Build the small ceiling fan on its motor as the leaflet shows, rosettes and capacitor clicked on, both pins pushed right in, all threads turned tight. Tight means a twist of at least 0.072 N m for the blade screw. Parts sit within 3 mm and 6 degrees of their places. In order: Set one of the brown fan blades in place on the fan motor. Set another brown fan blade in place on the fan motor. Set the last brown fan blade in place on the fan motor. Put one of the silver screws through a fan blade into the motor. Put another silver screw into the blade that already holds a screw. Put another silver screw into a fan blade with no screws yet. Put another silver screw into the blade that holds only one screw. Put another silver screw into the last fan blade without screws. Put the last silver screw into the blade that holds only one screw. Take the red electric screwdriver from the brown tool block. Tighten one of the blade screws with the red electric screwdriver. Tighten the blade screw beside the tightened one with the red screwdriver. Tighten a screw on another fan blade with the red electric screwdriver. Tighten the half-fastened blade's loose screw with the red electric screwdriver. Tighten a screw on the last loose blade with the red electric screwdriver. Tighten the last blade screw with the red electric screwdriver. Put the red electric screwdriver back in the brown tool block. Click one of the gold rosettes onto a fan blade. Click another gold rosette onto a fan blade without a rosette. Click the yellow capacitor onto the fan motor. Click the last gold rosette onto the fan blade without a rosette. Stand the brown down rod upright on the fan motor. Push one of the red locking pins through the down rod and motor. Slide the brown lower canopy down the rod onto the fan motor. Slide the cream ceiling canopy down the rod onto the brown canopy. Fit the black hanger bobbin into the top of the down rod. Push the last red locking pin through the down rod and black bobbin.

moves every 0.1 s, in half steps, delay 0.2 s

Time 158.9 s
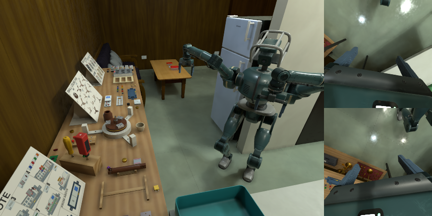C530 R549631622500600499579500438110e591585560 L645628461500600499579500439110e719586467

hold
R501498501
R505494510503500500500
R514486523507500498500
R524478539511498497500e490506505
R535466551515498495500e486510506
R548456560520500493500e485510508
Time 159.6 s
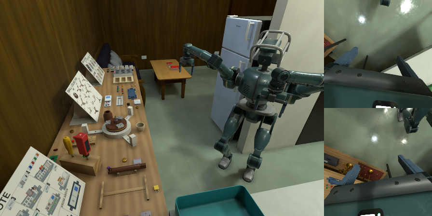C530 R551629624500600502579501438110e591584560 L645628461500600499579500439110e719586467

R562446565522500491500e483508509
R575436566526500486500e482510511
R586426560526502483500e482512511
R600418551526504480500e479514514
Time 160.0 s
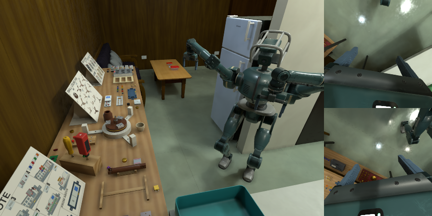C530 R561620637505599516580506440110e587586562 L645628461499600499579500439110e719586467

R609412538526504478500e479516514
R617410520526506475500e478518512
R620410499524510473500e477520514
R621412478519514474500e478520515
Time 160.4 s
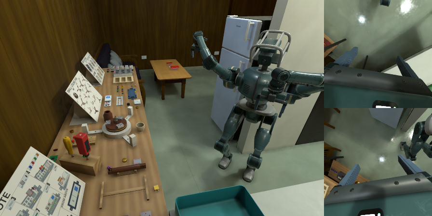C530 R582602649518592535579507440110e583589565 L645628461500600499579500439110e719586467

R617418458516516474500e479518516
R609426440513516474500e479518514
R597438426510518477500e479520514
R584450420508518480500e481520515
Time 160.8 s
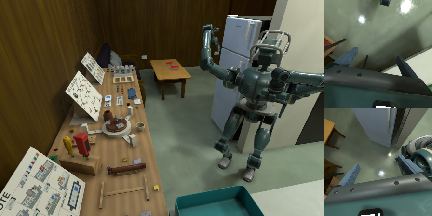C530 R609583645539580545575502433110e579592568 L645628461500600499579500439110e719586467

R571460416505518483500e484518515
R557472417502518486500e485514513
R545482422501516490500e486514512
R534488433501512493500e490512508
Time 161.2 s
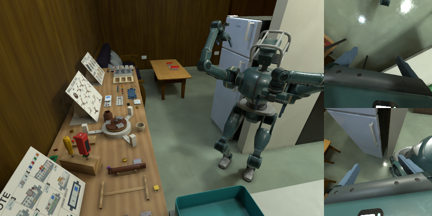C530 R630570626557570543564495423110e575597571 L645628461500600499579500439110e719586467

R525492447500510494500e492508509
R515496463498508496500e493506507
R508500480500504497500e496506504
R502500491
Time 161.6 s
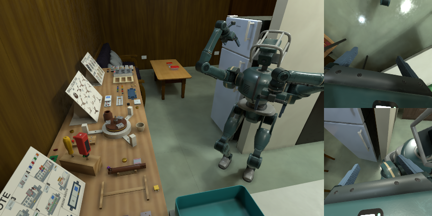C530 R637567613564566538557492418110e573598573 L645628461500600499579500439110e719586467

hold
hold
hold
hold
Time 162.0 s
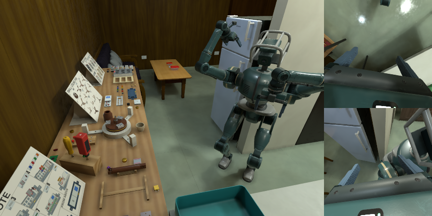C530 R637567611565566538556492418110e573599573 L645628461500600499579500439110e719586467

R503498497499502499500
R509496484497504494500
R514492467494506492500e496502504
R520488448490508488500e492502515
R524484430485512484500e492504515
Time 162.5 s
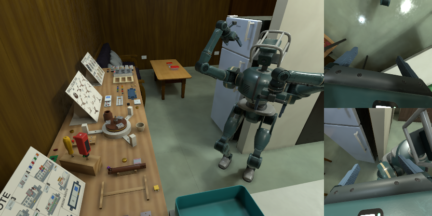C530 R639566608568565535554489417110e573599573 L645628461500600499579500439110e719586467

R524484408479516481500e492508512
R520488386475522483500e491508516
R514502366474526490500e490506520
R505524361476528502500e490502523
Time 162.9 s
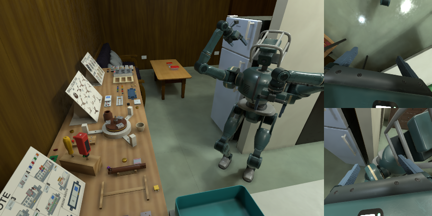C530 R643563594577560523546474415110e572600575 L645628461500600499579500439110e719586467

R494546367482528516500e493496526
R479564375487528526500e494494527
R464576380490526532500e494494527
R447586386493524534500e494494530
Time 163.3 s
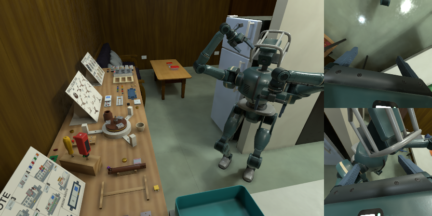C530 R645567565578562497529460413110e570600580 L645628461499600499579500439110e719586467

R430594398496520537500e493496531
R415598412499518540500e494498530
R405602429502514540500e494498530
R397602447506512541500e494500530
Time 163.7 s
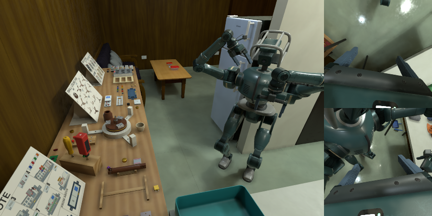C530 R634585539559579481523462411110e568599586 L645628461500600499579500439110e719586467

R394598465510508539500e496500529
R396592481513506536500e497500527
R399584495514504532500e497500527
R405574506514502529500e497500524
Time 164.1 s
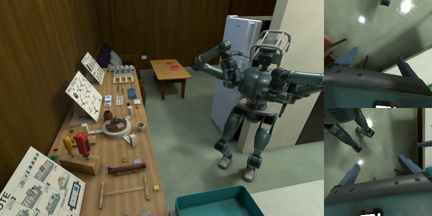C530 R612607526532593481525472407110e567600592 L645628461500600499579500439110e719586467

R416564512515500525500e497502521
R430554517515498522500e498502517
R443546518514498518500e498502514
R455534516510500512500e498502511
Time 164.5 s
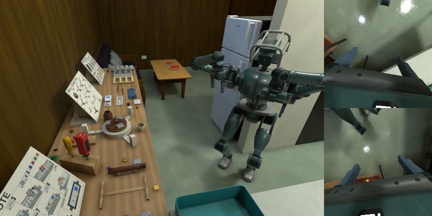C530 R590625527509599492528490404110e566600598 L645628461499600499579500439110e719586467

R469522513509500508500e499502507
R485512508e500500503
hold
hold
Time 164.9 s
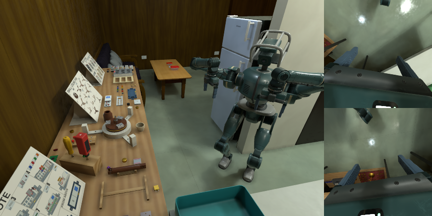C530 R581632529501600500529499404110e566601599 L645628461500600499579500439110e719586467

hold
R499498499 L500498500
R500490500e500490500 L500490500e500492500
R500476500e500476500 L500476500e500476500
R500462500e500462500 L500462500e500462500
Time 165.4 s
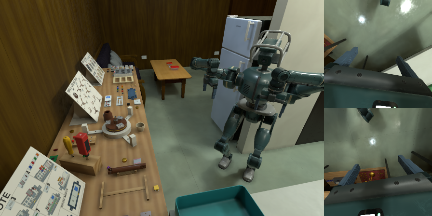C530 R581632530500600500529500404110e566601600 L645628461500600499579500439110e719586467

R500452500e501456499 L500452500e499456501
R500450500e501456499 L500450500e499456501
R501452499e501456499 L500454500e499458501
R501458499e501458499 L500458500e500460500
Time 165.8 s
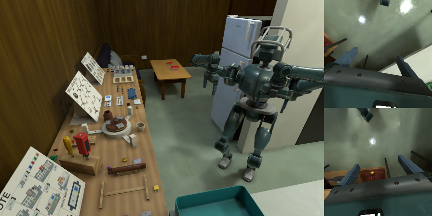C530 R581623530500600500529500404110e566591599 L645619461500600499579500439110e718576468

R500460500e500462500 L500460500e500460500
R499464501e499462501 L500462500e500460500
R499462501e499460501 L500460500e500460500
R500460500e500460500 L500460500e500460500
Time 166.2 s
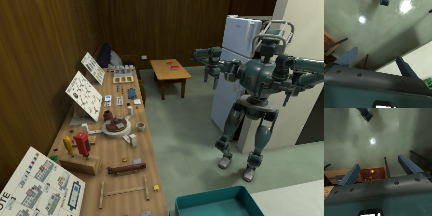C530 R581614530500600500529500404110e566584599 L645611461500600500579500439110e718570468

R501466499e499462501 L500468500e501462499
R500482500e499472501 L500482500e503472497
hold
R500500500
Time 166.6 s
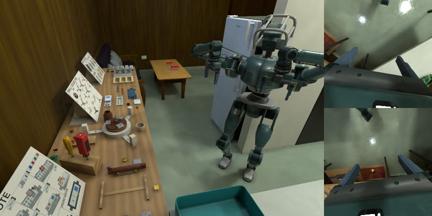C530 R581606530500600500529500404110e566575599 L645602461500600499579500439110e718561468

hold
L500498500
hold
B504499498
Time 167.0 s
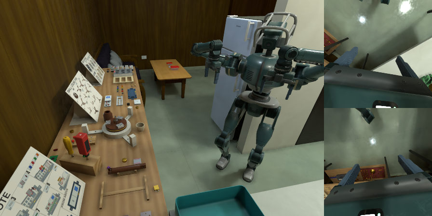C530 R581606530501600500529500404110e566574600 L645602461500600499579500439110e719560467

B516494491
B530488483
R493504496500500500500 B541484477
R494504497 B545483475
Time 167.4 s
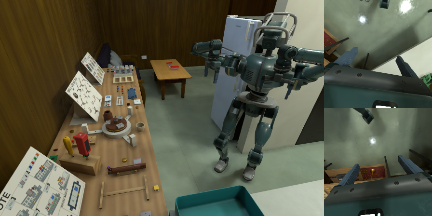C530 R579605530500600500528500404110e564574599 L642601460499600499578500438110e715560466

B541485478
B530489484
R503498503 B515495492
B509497494
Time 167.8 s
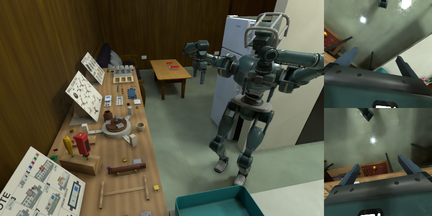C530 R555606527500600500520500402110e546574598 L613602453500600500573500432110e686560453

B518495490
B533491482
B544488476
B547488475
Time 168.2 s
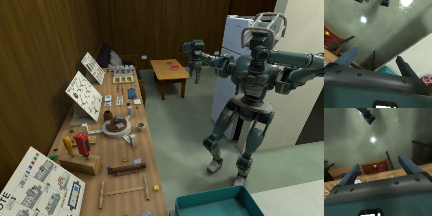C530 R551605528499600500518500402110e543574598 L607601452499600499572500430110e680559450

B541489478
B528493485
B513497493
B510498494
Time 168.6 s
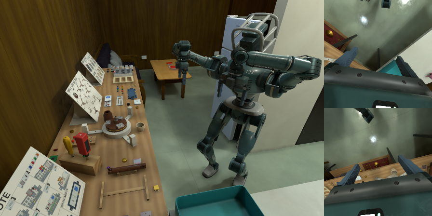C530 R529606525500600500510500401110e527574597 L579602446500600500566500425110e652560438

B521496488
B537494481
B547492476
B548492476
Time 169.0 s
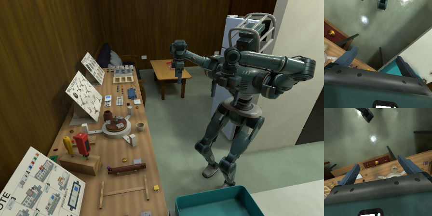C530 R525605526499600500508500400110e524574597 L573601445499600499564500423110e645559436

B540493480
B526496487
B511498494
B512499493
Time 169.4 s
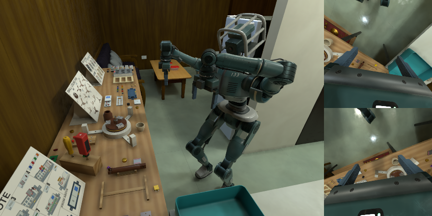C530 R504606523500600500501500400110e510574595 L547602440500600500559500419110e620560426

B525499486
B541498479
B549496476
B547496476
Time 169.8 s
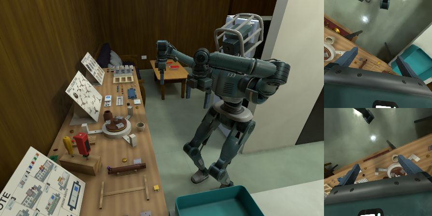C530 R499605524499600500498500400110e505574594 L539601439499600499556500417110e610559422

B537497480
B522499488
B511500495
B514501493
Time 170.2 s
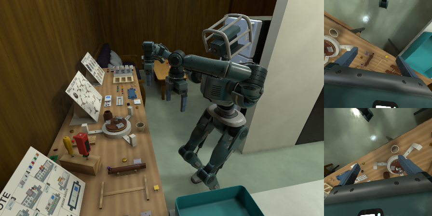C530 R480606522500600500491500400110e492574593 L514602434500600500551500414110e585560413

B528501484
B542501477
B549501474
B545501476
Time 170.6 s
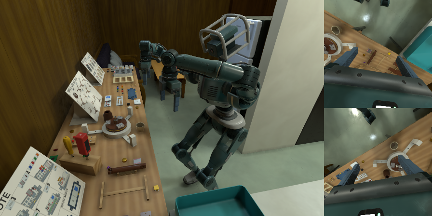C530 R474605522499600500488500401110e488574592 L506601433499600500548500412110e575559410

B534501482
B517500491
B510501495
B517502490
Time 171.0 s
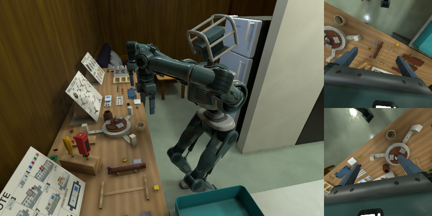C530 R456606521500600500481500402110e476574590 L482602430500600500542500409110e551560402

B533504482
B545505477
B548506476
B542505478
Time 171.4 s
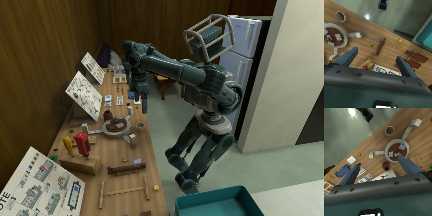C530 R448605520500600500477500403110e468574588 L469601429499600500538500407110e533559396

B529504485
B512502494
hold
hold
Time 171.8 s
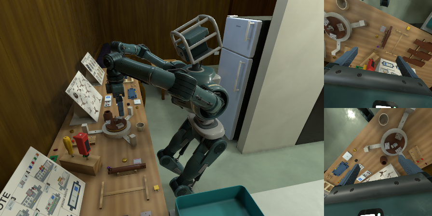C530 R434606519500600500472500404110e460574586 L450602426500600500532500405110e516560392

hold
hold
hold
hold
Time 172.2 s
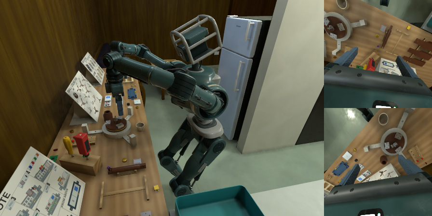C530 R435606519500600500472500404110e461574586 L451602427499600500533500405110e517559392

L508512483500492500460
L515526463500482500460
L526540439500472500460
L531550422500466500460
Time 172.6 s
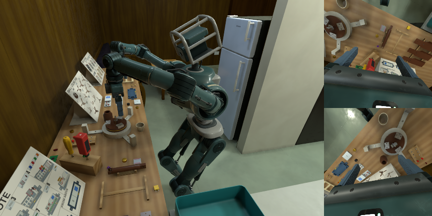C530 R435606519500600500472500404110e461574586 L452603424499600500537500407101e519561389

L533556416500462500465e553526451
L534556415500462500500e555526455
L536554416500462500500e552532458
L534556415500462500500e551534462
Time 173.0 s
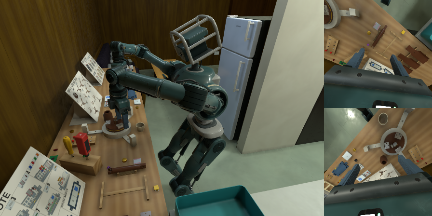C530 R435606519500600500472500404110e461574586 L459615407499600500560500420065e530567378

L534558415500462500500
L534556415500460500500
L534558415500460500500
L533560416500462500500
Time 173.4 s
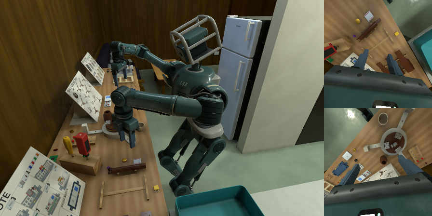C530 R435606519500600500472500404110e461574586 L466626391499600500578501437053e539573372

L535560418499462499500
L535560418499462499500
L533560419500462500500
L533564419500462500500e528544487
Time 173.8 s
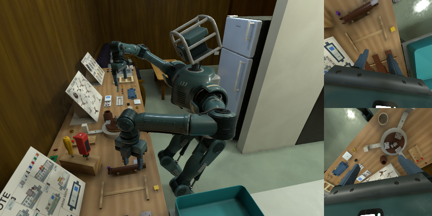C530 R435606519500600500472500404110e461574586 L473639372500600500593500464053e548582366

L531566422500460500500e525542490
L531568422500460500500e517534494
L528570428500462500500
L526570439499466499500
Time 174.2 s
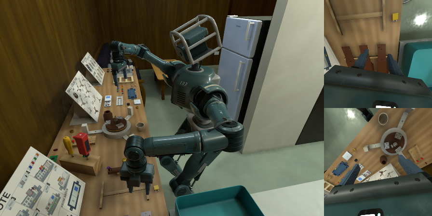C530 R435606519500600500472500404110e461574586 L481653354500600501600500493053e555591364

L515560463497478500500
L506544484499490501500
L501524496
L500510500
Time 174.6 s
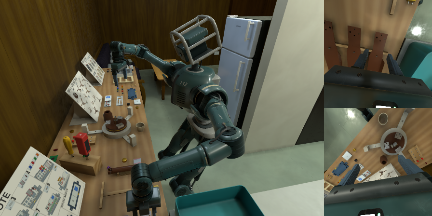C530 R435606519500600500472500404110e461574586 L486668341500600500599500517053e555596363

L500504500
L500502500
hold
hold
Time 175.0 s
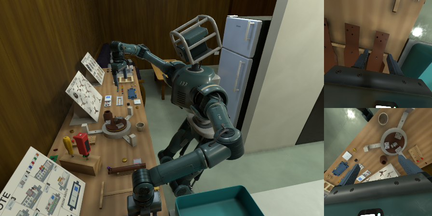C530 R435606519500600500472500404110e461574586 L486671341500600500598500518053e555597363

hold
L500514503
L502530504
L502540504
L500544503
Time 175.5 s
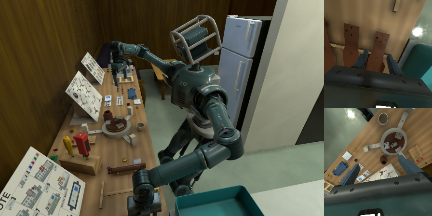C530 R435606519500600500472500404110e461574586 L486674341500600500598500518053e555597363

L501538501
L501526501
L500512500
L500504500
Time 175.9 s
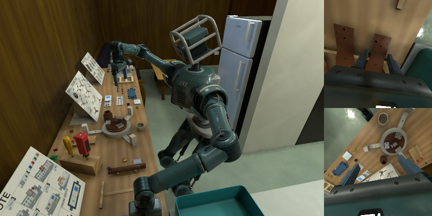C530 R435606519500600500472500404110e461574586 L486682342500600500598500518053e553599363

hold
hold
L500500500500498500460
L500500500500498500460
L500500500500500500460
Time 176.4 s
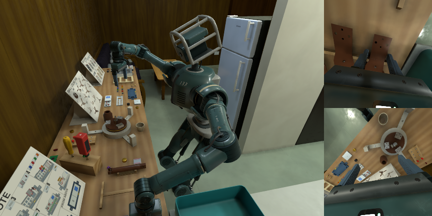C530 R435606519500600500472500404110e461574586 L487683342500600500598500518053e553600363

L500500500500500500460
L500500500500500500490
L500500500500500500490
L500500500500500500490
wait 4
L500478500
L499456504
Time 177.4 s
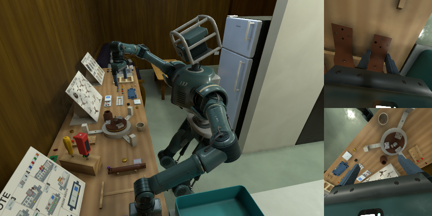C530 R435606519500600500472500404110e461574586 L486683342500600500598500519041e553600363

L491446527500498500500
L485446554500494500500
L478454577499490499500
L474464593499490499500
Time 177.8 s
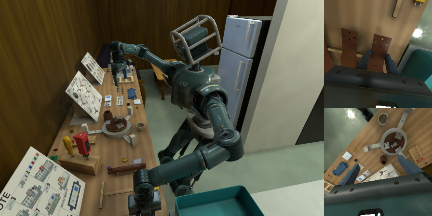C530 R435606519500600500472500404110e461574586 L485674346499600500598501520041e555598363

L472470599500490500500
L473474600501490499500
L473478600501490499500
L472480602500490500500
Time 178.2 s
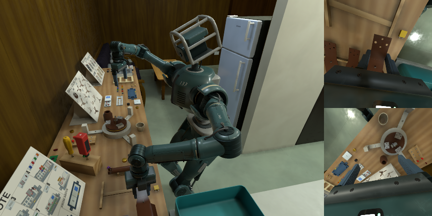C530 R435606519500600500472500404110e461574586 L479666369500600500596500529041e552595363

L473480603500488500500
L473482603500488500500e443476515
L472484602500490500500e440474518
L472484602500490500500e436478523
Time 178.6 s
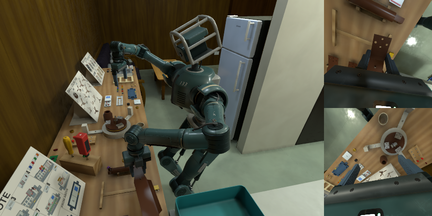C530 R435606519500600500472500404110e461574586 L474662389500600499593500536041e544592365

L472484602501490499500e430480529
L472486602500490500500e427482536
L472488602500488500500e428482540
L471488603501488501500e427482547
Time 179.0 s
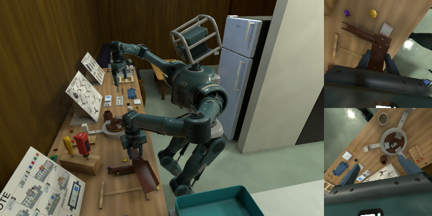C530 R435606519500600500472500404110e461574586 L466658414500600499590500544041e526586372

L471488603501490501500e427486553
L473490603500490500500e429488560
L472492602500490500500e431488567
L472492602500490500500
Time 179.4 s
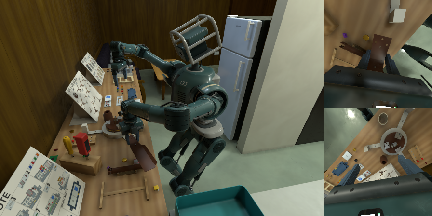C530 R435606519500600500472500404110e461574586 L460656437500600500585500552041e510583384

L472494602500490500500
L472496602500488500500
L471498603500488500500
L471502603500490500500
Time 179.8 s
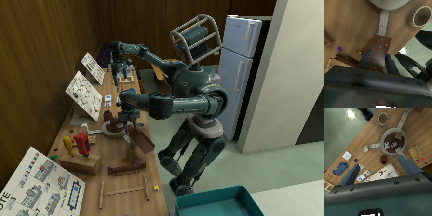C530 R435606519500600500472500404110e461574586 L455655457500600500581500558041e499582396

L472508602501490501500
L476514594500490503500
L483522566499494501500
L490526534500498500500
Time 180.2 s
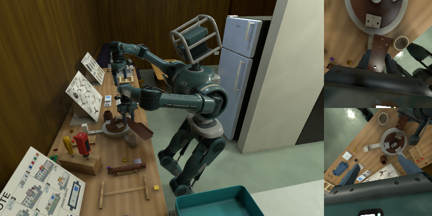C530 R435606519500600500472500404110e461574586 L448656480500600500576500565041e488584416

L495518512
L499510501500498500500
hold
L500500500
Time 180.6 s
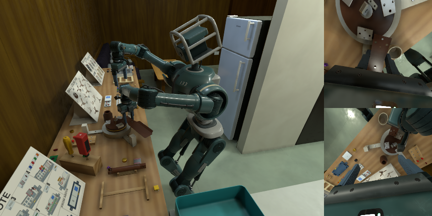C530 R435606519500600500472500404110e461574586 L446660487500600500575500567041e485587425

hold
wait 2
L485504489
L471510479
L463514472e500508497
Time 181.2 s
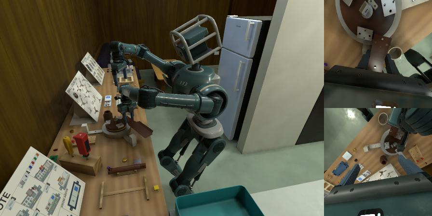C530 R435606519500600500472500404110e461574586 L446660487500600500574500567041e485588425

L462514471
L471518479
L484522488
L491518495
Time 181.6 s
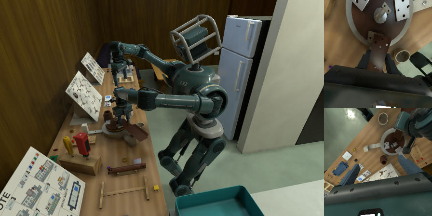C530 R435606519500600500472500404110e461574586 L438663481500600500574500567041e484591425

L499514499
L500512500
L500510500
hold
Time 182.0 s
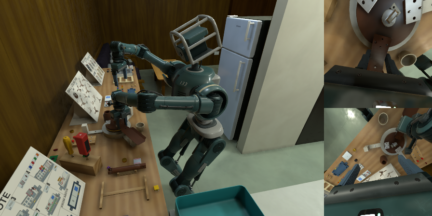C530 R435606519500600500472500404110e461574586 L437667480500600500574500567041e484593425

L500502500
hold
hold
L500502500500500500517
hold
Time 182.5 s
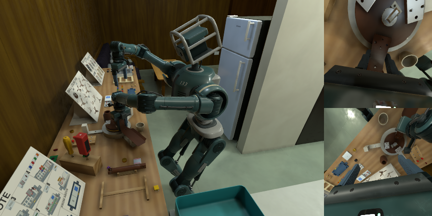C530 R435606519500600500472500404110e461574586 L437668480500600500574500567041e484593425

hold
hold
hold
hold
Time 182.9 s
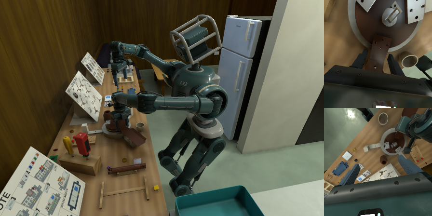C530 R435606519500600500472500404110e461574586 L437669480500600500574500567058e484593425

L500478500
L501458493500498500500
L504444469500482500500
L509442446500464500495
L515448421500454500500
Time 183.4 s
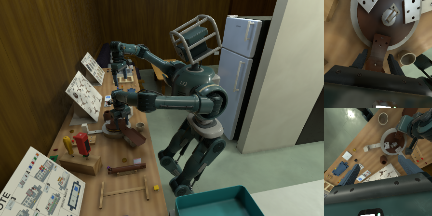C530 R435606519500600500472500404110e461574586 L437664479500600499574500567058e484591424

L517460407500450500500
L518472400500448500500
L518478397499446499500
L519482396500448497500e549478434
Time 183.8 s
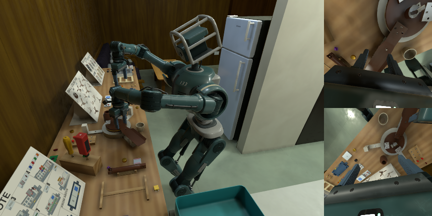C530 R435606519500600500472500404110e461574586 L440652460499600500544500590053e493581406

L519486396500448500500
L519492396500448500500
L519494396499448499500
L519496396499448499500
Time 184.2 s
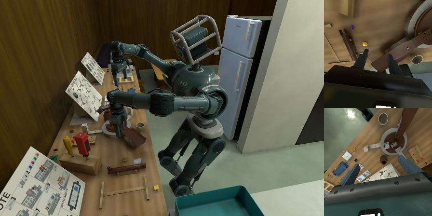C530 R435606519500600500472500404110e461574586 L445649437499600500505500600053e505578391

L519500396499448499500
L519502396499448499500
L518502394500448500500
L518506394500448500500e547506467
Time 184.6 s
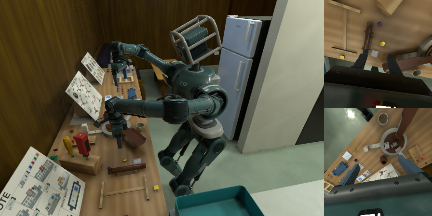C530 R435606519500600500472500404110e461574586 L449648417500600500470500596053e513578383

L519508396499448499500e544504473
L519510396499448499500e539510476
L519512396500448500500e536512479
L519516396500448500500
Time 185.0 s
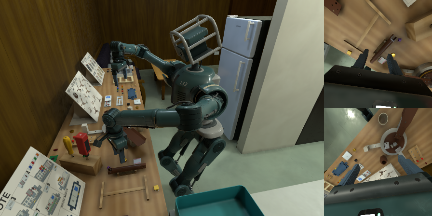C530 R435606519500600500472500404110e461574586 L453649394500600500435500576053e524580375

L518518397497448500500
L518522397497448500500e521530484
L517526399500448500500e515534487
L518532400500448500500
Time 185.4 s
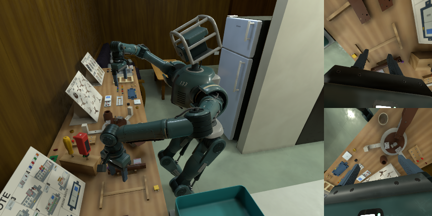C530 R435606519500600500472500404110e461574586 L458653368500600500408500540053e532585370

L517538404499450499500
L516548414500450500500
L512556427499454501500
L508550453497470500500
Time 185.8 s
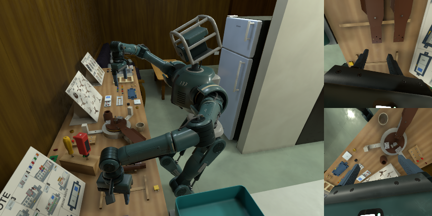C530 R435606519500600500472500404110e461574586 L461660349500600500400500506053e532590369

L502538480497488500500
L500522494500496500500
L500510497
L500504500
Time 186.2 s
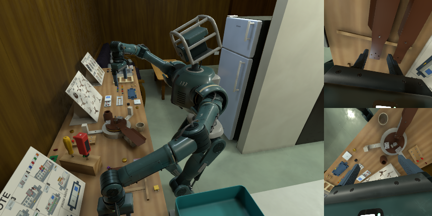C530 R435606519500600500472500404110e461574586 L463670338500600500402500483053e529596369

hold
hold
hold
hold
L503514500
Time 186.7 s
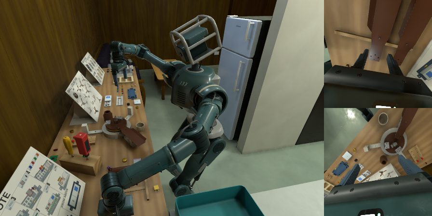C530 R435606519500600500472500404110e461574586 L463672338500600500402500482053e528597369

L506530500
L506542500
L506544500
L503536500
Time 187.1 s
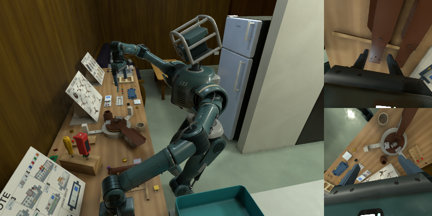C530 R435606519500600500472500404110e461574586 L464676338500600500402500482053e528599369

L500526500
hold
L500504500
hold
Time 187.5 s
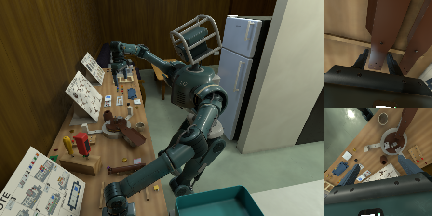C530 R435606519500600500472500404110e461574586 L465683338500600500402500482053e527602370

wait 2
L500500500500500500460
L500500500500500500460
L500500500500500500460
L500500500500500500490
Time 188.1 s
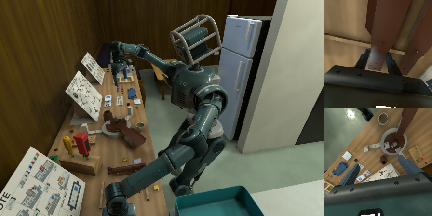C530 R435606519500600500472500404110e461574586 L465683338500600500402500482042e527603370

L500500500500500500490
L500500500500500500490
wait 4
L500478500
L500458503500502500500
L502450510499516501500
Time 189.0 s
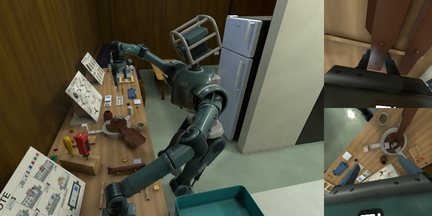C530 R435606519500600500472500404110e461574586 L465683338500600500402500482041e527603370

L505452518499532501500
L510456528500546500500e527468492
L512462538499556499500
L512466546500560500500
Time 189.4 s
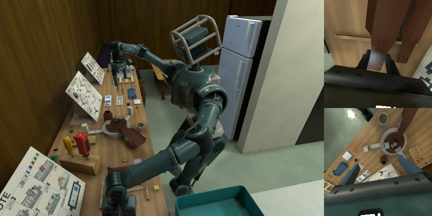C530 R435606519500600500472500404110e461574586 L465672341499600500400499499041e532598368

L513470548501560499500
L513472548500560500500
L513472548500560500500
L515474549500560500500
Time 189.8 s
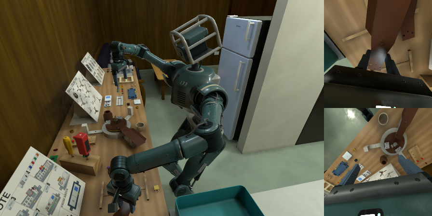C530 R435606519500600500472500404110e461574586 L468665350500600500410500543041e538593366

L514476550500560500500
L514476550500560500500
L515476552500560500500e517488499
L515478552500560500500
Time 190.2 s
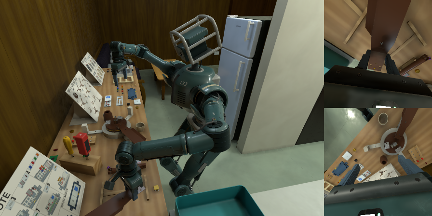C530 R435606519500600500472500404110e461574586 L471660361500600500439500579041e544591365

L515478552500560500500
L514478550501560499500
L514480550501560499500
L514482553500560500500
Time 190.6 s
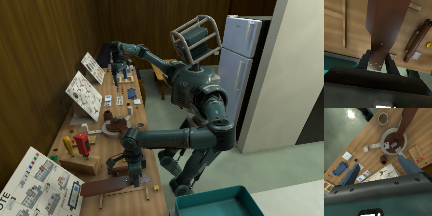C530 R435606519500600500472500404110e461574586 L474655373500600499482500598041e548589365

L514480553500560500500
L515480552500560500500e504488501
L515480552501560501500e500488503
L514480553501560501500e497490503
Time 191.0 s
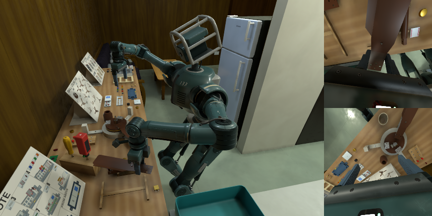C530 R435606519500600500472500404110e461574586 L478651384500600499528501596041e549588365

L514482553500560500500
L517482553501560499500
L517482553501560499500
L515482552501560501500
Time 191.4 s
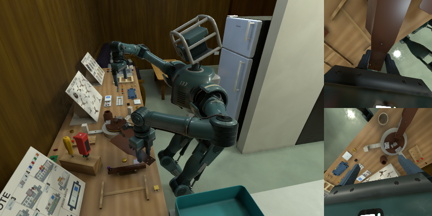C530 R435606519500600500472500404110e461574586 L481646396500600499568501573041e549586365

L514482550501558501500
L514482550501558499500e482484508
L513484548501554499500e482484508
L510488539500542500500e487488505
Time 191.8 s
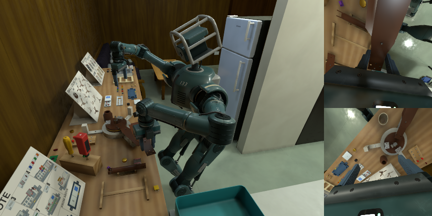C530 R435606519500600500472500404110e461574586 L484642409500600499596500530041e546583366

L508492527500528500500e492492503
L505494513503514500500
L500498503503504500500
hold
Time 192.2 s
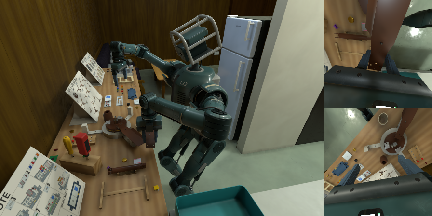C530 R435606519500600500472500404110e461574586 L486640415500600499600500507041e543582367

L500500500500500500500
B500500499
B499500491
B499501476
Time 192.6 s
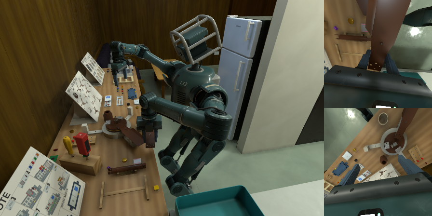C530 R435606519500600500472500404110e461574586 L486640415500600500600500506041e544582367

B500502460
B500503446
B499504437
B499504434
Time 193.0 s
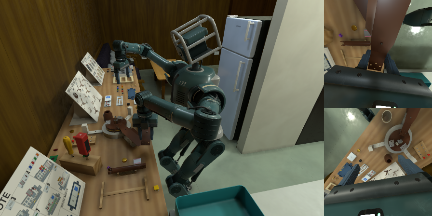C530 R438606532500600500461500408110e472574595 L478640422500600500600500495041e529582368

B500503435
B500503440
B499503450
B499502464
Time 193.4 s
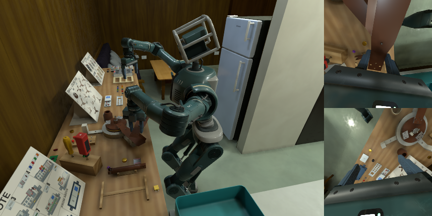C530 R447606550500600500446500416110e488574605 L466640436500600500597500478041e510582372

B500501481
hold
hold
hold
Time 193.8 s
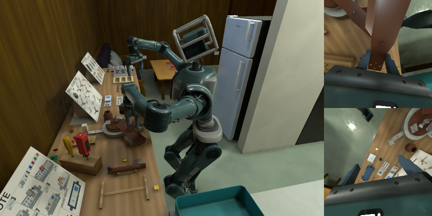C530 R452606559500600500438500421110e501574611 L461640443500600500595500469041e496582377

hold
hold
hold
L492504520
L485508546
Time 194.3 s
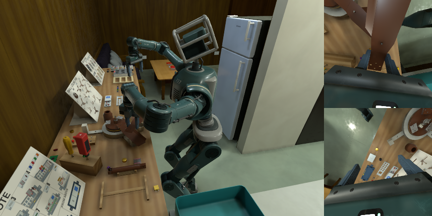C530 R452606559500600500438500421110e501574611 L461640443500600500595500469041e497582377

L474510573
L467512592
L465514601e429482587
L463516602e435488592
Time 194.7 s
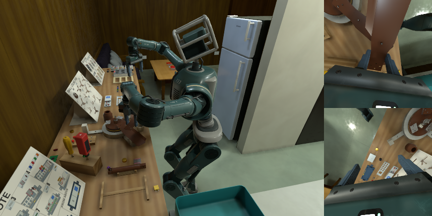C530 R452606559500600500438500421110e501574611 L458641452500600499595500469041e488579385

L463520602e440498595
L463522602e448506596
L463524599e455512597
L465530598e462520595
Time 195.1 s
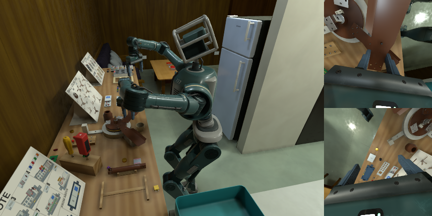C530 R452606559500600500438500421110e501574611 L450645474500600499595499469041e474577405

L466540594e469528593
L468548585e475534586
L480546555e484534556
L490540523e493524523
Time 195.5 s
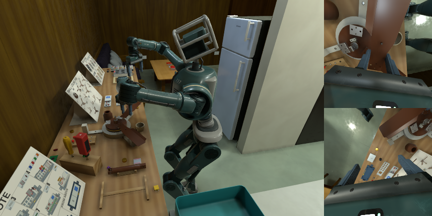C530 R452606559500600500438500421110e501574611 L442654498500600499595499469041e464583431

L495526506503500500500e496512510
L497512503e499506501
hold
hold
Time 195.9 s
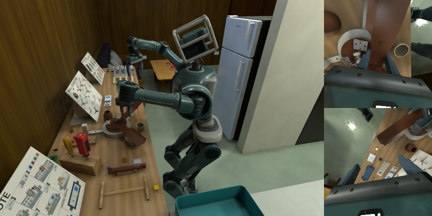C530 R452606559500600500438500421110e501574611 L439661503500600500595500469041e463586435

hold
hold
hold
L491502513
L480504528
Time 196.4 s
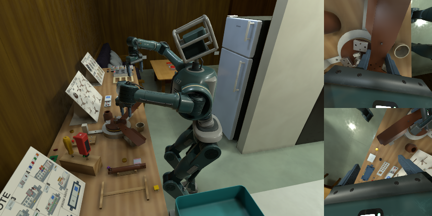C530 R452606559500600500438500421110e501574611 L439661504500600500595500469041e462587435

L473506538
L471508541
L471508541
L471510538
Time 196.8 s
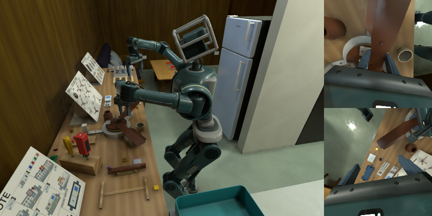C530 R452606559500600500438500421110e501574611 L434663511501600500595499469041e462590444

L479514526
L489518515
L495516506
L499514501
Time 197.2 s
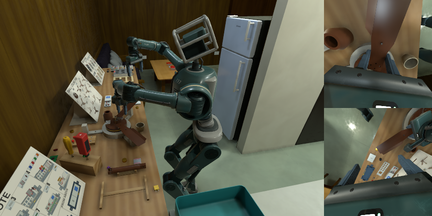C530 R452606559500600500438500421110e501574611 L430665517501600500595499469041e462594451

L499512501
L500510500
L500506500
hold
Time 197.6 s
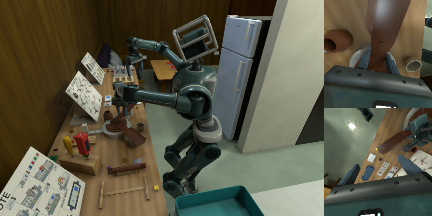C530 R452606559500600500438500421110e501574611 L429669517500600500595500469041e462596452

hold
L500502500500500500517
hold
hold
hold
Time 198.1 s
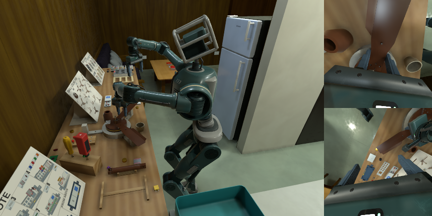C530 R452606559500600500438500421110e501574611 L429669517500600499595500469043e462596453

hold
hold
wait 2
L501478499
L502456491500500500508
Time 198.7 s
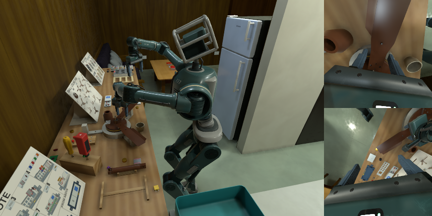C530 R452606559500600500438500421110e501574611 L429669517500600500595500469058e462596453

L507446463500498500500
L513446433500494500500
L515448413500492500500
L514452405500492497500
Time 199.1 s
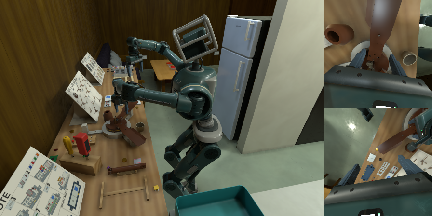C530 R452606559500600500438500421110e501574611 L431658509499600500596500471066e462589443

L513458400500492497500e520462404
L510462398500492500500e525470404
L508466393500492500500e531476407
L507468392499492499500e537482409
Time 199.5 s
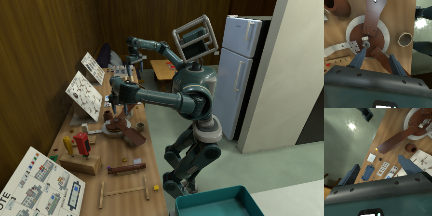C530 R452606559500600500438500421110e501574611 L433649488500600500597501476066e466581421

L504474392499490499500
L501478392499490499500
L499482391499492499500
L499486391499492499500
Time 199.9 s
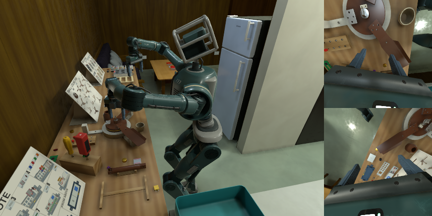C530 R452606559500600500438500421110e501574611 L434643467500600500598500482066e472579406

L501488390499492499500
L499492391500492500500e554508438
L499494391500492500500e554508444
L497496391500492500500
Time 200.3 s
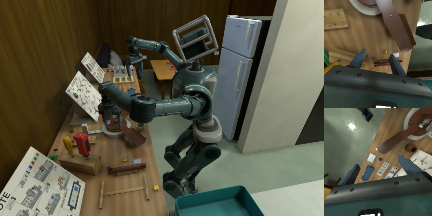C530 R452606559500600500438500421110e501574611 L434640440500600500599500489066e486581386

L498500390497492500500
L499504391497492500500
L499506391500492500500
L499510391500490500500
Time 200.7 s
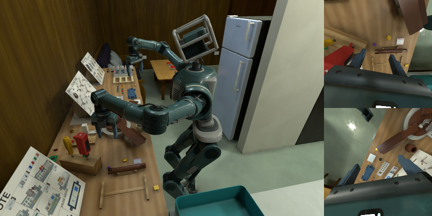C530 R452606559500600500438500421110e501574611 L434640416500600500600500495066e497585376

L499514391499490499500
L500516394499492499500e533514482
L501520392499492501500e528512485
L502524394499492501500e526516486
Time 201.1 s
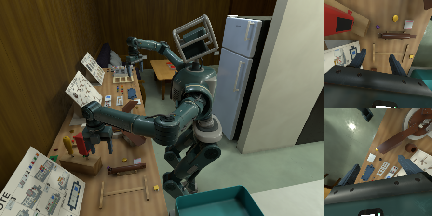C530 R452606559500600500438500421110e501574611 L434643392501600500600499502066e506590370

L505530394500492500500e521516489
L507534395500492500500e515514492
L508538399499492501500
L510542400497492500500
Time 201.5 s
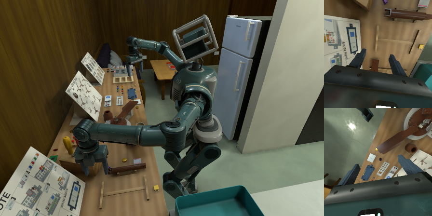C530 R452606559500600500438500421110e501574611 L435649368500600501600500508066e510593368

L513546403499492499500
L516550406500492500500
L517554410499492501500
L519556420499492501500
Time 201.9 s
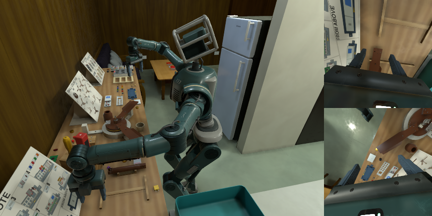C530 R452606559500600500438500421110e501574611 L438659347501600501599499514066e510597367

L513550450
L506540476499498501500
L500524492
L500512497
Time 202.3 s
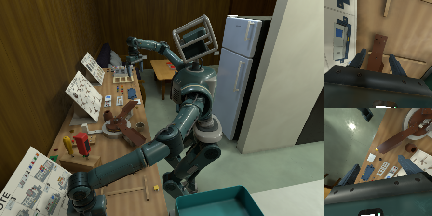C530 R452606559500600500438500421110e501574611 L441669335500600500598500518066e507600368

hold
hold
hold
hold
hold
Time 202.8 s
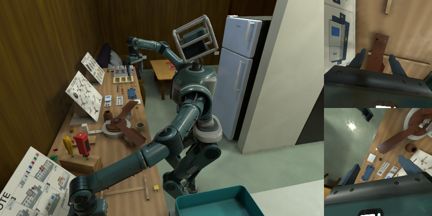C530 R452606559500600500438500421110e501574611 L442672334500600500598500518066e506601368

L501514499
L504530498
L504542498
L504544498
L503536500
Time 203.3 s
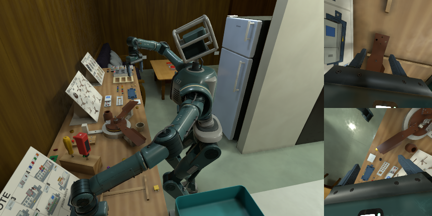C530 R452606559500600500438500421110e501574611 L442676334500600500598500518066e506602369

L501524499
L500512500
hold
hold
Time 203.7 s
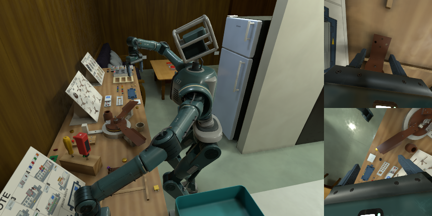C530 R452606559500600500438500421110e501574611 L443683334500600500598500518066e505605369

L500500500
L500500500501500499460
L500500500501500499460
L500500500500500500460
L500500500500500500460
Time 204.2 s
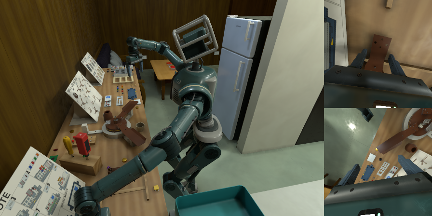C530 R452606559500600500438500421110e501574611 L442683334500600500598500518057e504605370

L501500499500500500460
L500500500500500500490
L500500500500498500490
L500500500500500500490
hold
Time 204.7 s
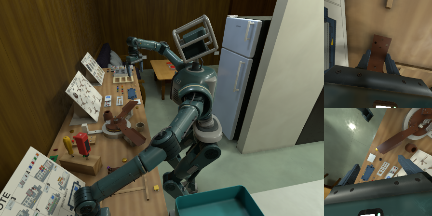C530 R452606559500600500438500421110e501574611 L443683334500600500598500518041e504605370

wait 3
L500480500
Re501500501 L497460503e507478495
L482448519
L468446538
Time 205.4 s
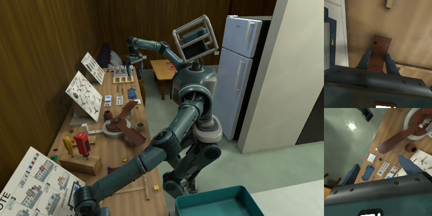C530 R452606559500600500438500421110e501574611 L442680334500600500598500518041e505603369

L465450562499500499500
L468454579
L476458589
L484462594
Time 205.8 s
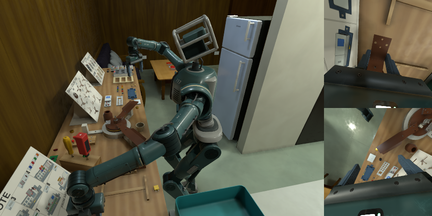C530 R452606559500600500438500421110e501574611 L437671342500600500598500518041e505599369

L493466597
L499468596
L503470598e506484500
L504470599e497482503
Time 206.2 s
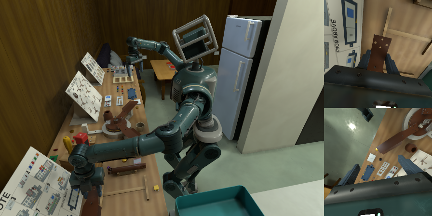C530 R452606559500600500438500421110e501574611 L433661365500600500598500518041e507596368

L509470597e493486505
L513472599e493490505
L516474598e488486508
L520474597
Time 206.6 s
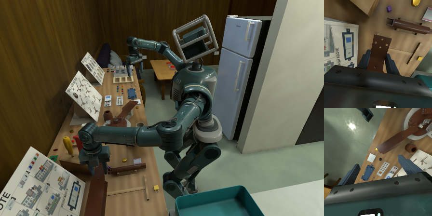C530 R452606559500600500438500421110e501574611 L434655386500600500598500518041e507593369

L523474597
L527474595
L530476595
L534476593e475478518
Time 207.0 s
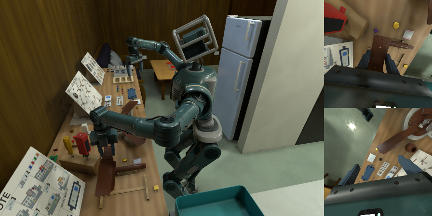C530 R452606559500600500438500421110e501574611 L438650405500600500598500519041e504590371

L539476590e477472519
L546478589
L556480581
L561480569
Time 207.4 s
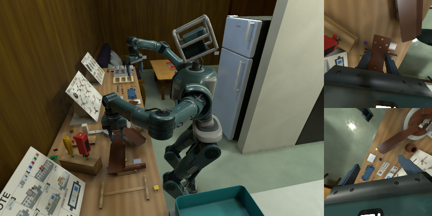C530 R452606559500600500438500421110e501573611 L446644426500600500598500518041e500585374

L555484550
L544490529
L523496513
hold
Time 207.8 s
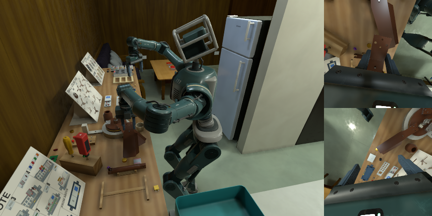C530 R452606559500600500438500421110e501573611 L458640441500600500598500518041e497582377

L500500500499500499500
hold
B500500499
B503497490
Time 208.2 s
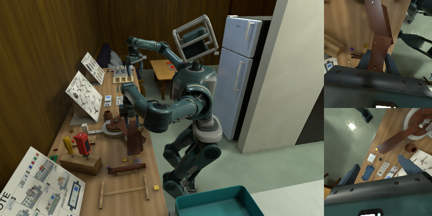C530 R452606559500600500438500421110e501573611 L461640443500600500598500518041e497581377

B509491474
B514485456
B518482444
B519481440
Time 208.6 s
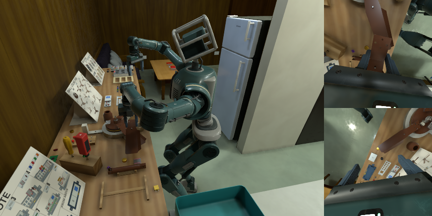C530 R453605563500600500436500424110e503573615 L458640447500600501599500515041e491581381

B518482444
B514485453
L501498499 B510490468
hold
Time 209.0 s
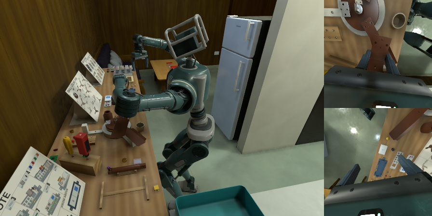C530 R460606592500600500422500437110e521574633 L442640477500600500600500496041e460581407

hold
hold
hold
hold
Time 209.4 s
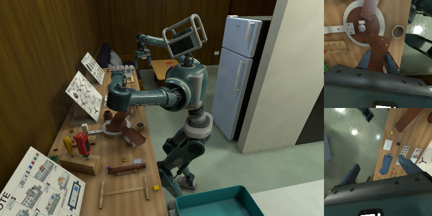C530 R462606597500600500420500440110e523574635 L440640483500600500600500492041e457581410

hold
hold
L487502499500510500500
L473506497500524500500
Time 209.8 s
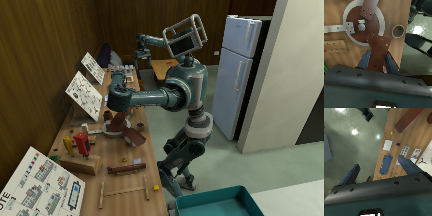C530 R462606597500600500420500440110e523573635 L440640483500600500600500492041e458581410

L455512496500540500500
L442514496500552500500
L435516494500558500500
L433518493499560501500
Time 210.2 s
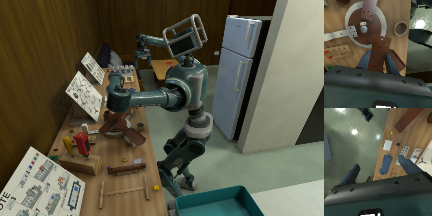C530 R462606597500600500420500440110e523573635 L434641482500600500597500475041e456583411

L433522493500560503500e485508516
L435524494501560501500e484504521
L435530494500562500500
L439534496499562501500
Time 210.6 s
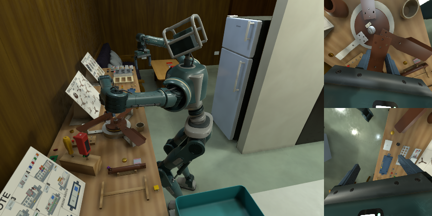C530 R462606597500600500420500440110e523573635 L420645481500600500576500435041e453585414

L447540495500560503500
L457544496501554501500
L474542498501536501500
L489534501500518503500
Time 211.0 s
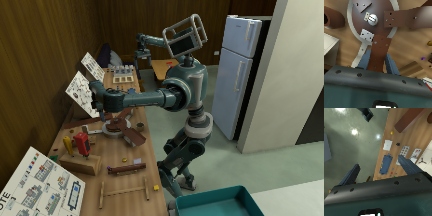C530 R462606597500600500420500440110e523573635 L407653480501600500538500408041e449589419

L497520500
L499508499500502500500
hold
L500500500
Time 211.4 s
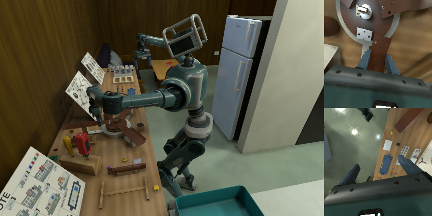C530 R462606597500600500420500440110e523573635 L403661480500600500521500402041e447592420

hold
hold
hold
L498504517
L495510536
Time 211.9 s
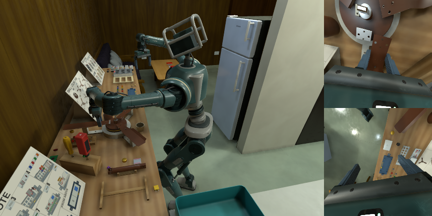C530 R462606597500600500420500440110e523573635 L403661479501600500521500402041e447592421

L492514547
L492514550
L495518538e485502535
L495520526e491504522
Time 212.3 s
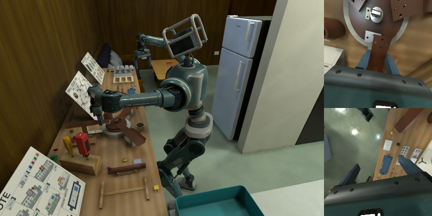C530 R462606597500600500420500440110e523573635 L402663487501600500521500402041e444593426

L498518511e495504512
L500516503
L499512499
L500512500
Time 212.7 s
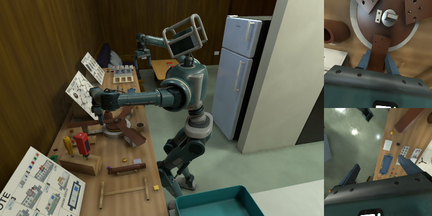C530 R462606597500600500420500440110e523573635 L401667492501600500521500402041e442594432

L500508500
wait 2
L497502500
L494500500
L493500499
hold
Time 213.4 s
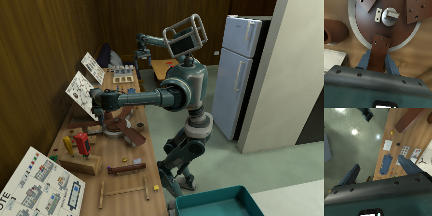C530 R462606597500600500420500440110e523573635 L401669492500600500521500402041e441595432

hold
L497500500
L500500500501500501517
hold
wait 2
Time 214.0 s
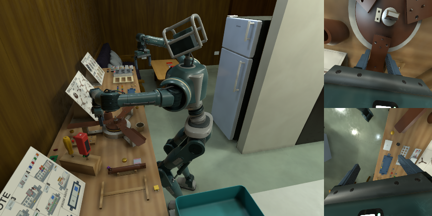C530 R462606597500600500420500440110e523573635 L401669492500600500521500402050e442595432

hold
hold
L500480500
L500458500
L499436499500496500500
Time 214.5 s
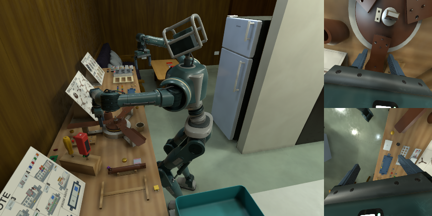C530 R462606597500600500420500440110e523573635 L401668492500600500521500402058e442595432

L495426493499490499500
L485446472499472499500
L472476450500452500460
L465502438500442500500
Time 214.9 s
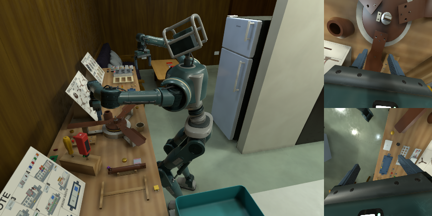C530 R462606597500600500420500440110e523573635 L400654491500600500527500404058e443590430

L465518435500442500500e509506478
L466534439499442499500e506510484
L469546448500444500500e502518489
L481564464499456501500e500522494
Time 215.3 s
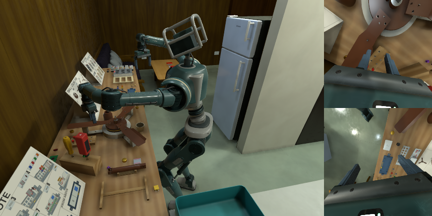C530 R462606597500600500420500440110e523573635 L393656477500600500565500424035e445590425

L491574481499472501500
L497562494500488500500
L499542499
L500524500
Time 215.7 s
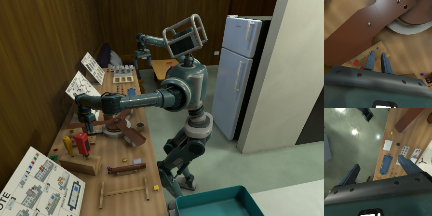C530 R462606597500600500420500440110e523573635 L389670470500600500584500445018e445595424

L500512500
hold
hold
hold
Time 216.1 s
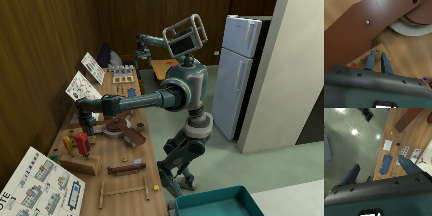C530 R462606597500600500420500440110e523573635 L389674470500600500584500445018e444598425

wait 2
L499514501
L499526501
L500528500
L500522500
hold
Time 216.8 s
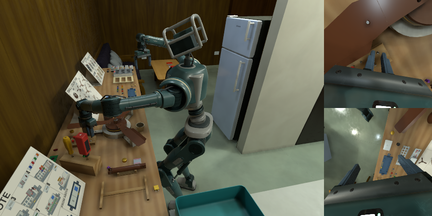C530 R462606597500600500420500440110e523573635 L389677470500600500584500445018e444599425

L500504500
L500500500500500500482
hold
hold
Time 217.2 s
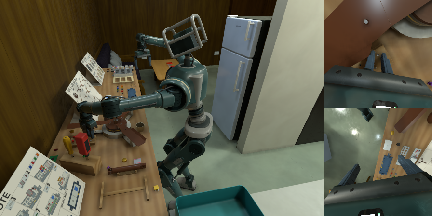C530 R462606597500600500420500440110e523573635 L389680470500600500584500445018e444600426

hold
hold
hold
L500480500
L501454501
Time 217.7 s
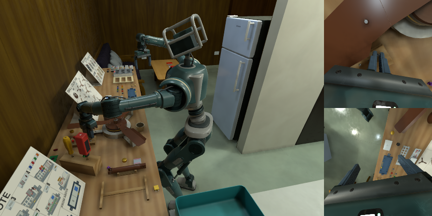C530 R462606597500600500420500440110e523573635 L389680470500600500584500445008e444600426

L505428507500504500500
L512412516500508500500
L530418538500512500500
L547434562499518499500e501462511
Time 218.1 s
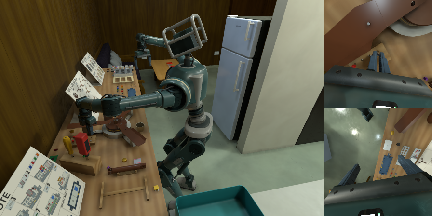C530 R462606597500600500420500440110e523573635 L389671471500600500583500444008e445597424

L556452575499520499500
L560470579500520500500
L559498578500520500500
L553522567501518499500
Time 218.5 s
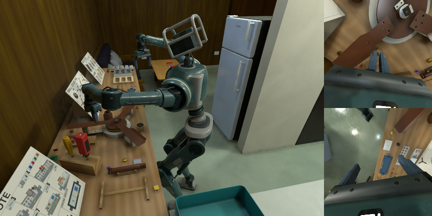C530 R462606597500600500420500440110e523574635 L398656483500600500576500435008e445589426

L530536541501510499500
L511536515501504499500
L501526501
L500514500
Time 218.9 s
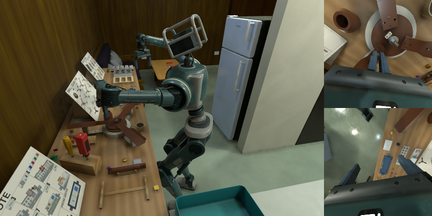C530 R462606597500600500420500440110e523574635 L409658497500600500567500426008e442589432

hold
hold
hold
hold
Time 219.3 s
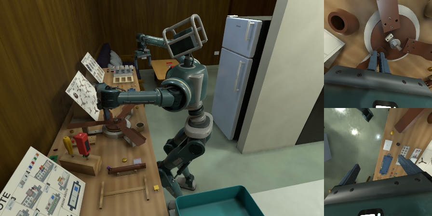C530 R462606597500600500420500440110e523574635 L409662497500600500567500426008e442591432

hold
L500502500
L500506500
L500512500
L500512500
L500510500
L500510500
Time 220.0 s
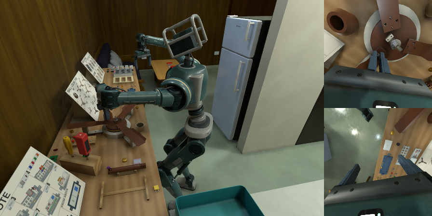C530 R462606597500600500420500440110e523574635 L409664497500600500567500426008e442592432

L500510500
L500506500
L500500500
hold
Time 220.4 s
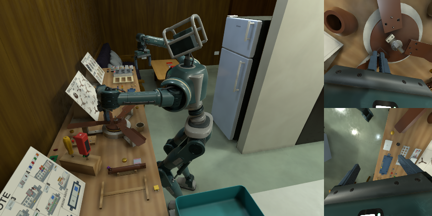C530 R462606597500600500420500440110e523574635 L409666497500600500567500426008e442593432

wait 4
L500500500500500500510
hold
hold
hold
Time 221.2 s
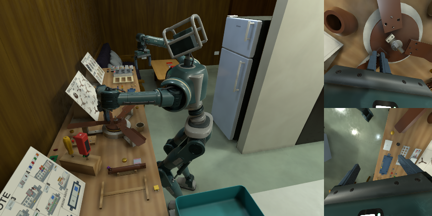C530 R462606597500600500420500440110e523574635 L409666497500600500567500426014e442593432

hold
hold
L498480496500498500500
L494462489500494500500
L481458464500484500500
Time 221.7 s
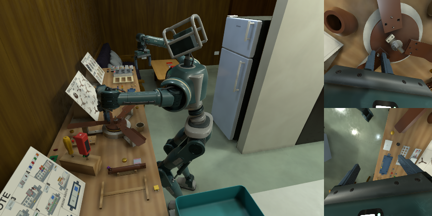C530 R462606597500600500420500440110e523574635 L409666497500600500567500426018e442593432

L466466436500474500500
L455484418500468500500
L454504411499466501500
L454522411499468501500
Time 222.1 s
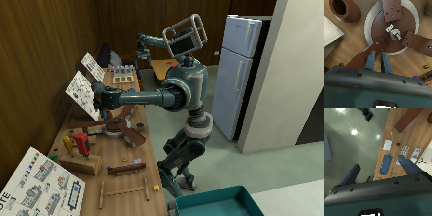C530 R462606597500600500420500440110e523574635 L405658489500600500575500434018e444590427

L455534416500468500500e513514474
L461550427500468500500e505518486
L469560439500470500500e502522491
L480554463499480501500
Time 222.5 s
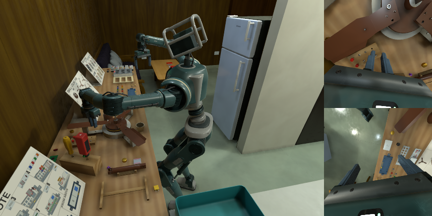C530 R462606597500600500420500440110e523573635 L394663468500600500591500458018e448594418

L492540485499492501500
L499522499
L500512500
L500504500500500500500
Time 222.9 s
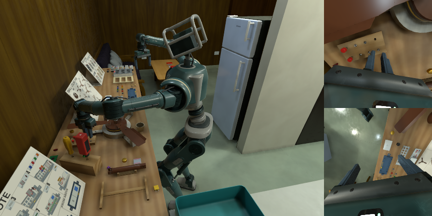C530 R462606597500600500420500440110e523574635 L390673461500600500595500469018e448598418

hold
hold
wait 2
L501510501
L503520503
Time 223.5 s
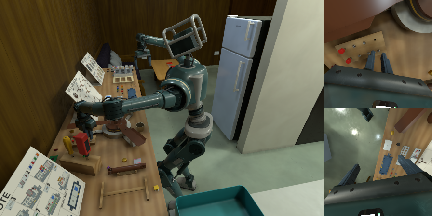C530 R462606597500600500420500440110e523574635 L390674461500600500595500469018e448598419

L503520503
L501514501
L500514500
L500516500
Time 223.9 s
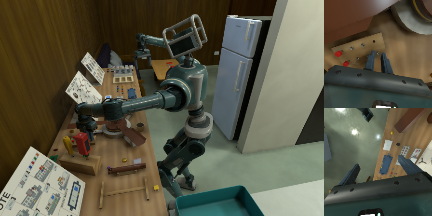C530 R462606597500600500420500440110e523574635 L391678462500600500595500469018e448599419

L500510500
hold
hold
L500500500500500500482
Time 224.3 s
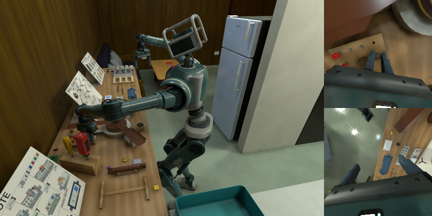C530 R462606597500600500420500440110e523574635 L391680462500600500595500469018e447600419

hold
hold
hold
hold
hold
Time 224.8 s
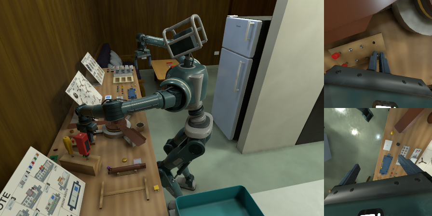C530 R462606597500600500420500440110e523574635 L391680462500600500595500469008e447600419

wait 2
L500480500
L503458503
L514438521500508500500
L526428537500514500500
L535430554500516500500
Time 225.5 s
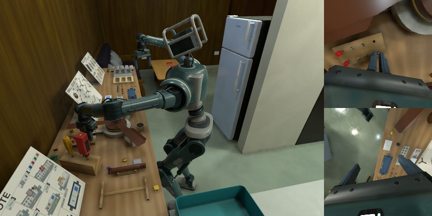C530 R462606597500600500420500440110e523574635 L391674462500600500595500468008e448597418

L544438565499518499500
L550448573499518499500e492470520
L553462576500518500500e490470526
L551488574501516499500e486484530
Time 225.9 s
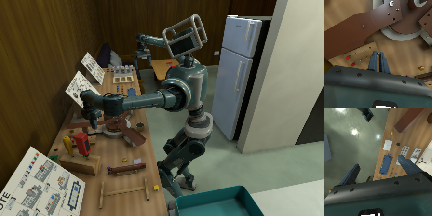C530 R462606597500600500420500440110e523574635 L398661473499600500591500458008e448593419

L544512565501514499500
L526528537501510499500
L508532512
L501524501
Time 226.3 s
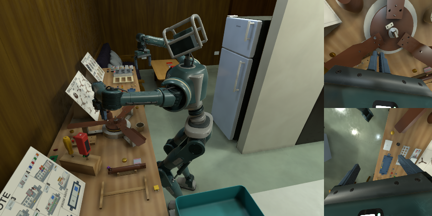C530 R462606597500600500420500440110e523574635 L409657489500600500585500447008e446589425

L500512500
L500504500
hold
hold
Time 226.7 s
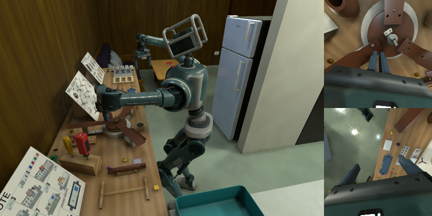C530 R462606597500600500420500440110e523574635 L410662490500600500584500445008e445591426

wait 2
L500502500
L500506500
L500510500
L500512500
L500512500
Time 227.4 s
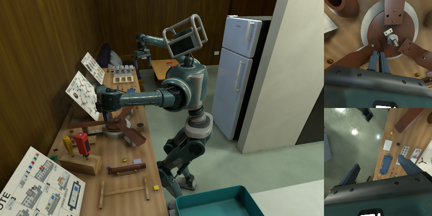C530 R462606597500600500420500440110e523574635 L410663490500600500584500445008e445591426

L500512500
L500510500
L500506500
L500500500
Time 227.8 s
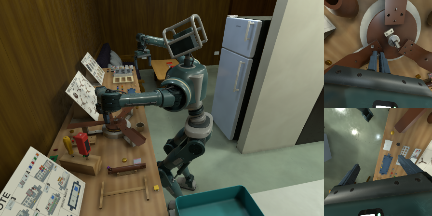C530 R462606597500600500420500440110e523574635 L410666490500600500584500445008e444592426

hold
hold
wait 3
L500500500500500500510
hold
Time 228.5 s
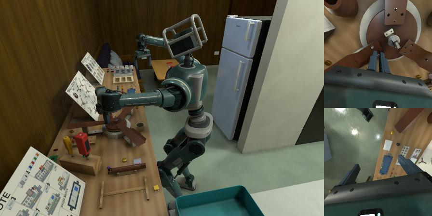C530 R462606597500600500420500440110e523574635 L410666490500600500584500445008e444592426

hold
hold
hold
hold
L492480500501498501500
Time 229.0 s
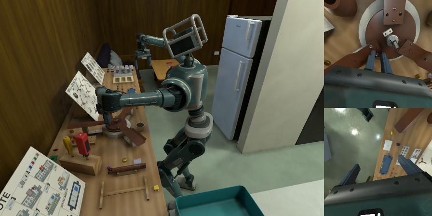C530 R462606597500600500420500440110e523574635 L411666490500600500584499445017e444592426

L486458495500492503500
L465448476499480501500
L440454456500468500500
L422472443501462499500
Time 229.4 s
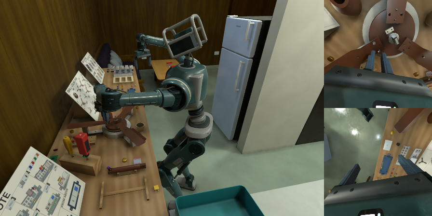C530 R462606597500600500420500440110e523574635 L408660489500600500586500449018e445591425

L415492439500462500500
L415514439500462500500
L422536443500464500500
L443562459499472501500
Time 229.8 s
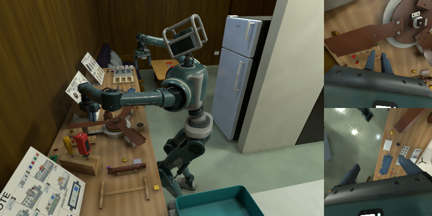C530 R462606597500600500420500440110e523574635 L391655476500600500597500475018e445590425

L466580477499480501500e487532520
L487572491499490501500e493524513
L497552497
L499528501
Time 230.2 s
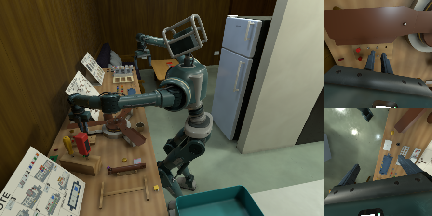C530 R462605597500600500420500440110e523573635 L381668468501600500600499495018e443596429

L499512501
hold
hold
hold
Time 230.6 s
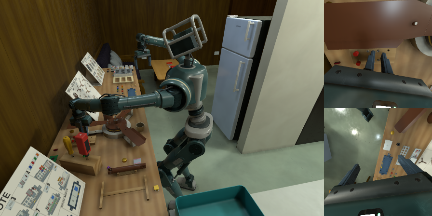C530 R462606597500600500420500440110e523574635 L380674468500600500600500495018e442599430

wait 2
L501516501
L501528501
L499528501
L499522501
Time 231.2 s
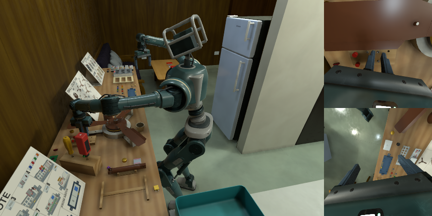C530 R462606597500600500420500440110e523574635 L381676469500600500600500495018e442600430

hold
hold
L501500499500500500482
hold
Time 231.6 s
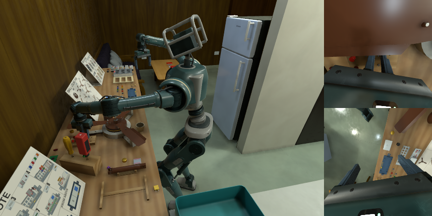C530 R462606597500600500420500440110e523574635 L380680469500600500600500494018e441602431

hold
hold
hold
hold
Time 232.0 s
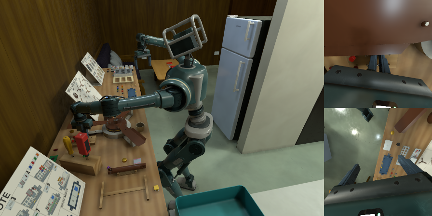C530 R462606597500600500420500440110e523574635 L381680469500600500600500494008e441602431

L500482500
L500460500
L503434503500502500500
L514422505500506500500
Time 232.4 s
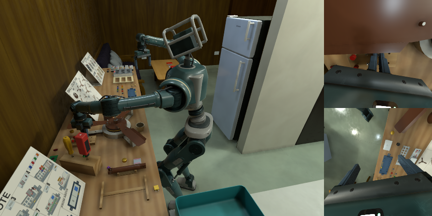C530 R462606597500600500420500440110e523574635 L381676469500600500600500495007e442600430

L539426514500514500500
L565438521500522500500
L580450525500528500500
L589462527500528497500
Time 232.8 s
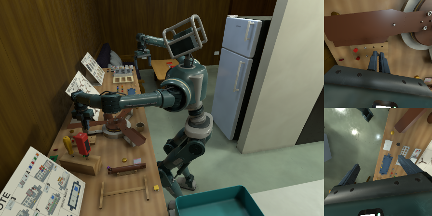C530 R462606597500600500420500440110e523574635 L387662471499600500599501487007e444594426

L593474528500526497500e521480471
L595482530500526497500
L596490531500528497500
L595502530500528500500
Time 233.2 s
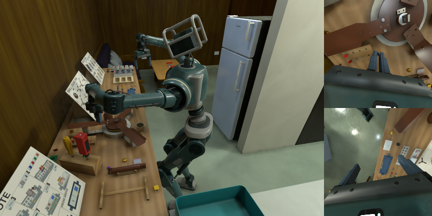C530 R462606597500600500420500440110e523574635 L406654477499600500594501467007e450589418

L585520526500526500500
L569534522500522497500
L540540512500512497500
L514538505
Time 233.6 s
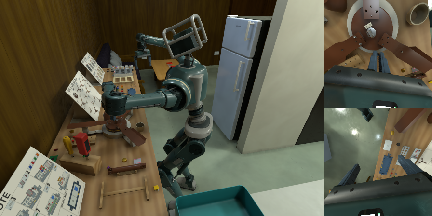C530 R462606597500600500420500440110e523574635 L425656483499600500586501448007e452589414

L501524501
L500512500
Le500494500
hold
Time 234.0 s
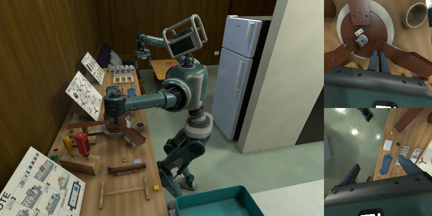C530 R462606597500600500420500440110e523574635 L429662484500600500584500446007e451592415

hold
hold
hold
hold
L499504501
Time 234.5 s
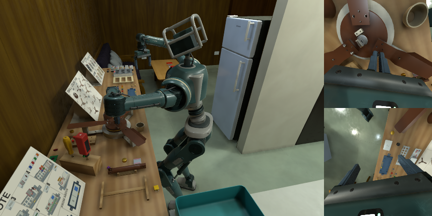C530 R462606597500600500420500440110e523573635 L429663484500600500584500446007e451591415

L499510501
L500512500
L500510500
L500510500
L500510500
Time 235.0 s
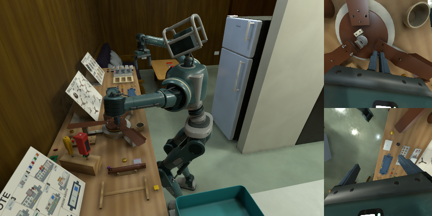C530 R462606597500600500420500440110e523573635 L429664484500600499584500446007e451592415

L500508500
L500500500
hold
hold
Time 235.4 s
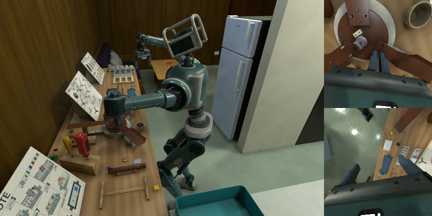C530 R462606597500600500420500440110e523573635 L429666484500600500584500446007e451592415

hold
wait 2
L500500500500500500511
hold
hold
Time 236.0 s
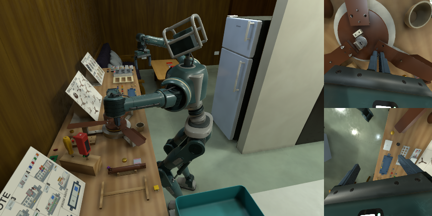C530 R462606597500600500420500440110e523573635 L429666484500600500584500446007e451592415

hold
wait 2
L497480497
L488462495500494500500
L461458480500480500500
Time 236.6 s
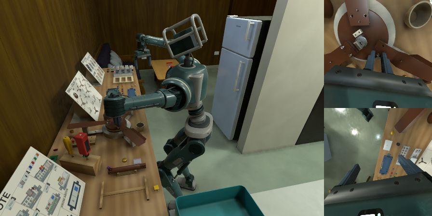C530 R462606597500600500420500440110e523573635 L429666484500600500584500446018e451592415

L433466466500468500500
L417482457500462500500
L412496454500460500500
L410508453500460500500
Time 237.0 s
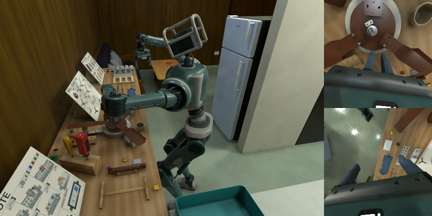C530 R462606597500600500420500440110e523573635 L420658480500600500591500458018e452590414

L410518453500460500500
L412526454499460501500e484504523
L415534457499460501500
L422544461500462503500
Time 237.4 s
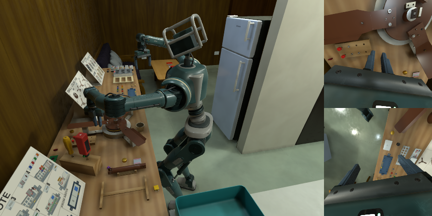C530 R462606597500600500420500440110e523573635 L401659470501600500599499487018e451592415

L436556466500466500500
L461552480499478501500
L484540494500490503500
L496524499
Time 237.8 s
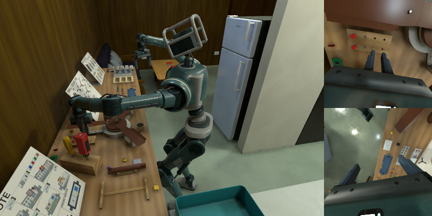C530 R462606597500600500420500440110e523574635 L384668461501600500599499516018e446596422

L497512500
L499506501
hold
hold
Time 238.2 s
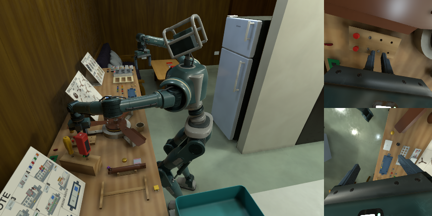C530 R462606597500600500420500440110e523574635 L382674460500600500598500520018e445599424

hold
hold
L503510500
L503520500
L501520499
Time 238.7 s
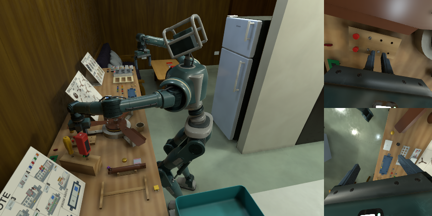C530 R462606597500600500420500440110e523574635 L382674460500600500598500520018e445599424

L500514500
L500514500
L500516500
hold
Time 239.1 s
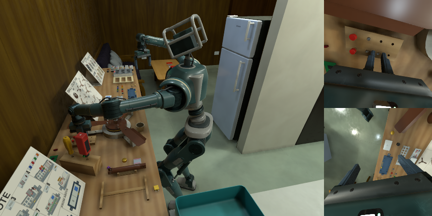C530 R462606597500600500420500440110e523574635 L382678460500600500598500520018e445601424

L500502500500498500500
L500500500500498500482
hold
hold
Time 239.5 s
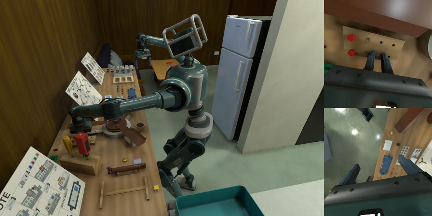C530 R462606597500600500420500440110e523574635 L382680460500600500598500521018e444602424

hold
hold
hold
L500480500
L506458503500504500500
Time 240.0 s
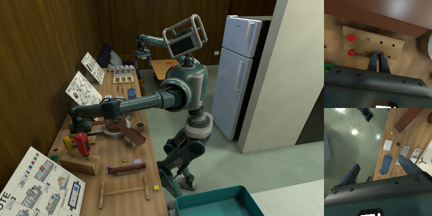C530 R462606597500600500420500440110e523574635 L382680460500600500598500521008e444602425

L525444514500514500500
L548438528500526500500
L565442535499534499500
L574450541499536499500
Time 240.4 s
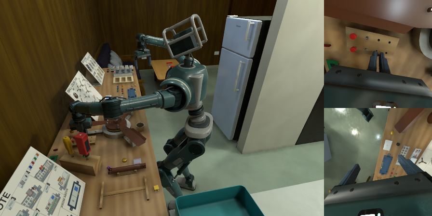C530 R462606597500600500420500440110e523574635 L385672461500600500599500516008e446598422

L581458545501534499500e517474478
L584462547501534499500
L586468549500536497500
L586476549499536499500
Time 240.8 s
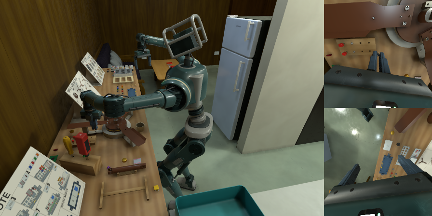C530 R462606597500600500420500440110e523573635 L403660471499600500599501487008e451591415

L588482548500536500500
L588490548501534499500
L581508545500532497500
L568524538500530497500e487498520
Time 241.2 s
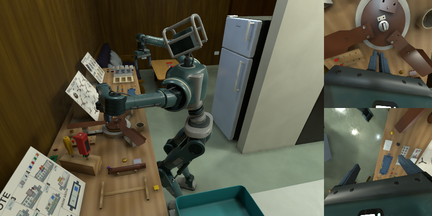C530 R462606597500600500420500440110e523573635 L419655481499600500593501464008e452589414

L541534524501518499500
L515534511501506499500
L503524503
L500512500
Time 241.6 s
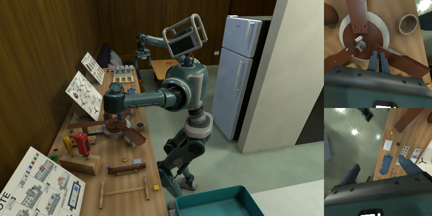C530 R462606597500600500420500440110e523573635 L433659489500600500584500446008e450589417

hold
hold
hold
hold
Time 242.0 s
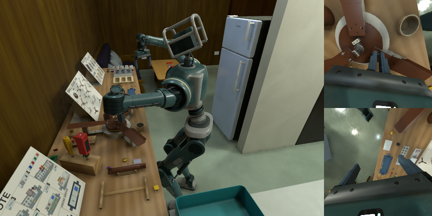C530 R462606597500600500420500440110e523573635 L434663489500600500584500445008e449591418

hold
L500502500
L500508500
L500512500
L499512501
L499510501
L500510500
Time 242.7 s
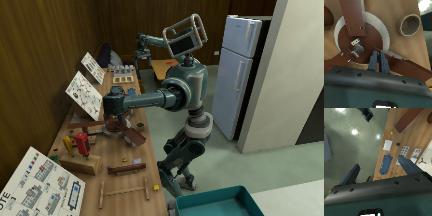C530 R462606597500600500420500440110e523573635 L434664489500600500584500446008e449591418

L499510499
hold
L500500500
hold
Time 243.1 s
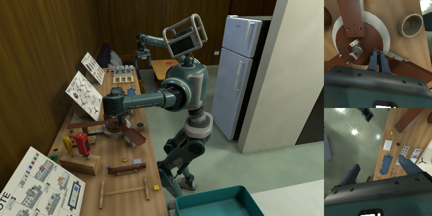C530 R462606597500600500420500440110e523573635 L434666489500600500584500445008e449592418

hold
hold
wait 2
L497500500500500500510
hold
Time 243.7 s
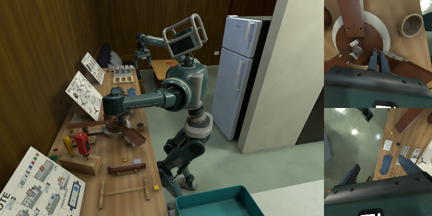C530 R462606597500600500420500440110e523573635 L434666489500600500584500446008e449592418

L500500500
hold
hold
hold
L499482499
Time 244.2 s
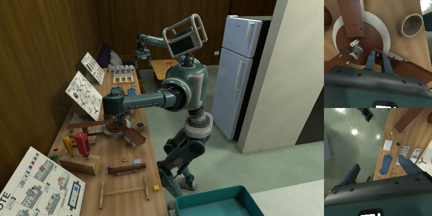C530 R462606597500600500420500440110e523573635 L434666489500600500584500445018e449592418

L491460498500496500500
L473442491500482500500
L451436482500468500500
L431446475500462500500
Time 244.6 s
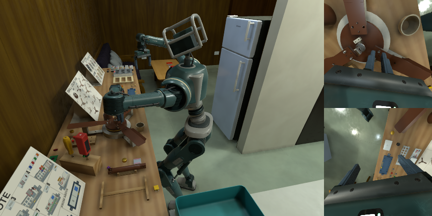C530 R462606597500600500420500440110e523573635 L432660488500600500585500448018e449591417

L417462470499462501500
L409480469499462501500
L405492467500462500500e489494517
L405506467500462500500
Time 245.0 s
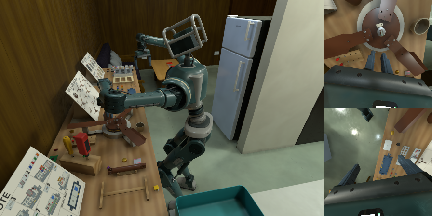C530 R462606597500600500420500440110e523573635 L414649482500600500598500478018e450588417

L405514467499462501500
L408526467499462501500
L409534469499460501500
L414546470499460501500
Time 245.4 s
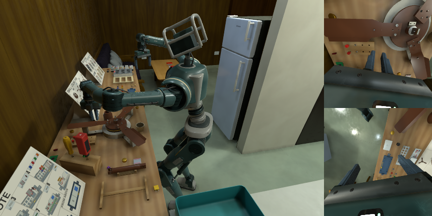C530 R462606597500600500420500440110e523573635 L395651475501600500600499503018e448588421

L421556474500462503500
L435568479500464503500
L451574485499466501500
L471562490499478501500
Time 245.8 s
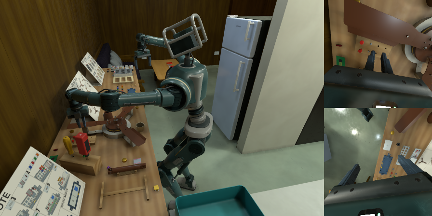C530 R462606597500600500420500440110e523573635 L378661469500600500595499533018e442594430

L489544498
L497526500
L500514500500500500500
hold
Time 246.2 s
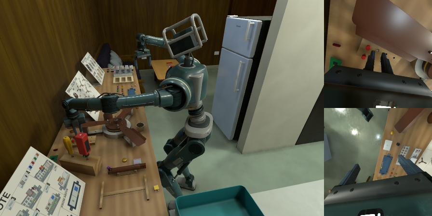C530 R462606597500600500420500440110e523573635 L372673467500600500589500545018e439601437

hold
hold
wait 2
L500512500
L500520500
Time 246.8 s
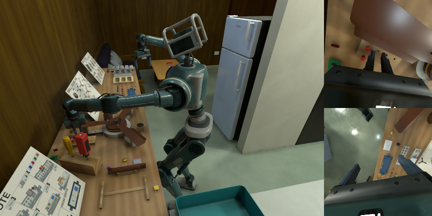C530 R462606597500600500420500440110e523573635 L372674467500600500589500545018e439602438

L500520500
L501516499
L501514499
L500514500
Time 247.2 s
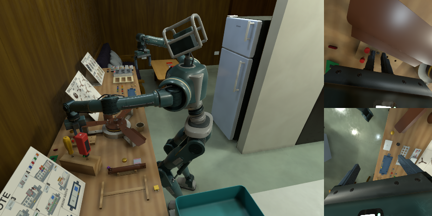C530 R462606597500600500420500440110e523573635 L372677467500600500589500545018e439604438

L500510500
L500504500
hold
L500500500500500500482
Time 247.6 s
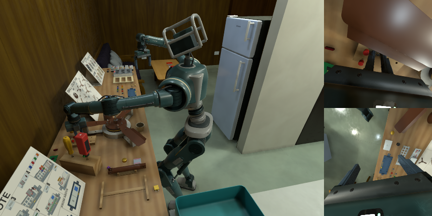C530 R462606597500600500420500440110e523573635 L372680467500600500589500545018e439605439

hold
hold
hold
hold
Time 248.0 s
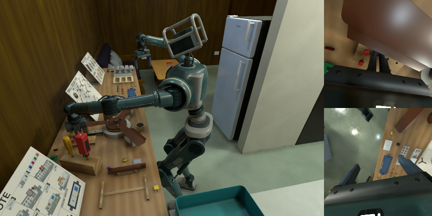C530 R462606597500600500420500440110e523573635 L372680467500600500589500545008e439605439

hold
L500480500
L500456500
L503430503500504500500
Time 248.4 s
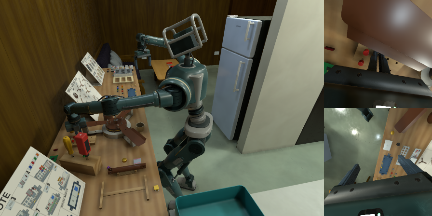C530 R462606597500600500420500440110e523573635 L372680467500600500589500545007e439605439

L512414508500512500500e509446481
L531412523500522500500e513442474
L550420535500532500500e516454468
L563432544500538500500
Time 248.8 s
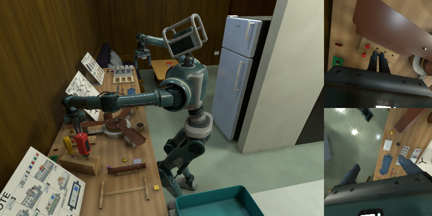C530 R462606597500600500420500440110e523573635 L373666468500600500591500541007e440597436

L573444551499538499500
L579458556500538497500
L582468559500538497500
L583476560501538499500
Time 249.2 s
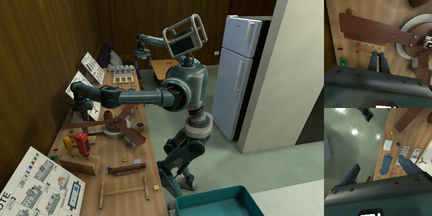C530 R462606597500600500420500440110e523573635 L387651477499600500599501516007e444588429

L585484561501538499500
L586494563501538499500
L586506563500538497500e495488517
L583520560499538499500
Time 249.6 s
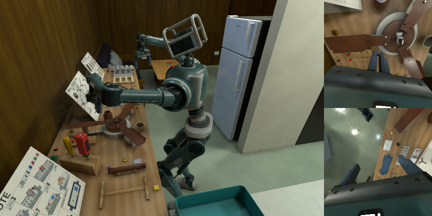C530 R462606597500600500420500440110e523573635 L405645490499600500599501487007e445585427

L579532556500538500500
L566550547501536499500
L547562535501532499500
L526558519501520499500
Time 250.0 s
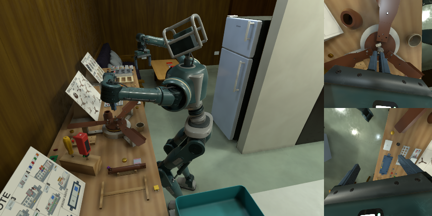C530 R462606597500600500420500440110e523573635 L423649503499600499591500459007e443584432

L510542507
L501524501
L500512500
hold
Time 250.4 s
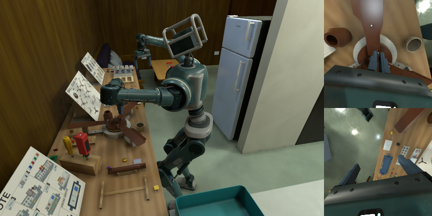C530 R462606597500600500420500440110e523573635 L430660508500600500584500445007e441589436

hold
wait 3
L500502500
L500508500
L500512500
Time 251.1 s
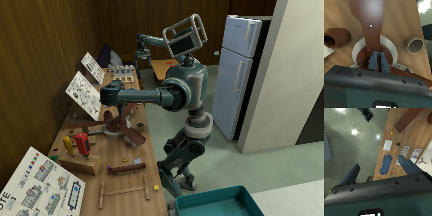C530 R462606597500600500420500440110e523573635 L430662508500600500584500445007e441590436

L500512500
L500510500
L500510500
L500512500
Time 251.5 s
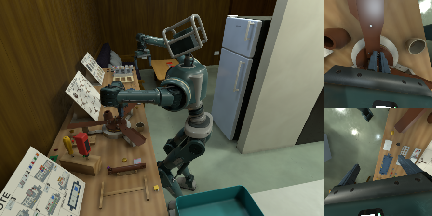C530 R462606597500600500420500440110e523573635 L430664508500600500584500445007e441591436

L500510500
L500500500
hold
hold
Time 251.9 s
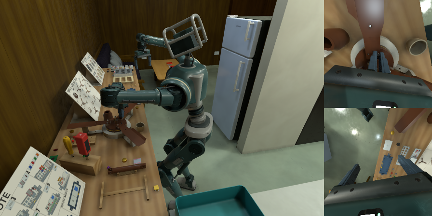C530 R462606597500600500420500440110e523573635 L430666508500600500584500445007e440592436

hold
hold
hold
L499500499500500500511
hold
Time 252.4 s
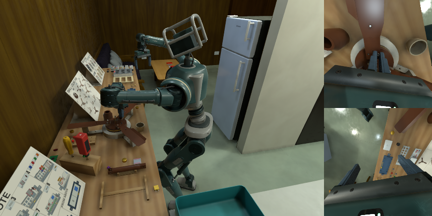C530 R462606597500600500420500440110e523573635 L430666508500600500584500445007e440592436

hold
hold
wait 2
L499478499500498500500
L490456493500492500500
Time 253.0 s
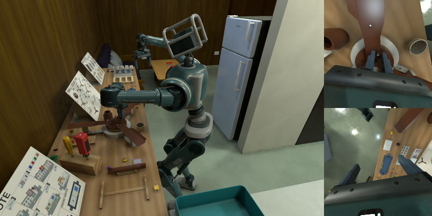C530 R462606597500600500420500440110e523573635 L430666508500600500584500445018e440592436

L472440474500480500500
L453436457500470500500
L435448443500464500500
L425466434500462500500
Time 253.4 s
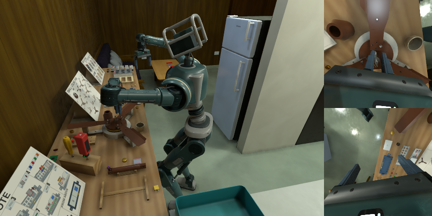C530 R462606597500600500420500440110e523573635 L425655504500600500589500454018e442589433

L419482429500462500500
L420494427499462501500e510498480
L420504427497462500500
L419512429500462500500
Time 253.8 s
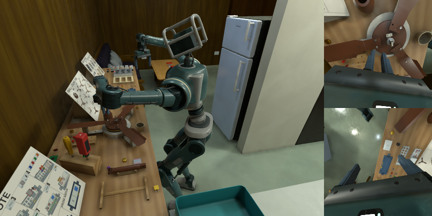C530 R462606597500600500420500440110e523573635 L409649489500600501598500482018e446587425

L420524427500462500500
L422532428499462501500
L425540434499464501500
L429552438499464501500
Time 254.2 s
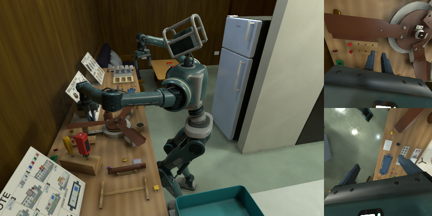C530 R462606597500600500420500440110e523573635 L391652473501600500599499511018e446589423

L440566447499464501500
L451574458499466501500
L471566476499478501500
L488548492500490503500
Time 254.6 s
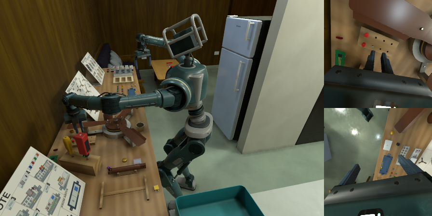C530 R462606597500600500420500440110e523573635 L377664460501600500592499538018e444596427

L497528500
L499514501
L499506501500500500500
hold
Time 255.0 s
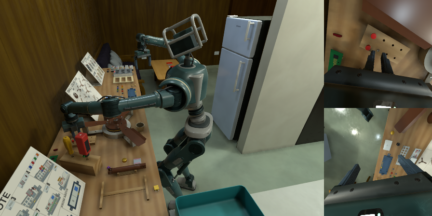C530 R462606597500600500420500440110e523573635 L374673458500600500589500545018e442602430

hold
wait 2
L500510500
L501520501
L501520501
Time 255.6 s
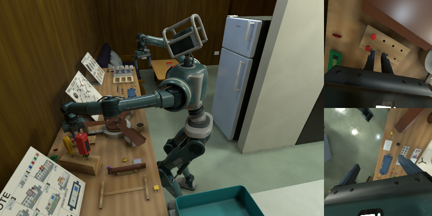C530 R462606597500600500420500440110e523573635 L374674458500600500589500545018e442602430

L500514500
L500514500
L500514500
L500510500
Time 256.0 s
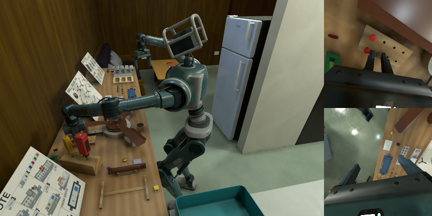C530 R462606597500600500420500440110e523573635 L374678458500600500589500545018e442604430

hold
hold
L500500500500500500482
hold
hold
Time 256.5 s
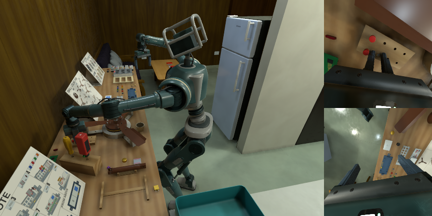C530 R462606597500600500420500440110e523573635 L374680458500600500589500545018e442605431

hold
hold
hold
L500478500
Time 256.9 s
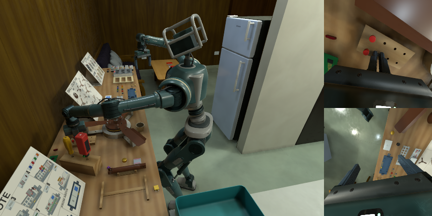C530 R462606597500600500420500440110e523573635 L374680458500600500589500545007e442605431

L501454501
L508430510500504500500e505460488
L519418520500510500500e506454484
L539428541500520500500e513454480
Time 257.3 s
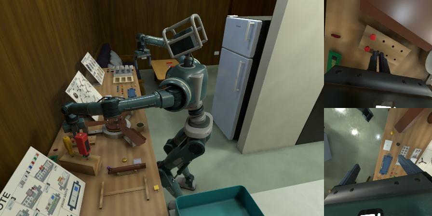C530 R462606597500600500420500440110e523573635 L375671459500600500590500544007e442600429

L558446561499530499500e513464482
L568460571499532499500
L571468576501532499500
L573476577501532499500
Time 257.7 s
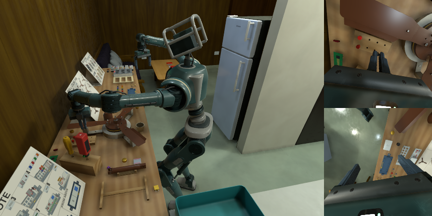C530 R462606597500600500420500440110e523574635 L384659469499600500596501528007e444593426

L574480579500532497500
L573486580500532497500
L573492580501534499500
L574496579500532500500
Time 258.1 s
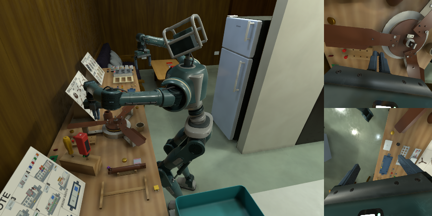C530 R462606597500600500420500440110e523573635 L400653486500600500600500504007e445589426

L573502577500532500500e486488539
L567518572501532499500e485494543
L558532564501528499500
L536540538501516499500
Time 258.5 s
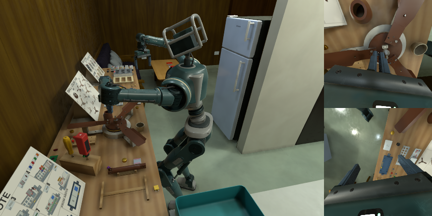C530 R462606597500600500420500440110e523573635 L416653503499600500598500479007e442587433

L512536514500506500500
L503526503
L500512500
L500504500
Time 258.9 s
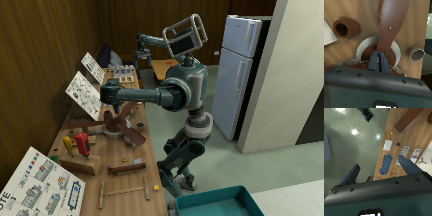C530 R462606597500600500420500440110e523573635 L423661510500600500595500469007e440589439

hold
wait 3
L500502500
L500506500
L501510499
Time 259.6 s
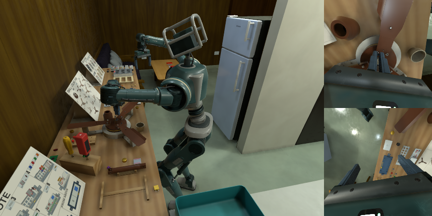C530 R462606597500600500420500440110e523573635 L423662510500600500595500469007e440590439

L500512500
L499512499
L499510499
L500510500
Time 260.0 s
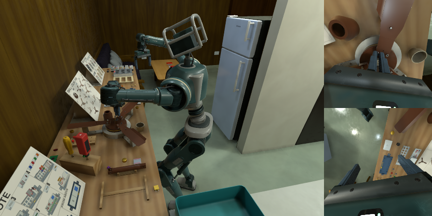C530 R462606597500600500420500440110e523573635 L423664510500600500595500469007e440591440

L500508500
L500500500
hold
hold
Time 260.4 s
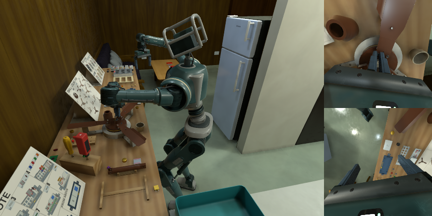C530 R462606597500600500420500440110e523573635 L423666510500600500595500469007e439592440

hold
hold
hold
L500500500500500500511
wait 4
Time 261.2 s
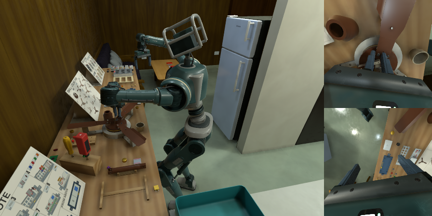C530 R462606597500600500420500440110e523573635 L423666510500600500595500469018e439592440

hold
L499478499
L499452499
L500424500
L500410500
L500418500
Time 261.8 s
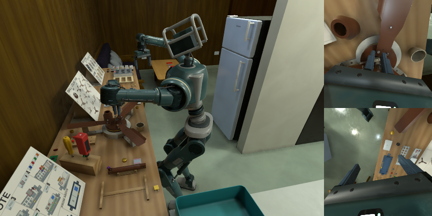C530 R462606597500600500420500440110e523573635 L423660510500600500595500469018e440590439

L500440500
L500470500
hold
L500500500
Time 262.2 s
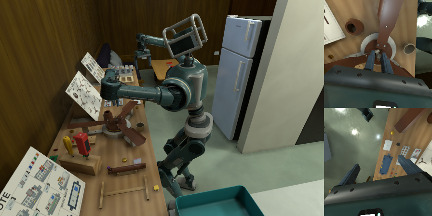C530 R462606597500600500420500440110e523573635 L423643510500600500595500469018e442583438

hold
B500501501
B497505511
B493512527
B489518541
B489520543
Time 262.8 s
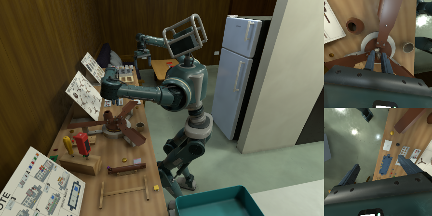C530 R461606596500600500420500439110e521573634 L423642508500600499595500470018e443583436

B492515533
B496507515
hold
hold
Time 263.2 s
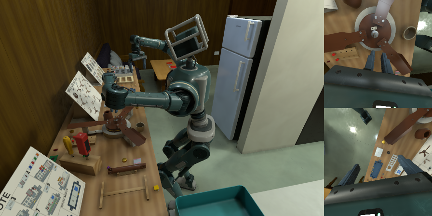C530 R454605576500600500428500430110e509573622 L426642484500600500598500482018e454583416

hold
hold
hold
hold
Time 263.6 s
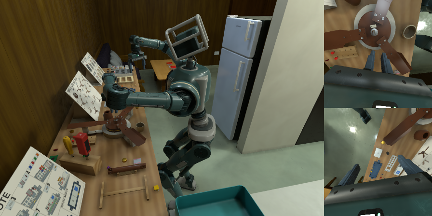C530 R453606576500600500428500430110e509573621 L426642485500600500598500482018e454583415

L495494485500490500540
L490486466500480500540
L485476445500466500540
L480468427500454500540
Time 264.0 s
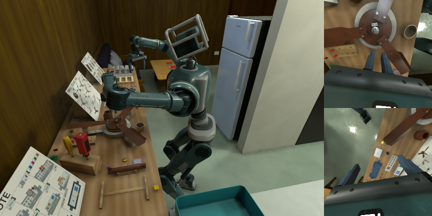C530 R453606576500600500428500430110e509573621 L425641481500600500599500489028e456582413

L475462418500448500533
L475462412500446500500
L475462412500446500500
L475464412497446500500e534490463
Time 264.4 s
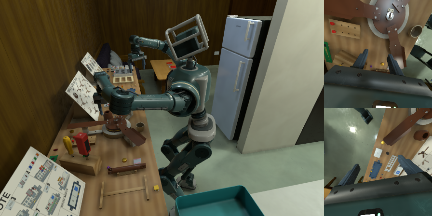C530 R453606576500600500428500430110e509573621 L420633463500600500596500527064e463582402

L475464412497444500500
L475464412500444500500
L473468411500446500500
L473470411499446499500
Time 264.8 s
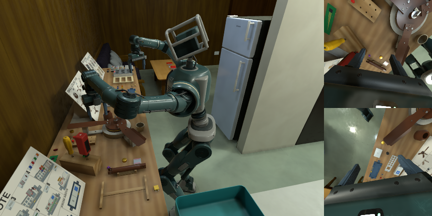C530 R453606576500600500428500430110e509573621 L416626446500600500580500560070e468580396

L473472411497446500500
L473478411499446501500
L475490415500448500500e512498490
L478504423500454500500
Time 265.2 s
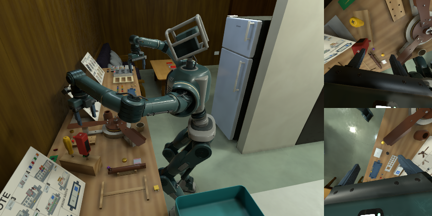C530 R453606576500600500428500430110e509573621 L409619424500600500544500590070e474581390

L487518452497472500500
L493526480497488500500
L498522496
L500512500
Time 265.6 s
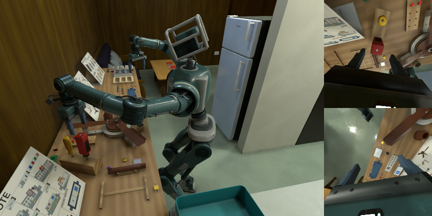C530 R453606576500600500428500430110e509573621 L406622413500600500521500598070e475582388

L500504500
hold
hold
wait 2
L501516499
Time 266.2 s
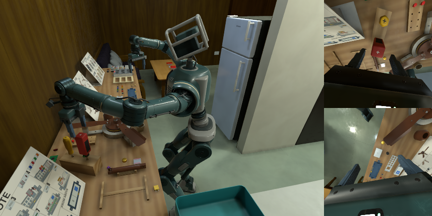C530 R453606576500600500428500430110e509573621 L406624413500600500521500598070e475583388

L504532498
L503546497501498501500
L501552499
L500554500
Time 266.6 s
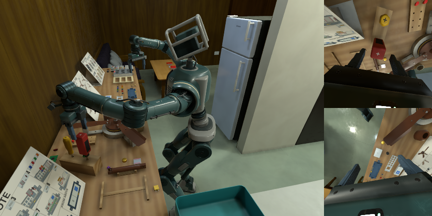C530 R453606576500600500428500430110e509573621 L406628412500600500521500598070e476584387

L500554500
L500546500
L500536500
L501530501
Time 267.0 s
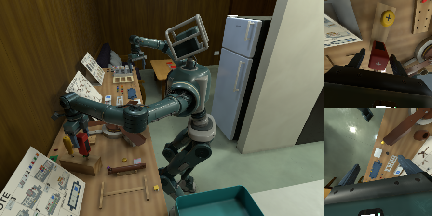C530 R453606576500600500428500430110e509573621 L406640412500600500521500598070e476588385

L501524501
L500514500
hold
hold
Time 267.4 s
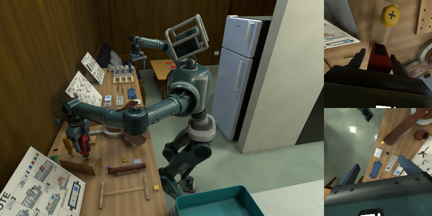C530 R453606576500600500428500430110e509573621 L407646412500600500521500598070e476591385

L500498500500500500460
L500498500500500500460
L500500500500500500460
L500500500500500500460
L500500500500500500460
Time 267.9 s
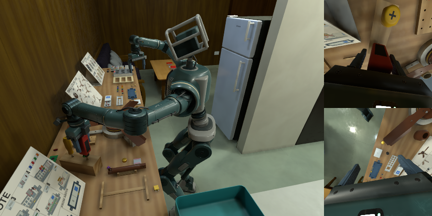C530 R453606576500600500428500430110e509573621 L406646412500600500521500598059e476591385

L500500500500500500460
L499500501500500500490
L499500501500500500490
L499500501500500500490
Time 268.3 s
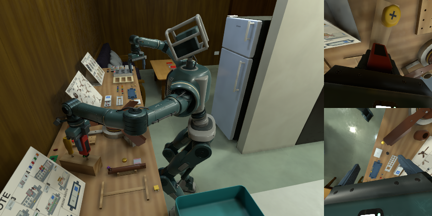C530 R453606576500600500428500430110e509573621 L407646412500600500521500598042e476591385

hold
hold
hold
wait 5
L499480501e501488501
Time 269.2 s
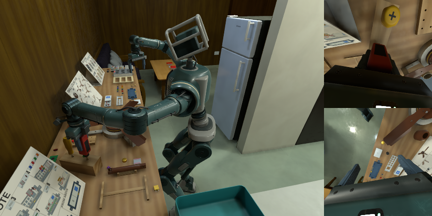C530 R453606576500600500428500430110e509573621 L406646412500600499521501598042e476591385

L499458501e503480503
L500436503
L500428503
L500426503
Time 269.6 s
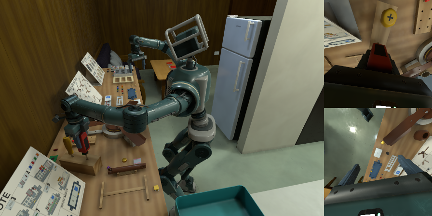C530 R453606576500600500428500430110e509573621 L406641412500600500521500598042e476589386

L499428510501504501500
L502436540500512500500
L505444572500518500500
L504456593500522500500
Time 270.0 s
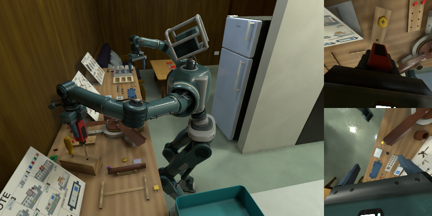C530 R453606576500600500428500430110e509573621 L406625415500600500523500597042e476584387

L504466599500524500500e471470541
L506476603500524500500e471470544
L505480605500524500500
L505486605500524500500
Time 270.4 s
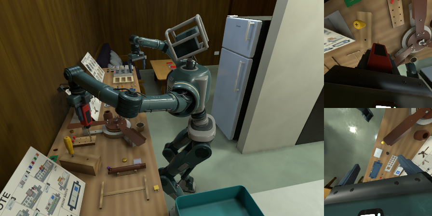C530 R453606576500600500428500430110e509573621 L407617435500600500539500592042e470578395

L506490606501524499500
L506492606500522500500
L503494606500522500500
L503502606501524501500
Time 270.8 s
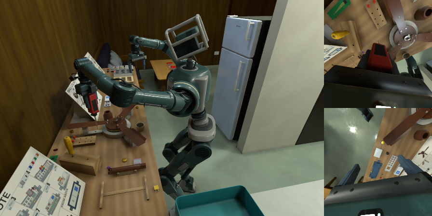C530 R453606576500600500428500430110e509573621 L408614458500600500555500583042e463574406

L506508603501524501500e475492569
L506520595500522500500e477498566
L504532582500520500500e480506558
L502538548
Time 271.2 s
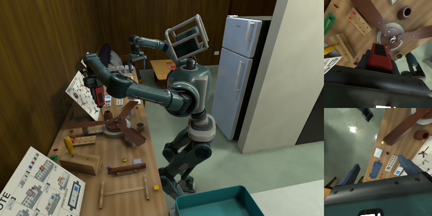C530 R453606576500600500428500430110e509573621 L409615481500600500569500572042e456572421

L501534517503504500500
L501522501
L501510499500500500500
hold
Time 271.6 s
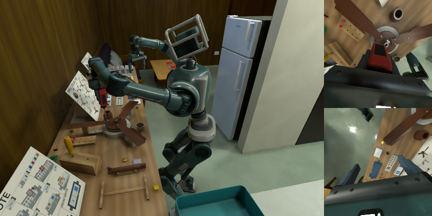C530 R453606576500600500428500430110e509573621 L410623490500600501575499567042e453574429

hold
L499498499
hold
hold
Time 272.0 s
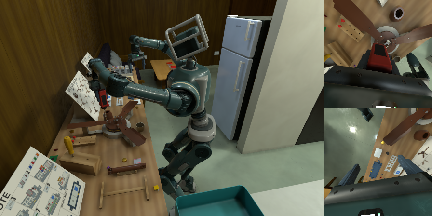C530 R453606576500600500428500430110e509573621 L410624490500600500574500567042e452575429

hold
L503508500
L503516500
L503512500
hold
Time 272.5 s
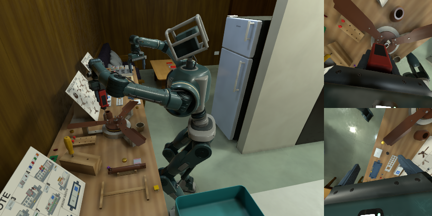C530 R453606576500600500428500430110e509573621 L410626490500600500574500567042e452576429

hold
L500498500
L500500500
L500508500
L500518500
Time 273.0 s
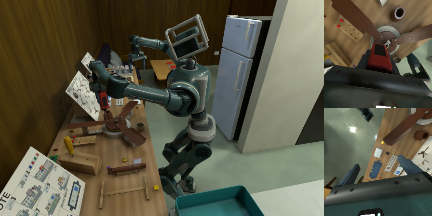C530 R453606576500600500428500430110e509573621 L410627490500600500574500567042e452576428

L500518500
L500520503
L499520501
hold
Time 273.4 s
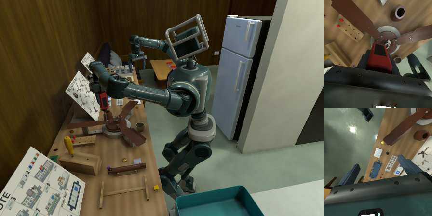C530 R454605576500600500428500430110e509573621 L410628490500600500574500567042e452577429

hold
hold
L499518501
hold
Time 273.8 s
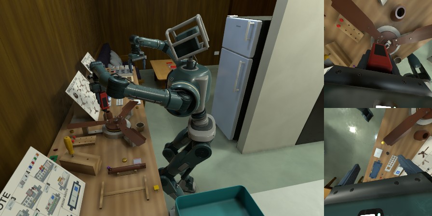C530 R454606576500600500428500430110e509573621 L410628490500600499574501567042e452577429

hold
hold
L499518501
hold
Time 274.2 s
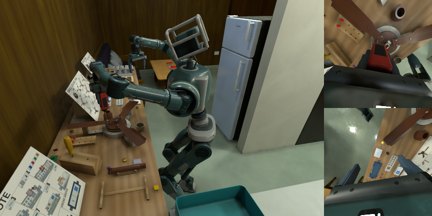C530 R454606576500600500428500430110e509573621 L410628490500600499574501567042e452577429

L500518500
hold
L499518501
L499518501
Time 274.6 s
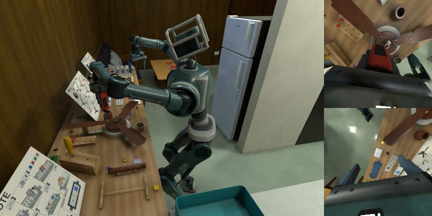C530 R454606576500600500428500430110e509573621 L410628490500600499574501567042e452577429

L499518501
hold
L499518501
hold
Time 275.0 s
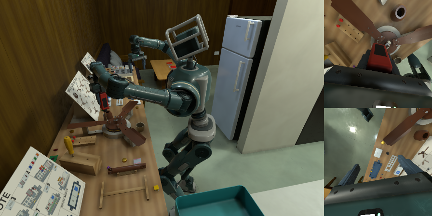C530 R454606576500600500428500430110e509573621 L410629490500600499574501567042e452577429

L499518501
hold
L499518501
hold
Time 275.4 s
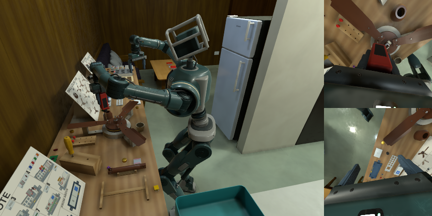C530 R454606576500600500428500430110e509573621 L410629490500600499574501567042e452577429

hold
hold
hold
hold
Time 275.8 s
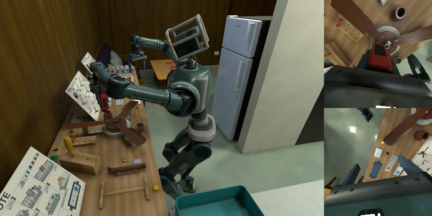C530 R454605576500600500428500430110e509573621 L410629490500600499574501568042e452577429

hold
hold
hold
L500520500
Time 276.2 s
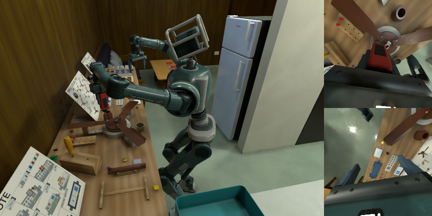C530 R454605576500600500428500430110e509573621 L410629490500600499573501569042e452577429

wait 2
L499516501501500499500
L499512501501494499500
L499500501
L499488501
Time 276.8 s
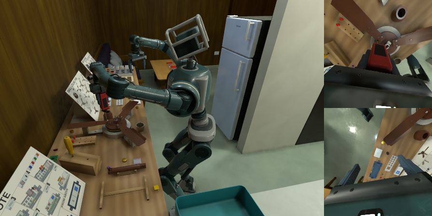C530 R454606576500600500428500430110e509573621 L410629490500600500572500570042e452577429

L500478506
L499472513501502501500
L495486526500506500500
L492500536500508500500
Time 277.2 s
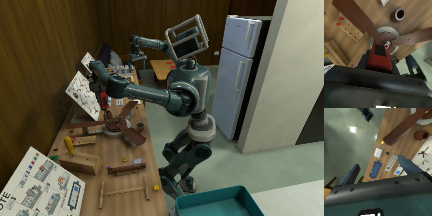C530 R453605576500600500428500430110e509573621 L410626492500600500572500570042e452576430

L493512529
L496516513
L500512503500502500500
hold
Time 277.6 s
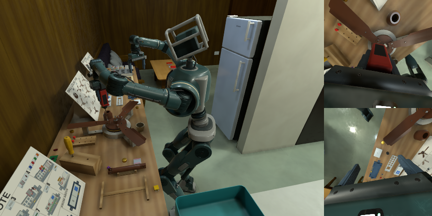C530 R453606576500600500428500430110e509573621 L408627497500600500574500567042e451577435

hold
L500504500
L500512500
L500518500
L500520500
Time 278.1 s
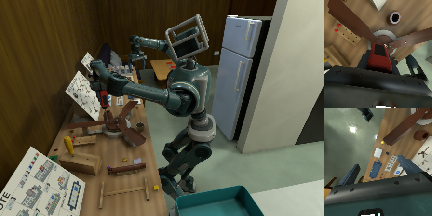C530 R453606576500600500428500430110e509573621 L408628497500600500575500566042e450577435

hold
hold
hold
hold
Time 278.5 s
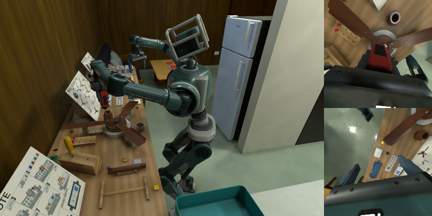C530 R454606576500600500428500430110e509573621 L409628497500600500575500567042e450577435

hold
hold
hold
hold
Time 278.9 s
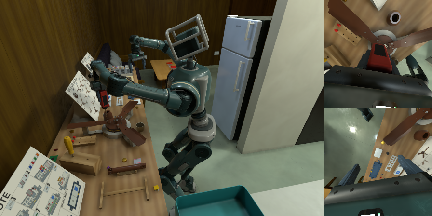C530 R454606576500600500428500430110e509573621 L409628497500600500575500567042e450577435

L500520500
hold
hold
hold
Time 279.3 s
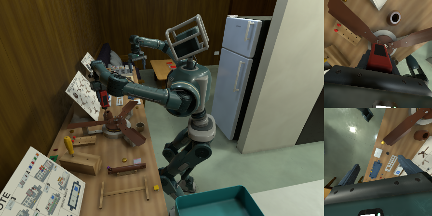C530 R454605576500600500428500430110e509573621 L409628497500600500575500567042e450577435

hold
hold
hold
hold
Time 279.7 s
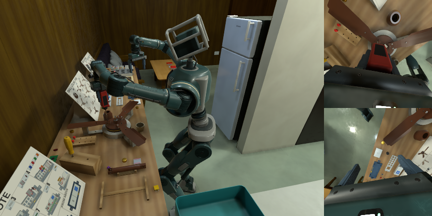C530 R454605576500600500428500430110e509573621 L409629497500600500575500567042e450577435

L500520500
hold
hold
hold
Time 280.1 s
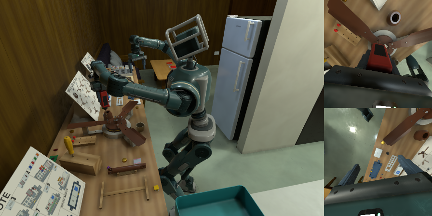C530 R454605576500600500428500430110e509573621 L409629497499600500575501567042e450577435

hold
hold
L499518501
hold
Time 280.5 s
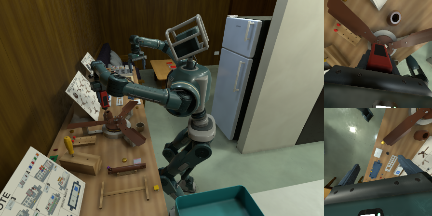C530 R454605576500600500428500430110e509573621 L409629497499600500574500567042e450578435

L500520500
hold
hold
hold
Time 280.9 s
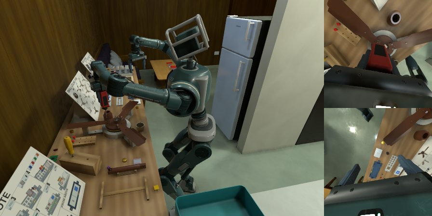C530 R454605576500600500428500430110e509573621 L409629497500600500573500568042e450578435

hold
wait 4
L500516500501498499500
L500512500501494499500
L499500501501494499500
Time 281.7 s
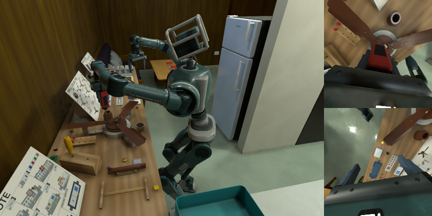C530 R454605576500600500428500430110e509573621 L409629497500600500573500568042e450578435

L499488501
L506478505500502500500
L515472514500510500500
L537482531500522500500
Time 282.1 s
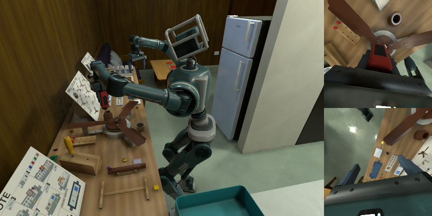C530 R453606576500600500428500430110e509573621 L408629497500600500571500570042e450577435

L553492546500532500500
L556500548500536500500
L549502545500532500500
L532512527500518500500
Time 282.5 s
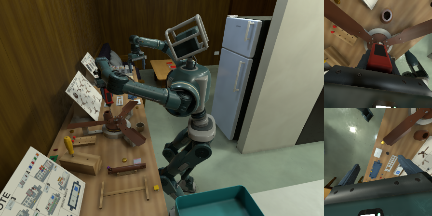C530 R453606576500600500428500430110e509573621 L417625505500600500583500556042e451575439

L515520511500508500500
L503514503
L500502500501500499500
hold
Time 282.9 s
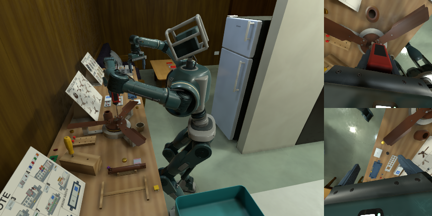C530 R453606576500600500428500430110e509573621 L423628510500600500589500545042e450576440

hold
L503502500
L501512501
L500518500
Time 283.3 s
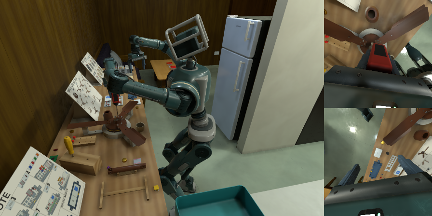C530 R453606576500600500428500430110e509573621 L423628510500600500589500545042e450576440

L500520500
hold
hold
L500518500
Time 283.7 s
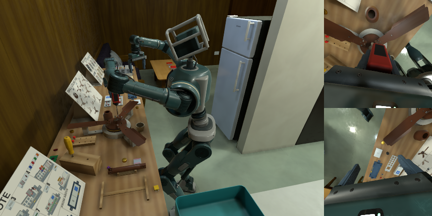C530 R454605576500600500428500430110e509573621 L423628510499600500589500545042e450576440

hold
hold
hold
hold
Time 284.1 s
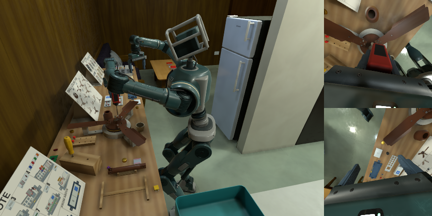C530 R454606576500600500428500430110e509573621 L423628510499600500589500545042e450576440

L500518500
hold
hold
L500518500
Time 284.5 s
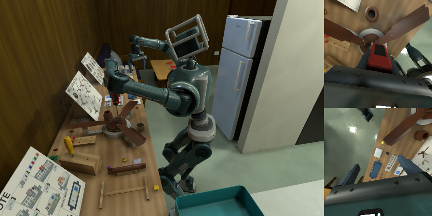C530 R454606576500600500428500430110e509573621 L423628510499600500589500545042e450576440

hold
L500518500
hold
hold
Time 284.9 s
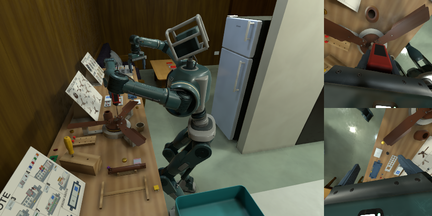C530 R454605576500600500428500430110e509573621 L423629510499600500589500545042e450576440

L500518500
hold
L500518500
hold
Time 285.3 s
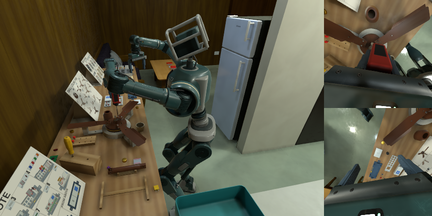C530 R454606576500600500428500430110e509573621 L423629510499600500589500545042e450577440

L500518500
hold
L500518500
hold
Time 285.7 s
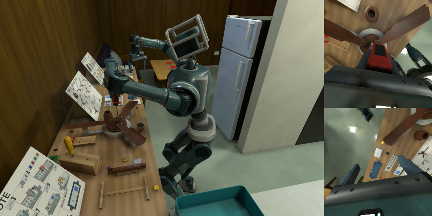C530 R454605576500600500428500430110e509573621 L423629510500600500589500545041e450577440

hold
hold
hold
hold
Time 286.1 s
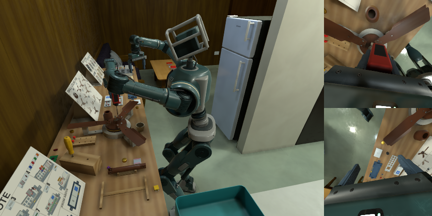C530 R454605576500600500428500430110e509573621 L423629510500600500589500546042e450577440

hold
L500518500500504500500
L500516500500500500500
L500512500500494500500
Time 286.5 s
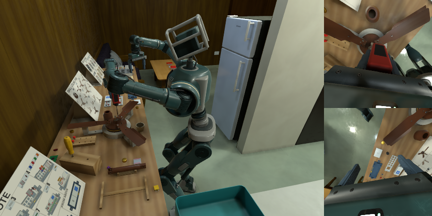C530 R454605576500600500428500430110e509573621 L423629510500600500588500547042e450577440

L500500500
L500488500
L504478498
L514472497500502500500
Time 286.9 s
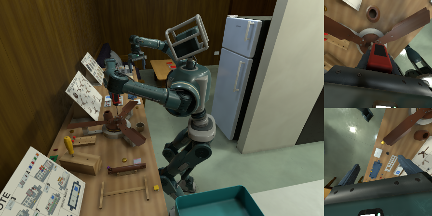C530 R453606576500600500428500430110e509573621 L423629510499600500587501549042e450576440

L528486493500506500500
L534500490500508500500
L525512490500506500500
L513516495
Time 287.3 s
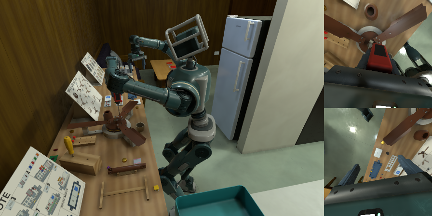C530 R453606576500600500428500430110e509573621 L428626509499600500589500546042e451575437

L504512498
hold
hold
L500508500
L500516500
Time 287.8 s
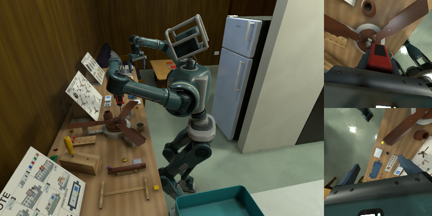C530 R453606576500600500428500430110e509573621 L430628508499600500589501545042e451575436

L500520500
L499520501500500497500
hold
L500518500
hold
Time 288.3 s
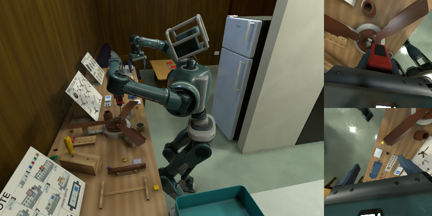C530 R454605576500600500428500430110e509573621 L430628508499600500589501545042e451575436

hold
hold
L500516500
L500516500
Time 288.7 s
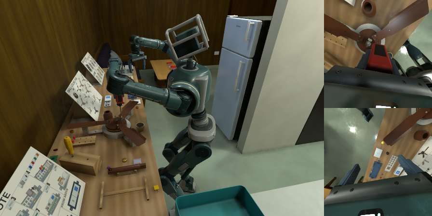C530 R454606576500600500428500430110e509573621 L430628508499600500589501545042e451576436

hold
L500518500
hold
hold
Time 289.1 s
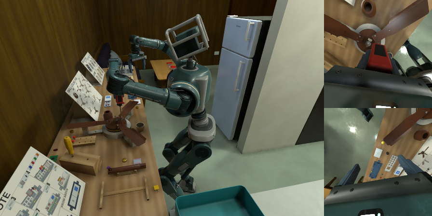C530 R454606576500600500428500430110e509573621 L430628508499600500589501545042e451576436

hold
hold
hold
L500518500
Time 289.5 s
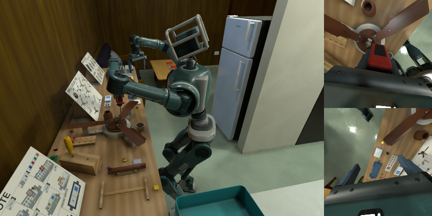C530 R454605576500600500428500430110e509573621 L430629508499600500589501545042e451576436

hold
hold
hold
hold
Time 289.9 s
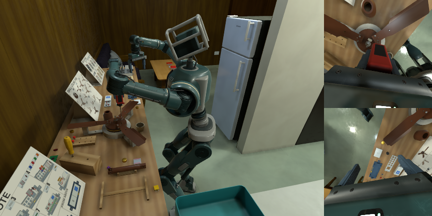C530 R454605576500600500428500430110e509573621 L430629508499600500589501545042e451576436

hold
hold
L500516500
L500518500
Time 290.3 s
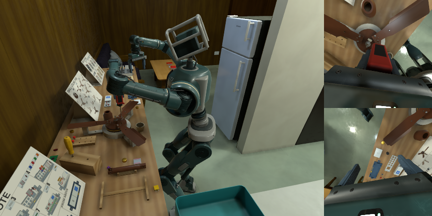C530 R454606576500600500428500430110e509573621 L430629508499600500589501546042e451576436

hold
hold
hold
hold
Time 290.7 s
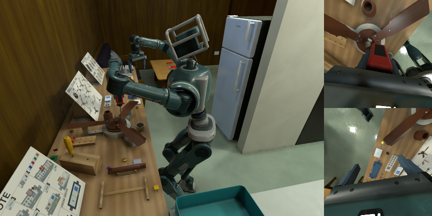C530 R454605576500600500428500430110e509573621 L430629508499600500589501546042e451576436

hold
hold
hold
hold
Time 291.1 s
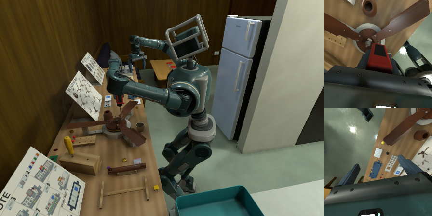C530 R454605576500600500428500430110e509573621 L430629508499600500588501547042e451576436

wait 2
L500514500501500499500
L500510500501494499500
L500498500
L500486500
L504476493
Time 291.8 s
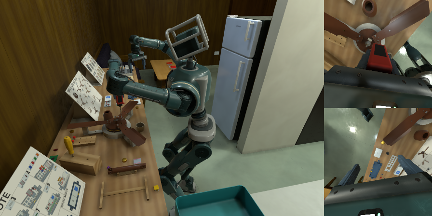C530 R454606576500600500428500430110e509573621 L430629508500600500587500549042e451576436

L506472481
L509484454499504501500
L512494430500506500500
L514498426500506500500
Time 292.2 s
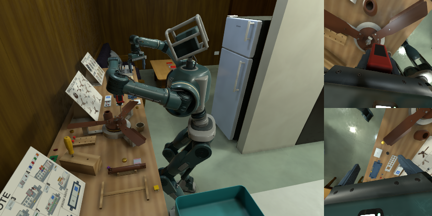C530 R453605576500600500428500430110e509573621 L430626506500600501587500549042e452575434

L513502436499504499500
L510512460499504499500
L505520483
L501514496
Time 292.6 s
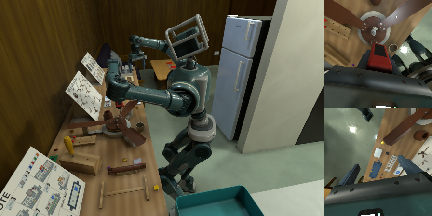C530 R453605576500600500428500430110e509573621 L433625491500600500589500546042e455576420

hold
hold
hold
hold
L501504501
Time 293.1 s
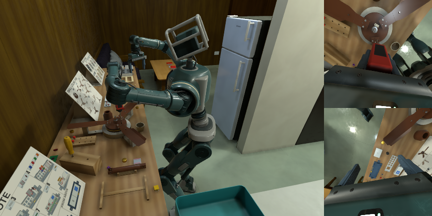C530 R453606576500600500428500430110e509573621 L434628489500600500589500545042e455577417

L501514501
L500520500
L500520500
L500518500
hold
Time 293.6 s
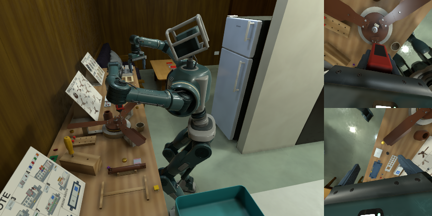C530 R454605576500600500428500430110e509573621 L434628489499600500589501545042e455577418

hold
hold
hold
hold
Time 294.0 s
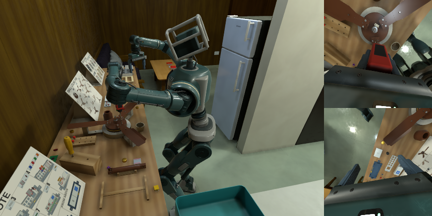C530 R454606576500600500428500430110e509573621 L434628489499600500589501545042e455577418

hold
hold
hold
L500516500
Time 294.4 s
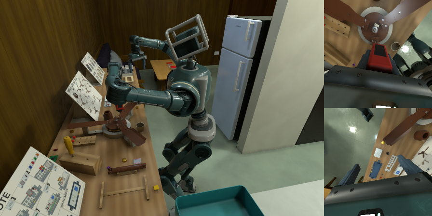C530 R454606576500600500428500430110e509573621 L434629489499600500589501545042e455577418

hold
L500518500
hold
hold
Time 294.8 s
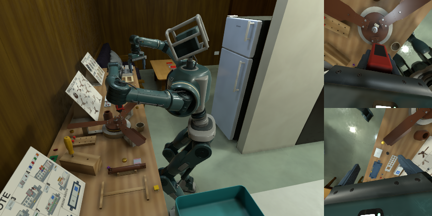C530 R454605576500600500428500430110e509573621 L434629489499600500589501545042e455578418

hold
hold
hold
L500518500
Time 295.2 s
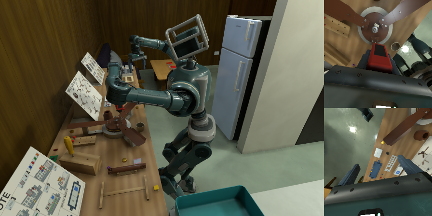C530 R454606576500600500428500430110e509573621 L434629489500600500589501545042e455578418

hold
hold
hold
hold
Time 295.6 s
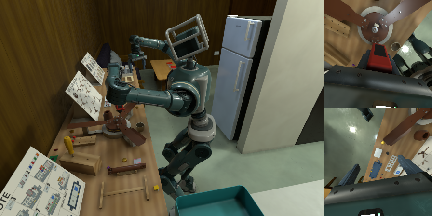C530 R454606576500600500428500430110e509573621 L434629489500600500589501545042e455578418

L500516500
hold
L500518500
hold
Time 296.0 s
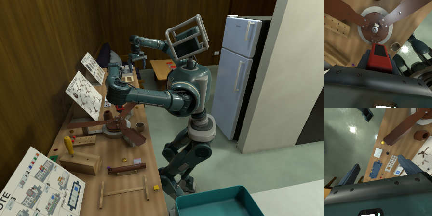C530 R454605576500600500428500430110e509573621 L434629489500600500589501546042e455578418

hold
hold
hold
hold
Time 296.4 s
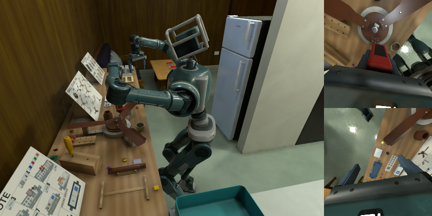C530 R454606576500600500428500430110e509573621 L434629489500600500589501546042e455578418

hold
hold
hold
hold
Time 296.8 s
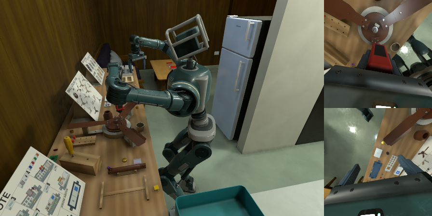C530 R454606576500600500428500430110e509573621 L434629489500600500588501547042e455578418

hold
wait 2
L500514500501498499500
L500510500501492499500
L500498500
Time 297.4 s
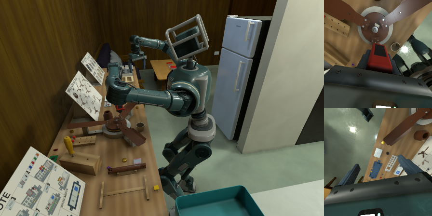C530 R454606576500600500428500430110e509573621 L434629489500600500588500547042e455578418

L500486500
L497476497500494500500
L491474492500488500500
L481484482500476500500
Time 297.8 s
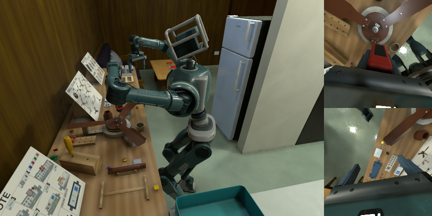C530 R453606576500600500428500430110e509573621 L434628489500600500587500550042e455578417

L475498477500468500500
L481512482500476500500
L488520492
hold
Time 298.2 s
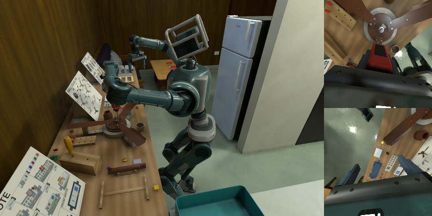C530 R453605576500600500428500430110e509573621 L429627485500600500575500566042e456577415

L499502499
hold
hold
L500504500499498501500
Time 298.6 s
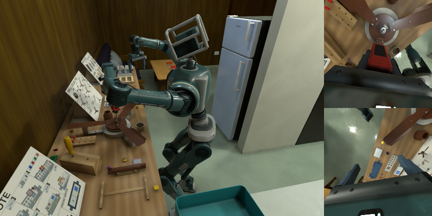C530 R453606576500600500428500430110e509573621 L429628484501600500575499566042e456578415

L500512500
L500520500
hold
hold
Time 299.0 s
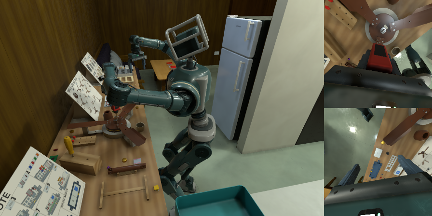C530 R454605576500600500428500430110e509573621 L429628484500600500574500567042e456578415

L497518500
L499516501
hold
hold
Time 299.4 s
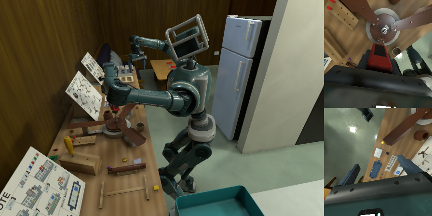C530 R454606576500600500428500430110e509573621 L428628484499600499574502567042e456578415

L500518497
hold
L500516503
hold
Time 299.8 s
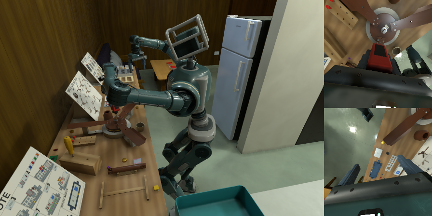C530 R454605576500600500428500430110e509573621 L428628484499600499574501567042e456578415

hold
L497516500
hold
L503516500
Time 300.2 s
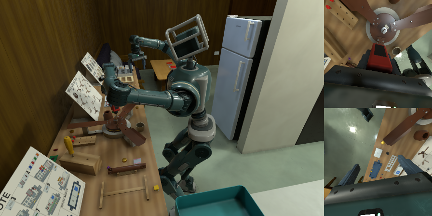C530 R454606576500600500428500430110e509573621 L428628484499600499574501567042e456578415

L500518497
hold
L500516503
hold
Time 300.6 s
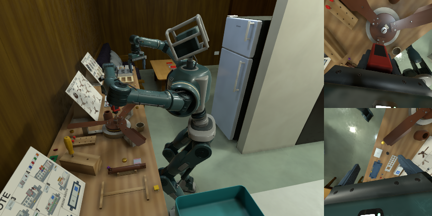C530 R454605576500600500428500430110e509573621 L428629484499600499574501567042e456578415

hold
L497516500
L499516499
hold
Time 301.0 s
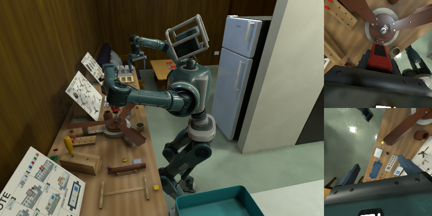C530 R454606576500600500428500430110e509573621 L428629484500600500574500567042e456578415

L500514500
L500516500
hold
L500516500
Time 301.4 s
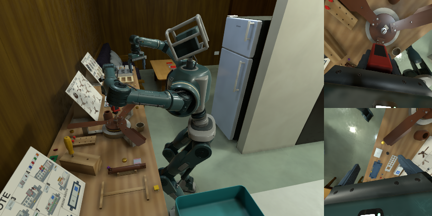C530 R454605576500600500428500430110e509573621 L428629484500600499574501567042e456578415

hold
L500518500
hold
hold
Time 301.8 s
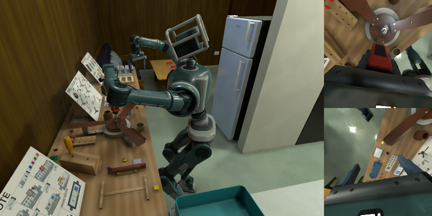C530 R454605576500600500428500430110e509573621 L429629484500600499573501568042e456578415

hold
hold
hold
L500516500
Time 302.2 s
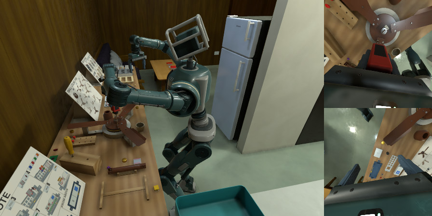C530 R454605576500600500428500430110e509573621 L429629484500600500573501569042e456578415

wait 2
L500514500501500499500
L500510500501494499500
L500498500
L500488500
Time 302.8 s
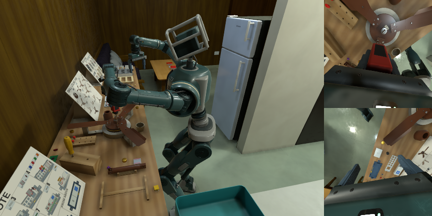C530 R454606576500600500428500430110e509573621 L428629484500600500572501569042e456578415

L501486501
L501488501
hold
hold
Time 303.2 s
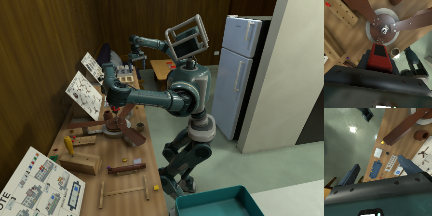C530 R453605576500600500428500430110e509573621 L429628484500600500571500570042e456578415

L497478492500498500500
L493458478500494500500
L483454447500486500500
L475460418500480500500
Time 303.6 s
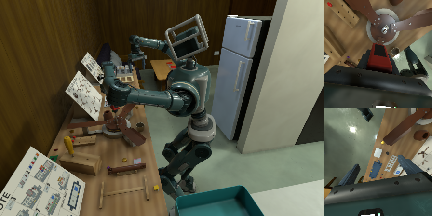C530 R453606576500600500428500430110e509573621 L428625483500600500570500571042e457577415

L469470401500476500500
L467478397499476501500
L467486397499478501500e535506450
L467490397500478500500e531508458
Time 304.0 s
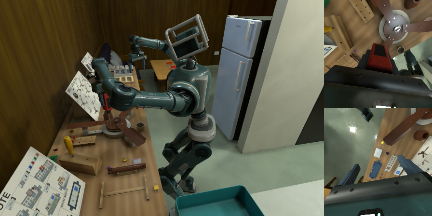C530 R453606576500600500428500430110e509573621 L422617465500600501558499581042e462577405

L468496395500476500500e529510462
L467502394497476500500
L466506395497478500500
L469512398500478500500
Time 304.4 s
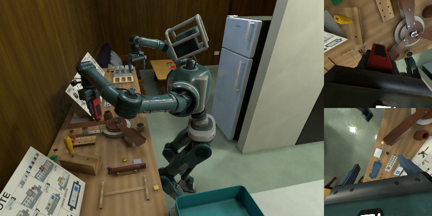C530 R453606576500600500428500430110e509573621 L415616441500600501543499590042e469579395

L469522401500476500500
L470530408499478501500
L480534439499484501500
L492534471
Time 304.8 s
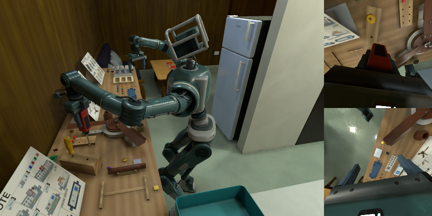C530 R453606576500600500428500430110e509573621 L407621417500600500525500597042e474584388

L497522492500498500500
L499510499500498500500
hold
L500500500
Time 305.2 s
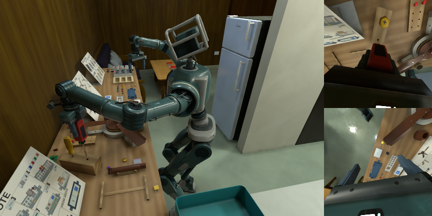C530 R453606576500600500428500430110e509573621 L406626412500600500521500598042e475586387

hold
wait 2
L501506501
L501516501
L501520499
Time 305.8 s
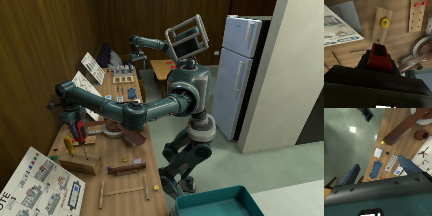C530 R453606576500600500428500430110e509573621 L406627412500600500521500598042e475587387

L501518499
L501516501
L501514501
hold
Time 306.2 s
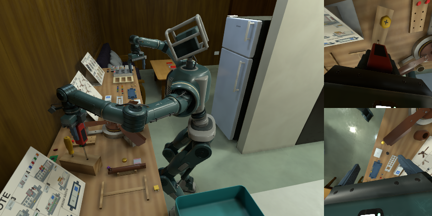C530 R453606576500600500428500430110e509573621 L406631412500600500521500598042e475588386

L500500500
hold
hold
L500516500
L500536500
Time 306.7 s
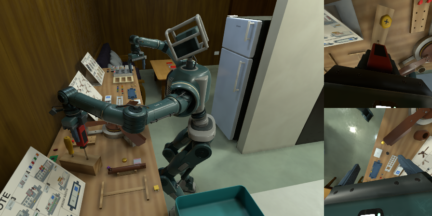C530 R453606576500600500428500430110e509573621 L406633412500600500521500598042e475589386

L500546500e504508496
L500544500e503506497
L500530500
L500520500
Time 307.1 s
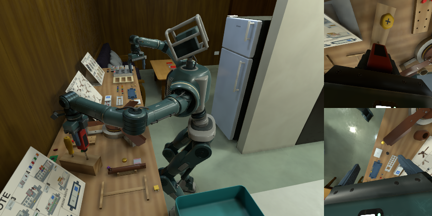C530 R453606576500600500428500430110e509573621 L406641412500600500521500598042e476591385

L500514500
L500512500
L500508500
hold
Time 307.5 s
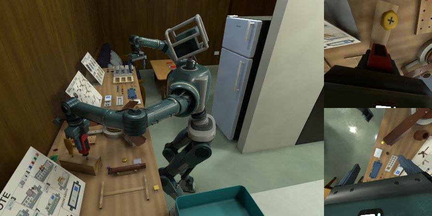C530 R453606576500600500428500430110e509573621 L406646412500600500521500598042e476592385

hold
L500500500500500500520
hold
hold
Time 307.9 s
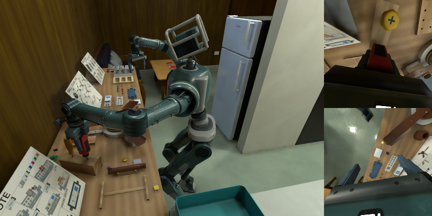C530 R453606576500600500428500430110e509573621 L406647412500600500521500598042e476592385

hold
hold
hold
hold
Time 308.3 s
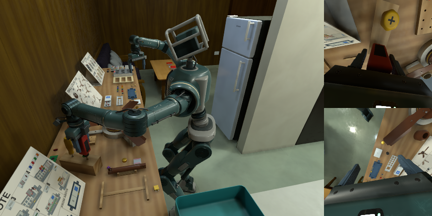C530 R453606576500600500428500430110e509573621 L406647412500600500521500598062e476592385

hold
R499522499497508500460 L500480500
R496550499494518500460 L500456500
R494578500489526501460 L499438501
R493598499484534499460 L500432500
R490608499483538498460e514542521 L501430501500502500500
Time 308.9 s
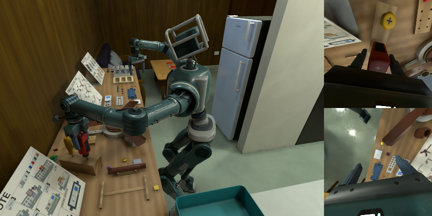C530 R452616576500600495421497439087e510578624 L406638412500600500521500598062e476590386

R491610498484538496462 L504434504500508500500
R491608498484538496500 L510452512500526500500
R491608498483538495500 L516470521500546500500
R491608498484538494500 L523482529500558500500
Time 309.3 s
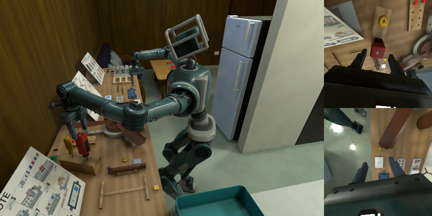C530 R450640575499598483406493466051e512588628 L407625414500600500530500595062e475586387

R491608498485538492500 L528490531500562500500
R491606495485536492500e494536500 L530496533500564500500e508496494
R491600495485532492500 L531500534500564500500e507496495
R494576492491522495500 L530502535500562500500e507498495
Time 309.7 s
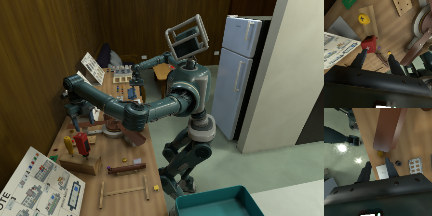C530 R448660575499596472400496491040e512596629 L412622419500600500565500576062e476586386

R498548490496510499500 L528504534501562499500
R500524494497504500500 L530506533501562499500
R500512497 L531508534500562500500
L530508535500564500500
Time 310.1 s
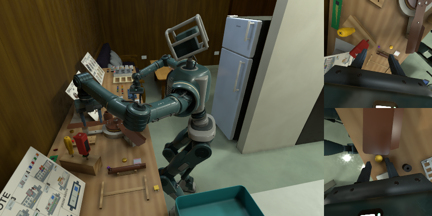C530 R446676573498594466400500505040e510603628 L420623428500600500595500532062e478586385

L528508534501564499500
L530508533501562499500
L530508533500562500500
R500500500 L530510533500562500500e497498503
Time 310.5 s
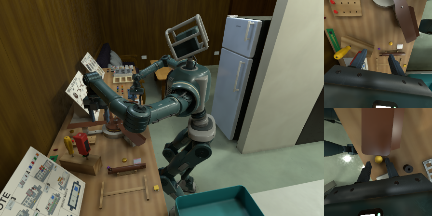C530 R446676573498594466400500506040e509603628 L425625435500600500599500489062e478587384

L528510534500562500500e497496503
L528510534500564500500e496496504
L528510534501564499500
L528510534501562499500
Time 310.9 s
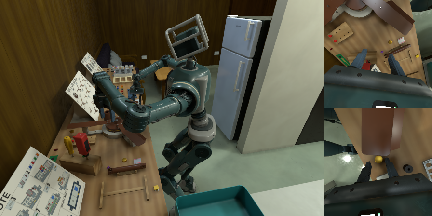C530 R446676573498594466400500506040e509603628 L432627443499600500579500439062e478587385

L528510534500562500500
L530512533500562500500
L530512533500562500500
L530512533500564500500
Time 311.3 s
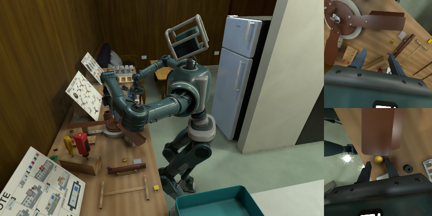C530 R446676573498594466400500505040e509603628 L439629451500600500542500409062e475587386

L528512534501564499500e488496510
L527516533501560499500e486498512
L524522527500552500500e488502510
L515536516500532500500e492510506
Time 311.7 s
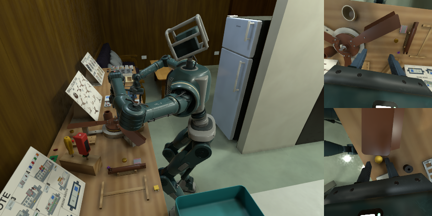C530 R446676573498594466400500506040e509603628 L445632458500600500495500400062e473587389

L506544505e497512500
L500530500e500510497
hold
L500500500
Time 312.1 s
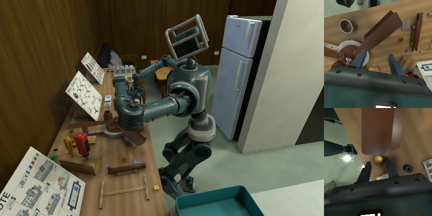C530 R446676573498594466400500505040e509603628 L447640460500600500481500402062e471589389

hold
R500502500 L500500500
R500510494
R498522490
R498526487
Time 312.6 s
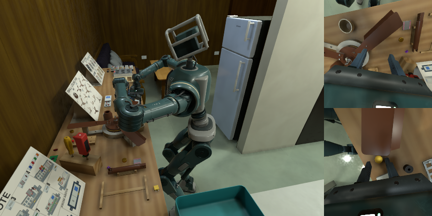C530 R446677572498594466400500505040e509603628 L447640460500600500481500402062e472590389

R499522486
R500512492
hold
hold
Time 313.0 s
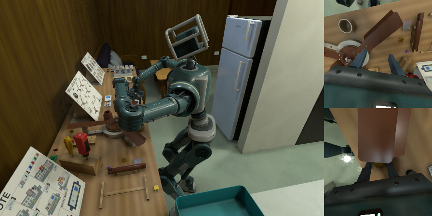C530 R446681570498594466400500505040e507605627 L447640460500600500482500402062e472590389

hold
R500504500
R500508500
R500510500
R499510501
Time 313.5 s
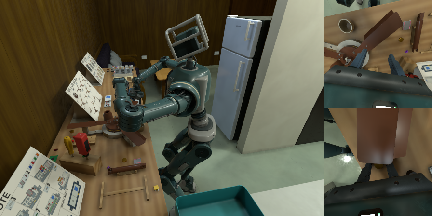C530 R446682570498594466400500506040e507605626 L447640460500600500482500402062e472590389

R500500500
hold
hold
R500500500
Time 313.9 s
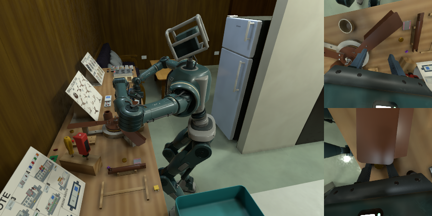C530 R446682570498594466400500506040e507606626 L447640460500600500482500402062e472590389

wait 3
R497498500500500500460
hold
R500500500
hold
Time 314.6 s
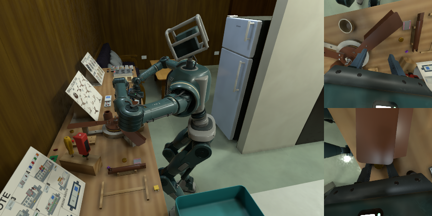C530 R446682570498594466400500506031e507606626 L447640460500600500482500402062e472590389

hold
hold
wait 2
R502498513
R501494523
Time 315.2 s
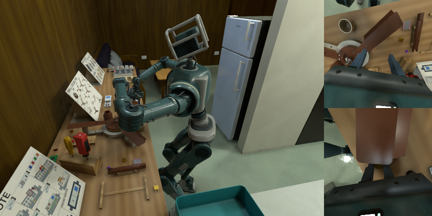C530 R446682570498594466400500506024e507606626 L447640460500600500482500402062e472590389

R499480518
R499468510
R500476503
hold
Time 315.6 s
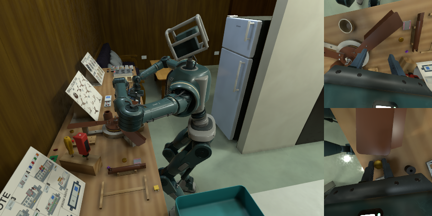C530 R446679574498594466400500506024e509605627 L447640460500600500482500402062e472590389

hold
hold
R500480506
R501460514
R500444521
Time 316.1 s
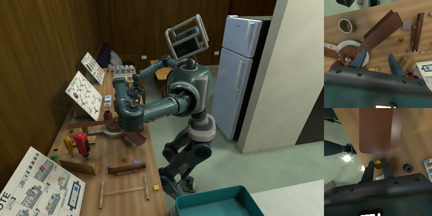C530 R446677574498594466400500505024e510603628 L447640460500600500482500402062e472590389

R500436521
R498432514501498499500
R494432500501492499500
R486440462500484500500e471470484
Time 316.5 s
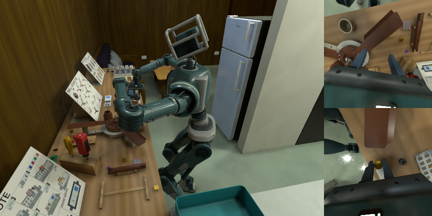C530 R446666578498594466400500506024e513600630 L447640460500600500482500402062e472590389

R477452425500478500500
R473466405503474500500
R474476401500474500500
R473484399500474500500
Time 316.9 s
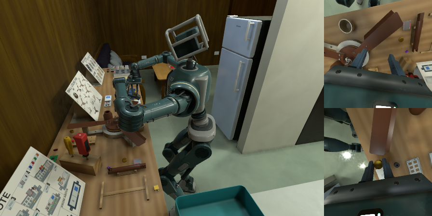C530 R444653570502594466400500494024e507595626 L447640460500600500482500402062e472590389

R474492398500474500500
R474502395499474501500e429494427
R474510398497474500500
R476522408497476500500
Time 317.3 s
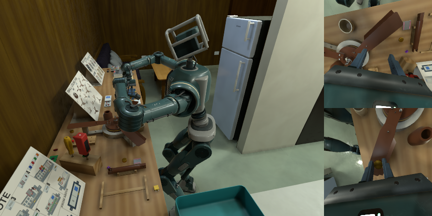C530 R438649547509594469403501474024e490593613 L447640460500600500482500402062e471590389

R482538422497478500500
R489542452499486501500
R496538483
R500526500
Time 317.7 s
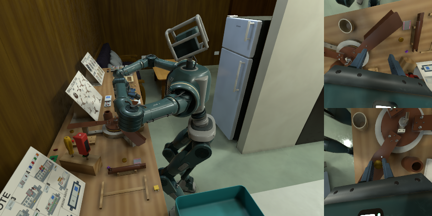C530 R433654527516594469410501457024e477596597 L447640460500600500482500402062e471590389

R499512501
R500504500
hold
hold
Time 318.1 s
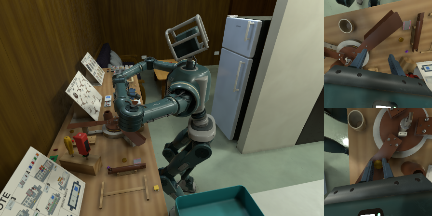C530 R432660525515594469411500455024e476599595 L447640460500600500482500402062e472590389

hold
hold
R500508497
R500514494
R501516496
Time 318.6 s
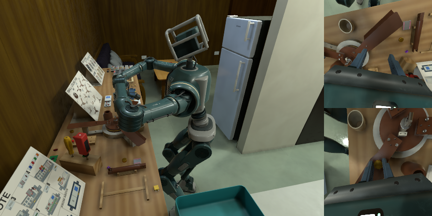C530 R433660525515594470411500455024e476599595 L447640460500600500482500402062e472590389

R500512497
R500508500
hold
hold
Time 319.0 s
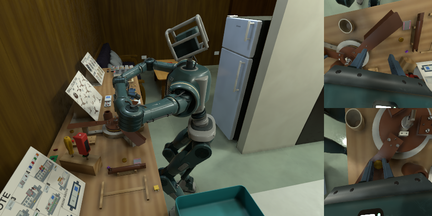C530 R433663524515594470411500455024e475600594 L447640460500600500482500402062e472590389

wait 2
R500504500
R501508499
R501510499
R501514499
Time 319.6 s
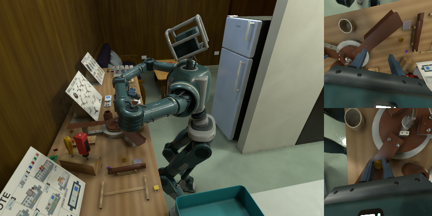C530 R433663524515594470411500455024e475601594 L447640460500600500482500402062e472590389

R501518499
R501522499
R501526499
R501528499
R501532499
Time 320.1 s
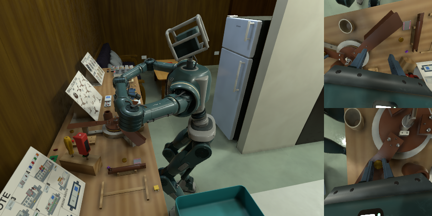C530 R432664524515594469411500455025e475601594 L447640460500600500482500402062e472590389

R499502499
hold
hold
hold
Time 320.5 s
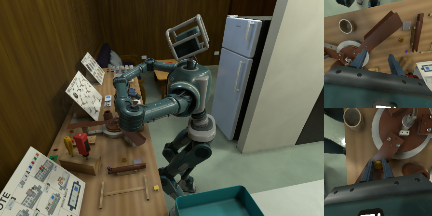C530 R432664524515594469411499455025e475601594 L447640460500600500482500402062e472590389

hold
hold
R500498497
R500494497
hold
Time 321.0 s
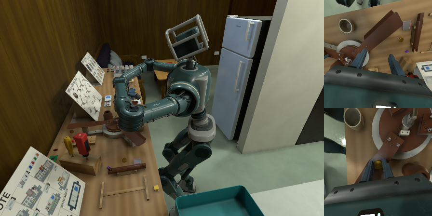C530 R432664524515594470411500455025e475601594 L447640460500600500482500402062e472590389

hold
hold
R500500500500500500500
hold
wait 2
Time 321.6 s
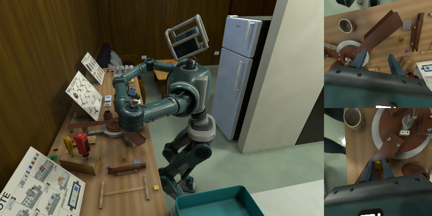C530 R432664524515594470411499455025e475601594 L447640460500600500482500402062e472590389

R500500500500500500511
hold
hold
hold
hold
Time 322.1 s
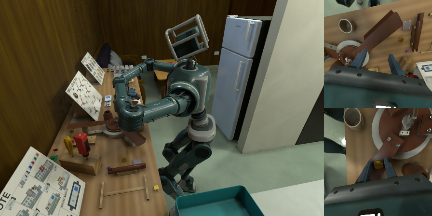C530 R432664524515594469411499455036e476601595 L447640460500600500482500402062e472590389

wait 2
R501476499
R500448497
R499424499
R497414500
R499422501
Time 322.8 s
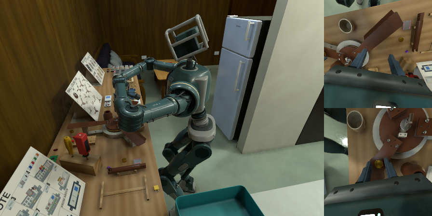C530 R433656524515594470411499455036e476596595 L447640460500600500482500402062e472590389

R500442500
R500470500
hold
hold
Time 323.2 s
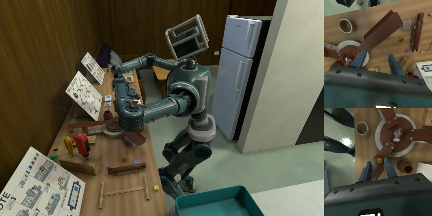C530 R433641524515594469411499455036e477591595 L447640460500600500482500402062e472590389

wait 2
B500501504
B498503516
B496507532
B495510547
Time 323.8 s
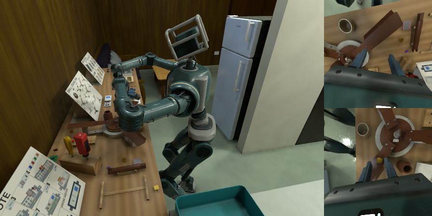C530 R433641523515594470411499454036e476591594 L447640460500600500482500402062e472590389

R500500497501500499500 B494513558
B492514565
B492514567
B492513565
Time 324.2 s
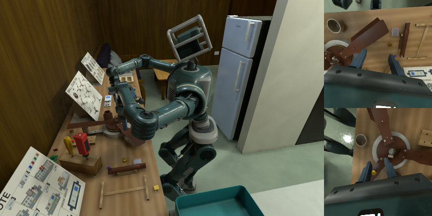C530 R432641504519594472418500443036e466591580 L455640443500600500495500400062e489590376

B493512558
B495510547
B497507532
B498503515
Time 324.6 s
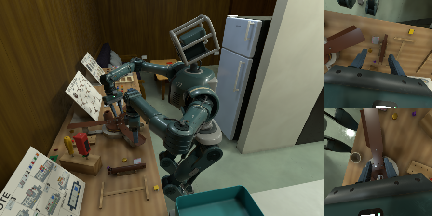C530 R436641475525594477431501428036e454591556 L470640419500600500515500401062e517590361

B499502509
B500504518
B500508534
B499512549
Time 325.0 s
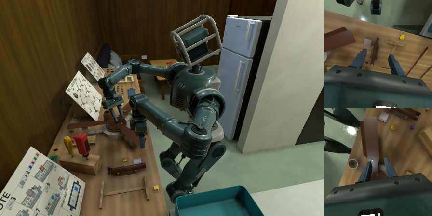C530 R438641466526594478435500424036e451591547 L477640412500600500521500402062e527590357

B498515560
B498516567
B498516568
B499515564
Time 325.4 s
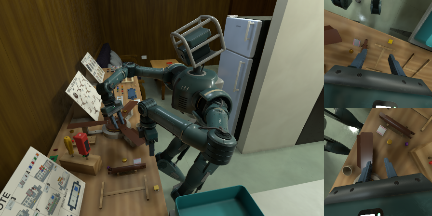C530 R444641445529594482447500415036e445591528 L489640398500600500535500406062e546590350

B499513556
B499510545
B499507531
B499503514
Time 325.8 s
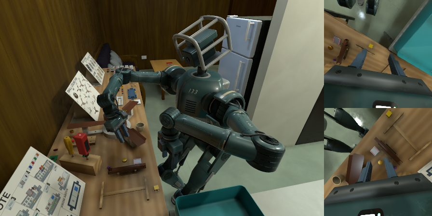C530 R458641417532594489466501406036e442591496 L512640380500600500554500416062e580590345

hold
hold
hold
hold
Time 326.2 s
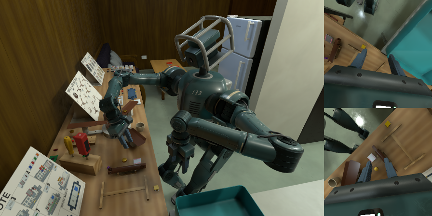C530 R461641412532594490470500405036e442591492 L517640377500600500557500418062e584590345

hold
hold
R493514507502500504504
R485532516503500511500
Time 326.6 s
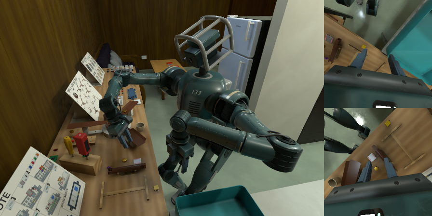C530 R461641412532594490469500405036e442591493 L517640378500600500557500418062e584590345

R476554529505500518500
R468568538507500522500
R465576541508500524500
R466580540508500524500
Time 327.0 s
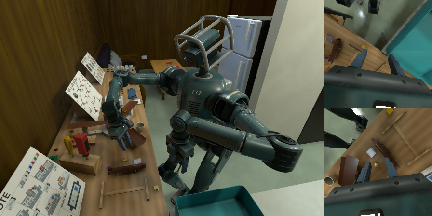C530 R457650417523597493469500405040e441592495 L517640377500600500557500418062e584590345

R469580537507500525500
R473574530507500522500
R485556516503500514500
R496538507502500507500e501508493
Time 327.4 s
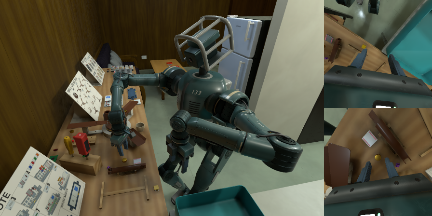C530 R450668425505600498469500405040e440596498 L517640378500600500557500418062e584590345

R499520501
R500508500
R500504500
hold
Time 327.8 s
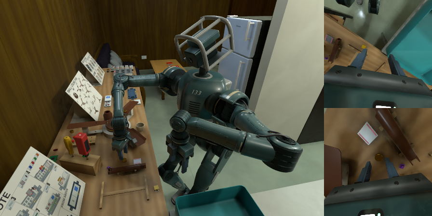C530 R449675426500600500468500405040e440598497 L517640377500600500557500418062e584590345

hold
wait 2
R501512496
R503526494
R501534496
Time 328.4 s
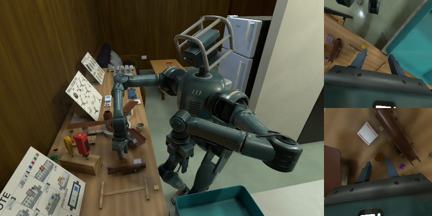C530 R449675426500600500468500405040e440598497 L517640377500600500557500418062e584590345

R501530499
R500518500
R500506500
hold
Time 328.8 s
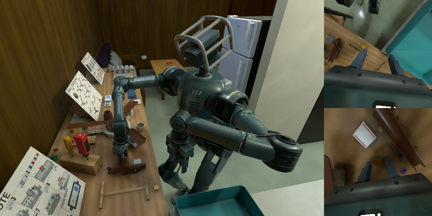C530 R449682425500600500468500405040e440602495 L517640377500600500557500418062e584590345

hold
R500502500
R500506500
R500508500
R500508500
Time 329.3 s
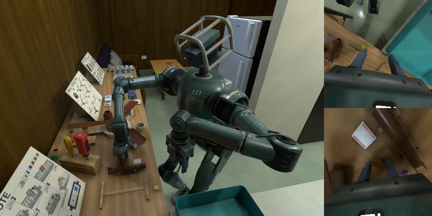C530 R449683425500600500468500405040e440602495 L517640377500600500557500418062e584590345

R500500500
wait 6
R499500501
R499498501500500500460
hold
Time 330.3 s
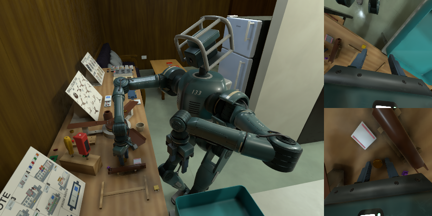C530 R449683425500600500468500405040e440603495 L517640377500600500557500418062e584590345

hold
hold
hold
hold
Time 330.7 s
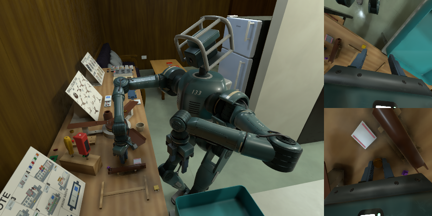C530 R449683425500600500468500405025e440603495 L517640377500600500557500418062e584590345

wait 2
R500480500
R497458503500502500500
R485442516500510500500
R468438535500520500500
R453442554500530500500
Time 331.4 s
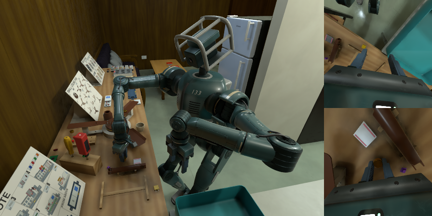C530 R449679426500600500468500405025e440600497 L517640377500600500557500418062e584590345

R441450568501534499500
R435458574501536499500
R434464575500536500500
R434468578501536501500e505484572
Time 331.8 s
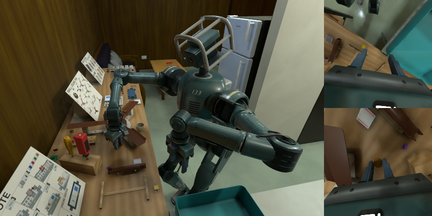C530 R437665439500600500447500415025e438593514 L517640377500600500557500418062e584590345

R433470577501536501500e507488566
R431474578501536501500e510492563
R431478578500536500500e511496556
R430480580501536499500e512498552
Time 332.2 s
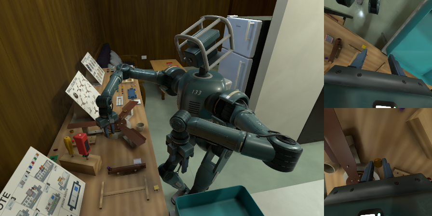C530 R424658454500600500428500431025e439591526 L517640377500600500557500418062e584590345

R430484580501534501500
R430488580501534501500
R430494580501536501500
R434506575501534501500
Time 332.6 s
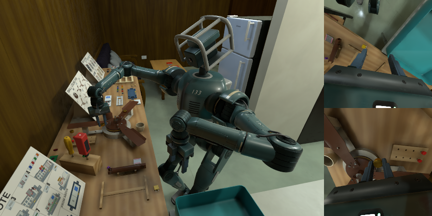C530 R408654471500600500412500453025e442591538 L517640377500600500557500418062e584590345

R444520568501530501500
R465530541500518500500
R486534515500508500500
R499526501
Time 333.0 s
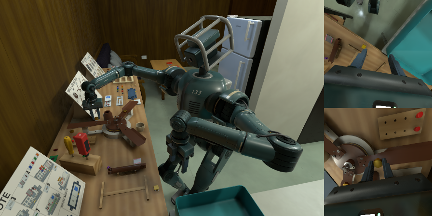C530 R394655488500600500403500477025e443593544 L517640378500600500557500418062e584590345

R500512500
R500504500
hold
hold
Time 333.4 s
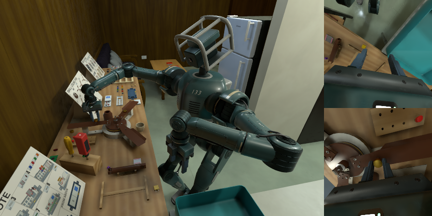C530 R392661490500600500402500480025e443595544 L517640377500600500557500418062e584590345

hold
hold
R498508496
R495516493
R495516493
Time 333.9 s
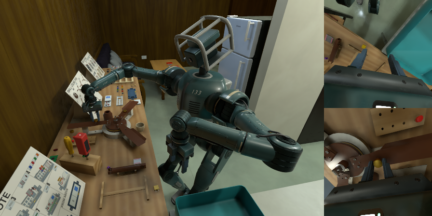C530 R392661490500600500402500480025e443595544 L517640378500600500557500418062e584590345

R500512497
R500506500
hold
R500502500
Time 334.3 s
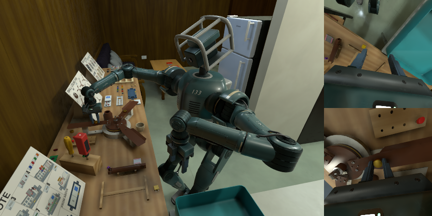C530 R392664489500600500402500480025e442596542 L517640378500600500557500418062e584590345

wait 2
R500504500
R500508500
R500512500
R500516500
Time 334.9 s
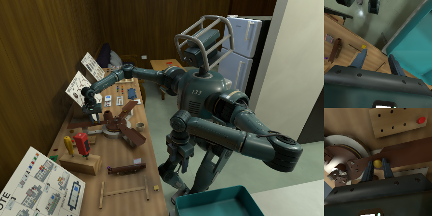C530 R392664489500600500402500480025e442597542 L517640378500600500557500418062e584590345

R500520500
R500524500e500500497
R500528500
R500530500
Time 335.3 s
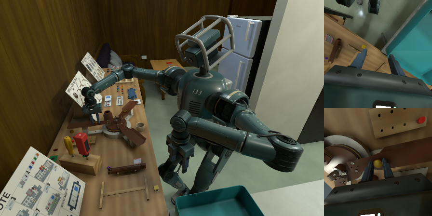C530 R392665489500600500402500480025e442596542 L517640378500600500557500418062e584590345

R497504500500500500500
hold
hold
hold
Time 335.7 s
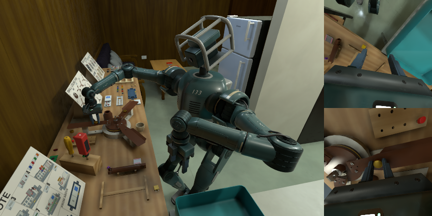C530 R392665489500600500402500480025e442596542 L517640378500600500557500418062e584590345

hold
hold
R499502499
R499500499
R499496499501498499500
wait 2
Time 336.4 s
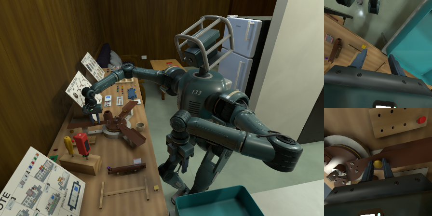C530 R392665489500600500402500480025e442596542 L517640378500600500557500418062e584590345

R499494499500500500500
hold
hold
R500500500
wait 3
R500500500500500500511
hold
hold
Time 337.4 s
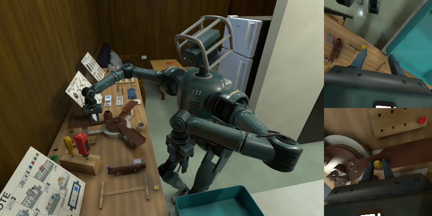C530 R392665489500600500402500480025e442596543 L517640378500600500557500418062e584590345

hold
hold
hold
R503478497501498499500
R508458491499494499506
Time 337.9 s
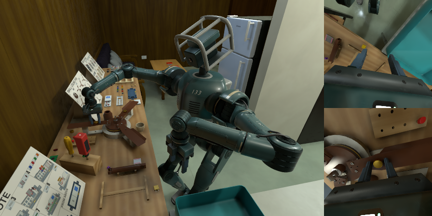C530 R392665489500600500402500480036e442596543 L517640377500600500557500418062e584590345

R527458468494474500500
R549470447490454499500
R564480433487444499500
R569488428487440499500
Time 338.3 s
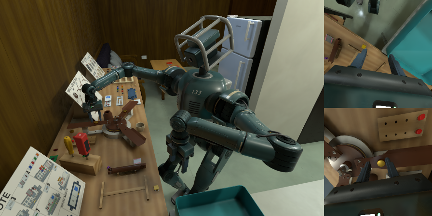C530 R396658484500600497406499466042e443594543 L517640378500600500557500418062e584590345

R570492426487438502500
R572496425486438503500e495494485
R572498425486440503500e493492478
R572500425486440506500
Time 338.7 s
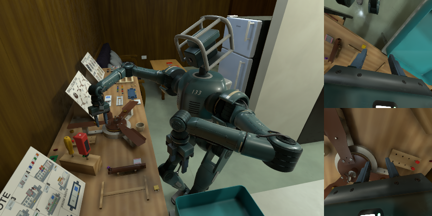C530 R413655466501599487435491424042e442593542 L517640377500600500557500418062e584590345

R572500425485440508500
R570502426485440508500 L500500500
R570504426486440509500
R572504425486440512500
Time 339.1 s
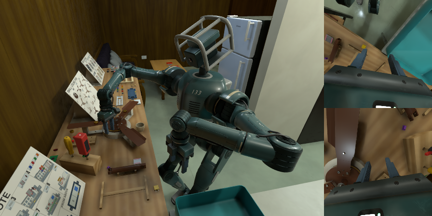C530 R427655451502598479471481406042e441593537 L517640378500600500557500418062e584590345

R572504425485440513500e492496449
R569506425484442515500
R570506426485442516500
R572508425484442518500
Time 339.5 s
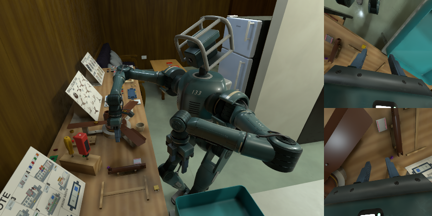C530 R443656435504595470518470406042e439594527 L517640377500600500557500418062e584590345

R572508425484442518500
R570510426484442521500
R570510426484444523500e507502428
R570512426484444523500e511500426
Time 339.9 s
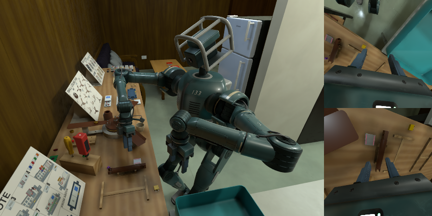C530 R459657418505592462560466427042e438595513 L517640377500600500557500418062e584590345

R568514426484444523500
R569516428483446525500
R569516428483446528500
R569520428484446529500
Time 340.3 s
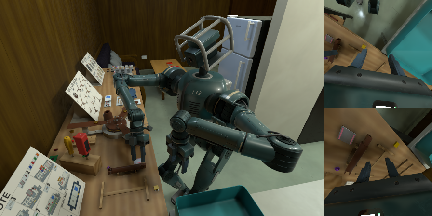C530 R477661400506587452592476469042e441597492 L517640377500600500557500418062e584590345

R565526432484450529500
R555532442486456525500
R534534463491472516500
R515532484496488507500
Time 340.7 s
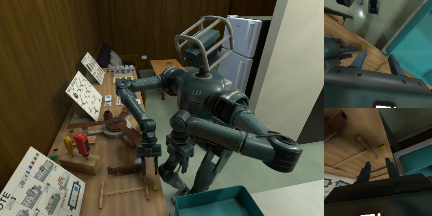C530 R490665386507584446600494504042e446599480 L517640377500600500557500418062e584590345

R504520496497496503500
R500510500
hold
R500502500
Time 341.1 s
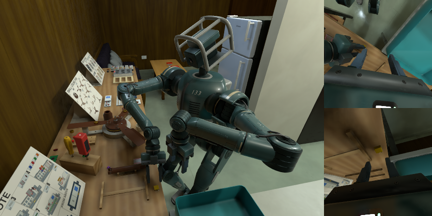C530 R493671383508582443599500513042e450603474 L517640377500600500557500418062e584590345

hold
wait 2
R501510501500494500500
R506520503500488500500
R507530504500482500500
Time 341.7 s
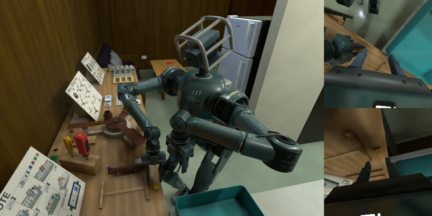C530 R493671383508582443599500513042e450604474 L517640377500600500557500418062e584590345

R507534504501480499500
R503532503
R501526501500496500500
R501514501
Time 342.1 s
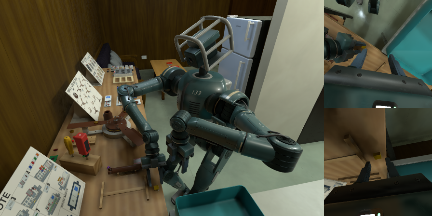C530 R494678383515582445597500526042e450608474 L517640377500600500557500418062e584590345

hold
hold
hold
R500504500
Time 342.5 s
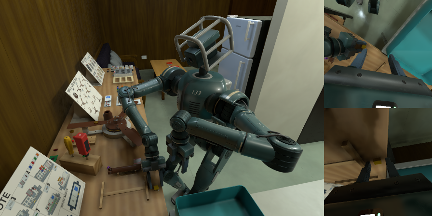C530 R495681384515582445596500527042e450609474 L517640377500600500557500418062e584590345

R499508499
R500510500
R500508500
R500500500
hold
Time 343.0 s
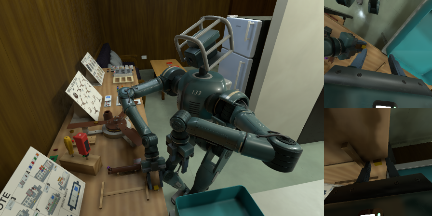C530 R494682383515582445596500527042e450609474 L517640378500600500557500418062e584590345

hold
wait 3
R501500501
R500498503500500500460
R499498501500500500460
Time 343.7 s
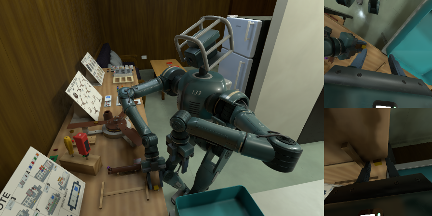C530 R494682383515582445596500527042e450609474 L517640377500600500557500418062e584590345

R500500500500500500462
R500500500
hold
hold
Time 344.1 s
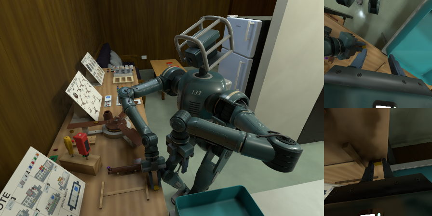C530 R494681384515582445596500527022e450609474 L517640377500600500557500418062e584590345

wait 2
R500482500
R497460503500502500500
R489446517506508497500
R482440535512516492500
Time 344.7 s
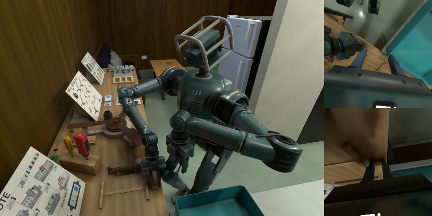C530 R494679384515582445596500526021e449606475 L517640377500600500557500418062e584590345

R471444558518524489500
R464450575519528488500
R458458584521530489500
R457462588522532488500
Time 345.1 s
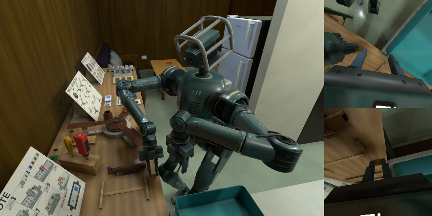C530 R491668392513586450599494515021e446599481 L517640377500600500557500418062e584590345

R456464590522534491500
R456466590522534491500
R456468590522534491500e492468571
R454470591522534493500e496468572
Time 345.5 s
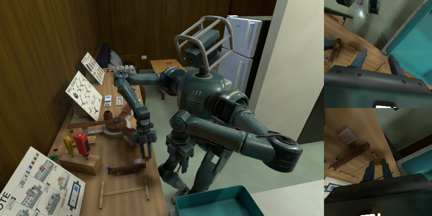C530 R481659411510591461598485490021e441592496 L517640377500600500557500418062e584590345

R454472591521534495500e499474575
R456472593521536495500
R455472594521536498500
R455472594521536498500
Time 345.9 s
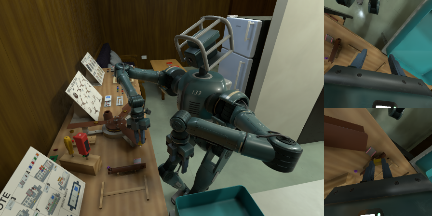C530 R472652430507596473591483463021e439585513 L517640377500600500557500418062e584590345

R454474591520536499500
R454474591520536502500e517488573
R454474591520536502500e521490568
R457474588518534501500e523496567
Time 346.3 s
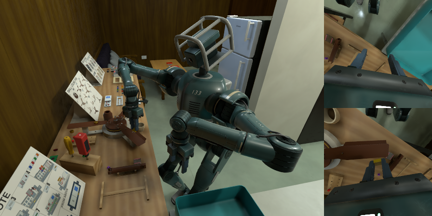C530 R462646451504599486578488438021e441583531 L517640377500600500557500418062e584590345

R465480571514526502500
R475486548511518502500
R487492526507510501500
hold
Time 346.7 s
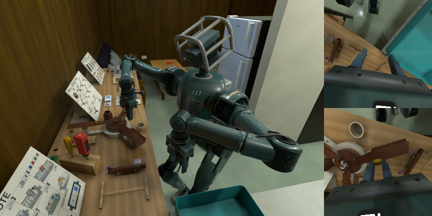C530 R452640470500600498560498420021e447582546 L517640378500600500557500418062e584590345

hold
hold
B500499496
B500497484
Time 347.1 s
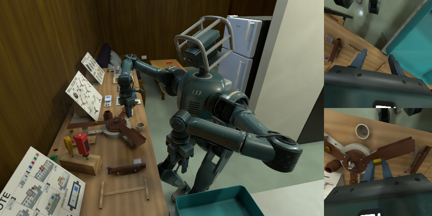C530 R451640472500600500557500418021e447582547 L517640377500600500557500418062e584590345

B499493467
B499489452
B499487441
B498486435
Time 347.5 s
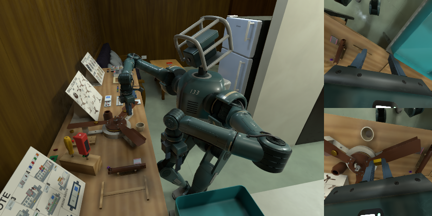C530 R450640481500600500551500414021e450582554 L509640382500600500551500414062e577590345

B498486434
B498487439
B499489448
B499492460
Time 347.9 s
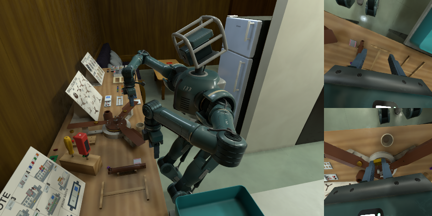C530 R451640511500600500532500405021e468582584 L487640402500600500531500405062e543590351

B500495476
B500498490
B501498488
B502495472
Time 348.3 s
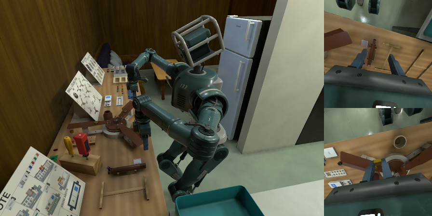C530 R453640522500600500524500403021e476582593 L480640410500600500523500403062e531590355

B502491455
B503488443
B503487436
B503487434
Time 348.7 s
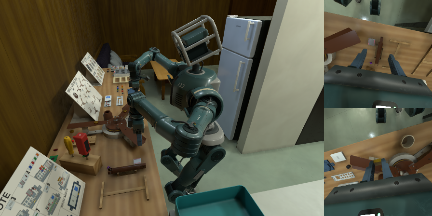C530 R456640534500600500514500401021e484582600 L471640420500600500513500401062e520590359

B503487437
R500500500 B503489444
B502492456
B501495472
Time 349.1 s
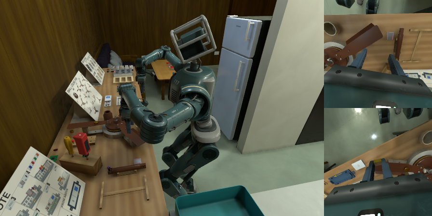C530 R464640558500600500494500400021e505582618 L457640443500600500494500400062e493590374

B501497488
B502498490
B503496477
B505493459
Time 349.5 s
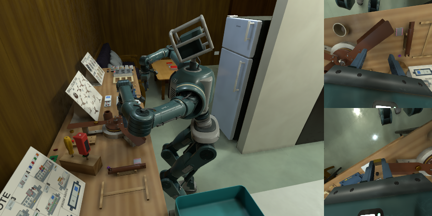C530 R469640566500600500487500401021e516582624 L453640452500600500486500401062e481590383

B507490445
B508489437
B508488434
B507489436
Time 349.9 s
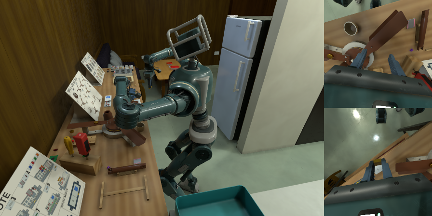C530 R477640580500600500474500404021e529582630 L446640469500600500473500404062e468590394

B506490444
B505492456
B504495472
B502498487
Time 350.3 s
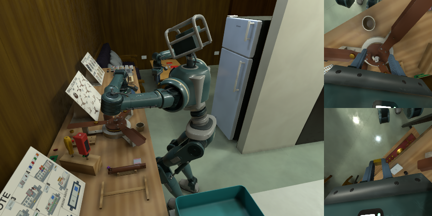C530 R493640598500600500455500411021e557582638 L441640496500600500455500411062e444590421

B502499489
B504498477
B507495460
B510493446
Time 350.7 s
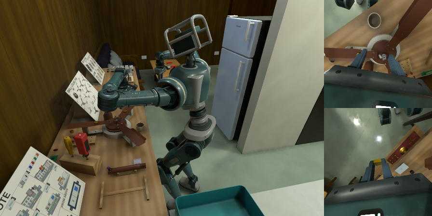C530 R496640601500600500452500413021e560582638 L440640501500600500451500413062e441590425

B511492437
B512492434
B511492437
B510493444
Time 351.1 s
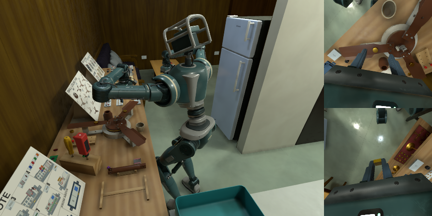C530 R513640615500600500435500424021e584582638 L438640527500600500435500424062e424590454

B508495456
B505497472
R499500499501500499500 B502499488
hold
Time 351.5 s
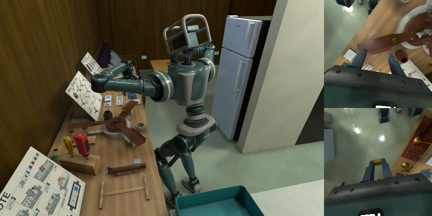C530 R525640622500600500426499433021e598582636 L440640545500600500426500433062e417590473

hold
hold
hold
L494484497500488500478
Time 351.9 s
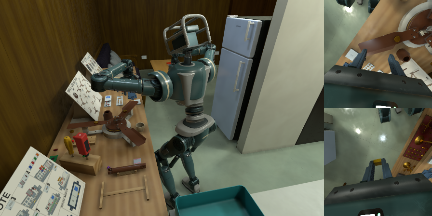C530 R526640622500600500425500433021e600582636 L440640546500600500425500434062e416590476

L487466491500474500500
L475448486500460500500
L465434479500446500500
L453432471500440500500
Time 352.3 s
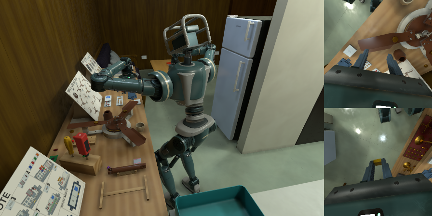C530 R526640623500600500425500433021e600582636 L438635545500600500435500424049e416589474

L445440466500438500500
L437450462499436501500
L432458459499436501500
L426466457500438500500e513498465
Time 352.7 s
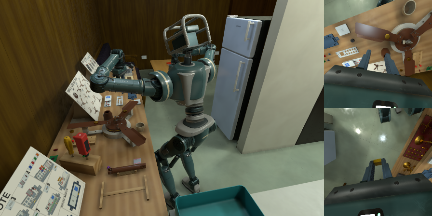C530 R526640623500600500425500433021e600582636 L427621538500600501475501403040e418587468

L424472455500438500500
L424478452499438501500
L424486452499438501500
L421492453499438501500
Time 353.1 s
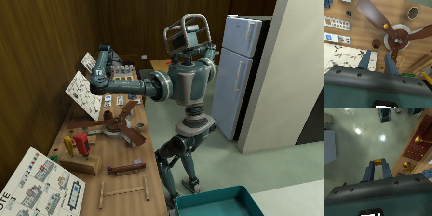C530 R526640623500600500425500433021e600582636 L409613527500600500529500404040e421588459

L421496453500438500500
L421502453500436500500
L421508453499436501500
L421514453499438501500
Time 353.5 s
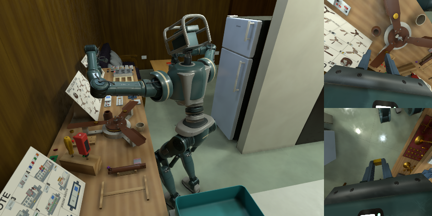C530 R526640623500600500425500433021e600582636 L394612518501600501566500425040e422589457

L423518454499438501500
L424524455499438501500
L426530457500438503500e497500503
L426538457500438503500e497498506
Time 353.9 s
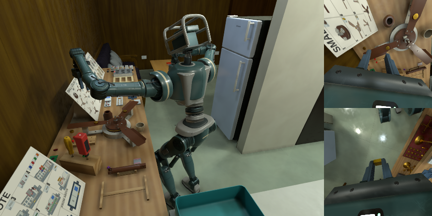C530 R526640623500600500425500433021e600582636 L375616506501600500595499470040e422591456

L429542459499436501500
L433550463499436501500
L439558466499438501500
L445568468499438501500
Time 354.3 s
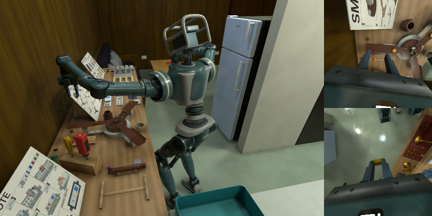C530 R526640623500600500425500433021e600582636 L360625497501600500598499519040e421591459

L452576475500440503500
L467586483500448503500
L477592490499460501500
L488598495500478500500
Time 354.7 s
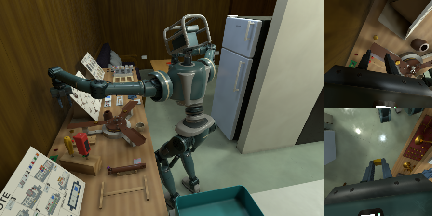C530 R526640623500600500425500433021e600582636 L351639491501600500583499556040e419594462

L497598500501492501500
L500578500
L500552500
L500528500
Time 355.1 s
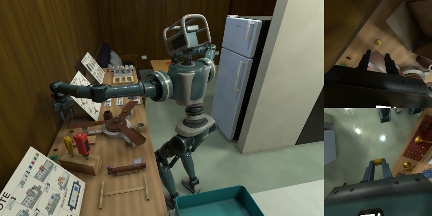C530 R526640623500600500425500433021e600582636 L349660490500600500574500568040e418600463

L501512501
hold
hold
hold
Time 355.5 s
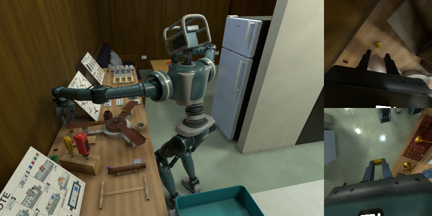C530 R526640623500600500425500433021e600582636 L349665490500600500574500567040e418602463

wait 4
L499500499
hold
hold
hold
L499522499
L497546500
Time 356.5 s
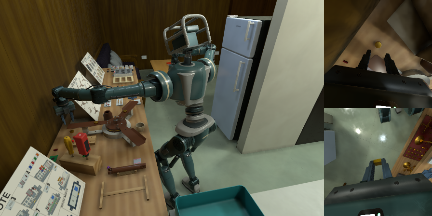C530 R526640623500600500425500433021e600582636 L348665490500600500574500567040e418602463

L497562500
L497566503
L497562500e493518523
L497550500
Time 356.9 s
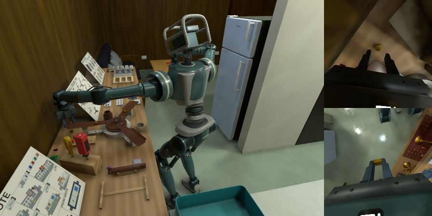C530 R526640623500600500425500433021e600582636 L348674490500600500574500567040e418605465

L497526500
L500508500
hold
hold
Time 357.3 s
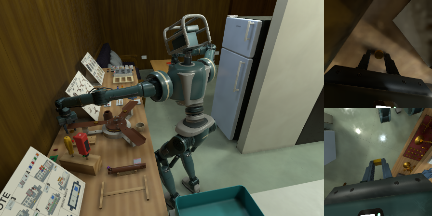C530 R526640623500600500425500433021e600582636 L347684490500600500574500567040e417609469

hold
L500504500
L500506500
L499508501
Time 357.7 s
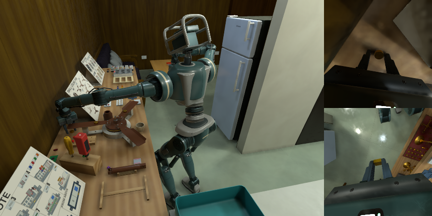C530 R526640623500600500425500433021e600582636 L347684490500600500574500567040e417609469

L499508501
L500500500
hold
hold
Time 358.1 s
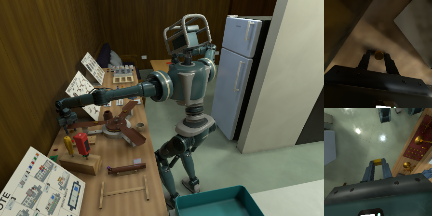C530 R526640623500600500425500433021e600582636 L347685490500600500574500567040e416609470

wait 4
L500498500500500500460
hold
hold
hold
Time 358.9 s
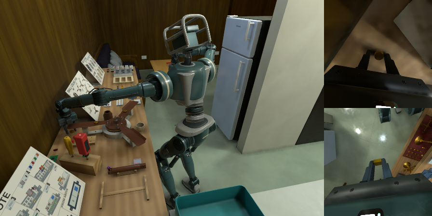C530 R526640623500600500425500433021e600582636 L347685490500600500574500567039e417609470

hold
hold
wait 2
L494500495
L488498486
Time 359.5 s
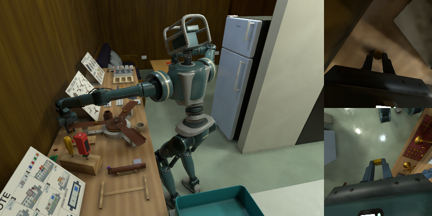C530 R526640623500600500425500433021e600582636 L347685490500600500574500567025e417609469

L481496480
L479492478
L486482482
L494472492
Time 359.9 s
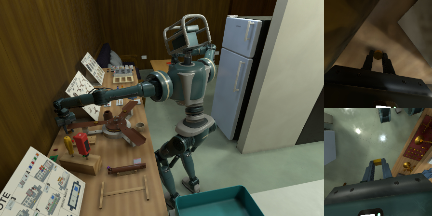C530 R526640623500600500425500434021e600582636 L344684487500600500574500567025e416611475

L500478497
L501492499
hold
hold
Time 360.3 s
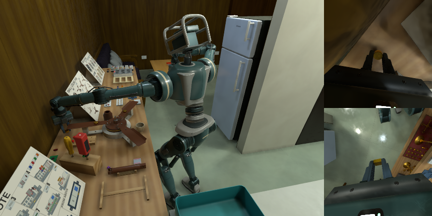C530 R526640623500600500425500433021e600582636 L343680485500600500574500567025e416609474

L501478499
L501454499
L500430500
L500416500
L499402501
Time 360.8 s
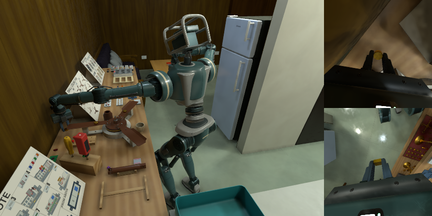C530 R526640623500600500425500433021e600582636 L343675485500600500574500567025e416607472

L500396500
L503394503499504499500
L507394507499508499500
L522398515500522500500
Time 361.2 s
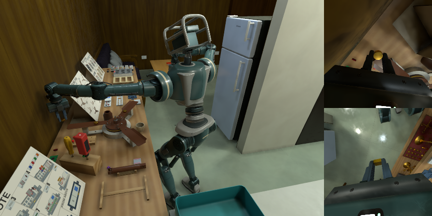C530 R526640623500600500425500433021e600582636 L343654485500600501574500567025e416599469

L538406524500538500500
L554416533499544499500
L566428541499544499500
L574440546499544499500e517488464
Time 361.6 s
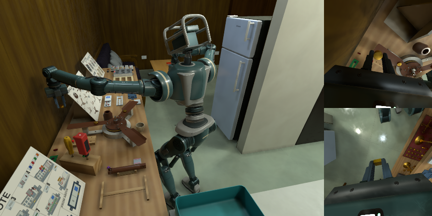C530 R526640623500600500425500433021e600582636 L348632488500600500584500554025e418591466

L580450549501546499500
L586458554501546499500
L589468557500544497500
L589476557500544497500
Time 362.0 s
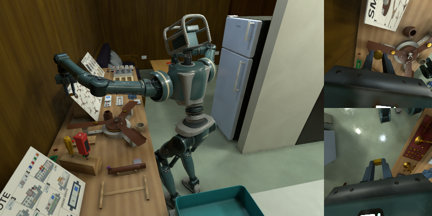C530 R526640623500600500425500433021e600582636 L366617499499600500598501519025e422589457

L590482558500544497500
L593490558500544497500
L595496560501546496500
L593504558501546496500e499490507
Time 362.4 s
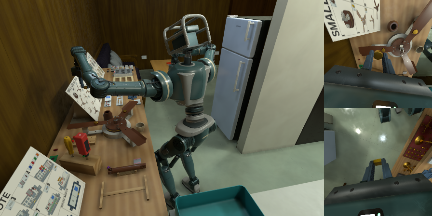C530 R526640623500600500425500433021e600582636 L382612510499600499599501490025e423589456

L592510560500544497500e496488513
L593514561500544497500e494488519
L592522560501546496500e493488523
L590532558501546496500
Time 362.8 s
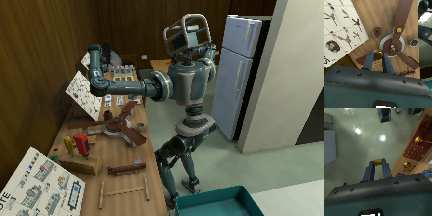C530 R526640623500600500425500433021e600582636 L405612524499600499588501453025e422586459

L587540556500544497500
L584550553501544499500
L580560552503546497500
L568572544501546496500e488504540
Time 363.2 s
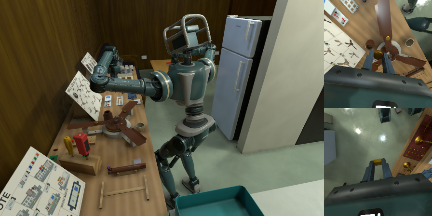C530 R526640623500600500425500433021e600582636 L422618535499600499571500429025e420585464

L557580536500542497500e489506539
L542572525500534497500e490512532
L528554514501524499500e494512519
L513528507501512499500
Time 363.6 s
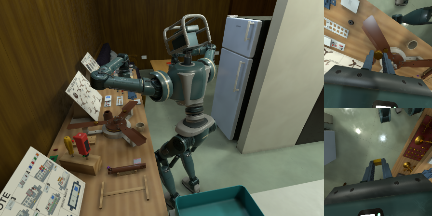C530 R526640623500600500425500433021e600582636 L438635545499600499540499408025e417586474

hold
L501502501
hold
L500500500
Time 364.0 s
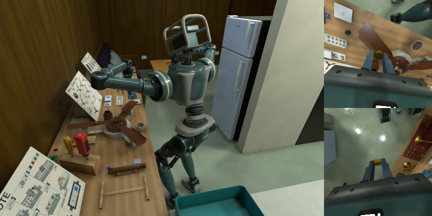C530 R526640623500600500425500433021e600582636 L440640546500600500533500405025e417587475

hold
B500500502
B500500509
B499499520
B499498530
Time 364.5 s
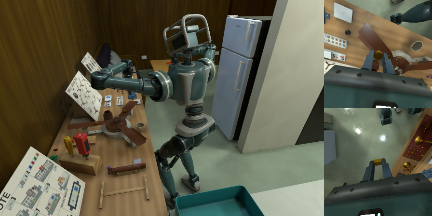C530 R526640623500600500426500433021e599582636 L440640546500600500533500406025e417587474

B499498539
B498497548
B498497556
B498497563
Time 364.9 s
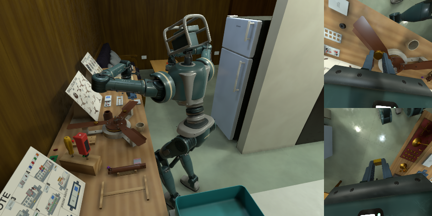C530 R516640621500600500433500426021e585582642 L439640536500600500543500410025e424587460

B498496569
B497496574
B497496576
B497496578
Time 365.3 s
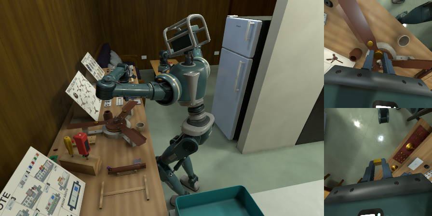C530 R500640615500600500446500416021e567582648 L438640518500600500557500418025e435587443

B498496579
B498496578
B498496575
B497496571
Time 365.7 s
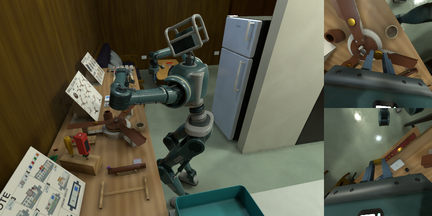C530 R480640602500600500468500405021e538582650 L444640493500600500575500434025e458587420

B497496567
B498497561
B499497553
B499498545
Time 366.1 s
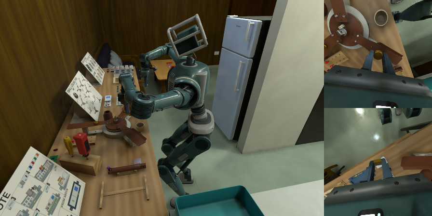C530 R465640587500600500490500401021e511582646 L453640472500600500588500452025e484587404

B498498537
B499499527
B499499516
B500499506
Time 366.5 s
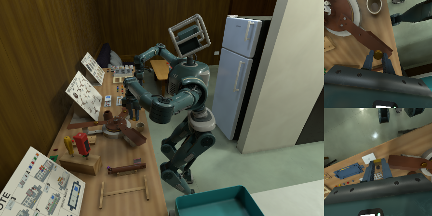C530 R457640575500600500504500400021e494582640 L462640460500600500594500465025e502587397

hold
hold
hold
hold
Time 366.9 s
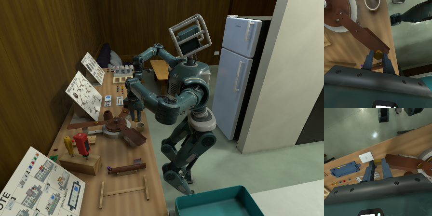C530 R456640573500600500507500400021e490582639 L464640458500600500595500468025e505587396

hold
L486508509
L471516520
L453526530
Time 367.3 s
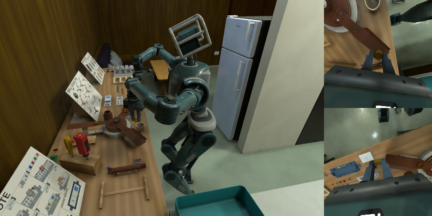C530 R456640573500600500507500400021e491582639 L463640458500600500595500468025e505587396

L438534538
L434542543
L435550541
L448556533
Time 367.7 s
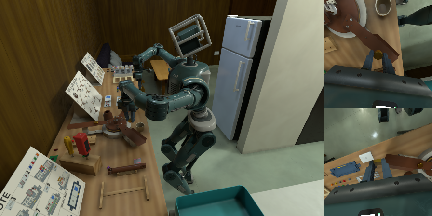C530 R456640573500600500507500400021e490582639 L452646466501600500595499468025e495587402

L461558524e467520527
L479550514e481512518
L493538505501500501500e494512503
L500520500
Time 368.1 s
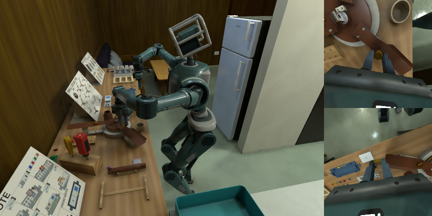C530 R456640573500600500507500400021e490582639 L442658472501600500595499468025e484591411

L501510499
hold
hold
hold
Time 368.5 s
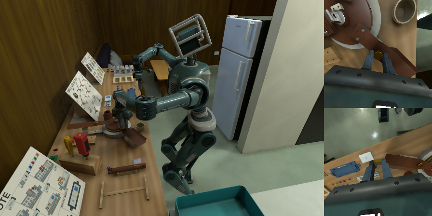C530 R456640573500600500507500400021e490582639 L442663472500600500595500468025e484593412

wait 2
L504504501
L509508502
L509510502
L506510503
L503510500
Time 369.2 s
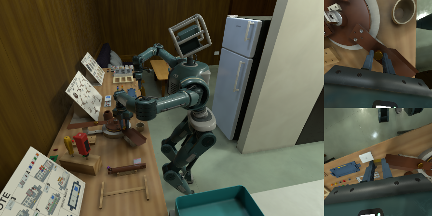C530 R456640573500600500507500400021e490582639 L443664473500600500595500468025e484594412

L501510499
hold
hold
hold
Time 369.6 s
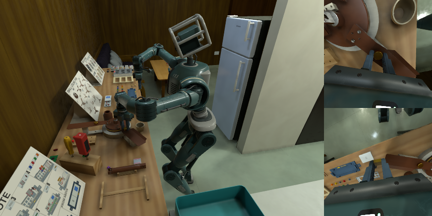C530 R456640573500600500507500400021e490582639 L443666473500600500595500468025e484594411

L500502500
L500506500
L500510500
L500514500
L500518500
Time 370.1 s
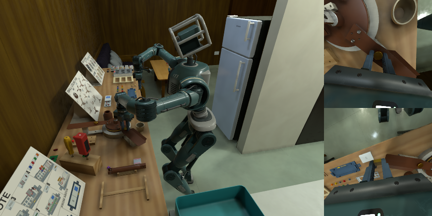C530 R456640573500600500507500400021e490582639 L443666473500600500595500468025e484595412

L500522500
L500524500
L499528499
L497502500
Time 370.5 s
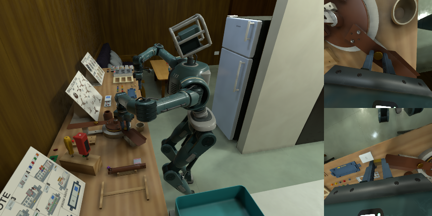C530 R456640573500600500507500400021e490582639 L443667473500600500595500468025e483595412

hold
hold
hold
hold
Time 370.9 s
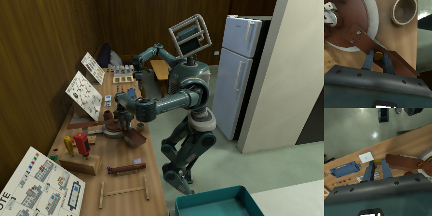C530 R456640573500600500507500400021e490582639 L443667473500600500595500468025e483595412

hold
L497498500
L497494500
hold
hold
hold
L500500500
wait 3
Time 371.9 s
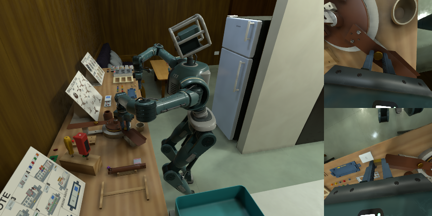C530 R456640573500600500507500400021e490582639 L443667473500600500595500468025e483595411

L500500500500500500511
hold
hold
hold
hold
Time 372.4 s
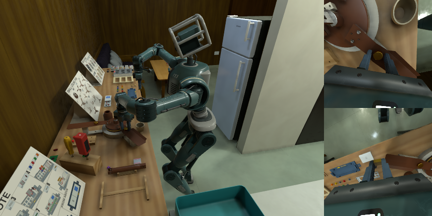C530 R456640573500600500507500400021e490582639 L443667473500600500595500468036e484595411

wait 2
R492502482494510497500 L500478500
R483506463487520496500 L501456499500506500500
R470508440478532494500 L507450493500524500500
R461508421473544491500 L516454488500542500500
R458508410471550487500 L525456482500552500500
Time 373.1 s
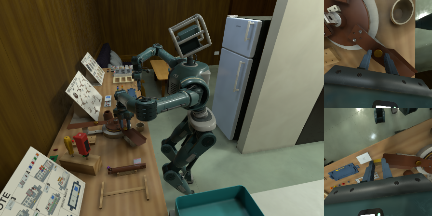C530 R454640569502600496499496400021e488582638 L443662473500600500594500466036e484593411

R456508406470552483500e459506462 L530460476500558500500
R456508406468550479500e460508461 L534462474500560500500
R455508407469550477500 L537464474500558500500
R455510407470550473500 L538466473500558500500
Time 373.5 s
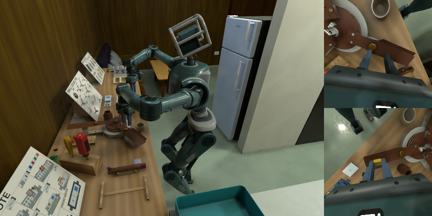C530 R444642548508595470459475412021e477584628 L449651468500600501571501430036e492590405

R455512407470548470500 L537468471499558499500
R455514407472544469500 L536470473499558499500e537492477
R456516409473542464500 L534472474500554500500e539492478
R458518410473542462500 L529478480500542500500
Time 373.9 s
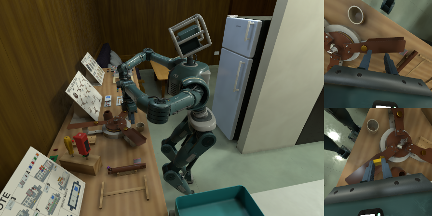C530 R434644527513583446426472439021e468591618 L458643462499600500534500406036e500589399

R458522413474540460500 L521486486499528499500
R463532422476534461500 L510494492499514499500
R470540438479528464500
R484542464486518477500e490542469
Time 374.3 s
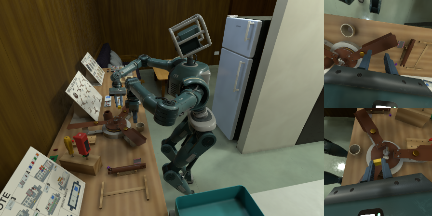C530 R426647510516568429407486465021e462599608 L463639458499600500508500400036e505588396

R494538486e498524487
R499526499
R500512500500500500500
R500502500
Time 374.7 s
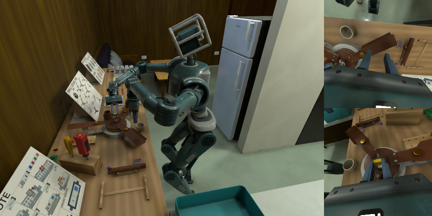C530 R421657502517557420402500479021e460610601 L463639458500600500506500400036e505589396

hold
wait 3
R500506497500502500500
R498508496501504501500
R497506497
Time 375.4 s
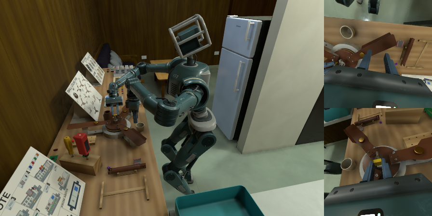C530 R421657502517557420402500479021e460610601 L463639458500600500506500400036e505589396

hold
hold
hold
R500504500
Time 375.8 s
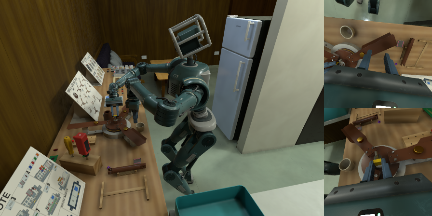C530 R421659501516558420402500481021e460610601 L463639458500600500506500400036e505589396

R500508500
R500510500
R500510500
R501514501
R501516501
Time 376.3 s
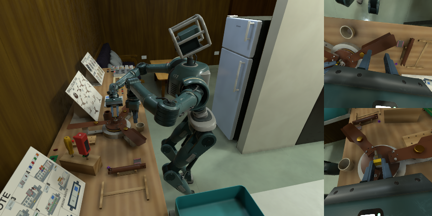C530 R421660501515557420402499481021e460611601 L463639458500600500506500400036e505589396

R501520501
R500524500
R501526501
R501524501
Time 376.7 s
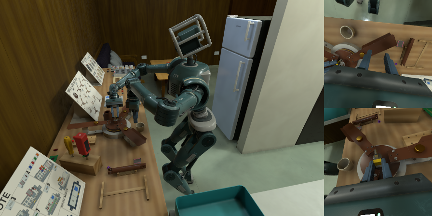C530 R420661501515556419402499481021e460613601 L464639458500600500506500400036e505589396

R501528501
R500502500503500500500
hold
hold
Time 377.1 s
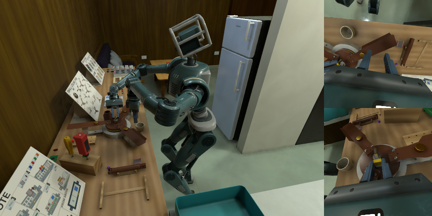C530 R420661501515555418402499481021e460614601 L464639458499600500506500400036e505589396

hold
hold
hold
R500500500504500498500
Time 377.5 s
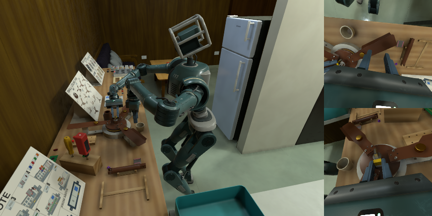C530 R420661501515557419402499481021e460613601 L463639458500600500506500400036e505589396

R500496500
hold
hold
hold
R501496501500500500510
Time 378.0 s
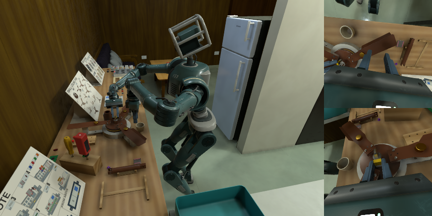C530 R420661501516558420402500481021e459612600 L463639458500600500506500400036e505589396

R501496501500500500508
hold
hold
hold
hold
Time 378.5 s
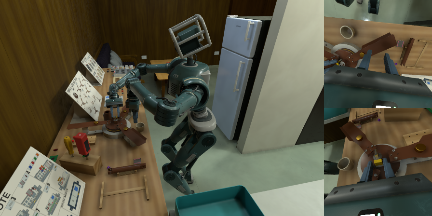C530 R421661501516558420402500481029e460612601 L463639458500600500506500400036e505589396

R500482500 L498502493500490500505
R500462503499500501500 L497506486500476497500
R503450514505494510500 L496508478501462496500
R513450531512486519500 L493508472500450494500
R525458553517478529500 L491510468498444493500
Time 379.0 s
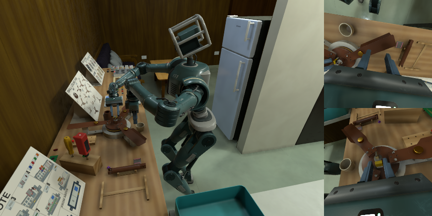C530 R421655502516558420402499480029e460607603 L463640456501600500518500402041e507590395

R533468571521470536500 L493510466498442493500
R538474580523464537500e528440550 L493510466497440494500
R540480583524462536500 L491510465497440494500
R542486584526460534500 L491510465497440494500
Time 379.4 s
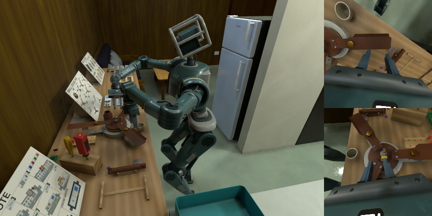C530 R427647514513572432410480461029e464595613 L461642449506600501558497418041e509591393

R541488586525458531500 L491510468495440493500e508500497
R541488586527458527500 L491510468494442492500e508496497
R542490587528456526500 L490510466495442493500
R542492587527454524500 L491510465494442492500
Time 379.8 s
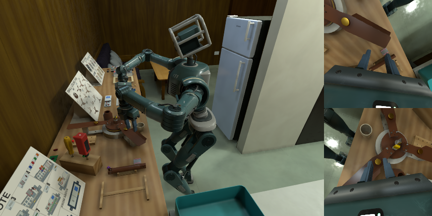C530 R435644530510585448429469436029e470588621 L460644442510600502585493448041e511592393

R542492587528452520500e538476535 L493512466493442493500
R542492587529452519500 L491512468491442492500
R542490587529452516500 L493512466491442492500
R542492584530454511500 L493512466491442492500
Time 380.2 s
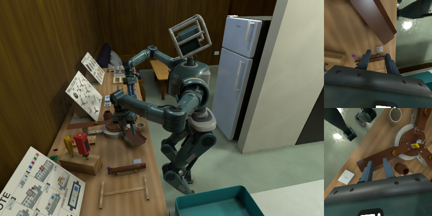C530 R445642551505596473465476409029e482582632 L458647434515599503599485496041e512593392

R537492578527456509500 L491512468490440493500
R530494560523466505500 L491514468488442492500
R519496542516476501500 L493514466488442492500
R509498522508488500500 L490516466488442492500
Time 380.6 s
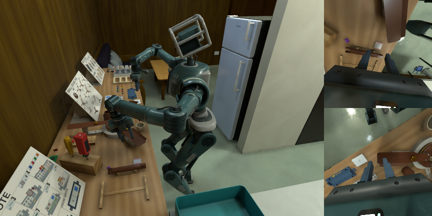C530 R453640567501600492495492400029e488582638 L456649427519598504591481536041e512594392

R505500507503496500500 L491516468487442491500e494494503
L493516469487444491500
L493516469485444492500
L493520469484442491500
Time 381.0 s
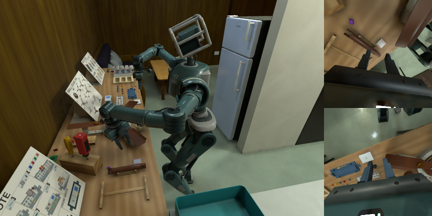C530 R456640573500600500506500400029e491583640 L454653420524597505565480573041e511594392

L492520471484442491500
L493522472484444491500
L495524473484444491500
L495526479484446491500
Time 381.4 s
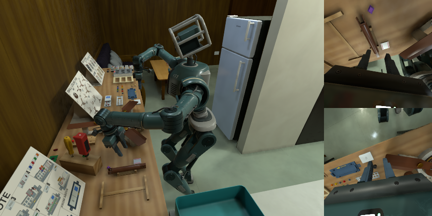C530 R456640573500600500506500400029e491583639 L452657413529596506521488597041e509595393

L496528483485454492500
L498530490490470493500
L498528496494488497500
L499520499
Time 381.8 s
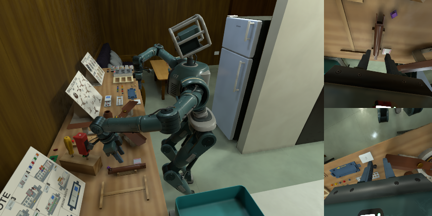C530 R456640573500600500506500400029e491583639 L452663408533594507483499599041e506597394

L500510500500498500500
hold
L500500500
hold
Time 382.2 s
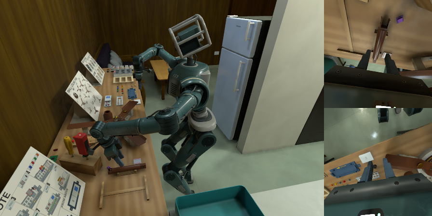C530 R456640573500600500506500400029e491583639 L451667408534594507479500598041e505598395

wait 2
L500520500
L501540499e492508503
L501554499e490512505
R500500500 L500556500e489512506
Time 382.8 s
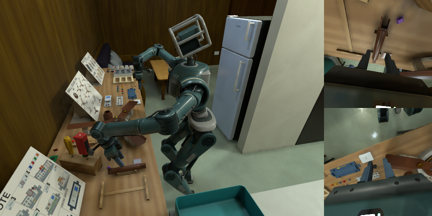C530 R456640573500600500506500400029e491583639 L452670408533594507479500598041e505599395

L500548500
L500532500
L500516500
hold
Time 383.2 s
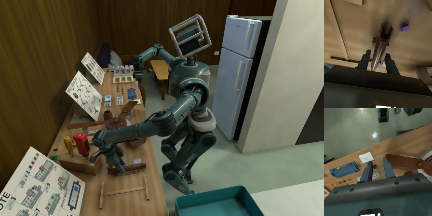C530 R456640573500600500506500400029e491583639 L452681408534594507479500598041e502602396

hold
L500500500501500501460
hold
hold
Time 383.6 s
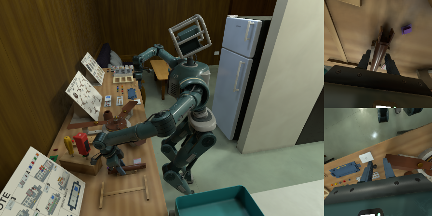C530 R456640573500600500506500400029e491583639 L452682408533594507479500598041e502602396

hold
hold
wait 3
L500480500
L500458500
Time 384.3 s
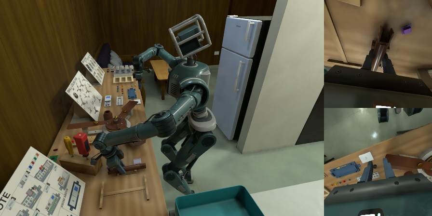C530 R456640573500600500506500400029e491583639 L452682408533594507479499598026e502602396

L500440500
L500428500499500499500
L499412499
L499404504503502500500
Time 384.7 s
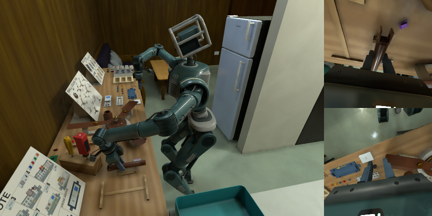C530 R456640573500600500506500400029e491583639 L452672408533594507479500598026e505598395

L493410523516510504500
L488424543527522509500
L479438562536530514500
L475450575542534517500e489490506
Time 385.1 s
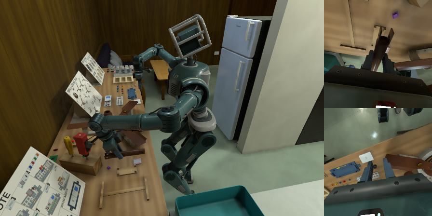C530 R456640573500600500506500400029e491583639 L451653411531594513485492599026e507594394

L474458582543536521500e489492506
L474460582544536524500
L474462582541534527500
L473464583541532529500
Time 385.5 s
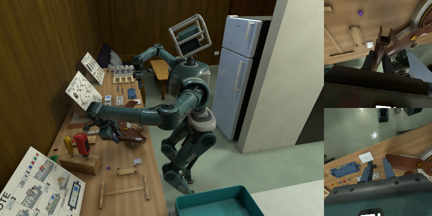C530 R456640573500600500506500400029e491583639 L446643425525592531510466593026e506592395

L473466586540532531500
L473468586538530535500
L471468585537528537500
L471468585536526538500
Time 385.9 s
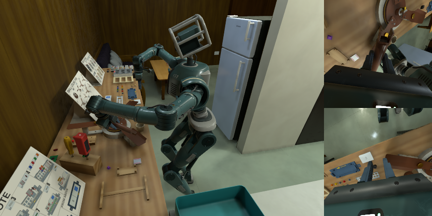C530 R456640573500600500506500400029e491583639 L440635444517583553542446573026e503594396

L470470586534524542500e485510508
L471472585533524544500e483510509
L471474585532522545500
L470478586530518547500
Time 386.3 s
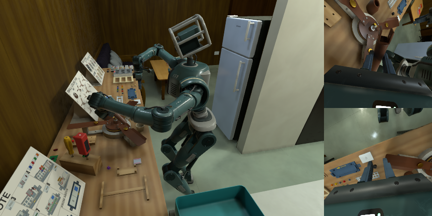C530 R456640573500600500506500400029e491583639 L433627465505568573575449542026e499597398

L470478586531516550500
L471482585529514551500
L472492580528512550500
L474502573523508546500
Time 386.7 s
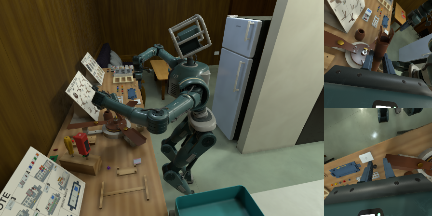C530 R456640573500600500506500400029e491583639 L426623484495550587594473521026e494604402

L482514549514504532500
L493522523506502517500
L497520506503500506500
L497510503501500501500
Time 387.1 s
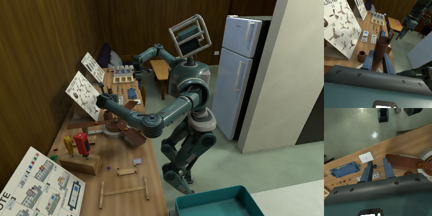C530 R456640573500600500506500400029e491583639 L422623497489535593599497513026e490610405

Le500496500
hold
L501500499
hold
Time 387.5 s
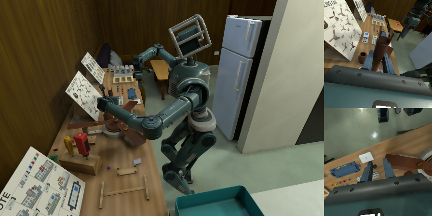C530 R456640573500600500506500400029e491583639 L421626498488534593599500513026e490612405

hold
hold
L501506501500498500500
L503510500
L504512498500498500500
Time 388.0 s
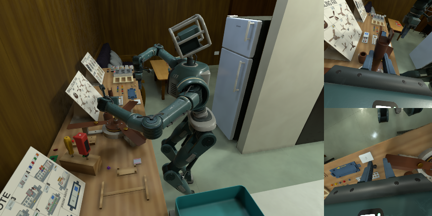C530 R456640573500600500506500400029e491583639 L421626498488534593599500513026e490611405

L503512500499498501500
L503508500
hold
hold
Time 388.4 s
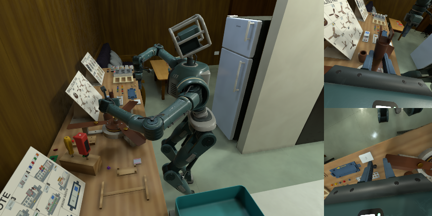C530 R456640573500600500506500400029e491583639 L422629498486535593599501514026e491612404

hold
L500502500
L500506500
L500510500
L500510500
L500510500
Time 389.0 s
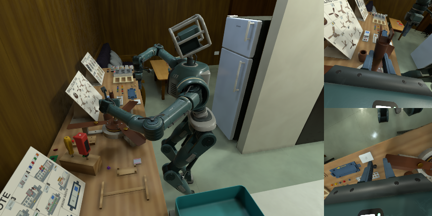C530 R456640573500600500506500400029e491583639 L422630498486535593599501514026e491613404

L500510500
L500510500
L500510500
L500510500
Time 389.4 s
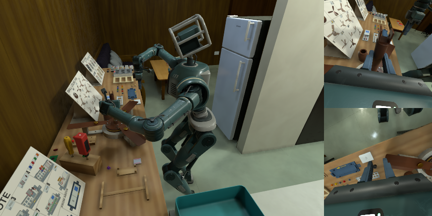C530 R456640573500600500506500400029e491583639 L422632498486535593599501514026e492614404

L500510500
L500510500
L500510500
L500510500
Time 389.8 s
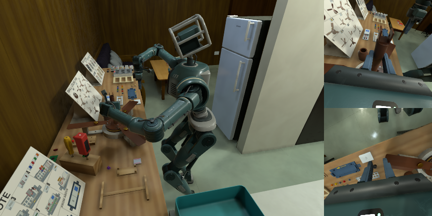C530 R456640573500600500506500400029e491583639 L422635498486535593599501514026e492615405

L500510500
L500514500
L500518500
L499500499
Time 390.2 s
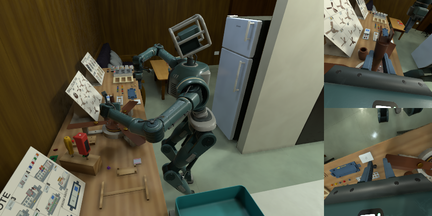C530 R456640573500600500506500400029e491583639 L422636498486534593599501514026e492616405

hold
hold
hold
hold
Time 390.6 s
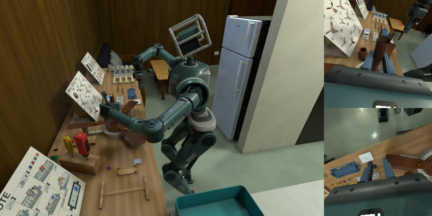C530 R456640573500600500506500400029e491583639 L422636498487534593599500514026e492616405

hold
L500500500
L500502500500500500516
hold
L500500500
hold
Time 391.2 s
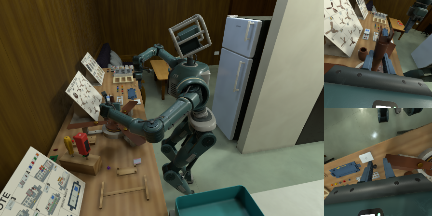C530 R456640573500600500506500400029e491583639 L422636498486534593599501514030e492616405

hold
hold
L500500497
L502494483
L505490464
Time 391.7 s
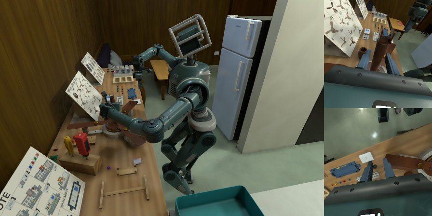C530 R456640573500600500506500400029e491583639 L422636498487534593599501514042e492616405

L505486450499498499500
L497486441497494497500
L466498439490480493500
L434512442484466488484
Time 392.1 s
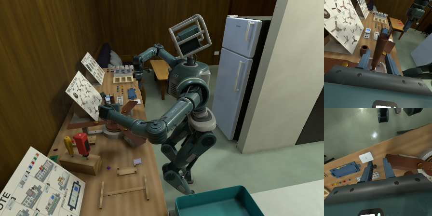C530 R456640573500600500506500400029e491583639 L422633487485535592599500516042e497615401

L414522451482460487500
L406528460482456487500
L401532469482454487500e463464526
L400534473484452488500e455466535
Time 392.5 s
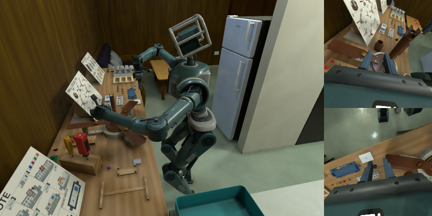C530 R456640573500600500506500400029e491583639 L408636477467547582592495540029e495611401

L400538473484450491500e452470540
L403544476485450492500
L404546477488450495500
L407550480490450496500
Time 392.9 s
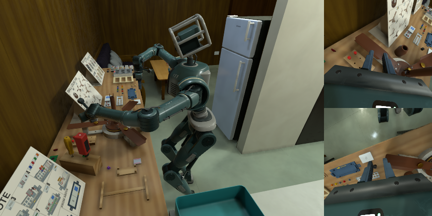C530 R456640573500600500506500400029e491583639 L386644471445559560571494570026e486605408

L420556481490450496500
L434558483490456499500
L460548490494472503500
L484540496499488501500
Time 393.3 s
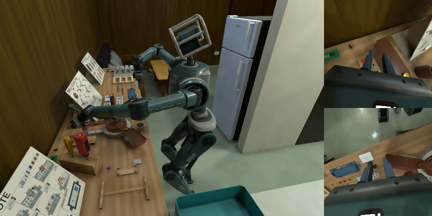C530 R456640573500600500506500400029e491583639 L368656467431564532541498591026e475600422

L497526497500496500500
L499514499
hold
hold
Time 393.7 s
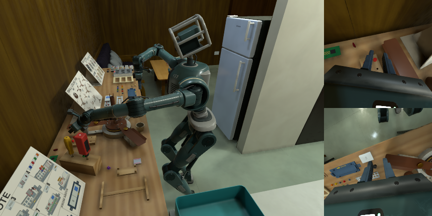C530 R456640573500600500506500400029e491583639 L364663465427564525532500595026e471602429

hold
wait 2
L497514500
L496528499500498500500
L496542499
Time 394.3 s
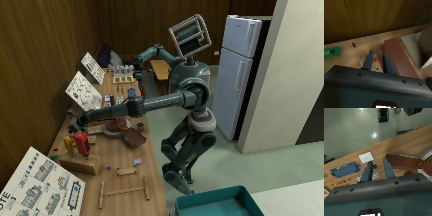C530 R456640573500600500506500400029e491583639 L364664465427564525533500595026e471603430

L494544497
L496538499
L499526501
L500512500
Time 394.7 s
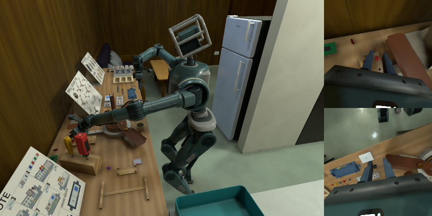C530 R456640573500600500506500400029e491583639 L363672465427564524532500595026e470608432

hold
hold
L501502499500500500474
hold
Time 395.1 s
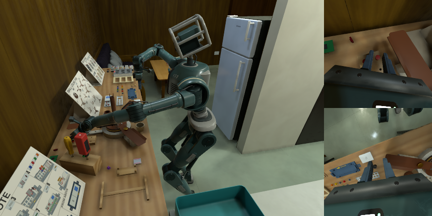C530 R456640573500600500506500400029e491583639 L363674465427564524532500595026e470611433

L500500500
hold
hold
hold
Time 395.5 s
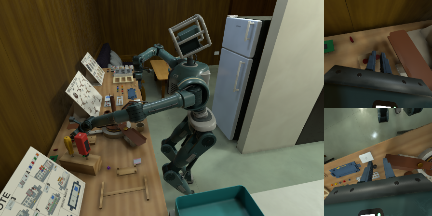C530 R456640573500600500506500400029e491583639 L363674465427564524532500595013e470611433

hold
L500500500
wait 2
L500478500
L501456499497502500500
L510448492492506500500
L521452489483512504500
L540460480469522507500
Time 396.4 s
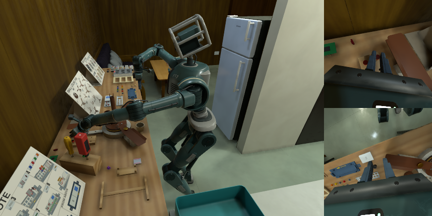C530 R456640573500600500506500400029e491583639 L363670465427564524532501595013e470607432

L560470476455530508500e534444448
L571478481449536508500e540472439
L573480494449538508500e540482444
L575484501449538508500
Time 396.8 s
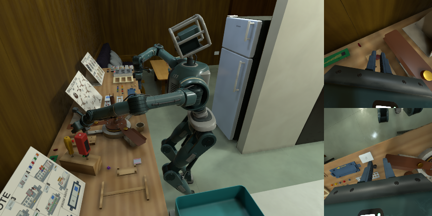C530 R456640573500600500506500400029e491582639 L373660461428566520548528583013e477594420

L575486507448538507500e535474464
L576490512448538504500e528482472
L574490517449538502500e525480479
L574492519449538502500e522486482
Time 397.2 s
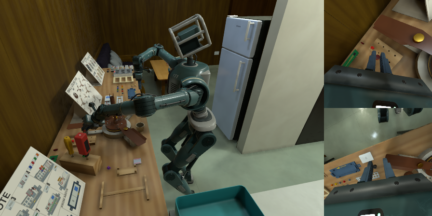C530 R456640573500600500506500400029e491583639 L388657461429568515564555555013e483590413

L573494524449538502500e515486489
L572496528450540501500e508482497
L571498529449540499500e503486500
L571498532450540498500e496484510
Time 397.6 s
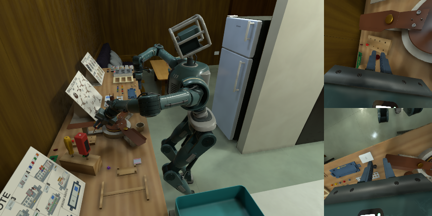C530 R456640573500600500506500400029e491583639 L406655466430571507572570505013e488586409

L568500535449540497500
L565502538450540495500e481478526
L564502542452540494500e475486534
L560504547452542494500
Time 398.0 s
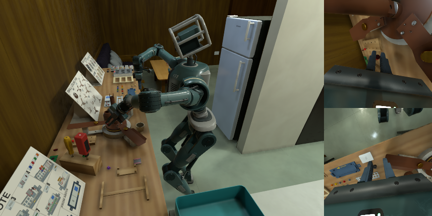C530 R456640573500600500506500400029e491583639 L419654472432573501568563463013e487582411

L556506551453542495500
L549508556453542492500
L539512561454540491500
L521514563454540491500
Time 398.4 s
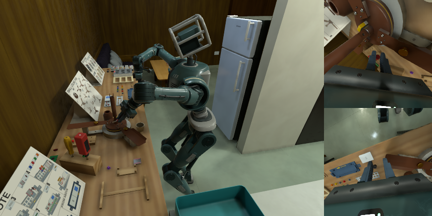C530 R456640573500600500506500400029e491583639 L433655482434575495551540424013e481578421

L505518559460538490500
L493520540474526493500
L487518520487512496500
L488512508496504499500
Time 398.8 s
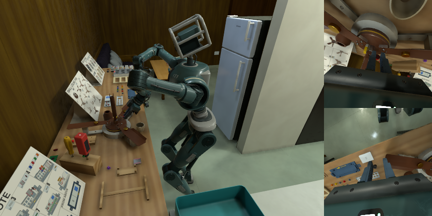C530 R456640573500600500506500400029e491583639 L438658496437576488526507404013e473573441

L494506503499502499500
hold
hold
hold
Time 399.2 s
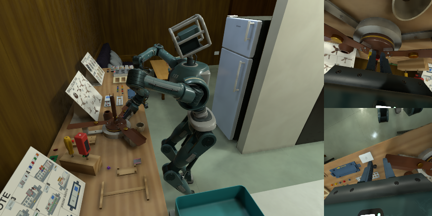C530 R456640573500600500506500400029e491583639 L436661498438577487520500402013e471574446

hold
hold
L493502502e500496506
L489504503
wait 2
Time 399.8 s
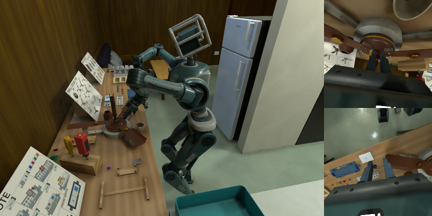C530 R456640573500600500506500400029e491583639 L435661499438577487520500402013e471574446

hold
L496500499
L491500498
L490500499
L490500499
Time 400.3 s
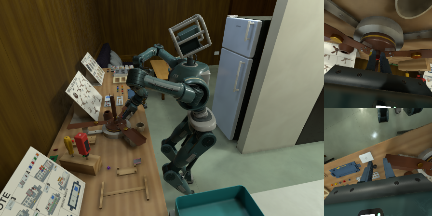C530 R456640573500600500506500400029e491583639 L434662499438577487520500402013e471574446

L489500498
L490500496
L490500496
L489500498
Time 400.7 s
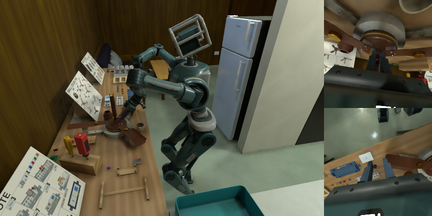C530 R456640573500600500506500400029e491583639 L431662498438577487520500402013e471574446

L489500498
L489500498
L489500498
L490502499
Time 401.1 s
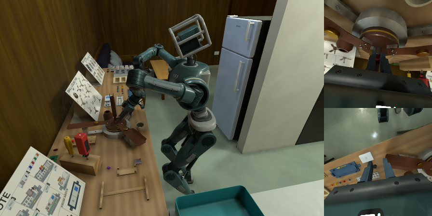C530 R456640573500600500506500400029e491583639 L429662498438577487520500402013e471574446

L490502499
L489500498
L489500498
L490500496
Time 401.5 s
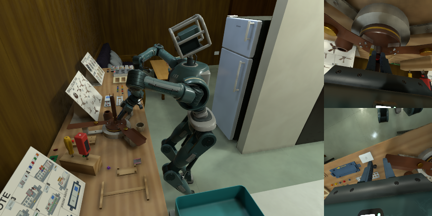C530 R456640573500600500506500400029e491583639 L427662497437577487521500402013e471575445

L500500500
hold
hold
hold
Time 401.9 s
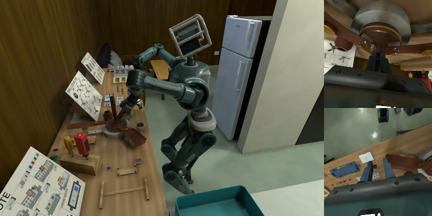C530 R456640573500600500506500400029e491583639 L426662497438577487520500402013e471575445

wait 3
L500500500499500501510
hold
L500500500500500500500
hold
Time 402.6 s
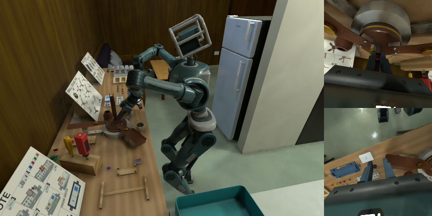C530 R456640573500600500506500400029e491583639 L426662497437577487521500402019e471575445

hold
hold
R488506495494510500540 L513486501
R475512488489520501540 L526470502
R461518480482534499540 L538458500500500494500
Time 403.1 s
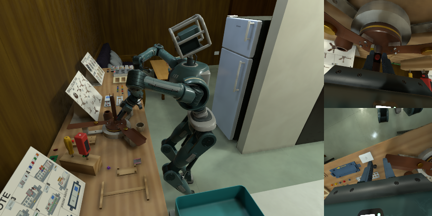C530 R456640573500600499506499400029e491583639 L426661497437577487521500402023e471575445

R446522473476546497540 L546454491502502486500
R439524472471550496533 L555456466502504474500
R438524470471552493500 L563460443503506467500
R438524470471552490500e483514489 L565466429504506463500
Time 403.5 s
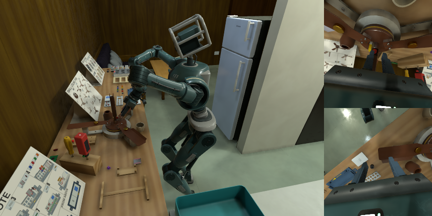C530 R446644568500599484477484404064e489586639 L436652496443581488519499402023e475569441

R438526467470552486500 L560472422504506460500
R438526467468550484500 L557476420505508462500
R439526469470548483500 L557478417507508460500
R441524467471548479500 L556482415507508460500e572526422
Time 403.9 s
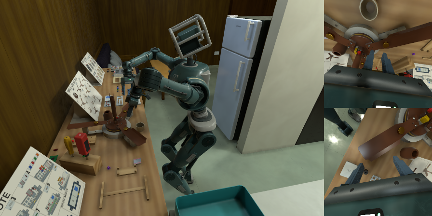C530 R432649561499592462441468426084e485590637 L449645480467594493514497401023e488565421

R439524466471546476500 L550484419505506464500e567526436
R440526464469544474500 L540486436504506471500
R442526463469544472500 L528490455503504479500
R444526460467542467500 L514496475501502487500
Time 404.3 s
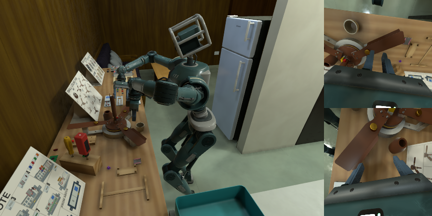C530 R418654554497581442414468460084e479596633 L461641463492600499508500400023e504570403

R449526458469538466500
R456528457470534467500
R464528456473530470500 L500500500
R477524463482520478500
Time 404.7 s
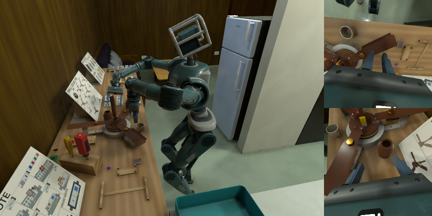C530 R406660546496566425401487494084e472605625 L463640458500600500506500400023e508574399

R489518471492508490500
R496512480
R498506490499502501500
R500502497
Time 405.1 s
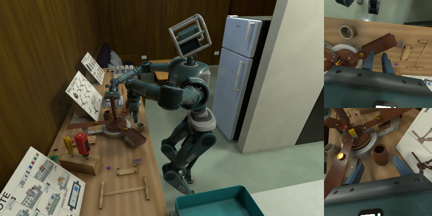C530 R402665538495558418400501506084e468613618 L463640458500600500506500400023e508573399

R503500500500500500500
hold
hold
hold
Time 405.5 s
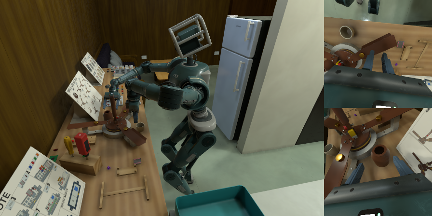C530 R402665538495557418400500507084e468614618 L463640458500600500506500400023e508573399

R492506490
R486514477
R489522465
R490526461
R494526462
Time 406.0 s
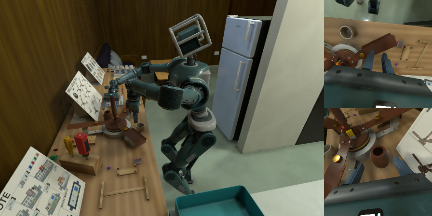C530 R400667535495557418400500507084e466615615 L463640458500600500506500400023e508573399

R497522468e487506472
R499518475
R499512480
R499508489
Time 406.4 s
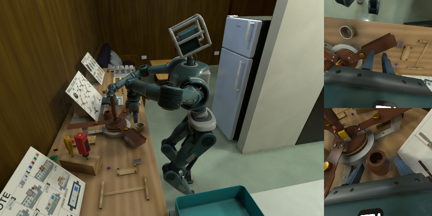C530 R399672527495557418400501507084e463618608 L463640458500600500506500400023e508573399

R500502497
hold
hold
R500500500500500500460
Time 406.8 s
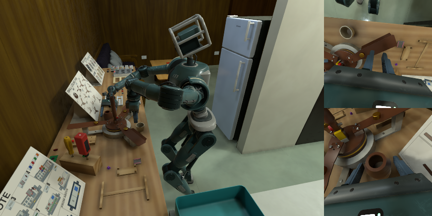C530 R399674525495557418400500507084e463619606 L463640458500600500506500400023e508574399

R500500500500500500460
R500500500500500500460
R500500500500500500460
R500500500500500500490
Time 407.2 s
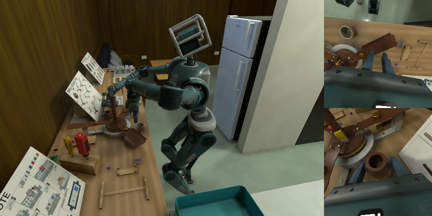C530 R399674525495557418400500507066e463619606 L463640458500600500506500400023e508574399

R500500500500500500490
R500500500500500500490
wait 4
R500480500
R500458500
R499436501
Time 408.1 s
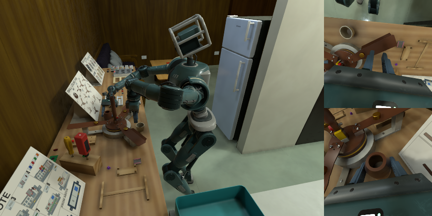C530 R399674524495557418400501507065e463619606 L463640458500600500506500400023e508574399

R499422501
R499408499500498500500
R500400497
R505398491501490501500
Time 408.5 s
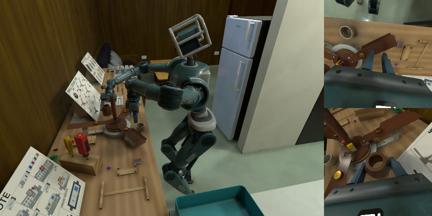C530 R399656524495557418400500506065e463609610 L463640458500600500506500400023e508574399

R513400482503482500500e494448483
R521402474501478499500e492446473
R524404471500478500500
R527406465500478500500
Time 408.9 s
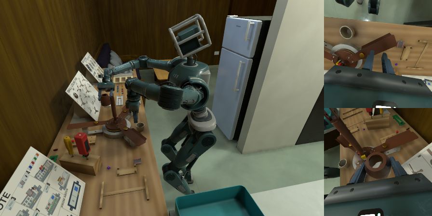C530 R401636522502558419400500497065e462600609 L463640458500600500506500400023e508573399

R531406460500480500500
R535410456500480500500
R535414453500478500500
R536418449499478499500
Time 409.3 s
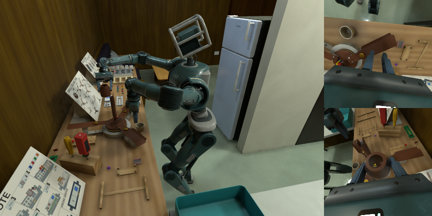C530 R408616514515559420402500481065e461590602 L463640458500600500506500400023e508574399

R543426444499478499500
R548446438499480499500
R548470436497482500500e499480453
R535504456499486499500
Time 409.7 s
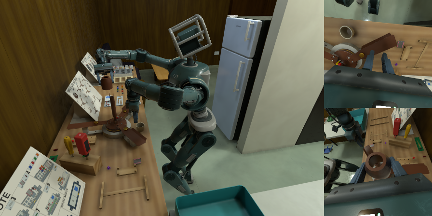C530 R417599502529558424407500464065e459583590 L463640458500600500506500400023e508574399

R516524482499492499500
R504524496499496499500
R501512499
R501506499
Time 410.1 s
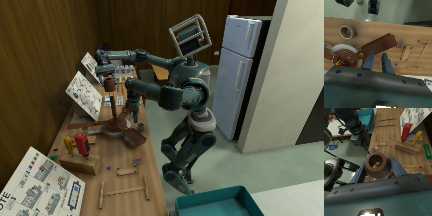C530 R423600494536557426410500456065e459582584 L463640458500600500506500400023e508574399

hold
R499500501
hold
hold
R503510494501500501500
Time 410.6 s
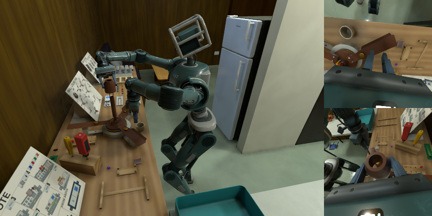C530 R423601494536557426410500456065e459583584 L463640458500600500506500400023e508574399

R505524488503500500500
R504540490
R501550496
R500558500
R500558500
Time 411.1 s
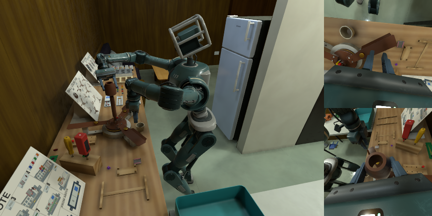C530 R424607492536558427410501456065e458586584 L463640458500600500506500400023e508574399

R501550499501498501500
R501538501
R503530500500500500500
R500530500
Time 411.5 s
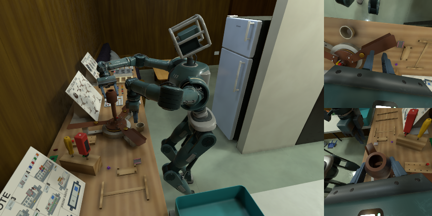C530 R424618492536558428410501456065e457591585 L463640458500600500506500400023e508574399

R500530500
R500532500
R501544501
R501558501e497522500
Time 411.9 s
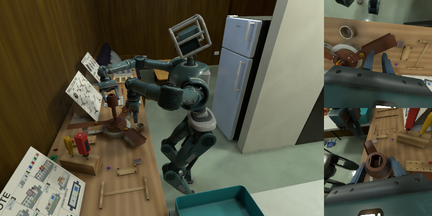C530 R424625492536558428410501456065e456594585 L463640458500600500506500400023e508574399

R501570501
R501572499
R500562500
R501544501
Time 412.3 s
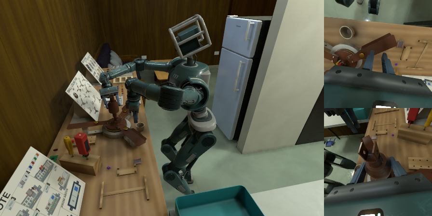C530 R424639492536558428410501456065e456602586 L463640458500600500506500400023e508574399

R501526501
R500514500
hold
hold
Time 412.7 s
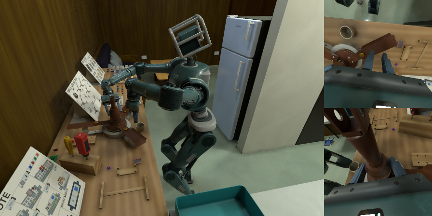C530 R424648492536558427410501456065e456605585 L463640458500600500506500400023e508574399

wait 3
R499504501
R497508506
R499508504
R499504501
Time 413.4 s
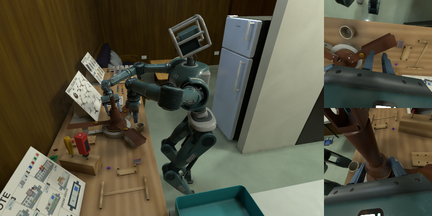C530 R424648492536559427410501456065e456606585 L463640458500600500506500400023e508574399

hold
hold
hold
R500504500
R500508500
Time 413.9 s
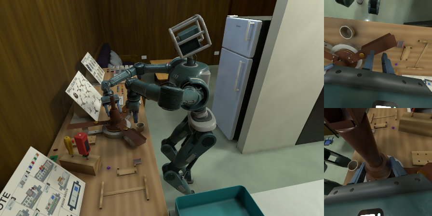C530 R424650493536559427410501456065e456607585 L463640458500600500506500400023e508574399

R500510500
R500510500
R500510500
R500512500
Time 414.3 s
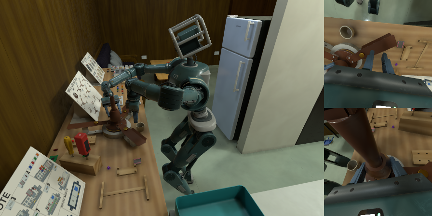C530 R424651493536559427410501456065e456607585 L463640458500600500506500400023e508574399

R500512500
R500510500
R500510500
R500512500
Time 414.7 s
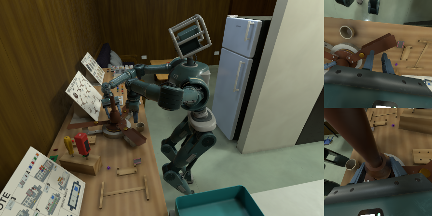C530 R423654493536559427410501456065e456609585 L463640458500600500506500400023e508574399

R500512500
R500510500
R500510500
R500510500
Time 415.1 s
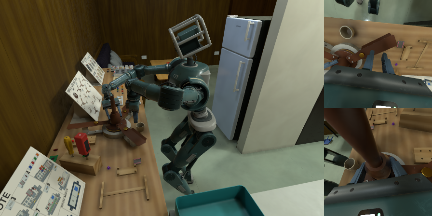C530 R423656493536559427410501456065e456610584 L463640458500600500506500400023e508574399

R500510500
R500512500
R501512501
R501510501500498500500
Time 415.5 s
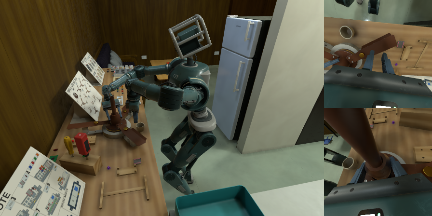C530 R423659493536559427410501456065e456612584 L463640458500600500506500400023e508574399

R500500500500500500500
hold
hold
hold
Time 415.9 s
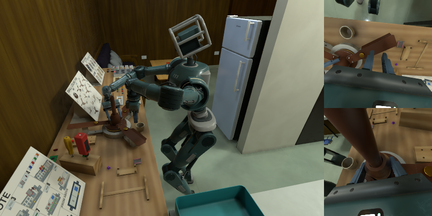C530 R423659493536558427410500456065e456612584 L463640458500600500506500400023e508574399

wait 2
R500500500501498499500
hold
R500500500500500500515
hold
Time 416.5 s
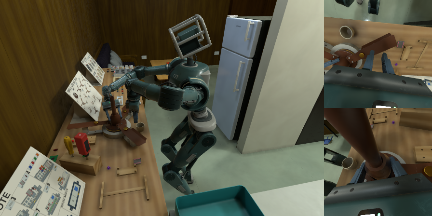C530 R423659493537558428411501455065e456612583 L463640458500600500506500400023e508574399

hold
hold
hold
hold
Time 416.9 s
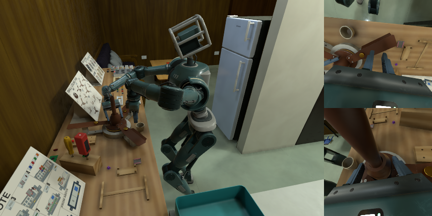C530 R423659493537558427410501456080e456612584 L463640458500600500506500400023e508574399

R492488517
R483474533
R478464545
R478462551
R486458563503500500500
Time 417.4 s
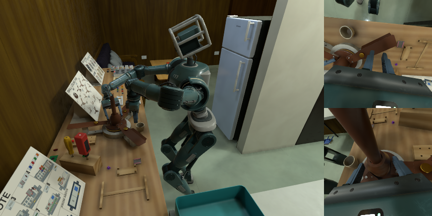C530 R422656496536558427410501456080e456611586 L463640458500600500506500400023e508574399

R503458571506500503497
R544472562507500504500
R580494546507498504500e531468591
R599516523507498504500
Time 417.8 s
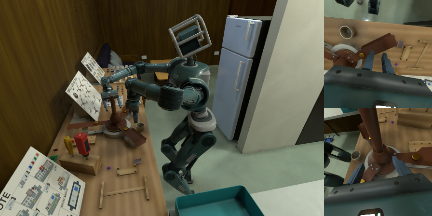C530 R420647511535561429410500456077e459604601 L463640458500600500506500400023e508574399

R602532501509500502500
R598544484509500502500
R591552475507498504500
R579560464507498504500e491500481
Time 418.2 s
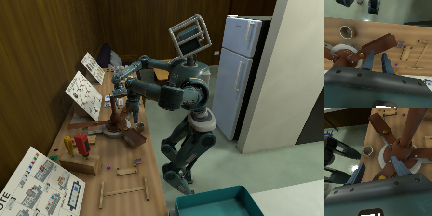C530 R439650515533566432410500456077e464601612 L463640458500600500506500400023e508574399

R563562458506500503500e484500467
R542548463503500503500
R524534473
R512520484
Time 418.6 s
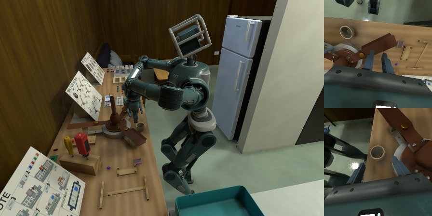C530 R456663507532570436410500456077e463601610 L463640458500600500506500400023e508574399

R504508493
R500502497
hold
hold
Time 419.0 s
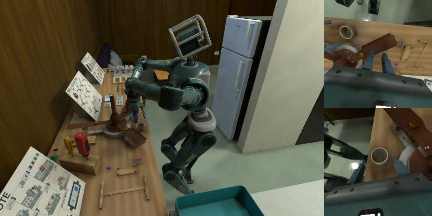C530 R460667503532570436410500456077e461602606 L463640458500600500506500400023e508574399

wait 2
R501512487
R503526473
R510534468
R513534468501500501500
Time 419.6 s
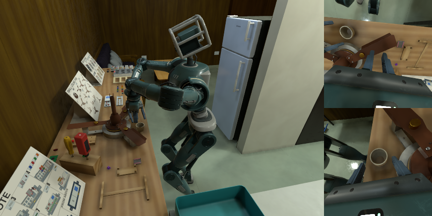C530 R460669501532570436410500456077e460603605 L463640458500600500506500400023e508574399

R513530474
R509522481
R505510491
R503502497
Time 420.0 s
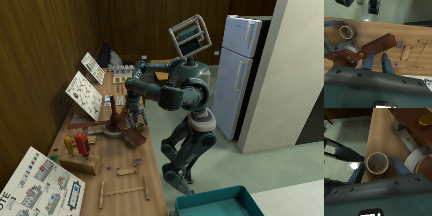C530 R462676495531571437410500455077e458607597 L463640458500600500506500400023e508574399

hold
R500500500
R500500500500500500460
R500500500500500500460
R500500500500500500460
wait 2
R500500500500500500460
R500500500500500500460
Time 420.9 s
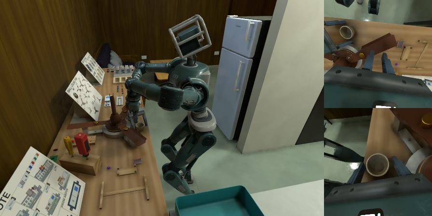C530 R463677494531571437410500456076e458608596 L463640458500600500506500400023e508574399

R500500500500500500460
R500500500500500500490
R500500500500500500490
R500500500500500500490
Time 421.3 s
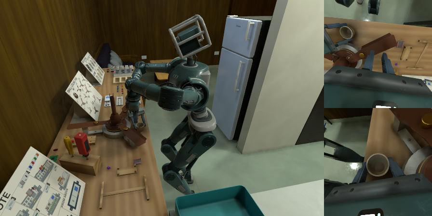C530 R463677494531571437410500456057e458608596 L463640458500600500506500400023e508574399

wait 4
R500482500
R500460500
R497440500
R497424500
R499412499e506442511
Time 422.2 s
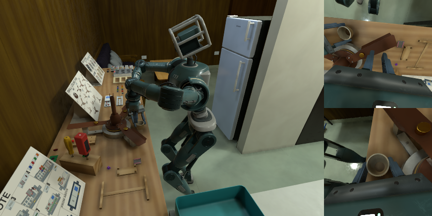C530 R463669494531571437410500456057e458603597 L463640458500600500506500400023e508574399

R499404499
R499400499
R496400499500502500500
R480404498500510500500
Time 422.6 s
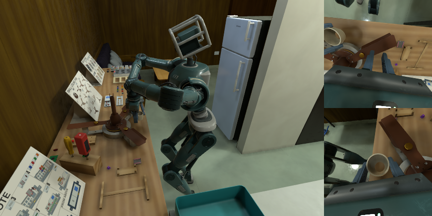C530 R463651494531571437411500455057e459593599 L463640458500600500506500400023e509574399

R462406497503520500500
R446412497503526500500e517442502
R438418497501526501500e517448499
R431424499501526501500e515458495
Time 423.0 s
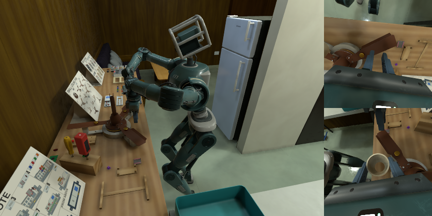C530 R455628494523572434405501467057e463579601 L463640458500600500506500400023e508574399

R426428498500528500500e514462491
R422430496499528501500e509468487
R418434498500528503500
R415446498499528501500
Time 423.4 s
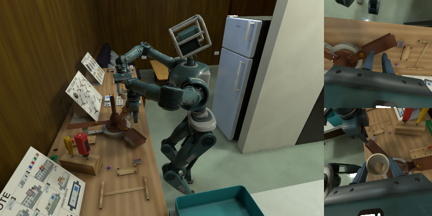C530 R442613494511572431401501485057e466572600 L463640458500600500506500400023e508574399

R415460498497526500500
R441492500499518501500
R473518500
R492520500500502500500
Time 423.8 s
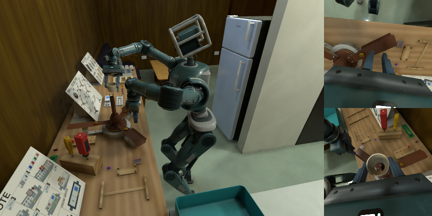C530 R424602493498571429400501504057e466568595 L463640458500600500506500400023e508574399

R497510500500502500500
hold
R500502500
hold
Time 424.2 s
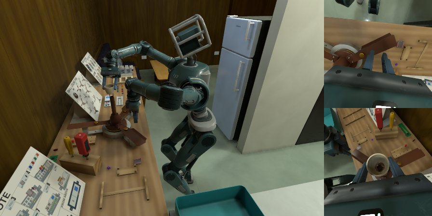C530 R422606493496571430400500506057e465570595 L463640458500600500506500400023e508574399

hold
hold
R503500500
R504502501
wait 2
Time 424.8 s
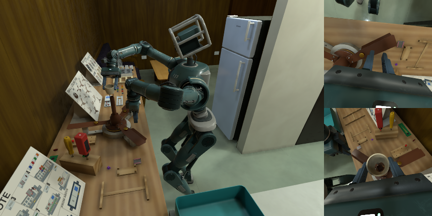C530 R422606493496571430400500506057e465570595 L463640458500600500506500400023e508574399

hold
R500502500
R500506500
R500510500
R500510500
R500510500
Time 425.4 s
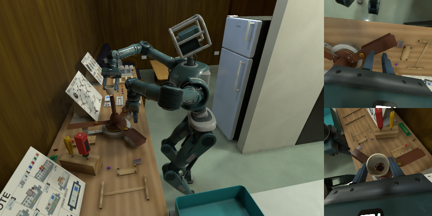C530 R422607493496571430400500506057e465570595 L463640458500600500506500400023e508574399

R500510500
R500500500500500500500
hold
hold
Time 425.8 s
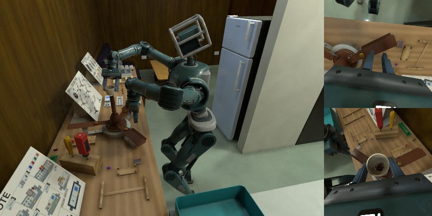C530 R422608493495570429400500506057e465571596 L464640458500600500506500400023e508574399

hold
hold
hold
R500494500503500500500
R500488500
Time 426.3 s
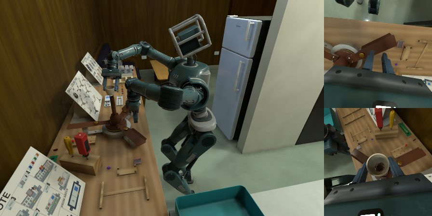C530 R422608493495571429400500506057e465570596 L463640458500600500506500400023e508574399

R500488500500500500500
R500494500
hold
R500498500
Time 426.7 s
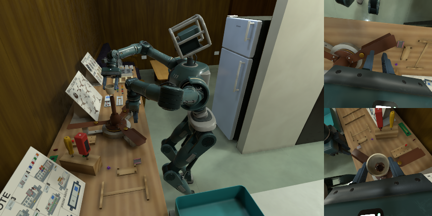C530 R422606493496571430400500506057e465569595 L463640458500600500506500400023e508574399

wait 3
R503502497
R506504497
hold
hold
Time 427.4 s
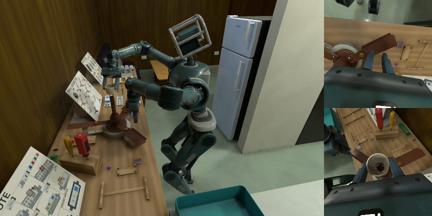C530 R423606493496571430400500506057e465569595 L463640458500600500506500400023e508574399

hold
R500502500
R500506500
R500508500
R500510500
R501510499
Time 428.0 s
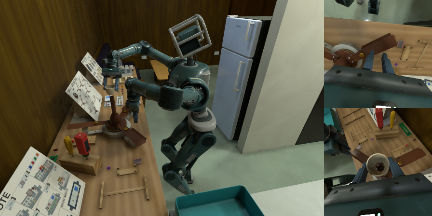C530 R423607493496571430400500506057e465570595 L463640458500600500506500400023e508574399

R501510499
R500508500
hold
hold
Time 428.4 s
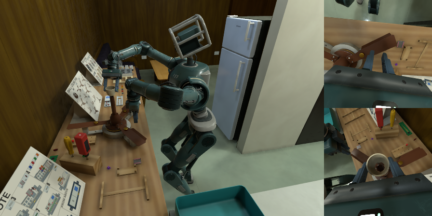C530 R423609493496571430400500506057e465570595 L463640458500600500506500400023e508574399

hold
R500512500
R500526500
R500532500
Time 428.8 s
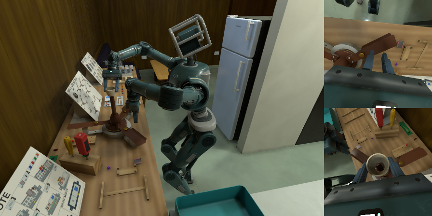C530 R423610493496571430400500506057e465571595 L463640458500600500506500400023e508574399

R501532501
R503540500
R500548500
R499558499
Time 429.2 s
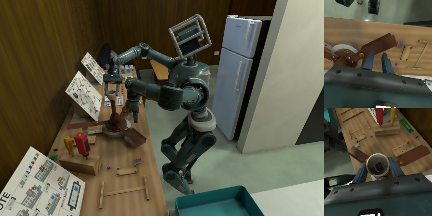C530 R423617493495571430400500506057e464573596 L463640458500600500506500400023e508574399

R501566499
R501568499e490526496
R500568500e490526493
R501560499e491526495
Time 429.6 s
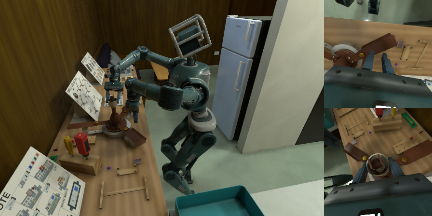C530 R423630493495571430400500507057e462579596 L463640458500600500506500400023e508574399

R501548499e493522496
R501526499e496512496
R501508501500498500500e499504499
hold
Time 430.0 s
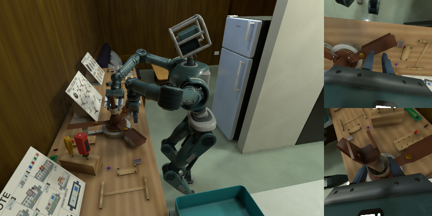C530 R423642492495571430400500507057e460585595 L463640458500600500506500400023e508574399

hold
hold
hold
R500504500
R500508500
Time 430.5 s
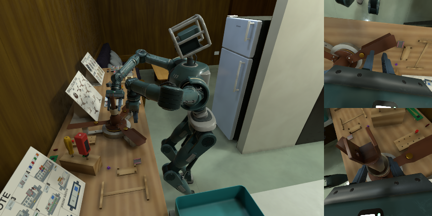C530 R423642492496571430400500506057e460585595 L463640458500600500506500400023e508574399

R500510500
R501508499
R501508499
R500508500
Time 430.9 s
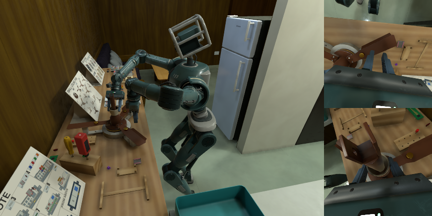C530 R423644492496571430400500506057e460585595 L463640458500600500506500400023e508574399

R500500500
hold
hold
hold
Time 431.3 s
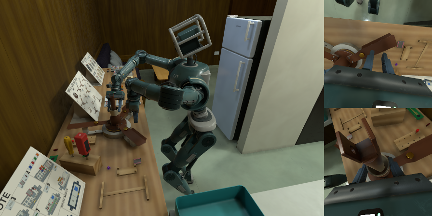C530 R423644492496571430400500506057e459586595 L463640458500600500506500400023e508574399

hold
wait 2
R500500500500500500515
hold
hold
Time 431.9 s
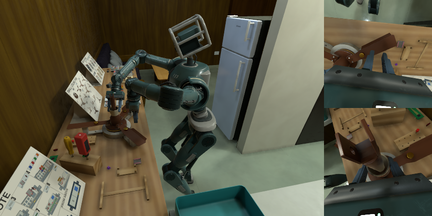C530 R423644492496571430400500506060e460586595 L463640458500600500506500400023e508574399

hold
hold
hold
R501486514
R501470531
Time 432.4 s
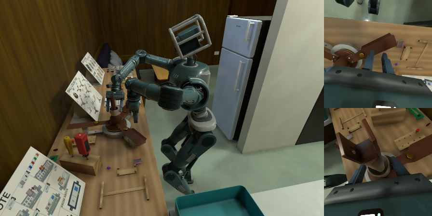C530 R423644492496571430400500506072e460586595 L463640458500600500506500400023e508574399

R502458542
R504456549500502497500
R503468557502514483500
R501484564504526466468
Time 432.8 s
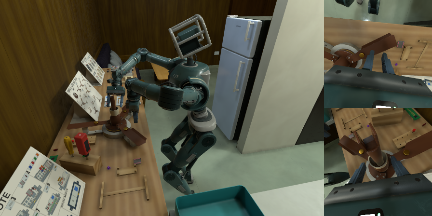C530 R423637500496571430400500506072e462583600 L463640458500600500506500400023e508574399

R497498571507532457500
R498508577508536453500
R499514578509540451500e518492530
R498516577511540453500
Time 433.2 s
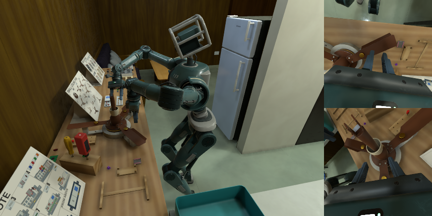C530 R423635516502574433409529530049e467581612 L463640458500600500506500400023e508574399

R498520577512538454500
R498522577514540456500
R496522575514540456500
R498524574515540457500
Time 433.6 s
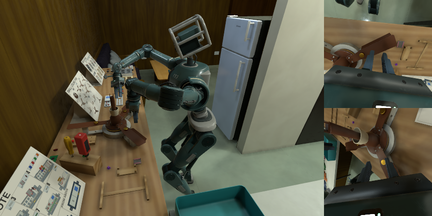C530 R423639531509577437433552553040e470580616 L463640458500600500506500400023e508574399

R499528575518540457500e508512518
R499528575518540457500e507520520
R498528574519542458500e507524520
R498530574521542459500e505528518
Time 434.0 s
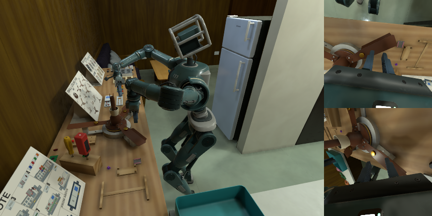C530 R422644548517579442473561575040e473581621 L463640458500600500506500400023e508574399

R499532572521540459500e502526513
R499532572522540461500e502524510
R499534572525542461500e500522506
R500536571527542462500e496530504
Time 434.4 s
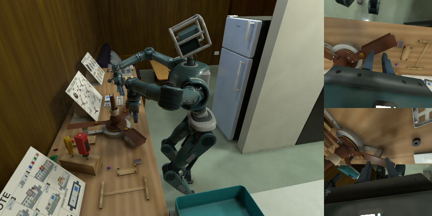C530 R422651564525581446517551584040e473587625 L463640458500600500506500400023e508574399

R502538566527542465500
R503542565527542465500e497524500
R507546558528540466500e494528497
R509548546527536470500
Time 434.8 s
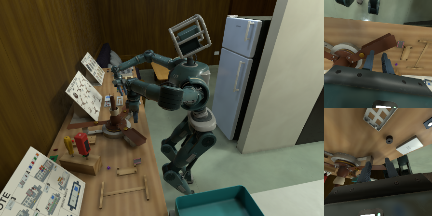C530 R422659580532582452556525579040e473592626 L463640458500600500506500400023e508574399

R511540524518522481500
R511532502507510493500
R508520494e506514508
R506510497501500499500e503516506
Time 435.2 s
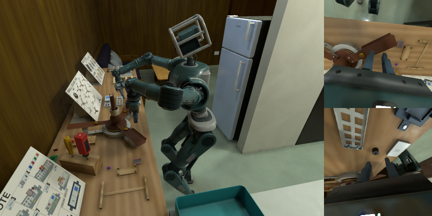C530 R424669588538582457574501567040e472598625 L463640458500600500506500400023e508574399

R503504500501500499500
hold
hold
hold
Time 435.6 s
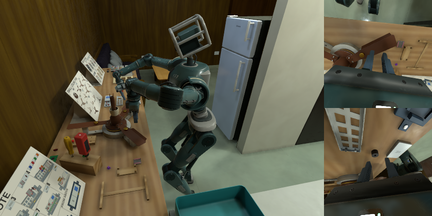C530 R425671587538582457575500566040e473600626 L463640458500600500506500400023e508574399

hold
R496512496
R493524493
R497532489
R504534487
R508532485
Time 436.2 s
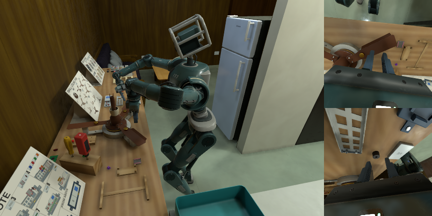C530 R424674586538582457575500566040e471603624 L463640458500600500506500400023e508574399

R511524485
R507512493
R503504500
hold
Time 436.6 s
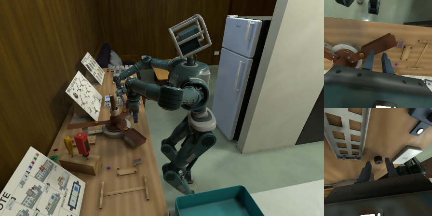C530 R425680583538582457575500566040e471605624 L463640458500600500506500400023e508574399

hold
hold
R500504500
R500508500
R500510500
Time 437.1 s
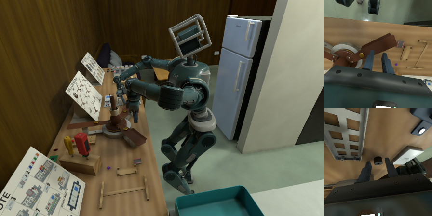C530 R426681583538582457575500566040e471605624 L463640458500600500506500400023e508574399

R501510499
R501510499
R500500500
hold
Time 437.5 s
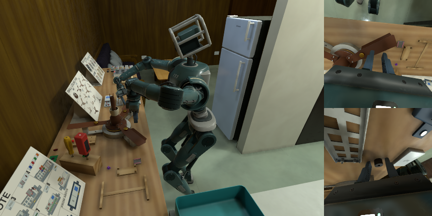C530 R426682583538582457575500566039e471606624 L464640458500600500506500400023e508574399

hold
hold
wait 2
R503498497
R503496494500500500460
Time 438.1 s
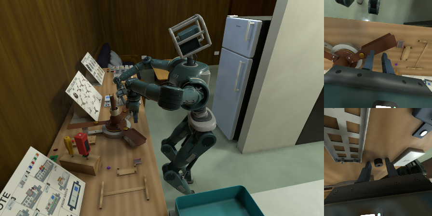C530 R426682583538582457575500566040e471606624 L463640458500600500506500400023e508574399

hold
R500500500
hold
hold
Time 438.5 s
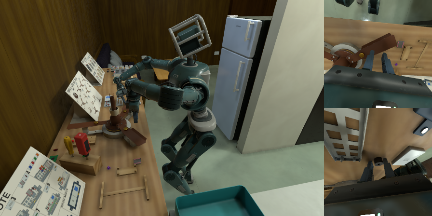C530 R426682582538582457575500566025e471605624 L463640458500600500506500400023e508574399

hold
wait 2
R500480500
R500458497500500503500
R499440483498494511500
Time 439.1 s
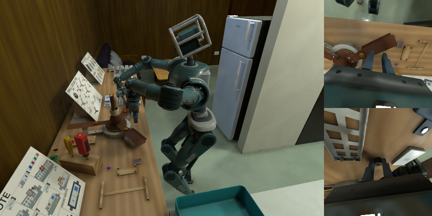C530 R426680582538582457575500566023e471605624 L463640458500600500506500400023e508574399

R500432467498490520500
R499428450498486528500
R501426436499482534500
R503426429499480537500
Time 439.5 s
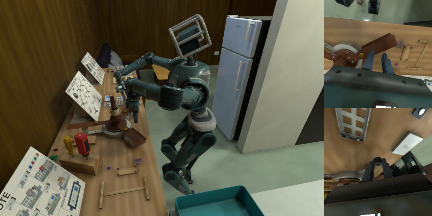C530 R426668577531586458571508570023e474598628 L463640458500600500506500400023e508574399

R502430426502478537500
R501432425503478535500e502452489
R499432424504480537500e498448479
R501432422506480535500
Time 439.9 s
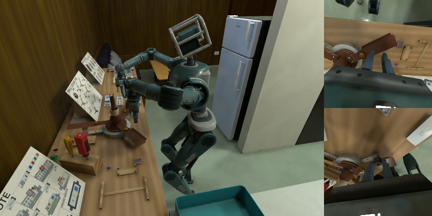C530 R427650560510593463552527581023e477586629 L463640458500600500506500400023e508574399

R501434422507478534500
R501434422509478535500
R502434421511478535500
R502436421513478533500
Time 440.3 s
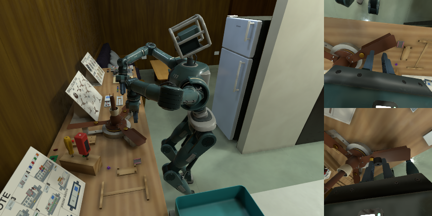C530 R428635542490594469530533590023e475575621 L463640458500600500506500400023e508574399

R501436419513478533500e494440432
R502436418516478533500
R503436416518480533500
R502440415520480532500
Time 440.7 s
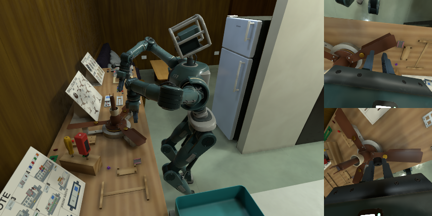C530 R429621524470592476506527596023e474562606 L463640458500600500506500400023e508573399

R502442415520480532500
R503446414521480530500
R503454416521482527500
R503480438516488521500
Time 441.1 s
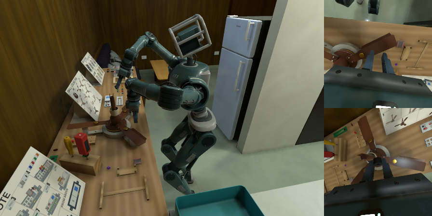C530 R430610508454587484489513599023e475554591 L463640458500600500506500400023e508574399

R503504464509492511500e509490454
R501510484503496506500e506496478
R501506493
hold
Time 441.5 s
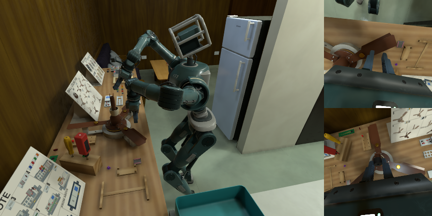C530 R431607496444582489480500598023e477549575 L463640458500600500506500400023e508574399

hold
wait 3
R484506499
R470512500
R469516501
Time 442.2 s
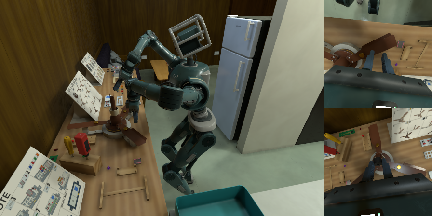C530 R431607495444582488480500598023e477549574 L463640458500600500506500400023e508574399

R475516501
R484516499
R493516499
R494514500500500503500
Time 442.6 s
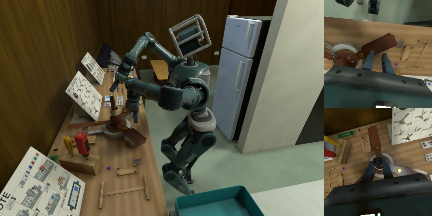C530 R424611495444582488480500598023e474553573 L463640458500600500506500400023e508574399

R494508500499500504500
R496504499499500510500
R497502500497500519500
R500500500495500526500
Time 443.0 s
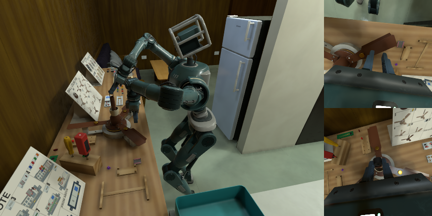C530 R423613495443581488480500598023e474554573 L463640458500600500506500400023e508574399

R500500500494500527500
R501502499493498529500
R503504500494498527500e518482486
R503504500495500520500
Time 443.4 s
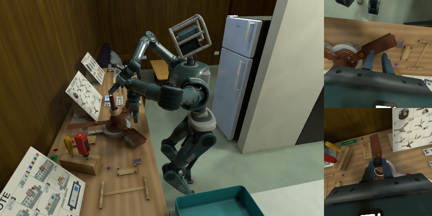C530 R423613495430570486480500598023e476551572 L463640458500600500506500400023e508574399

R504508501499500510500
hold
hold
R497508500501500499500
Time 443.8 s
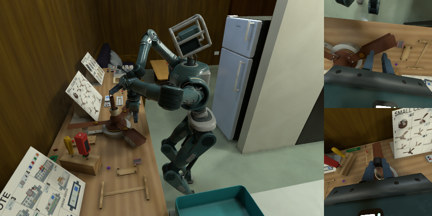C530 R424614495420557483480501598023e479548570 L464640458500600500506500400023e508574399

hold
R500508500
hold
R500502497
R500498494
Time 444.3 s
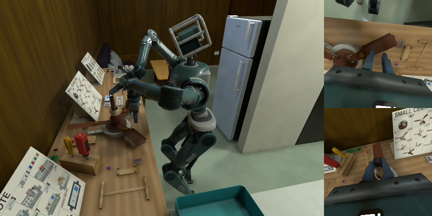C530 R424614495419556483480500598023e479548570 L464640458500600500506500400023e508574399

R498496496
hold
hold
R500500500
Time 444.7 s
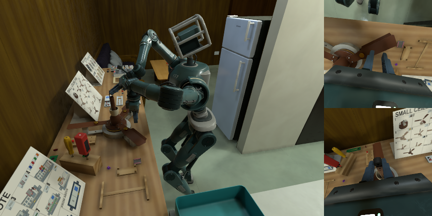C530 R423613494420557483480500598023e479548569 L463640458500600500506500400023e508574399

hold
hold
hold
hold
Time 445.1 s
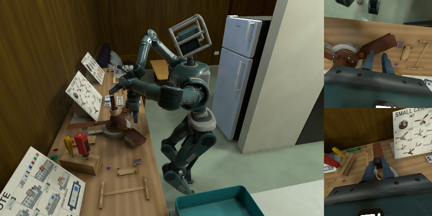C530 R423613494420557483480500598023e479548570 L463640458500600500506500400023e508574399

hold
R501498501501500490500
R503496503505500480500
R503496503507500474500
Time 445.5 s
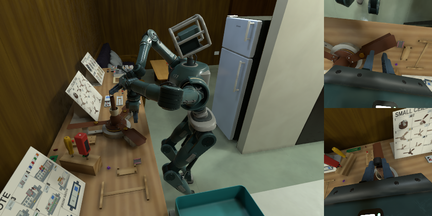C530 R424613494420558483479500598023e479548570 L463640458500600500506500400023e508574399

R501498501507500471500
R501500501506502470500
R501502499504502471500
R499504499503500481500
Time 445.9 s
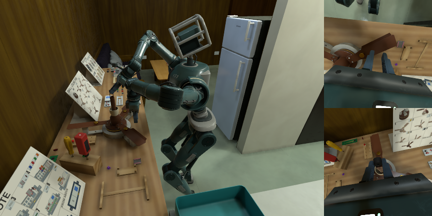C530 R424612495434573486479499598023e477549572 L463640458500600500506500400023e508574399

R496508499
R496504499497500506500
R496502499496500516500
R497500500494500524500
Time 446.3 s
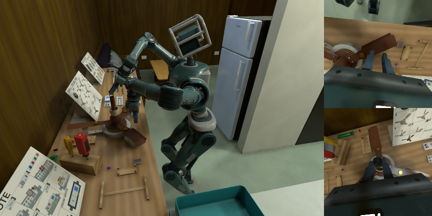C530 R423613495442580488480500598023e474553572 L463640458500600500506500400023e508574399

R500502500494500530500
R503502500494500530500e523478486
R503502500494498527500
R503504500495498520500
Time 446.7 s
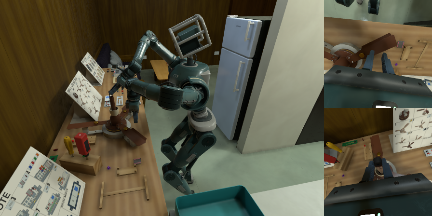C530 R423614495426566485480500598023e478549570 L463640458500600500506500400023e508574399

R503506500498500511500
hold
hold
hold
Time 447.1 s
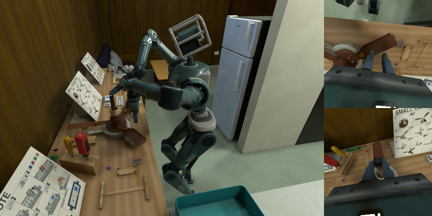C530 R424615495420557483480500598023e480548569 L463640458500600500506500400023e508574399

R500502500
R501506501
R501510501
R501510501
R501510501
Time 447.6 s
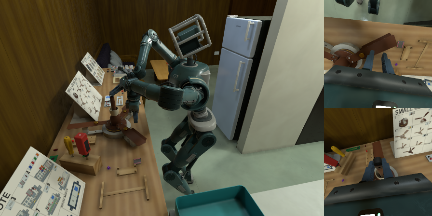C530 R424616495420558483480500598023e480548569 L463640458500600500506500400023e508574399

R501510501
R500510500
R501508499
R501508499
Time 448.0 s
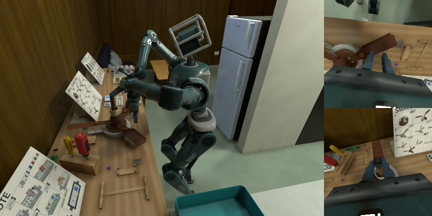C530 R424618495420558483480500598023e479549568 L463640458500600500506500400023e508574399

R501510501
hold
R500506500500500500500
hold
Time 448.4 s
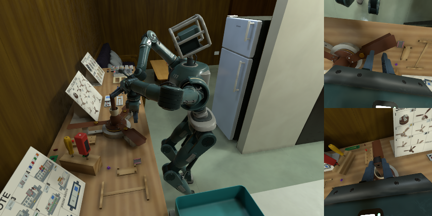C530 R424619495420557483480500598023e478549567 L463640458500600500506500400023e508574399

hold
R500502500
R500500500501500499510
hold
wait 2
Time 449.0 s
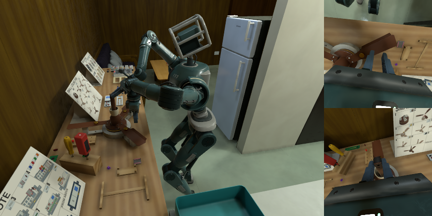C530 R424619495420557483480500598024e478549567 L463640458500600500506500400023e508574399

hold
hold
R516488504e514486502 L486502501500490503503
R533476508e523476510 L469506499502478507500
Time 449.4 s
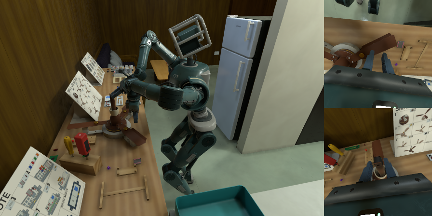C530 R424619495420557483480500598033e478549567 L463640458500600500506500400023e508574399

R542472514506496500500e525474517 L453508498506462511500
R542476519514490497500e525474523 L439510498509450514500
R538488529528480493500 L431512499511446515500e483512504
R531500540541470491500 L426510498512444516500e480522501
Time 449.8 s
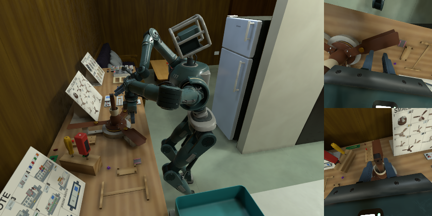C530 R432615497420558483477497597033e484544571 L456641458494600502527504404026e506574400

R525508547545464490500 L426510498513442515500
R522512550545462490500 L426510498516442515500
R521516551545460490500 L426510498519444515500
R519516553545460490500 L428510496520444513500
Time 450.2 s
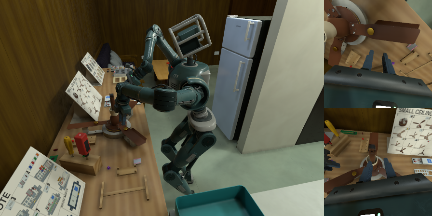C530 R438614505427566484458475587033e486541578 L442643457483598506560516422026e502577401

R518518552543458488500 L426512498522444512500
R518520552541456488500 L426512498525446512500e479506514
R515520552539454487500 L426512498527446512500
R515520552538454486500 L428510496527446512500
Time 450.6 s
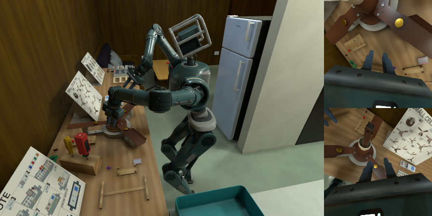C530 R442618517438577487430452553033e487542592 L423646457468594511586534462026e497579404

R515520552536452487500 L426510498529448510500
R515520552533450487500 L426512498530448509500
R514520550532450486500 L428514499533450508500
R514522550532450486500e501522544 L429514497534450510500
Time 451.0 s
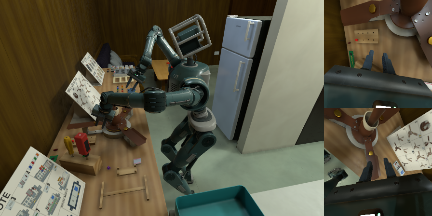C530 R445622527448584488415450516033e487545601 L409648456457589515590543502026e493582407

R514522550529448486500e503522544 L428514496536452508500
R514520550526446486500 L428514496537452507500
R512520552525446485500 L428518499540454507500
R512522552523446483500 L431520499540456507500
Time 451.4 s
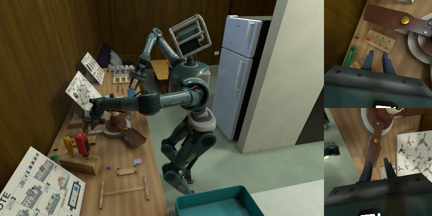C530 R448627539460591491413459472033e487551612 L393652455446582519579541546026e486587410

R514522550522444485500 L432522497543456507500
R514520550519444485500 L432524497544456505500e472536531
R514520550518444484500 L440528497543460504500e474536531
R512520552516444482500 L450532498540466504500
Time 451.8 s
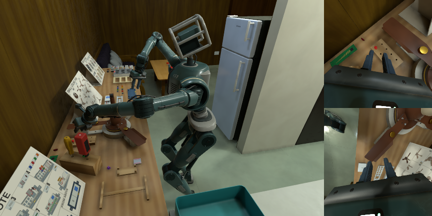C530 R451631550473596494430476432033e488559623 L378656455435573522555524580026e480595416

R514520550513444482500 L469534499526478505500
R512520549511442483500e511528526 L484532499511490502500
R511518548508444483500 L494520500
R510516545508448483500 L499510499
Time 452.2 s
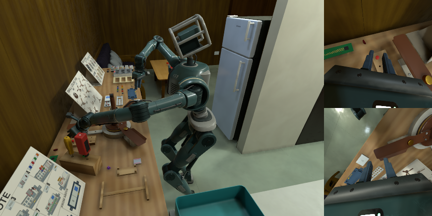C530 R453636562486599497463492407033e490567631 L367663454428565525533501594026e475603422

R510514536507458487500
R507508525502472491500e502532518
R503504514501486496500
hold
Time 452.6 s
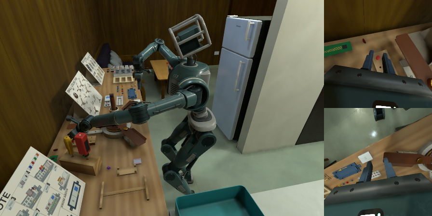C530 R456639571498600499500499400033e492572636 L367666454427564525532500595026e475606423

hold
hold
hold
L495518509
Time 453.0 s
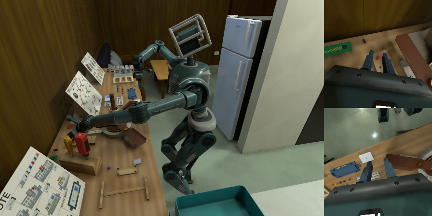C530 R456640573500600500506500400033e492575638 L367666454427564525532500595026e475605423

L489538515
L491544513
L495534506
L499518501
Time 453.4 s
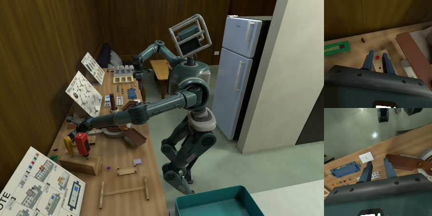C530 R456640573500600500506500400033e492575638 L365671456428564525532500595026e473610426

hold
hold
L500500500500500500474
hold
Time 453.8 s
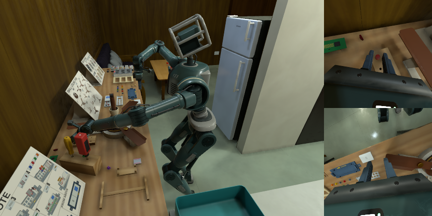C530 R456640573500600500506500400033e492575638 L365674456427564525532500595026e473612427

hold
hold
hold
hold
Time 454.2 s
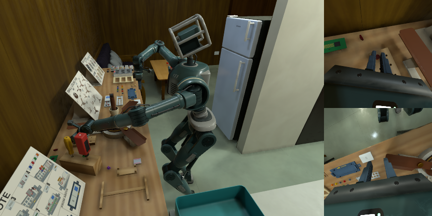C530 R456640573500600500506500400033e492575638 L365674456427564525532500595013e473612427

L500480500
L500456500
R500500500 L500438500
L501428501497502500500
L510422504485510502500
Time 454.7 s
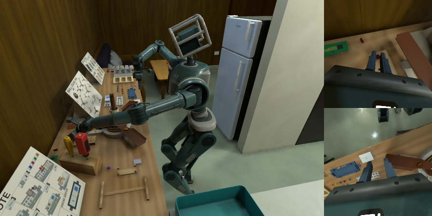C530 R456640573500600500506500400033e492575638 L365668456427564525532500595013e473609426

L520420508472518507500
L532426516461528507500
L542436519454534506500
L549444523451534506500
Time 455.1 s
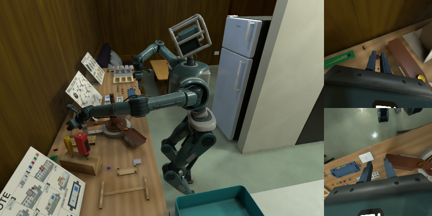C530 R456640573500600500506500400033e492575638 L368651458427565522541515590013e475596422

L555448526449536508500
L556450527451536506500e526456486
L558454529452536505500
L559456530451538504500
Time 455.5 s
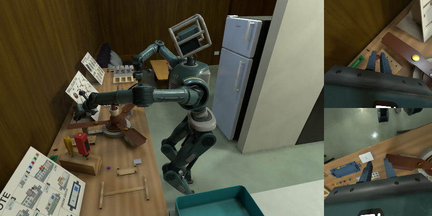C530 R456640573500600500506500400033e492576638 L381637464429568515562551559013e482580418

L562456530451538504500
L562460530450538501500e520462499
L562462530450538501500e517470499
L562464533452538499500
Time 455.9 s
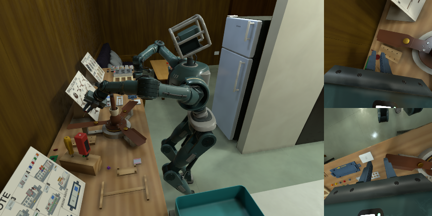C530 R456640573500600500506500400033e492576638 L392629469430570510570567523013e486573417

L564466534453538498500
L567466534453540498500
L567466534452540496500
L567468534453538495500
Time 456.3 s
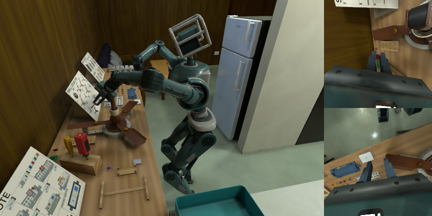C530 R456640573500600500506500400033e492575638 L406621476432573503570567477013e490565418

L565470535453538495500
L565472535453540495500e521456530
L565474535454540494500e521456533
L567476537454540491500e518460533
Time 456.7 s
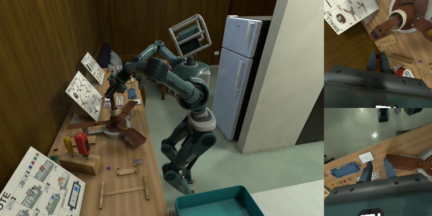C530 R456640573500600500506500400033e492575638 L421613484433574496558549435013e494556423

L567478537454540491500e516464536
L561488540457540491500e510470539
L550500537460536490500
L522514523474524493500
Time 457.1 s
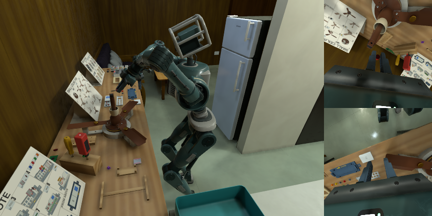C530 R456640573500600500506500400033e492576638 L436608492436576490536518408013e499547430

L496522510487512496500
L489518501
L493510499499502499500
L497502500
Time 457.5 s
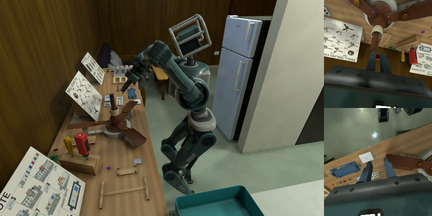C530 R456640573500600500506500400033e492576638 L439612496437577487521500402013e497545437

hold
hold
L500500500
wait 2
L499512504
L496522510
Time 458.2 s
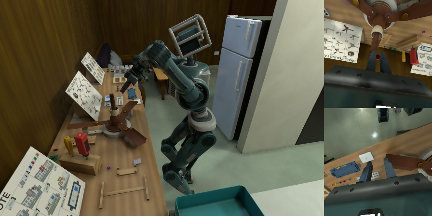C530 R456640573500600500506500400033e492576638 L439612496437577487521500402013e497545437

L495530512
L495530512
L492524509
L489516506
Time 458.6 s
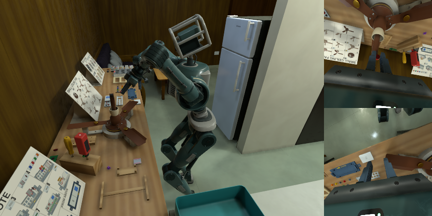C530 R456640573500600500506500400033e492576638 L438616498437577487521500402013e494546439

L494508503
hold
hold
hold
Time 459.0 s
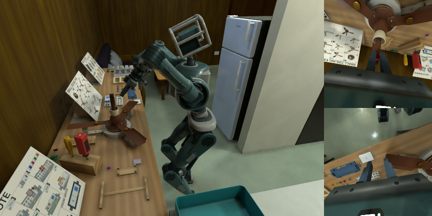C530 R456640573500600500506500400033e492576638 L437620499438577487521500402013e491547442

L499500499
L496500499
L490500499
L489500498
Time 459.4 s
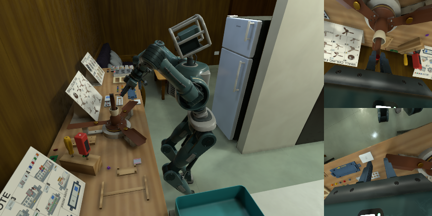C530 R456640573500600500506500400033e492576638 L436620499437577487521500402013e491547441

L489500498
L489500498
L489500498
L490500496e501498501
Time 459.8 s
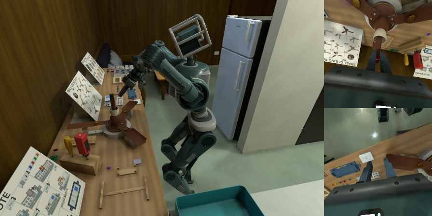C530 R456640573500600500506500400033e492576638 L434620499437577487521500402013e491548441

L490500496
L490498499
L487498499
L489500498
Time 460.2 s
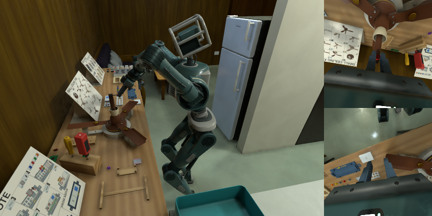C530 R456640573500600500506500400033e492576638 L432620498438577487521500402013e490548441

L489500498
L489500498
L489498498
L490498499
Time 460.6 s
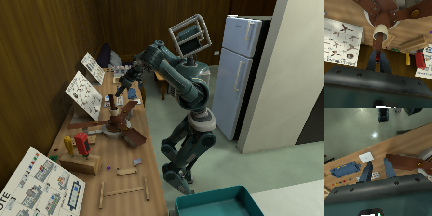C530 R456640573500600500506500400033e492576638 L429620498438577487521500402013e489549441

L489498498
L489498498500500503500
L489498498
hold
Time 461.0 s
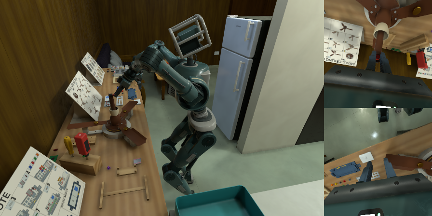C530 R456640573500600500506500400033e492576638 L427620497438577487521500402013e489550441

L500500500
hold
hold
hold
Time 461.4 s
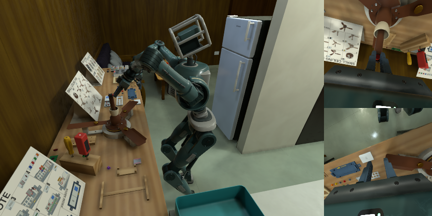C530 R456640573500600500506500400033e492576638 L426620497437577487521500402013e489550441

hold
hold
L500498500
L503498500
L507498501500500500510
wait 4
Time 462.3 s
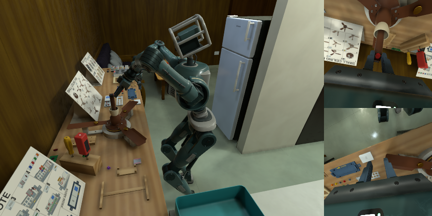C530 R456640573500600500506500400033e492576638 L427620497437577487521500402023e489550441

hold
L513484504
L529468504
L548456504
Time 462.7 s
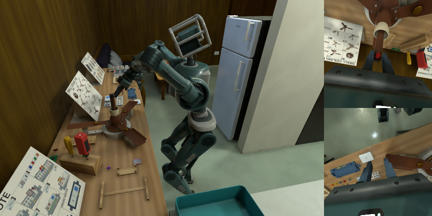C530 R456640573500600500506500400033e492576638 L427620497437577487521500402023e490549441

L564456499
L580470487
L589488473e551478468
L577500473e544484473
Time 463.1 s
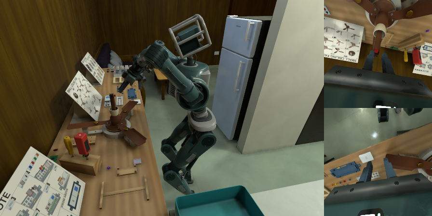C530 R456640573500600500506500400033e492576638 L439611498437576487521500402023e498544436

L554506479
L528506487
hold
hold
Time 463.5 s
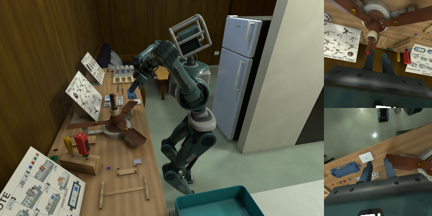C530 R456640573500600500506500400033e492576638 L454611493437576487520500402023e505542431

hold
hold
hold
hold
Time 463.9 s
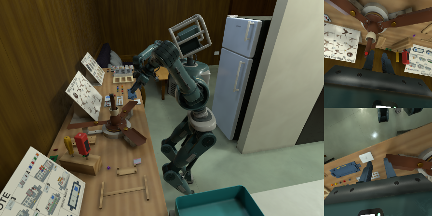C530 R456640573500600500506500400033e492576638 L454611492437577487521500402023e505542431

hold
hold
hold
hold
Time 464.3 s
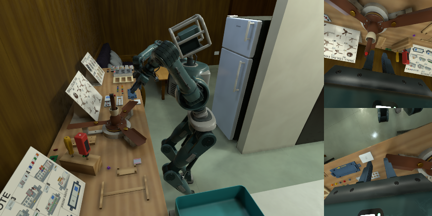C530 R456640573500600500506500400033e492575638 L454611492437577487521500402023e505542431

done
